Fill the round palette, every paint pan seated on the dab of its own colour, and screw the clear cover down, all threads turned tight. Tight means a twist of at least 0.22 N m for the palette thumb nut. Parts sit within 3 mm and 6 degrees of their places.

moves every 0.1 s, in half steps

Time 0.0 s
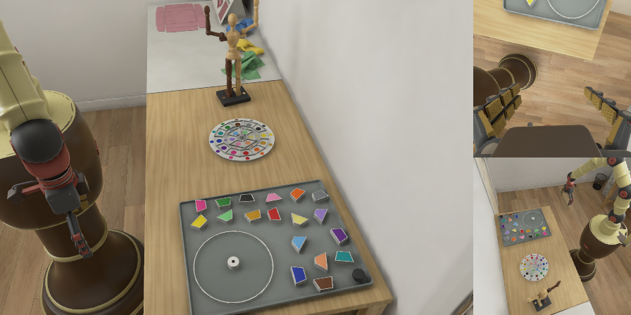C543 R408671373500600499541499409132e364526432

R496496501
B500497500
B501491500
B501482500
B502472500
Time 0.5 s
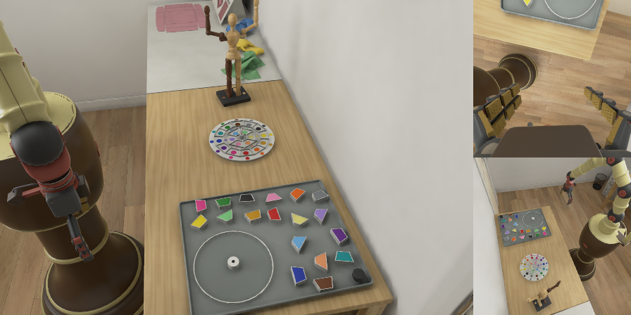C543 R410670369500600499541499409132e366526428

R500500496 B503463500
B504456500
B504450500
B504446500
B504444500
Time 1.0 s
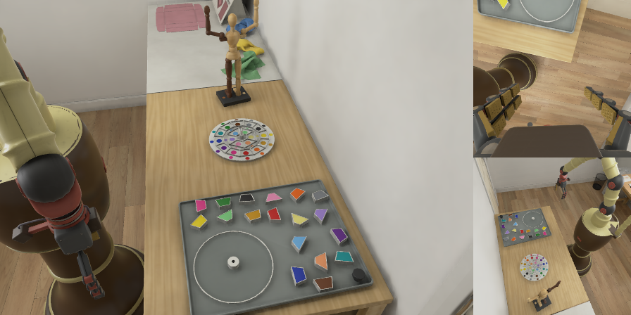C543 R422671347500600500541500409132e377526409

B504444500
B503445500
B503448500
B503453500
B503460500
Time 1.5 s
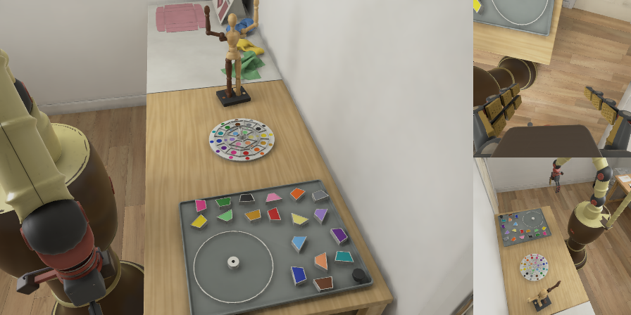C543 R434671324500600500541500409132e389525386

B502469500
B502478500
B501488500
hold
hold
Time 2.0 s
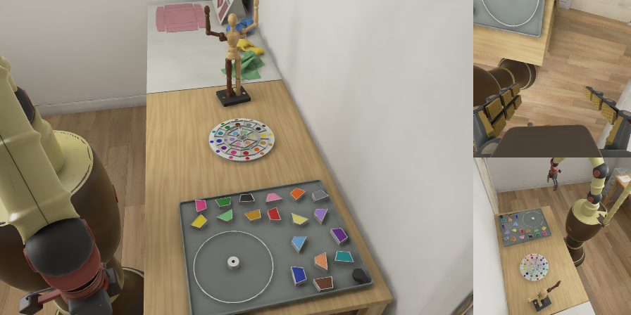C543 R437671318500600500541500409132e394525377

hold
hold
hold
R513498521500496500500
R527496547500492500500
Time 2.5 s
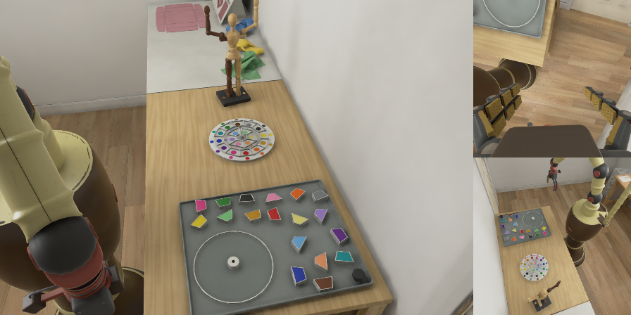C543 R439671320500600500543500409132e394525377

R549494580500486500500
R563494600500484500500
R575496612500480500500
R577498618502480499500
R579498617501478497500
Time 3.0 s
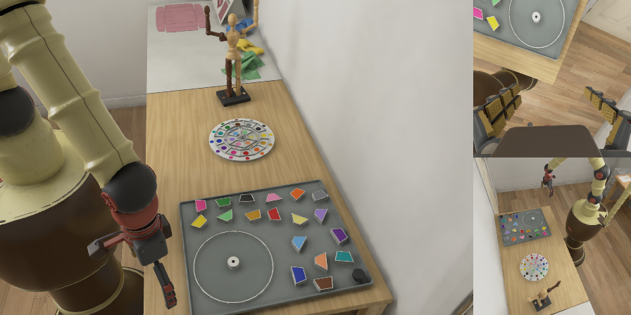C543 R457671346499600499556500417132e401524389

R580496619501478497500
R580496619502478499500
R580496621504480499500
R580498621504480499500
R580496621503480497500
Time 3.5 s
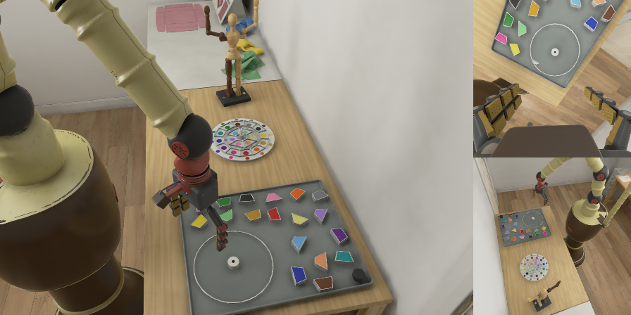C543 R478671376499600499570500428132e410524401

R580496621504478499500
R580496621504478499500
R582496620504478499500
R580496619501480497500
R577496613501480497500
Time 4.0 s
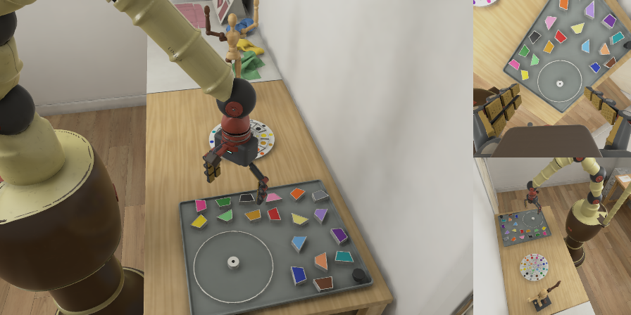C543 R499671407499600499582500442132e421529414

R570496606504480499500
R557496585504484499500
R540496562504490499500
R520496533501494497500
hold
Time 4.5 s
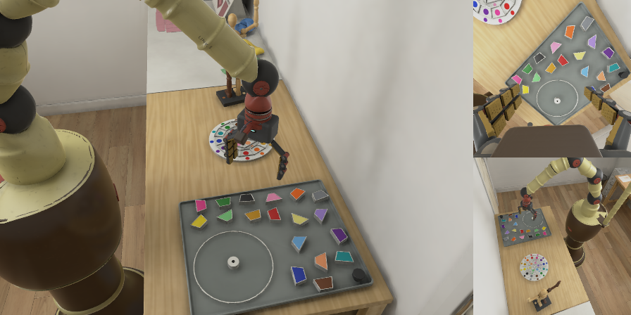C543 R510671423499600499587500451132e429533422

R498496501
hold
hold
hold
hold
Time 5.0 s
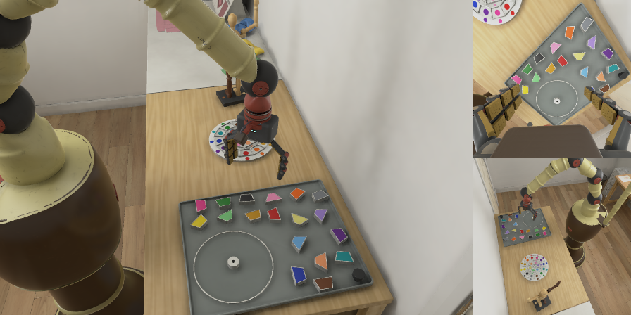C543 R510671423500600500587500451132e429533422

R496494501
hold
hold
hold
hold
R514486486500496500500
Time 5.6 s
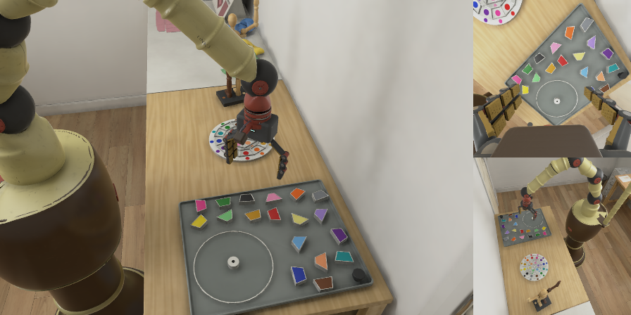C543 R510670423500600500587500451132e429533422

R534478471500492500460
R563480447502484499460
R584490430500478500460
R600496417500474500500
R605502413499474498460
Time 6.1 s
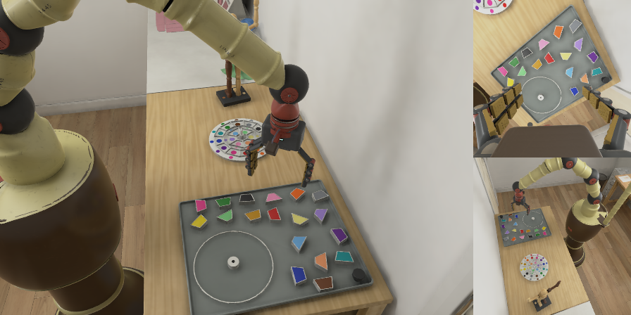C543 R527667409499600501594501465123e439541415

R602522414499474498460
R594546422499476496460
R581576433499478496460
R568598445499482496460
R552618458499486496460
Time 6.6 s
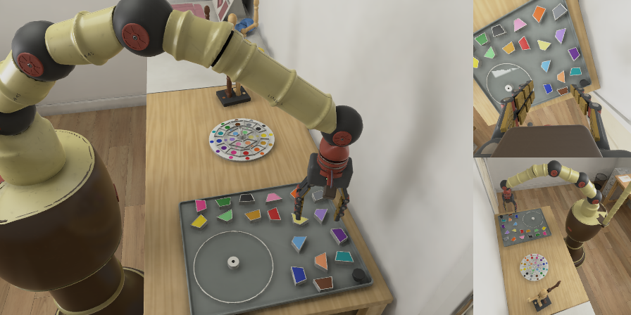C543 R550682390499600501599502485078e457565405

R537626468499490496463
R522622480499494496500
R513608490499496496500
R504582499
R498556501
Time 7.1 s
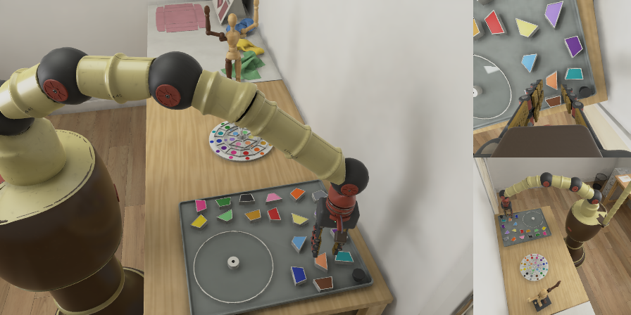C543 R556711385498600501600502490041e466589402

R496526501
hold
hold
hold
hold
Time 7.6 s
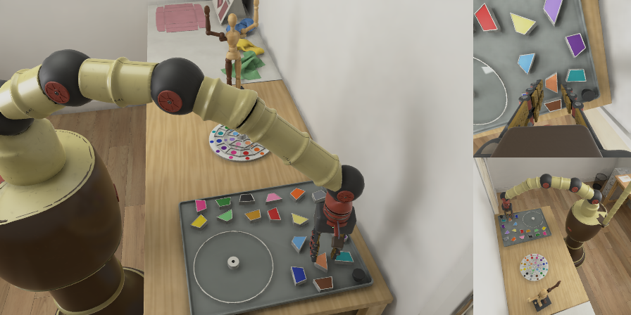C543 R556714385500600500600500490041e467591402

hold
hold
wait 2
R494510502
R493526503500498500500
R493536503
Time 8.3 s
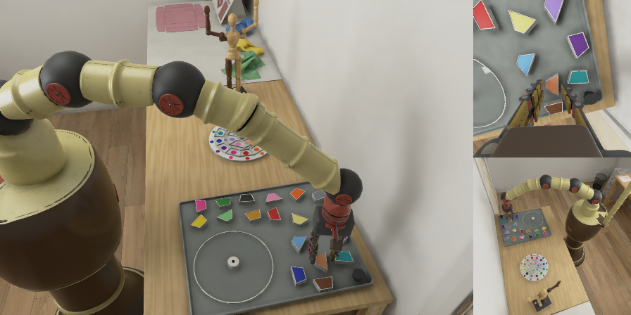C543 R556718385499600500600501491041e467593402

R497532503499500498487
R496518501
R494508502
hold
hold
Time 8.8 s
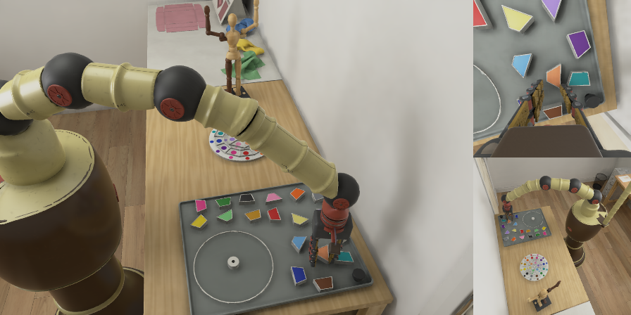C543 R556721385501600500600499490037e467595402

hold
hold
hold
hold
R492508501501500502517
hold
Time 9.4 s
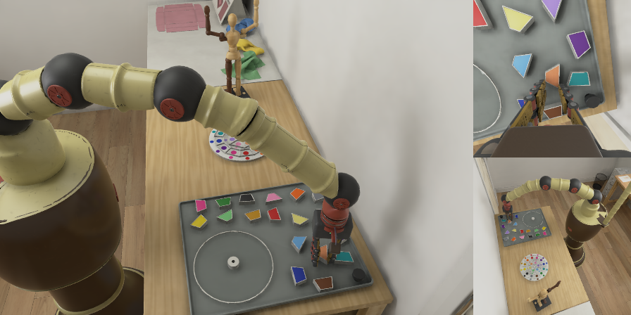C543 R556721385501600500600499490029e467595402

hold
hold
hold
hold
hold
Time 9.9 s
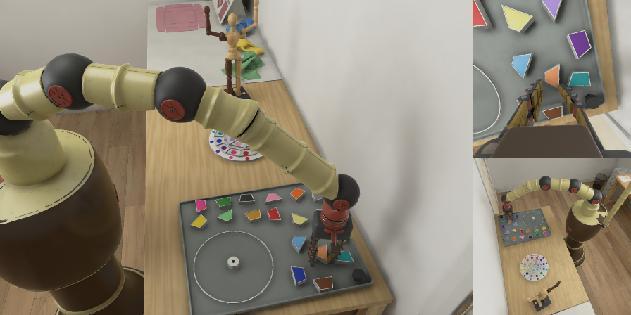C543 R556722385501600500600499490045e468596402

hold
R492494501
R490486502
R492474501
R494464500
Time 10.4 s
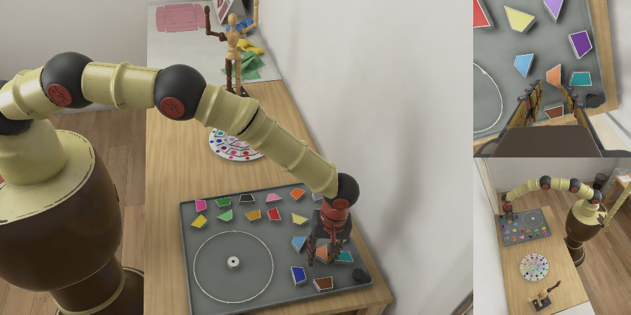C543 R556720385500600500600500490045e467594402

R496464501
hold
hold
R498498501
hold
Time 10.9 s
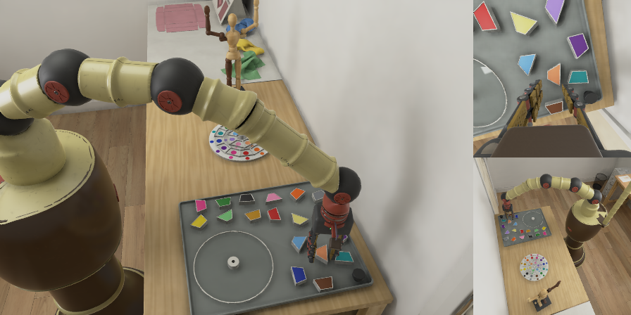C543 R556716385500600500600500490046e466591402

R496496501500500500495
R499500513
R503504525500502500500
R507508534500504500505
R506510532500506500500
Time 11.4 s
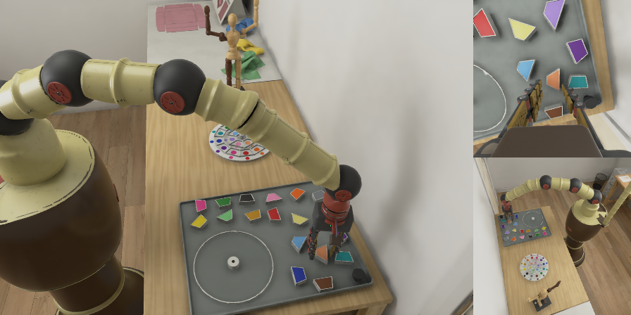C543 R557718389500600500599500489043e467593404

R502516521
R497524508500502500487
R496518501
R498506501
hold
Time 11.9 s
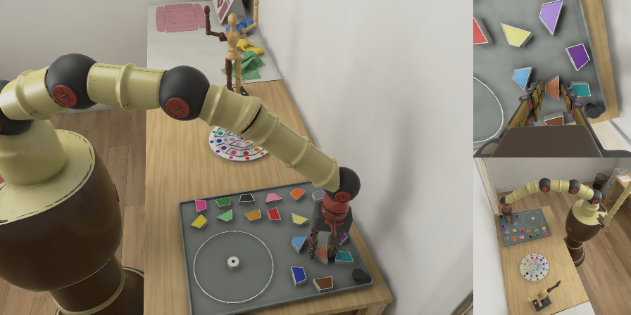C543 R557723392499600500599501487041e468597405

hold
hold
hold
hold
R496496500500500500495
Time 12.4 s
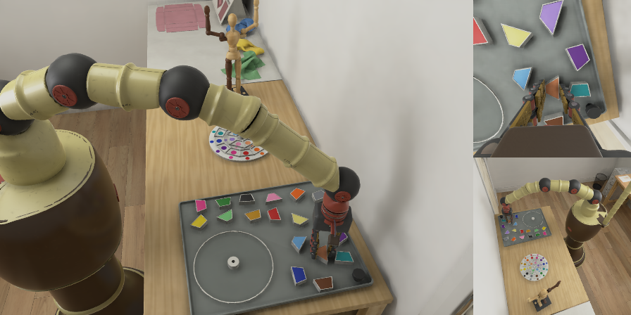C543 R557723392500600500599501487031e468597405

hold
hold
hold
R496474501
R496452506
R490426523499504498500
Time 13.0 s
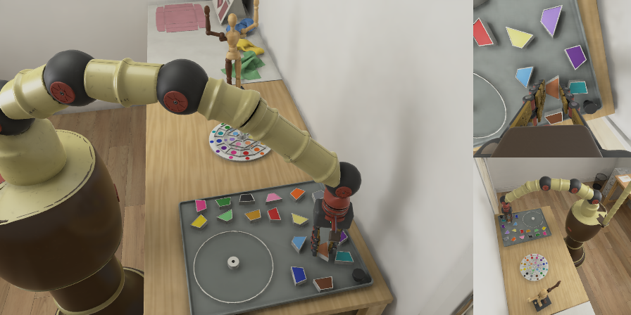C543 R557717392500600500599500487031e468593405

R476422548501508502500
R465428581501514502500
R456442606503518503500
R448464624504520505500
R447480627504522505500
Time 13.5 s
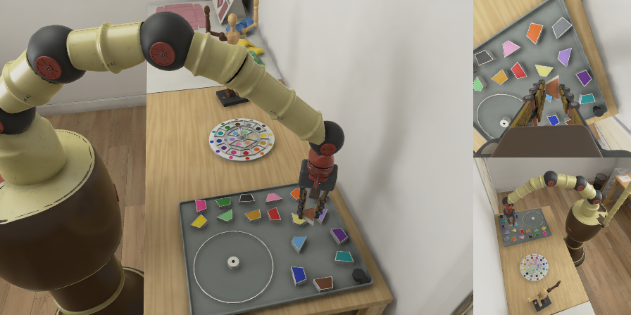C543 R548704416499600502596501474031e462575416

R445492627506522504500
R445496627505522502500
R446496629505522502500
R446496629505522502500
R446496629505522502500
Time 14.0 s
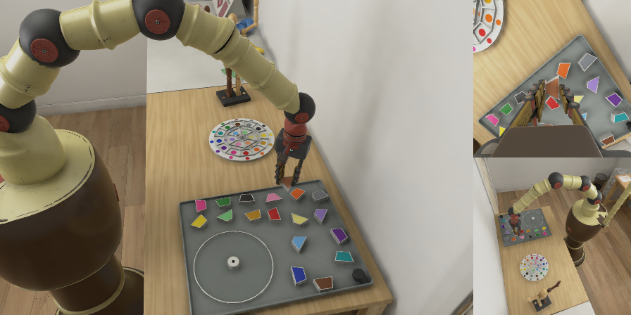C543 R535703448498600506589504455031e456566432

R446496629505522502500
R446496629505522502500
R445496627505522502500
R448496628507522502500
R448496628506524500500
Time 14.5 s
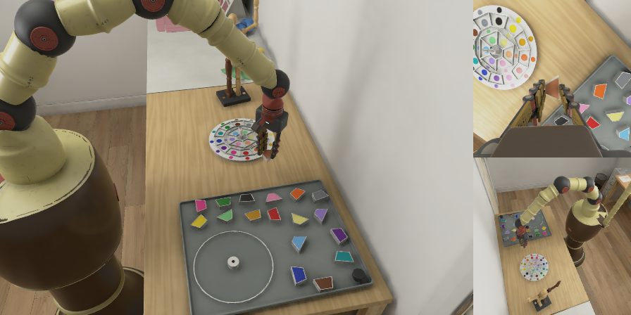C543 R522703481499599510579507439031e450562448

R447496627506522500500
R447496627506522500500
R447504622505522502500
R453510614504520500500
R466524587504514500500
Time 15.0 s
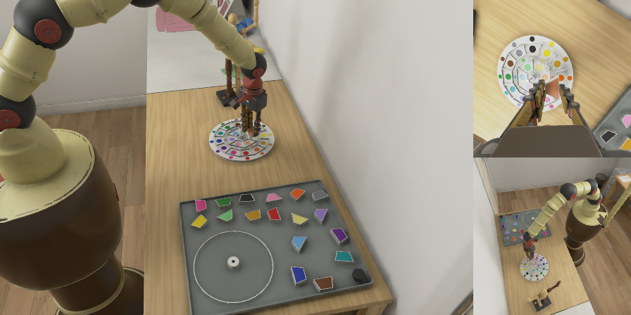C543 R510705512501599513566509426031e443562464

R477536556504510500500
R488540524
R495536504
R500520496
hold
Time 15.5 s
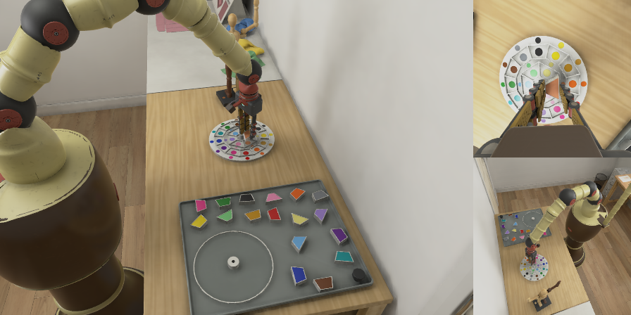C543 R508714517501599514564511424031e443568469

hold
hold
hold
hold
R502498495
R502498493
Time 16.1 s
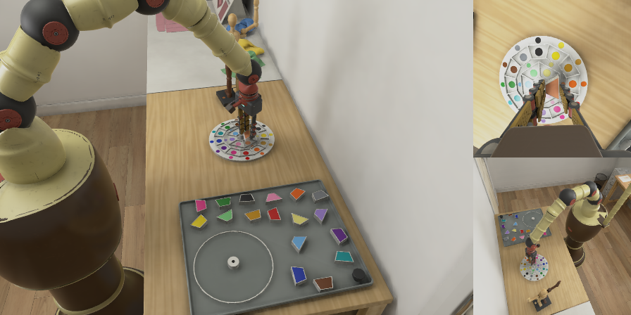C543 R508714517501599514564510424031e444569469

hold
hold
hold
R497504499
R496514500501500497500
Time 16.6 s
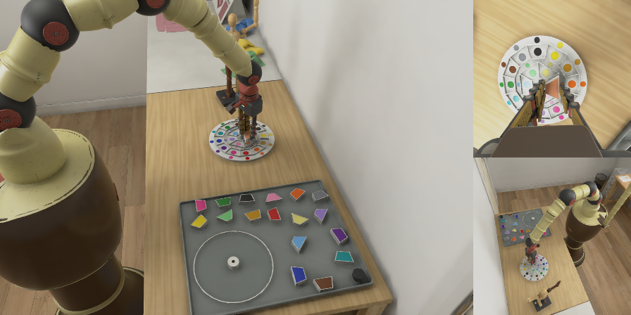C543 R508715516501599514564510424031e444569469

R495518498
R497512497
R498506494
R497504493
R497502493
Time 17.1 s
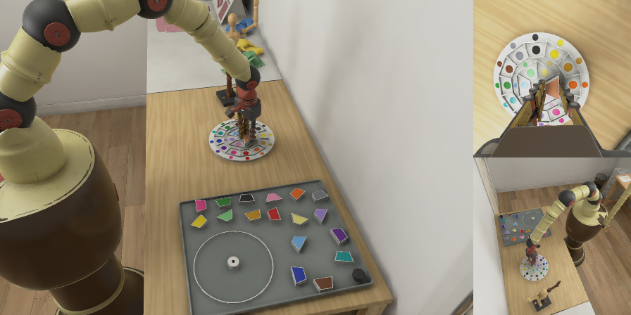C543 R507718516502599515564510424031e444571470

R497502493
R500502496497500503500
R501504497495500509500
R503506501492500512500
R503506503489500511514
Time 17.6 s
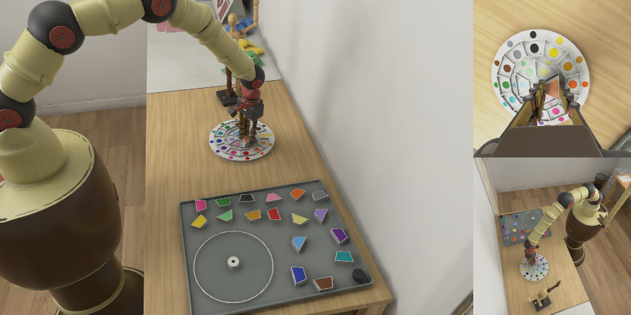C543 R508719516496599510563511423031e446574471

R501506502494500507504
hold
hold
hold
hold
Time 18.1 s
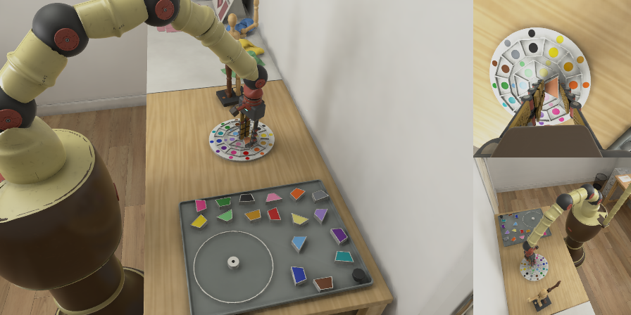C543 R508720516494599509563511423035e447577472

hold
hold
hold
hold
R499486496
R500476496
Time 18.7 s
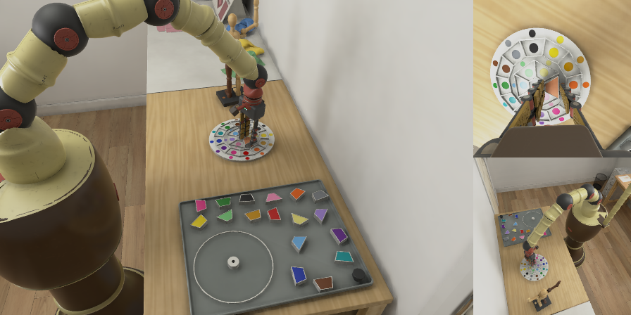C543 R508719516494599509563511423035e447576472

R500454496
R499442492
R492440469497500499500
R484452438497502499506
R477470399497504499500
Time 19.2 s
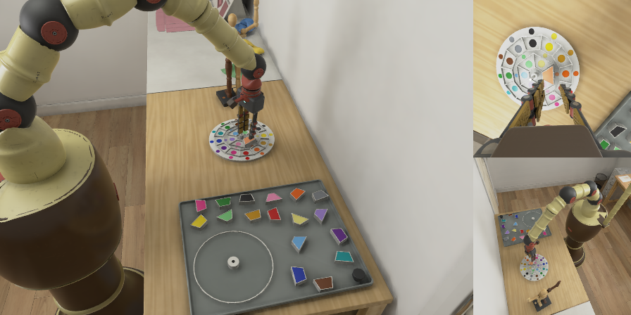C543 R506708508495600508563509423035e444566468

R475484372497504499500
R470496355496504500500
R470496355495504498500
R468498355495504498500
R468498355495504498500
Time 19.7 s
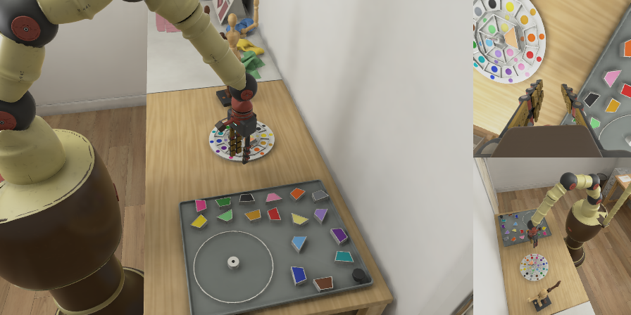C543 R500707477497600506560506420041e441554450

R468498355495506498500
R470498355495506498500
R468500355493506498500
R470506359
R472520371495504498500
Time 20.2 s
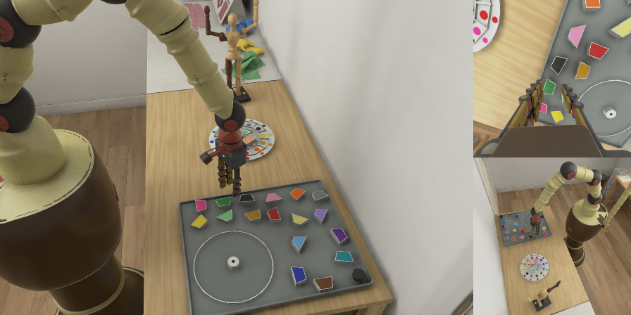C543 R492708437499600503556503418041e438548432

R478534390495504498500
R483542431
R492542469
R497526493
R497510499
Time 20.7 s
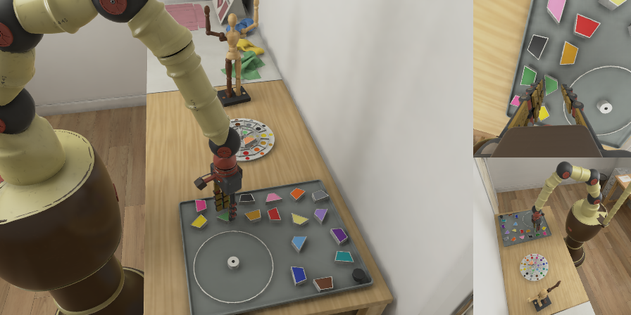C543 R489717425500600501555501417041e442553423

hold
hold
hold
hold
hold
R497498503
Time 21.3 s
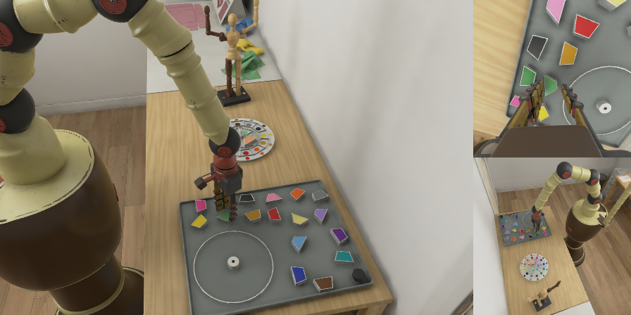C543 R489717425500600500555500417041e442553423

hold
R497496503
hold
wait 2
R496508501
R494518502
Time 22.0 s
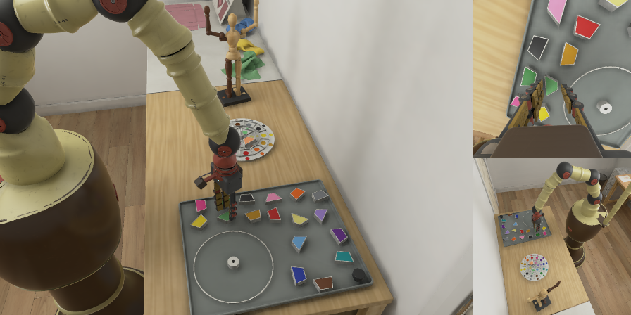C543 R489717425500600500555500417041e442554424

R494524502
R498520501500500500487
R498512501
R498504501
hold
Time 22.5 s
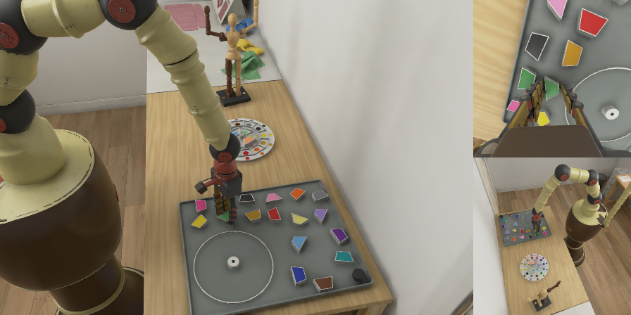C543 R489722426500600500555501417040e445557424

hold
hold
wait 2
R497496499500500500495
hold
hold
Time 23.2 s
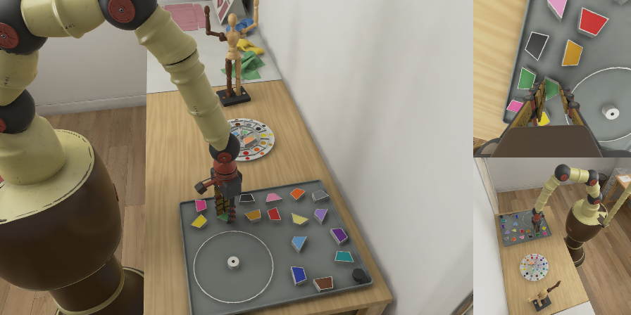C543 R489722425500600500555501417031e445557424

hold
hold
R498476501
R498452505
R502428527497506499500
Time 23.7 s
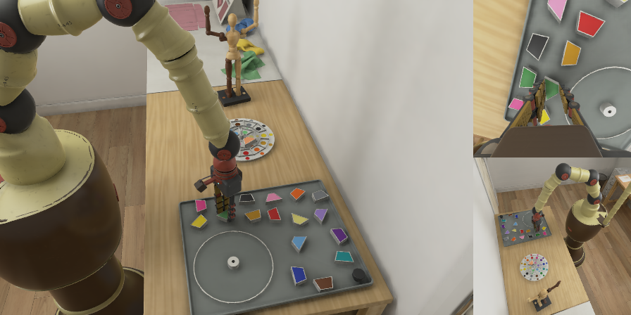C543 R489718426500600501555500417031e442554424

R504422554496514501500
R513430592496522501500
R517446618496528501500
R519470634494534502500
R520484638494534502500
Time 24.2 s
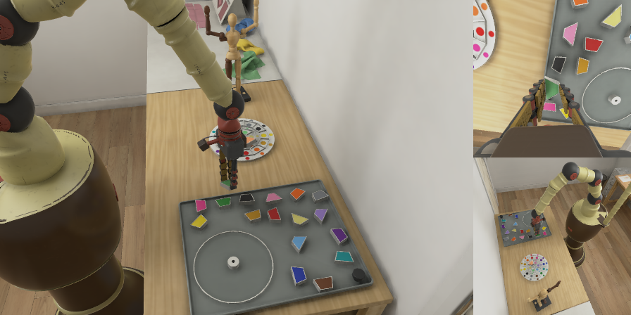C543 R492704448499600496537497407031e436547438

R519494639497534503500
R519494639499534503500
R518496637499536503500
R520496636499536503500
R520498638499534503500
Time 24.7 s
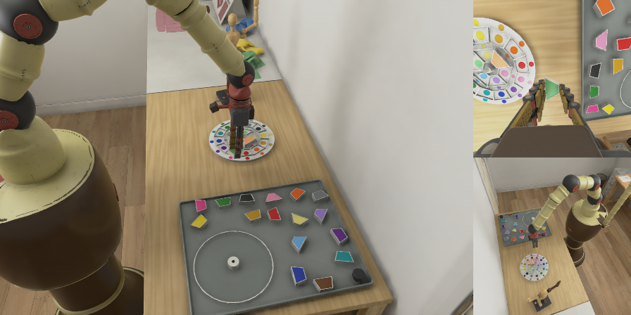C543 R498703484495600493508494401031e438555458

R520498638499534503500
R520498636499534503500
R520496636499536503500
R520500632499534503500
R519508624499532503500
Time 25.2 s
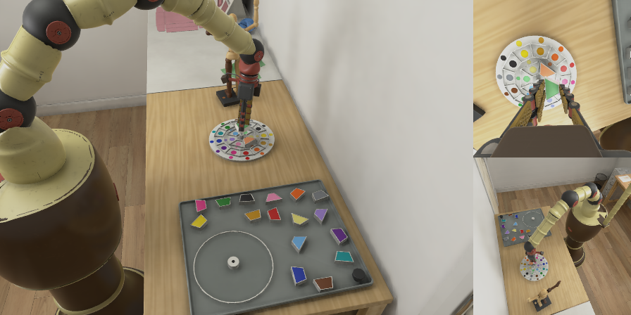C543 R503703516490599492481491402031e441569477

R514524595501524504500
R509536565503518501500
R505542528
R500538506502504499500
R500522496
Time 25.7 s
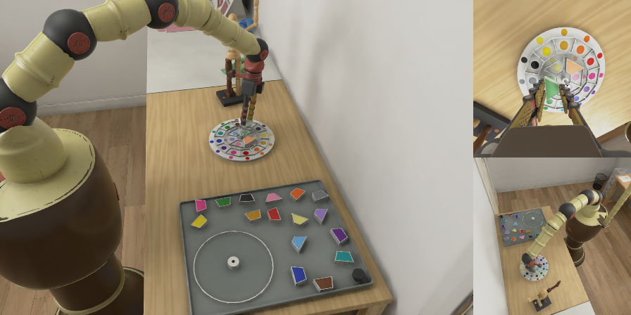C543 R505712534487599494466489407031e444584485

hold
R500498496
hold
hold
hold
hold
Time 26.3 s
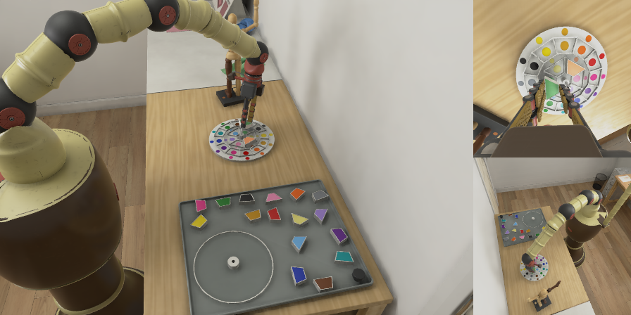C543 R506714534487599494465490407031e444586485

R498494494
hold
R498494494
hold
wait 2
R499506498
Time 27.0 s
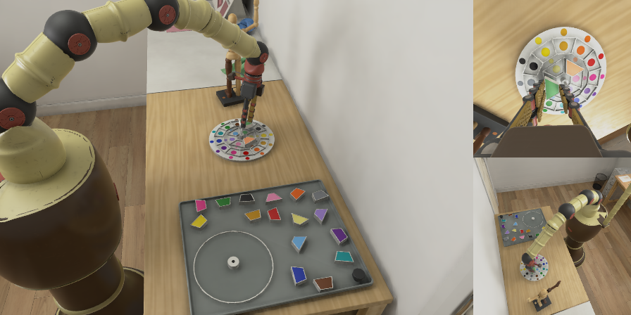C543 R505714534487599494465490407031e444585485

R501516497
R499520498
R501512497
R501506497501498497500
R503504497
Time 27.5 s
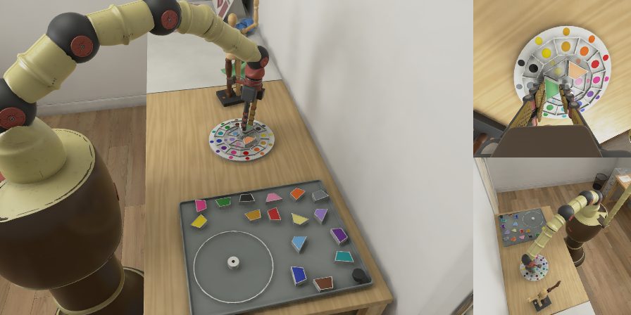C543 R506718534487599494466490407031e445588485

R504502499502500499500
R504502499
R501502497499500496500
R497504497496500491500
R495506498494500485500
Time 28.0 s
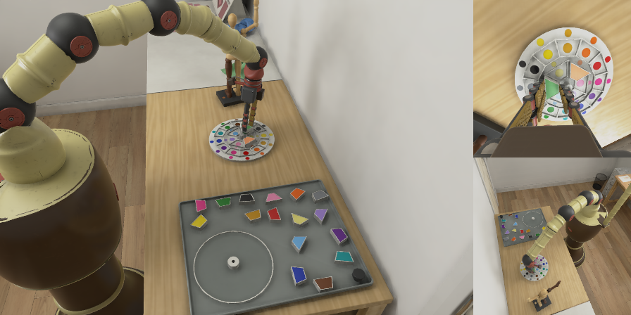C543 R506719534490599493466490407031e445589486

R494508496494500485514
R494508496496498491504
hold
hold
hold
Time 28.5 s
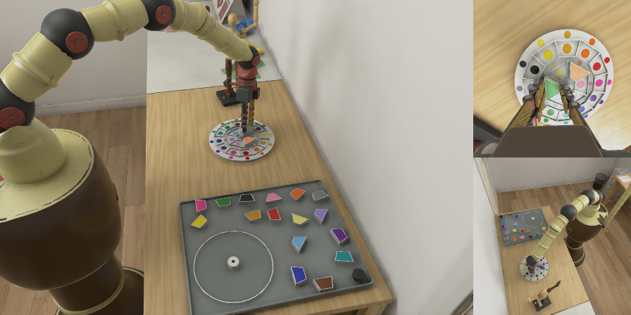C543 R506720534497600491466490406033e442587487

hold
hold
hold
hold
hold
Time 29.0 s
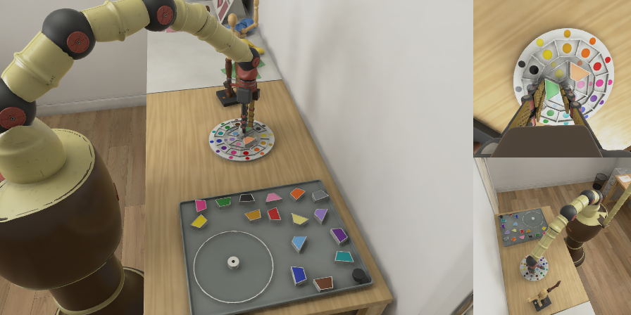C543 R506720534497600491466490407035e442587487

hold
R499488498
R499476498
R499454498
R500440494
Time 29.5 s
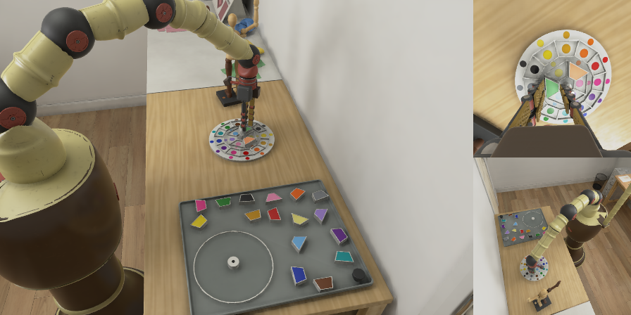C543 R506717534497599490466490407035e441584487

R509438473
R518450441500502500506
R531470404503504501500
R541484381
R545494364504502499500
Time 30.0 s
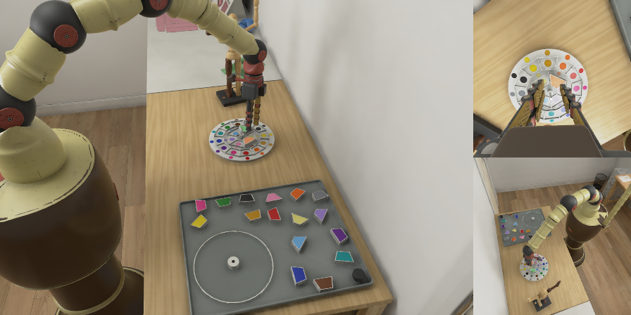C543 R511707518497600492464492407035e444573476

R547496363504502499500
R547496363504504499500
R545498364
R545496364502502499500
R545496364501502497500
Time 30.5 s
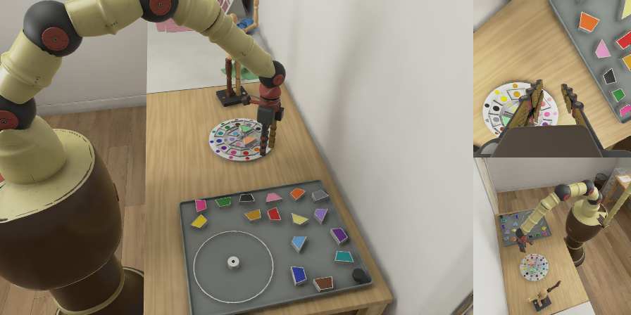C543 R522707487498600495462495408041e450568457

R547496363501504497500
R545498364502502499500
R547498363502502499500
R547496365503502497500
R546498366503504497500
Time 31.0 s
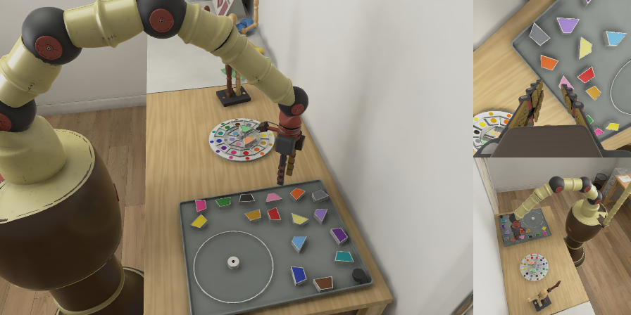C543 R536707449499600498460498408041e456569437

R542504367
R538518379502502499500
R534532401501502497500
R521542438
R509538473
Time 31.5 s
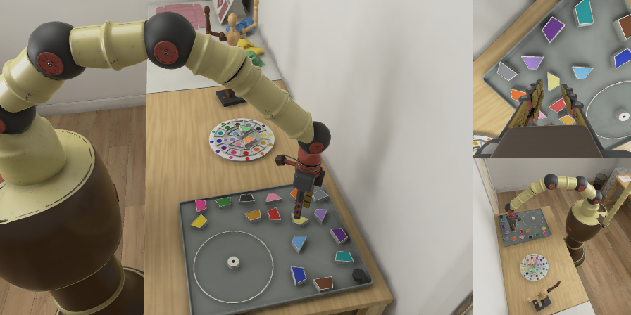C543 R545713421499600501458501409041e462578421

R500522496
R496506501
Re514508503
hold
hold
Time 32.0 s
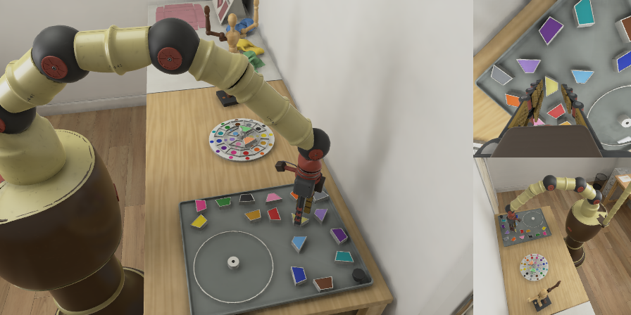C543 R545717421500600500458500409041e463580421

hold
hold
hold
R495494504
R496494506
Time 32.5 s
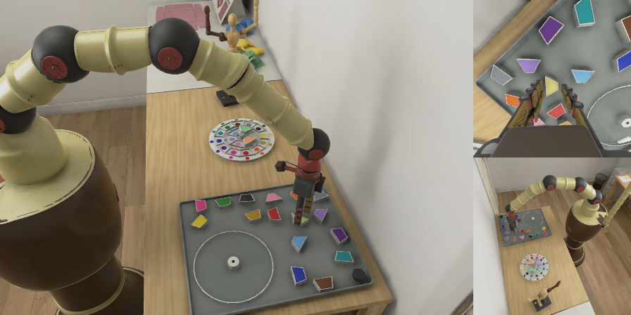C543 R545717421500600500458500409041e463580421

hold
hold
hold
R494508502
R493518503500502500500
R493526503
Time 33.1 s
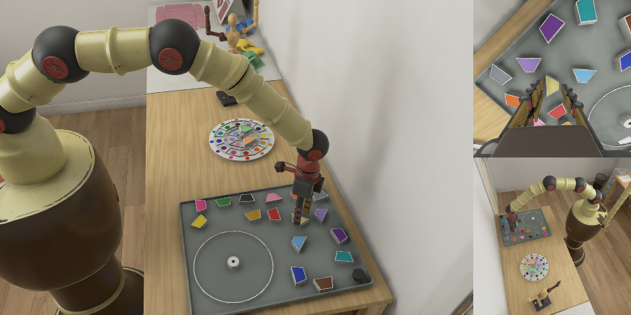C543 R545719422500600500458500409041e464581421

R496520501500500500487
R496514501500500500500
hold
hold
R496496501
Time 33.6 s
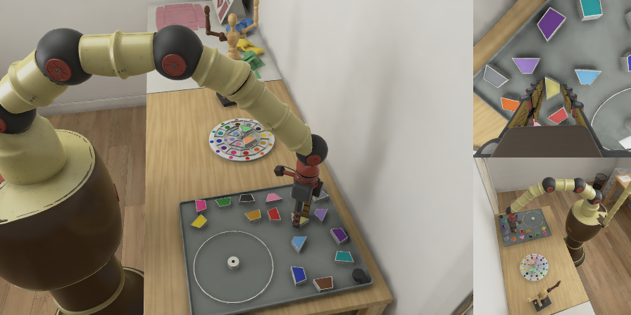C543 R545722422500600500457500410041e464583422

hold
hold
hold
hold
hold
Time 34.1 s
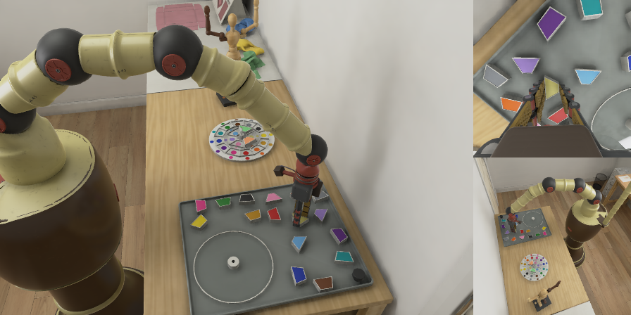C543 R545723422500600500457500410032e464584422

R496472500
R495450504500500500495
R491424525500506500500
R479422551499514503500
R470428587497524503500
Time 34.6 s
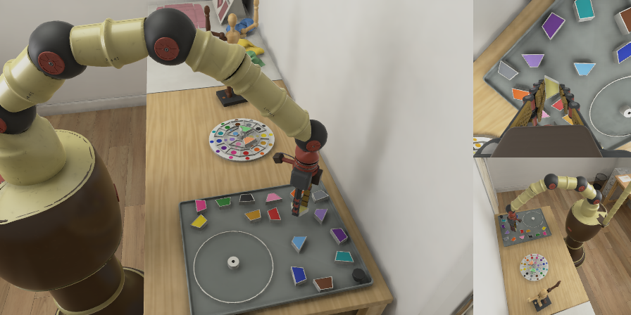C543 R543711426500600500453500412031e461574424

R461446614498530505500
R456468632498532507500
R456482634500534506500
R454494632500536506500
R456494632502536506500
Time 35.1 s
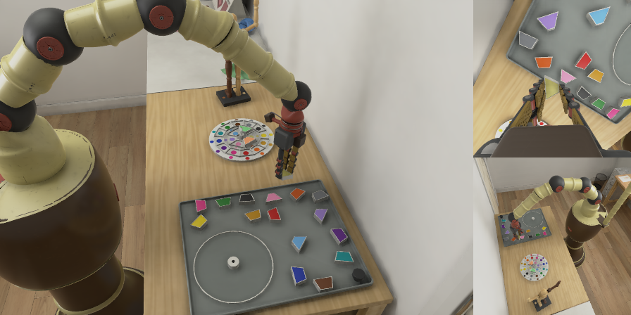C543 R533703457495600499431496428031e456567441

R454496632502536506500
R454496634502536506500
R454496634502536506500
R454496634504536505500
R454496632504536505500
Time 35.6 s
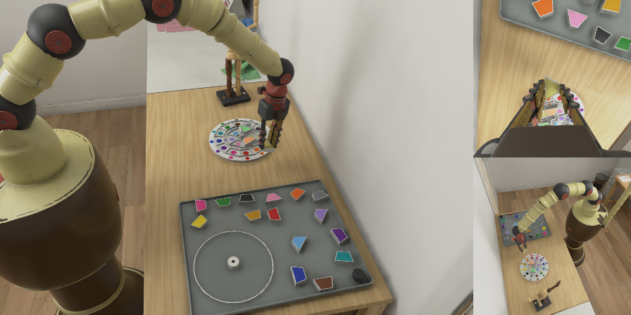C543 R522703492491600502412493453031e451569458

R456498632504534505500
R458502628504534505500
R462508621504532505500
R468524592503526503500
R479536562503518503500
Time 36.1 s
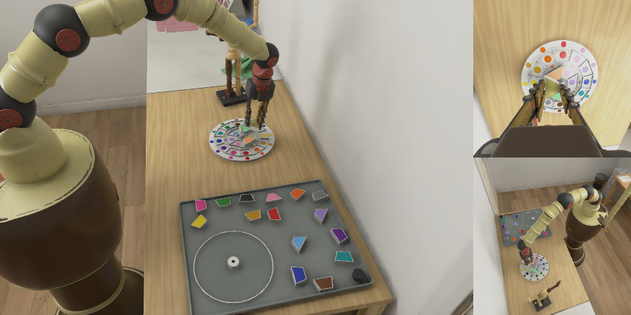C543 R512706523488599506403490479031e447574473

R490542528
R498536507
R500522496
hold
R499496496501500497500
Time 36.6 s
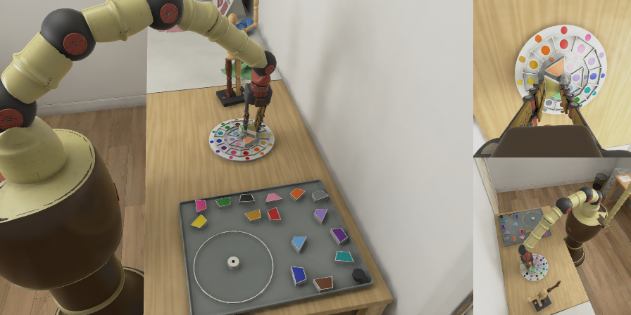C543 R511714527487599508402489483031e448581476

hold
hold
hold
hold
hold
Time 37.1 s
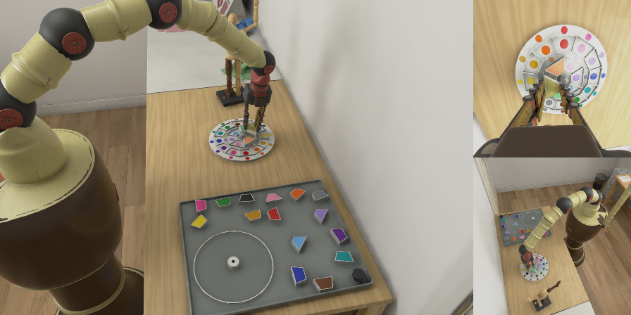C543 R511714527488599508402490483031e448580476

R500496494
R501496491
hold
hold
hold
R499506498
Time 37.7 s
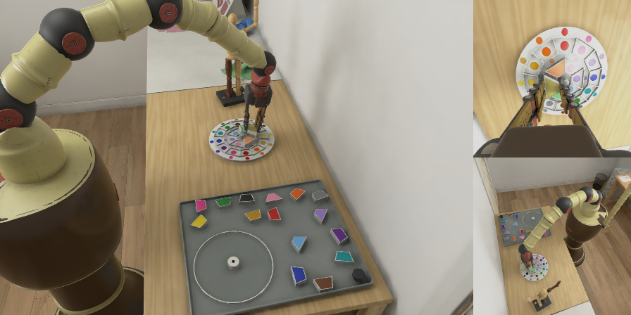C543 R512714526488599508402490483031e448580476

R501516497
R500520496
R500512496
R500506496
R500504494
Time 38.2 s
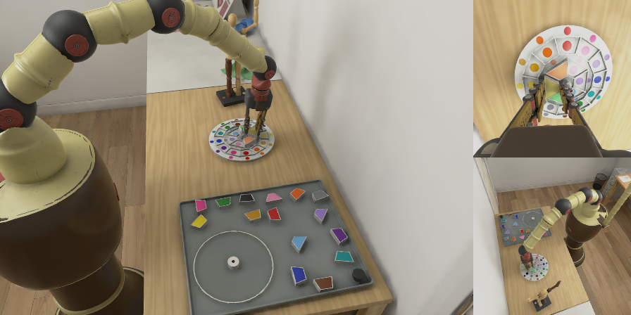C543 R512718526488599508402490483031e449583476

R502502493
R502502493
R500502496496500500500
R499506498490500497500
R498508501486500497500
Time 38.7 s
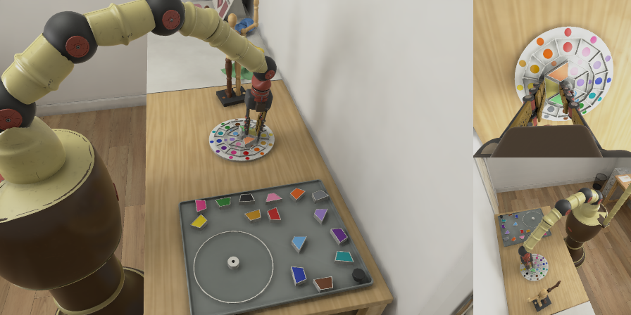C543 R512719525489599505402490483031e449585477

R496510501486498497514
R496508501491498499504
hold
hold
R500504496
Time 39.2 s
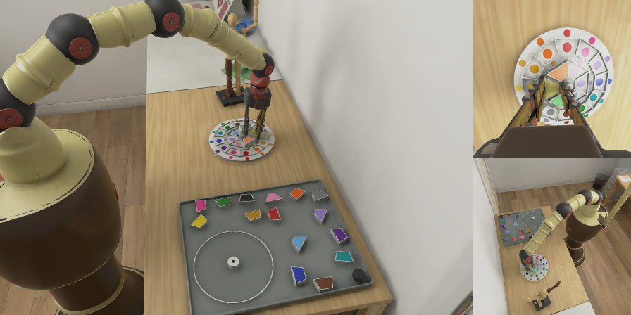C543 R512720526490599498402489483035e449588480

hold
hold
R499494496
hold
hold
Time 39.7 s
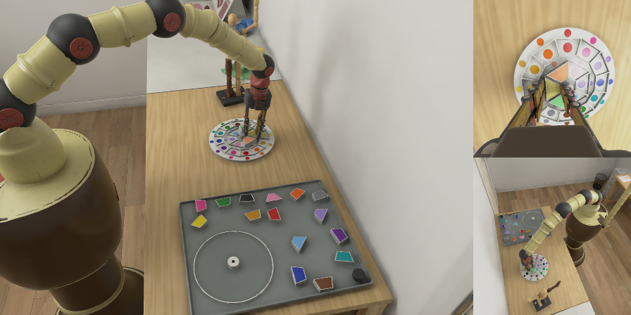C543 R512721526490599498402489483035e449588480

hold
R499488498
R499476498
R499456498
R500442494502502499500
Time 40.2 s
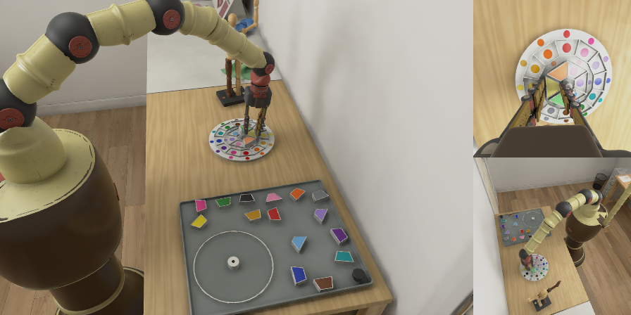C543 R512717526490599498402489483035e448585480

R508438477502508499500
R518450452499516498506
R534468418499526498500
R546484394499534498500
R555494377500540496500
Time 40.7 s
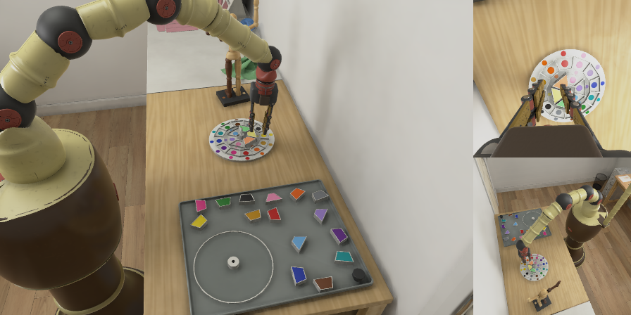C543 R519707512491600500400491500035e449575470

R556496375500544494500
R555494373498544494500
R553496373499542496500
R554498375498542494500
R556498375496542495500
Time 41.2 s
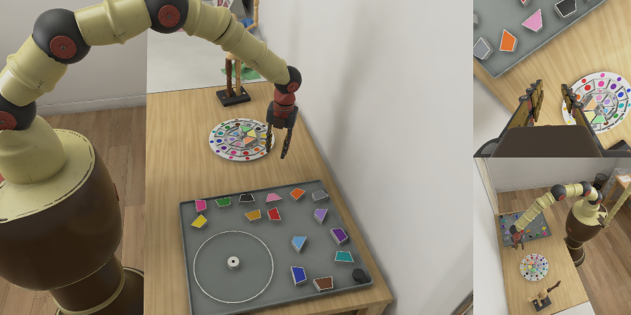C543 R533707481496600503407495537041e456573452

R556498375496542495500
R552504376496542495500
R544520390496538495500
R538534412497530497500
R524542445497518497500
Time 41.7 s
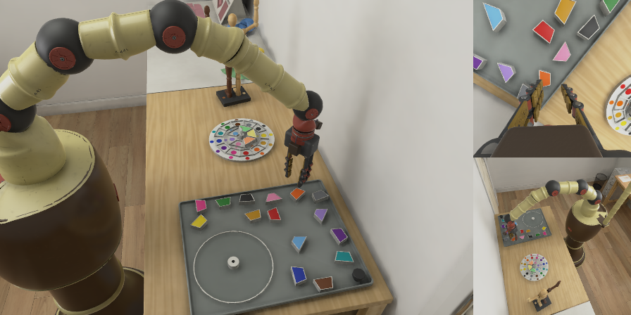C543 R546711452499600501425499566041e462579438

R510538477497508497500
R499522496
R497504503499500498500
hold
hold
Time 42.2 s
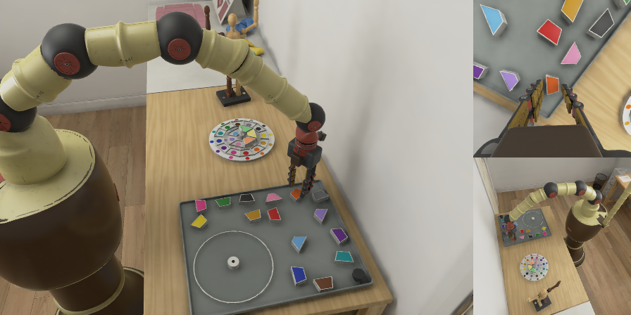C543 R547717449500600500427500568041e464583436

hold
hold
hold
R495496504
R493496505
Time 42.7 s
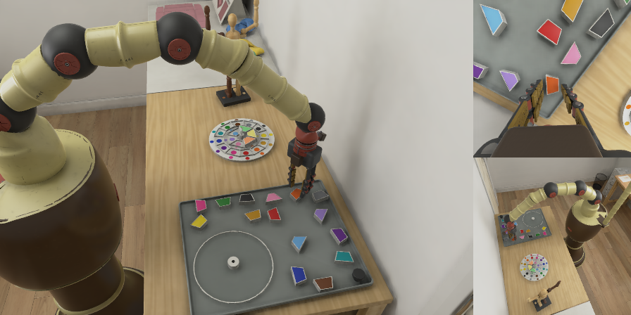C543 R547717449500600500427500568041e464583436

R495496504
hold
hold
hold
R497506499
R497518499
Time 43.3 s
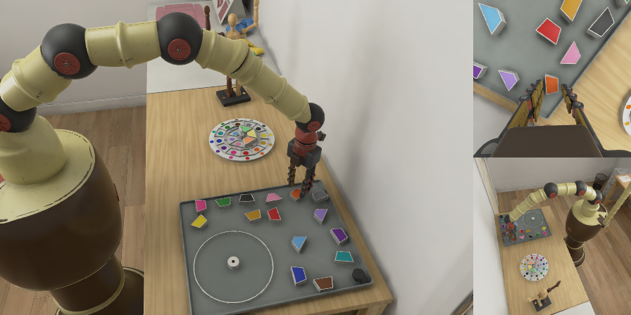C543 R547718449500600500427500568041e464583437

R496526500
R498522501500500500487
R498510501
R496502501
hold
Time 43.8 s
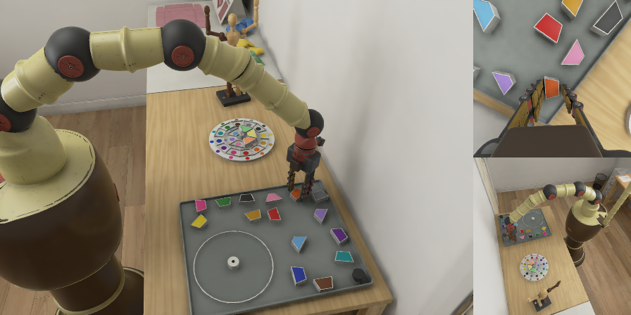C543 R547722449500600500427500568039e465587437

hold
R497498499
hold
hold
R498498501500500500495
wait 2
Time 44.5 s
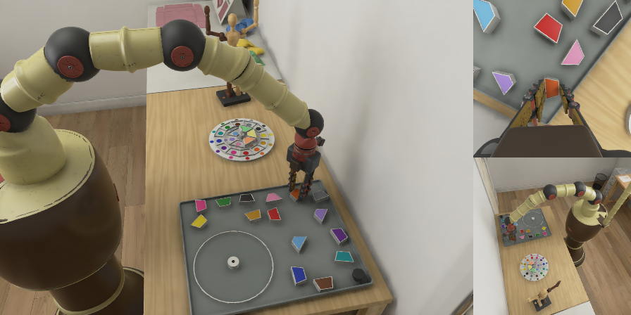C543 R547722449500600500427500568031e465587437

R496474501
R494450507
R481430533502502499500
R460434563504504500500
R442450598506506500500
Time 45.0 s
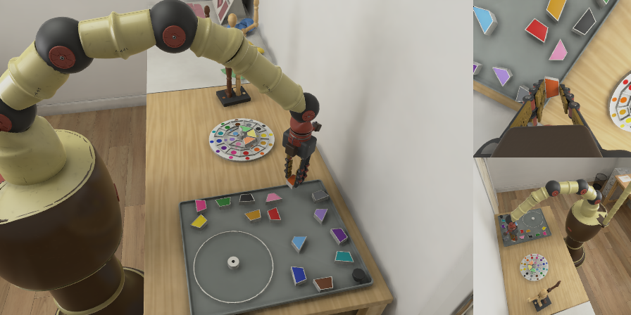C543 R542711457501600502428499570031e461577439

R433468619506508500500
R429486629509508501500
R429494629509508501500
R430496627511508500500
R429498625510508498500
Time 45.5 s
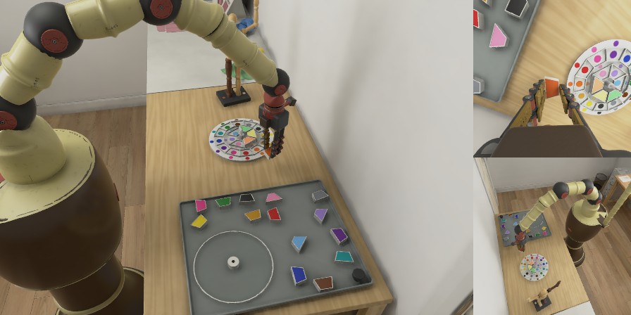C543 R525708490502600509434495575031e451568454

R435502612510508498500
R445508595508506499500
R465522559
R485528527504502500500
R497522503
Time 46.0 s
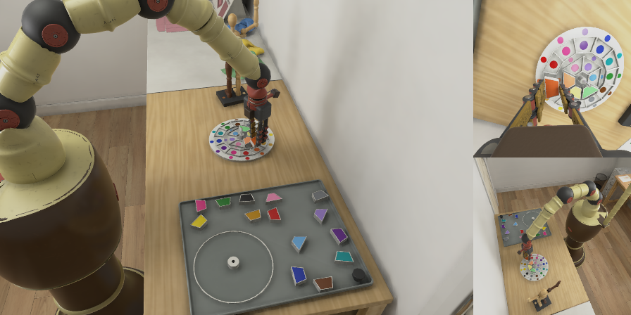C543 R516714507503599513436492577031e447569464

Re517514506
hold
hold
hold
hold
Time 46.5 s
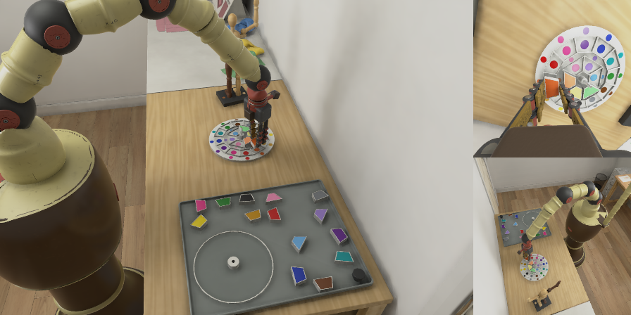C543 R516714507503599513436492577031e447569464

hold
R500496494
R502496493
hold
hold
hold
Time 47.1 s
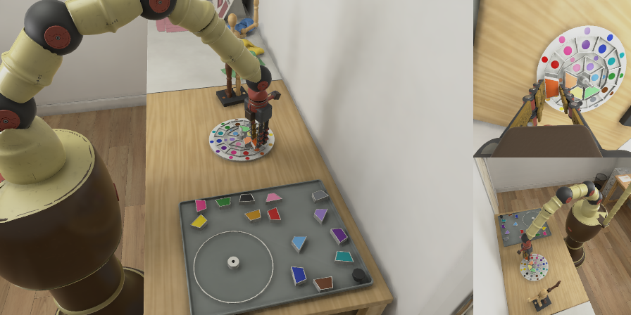C543 R516714506503599513436492577031e448569464

R497506499
R499514496
R499518496
R501512497502500499500
R499506496
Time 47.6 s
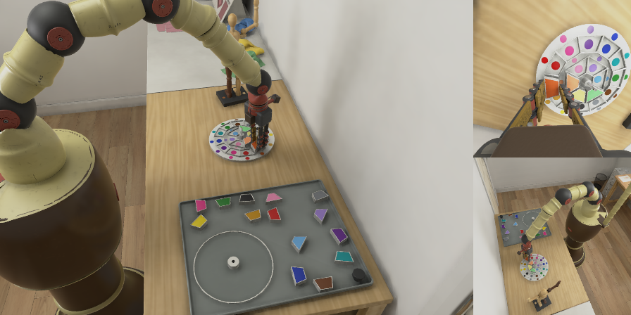C543 R516718506503599514436491577031e449572465

R497504493
R497502493
R498502494
R499504496497500503500
R501506497492498507500
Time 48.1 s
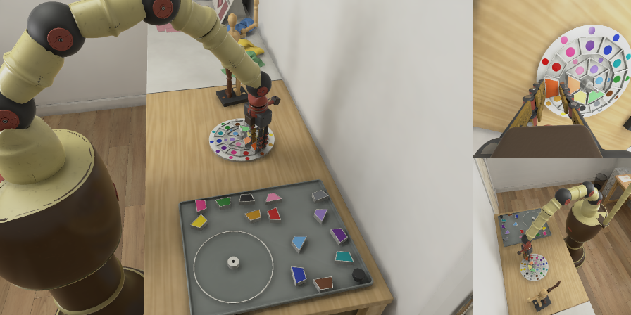C543 R516719506501599513437491577031e449573464

R503508501491498510500
R503510501492498512514
R501506497494500507504
hold
hold
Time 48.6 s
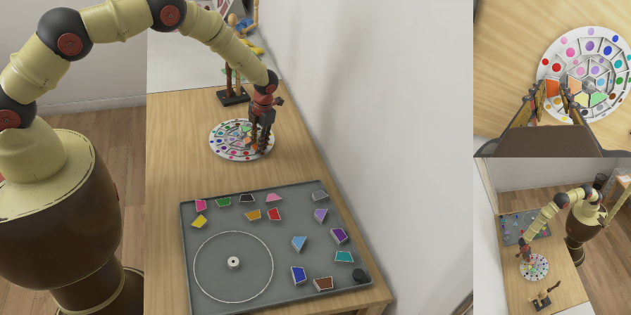C543 R517721506495600507437491577035e452578467

R499496496
hold
hold
hold
hold
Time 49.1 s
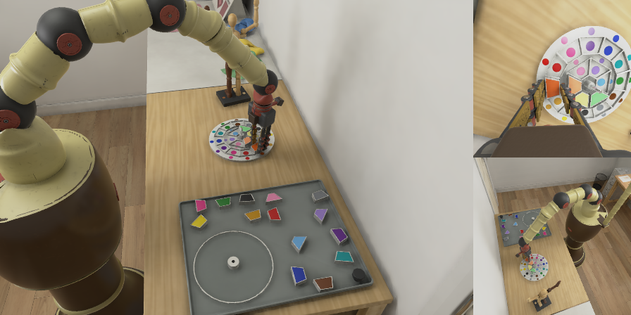C543 R517721506495600507437491577035e451578467

R499486496
R500476494
R503462486500498500500
R507456469500498500506
R515464434500494500500
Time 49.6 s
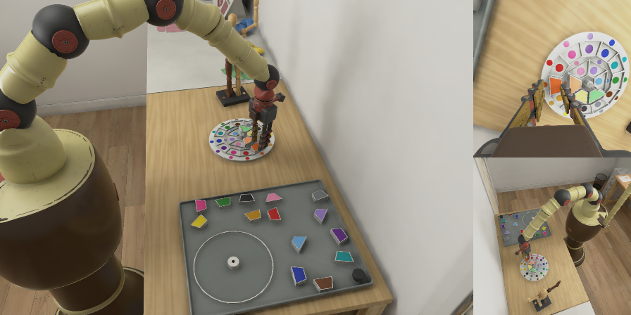C543 R518714503495600507436492576035e450573465

R523478401497490499500
R527492378497488499500
R533494373497488499500
R532496369497488499500
R530498370497488497500
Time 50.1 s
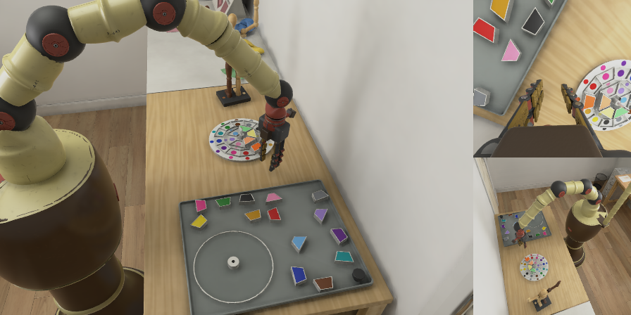C543 R525712472496600505428494569041e454570450

R530496370497488497500
R528496370497488497500
R530496370497488497500
R530496370497488497500
R531496372497488497500
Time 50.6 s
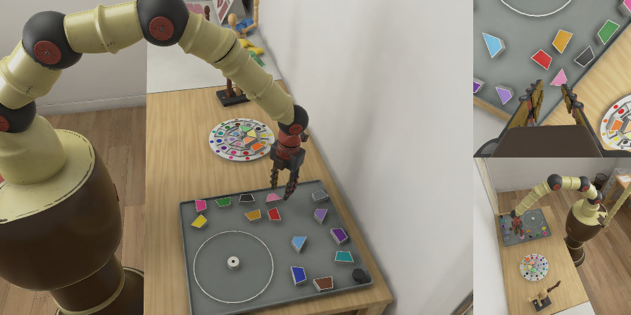C543 R533712439498600503421496561041e458570432

R529496372497488497500
R529498372497488497500
R530498374497490497500
R526500386497490497500
R523506405497490497500
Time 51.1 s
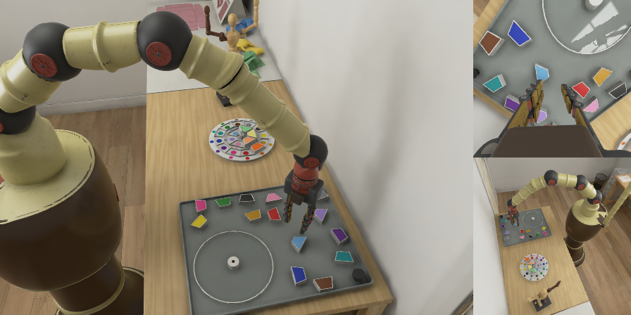C543 R541713408499600501415499553041e461574415

R512516437
R505522468
R501516491
hold
R496496501
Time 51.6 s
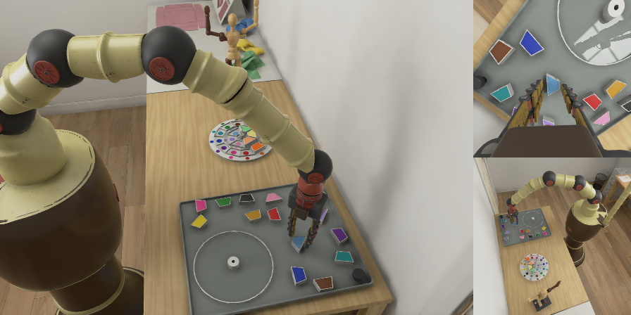C543 R543717402500600500415499552041e462579410

hold
hold
R498496501
hold
R498494505
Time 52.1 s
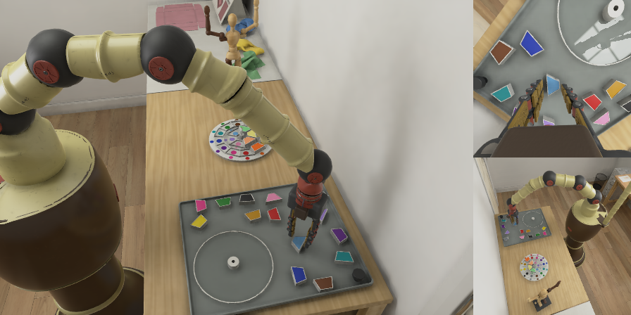C543 R542717401500600500415500552041e462579410

hold
hold
hold
R494508500500498500500
R492520501
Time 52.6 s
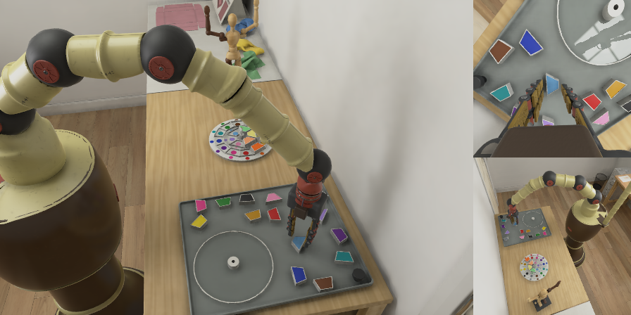C543 R542717402500600500414500552041e462579410

R492526501
R496520501499500498487
R498512501
hold
hold
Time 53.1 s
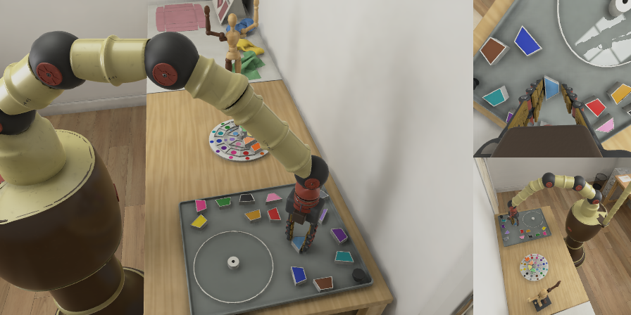C543 R542723402500600500414500551041e463582410

hold
hold
hold
hold
R496474501
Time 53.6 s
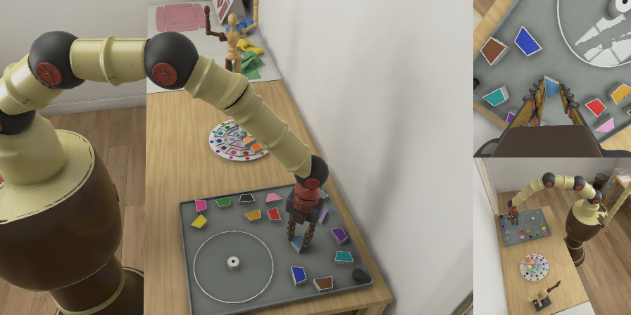C543 R542722402500600500414500551031e463582410

R495450504500498500495
R489426526502486499500
R478422552503468501500
R466428587503448501500
R457444614501432504500
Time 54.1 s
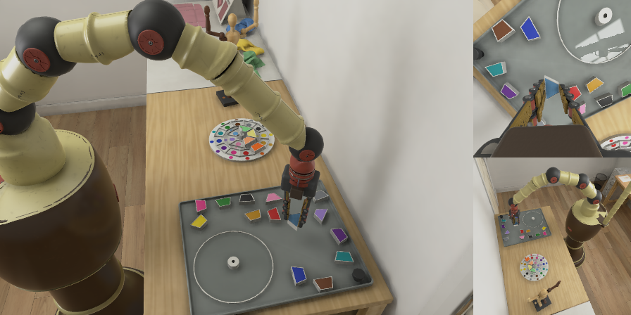C543 R537706414501600501404500527031e458569415

R452466629502422506500
R452482633504418505500
R450494634504416505500
R450496634504418505500
R448496635502418506500
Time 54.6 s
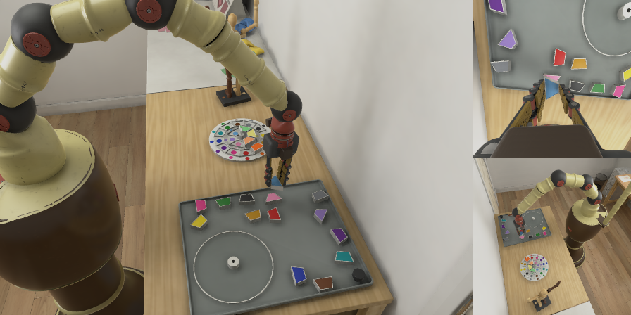C543 R526703447496600501409497458031e453561433

R450496634502418506500
R450498634502416506500
R449498632502418506500
R449498632500418506500
R451496631500418504500
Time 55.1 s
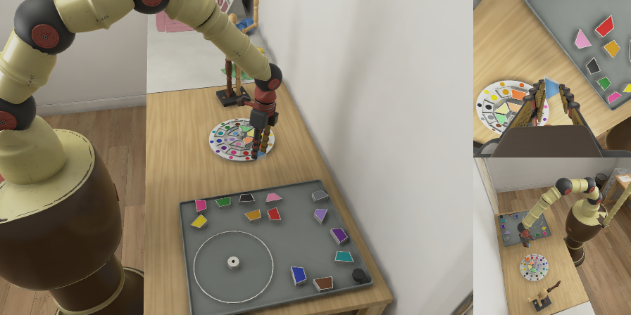C543 R513703481492600496460493409031e448562453

R454496632500418504500
R451496631500418504500
R451496631500418504500
R452498629499420503500
R455502625499422503500
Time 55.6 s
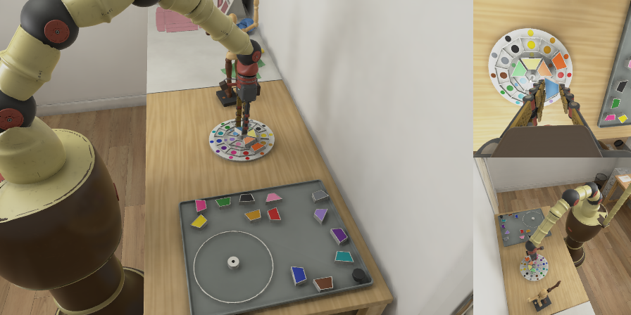C543 R502704515494599488530491405031e440565474

R456508617496426501500
R467522591498442501500
R477534561500460500500
R489542526503480501500
R496536506
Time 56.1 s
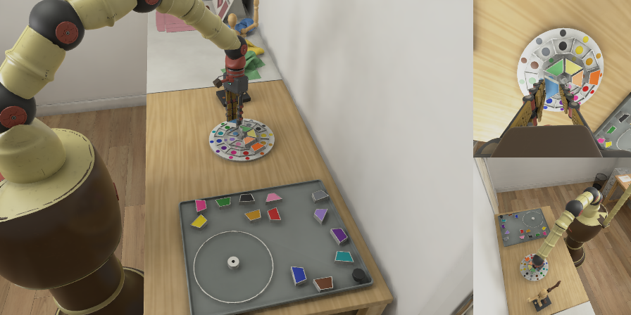C543 R496712533498599485564489424031e435574488

R499522496
hold
hold
hold
hold
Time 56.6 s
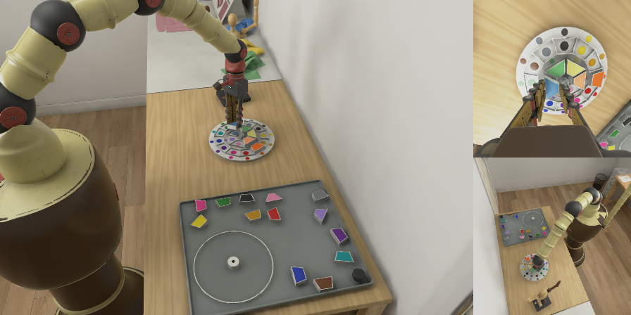C543 R495714533499599485563490423031e436576489

hold
R500496496
R502496493
hold
hold
hold
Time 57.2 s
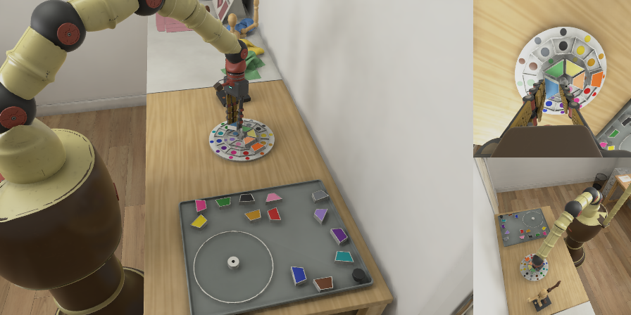C543 R496714532499599486563490423031e436576488

R497506497
R495516498500498500500
R495518498
R497512499
R499506498
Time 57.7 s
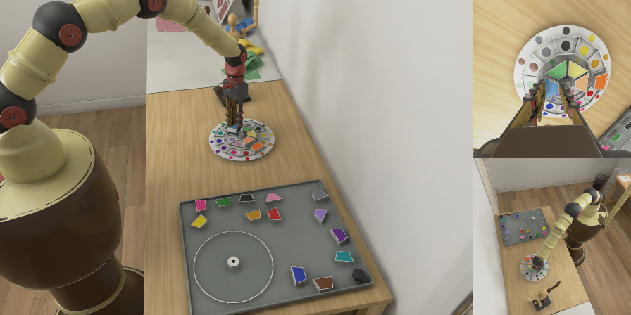C543 R495718533499599485564490424031e437579489

R500506500502500499500
R501502502
R501502502
R500502500502500495500
R499504496507500491500
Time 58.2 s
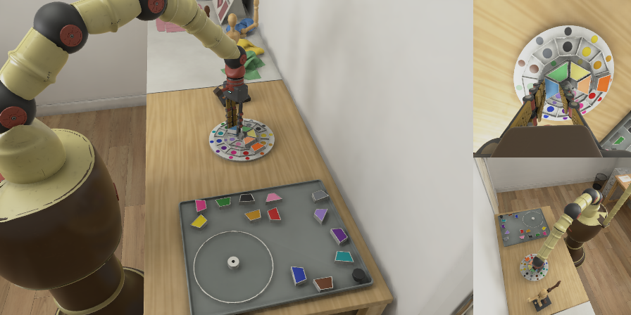C543 R495720533500599487564489424031e437580490

R498502494510500487500
R497502493511500489514
R498500494506500493504
Re504500505
hold
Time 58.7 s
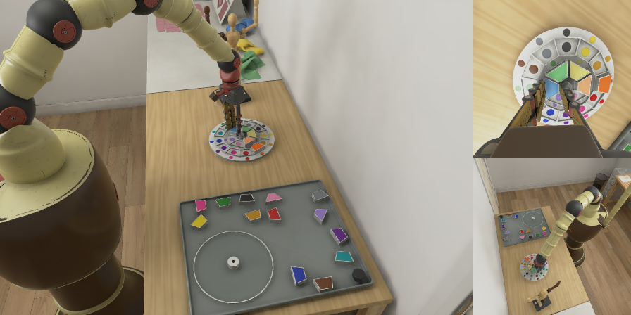C543 R495720533507599492563490423035e435576488

R499496496500500500500
hold
hold
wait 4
R497490499
R497478499
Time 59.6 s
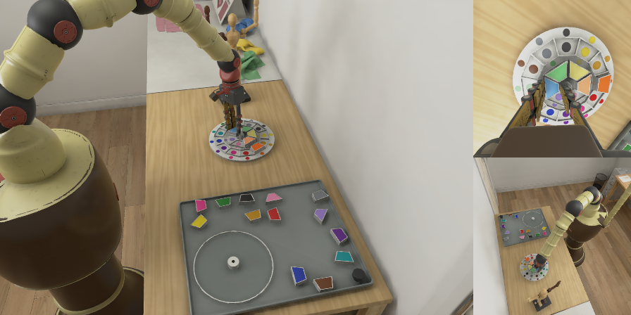C543 R495720532507599492563490423035e435575488

R497456499
R500440494
R502440471502504499500
R505452442503512501506
R509470404503520503500
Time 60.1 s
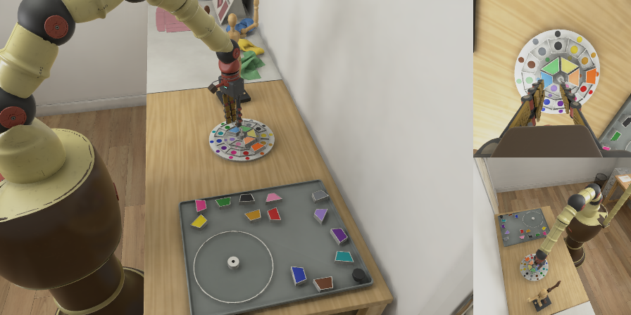C543 R495709528507600493561490421035e433565483

R515482376503524503500
R515494359501528504500
R514496357503528503500
R513498359503528503500
R513498359503528503500
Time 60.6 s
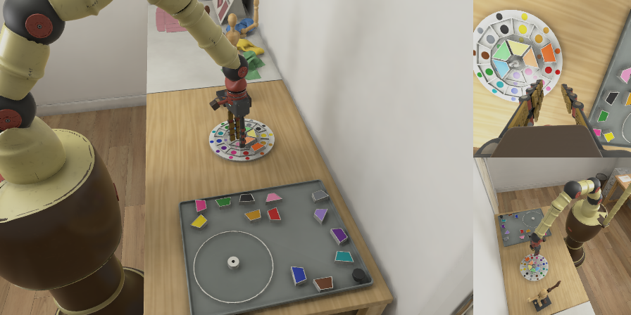C543 R499707494503600496541495409041e438557464

R513496359503530503500
R515496359503530501500
R515498359503528501500
R514504361503526501500
R513518374503524501500
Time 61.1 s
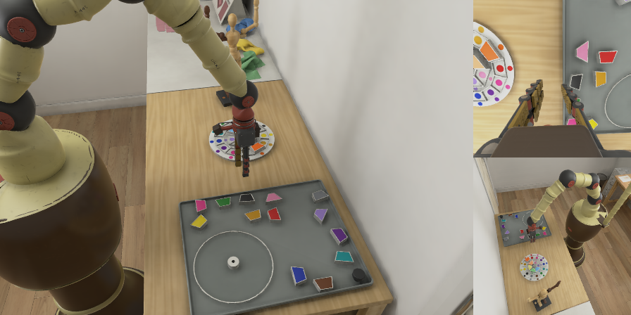C543 R503707459501600499518499402041e442553443

R510534395501522502500
R506542435500514500500
R503540469
R498524494497502499500
hold
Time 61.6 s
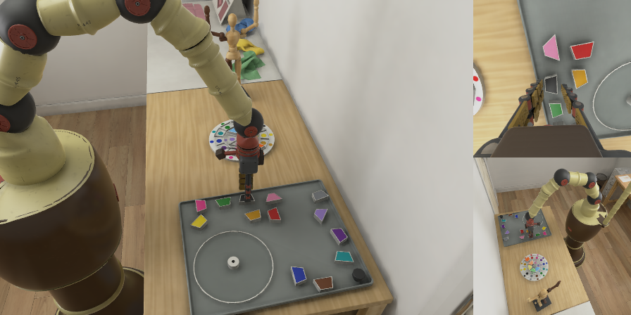C543 R505717444500600500507500400041e448559435

hold
hold
hold
hold
hold
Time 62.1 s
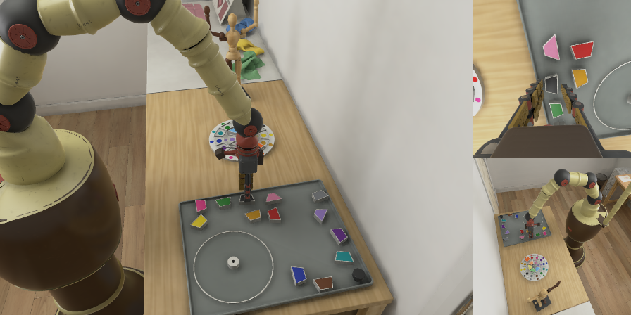C543 R505717444500600500506500400041e447559435

R499498503
R497498503
hold
hold
hold
R497508499
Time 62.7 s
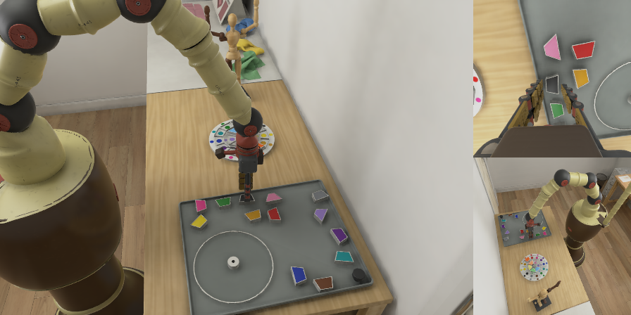C543 R505717444500600500506500400041e448559435

R497518499
R497526499
R498522501502500499487
R498514501
hold
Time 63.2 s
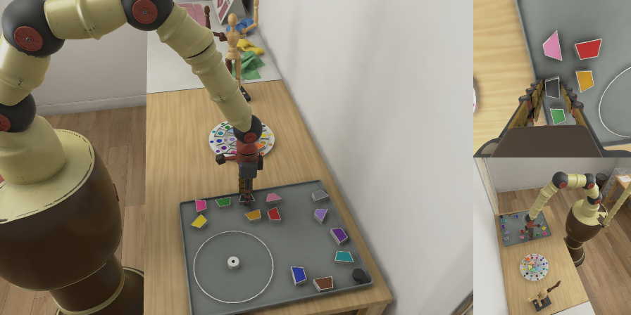C543 R505723444500600500507500400041e450563435

hold
hold
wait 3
R498498501500500500495
hold
hold
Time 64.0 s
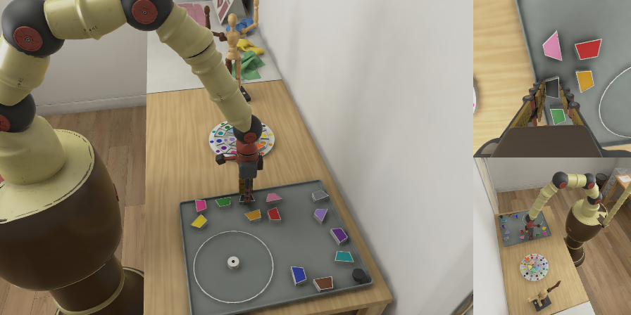C543 R505722444500600500506500400031e450563435

R497476499
R499454503500498500500
R503430523499484498500
R505426550502466499500
R511434586504444499500
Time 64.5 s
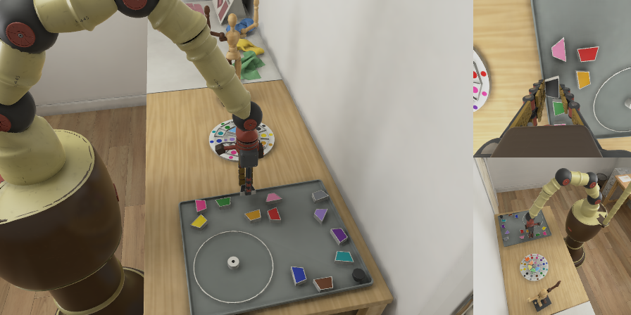C543 R505711449501600501517500402031e445555437

R517452614504426500500
R520472632506416498500
R519486634506412500500
R518494633509410501500
R520494632509410501500
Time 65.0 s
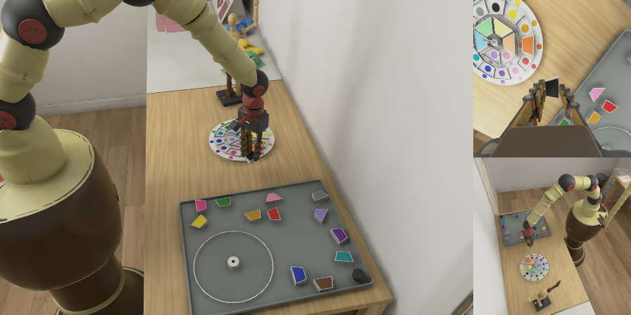C543 R510705480499600504577503437031e444557452

R520496632509410501500
R518496633510410503500
R518496633508410503500
R520498632506412504500
R521500629506412504500
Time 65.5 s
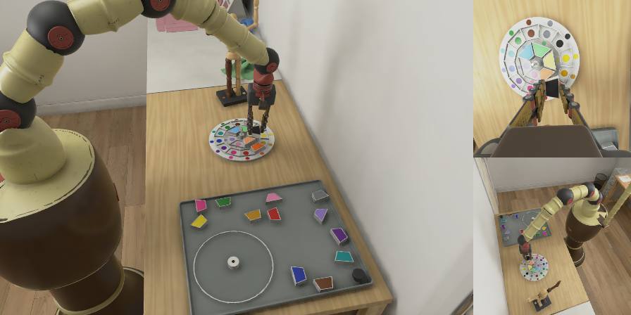C543 R516705514491599506599508510031e447572469

R520506626506414504500
R517518607506426504500
R512530584503442503500
R505538545503466501500
R501536514
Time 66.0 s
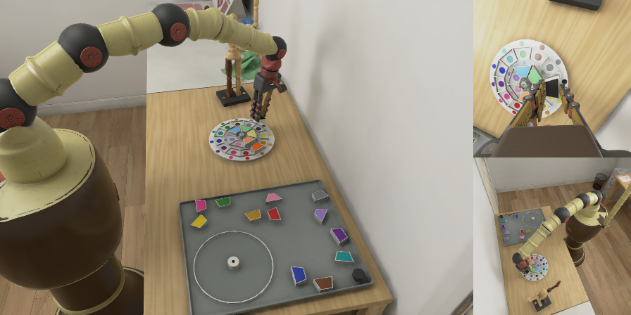C543 R520711539485599500577512563031e451597484

R499522496504498499500
hold
hold
hold
hold
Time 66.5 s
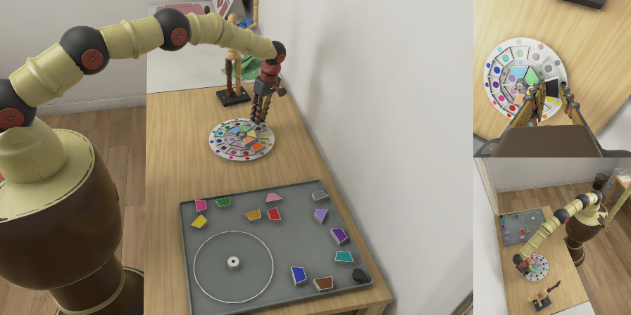C543 R520714539486599502576510564031e451599484

hold
hold
R497494493
hold
hold
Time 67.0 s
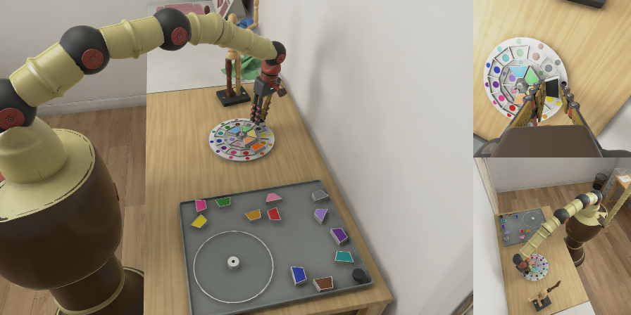C543 R520714539486599502576510564031e451598483

hold
R498506494
R498514494
R498518494
R499510496
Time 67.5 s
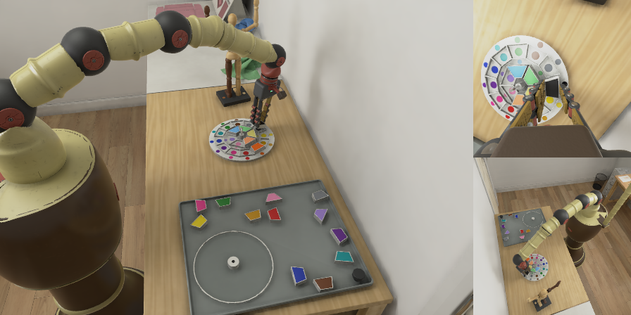C543 R520717539485599501576510564031e451601484

R499506496
R500504496
R502504495
R502502495501500497500
R499502498498500494500
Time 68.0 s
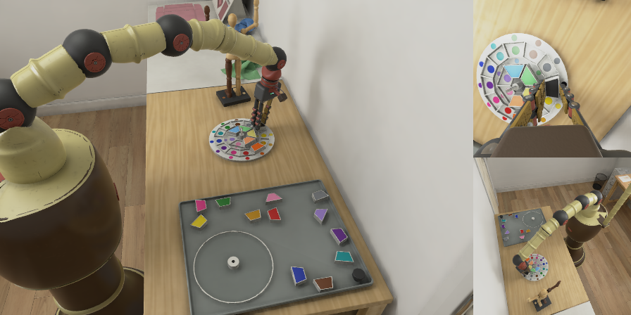C543 R520719539486599502576510564031e452603484

R497502497493500492500
R496502500488500492500
R495504498488500492514
R495502498493500492504
hold
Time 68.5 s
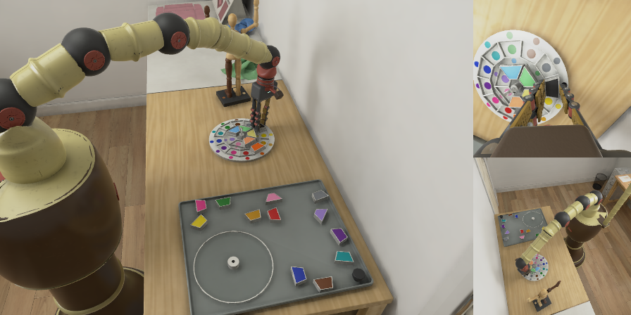C543 R520721539492599494577510563031e449603487

hold
hold
hold
hold
hold
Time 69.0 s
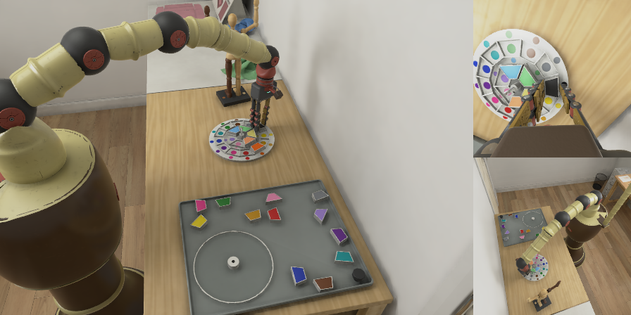C543 R520721539493600494577510563035e449602487

hold
hold
R499486496
R500476496
R502460484500504500500
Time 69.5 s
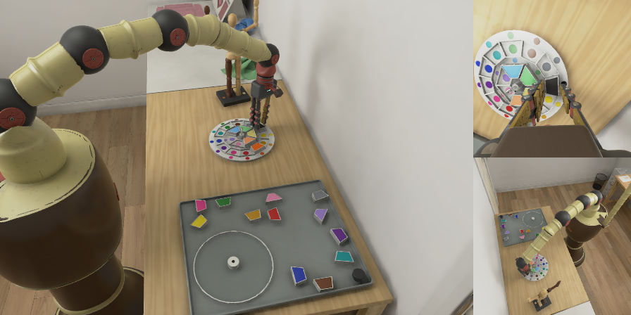C543 R520718539493600494577509563035e449601487

R505454464500512500500
R515460423502526499500
R520478387502538499506
R525492363502546499500
R528494360499548498500
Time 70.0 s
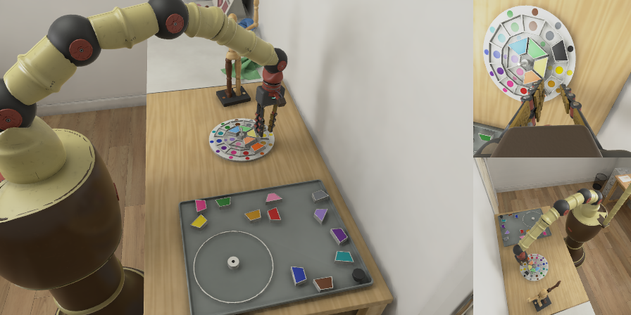C543 R525712515493600497592508539038e452586475

R528496360499548498500
R526496360499548498500
R526496359499550498500
R527496358499550498500
R528496360499548498500
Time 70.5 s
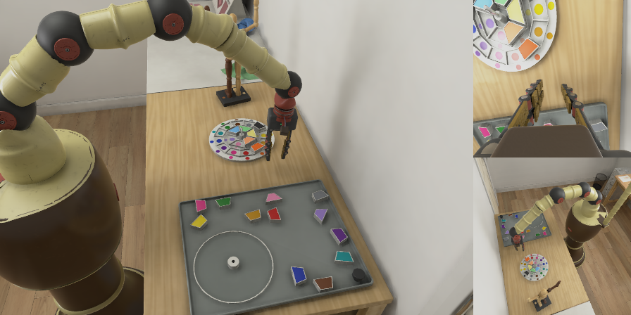C543 R532712480494600501600506497041e456578455

R528498360499548498500
R528496360499550496500
R526496359497550497500
R526496360497548499500
R527496362497548499500
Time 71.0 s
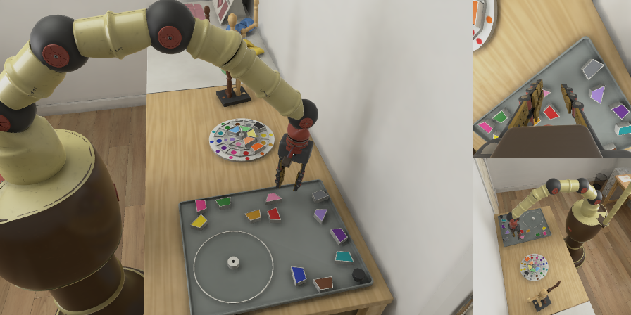C543 R538712448496600503591505459041e460576435

R529496362497548497500
R528496360497548497500
R526496360497550497500
R525496363497550497500
R528496364497548497500
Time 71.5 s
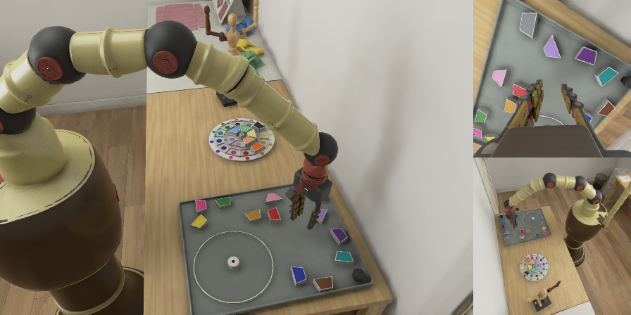C543 R547712409499600503562503422041e463579416

R525496363497548499500
R527496362496550500500
R526496365496548500500
R523500375495544498500
R519506391497538497500
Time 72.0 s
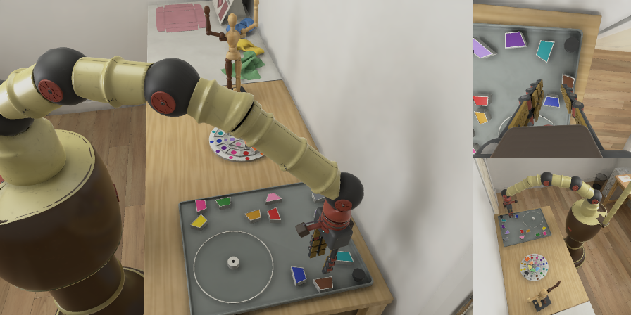C543 R553713378499600501529502404041e465589398

R512514426497526497500
R504522462497514499500
R500516489497506499500
hold
R498496501
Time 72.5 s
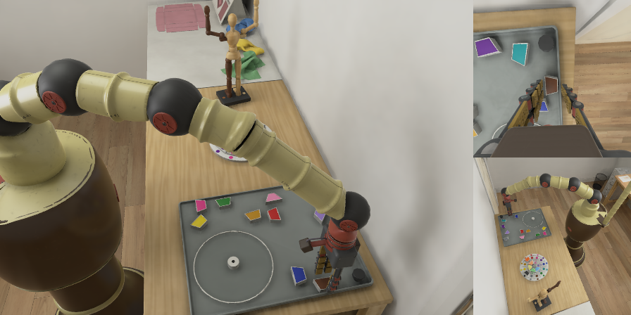C543 R555717368500600500516500401041e466596392

hold
hold
hold
R497496503
R497494508
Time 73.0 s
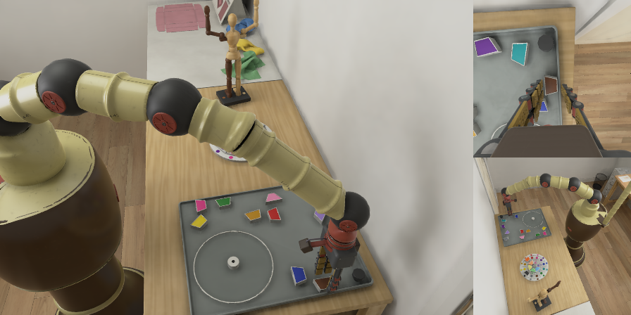C543 R555717368500600500516500401041e466596392

hold
hold
hold
R496498501
R496508501
R494518502
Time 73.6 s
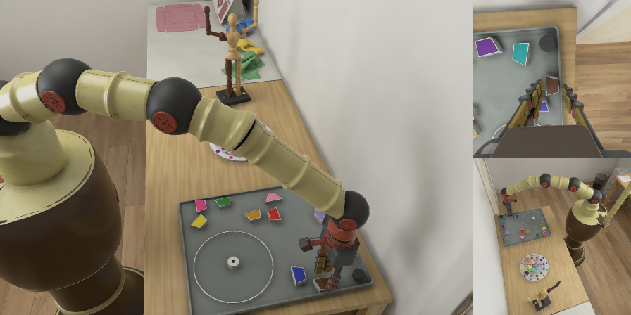C543 R555718368500600500516500401041e466597393

R494524502
R496520501500500500487
R498512501
R498502501
hold
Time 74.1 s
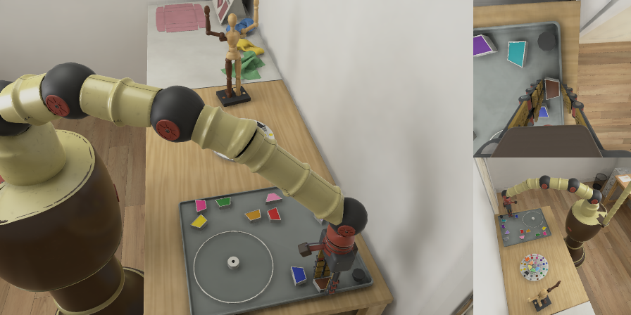C543 R555723368500600500516500401041e466601393

hold
hold
hold
R496474501
R493450505500500500495
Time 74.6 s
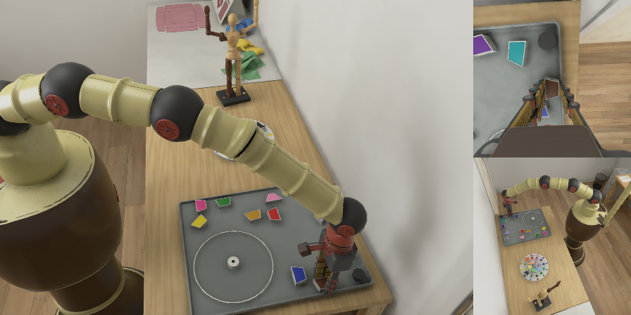C543 R555722368500600500516500401031e466600393

R489426526
R477422556
R468432592498500501500
R460448617497500503500
R456472632
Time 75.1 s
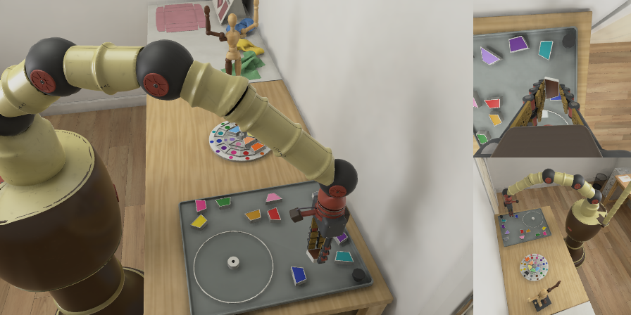C543 R551707381501600499516499401031e462579402

R454486634498500505500
R453494635
R454496634497500503500
R453496635
R453496637499500503500
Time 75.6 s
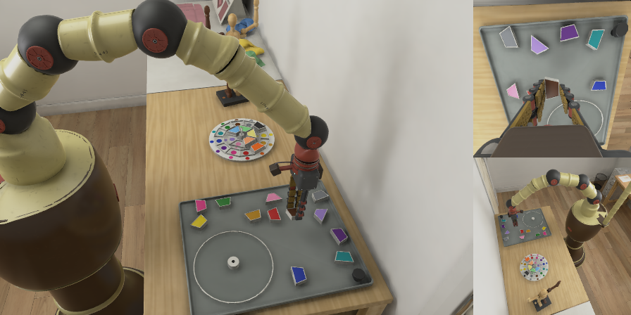C543 R539705419498600496516496401031e458569421

R453496635499500503500
R454494634
R454496634499500503500
R454496634499500503500
R455496636499500503500
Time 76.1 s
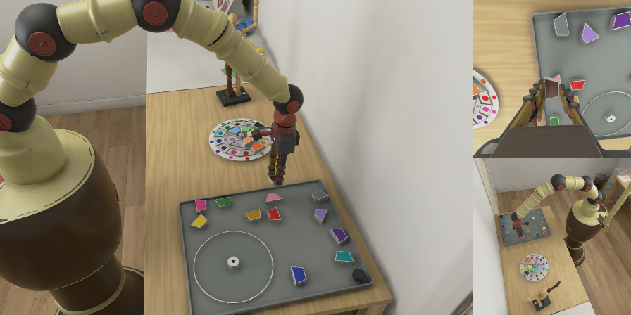C543 R528705453496600494516495402031e453565441

R455496636499500503500
R454496634499500503500
R454496632499500503500
R454496632499500503500
R456496634498500501500
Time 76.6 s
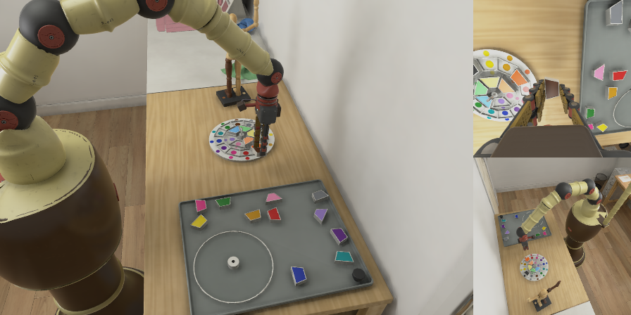C543 R517705487494599492517493402031e447566460

R456496634498500501500
R456498632499500503500
R456496632
R456496632499500503500
R456498632
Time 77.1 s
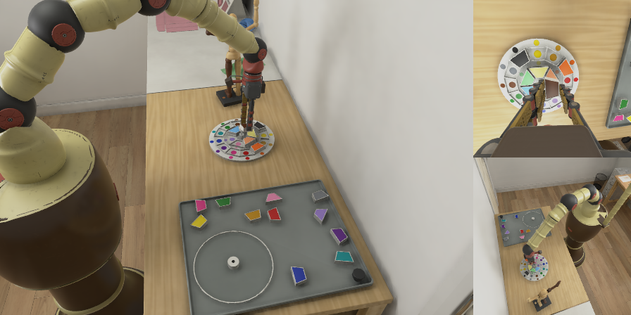C543 R507705518493599489517491402031e441573479

R458504627499500503500
R462516610
R470528587
R483538550
R492538518
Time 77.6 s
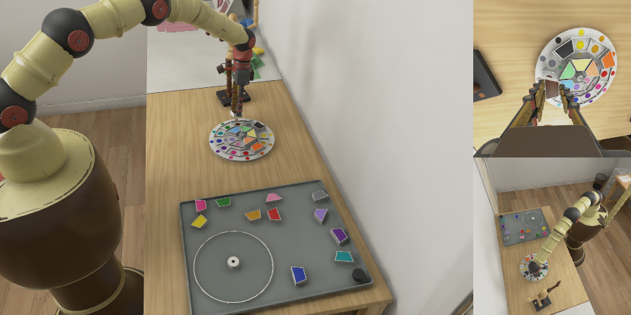C543 R498710548491599487517489402031e438587494

R500522500502500499500
hold
hold
R497496497
hold
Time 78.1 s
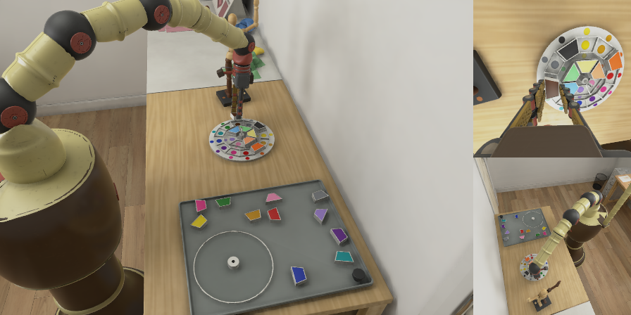C543 R498714548492599488517489402031e438589494

hold
R500496496
R502496493
R501496491
hold
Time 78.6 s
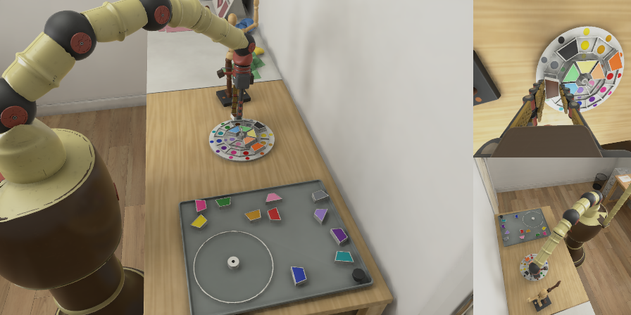C543 R498714547492599488517489402031e438589494

hold
hold
R499506498
R499514498
R499518496
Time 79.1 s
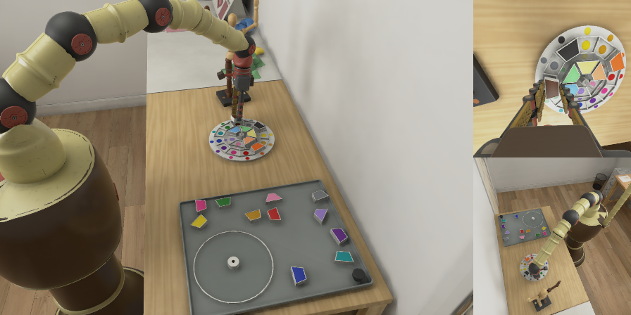C543 R498716547491599488517489402031e439591494

R499512498
R499508498
R500504500
R502502499
R500502500
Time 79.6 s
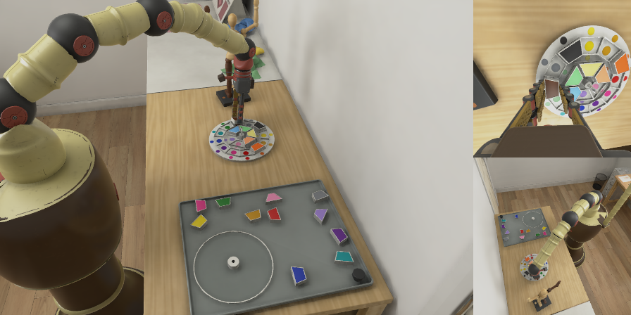C543 R499719548492599488517489402031e439593495

R499502498502500495500
R497506497502500488500
R496508495502498484500
R495508493501498487515
R498506494501500491504
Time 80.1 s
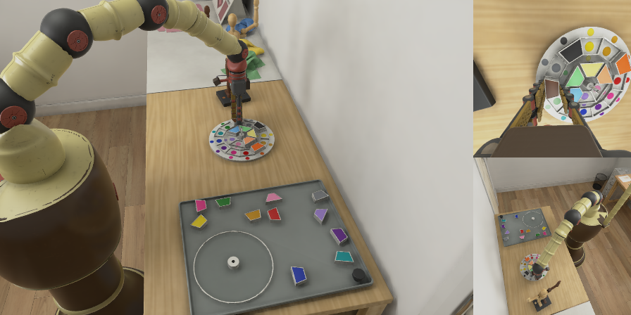C543 R498720548500599489517489402031e436589495

hold
hold
Re509506505
hold
hold
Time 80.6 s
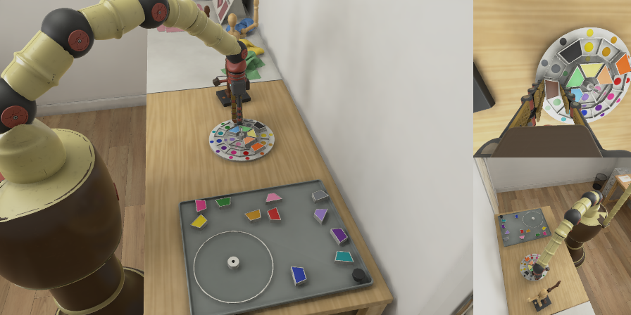C543 R498721548502599489516489402035e436588495

hold
hold
hold
R499488498
R497476497
R496454491
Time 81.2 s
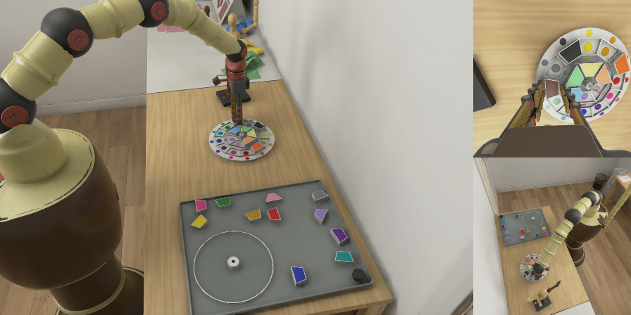C543 R498719548502599489516489402035e436587495

R495440476502500499506
R493440438503498501500
R489452401503498501500
R486470372503498501500
R485484364503498501500
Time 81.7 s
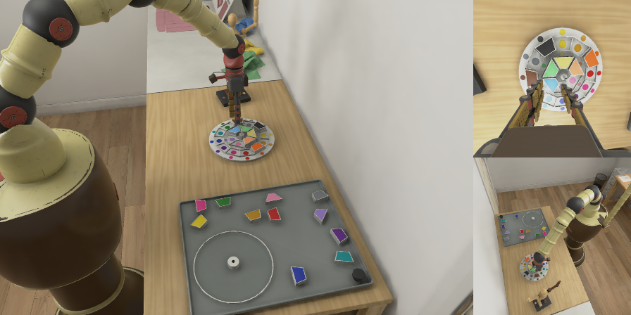C543 R496707531503600492518492402041e434568484

R483494360503498503500
R481498361
R483496360503498501500
R481498361503498501500
R483496360503498501500
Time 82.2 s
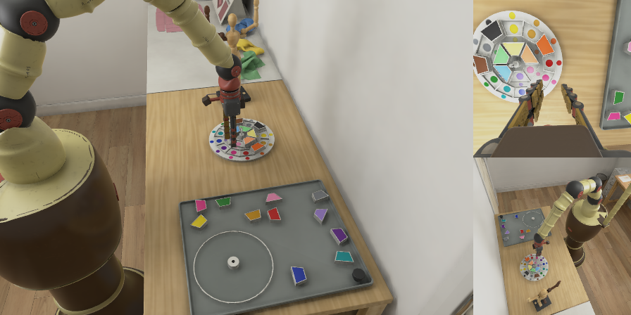C543 R493707499502600495519495402041e434555465

R483498360501498502500
R484496362501496502500
R484498362503498501500
R484500362503498501500
R485506364501498502500
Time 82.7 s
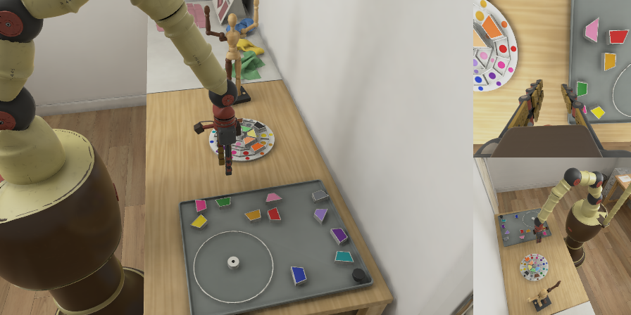C543 R489707465501600499521498402041e435548445

R484518379501498502500
R486532400501498502500
R492540436
R496540469
R497524493
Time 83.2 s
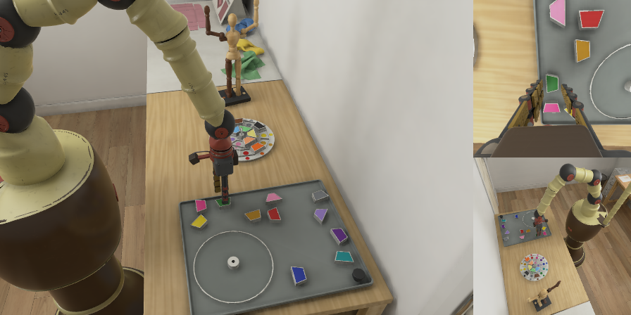C543 R486716440500600500523501403041e440552433

R500506500
hold
hold
hold
R498498501
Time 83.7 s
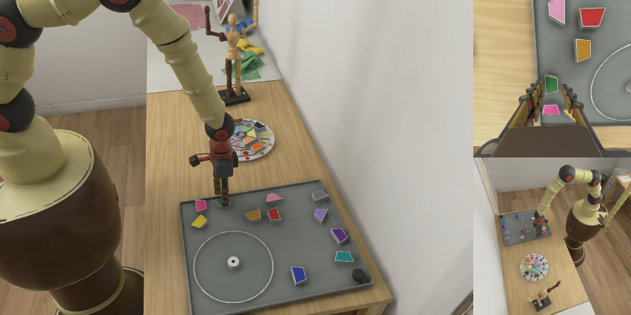C543 R486717440500600500523500403041e440553433

R499498503
R497498503
R497498503
hold
hold
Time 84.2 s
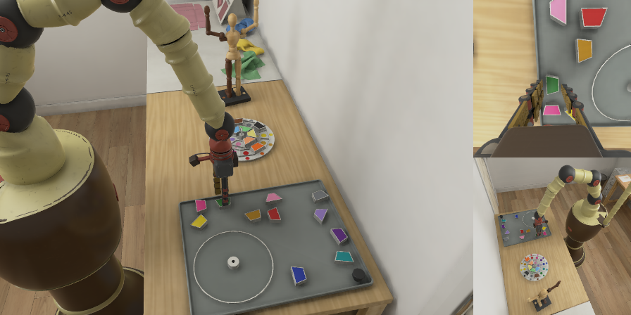C543 R486717440500600500523500403041e440553434

hold
R497508499
R499520498
R497526499
R500522500502500499487
R498512501
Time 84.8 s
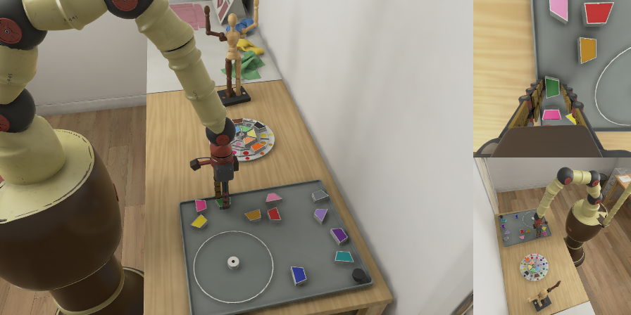C543 R486722440500600500523500403041e443557434

R497504499
hold
hold
hold
hold
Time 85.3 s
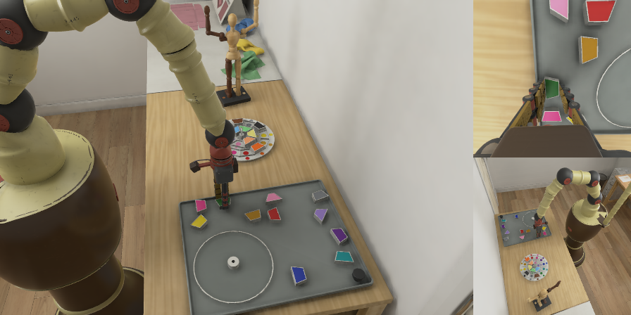C543 R486723440500600500523500403031e443557434

hold
R498498501500500500495
hold
hold
R497474499
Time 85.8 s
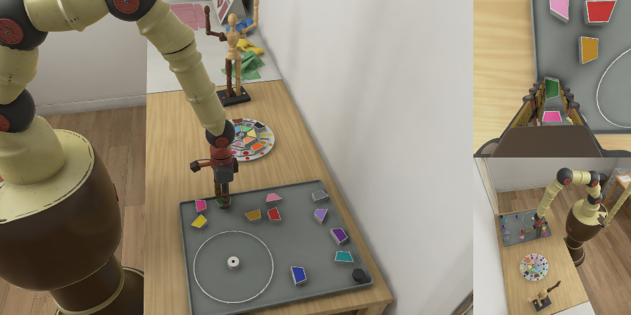C543 R486723440500600500523500403031e443557434

R498450505
R500428528498496501500
R497426557496492501500
R499434595496488501500
R499452623497484503500
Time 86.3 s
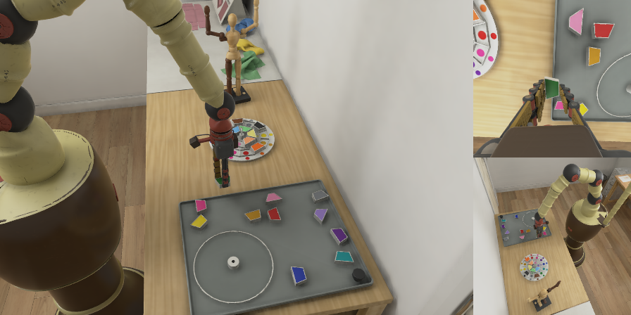C543 R486707454500600498529498404031e435547439

R500474640495482504500
R503488643495482504500
R500496642497482503500
R500496640499482503500
R500496640499482503500
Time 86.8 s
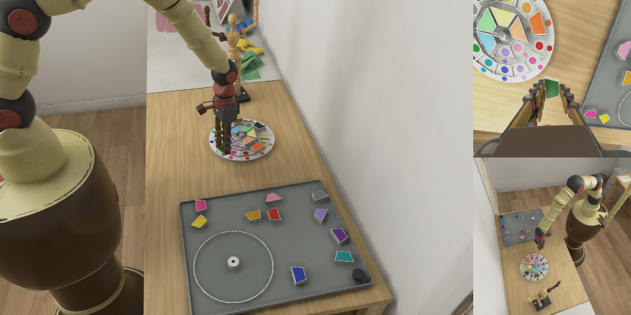C543 R486705490497600493544495410031e433551460

R500496640498480501500
R502496639496480501500
R502498639496482501500
R502500639498482501500
R500506636498482501500
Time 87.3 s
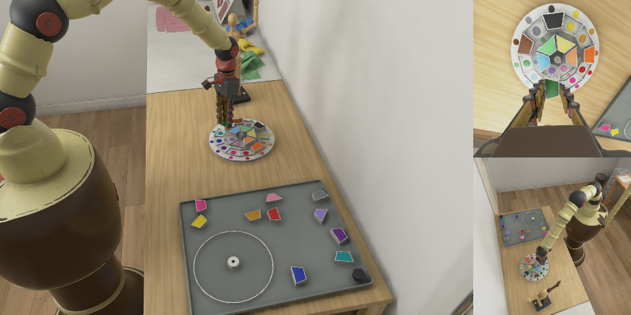C543 R487705526497599488558492419031e431562481

R500516618498484501500
R501530594498488501500
R500540554
R499538520
R499522498
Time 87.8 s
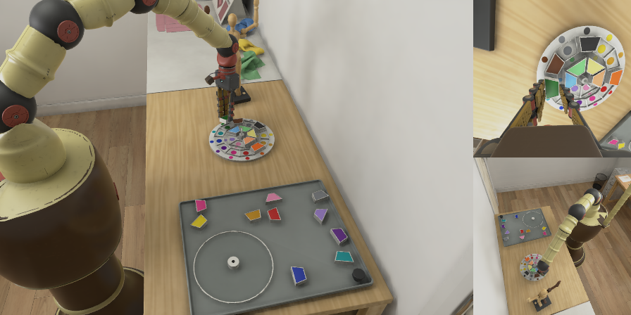C543 R487714543497599486563491423031e431577494

hold
R500496496502498499500
hold
hold
hold
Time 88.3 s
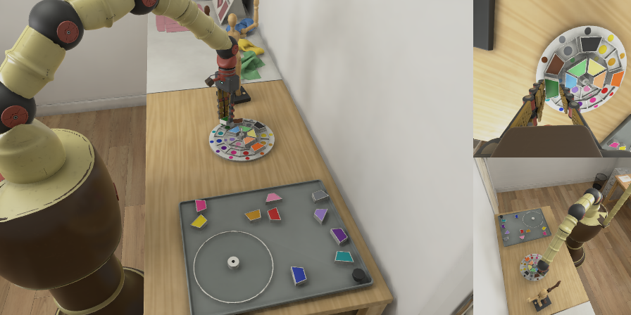C543 R487715543498599487564491424031e432578494

hold
hold
R498492494
R500492494
hold
hold
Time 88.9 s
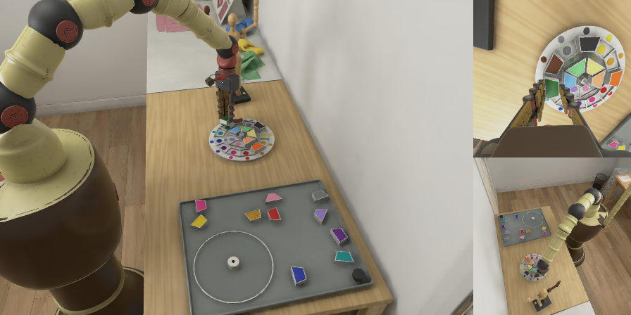C543 R487714542498599487564491424031e432577493

hold
hold
R497506499
R497516499
R497518499
R499512498
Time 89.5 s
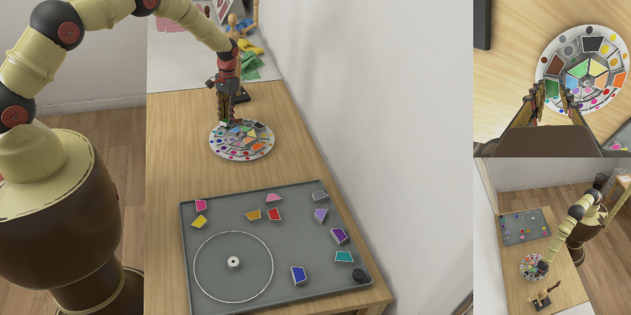C543 R487717543498599486564491424031e432580494

R497506499
R497506499
R499502503
R501502502502500499500
R499502498508500499500
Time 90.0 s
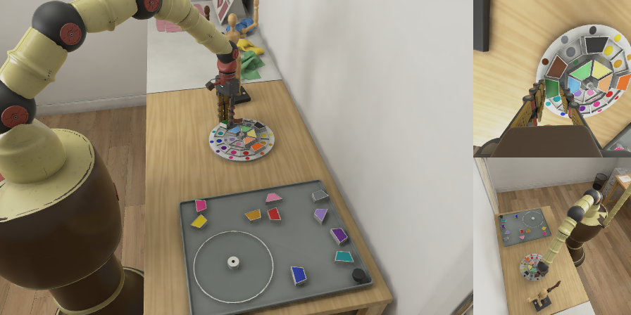C543 R487719543498599487564491424031e432581495

R498504494514500499500
R499506492520500496500
R498506490520500496514
R499502492512500497506
R499496496
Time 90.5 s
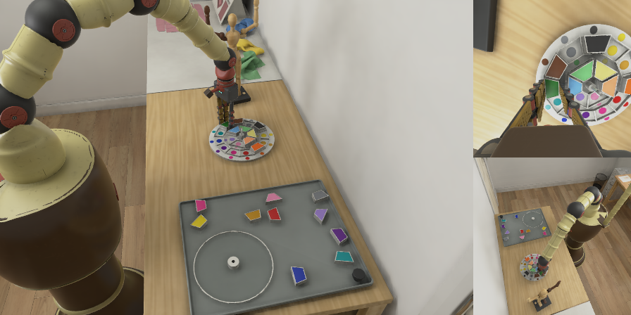C543 R487721542500600500564500423031e433577490

R497496499
hold
hold
hold
hold
hold
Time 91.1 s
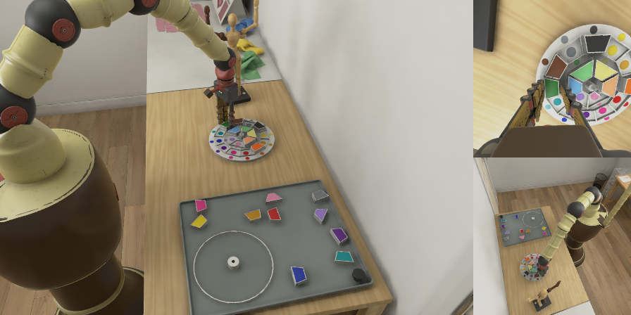C543 R487721542500600500564500423037e433577490

hold
R499488498
R499476496
R498454490
R495440476502500499504
R492436441502496499500
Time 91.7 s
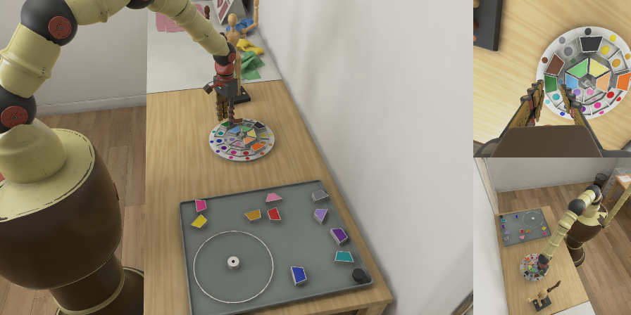C543 R487714541501600500564500423037e431570488

R482448402501494502500
R479468373499494503500
R478484364498492501500
R477494361498492501500
R477496361498492501500
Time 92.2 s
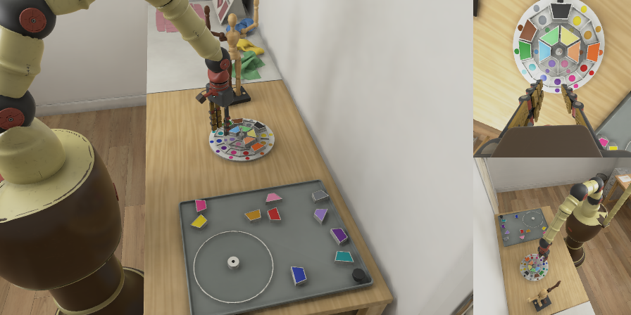C543 R482707511501600501569500427041e429555472

R476498359498492501500
R476498359498492501500
R477498361498492501500
R477498361498492501500
R477498361498492501500
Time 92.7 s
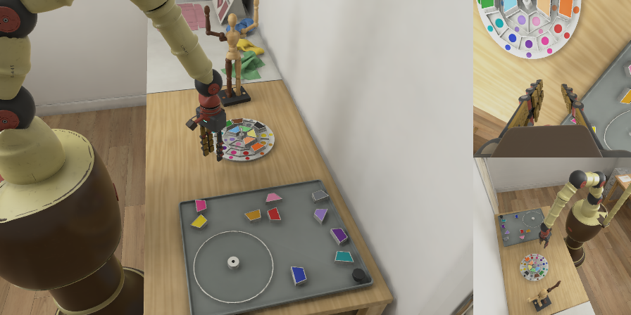C543 R477707477500600501573500432041e428546453

R477498361498492501500
R479498360498492501500
R476498359498492501500
R479500360498492501500
R478506363498492501500
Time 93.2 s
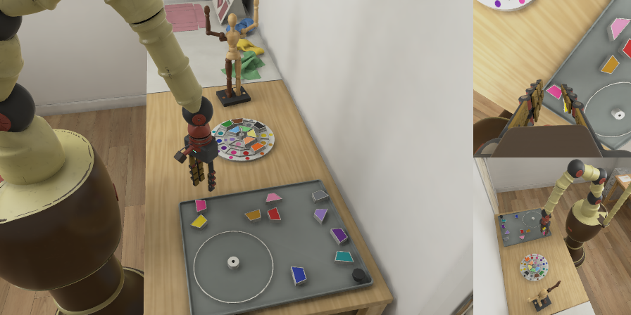C543 R471707442500600501578501437041e428542433

R482520378497494499500
R484532399496494500500
R488542436
R494540470
R499526492
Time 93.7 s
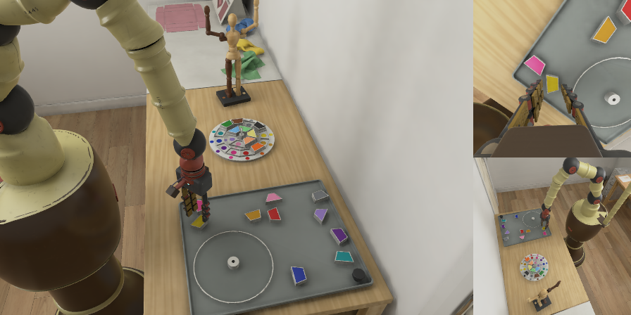C543 R468715420500600501581501441041e433547421

hold
hold
hold
hold
hold
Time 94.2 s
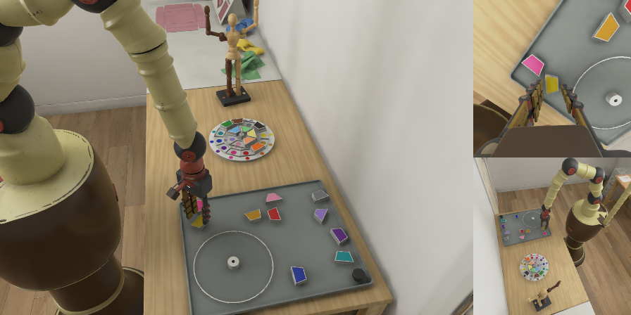C543 R468716420500600500580500441041e433548421

R499498503
R498498505
Re520502501
R498498501
hold
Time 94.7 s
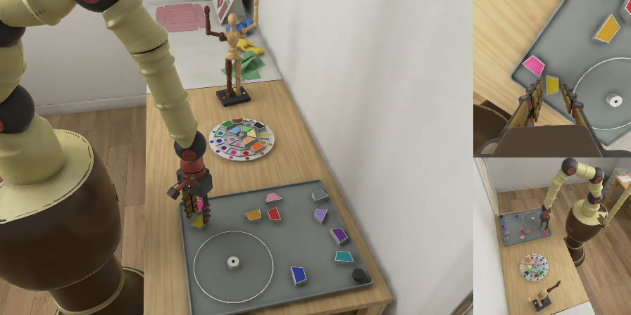C543 R468717421500600500581500441041e434548421

hold
hold
R497508499
R497520497
R497526497
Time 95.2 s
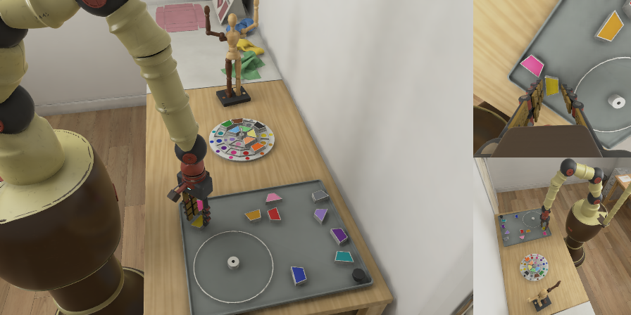C543 R468719420500600500581500441041e436550421

R499522498502500499487
R500512500
R498504501
hold
hold
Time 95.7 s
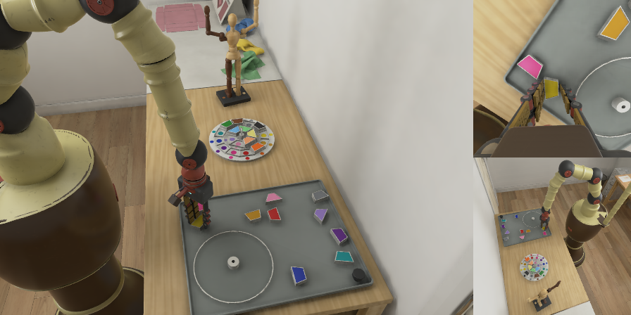C543 R468723420500600500581500441033e438553420

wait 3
R498498501500500500495
hold
hold
R497476499
R499454503500502500500
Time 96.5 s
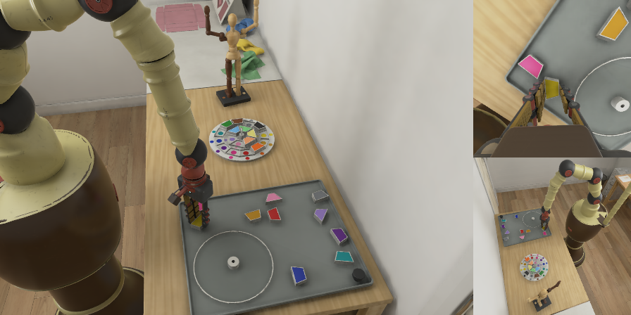C543 R468720420500600500580500441031e437552420

R508432520499512498500
R520428546499526498500
R537434578499546498500
R553450602499562498500
R559472616499570498500
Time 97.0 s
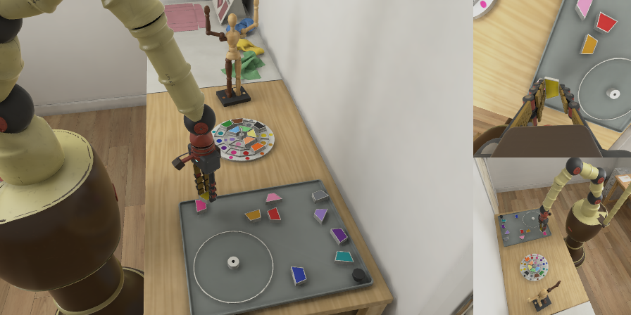C543 R476706437502600499555498416031e430542429

R561486620500574496500
R561494620500574494500
R561496620500574494500
R561496620500574494500
R561496620500576494500
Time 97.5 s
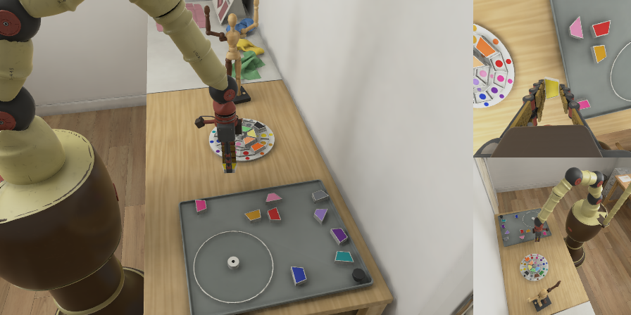C543 R492705467504600495494495400031e433548448

R562496619499576496500
R562498618499574496500
R562498618499574496500
R560498618499574496500
R560496618497574497500
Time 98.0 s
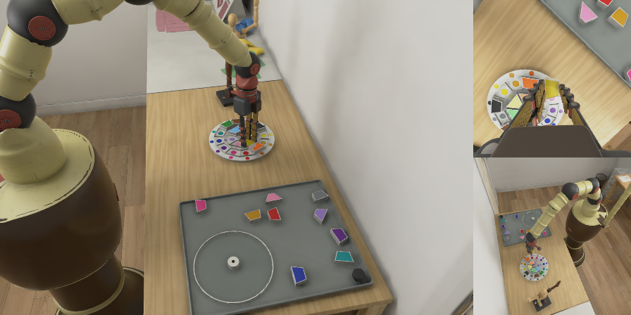C543 R506705495501600490439493421031e440561465

R561496616497574497500
R558500613497574497500
R556504609497570499500
R548518595497560499500
R539530577499548498500
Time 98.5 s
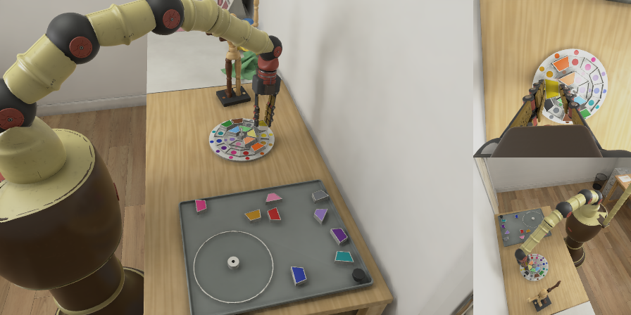C543 R522708525493599487404490475031e448586480

R521540543501530497500
R508536514
R499522498
R498506494502500499500
R499496496
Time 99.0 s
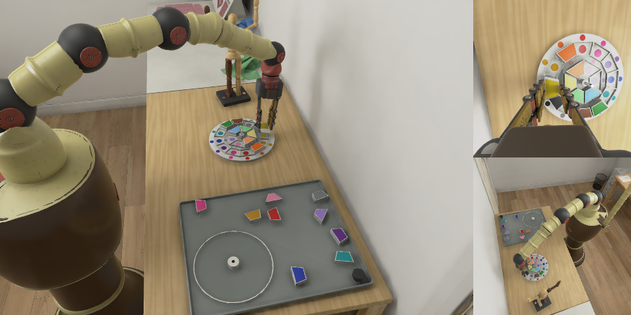C543 R524714529493599488402491484031e450598483

hold
hold
hold
hold
R497494493
hold
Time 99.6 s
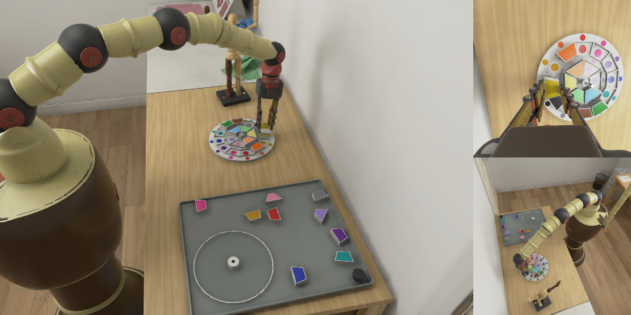C543 R524714529493599488402491484031e450598483

hold
hold
R497506497
R496514495
R496518495
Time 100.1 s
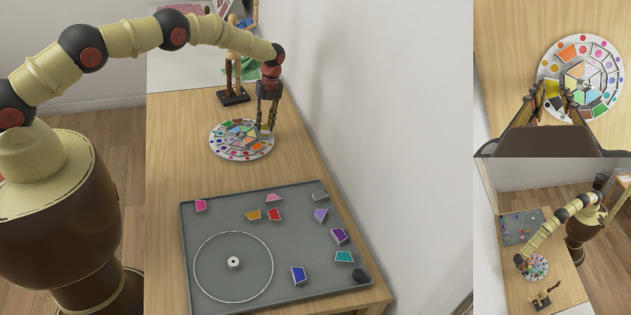C543 R524716529493599488402491484031e451599483

R499510496502500499500
R499506498
R500504500
R501502502
R501502502502500499500
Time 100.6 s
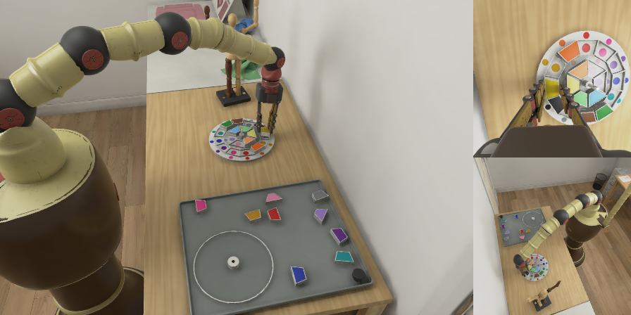C543 R524719529493599489402491484031e451602483

R497502499507500495500
R496504495512500491500
R494504491517500489500
R494506490516500491514
R496502491511500496506
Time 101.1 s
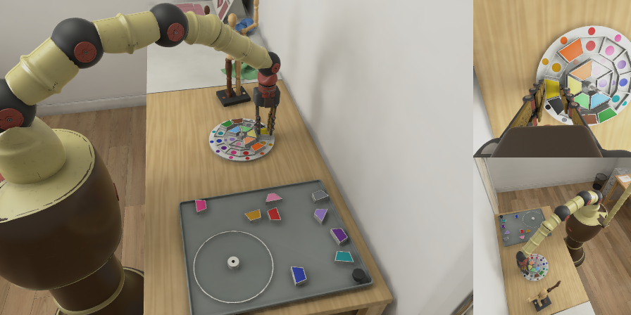C543 R524721529499600498401499483031e450594480

hold
R499496496
hold
hold
hold
hold
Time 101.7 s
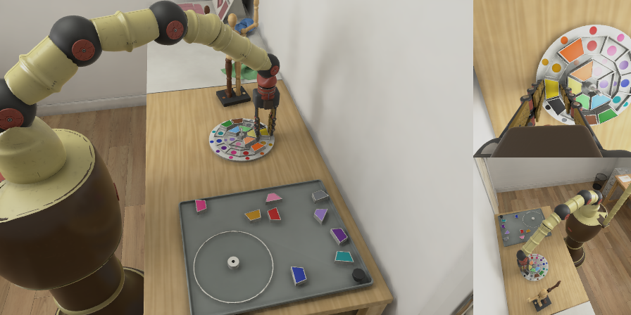C543 R524721528500600500401500483037e450592480

hold
R499488498
R499478496
R504460488502506499500
R509452473502512499504
R527458442503526501500
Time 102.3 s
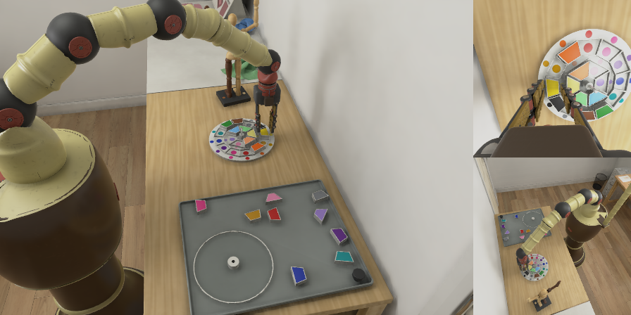C543 R525715526500600501401501487037e449587478

R540476411503540501500
R554490388504550500500
R557494385504554500500
R556496381504554499500
R557496383504554499500
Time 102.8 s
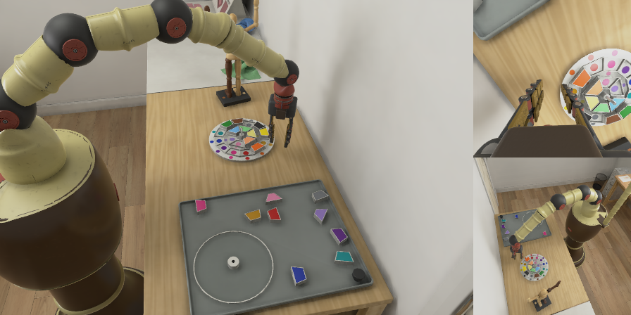C543 R536712504500600504403499523041e456584463

R556494381503556497500
R556496381503556497500
R557496383503554497500
R557496383503554497500
R557496383502554495500
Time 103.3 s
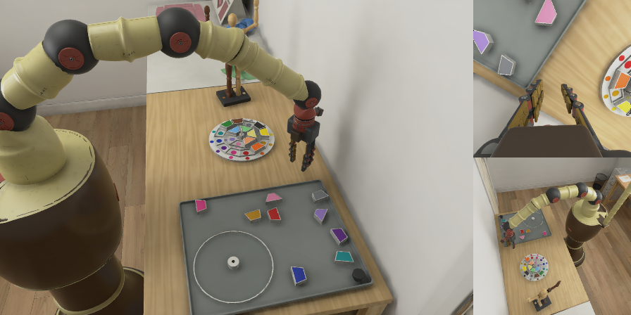C543 R552712471505600506428499569041e462585446

R555498384502554495500
R551500396502548495500
R543506412500542496500
R525518443499528496500
R512522471499514496500
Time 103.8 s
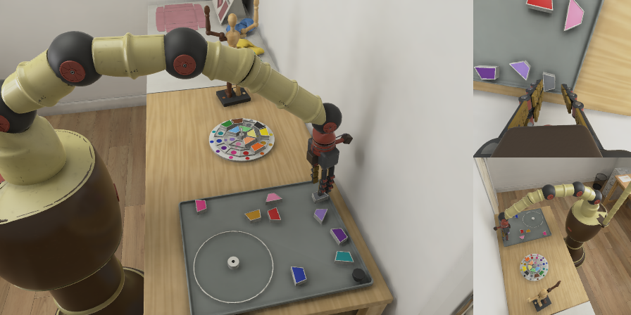C543 R564714447510599505460499592041e466591433

R502514493499504498500
hold
hold
hold
R496498501
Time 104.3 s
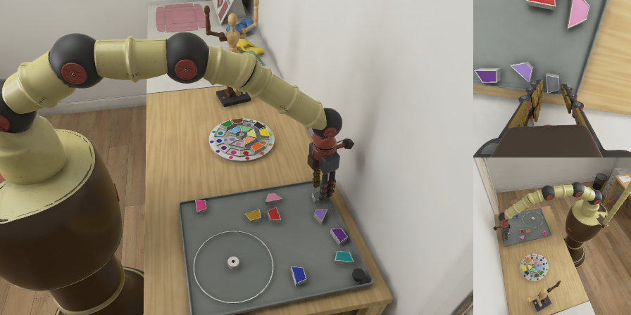C543 R565716446511599505461500592041e467592433

R496504501498500501500
R494514502497500503500
R494522500
R496522501
R497516499500500500487
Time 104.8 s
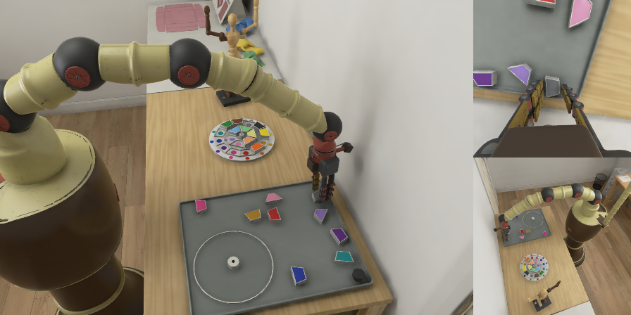C543 R565721446509600504461500592041e468597433

R498506501
hold
hold
hold
hold
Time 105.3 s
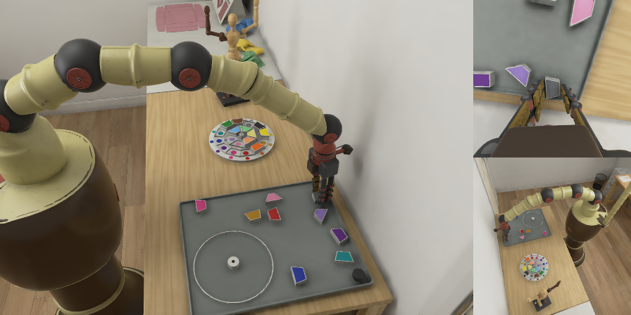C543 R565722446509600504461500592033e468598433

hold
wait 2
R496496501500500500495
R495498504
hold
hold
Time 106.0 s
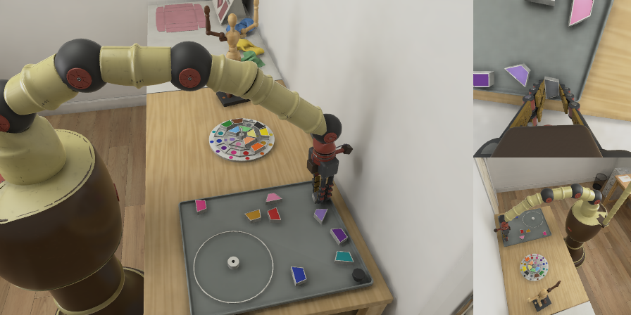C543 R565722446509600504461500592031e468598434

hold
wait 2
R494476500
R493452505500498500500
R486426525501484497500
R470422549502468499500
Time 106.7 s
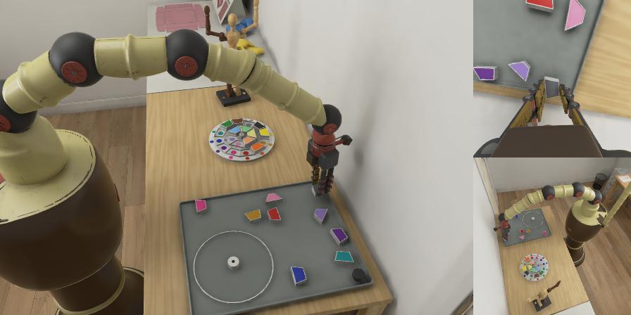C543 R563713449510599505455500589031e467591434

R453432581502446499500
R441448605504428500500
R432472622505418502500
R431486624505416502500
R430494622506416504500
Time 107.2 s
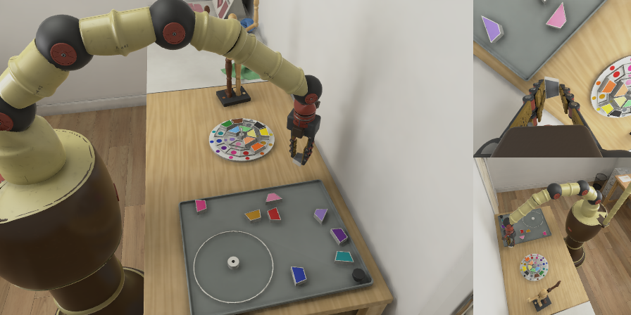C543 R548705476504599512411498545031e460578445

R430496622506414504500
R430496622506414504500
R428496623506414504500
R428496623506416504500
R430496622504416505500
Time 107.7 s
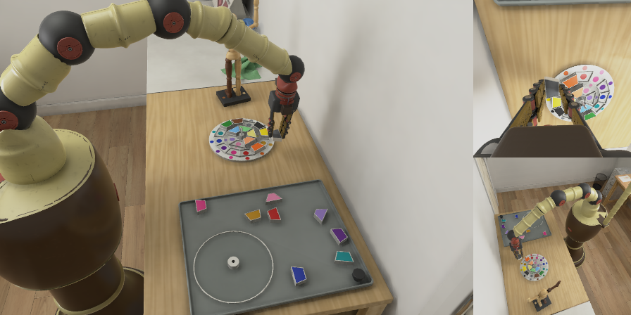C543 R531704507491599514404495473031e455579460

R430498621502414506500
R431498620502414506500
R431500618503416507500
R434504615502420506500
R442516598502430506500
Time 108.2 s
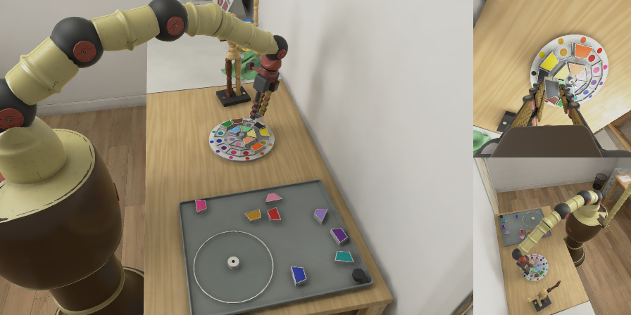C543 R515706538480598503447491416031e450590480

R453530577501444504500
R471538542501466504500
R488536513
R497522497502498499500
hold
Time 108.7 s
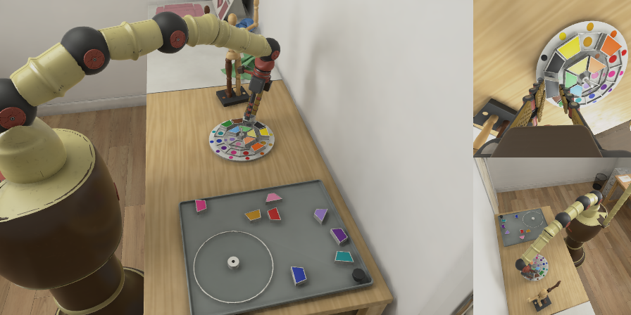C543 R510714546478597499466491406031e448603488

hold
hold
hold
R499506498
R500512496
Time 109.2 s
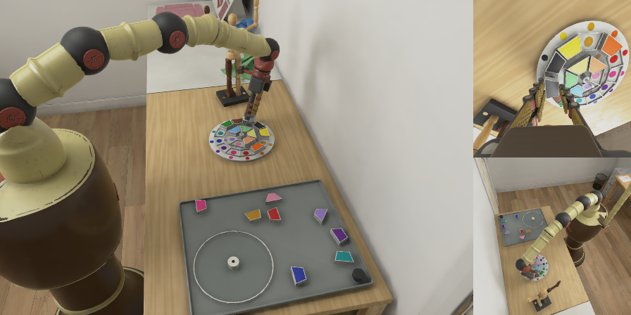C543 R510715547478598499466491407031e448603488

R499516496
R499510498
R499506498
R500504496
R503502497502500499500
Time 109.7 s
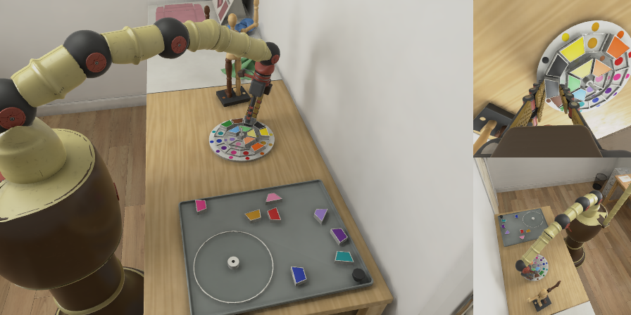C543 R511718547478598499466491407031e449607488

R501502497501500497500
R499504498503500492500
R495508498506500487500
R492510497509500484500
R490510496506500483515
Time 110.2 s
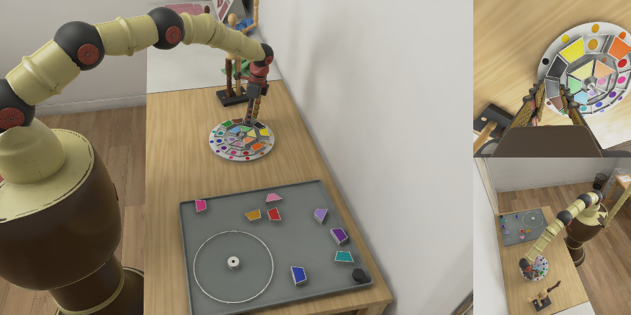C543 R510719546488599502464498407031e447600488

R492508497504498490506
hold
hold
hold
hold
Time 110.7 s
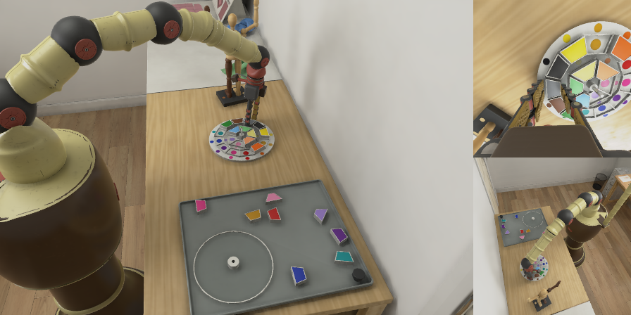C543 R510721546491600503465500406037e445596488

hold
hold
hold
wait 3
R498496494
hold
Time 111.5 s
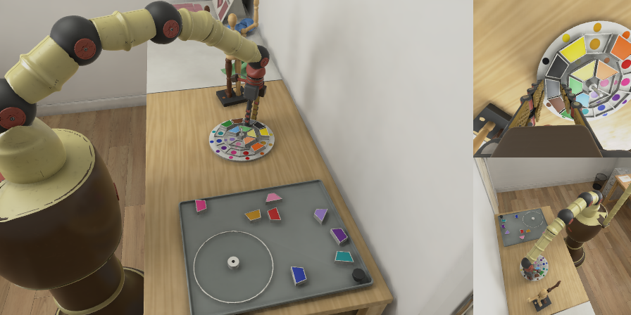C543 R510721546491600503465500406037e445596487

hold
R499496496
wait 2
R499486496
R500474496
R500454489
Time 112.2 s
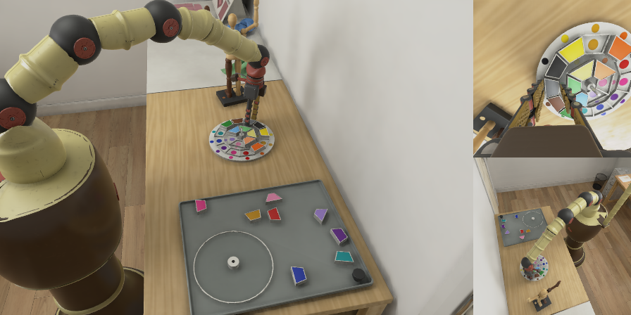C543 R510719546491600503465500406037e445594487

R499442477500498500504
R498440441499490498500
R498450404499484498500
R500466375499480498500
R500482364499478498500
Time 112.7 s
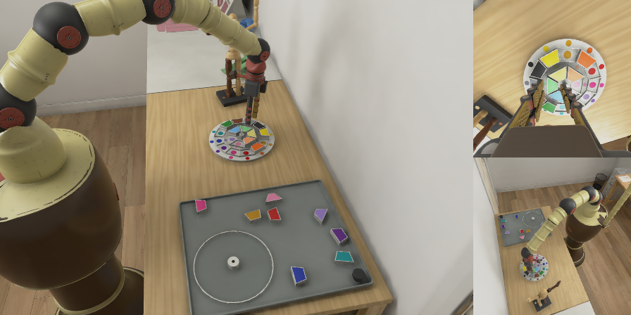C543 R510707529493600503474501403039e443577478

R498494361499478498500
R499496363497478499500
R499496363497476497500
R497496363497476497500
R497498361499478496500
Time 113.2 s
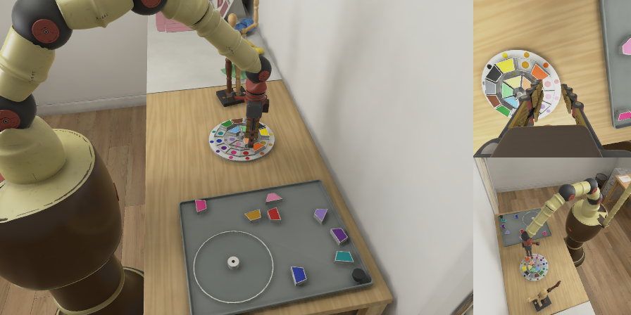C543 R510707495495600501494501400041e444565461

R498496361499478498500
R498498361499476498500
R502496364499476496500
R499498363499478496500
R499496363499478496500
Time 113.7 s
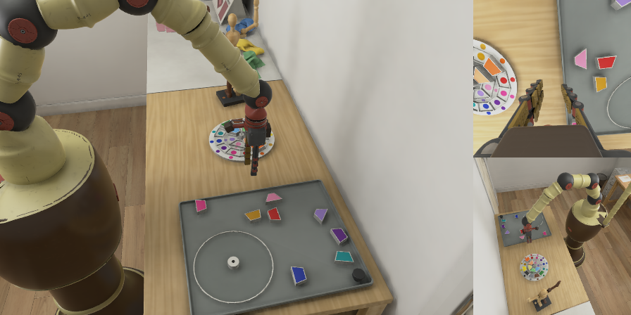C543 R510707460498600501514501401041e444558442

R497500363499478498500
R499506367499478498500
R500522382499480496500
R498536404497484497500
R498542441497490499500
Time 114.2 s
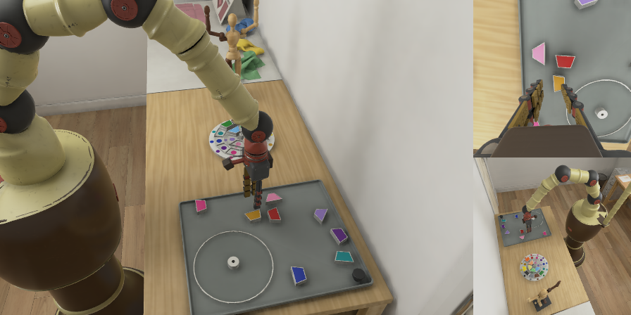C543 R510711429500600501531501405041e445558426

R499538475
R500522496
hold
hold
hold
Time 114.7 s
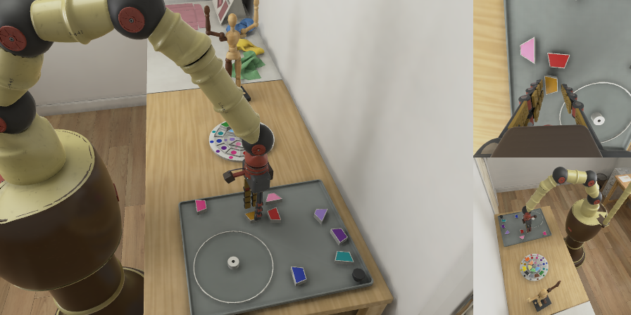C543 R510717426500600500533500406041e448562424

hold
hold
R497498503
R498498505
R498498505
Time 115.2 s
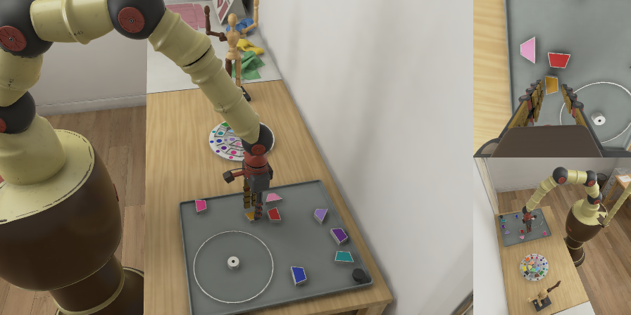C543 R510717426500600500533500406041e448562424

hold
hold
hold
R496506501
R496518501
R496526501
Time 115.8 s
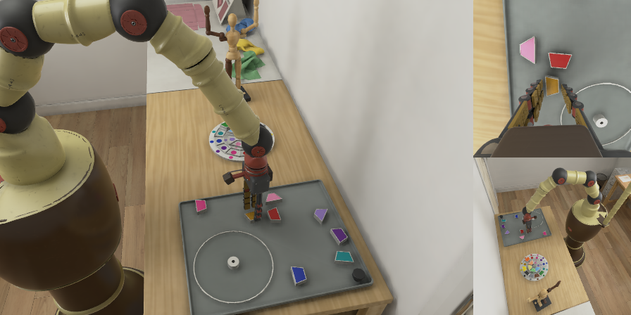C543 R510720426500600500533500406041e449564424

R498522501500500500487
R498512501
R498504501
hold
hold
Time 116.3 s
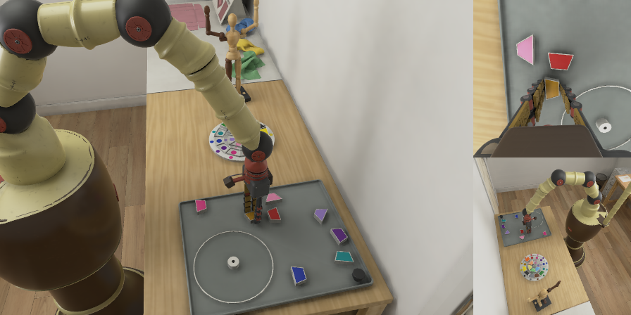C543 R510723426500600500533500406033e450566424

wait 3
R498496501500500500495
hold
hold
R496474501
R498450507499504498500
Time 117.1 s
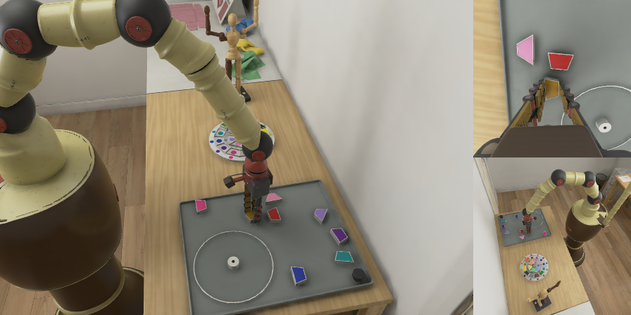C543 R510723426499600500533500406031e450566424

R503432533497524499500
R506436569496548501500
R512452605495574504500
R519470628496590506500
R519488639498600507500
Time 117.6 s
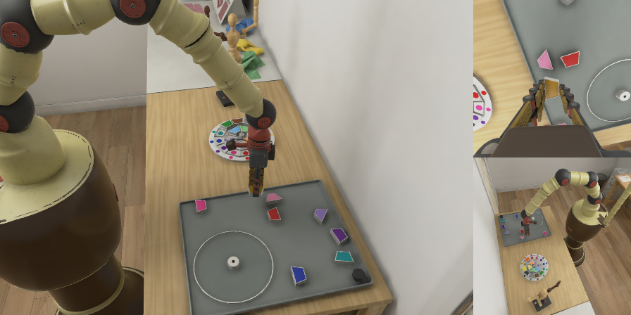C543 R512709445497600497487497401031e446560436

R519494639498602505500
R516496638500602504500
R516494638500602504500
R516494638502602506500
R516498638504602505500
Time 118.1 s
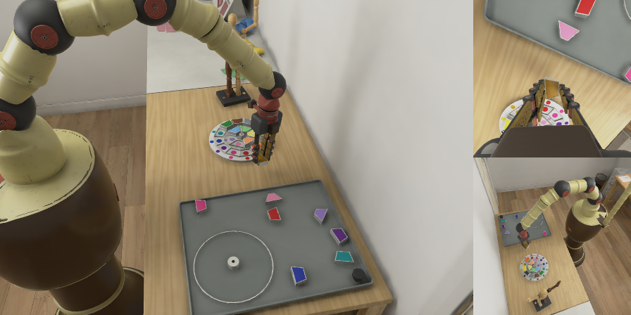C543 R518708480491600501415493447031e450568453

R519498639506602504500
R520498636506600504500
R516502623507592502500
R512510601506576500500
R507520562506550500500
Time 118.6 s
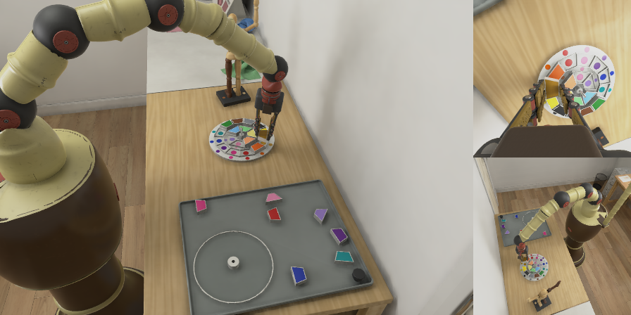C543 R522710513493599511403490524031e451578466

R506526526504524500500
R503520503
R501506497502502499500
hold
hold
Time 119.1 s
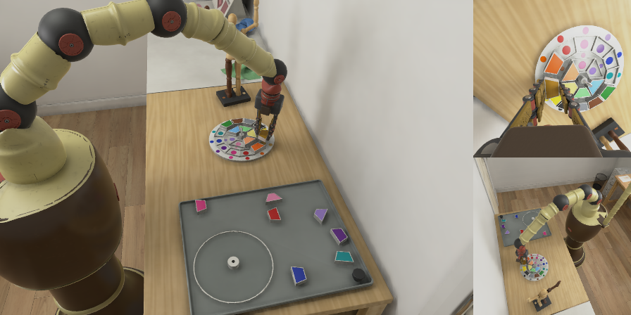C543 R523714517494599514407489534031e451582468

hold
hold
hold
R500496494
R500496494
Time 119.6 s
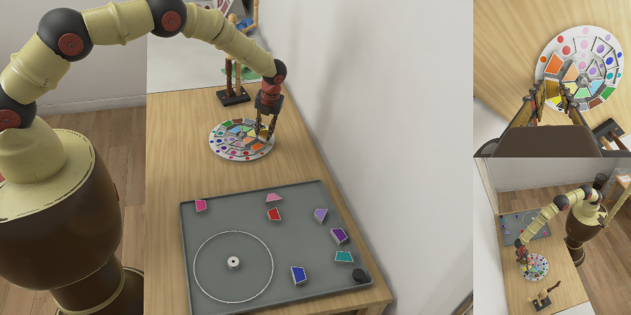C543 R523714517494599513407489534031e451582468

R500496494
hold
hold
hold
R500506496
R500516496
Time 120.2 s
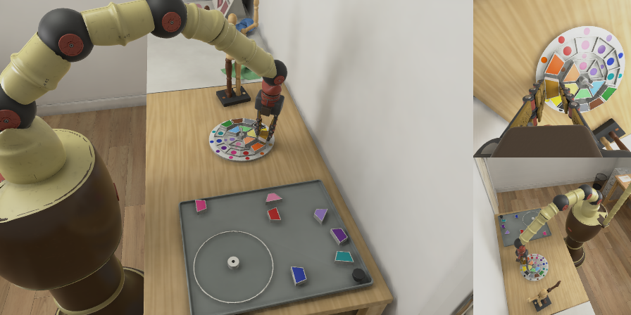C543 R523715516494599513407489534031e452582468

R500518496
R501510497
R500506496
R497504493
R499502492
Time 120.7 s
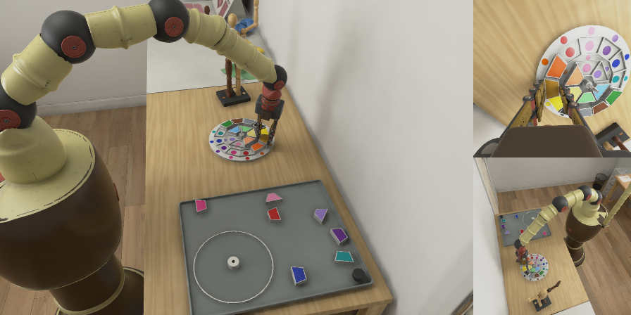C543 R523719515494599513407489534031e453585468

R500502494
R500504496496500501500
R499506498490500502500
R500508500486498503500
R499510503487498505515
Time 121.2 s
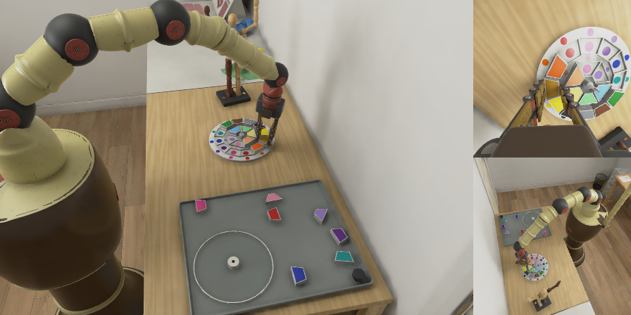C543 R524719516491599506407490535031e453588470

R500508500493498503504
hold
hold
hold
hold
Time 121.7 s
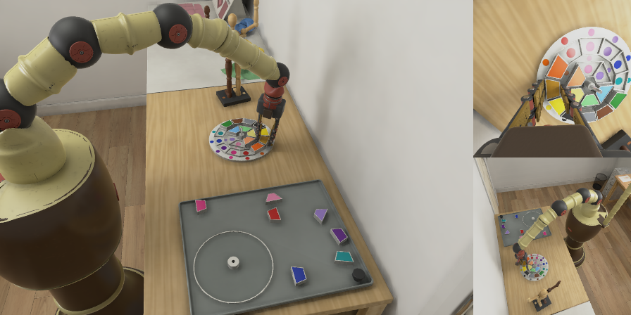C543 R524721516490599504407489535036e454591472

R497496497
hold
hold
hold
hold
hold
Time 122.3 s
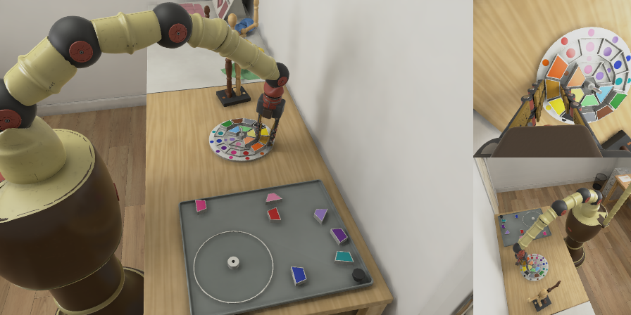C543 R524721516490599504407490534035e454591472

R497496497
hold
hold
hold
R499486498
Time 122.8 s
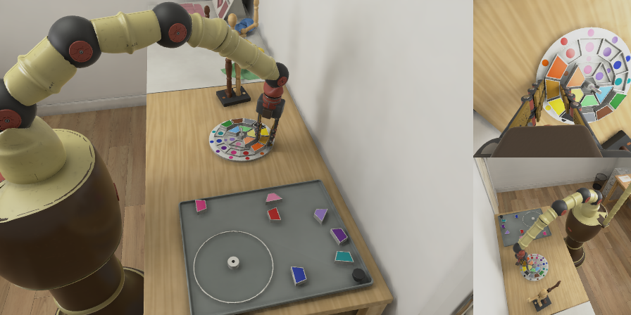C543 R523721516490599504407490534035e454591472

R500476496
R505460485
R511454468500502500506
R526462436499504498500
R540478405499504498500
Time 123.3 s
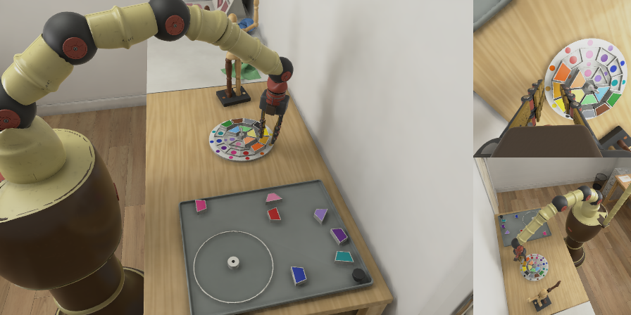C543 R527713508492600504407491536036e454584468

R550492381499506496500
R554494375499506496500
R551496374497506497500
R551496374497504497500
R551496374498504494500
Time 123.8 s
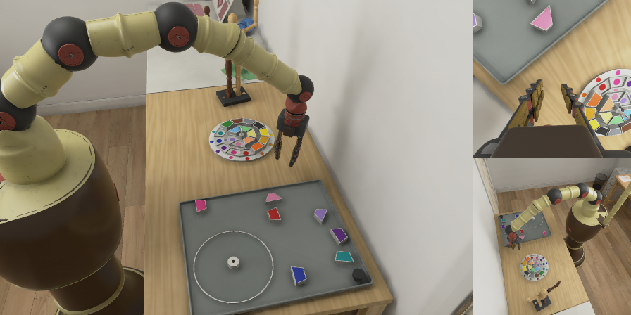C543 R541712477494600503409493540041e460583452

R553496373498506494500
R553496373496506495500
R554496375496506495500
R552498376496506495500
R551496379498506494500
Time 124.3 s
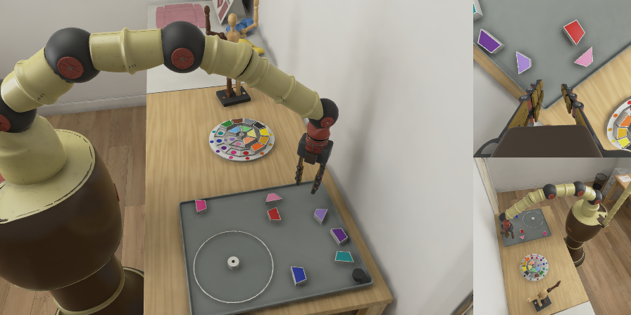C543 R555712445498600501411498545041e465587435

R544502388
R540504405497504497500
R525516438
R513522469497502497500
R499516492
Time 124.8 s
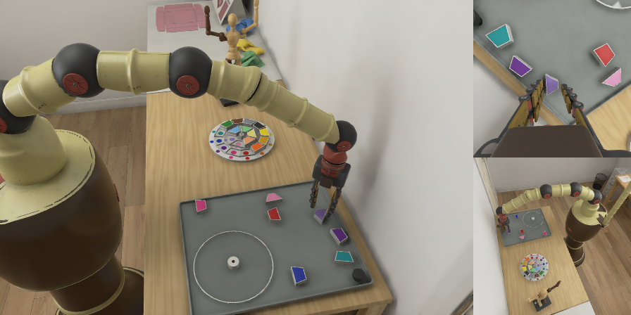C543 R562717427499600500412499547041e469596425

R496504500
R496494501
hold
hold
hold
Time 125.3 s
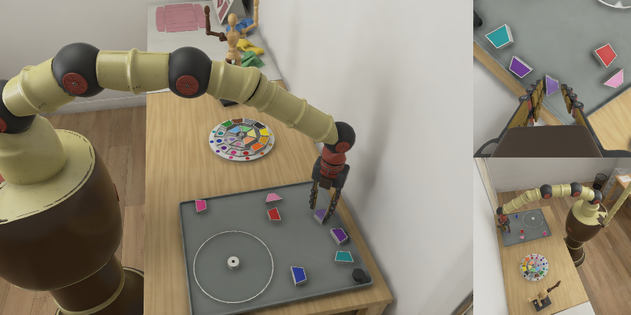C543 R562717427500600500412500547041e469597424

hold
R495496504
hold
R495496504
hold
hold
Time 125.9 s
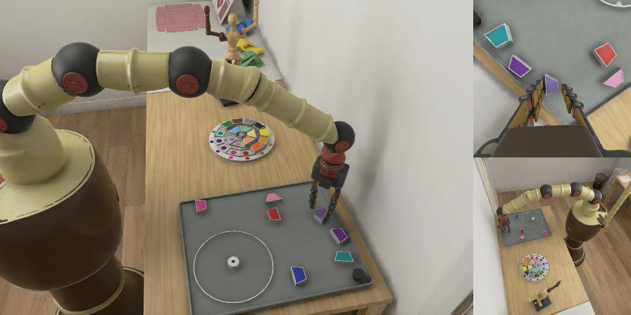C543 R562717428500600500412500547041e469597425

hold
R496506501
R496518501
R496524501
R498520501502500499487
R498510501
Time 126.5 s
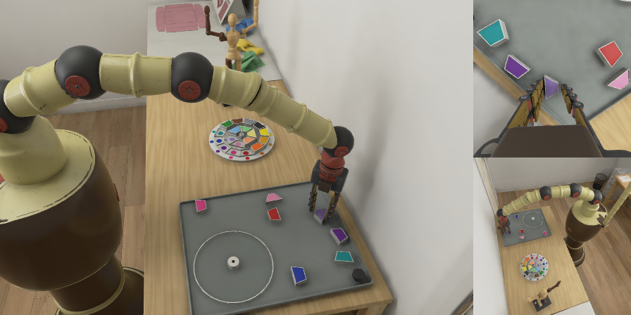C543 R562722428500600500412500547041e470600425

R496504500
R496496501499500498500
hold
hold
hold
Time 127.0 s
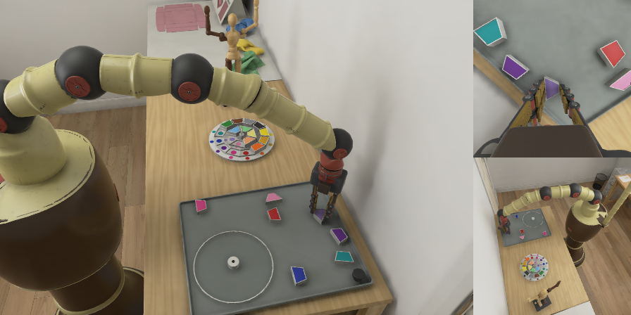C543 R562723428500600500412500547032e470601425

hold
R497496499500500500495
hold
hold
hold
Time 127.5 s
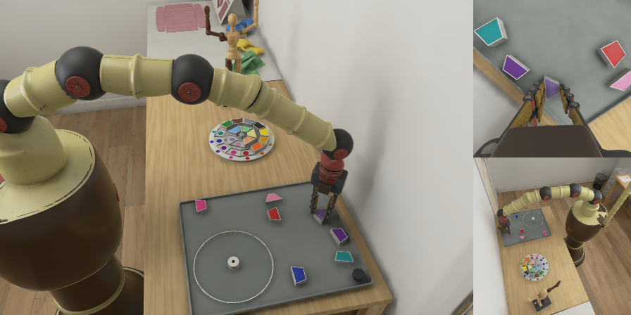C543 R562723428500600500412500547031e470601425

R496474501
R493450505500496500500
R484426519500480500500
R464422540501456502500
R450430565503430501500
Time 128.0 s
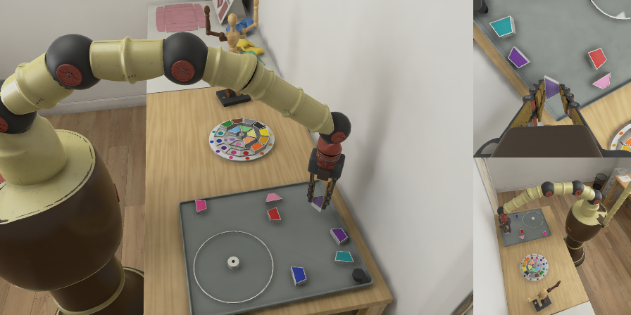C543 R558710433500600501404500529031e467589426

R439444580503412503500
R431466587502402506500
R432480589502400506500
R432490589502398506500
R431496587502398506500
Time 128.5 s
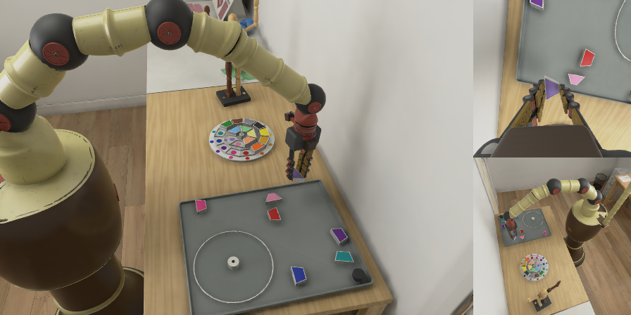C543 R542704454497600501415497447031e459575437

R431496586500400506500
R431496586500400506500
R433496587500400504500
R433496587500400504500
R433496585498400505500
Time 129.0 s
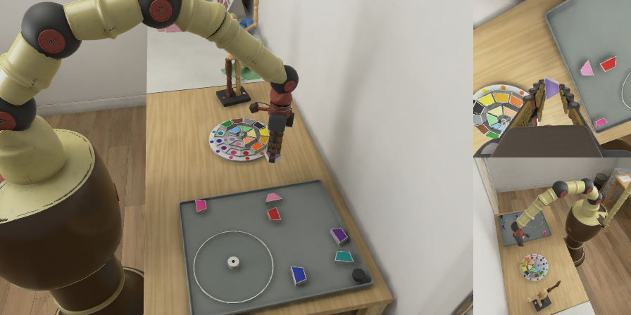C543 R526704476494600495487494401031e452569451

R435496586498402505500
R434496584497402503500
R434498584499400503500
R434496584498400501500
R434496584496400501500
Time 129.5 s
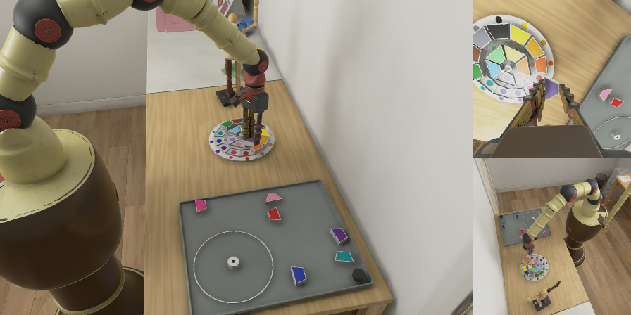C543 R510704499500599489567492427031e442564466

R434496584496402501500
R436498582498402501500
R439504580498404501500
R442510575498410501500
R453524560499428498500
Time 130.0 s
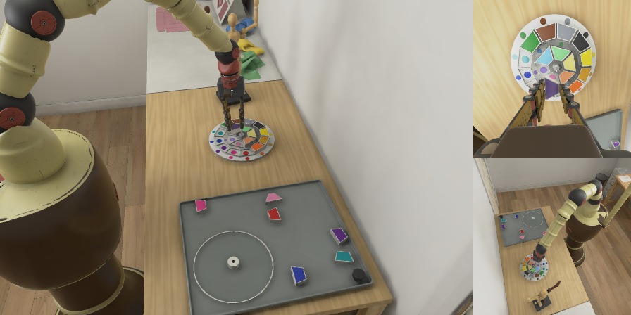C543 R494706519510599489600490500031e431562478

R467534541502450499500
R481542518502474499500
R495538504
R499522498
hold
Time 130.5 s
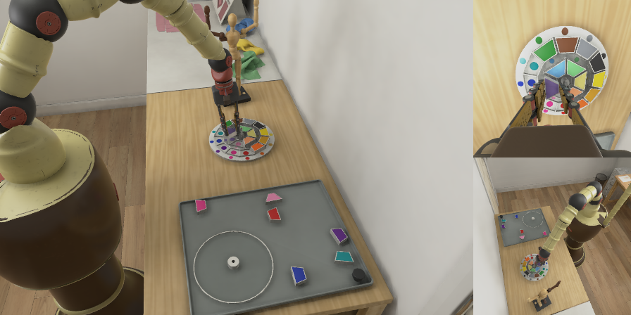C543 R492714524512599491598490517031e430567483

R499494498500500500500
hold
hold
R497506499
R497514497
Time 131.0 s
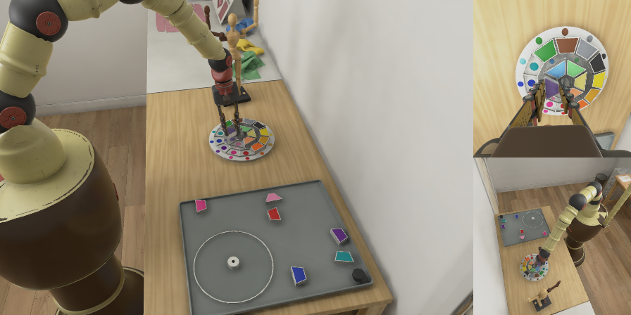C543 R491715524512599491598490517031e430567483

R497516497
R499510498502498499500
R497506499
R496504500
R494502502
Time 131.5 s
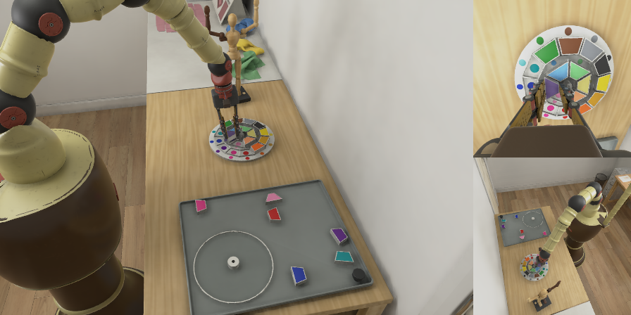C543 R491719524512599492598490518031e431569484

R494502502
R496504500504500500500
R497506497510500503500
R498510494514500503500
R500510494514500503515
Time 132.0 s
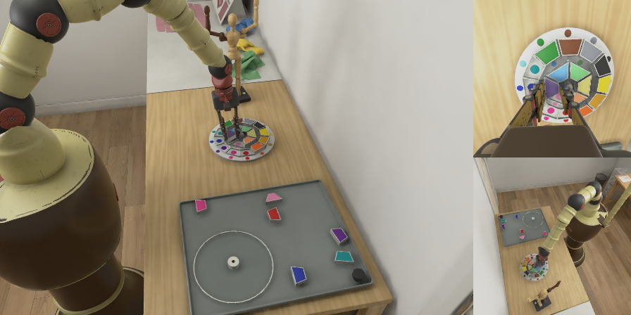C543 R491719524511599499598490517031e432569482

R500510494509500501504
hold
hold
hold
hold
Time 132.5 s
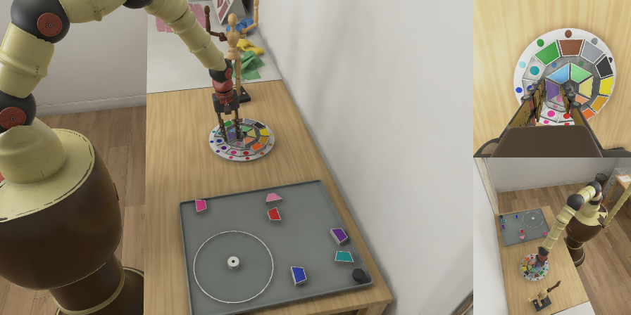C543 R491721524510599501598490517035e433569481

hold
hold
hold
hold
hold
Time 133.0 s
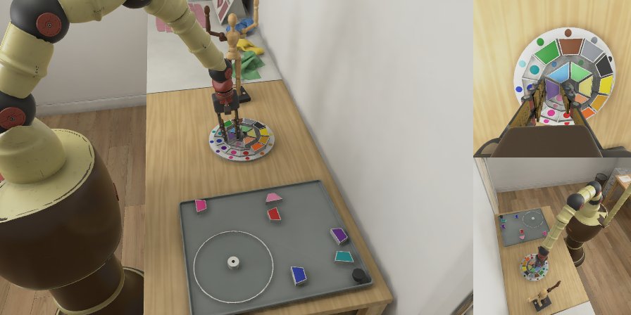C543 R491721523511599501598489517035e433569480

hold
R500496494
hold
hold
hold
R499488496
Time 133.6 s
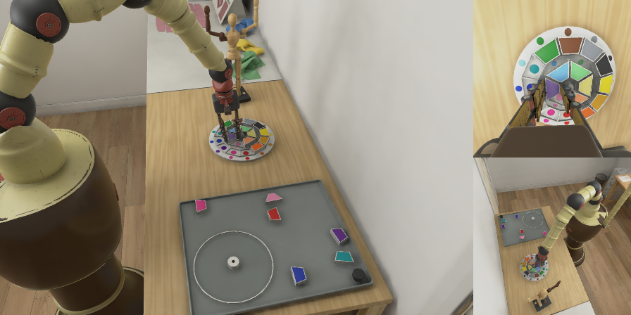C543 R491721523510599501598489517035e433569480

R497476497
R497456497
R500442494502498499500
R508440477500492500500
R518450454499482503506
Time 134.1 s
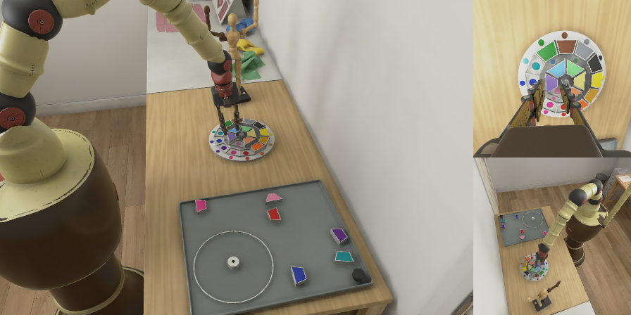C543 R491711522511599502598489519035e430561477

R534468422500466504500
R549482395500454504500
R555494377498448505500
R556494375498446505500
R552496376498444505500
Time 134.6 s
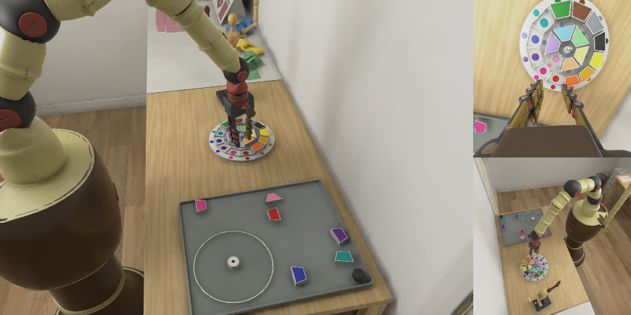C543 R503707496506600504584493554041e438557461

R552496376497444503500
R554496375494444502500
R556496375494446502500
R556496375494446502500
R555498377496446501500
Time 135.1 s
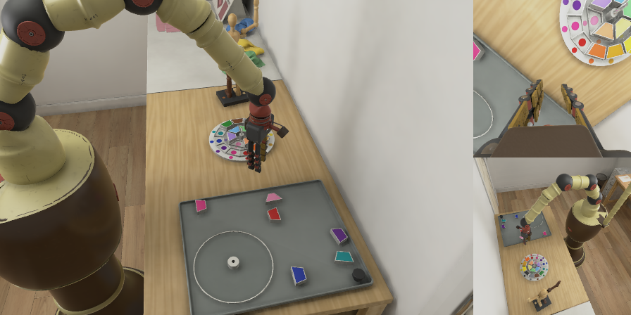C543 R517707465501600503550497587041e447560444

R550504388496450500500
R541514404496458500500
R525524438496472500500
R513528469497486499500
R503520492497494499500
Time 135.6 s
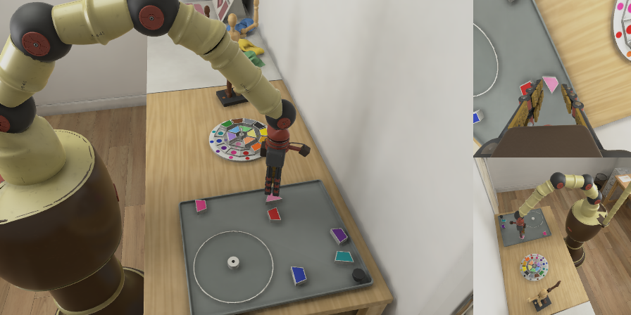C543 R526712445499600501521499598041e453566434

hold
hold
hold
hold
hold
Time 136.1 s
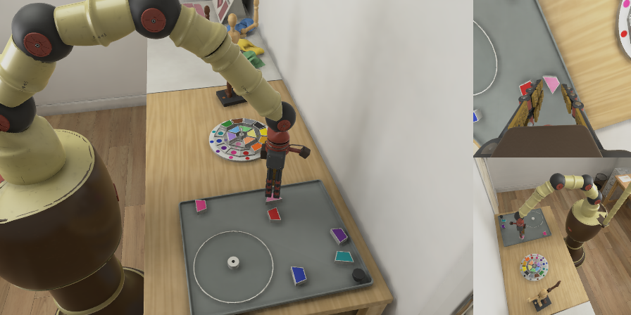C543 R526713445500600500520500598041e454567434

hold
R497496503
hold
R497496503
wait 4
R497496503 B500499500
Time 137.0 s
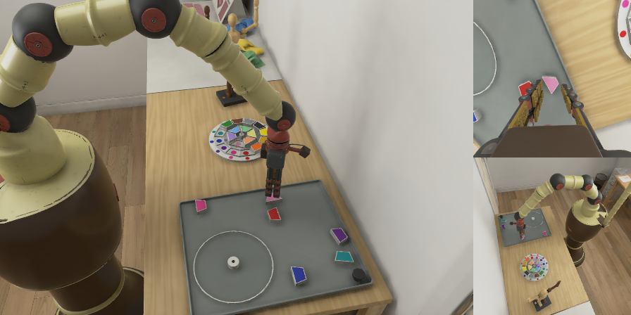C543 R526713445500600500520500598041e454567435

R496496506 B499497500
R495496509 B499496500
R495496509 B499495500
R496496512 B498494500
R495498515 B498492500
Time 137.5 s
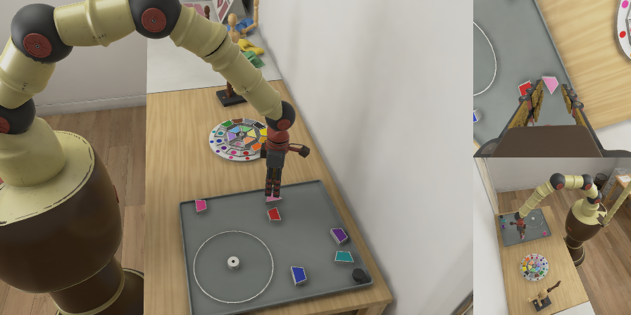C543 R526713445500600500520500598041e454567434

R494496517 B498491500
R495496519 B498490500
R496496523 B497489500
R494496524 B496488500
R493496524 B496487500
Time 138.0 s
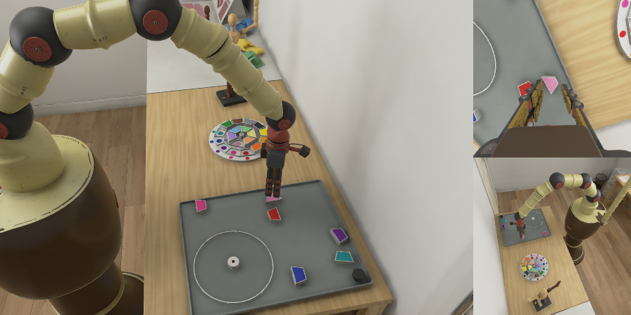C543 R526713445500600500520500598041e454567432

R491496527 B496486500
R492498529 B496485500
R493498531 B496485500
R493496531 B496484500
R492496533 B496484500
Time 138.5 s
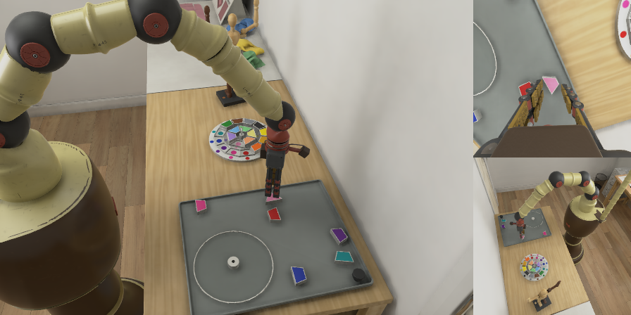C543 R526713445500600500520500598041e455567428

R492496533 B496483500
R492498533 B496483500
R492496535 B495482500
R491496536 B495482500
R492496533 B495482500
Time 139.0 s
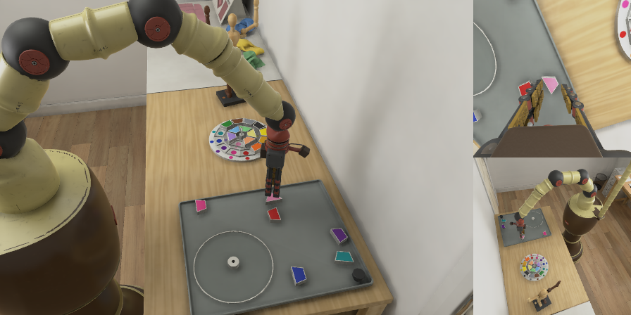C543 R526713445500600500520500598041e455567424

R492496533 B495482500
R492498535 B495483500
R492498535 B496483500
R492498533 B496483500
R492496533 B496483500
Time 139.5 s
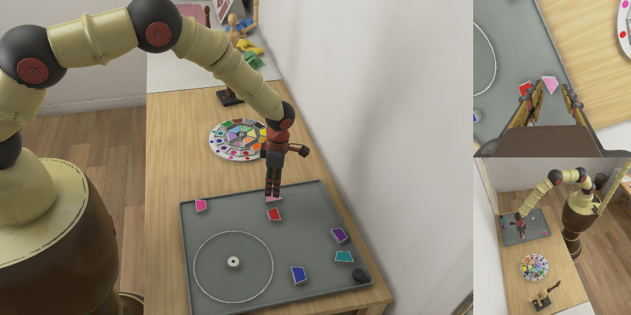C543 R526713446500600500520500598041e456568420

R492496529 B496484500
R492494529 B496485500
R493496526 B496485500
R493496526 B496486500
R494498524 B496487500
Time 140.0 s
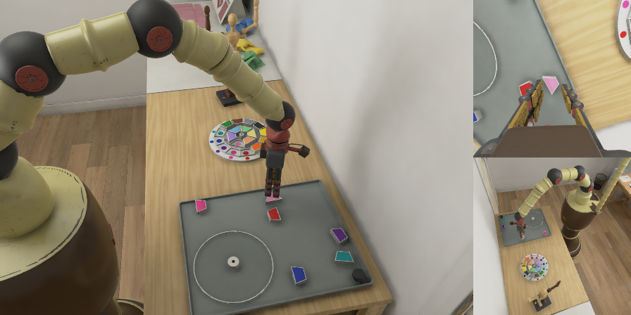C543 R526713445500600500520500598041e456569417

R494496524 B497488500
R495496521 B497489500
R497496519 B497490500
R495498515 B498491500
R495496515 B498492500
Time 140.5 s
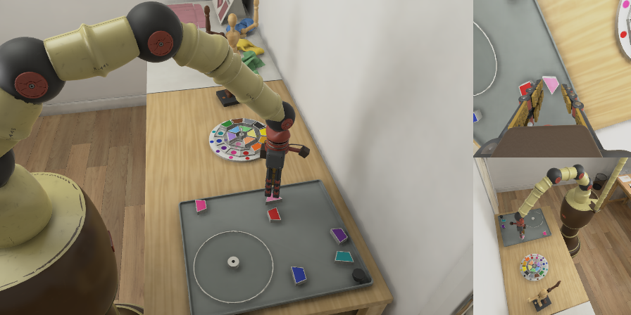C543 R526713445500600500520500598041e456570414

R496496512 B498494500
R497496508 B498495500
R495496504 B499496500
R497498503
hold
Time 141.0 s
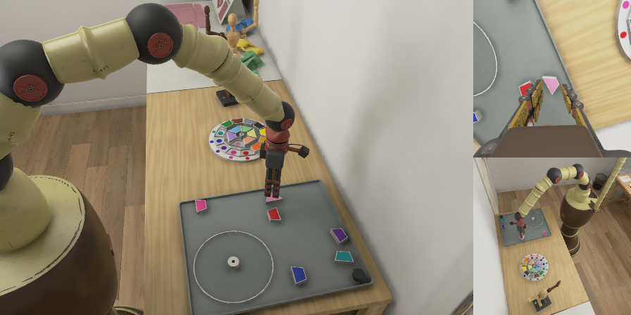C543 R526713445500600500520500598041e456570413

hold
hold
hold
hold
R499502496500488500500
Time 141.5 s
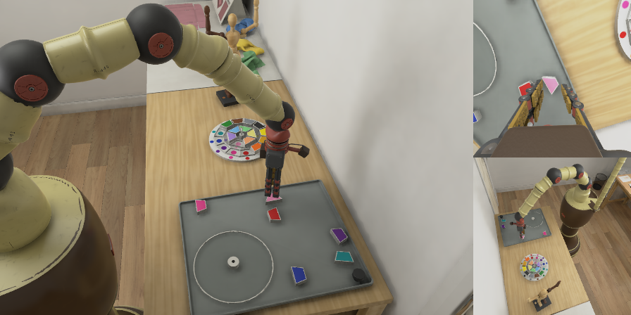C543 R526713445500600500520500598041e456570413

R499510498500474500500
R499518498500460500500
R499520498502452499500
R499518496502454499500
R499516496500464500500
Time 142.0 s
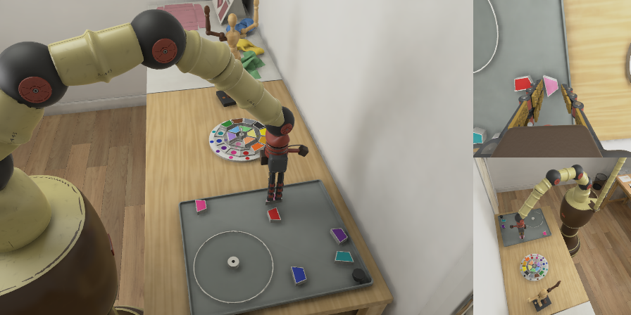C543 R526718445500600500488500599041e457573414

R501520497500478500500
R499526498500492500487
R499520496
hold
R499496498
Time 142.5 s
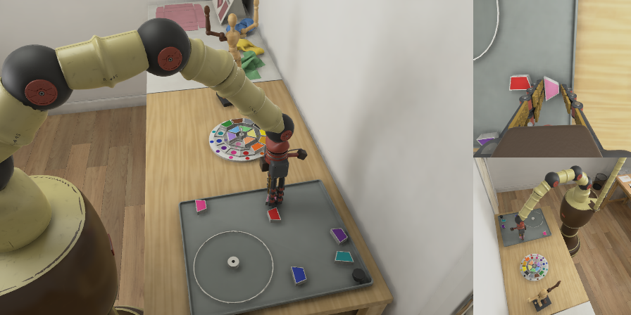C543 R526723445500600500478500598037e459577414

hold
hold
hold
R499496498500500500495
hold
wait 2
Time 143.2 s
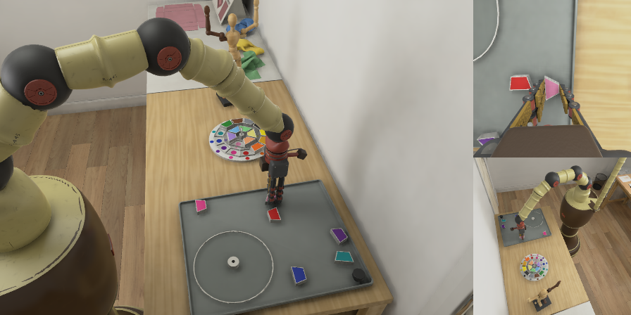C543 R526723445500600500478500598031e459577414

hold
R500496494
hold
hold
hold
R499476498
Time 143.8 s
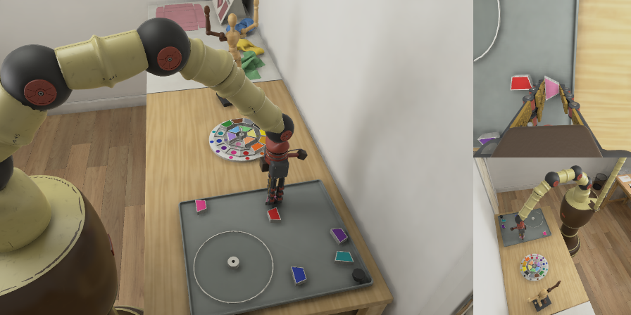C543 R526723445500600500478500598031e459577414

R496452501
R490428519502504499500
R478424541504510499500
R468430575503518497500
R456446601503524497500
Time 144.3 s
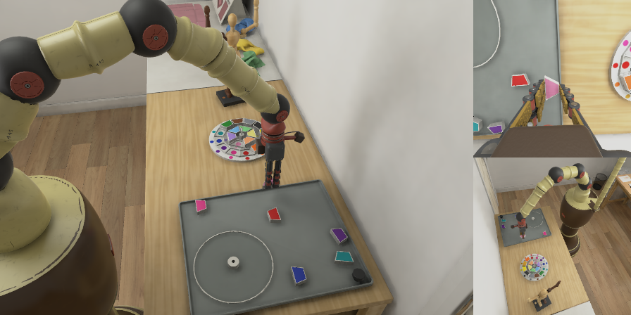C543 R523708453502600502485498599031e452566416

R450466617505526496500
R447482622507528495500
R447492622507528495500
R447494622507530495500
R447494622507530495500
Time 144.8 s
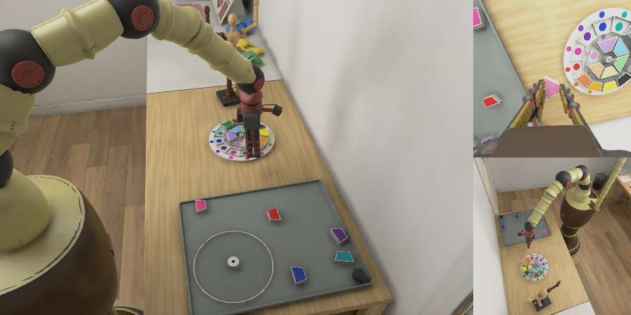C543 R510704484507600504510495599031e442565431

R447496620506528493500
R449502615506528493500
R453510609506526493500
R464524583505520496500
R476536553503512497500
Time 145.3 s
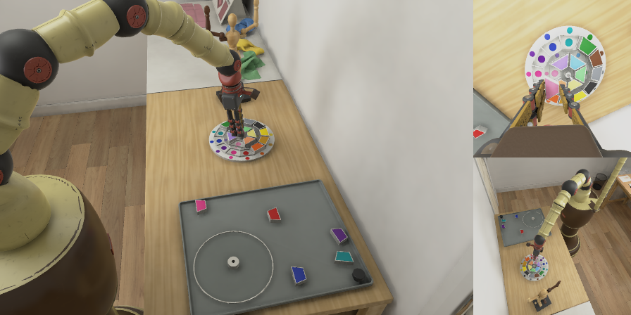C543 R498706513513599505531491594031e434572446

R489540522504506499500
R497534503
R500520496502500499500
hold
hold
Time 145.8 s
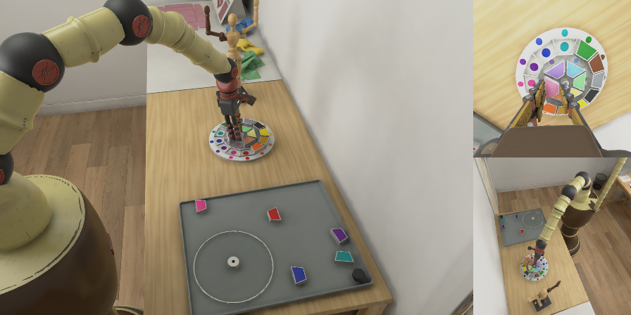C543 R497714516514599506534489593031e434578449

hold
hold
R500504496
R504512494
R502516493
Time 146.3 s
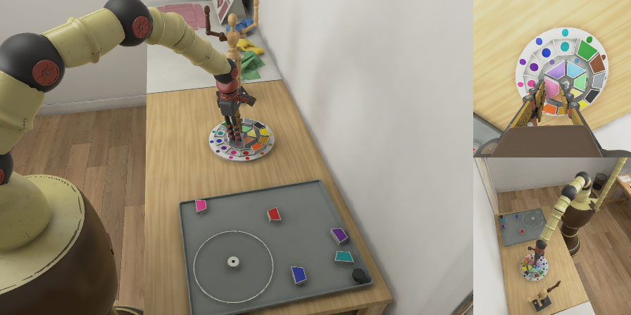C543 R497715516514599506534489593031e435579449

R500512496
R497508497
R494504496
R492502497
R492500497
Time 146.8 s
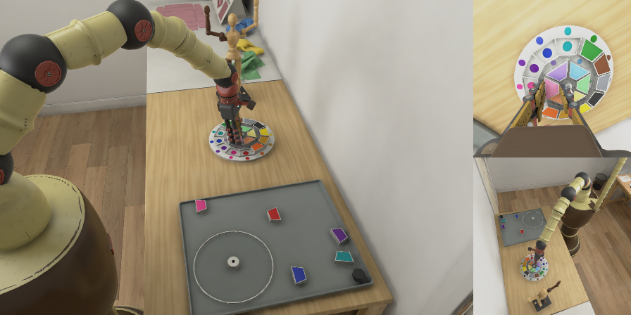C543 R497718515514599506534489593031e435581449

R497502497501500504500
R500504496504500509500
R503506497506500515500
R505508496508498514514
R503506497506500509504
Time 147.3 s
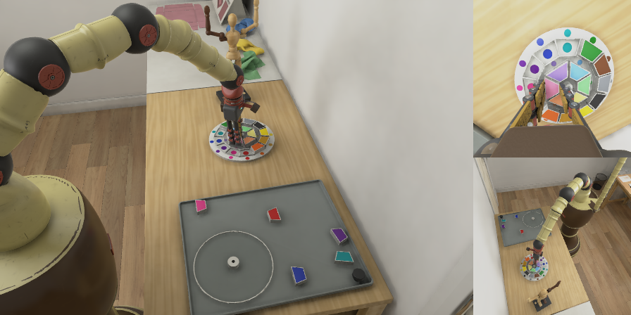C543 R497719515506599509534490593031e438583448

hold
R497494499500500500500
hold
hold
hold
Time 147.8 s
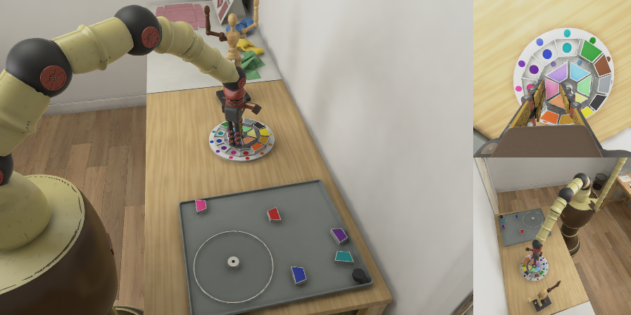C543 R498720515504599510534489593035e439584448

hold
hold
hold
R497488497
R496476495
R498456494
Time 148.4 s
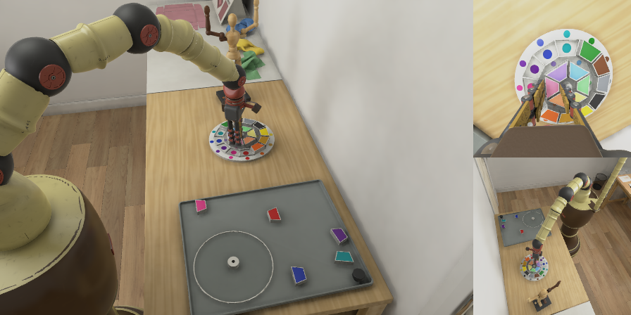C543 R497718515504599510534489593035e438582448

R502440493
R514438475
R528450450498498501507
R548470414498496501500
R562484391498494501500
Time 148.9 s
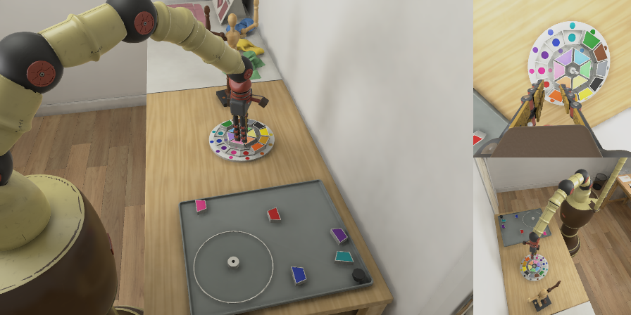C543 R504707503504599510533490594037e440573441

R570494378496494501500
R571496375496494500500
R572496377496494500500
R569496376496494500500
R569496376496494500500
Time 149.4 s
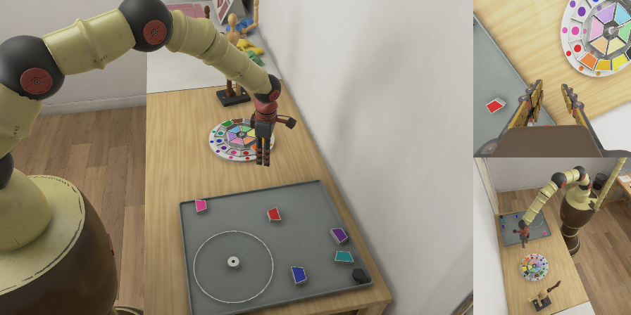C543 R523707472503600507527492596042e450570426

R569496376496494500500
R572496377497494499500
R572496377497494499500
R571496375495496498500
R571496375495496498500
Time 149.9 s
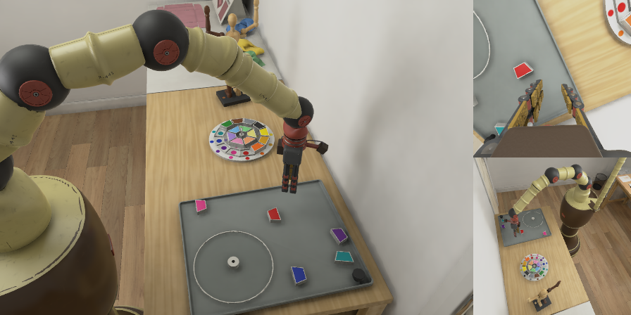C543 R539707445503600505523494597042e459572410

R572498377496494500500
R572498377496494500500
R572496377495494498500
R570496378497494497500
R570498378497494497500
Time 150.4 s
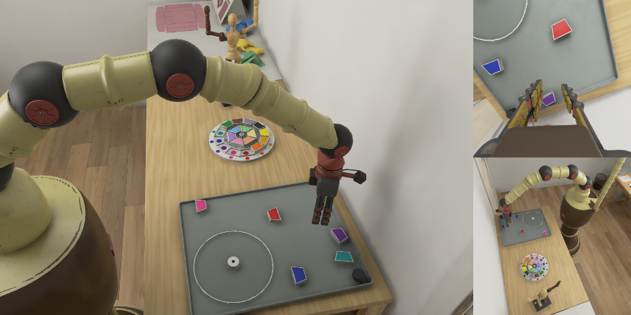C543 R559707411503600502517497598042e468578394

R566506379496494500500
R560520392
R551536413497496497500
R531544447
R513540478
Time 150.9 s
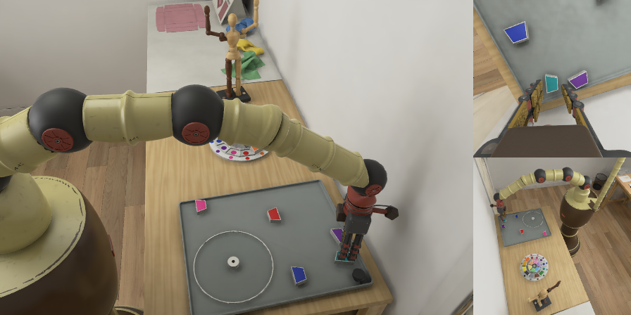C543 R572715388503600500514499599042e476593381

R499522498
R496506501
hold
hold
hold
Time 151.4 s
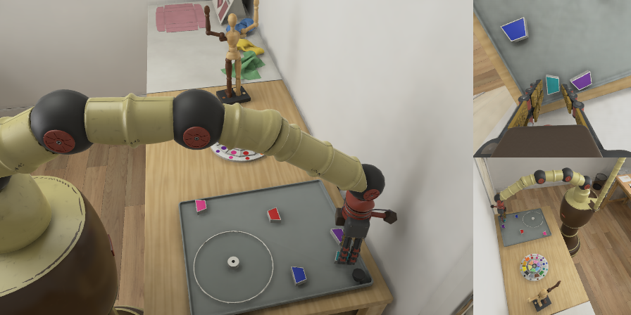C543 R572717388504600500514500599042e477596381

hold
R497496503
R496494506
hold
R495496504
hold
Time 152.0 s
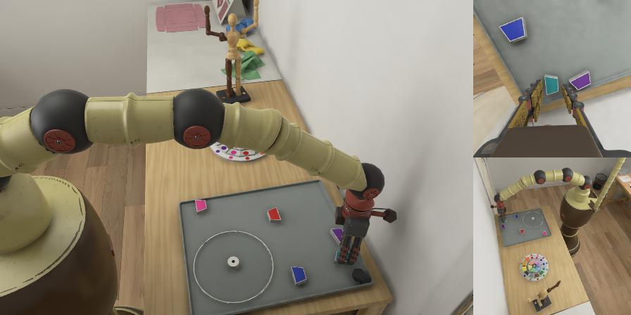C543 R572717389504600500514500599042e477596382

hold
hold
R497506499499500498500
R497516499499498496500
R496524500
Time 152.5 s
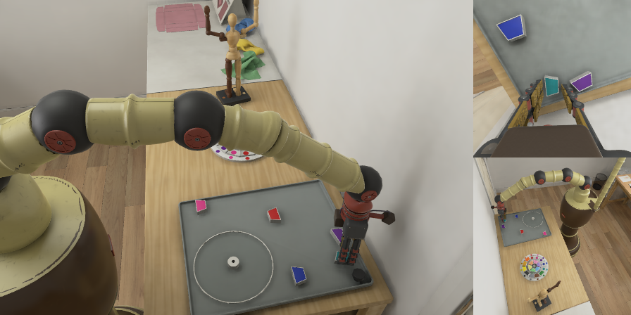C543 R572720389506600499513500599042e477597382

R496520501499500498486
R498512501
R498502501
hold
hold
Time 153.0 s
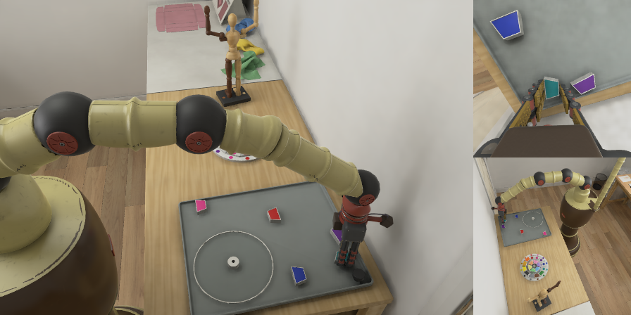C543 R573723389506600499514500599034e477599382

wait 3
R496496501500500500495
hold
hold
R496474500
R493450505
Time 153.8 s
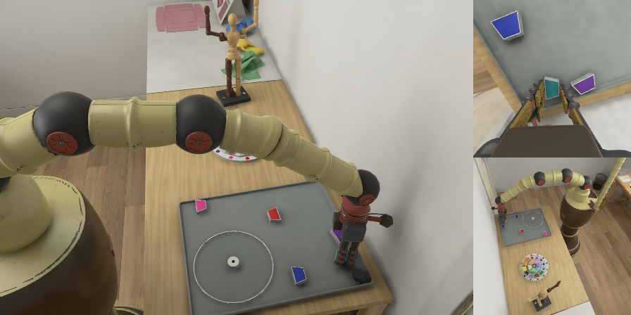C543 R572722389506600499514500599031e477598382

R484426524499508498500
R465422548500516500500
R447432579501528497500
R433448602502536499500
R424472616502540499500
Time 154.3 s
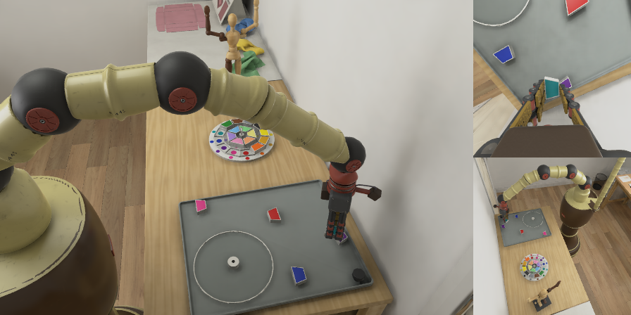C543 R563706403508600499530499595031e470579389

R422484619501542497500
R420496618501542497500
R422494617501542497500
R422496617501542497500
R422496617501542497500
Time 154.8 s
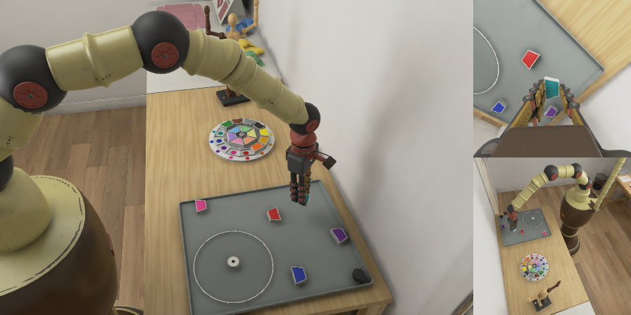C543 R544705433510599496563496578031e459570406

R422498617501542497500
R424496616501542497500
R423498615499542498500
R424494616499542498500
R424494616501542497500
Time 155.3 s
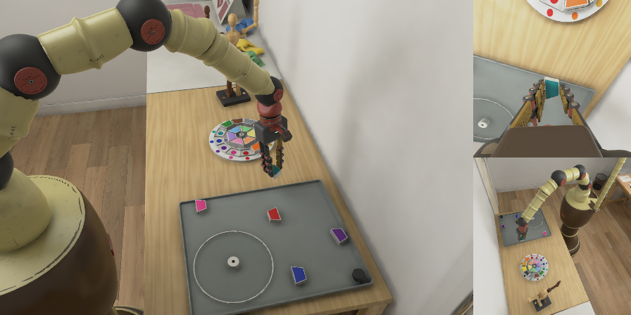C543 R525705463511599492586495550031e449568424

R423496615501544497500
R422498613501544497500
R425496614499542496500
R425496616499542496500
R424496616499542498500
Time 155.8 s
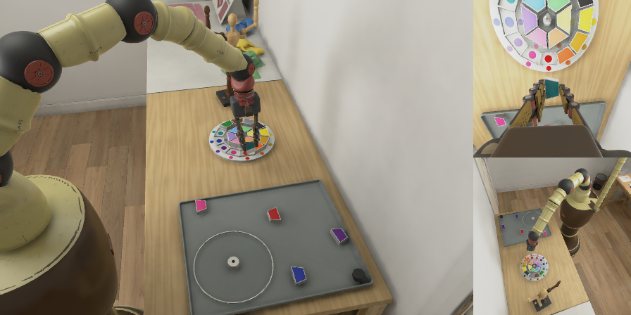C543 R506705493510599487598492515031e438573442

R423496615499542498500
R422498613499542498500
R423498615499542496500
R426504611499540498500
R435516597499536498500
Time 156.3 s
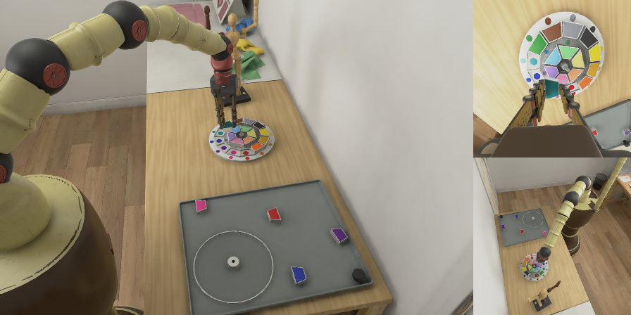C543 R487705523506598482597490479031e429586459

R448530575500528500500
R469538542502516499500
R487536516502508499500
R497522499
hold
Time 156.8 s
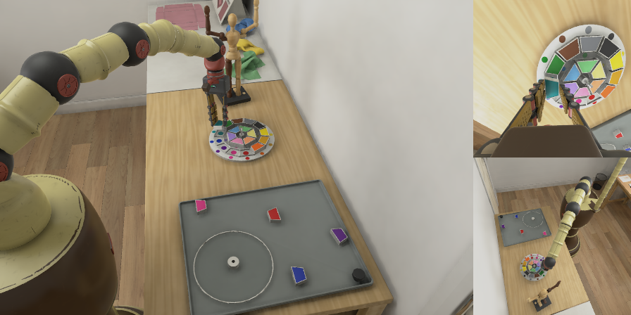C543 R480714534504598480593489465031e426601466

hold
R498496494
hold
R499502496
R498510494502498499500
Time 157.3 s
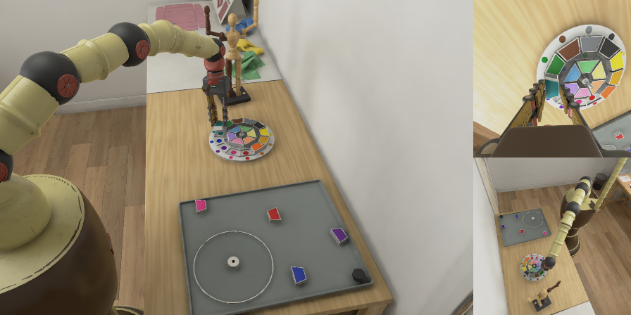C543 R480714534504598481593489466031e426601466

R498516494
R498514494
R497510497
R497506499
R496502501
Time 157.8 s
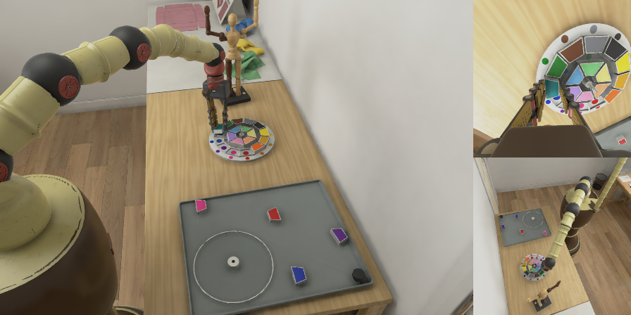C543 R480719534504598481594489466031e426603466

R496500501
R497502499504500499500
R497504497507500497500
R498506494511500496500
R497510493513498495500
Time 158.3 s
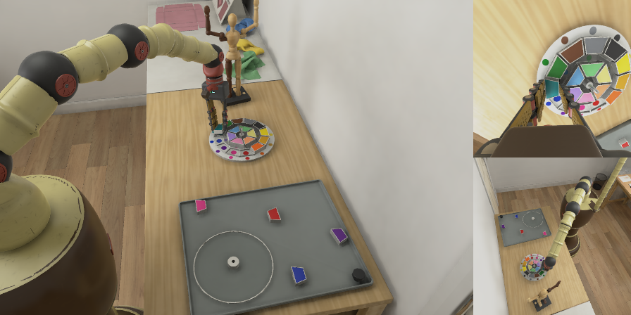C543 R480719534506599486593489466031e426600465

R497510493512498497515
R498508494506500500504
hold
hold
hold
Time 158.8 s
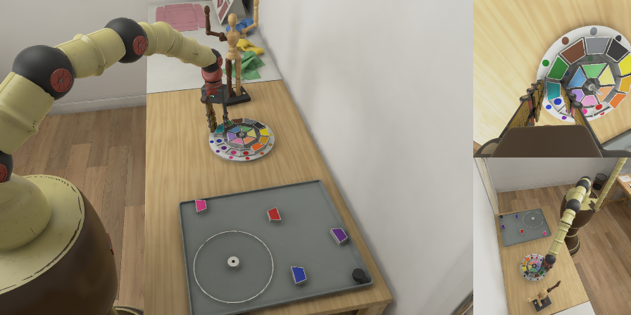C543 R480721534508599491593490466041e426597463

hold
hold
hold
hold
hold
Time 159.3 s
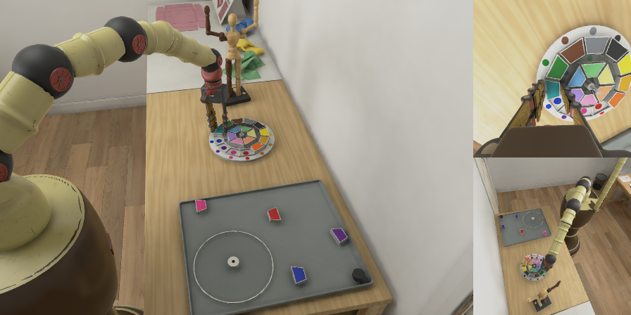C543 R480721534508599491593490466036e426596463

R497488497
R497476497
R499456492502504499500
R505440479502512499506
R520438447502534499500
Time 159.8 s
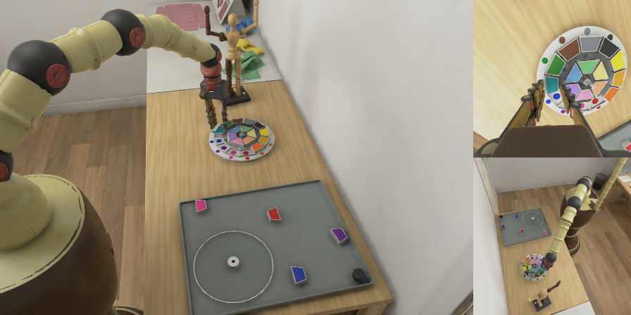C543 R480714532508599491592489463035e425589461

R535448415501558502500
R548468388501574504500
R552482381503582503500
R551494374503586501500
R550496377503586501500
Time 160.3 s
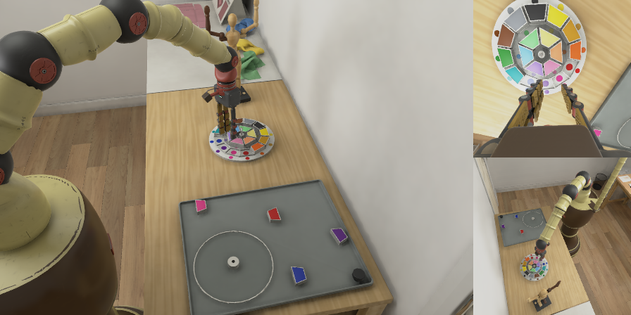C543 R491707507501600492553492416041e434576447

R550496377502584499500
R550496377504584499500
R552496376503584497500
R552496376501584497500
R552496376501584497500
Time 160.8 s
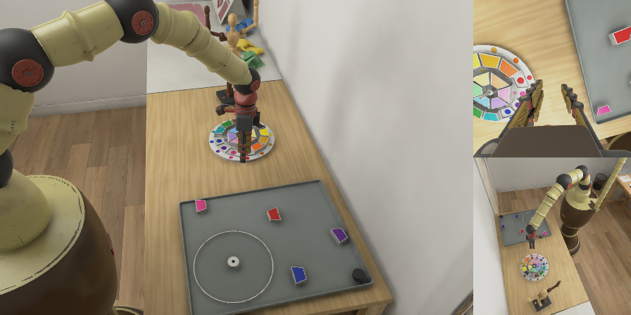C543 R504707476497600496482496402041e443568430

R550496377501586497500
R550496377501586497500
R551496379500584496500
R550502377500584496500
R552506381500582494500
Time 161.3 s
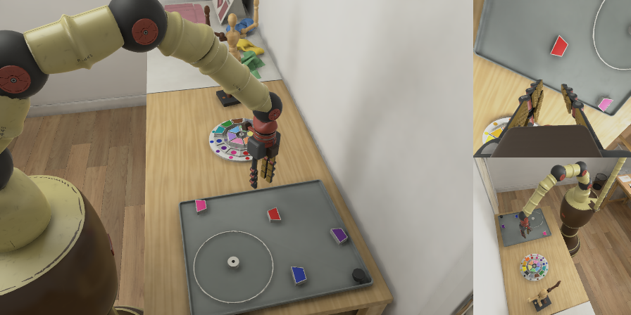C543 R517707446498600500420499440041e450564412

R543520392499572496500
R535532415497558497500
R521540449497536499500
R510538477499516498500
R500524494
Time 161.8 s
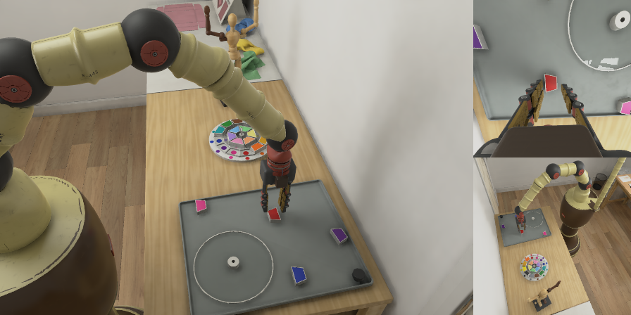C543 R525716427499600501402499480041e457569403

R497506499
hold
hold
hold
hold
hold
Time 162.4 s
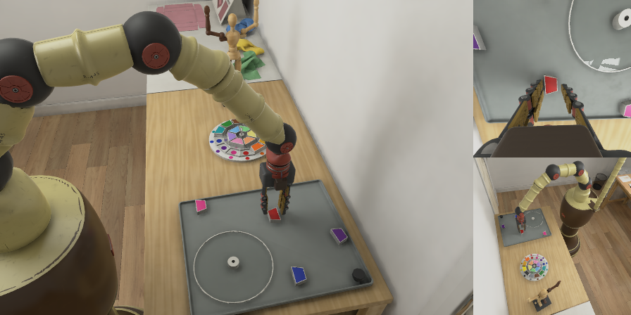C543 R525717427500600500402500480041e457570403

R501498497
hold
hold
hold
R499508496
R501518497
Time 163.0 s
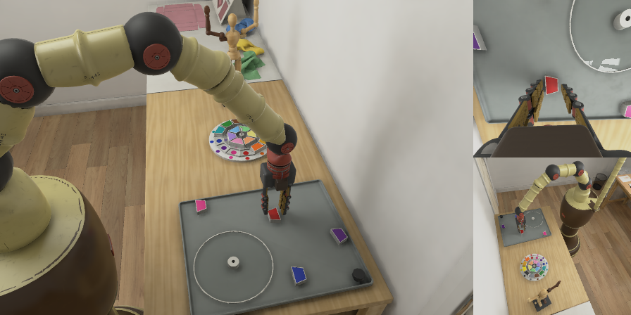C543 R526717427500600500402500480041e457571403

R499526498
R500520500500500500487
R499512498
R499504498
hold
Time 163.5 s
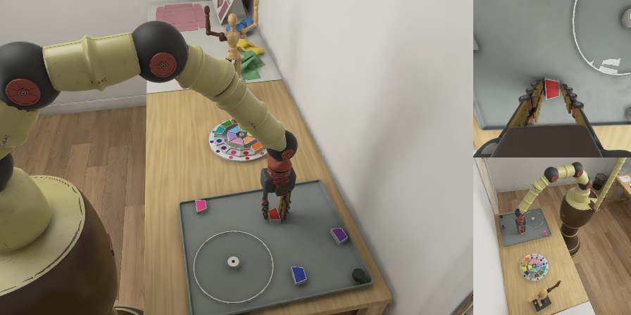C543 R526723427500600500402500480041e459574404

hold
hold
hold
R497496499500500500495
hold
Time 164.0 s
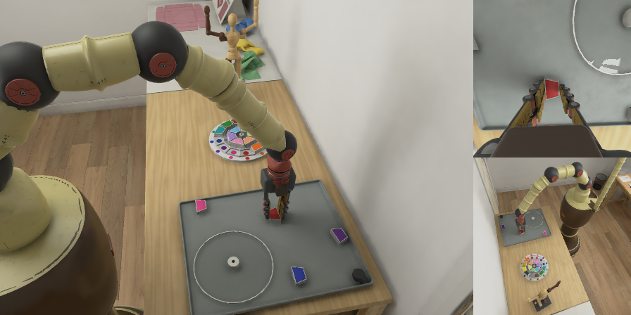C543 R526723427500600500402500480031e459574404

hold
R499496498
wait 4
R497496497
hold
hold
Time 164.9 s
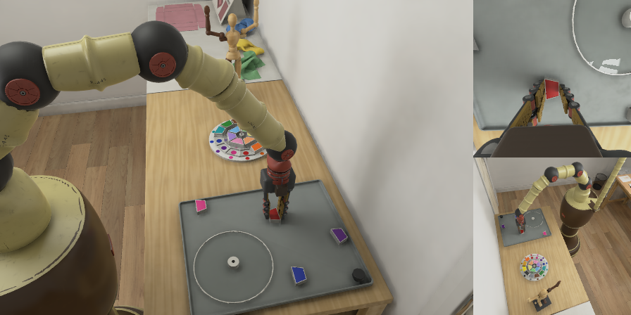C543 R526723427500600500402500480031e459574404

hold
R498474501
R497450503500494500500
R494438517499466498500
R487446533498436501500
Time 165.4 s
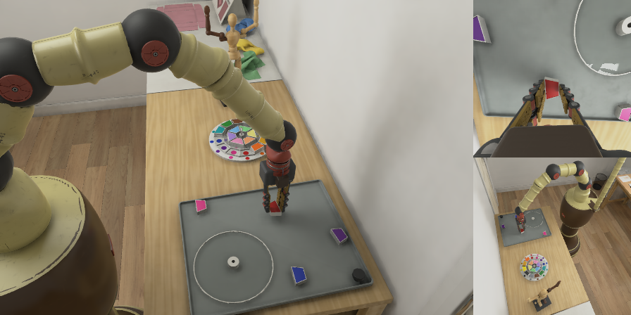C543 R525714429501600500406500465031e456569404

R484460547496412501500
R485470555496400501500
R482482557496396501500
R482486559498396501500
R484490556497394499500
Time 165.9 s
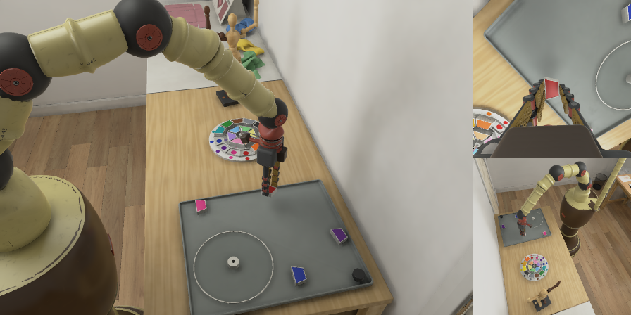C543 R522709442501600497458498409031e452566412

R484492556497394499500
R484494556499394498500
R484496556499394498500
R483498554501394497500
R484498556501394497500
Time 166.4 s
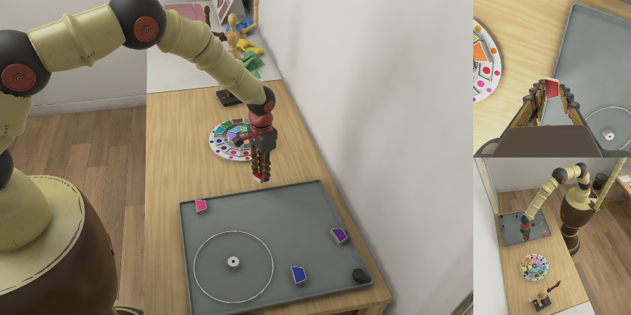C543 R517709458506600499555495417031e448566419

R484496556501394497500
R484496556501394497500
R484496556503396497500
R482496557503394497500
R482496557504394499500
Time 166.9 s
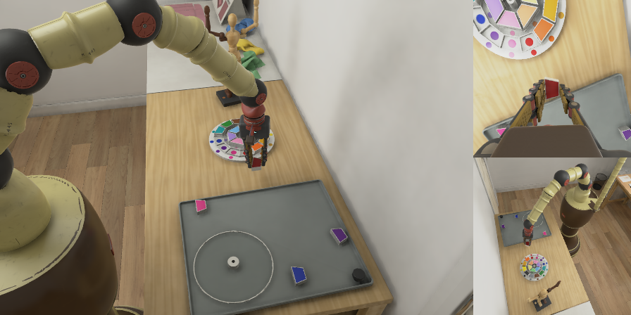C543 R513709473507600505600493494031e445566425

R482496557504394499500
R484496556504394500500
R484496556506394500500
R484494556506394500500
R482496557506394500500
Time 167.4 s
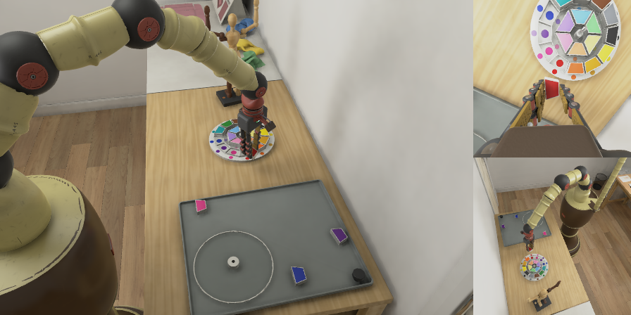C543 R509709488499599512565492575031e445571430

R482496557504394500500
R481500555505396502500
R483504550503404503500
R488508539503420503500
R492518523503448501500
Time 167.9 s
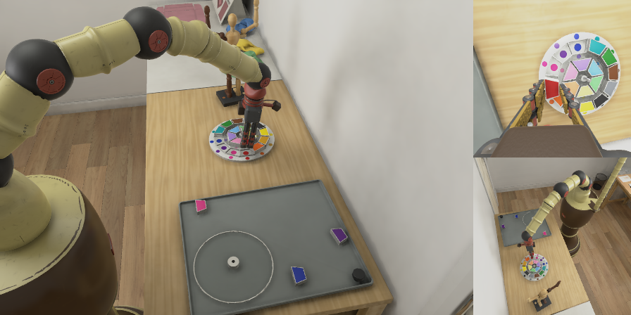C543 R506711501488599508491491599031e446581438

R494526511504474500500
R496518501502490499500
hold
hold
hold
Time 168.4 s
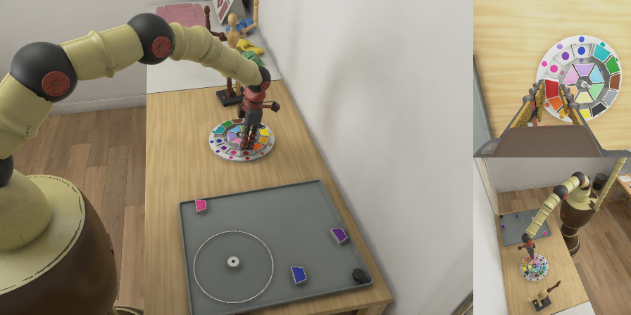C543 R505714502488599508484490598031e447585439

hold
R500506496
R502514495502500499500
R502518495
R500512496
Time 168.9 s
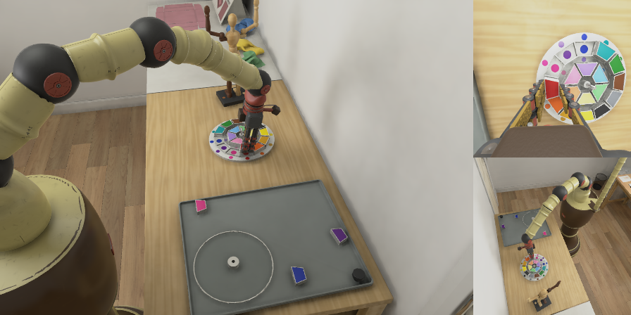C543 R506717502488599509484489598031e448587439

R499506496
R500504496
R503502497
R502502495
R499502496500500496500
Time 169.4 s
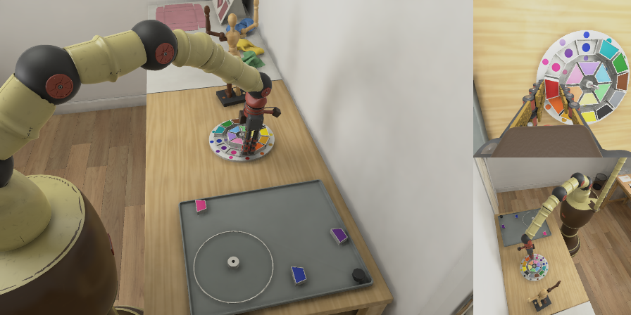C543 R507719502488599509484489598031e448589440

R496504495502500488500
R494506496503500486500
R495508498503502486515
R495506498501502491504
hold
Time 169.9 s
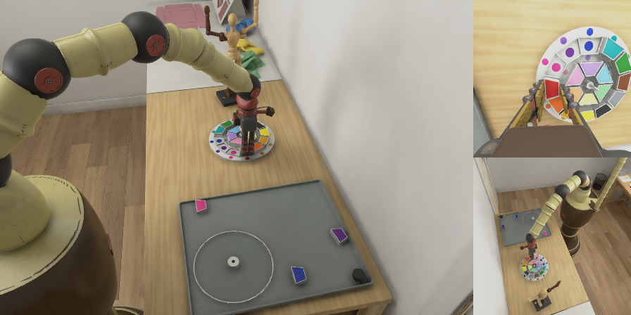C543 R506720502499599511484489598031e445584440

hold
hold
R499494496
hold
hold
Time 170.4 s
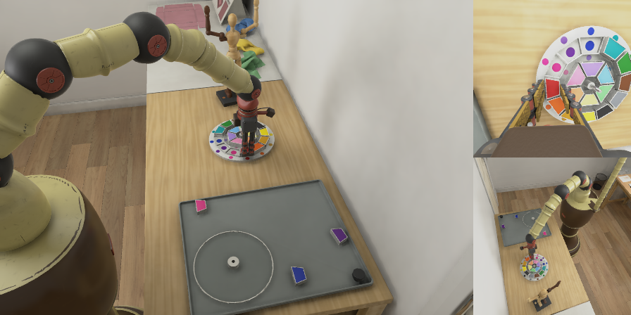C543 R506721502499599510484490598035e445584440

hold
hold
R499488496
R500476494
R507460484500504500500
R518454469500512500506
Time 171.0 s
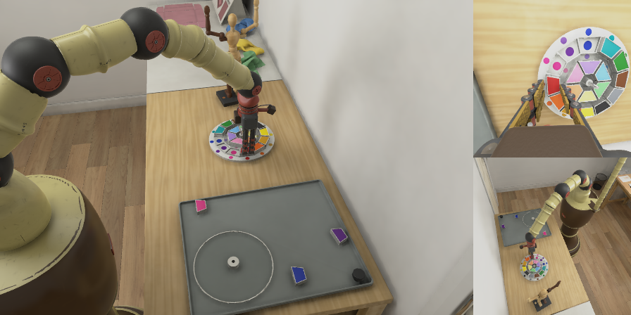C543 R507716500499599510485490598035e444581439

R542462438498526501500
R563478408498538501500
R577492390496544501500
R581496384496548500500
R583496383496548500500
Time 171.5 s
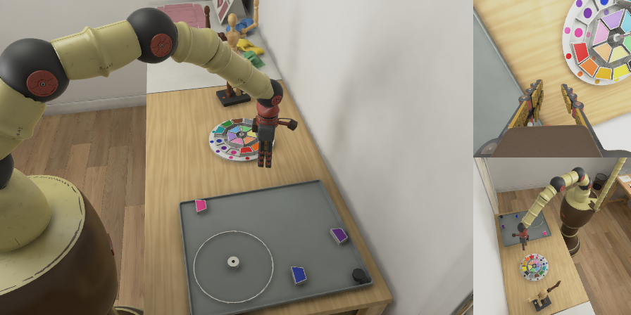C543 R524713476502600508520492598041e451577427

R581496384496550500500
R581496384494550500500
R581496384494550502500
R583496383496548501500
R583496383496548501500
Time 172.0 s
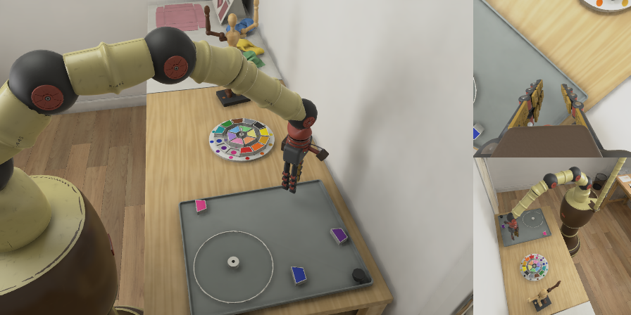C543 R543712450502600504556495583041e462581413

R581496384496548500500
R581496384496550501500
R581496384496550501500
R580496387496548501500
R573500396496544501500
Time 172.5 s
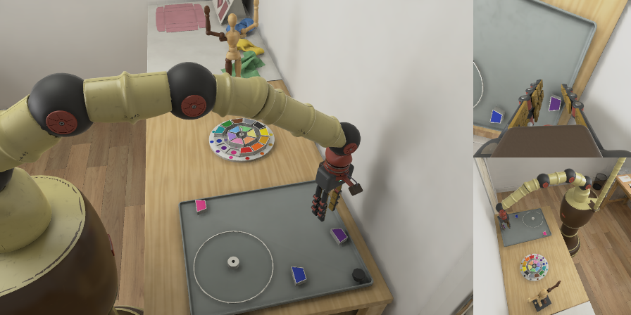C543 R566712419501600501587499549041e472592398

R561506409498538501500
R540518439498526501500
R522524468499514498500
R504518490
hold
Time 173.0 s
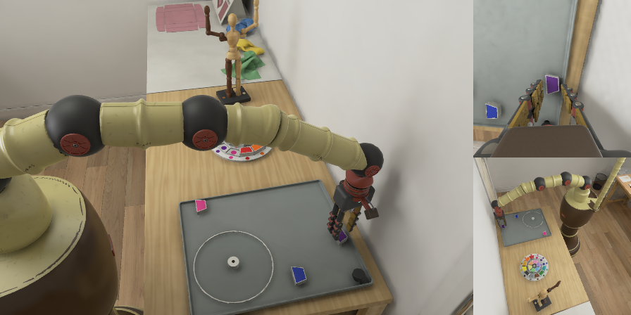C543 R574717407500600500594500534041e478605391

R494494502499500498500
hold
hold
R498508501500498500500
R497518503
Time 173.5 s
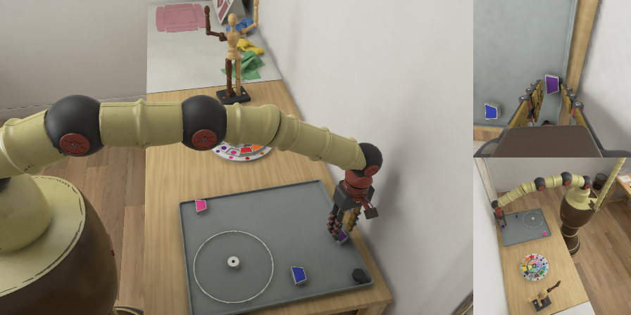C543 R574717407500600500594500534041e478606391

R497526503500498500500
R496522501500498500487
R496512500
R496502500499500498500
hold
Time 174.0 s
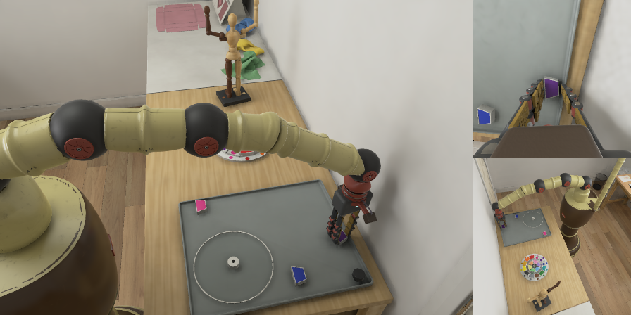C543 R574723407500600500594500535037e478610391

hold
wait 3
R496496500500500500495
hold
hold
R494474500
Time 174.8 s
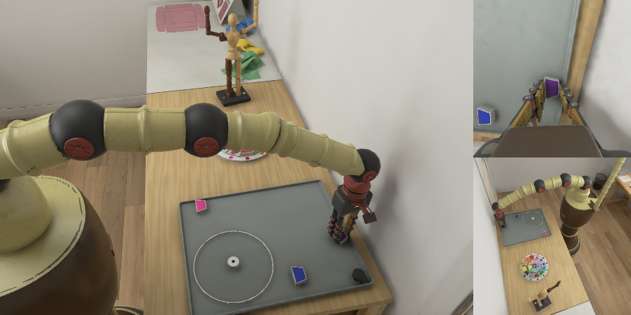C543 R574723407500600500594500535031e478610391

R490450506
R474428527499498498500
R448432553499496498500
R424446580499492496500
R409466596497490499500
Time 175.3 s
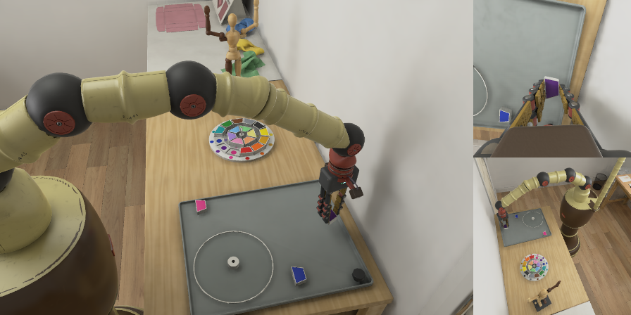C543 R563709419503600500592498538031e472590396

R402486606497490499500
R405494607499490498500
R405498607499490496500
R404496605499490496500
R402496606499490498500
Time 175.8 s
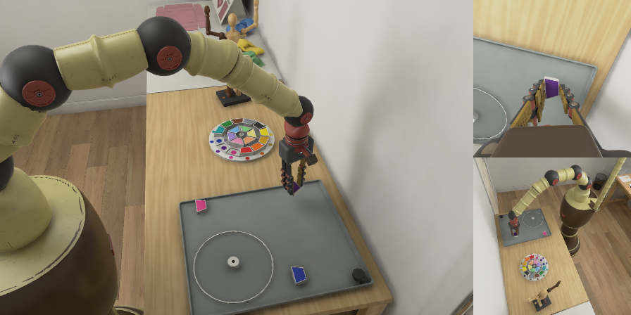C543 R540709446506600498589495546031e460575412

R402494606499490498500
R404496605499490498500
R404498605500488496500
R404496605500488496500
R404496605500490496500
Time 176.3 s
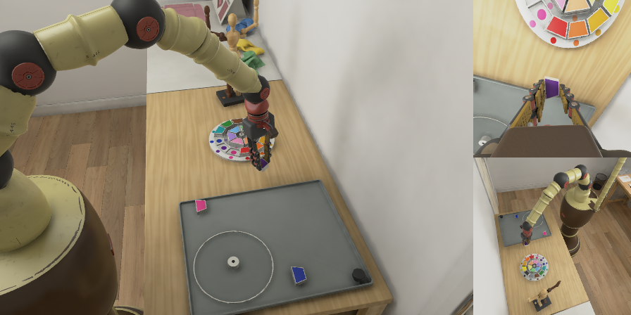C543 R515708474510599497584493554031e446569427

R403496603499490498500
R406496604501490497500
R406496604501490497500
R407498602501490497500
R415502590501490497500
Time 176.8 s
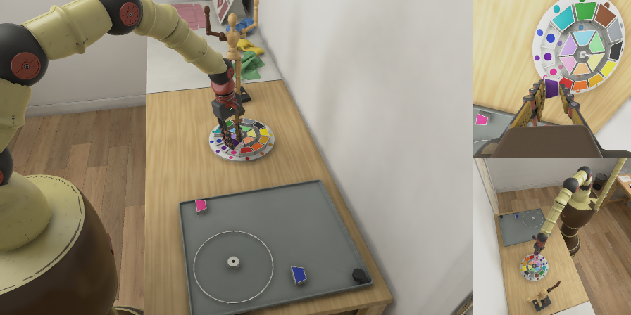C543 R492709501514599498578491562031e432568442

R429508576501492497500
R455520548
R480526521502498499500
R494522502
hold
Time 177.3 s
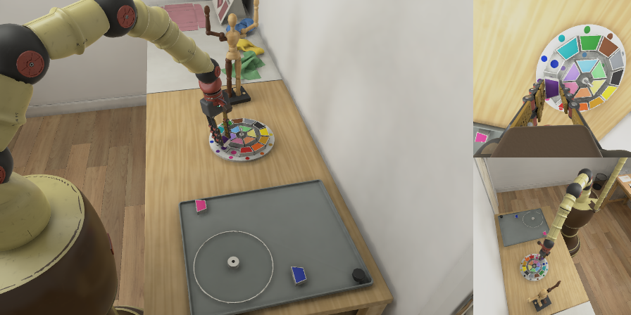C543 R484714510515599499576490564031e427573449

hold
hold
hold
R497504499
R497512499
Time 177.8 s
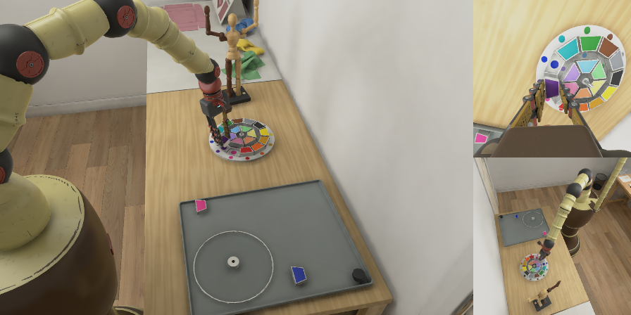C543 R484715510515599499576490564031e427573449

R497516497
R499512496
R497506497
R495504498
R493502498
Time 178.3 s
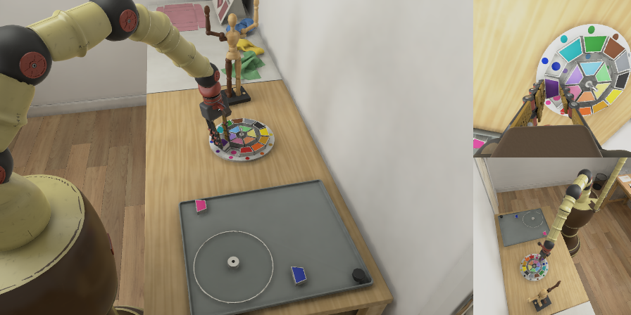C543 R483718510515599499576490564031e427576450

R495502498
R497502499503500503500
R500504496507498506500
R502506493513498510500
R502508493513500510515
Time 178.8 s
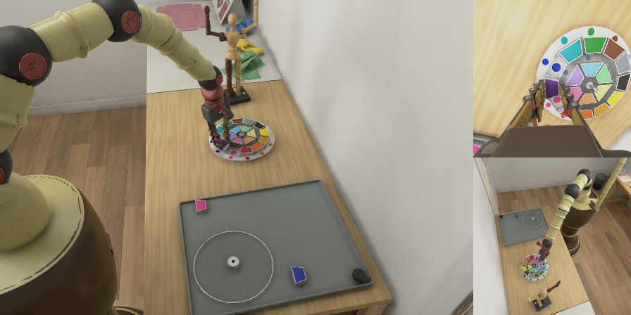C543 R483719510510599505576489564031e429576449

R502506495507500506504
hold
R497502497500500500500
hold
R499492496
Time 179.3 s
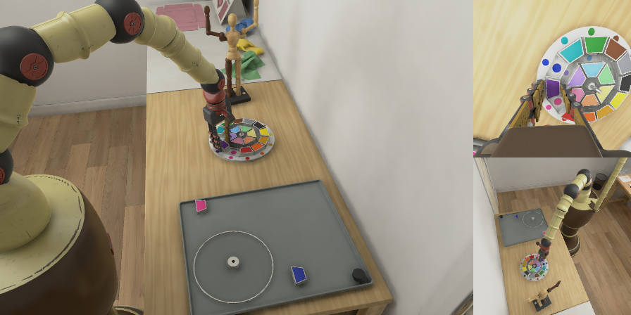C543 R483721510508599506577490563038e430576447

hold
hold
hold
hold
hold
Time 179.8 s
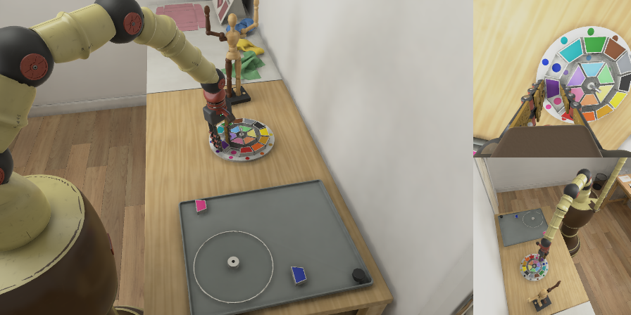C543 R483720510508599506577490563035e430576447

R499488496
R497478493
R494462481500502500500
R490454463500506500506
R483462425499514503500
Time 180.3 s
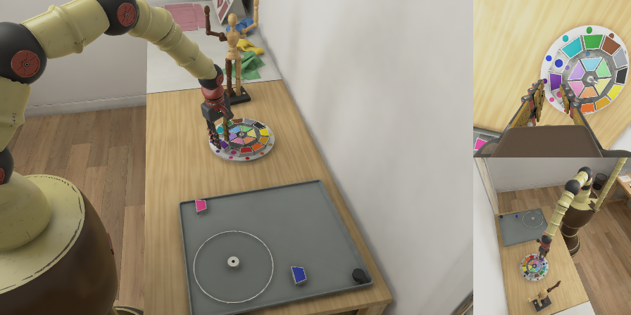C543 R482714505509599507578489561035e429570445

R475478389498522505500
R469492364496526506500
R471494361496526506500
R468498360496526506500
R468498360496528506500
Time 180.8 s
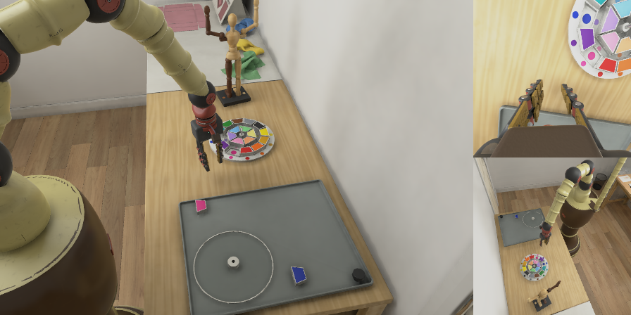C543 R475712472505600503590494543041e428557430

R467498358496528506500
R468498360496528506500
R470502370496526506500
R475506387496522506500
R482518423497514503500
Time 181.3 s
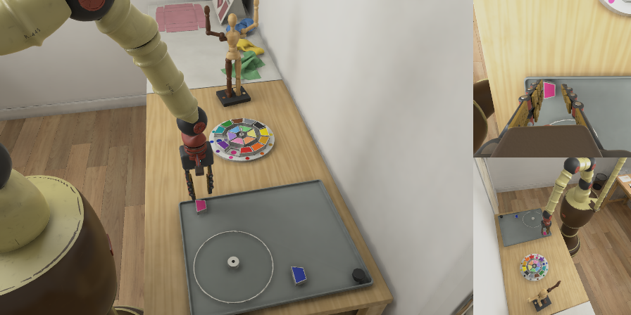C543 R468713441501600501598499522041e429550415

R492524458497508503500
R496518484498504501500
R500506494
hold
hold
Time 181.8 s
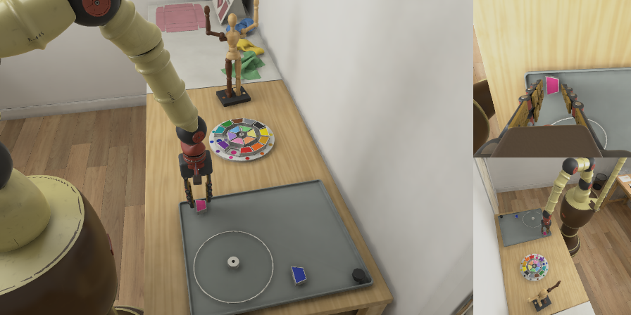C543 R467717437500600500598500520041e431552413

hold
hold
hold
hold
R501508497
R502520495
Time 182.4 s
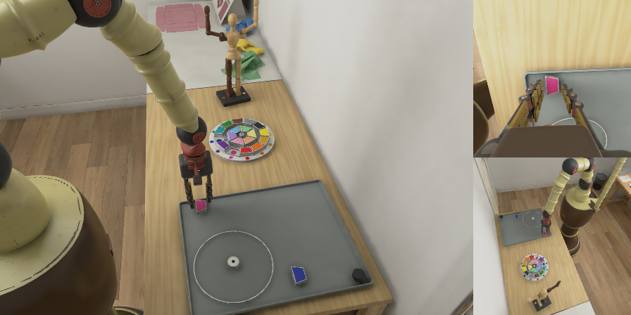C543 R467718437500600500598500520041e431552414

R500526496
R501522497500500500487
R499512498
R499504498
hold
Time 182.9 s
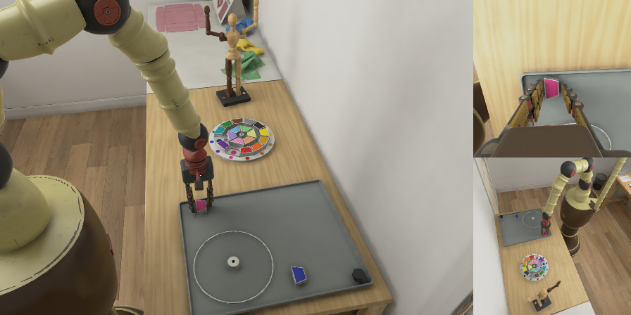C543 R468723437500600500598500520040e434556415

hold
hold
hold
R499476498
R501454502500498500495
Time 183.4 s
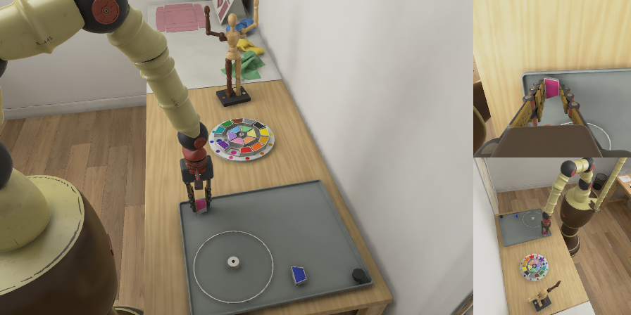C543 R468720437500600500598500520031e433555415

R510436524499488498500
R517438549499476498500
R534450585499462496500
R544470610496452495500
R549486623495446493500
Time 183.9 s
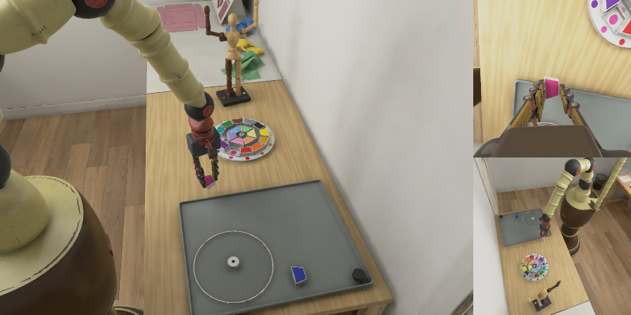C543 R475709456503600498588498547031e428550420

R549492625499444492500
R546494622502444493500
R545494620503444492500
R545496620503446492500
R545496620503446492500
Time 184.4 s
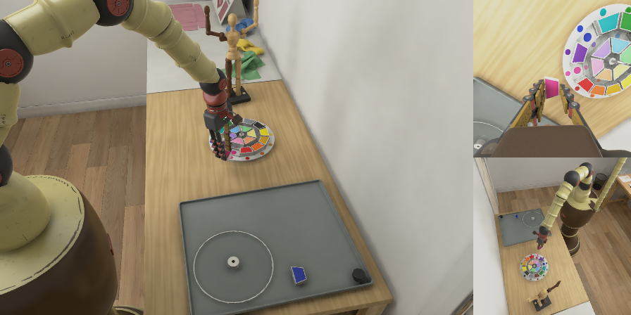C543 R487709488510600500556495583031e430560435

R540502607503452492500
R534510585504462494500
R520520550505476496500
R508526520
R500518500
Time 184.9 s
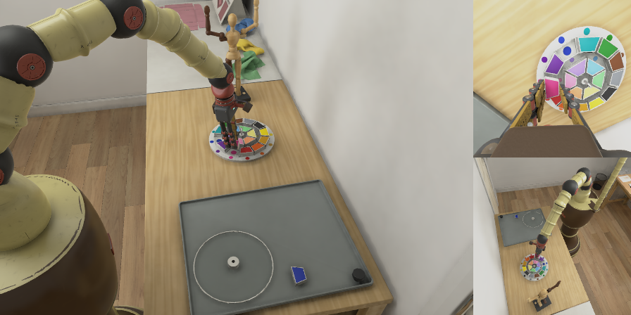C543 R493714504512599504535492594031e433571443

R499506496502500499500
R501494497
hold
hold
R499506496
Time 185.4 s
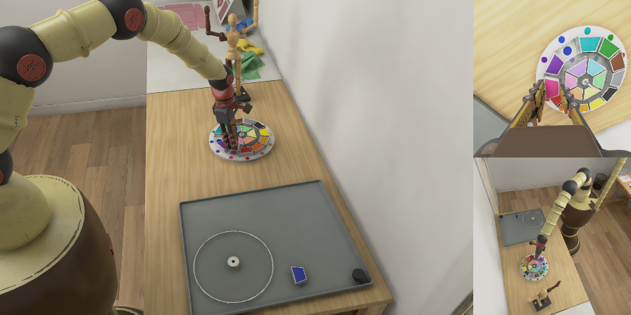C543 R493714504513599504534492594031e433572444

R500514496
R500516496
R499510496
R497506497501500497500
R494504496
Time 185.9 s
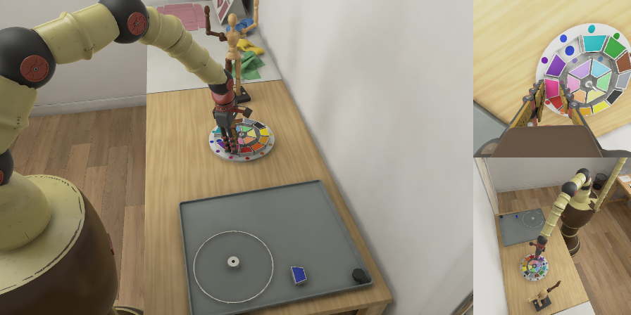C543 R493718503513599504534491594031e434574444

R494502496
R494502496501500502500
R499504496497500508500
R502504499494500513500
R504506499494500517500
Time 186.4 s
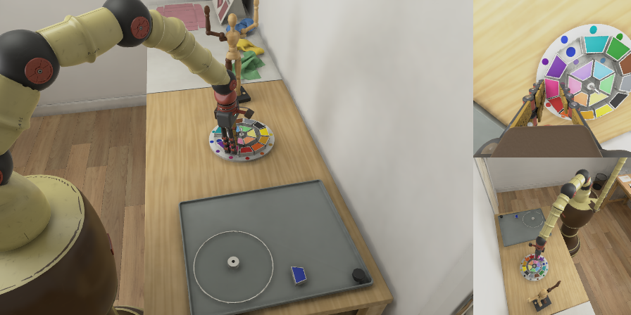C543 R493720503509600502535495594031e435577445

R504506499496498517514
R504502499498500512506
R501498497500500504500
Re505524502
hold
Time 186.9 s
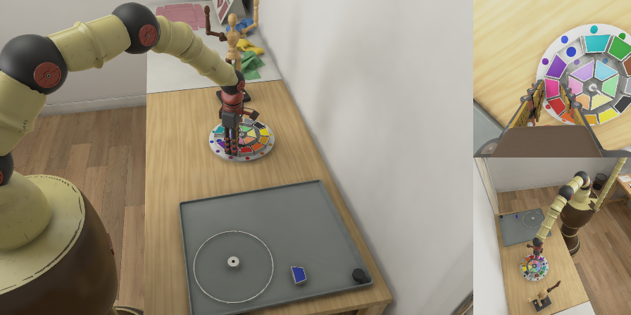C543 R494721503500600500535500594037e438581445

R499496498500500500500
hold
R499496498
hold
hold
hold
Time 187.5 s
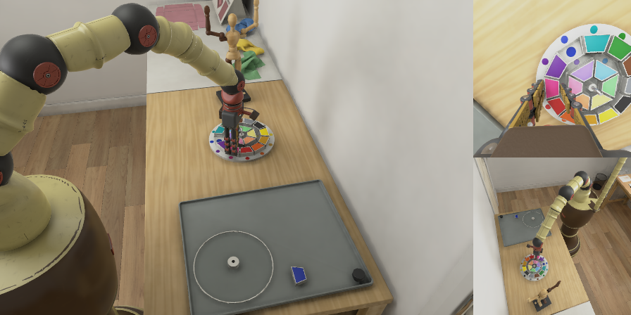C543 R494721504500600500535500594037e438582445

hold
R499488496
R500476496
R503460486500502500500
R507452469500506500504
R519462434500516500500
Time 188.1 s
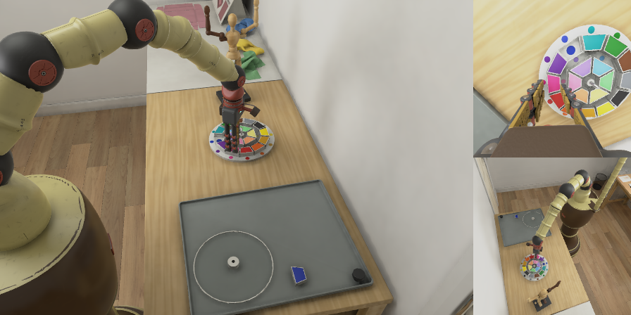C543 R495715501500600500536500593037e438576443

R533476403500524500500
R543490380501528502500
R545492375500530500500
R543496371498532501500
R542496372498532501500
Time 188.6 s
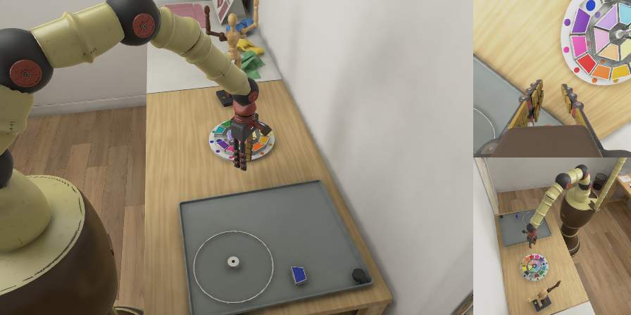C543 R505712473500600501557499582041e444568428

R542498372498530501500
R543496371499530498500
R543496371499530498500
R543496371498532501500
R544496373498530501500
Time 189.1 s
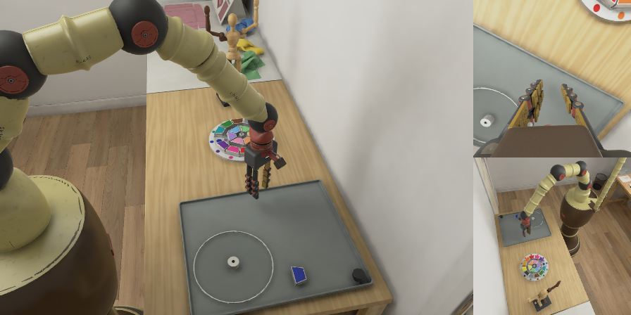C543 R516712441500600501577500564041e451565411

R544496373497530499500
R544498373499530498500
R544496373499532498500
R543496371498532501500
R543496371498530501500
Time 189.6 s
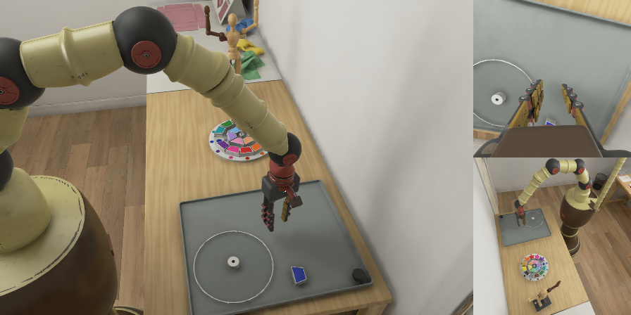C543 R527712409500600501592500540041e457565393

R544498373498530501500
R543498375497530499500
R539502388497528499500
R531506406499524498500
R521516438499516498500
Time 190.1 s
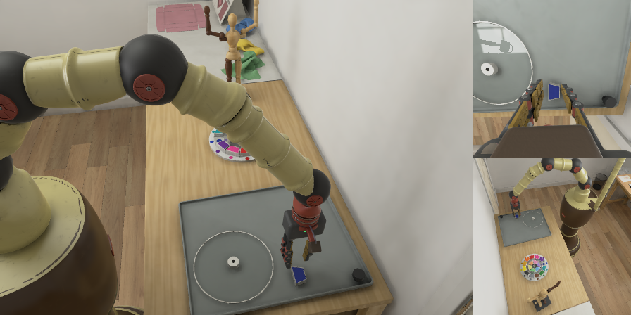C543 R538713379500600501599500517041e463569376

R508524467497508499500
R501518491
hold
hold
hold
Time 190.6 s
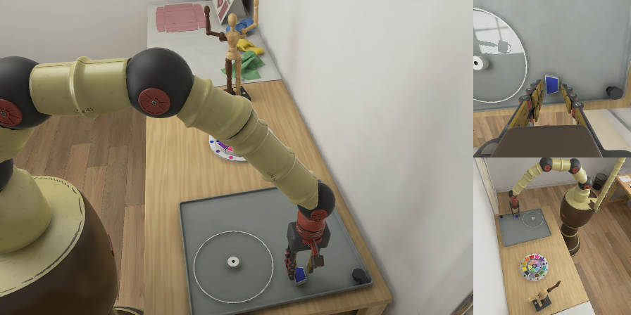C543 R539717375500600500599500513041e464572374

hold
hold
hold
R497496503
hold
R497496503
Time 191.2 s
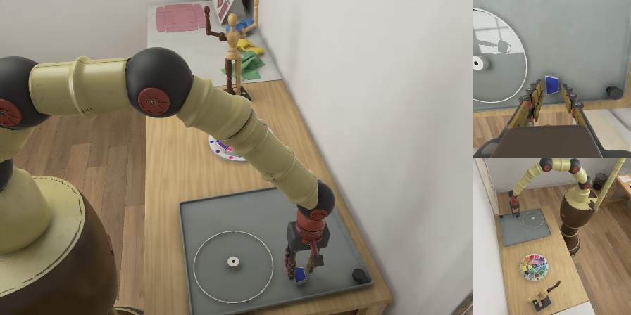C543 R539717375500600500599500513041e464572374

hold
hold
hold
R498506501
R498518501
R498526501
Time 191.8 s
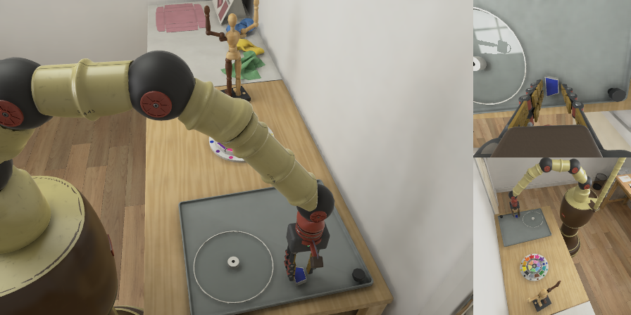C543 R539720375500600500599500513041e465574374

R498522501500500500487
R498512501
hold
R496498501
hold
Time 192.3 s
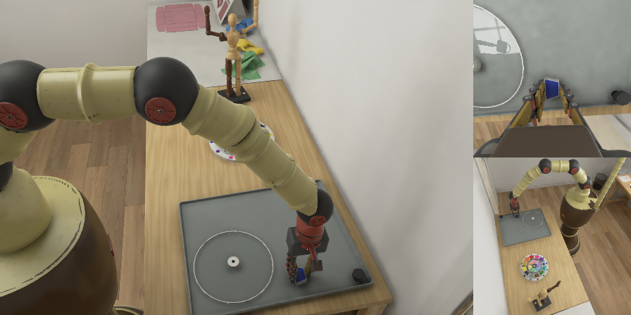C543 R539723375500600500599500513032e466577374

hold
hold
R498498501500500500495
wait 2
R496476501
R493452505
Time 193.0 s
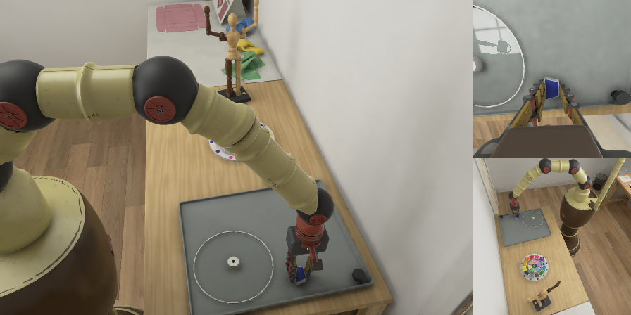C543 R539721375500600500599500513031e466576374

R488432529499498498500
R473432558
R459448592497500499500
R449466615497500499500
R445484627497498499500
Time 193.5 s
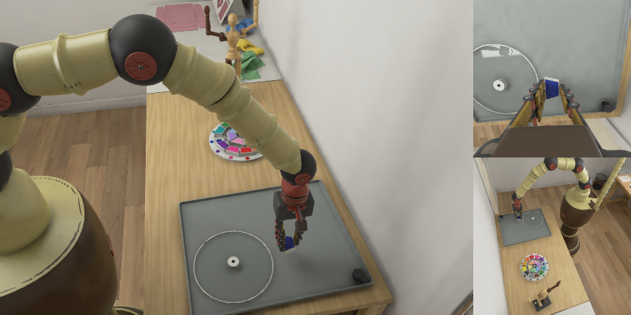C543 R532709392502600498599499514031e458563384

R446492629499498498500
R445498627499500498500
R443498626499500498500
R444494625499500498500
R444496625499498498500
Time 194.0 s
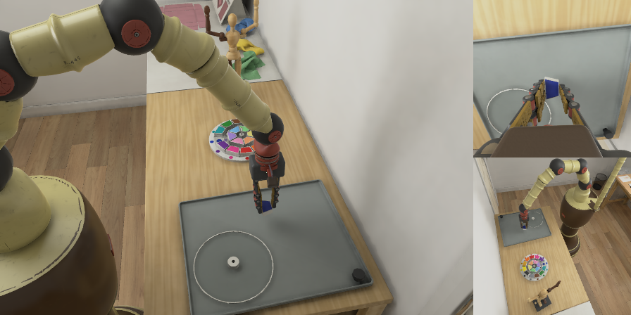C543 R518708428504600496599497515031e450560403

R445496627499498498500
R445498627499498498500
R447496627499500498500
R446498625499500498500
R446496625499500498500
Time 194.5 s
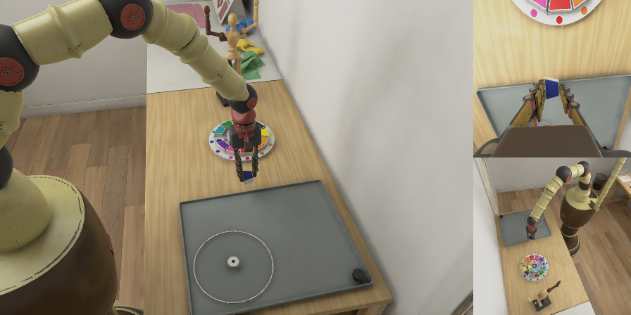C543 R504709460506600494599495515031e442561421

R446496625499498498500
R449494626501498497500
R446498625501498497500
R446496625501500497500
R446496625499500496500
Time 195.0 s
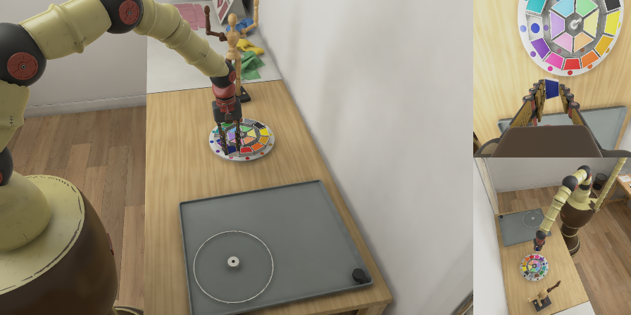C543 R491708493508599493598493516031e433566439

R446496625
R447498620499498498500
R454500606499498498500
R462508588
R476520553
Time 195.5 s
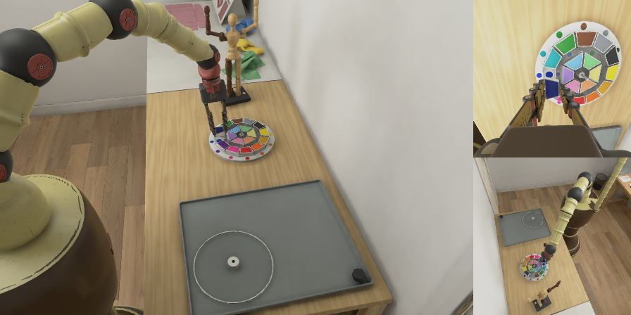C543 R479710520510599490598492517031e425577455

R487528522
R496518501
R499504496502500499500
R501494497
hold
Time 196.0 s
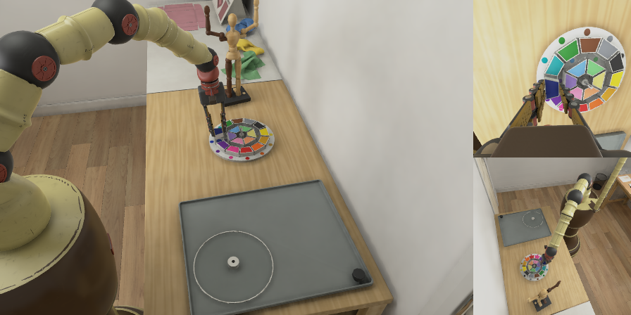C543 R479714522510599491598491517031e425581457

hold
hold
hold
R500496494
hold
R500494494
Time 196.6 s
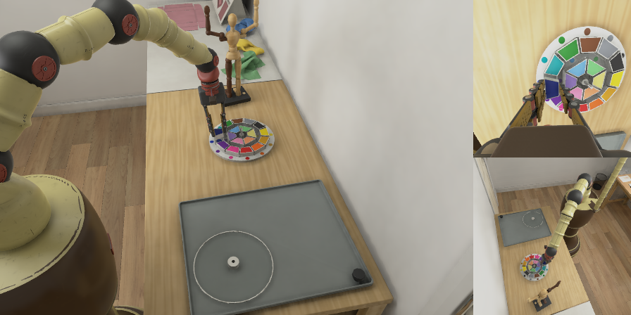C543 R479714522510599491598491517031e425581457

hold
hold
hold
R499506498
R499514498
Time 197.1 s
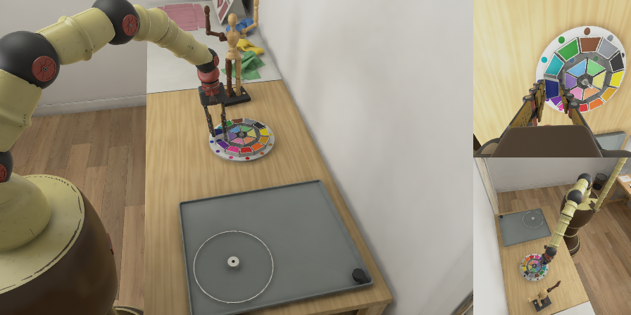C543 R479715522510599491598492517031e425581457

R499518496
R499510498
R497506497502500499500
R496504500
R496502500
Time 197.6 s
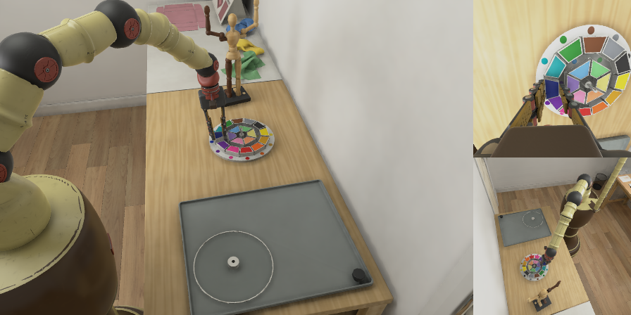C543 R479718522510599492598491517031e425584458

R496502501
R497502499504500505500
R500504496509500512500
R506504493512500515500
R505506491514500514514
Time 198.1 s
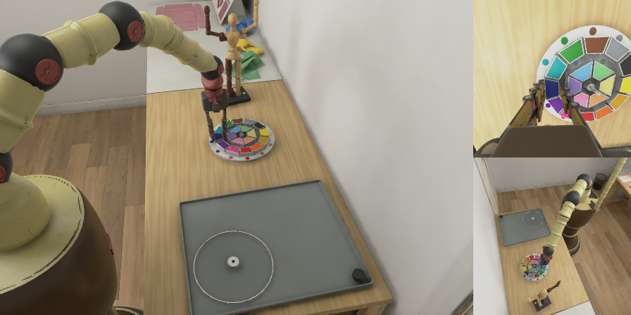C543 R479720522504600496598496517031e428584456

R504504494510500509506
hold
hold
hold
hold
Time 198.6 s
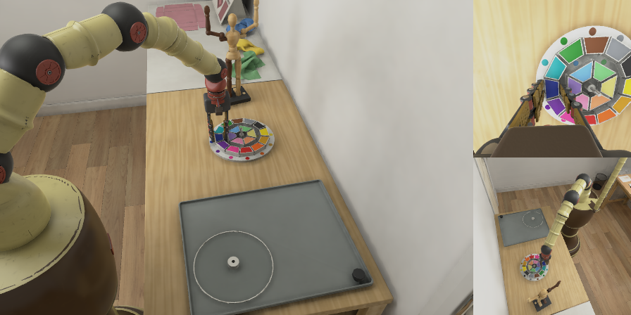C543 R479720521500600500599500517037e430584455

hold
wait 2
R497488497
R498476494
R500460485500502500500
R502454467500506500507
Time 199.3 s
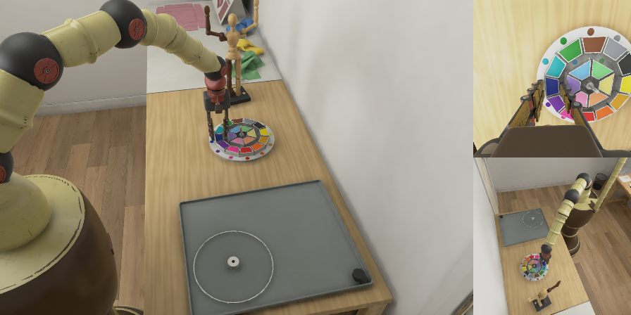C543 R479717520500600500599500517037e429581453

R507460431500512500500
R508476396500518500500
R513488370500522500500
R513492366498524501500
R514496363498524501500
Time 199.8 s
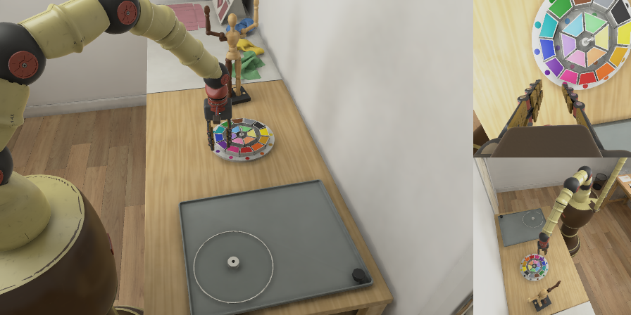C543 R482712495501600501600499501044e431567440

R513498366498524501500
R513498364498524501500
R514496363498524501500
R514496363498524501500
R514498361498524501500
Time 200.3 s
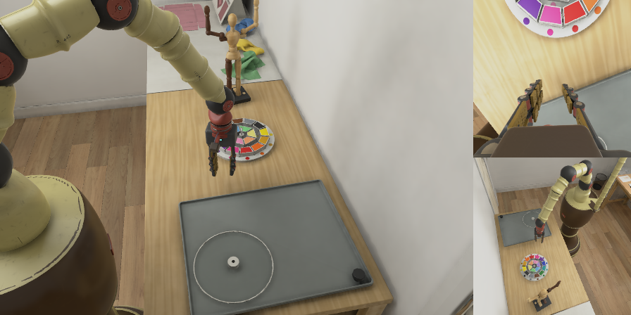C543 R485712465500600501598500482044e435557423

R514496363498524501500
R514496363498524501500
R514496363497524499500
R513498364497524499500
R513498364497524499500
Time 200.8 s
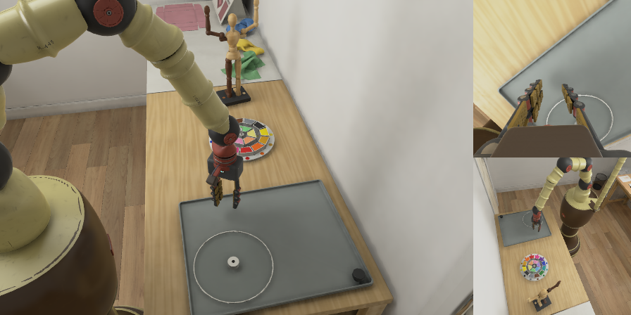C543 R489712427500600501592500460044e439552404

R514498363498524501500
R514498363498524501500
R516496367498524501500
R513502376497522499500
R512508394497518499500
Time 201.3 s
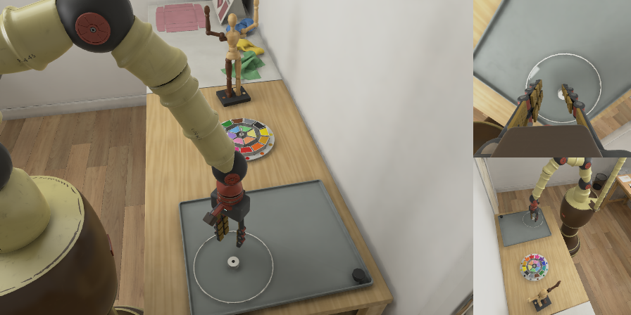C543 R493712394500600501581501442044e443550385

R508518428497512499500
R505522464497508499500
R502518488
hold
hold
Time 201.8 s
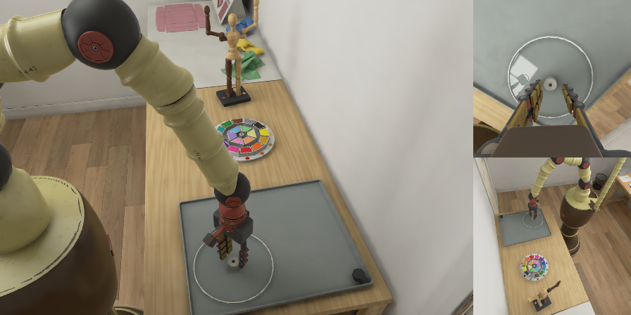C543 R495716384500600500578500437044e446554380

R496496500
hold
hold
hold
R499498503
hold
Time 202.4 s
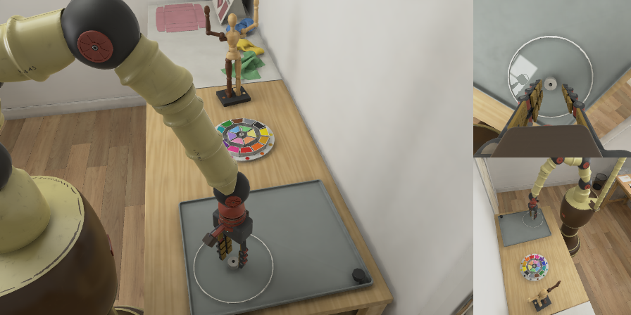C543 R494716384500600500578500437044e446554380

hold
hold
R495510504
R497522508
R497530508
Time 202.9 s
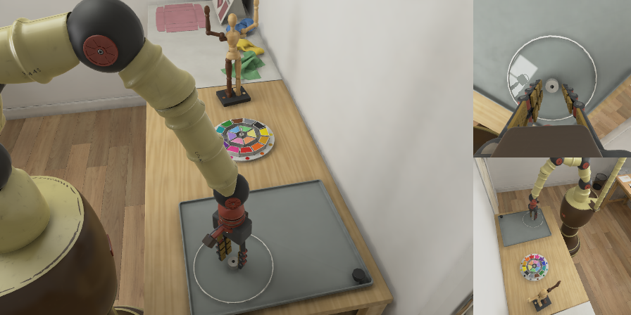C543 R494720385500600500578500437044e447556380

R500526504500500500480
R498516501
hold
R497496499
hold
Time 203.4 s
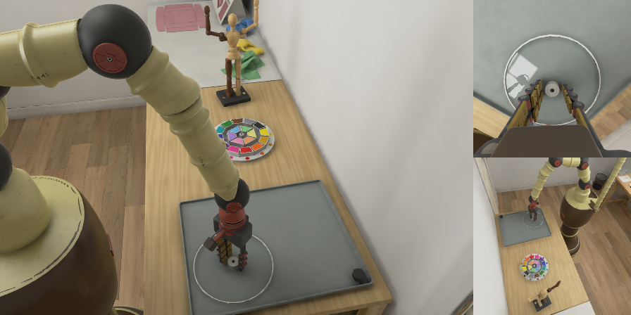C543 R494723385500600500577500437041e449559381

hold
hold
hold
R498498501
hold
R498498501500498500492
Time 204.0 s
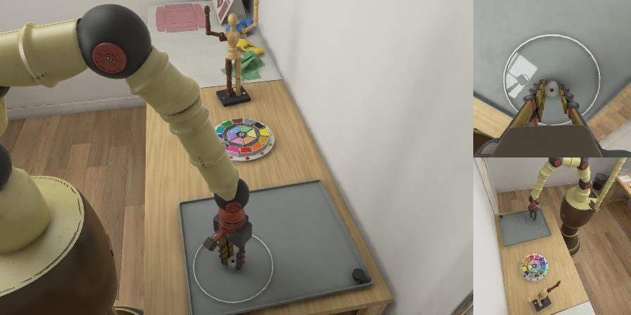C543 R494723385500600500577500437030e449559381

hold
hold
R498476501
R498452501
R499430509
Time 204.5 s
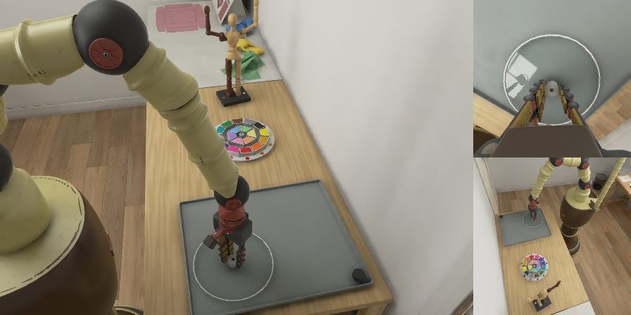C543 R494721386500600500578500437030e447556381

R498426522500498500500
R500430560498492501500
R503440595499484503500
R505458625499480503500
R506476635499480503500
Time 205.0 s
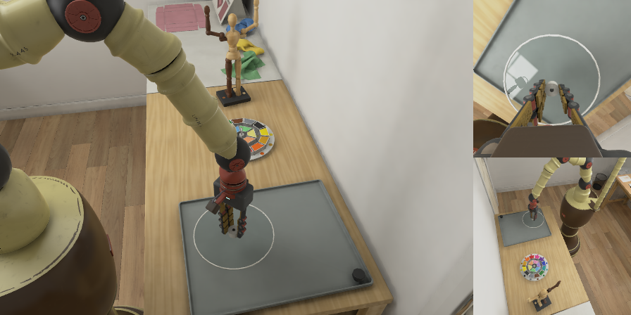C543 R495704403500600499583499445030e440546390

R504490640499478503500
R506494640499478503500
R505496638500478500500
R506496640500478500500
R505496638500478500500
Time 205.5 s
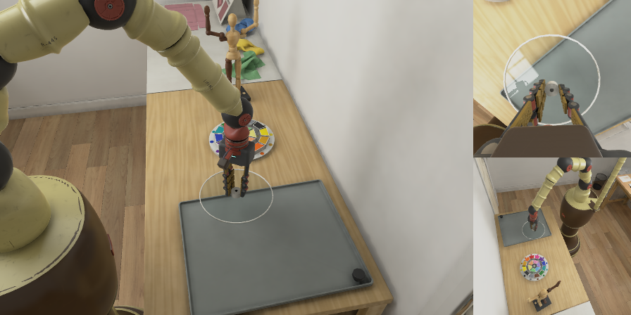C543 R497703438499600495592500461030e439551410

R506496640500478500500
R507496637500480500500
R507496637498480501500
R507496637500478500500
R507498637500478500500
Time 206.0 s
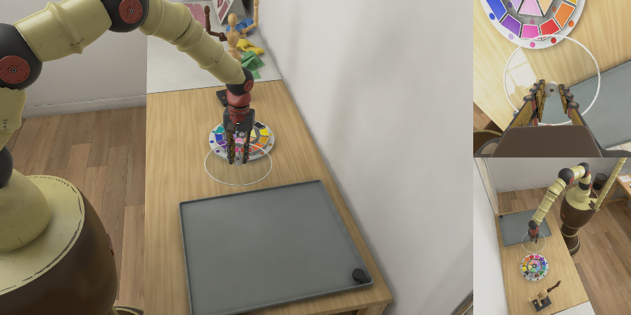C543 R498703470498600493597500477030e439562429

R507496637500478500500
R507496637500478500500
R507496637500478500500
R506496633500480500500
R504498623499480498500
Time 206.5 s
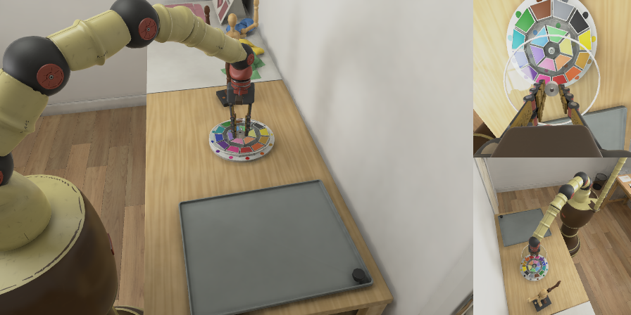C543 R501703509499599490600501498030e439581448

R503502606499482498500
R504512574501488497500
R502516542502494499500
R501512514
R500500500502498499500
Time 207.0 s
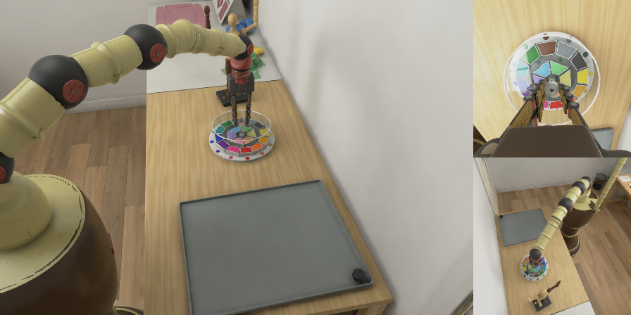C543 R501707527500599489600500507030e438599457

hold
hold
hold
hold
hold
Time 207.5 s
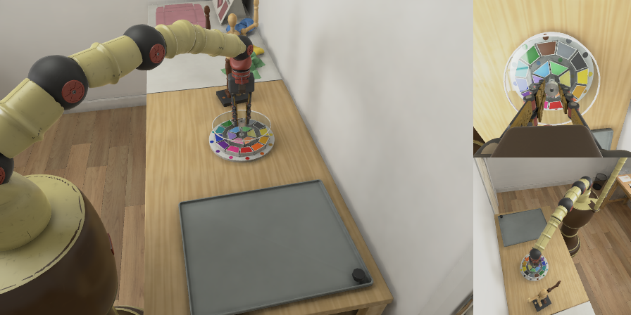C543 R502707527501599489600500508030e438599457

R497494493
hold
hold
hold
hold
R499500496
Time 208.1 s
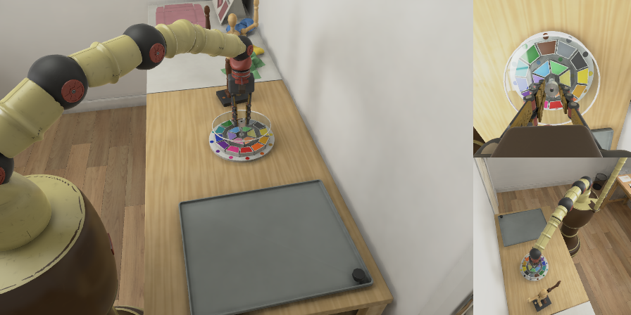C543 R502707526501599489600500508030e438598457

R499504496
R499506496
R499504496
R498502494
R498498490
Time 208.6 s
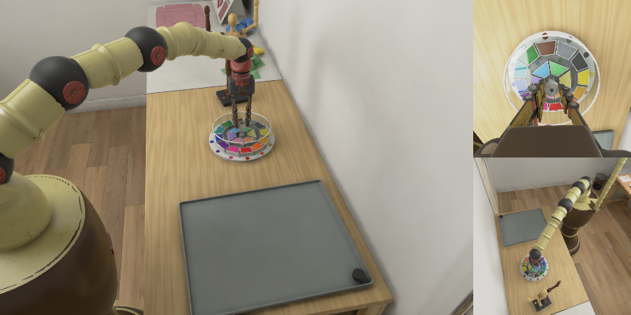C543 R502709526501599489600500508030e438600457

R497498488
R498500490502500499500
R499498492507500502500
R497496493512500502500
R498494494515500500500
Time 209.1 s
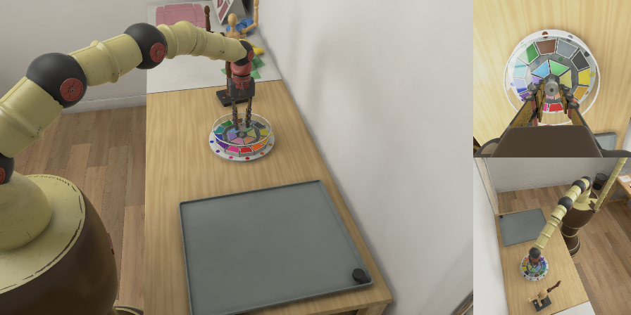C543 R502710525500600493600500508030e439596455

R498496494513500501500
R499496496509500501500
hold
hold
hold
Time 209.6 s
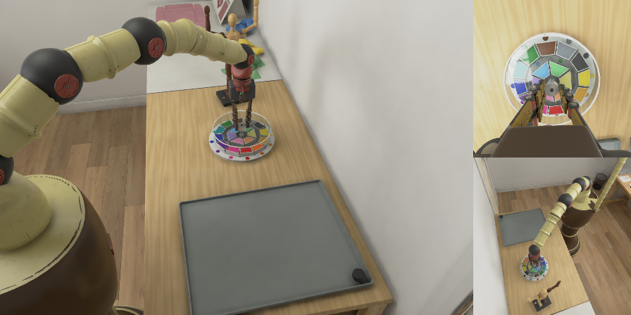C543 R502710525500600500600500508030e439593453

hold
hold
hold
R498492494
hold
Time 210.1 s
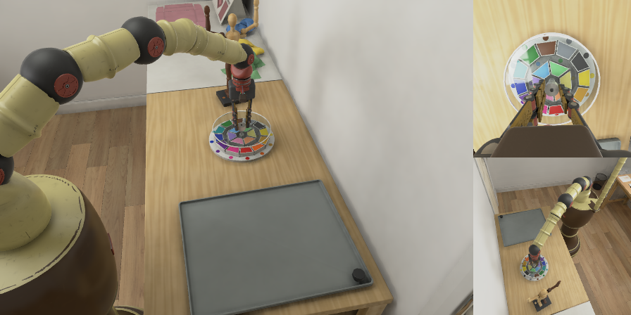C543 R502710525500600500600500508030e439592453

hold
hold
hold
R497506497
R497516497
R497522497
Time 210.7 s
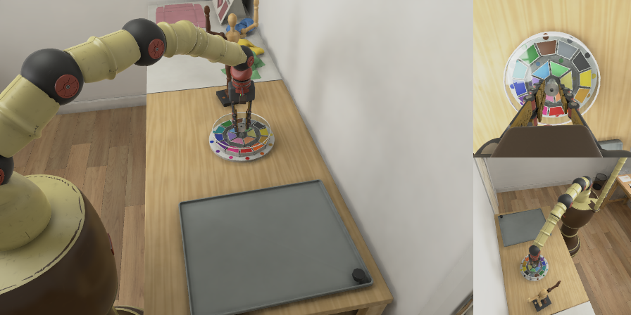C543 R502712525500600500600500508030e439593453

R499520498
R499520496
R499510496502500499515
R499500496502500499514
hold
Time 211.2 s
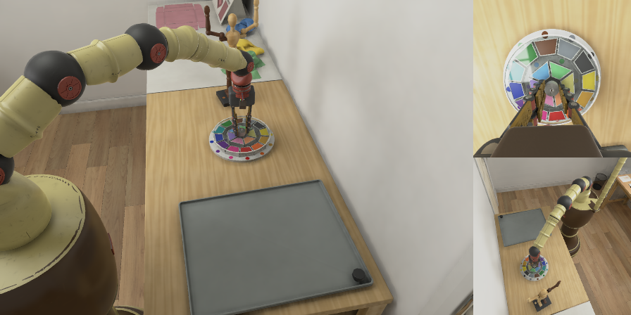C543 R502716525500600500600500508032e440596454

hold
hold
hold
hold
hold
R497474497
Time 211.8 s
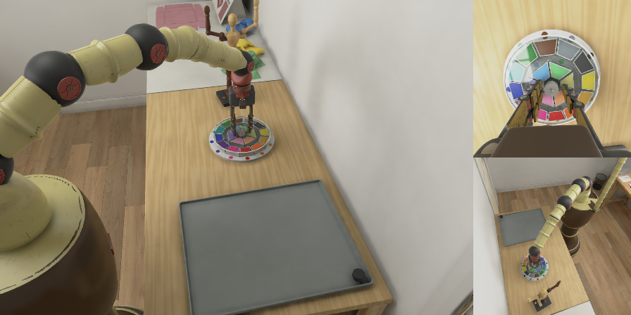C543 R502716525500600500600500508044e440597454

R499454492
R511444474
R525456443
R543472412500498500500
R555486390500496500500
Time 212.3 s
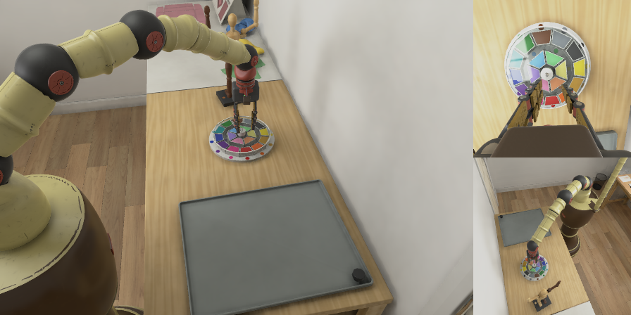C543 R506707516501600501600499508044e441586448

R561496377499496503500
R560496375
R560496375500496500500
R558496376
R560494375499496498500
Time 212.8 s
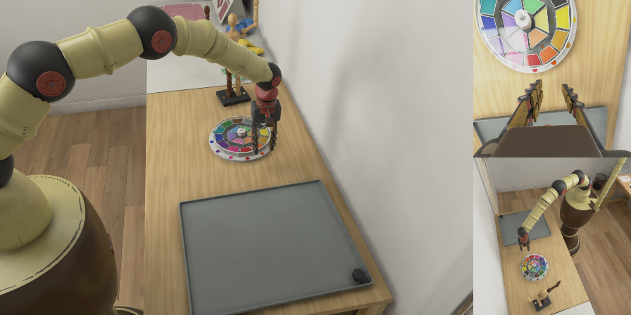C543 R522707485500600501599500511044e450578432

R561494377
R561496377498496501500
R562496379498496501500
R563498376
R563496376499496498500
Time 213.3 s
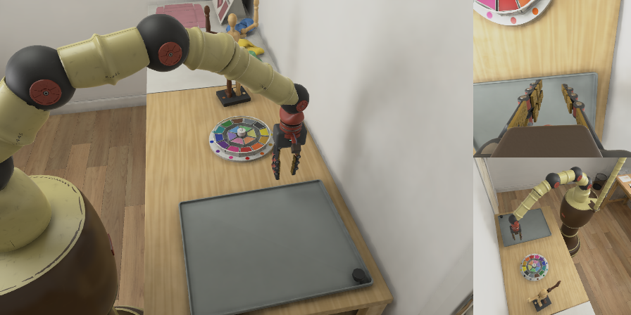C543 R538707454500600500599500514044e459577416

R561496377
R561494377499496498500
R561496377
R561498377498496501500
R561498377
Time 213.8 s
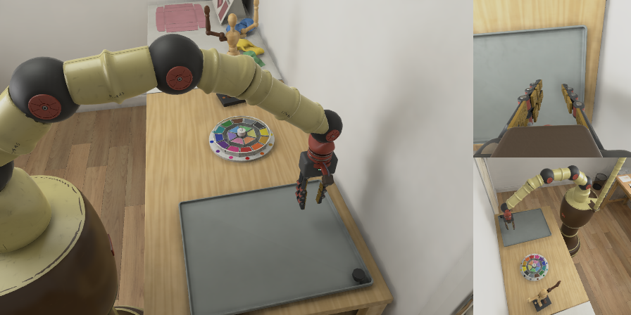C543 R554707423500600500598500518044e467580400

R559498378500496500500
R559496378
R559496378499496498500
R560496379
R559502382499496498500
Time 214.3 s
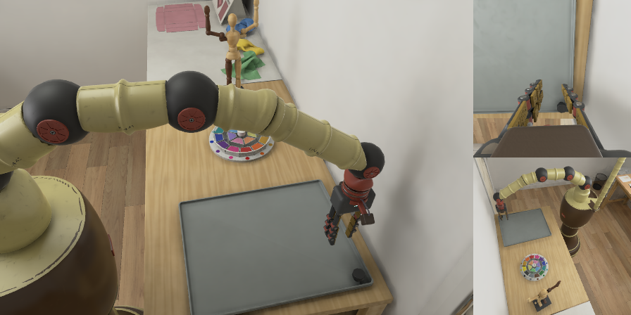C543 R570707392499600501598501521044e475590383

R552512393
R542524410499498498500
R525532445
R509534475
R499520498
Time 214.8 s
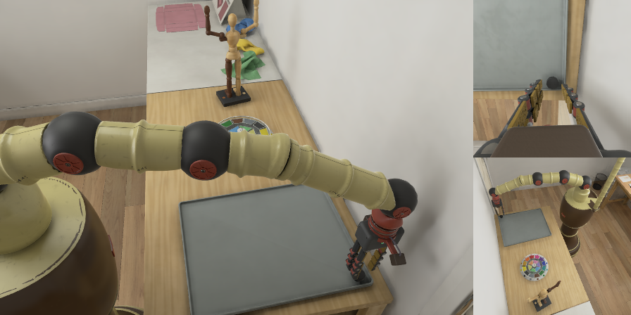C543 R580714373499600501598501522044e480608373

R496504501
hold
hold
hold
R494510502
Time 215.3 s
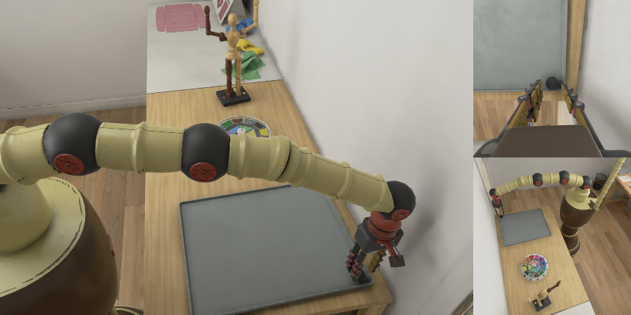C543 R580715373500600500598500522044e480608373

R495522504
R493532505
R494526502499500498478
R494514500
R494502500
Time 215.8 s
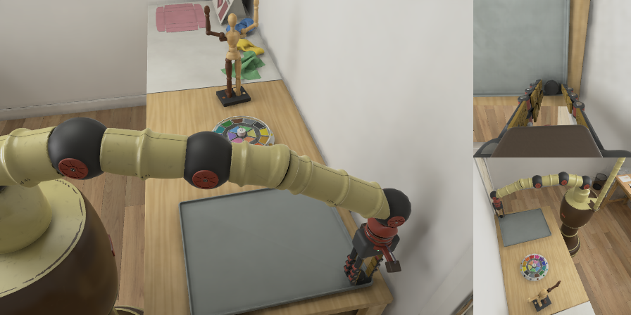C543 R580721373500600500598500522043e480613373

Re501544504
hold
hold
hold
hold
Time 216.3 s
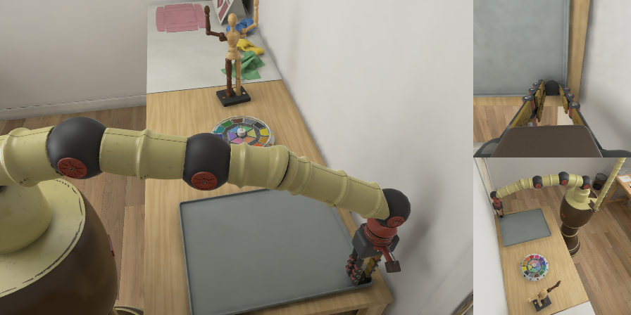C543 R580721373500600500598500522032e480614373

hold
R494476500
R493452503500498500500
R489426515500494500500
R477420533500488500500
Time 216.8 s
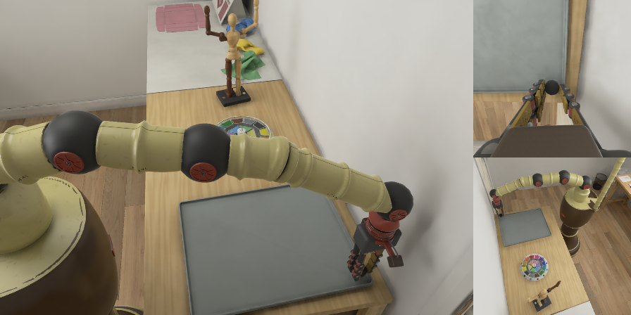C543 R579714374500600500597500524032e479607373

R461424565498476501500
R445434595498466501500
R435456614498460501500
R433472619498456501500
R432488622498456501500
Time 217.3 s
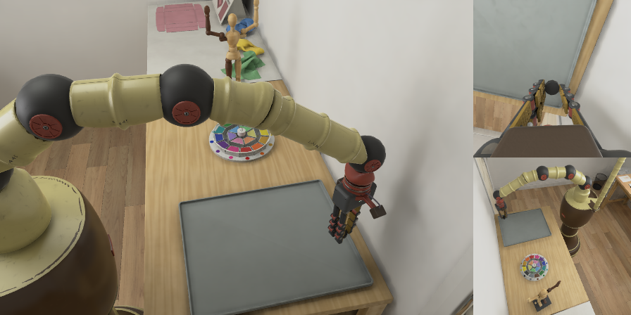C543 R567701397501600499586499550032e472584386

R434494621497456499500
R432496622497456499500
R432494622500454500500
R432494622500454500500
R432496622500456500500
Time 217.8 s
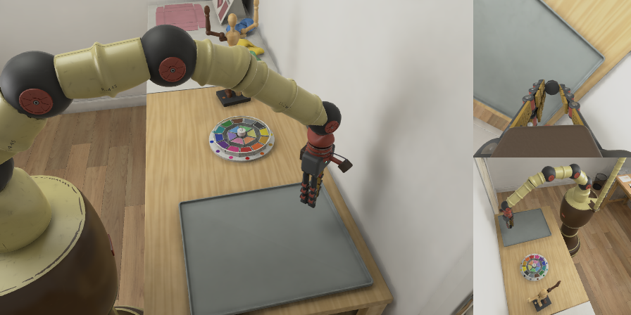C543 R551701428503600497560500580032e463574403

R432496622499456498500
R434496621499456498500
R436496620501454497500
R433498619502456499500
R433496619502456499500
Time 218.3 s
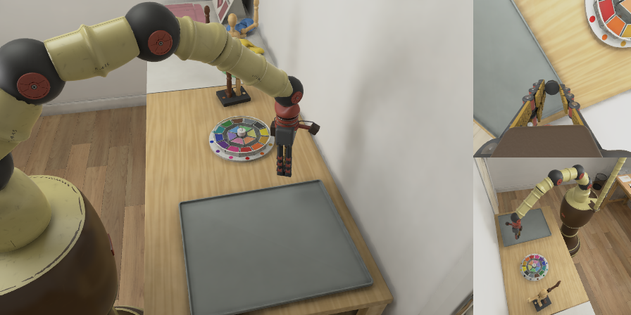C543 R534701459506600498525500597032e454571419

R436494620502456499500
R435496618501454497500
R435496618501456497500
R433496619501456497500
R435496618502456499500
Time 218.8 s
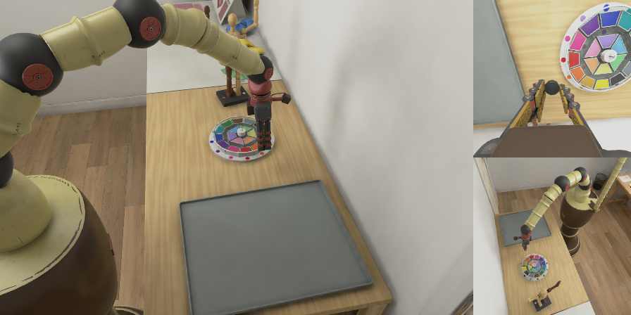C543 R520701487508600500491501600032e444572434

R435496618502454499500
R436496616504456499500
R441498607504460499500
R448504592504466499500
R463510564502476499500
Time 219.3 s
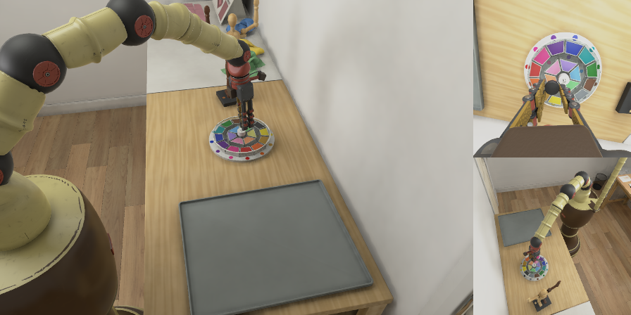C543 R504701517509600504455501589032e436578448

R478516537502484499500
R490514513
hold
hold
hold
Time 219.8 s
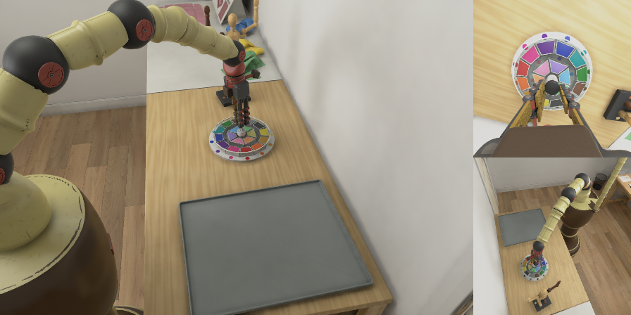C543 R501704524509599505446500584032e435581450

hold
hold
hold
R499496498
R499496498
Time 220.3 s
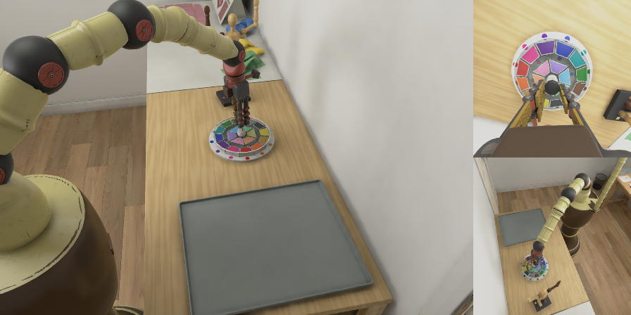C543 R501705524509599505446500584032e435581451

hold
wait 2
R499500496
R501506497
R501508497
R499506498
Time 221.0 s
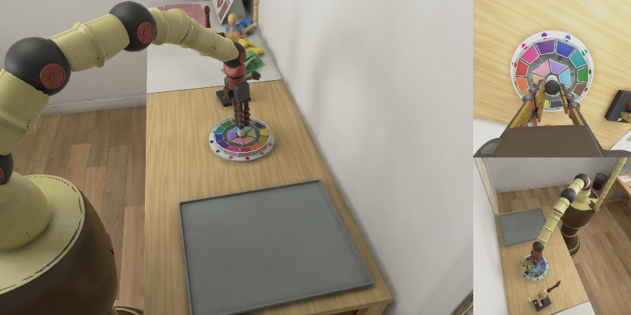C543 R501706525509599505446500584032e435583451

R499502498
R502500499
R504498500
R504498500
R503498501498500505500
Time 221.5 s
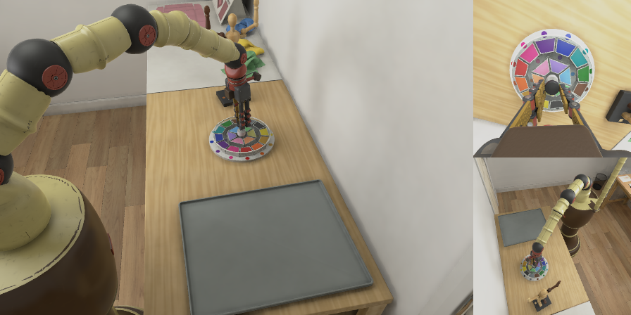C543 R502707525509600505446501584032e436584451

R503498501495500509500
R503498501494500511500
R502500499496500510500
R499498498498500507500
hold
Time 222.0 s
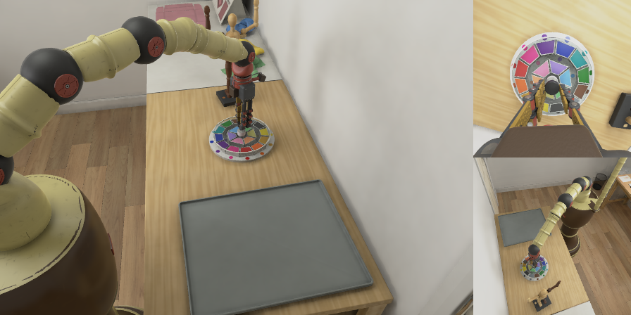C543 R502708525500600500446500584032e439592453

hold
hold
hold
hold
R499500498
R499504496500504500500
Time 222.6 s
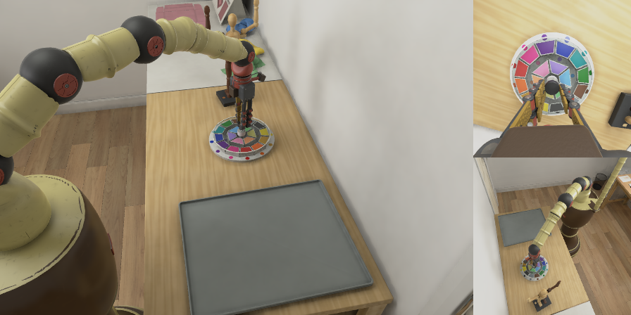C543 R502708525500600500446500584032e439592453

R499504496500526500500
R499498496502554499500
R499498496502584499500
R499498496500606500500
R499498496500616500500
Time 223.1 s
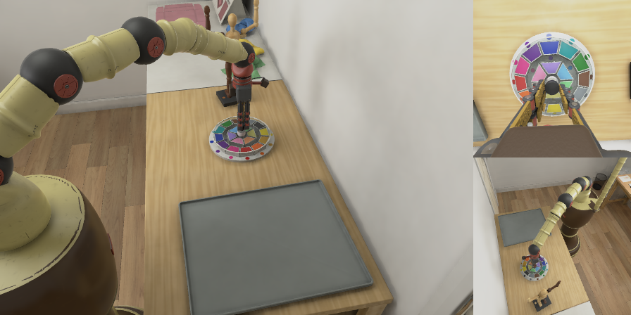C543 R502709525500600500496500600032e439592453

R499498496500618500500
R499498496499618498500
R499498496499618498500
R497498497499618498500
R497498497500618500500
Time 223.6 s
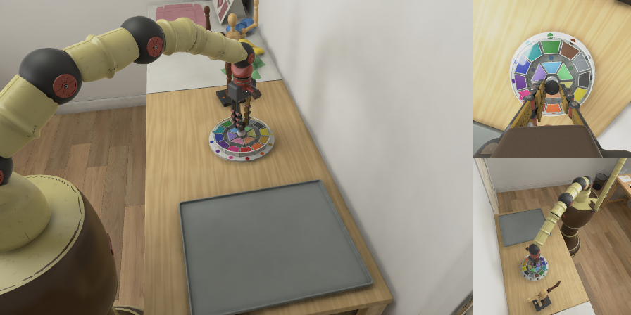C543 R502709524500600500583500556032e439592453

R497498497500616500500
R497498497502616499500
R497498497499618498500
R496498500499618498500
R496498500499618498500
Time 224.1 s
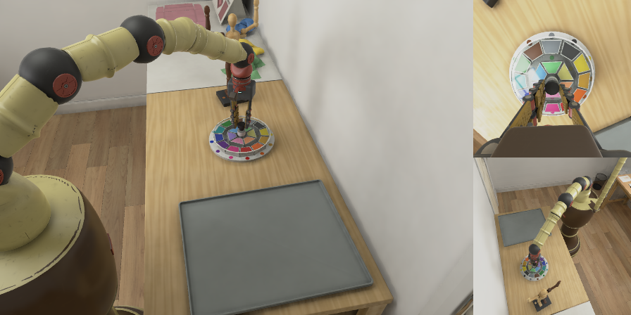C543 R501709524499600500591500459032e439591453

R496498500501618497500
R497498499501618497500
R497498499499618498500
R498498501499616498500
R498498501499616498500
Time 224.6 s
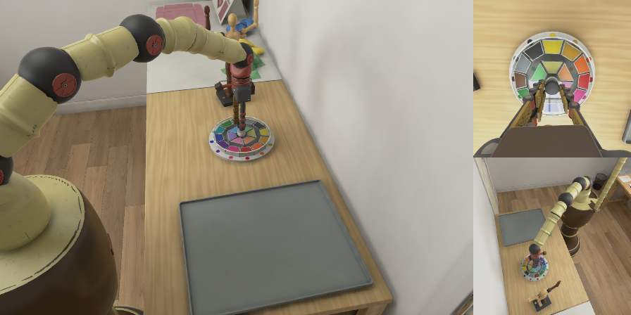C543 R501709525500600501512501401032e439591453

R498498501497616499500
R498498501497618499500
R500498500497618499500
R500498500498616501500
R500498500500616500500
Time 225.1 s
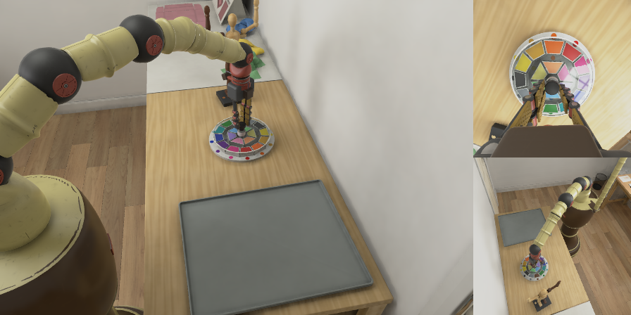C543 R501709525500600500422501437032e439591453

R500498500500618500500
R502498499500618500500
R501498497500612500500
R501498497500594500500
R499498498500570500500
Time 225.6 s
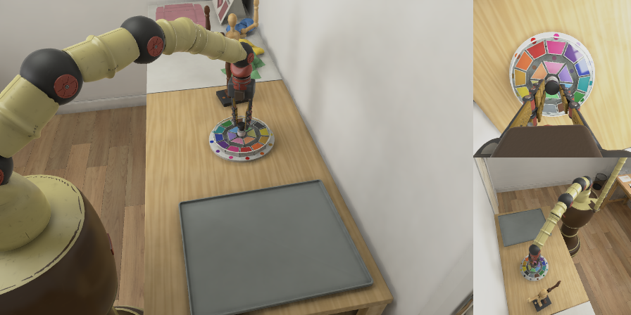C543 R502709525500600500404500528032e439592454

R499498498500538500500
hold
hold
hold
R497496499500500500514
R497494499500500500510
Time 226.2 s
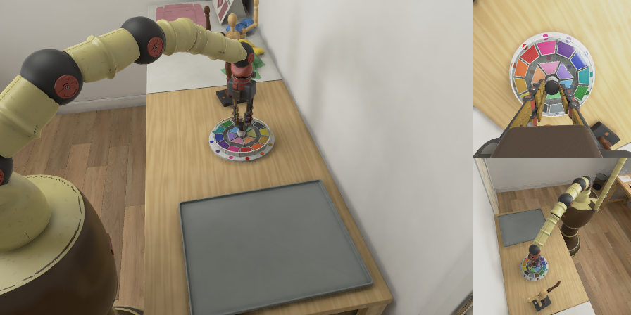C543 R502709525500600500410500544032e439592454

hold
R499494496500494500500
R497496493500472500500
R496498489502444499500
R496496491503414501500
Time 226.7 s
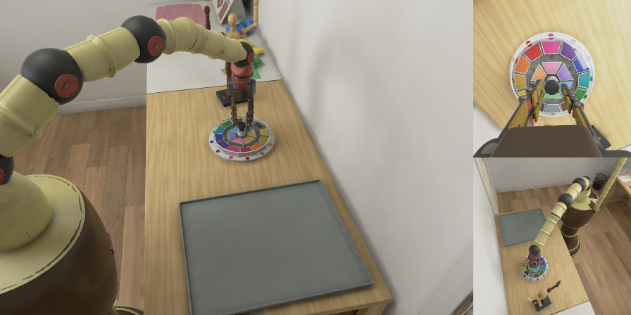C543 R502709525500600500404500527042e439591453

R497496493501392502500
R499496496500382500500
R497498497500380500500
R499494498500378500500
R499494496500378500500
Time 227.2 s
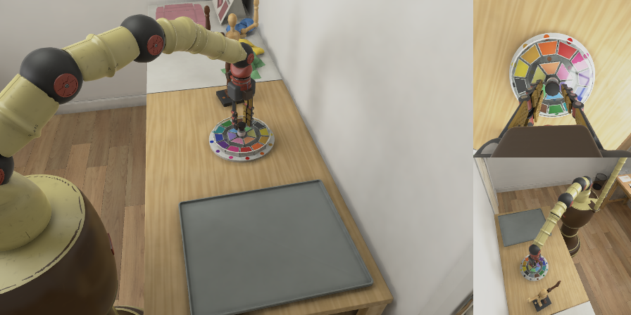C543 R502709525500600500418500443042e439591453

R499496496500378500500
R499496496501380502500
R499496496501380502500
R499496496500378500500
R499494496500378500500
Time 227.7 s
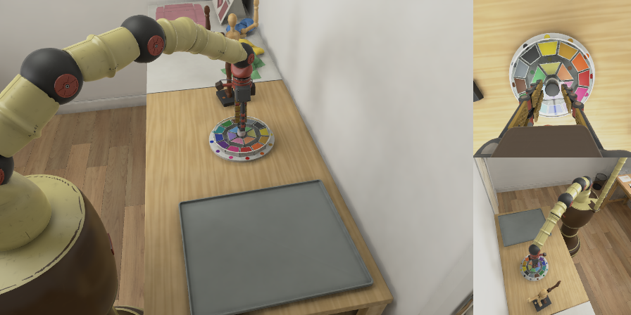C543 R502709525500600500521500402042e439591453

R497494497500378500500
R499496496501380502500
R499496496501378502500
R499496496500378500500
R499496498502378499500
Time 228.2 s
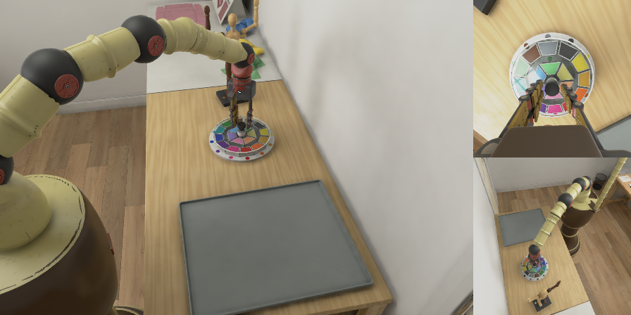C543 R502709525500600500596500470042e439591453

R497496497502380499500
R499496496501380502500
R499494496500378500500
R499496496500378500500
R497494497502378499500
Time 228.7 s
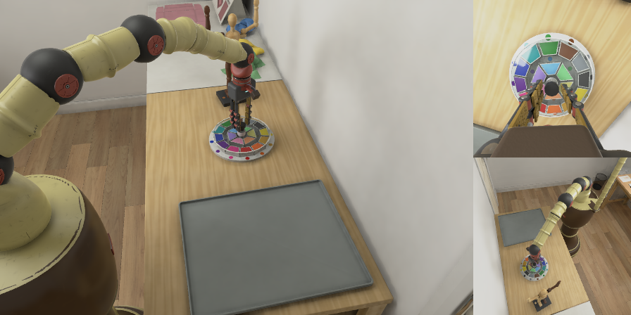C543 R502709525500600500573500569042e439591453

R497496497501384502480
R499494496500414500500
R499496496500446500500
R499496496502476499500
hold
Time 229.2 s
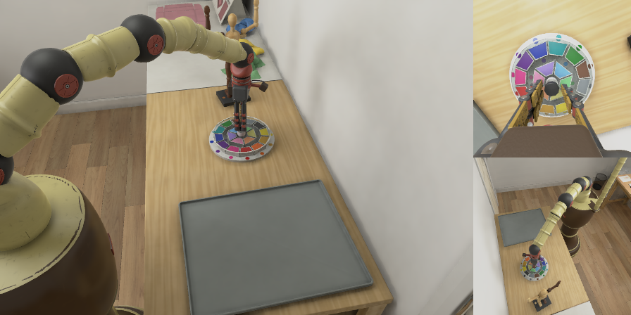C543 R502709525500600500516500599040e439591453

R499496496
R499496498500504500500
R499496496500526500500
R499496496500554500500
R499498496500586500500
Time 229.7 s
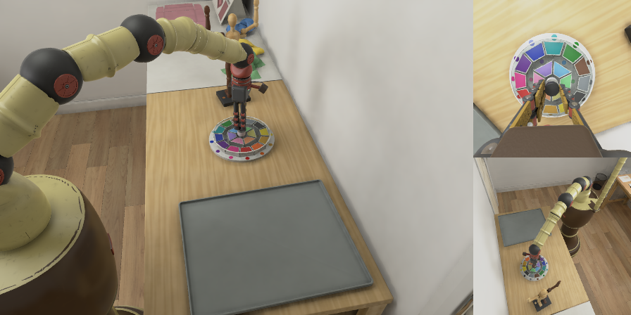C543 R502709525500600500532500595032e439591453

R499498496500606500500
R499500496500616500500
R497500499500620500500
R497500499500620500500
R497500499500620500500
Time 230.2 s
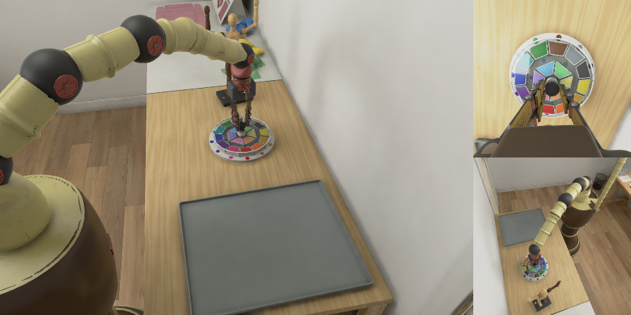C543 R502709525500600500597500525031e439591453

R499500498500618500500
R499500498499620498500
R499500498499620498500
R497500499500620500500
R499500498499618498500
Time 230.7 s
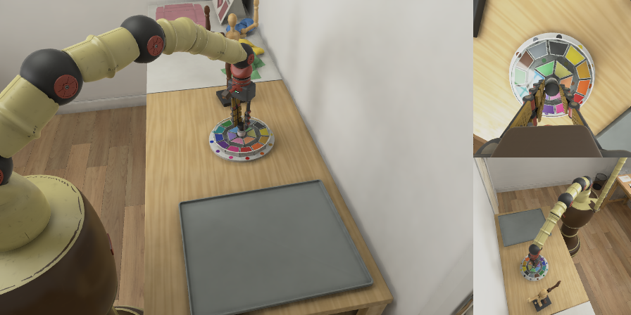C543 R502709525500600500578500437031e439591453

R499500498499618498500
R499500498499620498500
R499500498497620499500
R499500498497620499500
R499500498497618499500
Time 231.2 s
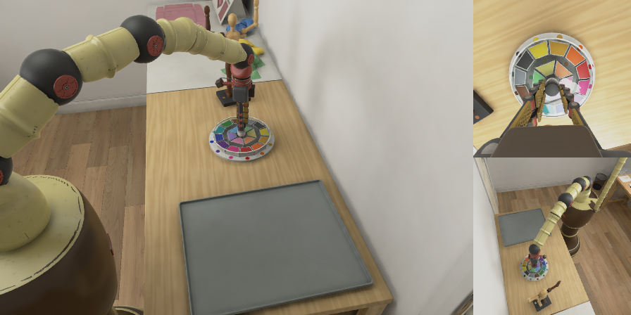C543 R502709525500600501475501403031e439591453

R499500498498618501500
R499500498498620501500
R499500498498620501500
R499500498498620501500
R499500498498618501500
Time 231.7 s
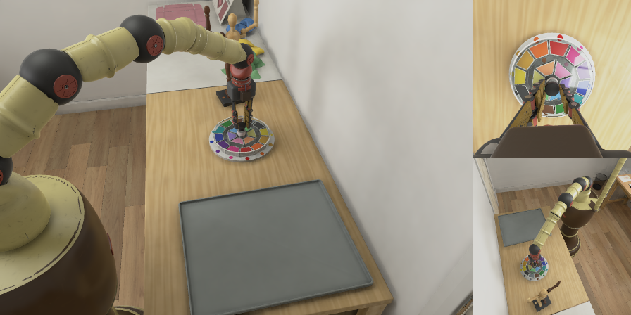C543 R502709525500600501404500472031e439591453

R499500498498616501500
R499500498500596500500
R499500498500570500500
R499500498500538500500
Re498532501
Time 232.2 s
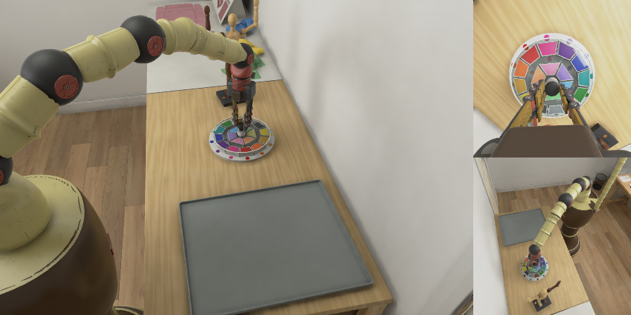C543 R502709525500600500410500543031e439592454

hold
hold
hold
R499498496500498500514
R499496496500498500510
hold
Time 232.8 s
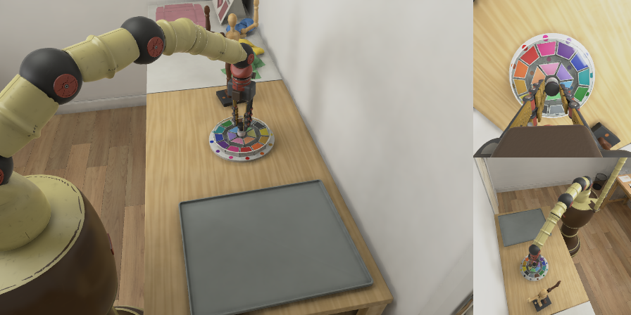C543 R502709525500600500410500544031e439592453

R499496496500496500500
R499496496500474500500
R499494496500444500500
R497494497502412499500
R497494497502392499500
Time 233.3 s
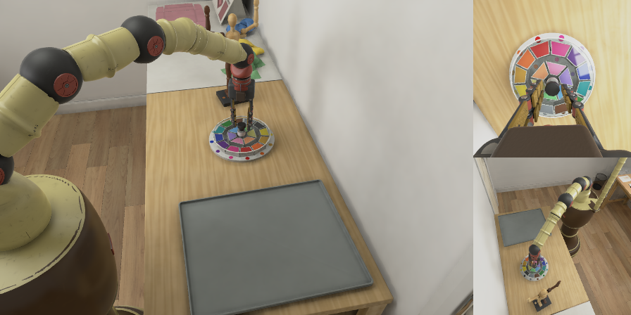C543 R502709525500600500400500501041e439592453

R497494497501382502500
R499496496501380502500
R499496496500378500500
R499496496500378500500
R499494496500378500500
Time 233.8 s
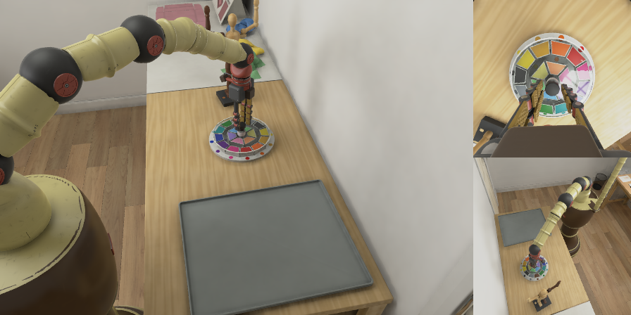C543 R502709525500600500450500414041e439591453

R499496496500380500500
R499496496501380502500
R499496496501378502500
R499496496500378500500
R499496496502378499500
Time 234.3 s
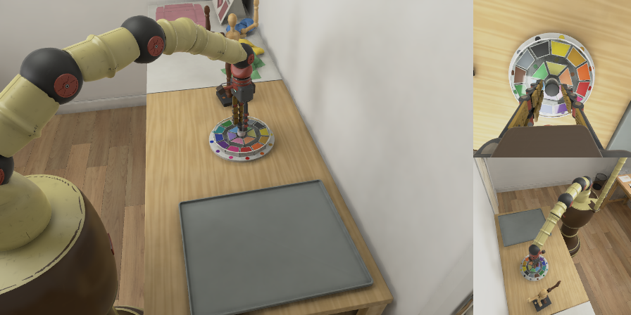C543 R502709525500600500550500414041e439592453

R497494497500380500500
R499496496500380500500
R499496498500378500500
R499496496501378502500
R499494496501380502500
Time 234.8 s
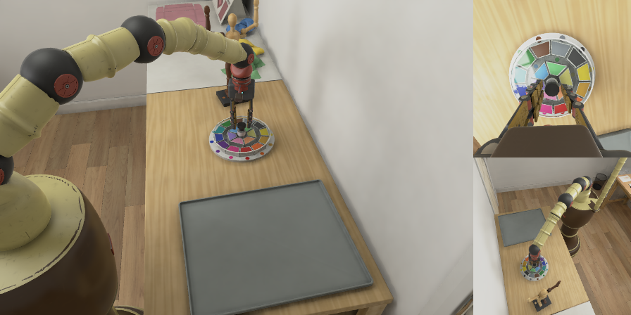C543 R502709525500600500600500501041e439592453

R499496496500380500500
R499496496502378499500
R497496497502378499500
R499494496501380502500
R497496497500384500481
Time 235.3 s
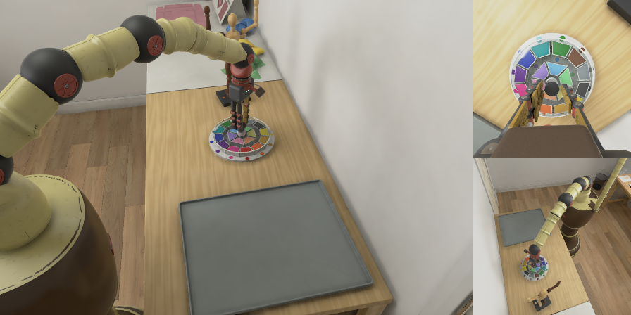C543 R502709525500600500548500588041e439591453

R499496496500412500500
R497496497500446500500
R499494496500476500500
hold
hold
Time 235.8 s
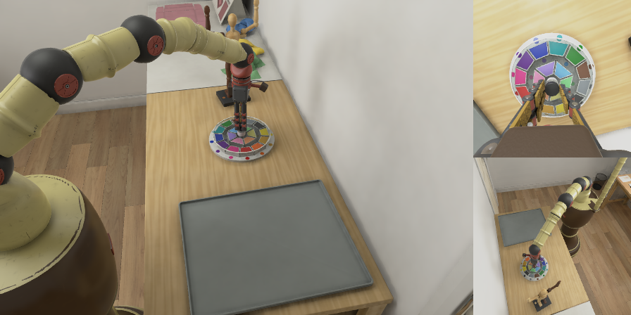C543 R502709525500600500515500599032e439591453

R499496496500504500500
R499498496500526500500
R499498496502554499500
R499500496502586499500
R499500496500606500500
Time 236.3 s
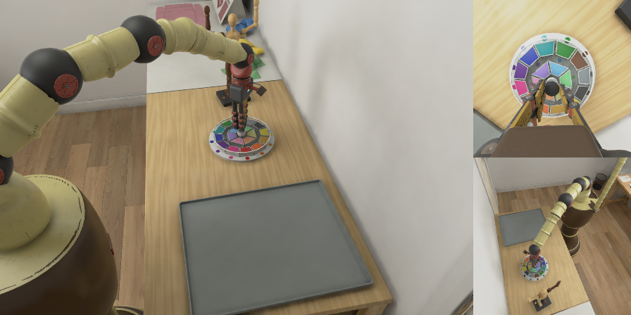C543 R502709525500600500547500588031e439592453

R499500496500618500500
R499500496499620498500
R497500497499620498500
R497500497499620498500
R497500497500620500500
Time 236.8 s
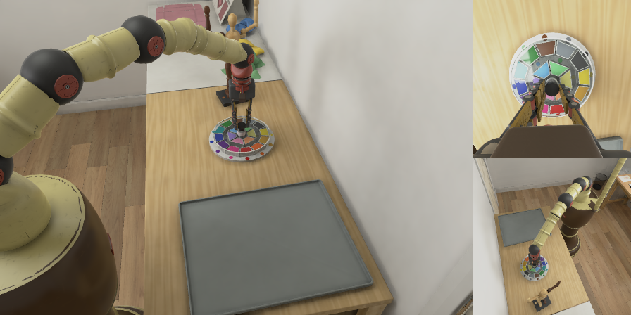C543 R502709525500600500600500505031e439592453

R499500496499620498500
R499500496499620498500
R497500497499620498500
R497500497499620498500
R497500499499620498500
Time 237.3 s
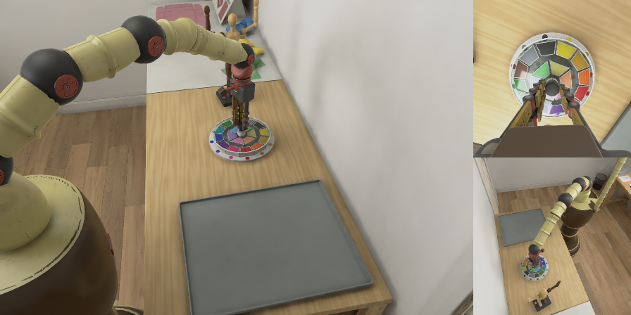C543 R502709525499600501546501411031e439592453

R497500499499620498500
R497500499497620499500
R497500499497620499500
R499500498497620499500
R499500498497620499500
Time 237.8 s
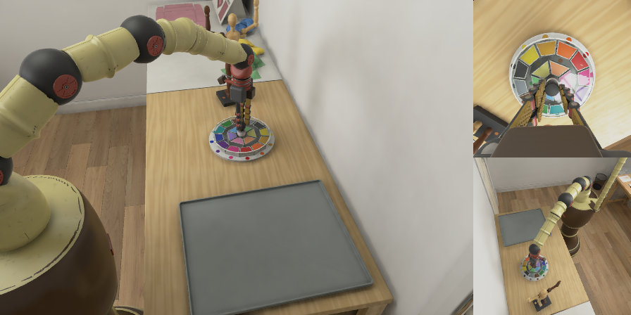C543 R502709525500600501446501416031e439591453

R499500498498620501500
R497500499498618501500
R497500499498618501500
R499500498498620501500
R499500498500616500500
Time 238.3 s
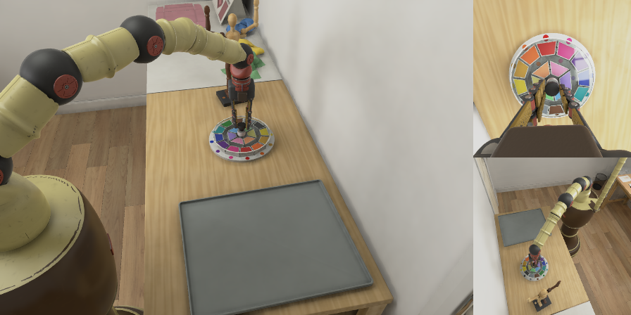C543 R502710525500600500400500503031e439592454

R499500498500596500500
R499500498500570500500
R499500498500540500500
hold
hold
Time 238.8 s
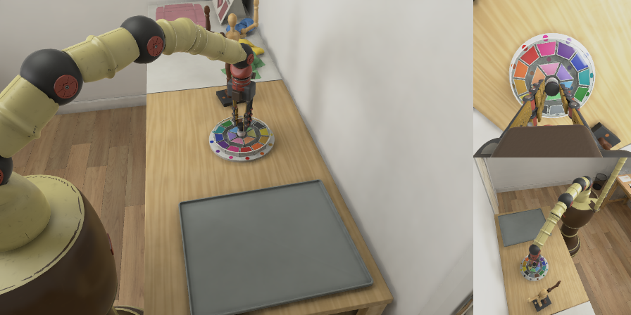C543 R502710525500600500410500544031e439592454

hold
R499498498500500500514
R499498498500500500510
R499496498
R499496498500494500500
R499496498500472500500
R499496496500444500500
R496494495503414501500
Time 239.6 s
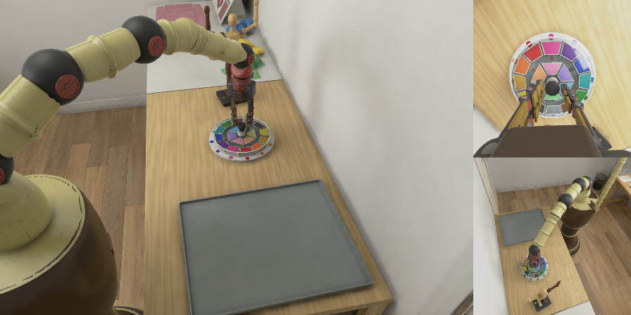C543 R502710525500600500404500527041e439592454

R496494495503392501500
R498494494500382500500
R499496496500380500500
R499496498500378500500
R499496496501378502500
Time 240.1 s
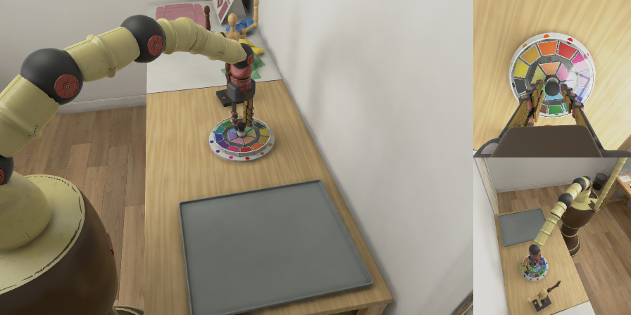C543 R502710525500600500425500434041e439591453

R499494496501378502500
R499494496500380500500
R499496496500380500500
R497496497500378500500
R499496496501378502500
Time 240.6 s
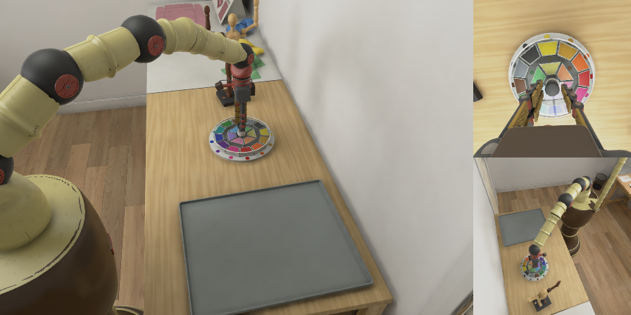C543 R502710525500600500521500402041e439591453

R499496496501378502500
R499496496500380500500
R499496496502380499500
R497496497502378499500
R499496496500378500500
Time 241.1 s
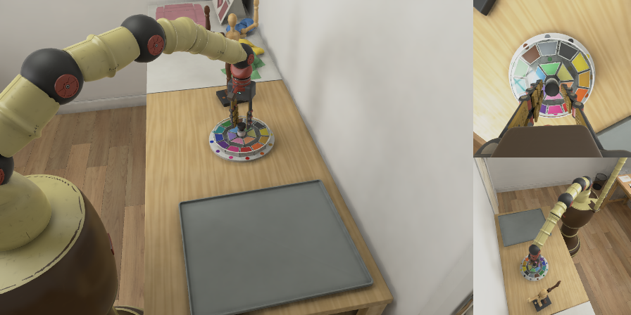C543 R502710525500600500595500470041e439591453

R499494498500378500500
R499494498501380502500
R499496496501380502500
R498496494500378500500
R496496495502378499500
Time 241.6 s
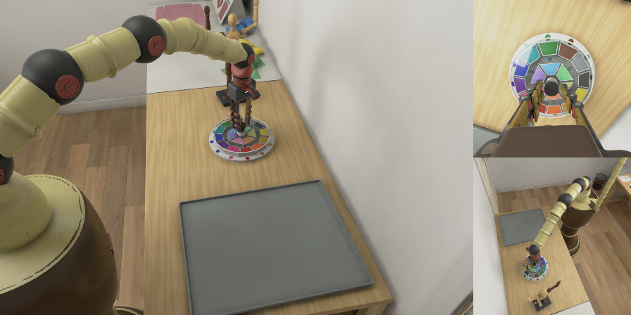C543 R502710525500600500573500568041e439591453

R497496497502384499481
R499496496500412500500
R499496498500446500500
R499496498500476500500
hold
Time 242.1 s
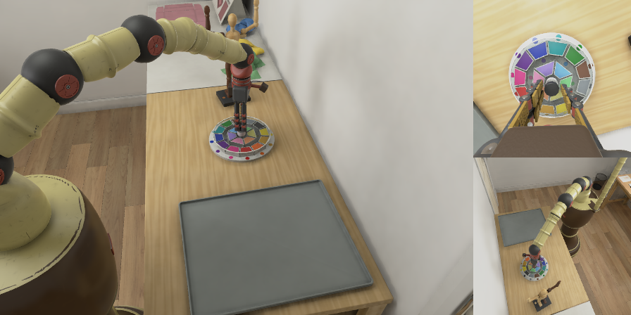C543 R502710525500600500516500599038e439591454

hold
R497496497500504500500
R497496497500526500500
R497496497502556499500
R497498497502586499500
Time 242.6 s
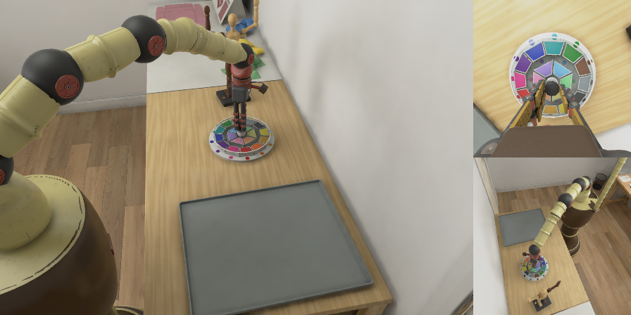C543 R502710525500600500533500595032e439591454

R497498497500606500500
R497500497500618500500
R497500499499620498500
R497500499499620498500
R497500499499620498500
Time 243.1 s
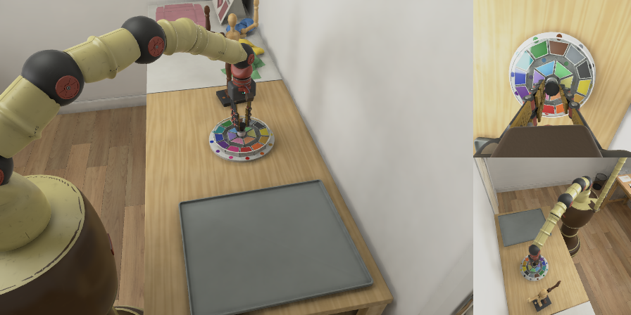C543 R502710525500600499597500526031e439592454

R497500499501620497500
R497500499501620497500
R497500499501620497500
R499500498501620497500
R499500498499620498500
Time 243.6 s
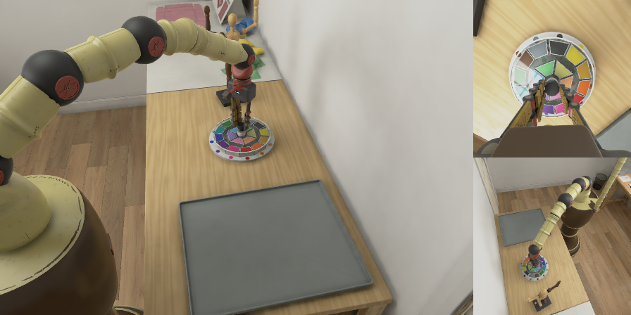C543 R502710525499600500571501430031e440592453

R499500498499620496500
R499500498499620496500
R499500498497620499500
R499500498497620499500
R499500498497620499500
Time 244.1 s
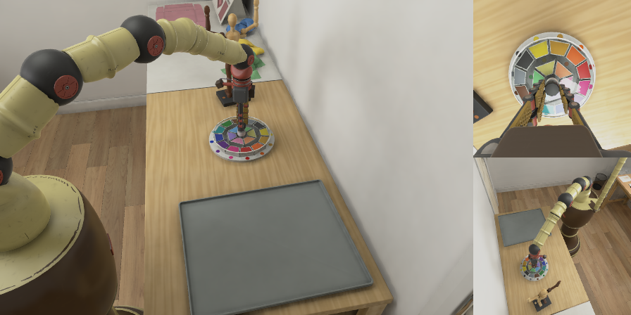C543 R501710525500600501476501403031e440591453

R499500498497620499500
R499500498498620501500
R499500498498620501500
R499500498498620501500
R499500496498620501500
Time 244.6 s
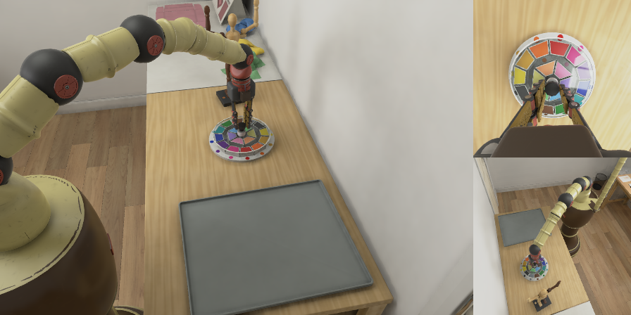C543 R501710525501600500404501472031e439591454

R499500496500618500500
R499500496500598500500
R499500496500570500500
R499500496500538500500
hold
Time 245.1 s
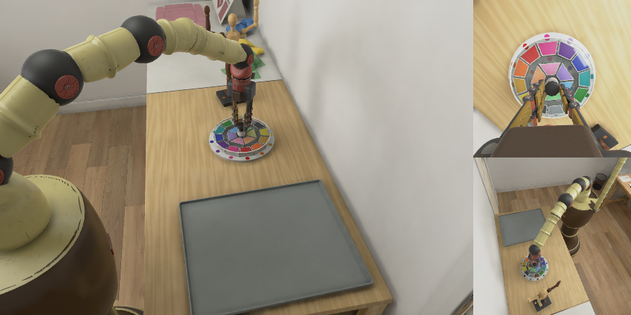C543 R502710525500600500410500543031e439592454

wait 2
R499498496500500500515
R499496496500500500510
hold
R499494496500496500500
R499494496500474500500
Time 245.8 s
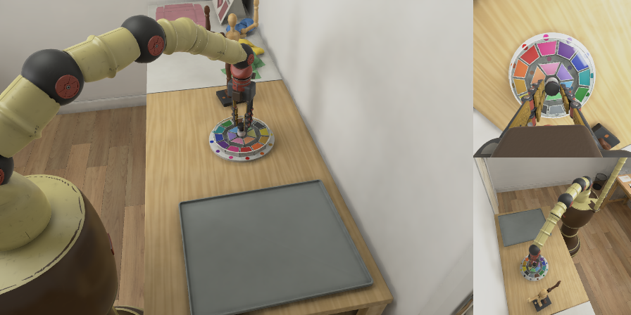C543 R502710525500600500409500542038e439592454

R499494496500446500500
R498496494500414500500
R496496495501394502500
R497496497501384502500
R499496498501382502500
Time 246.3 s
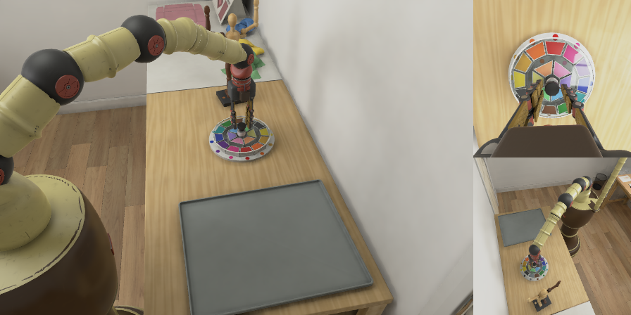C543 R502710525500600500404500472042e439591454

R499496496502382499500
R498496494502382499500
R498494494500382500500
R499494498500382500500
R499494498501382502500
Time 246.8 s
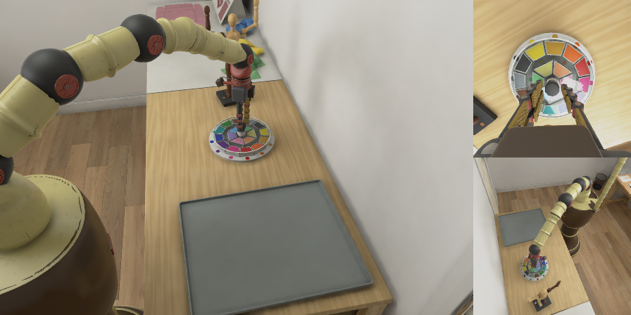C543 R502710525500600500485500401042e439591454

R499496496501382502500
R499496496500382500500
R499496496500382500500
R497496497500382500500
R499496496500382500500
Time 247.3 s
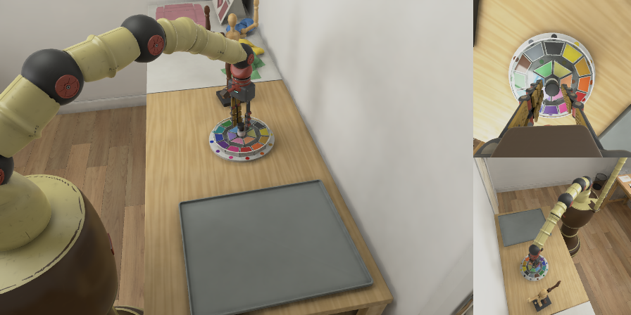C543 R502710525500600500577500436042e439591454

R499496496501380502500
R499496496501380502500
R499496496500382500500
R497496497502382499500
R497494497502382499500
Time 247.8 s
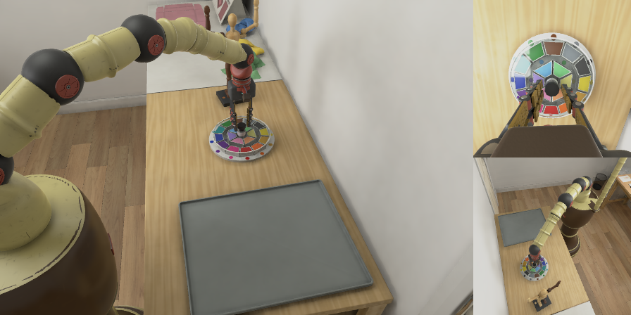C543 R502710525500600500594500534042e439591454

R499496496501382502500
R499496496500382500500
R499496498500382500500
R499496496500382500500
R499496496501382502500
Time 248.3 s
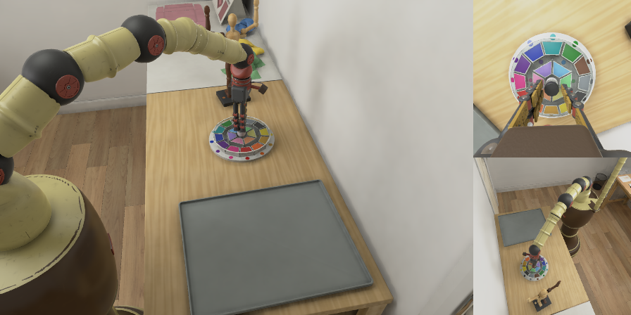C543 R502710525500600500519500598042e439591454

R499496496501382502500
R499494496503386501480
R497494497502414499500
R497494497502446499500
R497496497500476500500
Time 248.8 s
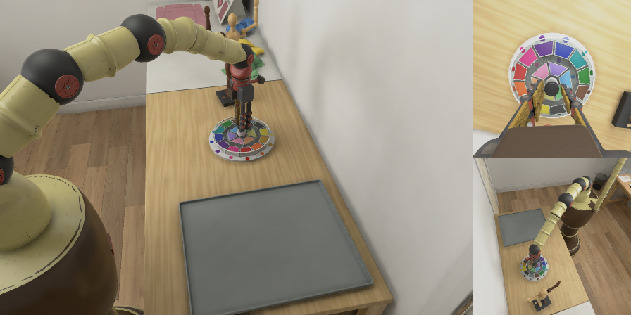C543 R501710525500600500448500585035e439591454

R499496496500492500500
hold
R499496498500504500500
R499498498500526500500
R499500498500554500500
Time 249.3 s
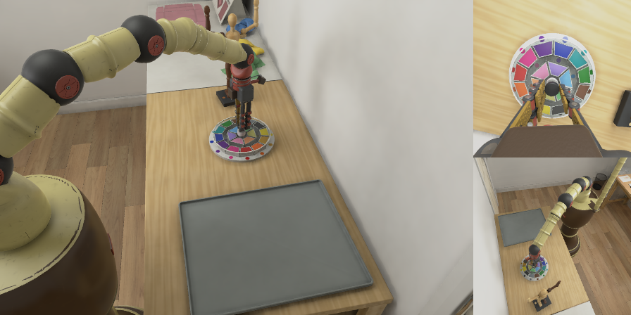C543 R502710525500600500456500590031e439591454

R499502498500586500500
R499504498499608498500
R499504496499620498500
R499504496499622498500
R499504496499620498500
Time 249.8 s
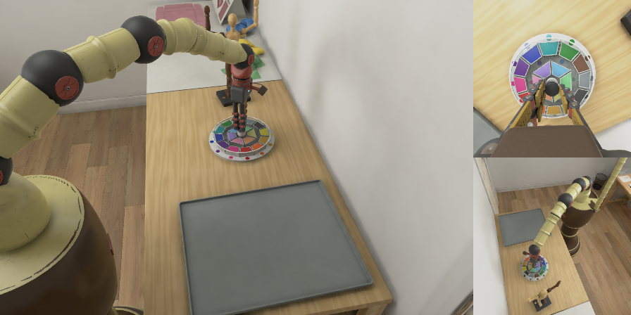C543 R502710525500600500547500588031e440592454

R499504496499620498500
R499504496499620498500
R499504496500622500500
R499504496500622500500
R499504496500622500500
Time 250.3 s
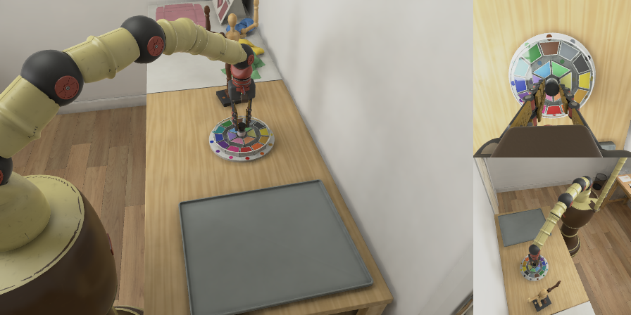C543 R502710525500600500600500504031e440592454

R499504496500620500500
R499504496500620500500
R497504497498622501500
R497504497498622501500
R497504497499620498500
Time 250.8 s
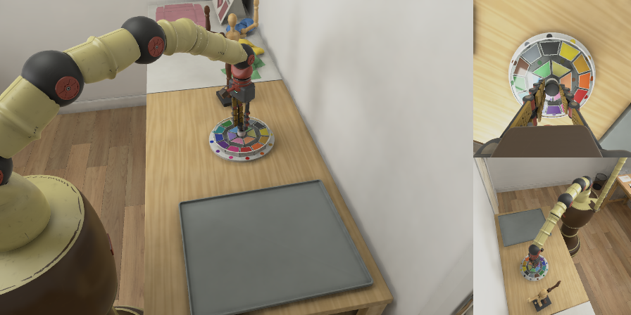C543 R502710525500600500563500422031e440592454

R497504497499620498500
R497504497499622498500
R497504499499622498500
R497504499497622499500
R497504499497620499500
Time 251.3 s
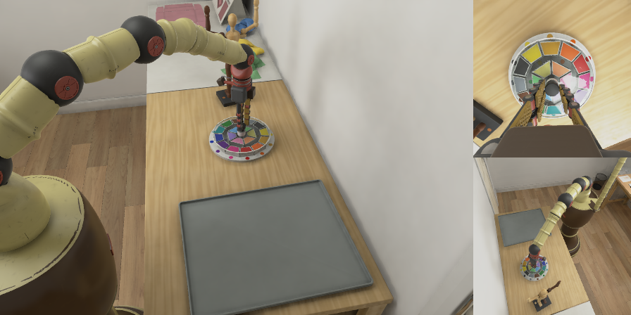C543 R502710525500600501455501411031e440592454

R499504498497620499500
R499504498498618501500
R499504498500598500500
R499504498500574500500
R497504499500542500500
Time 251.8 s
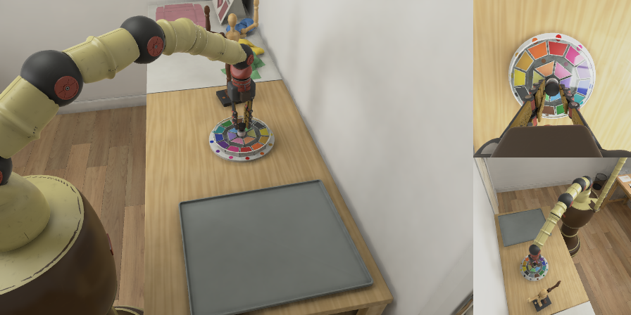C543 R502710525500600500406500465031e440592454

R497504499500520500500
hold
hold
R499504498500506500519
hold
hold
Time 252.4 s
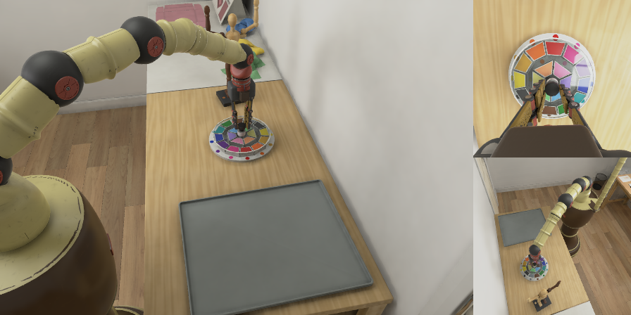C543 R502710525500600499404500472031e439592454

Re500532496
Re500532496
hold
hold
hold
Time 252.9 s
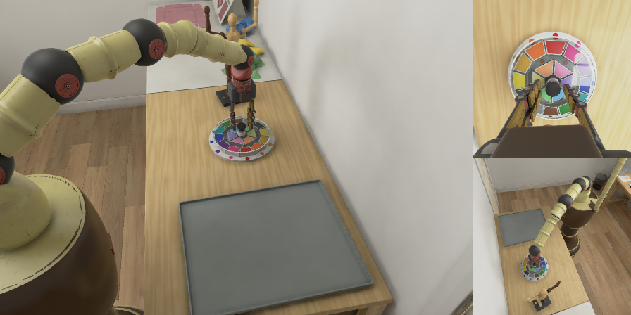C543 R502711525500600500404500473050e439593453

hold
hold
hold
hold
R499492496
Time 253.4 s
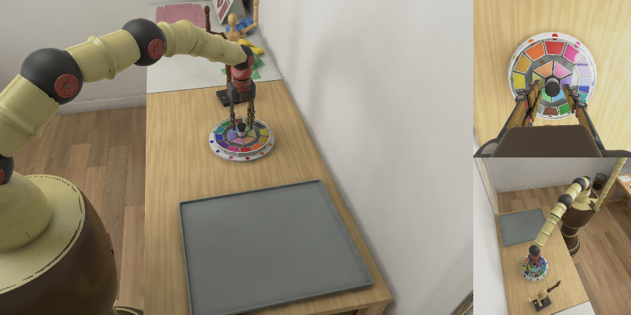C543 R502711525500600500403500474050e439593453

R498480494
R499464496
R497442497
R497426497
R497410497
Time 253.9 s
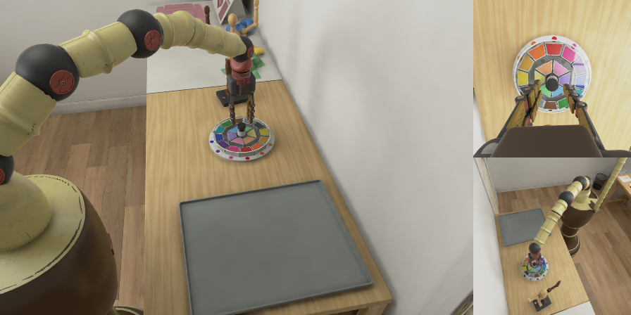C543 R502701525501600500403500474050e438586452

R499404496
R499408496
R499418496
R499436496
R499456496
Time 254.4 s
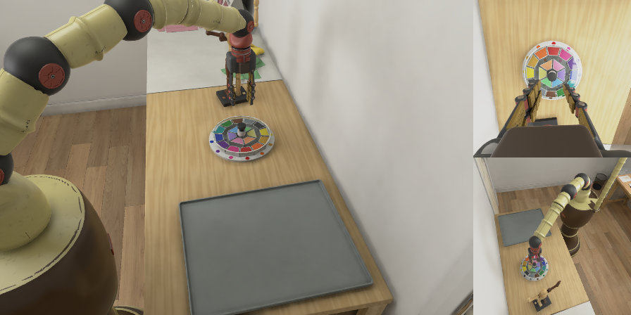C543 R502681525501600500404501474050e435575449

R499476496
hold
hold
hold
hold
hold
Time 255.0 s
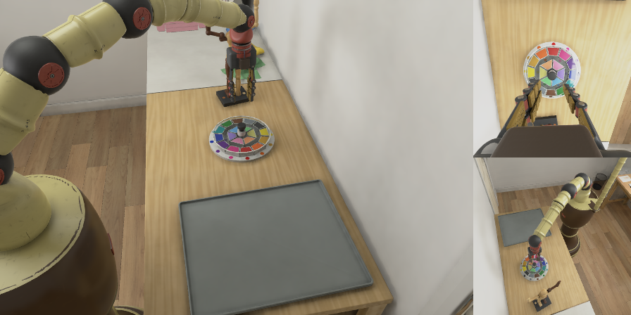C543 R502678525500600500404500474050e435574449

hold
R496496495
hold
hold
R499496496
hold
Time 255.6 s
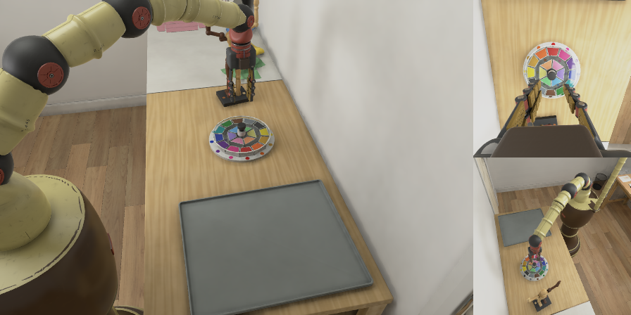C543 R501678525500600500404500474050e435573449

hold
hold
hold
hold
hold
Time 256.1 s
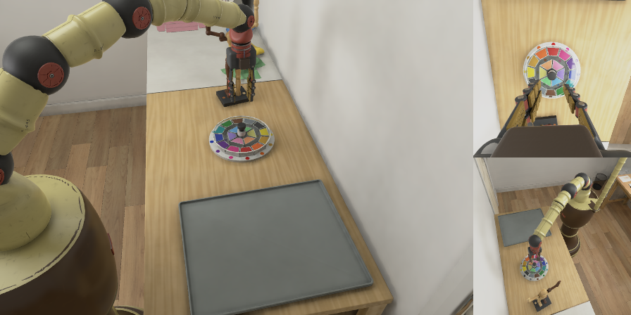C543 R501678525500600500404500474050e435574449

done
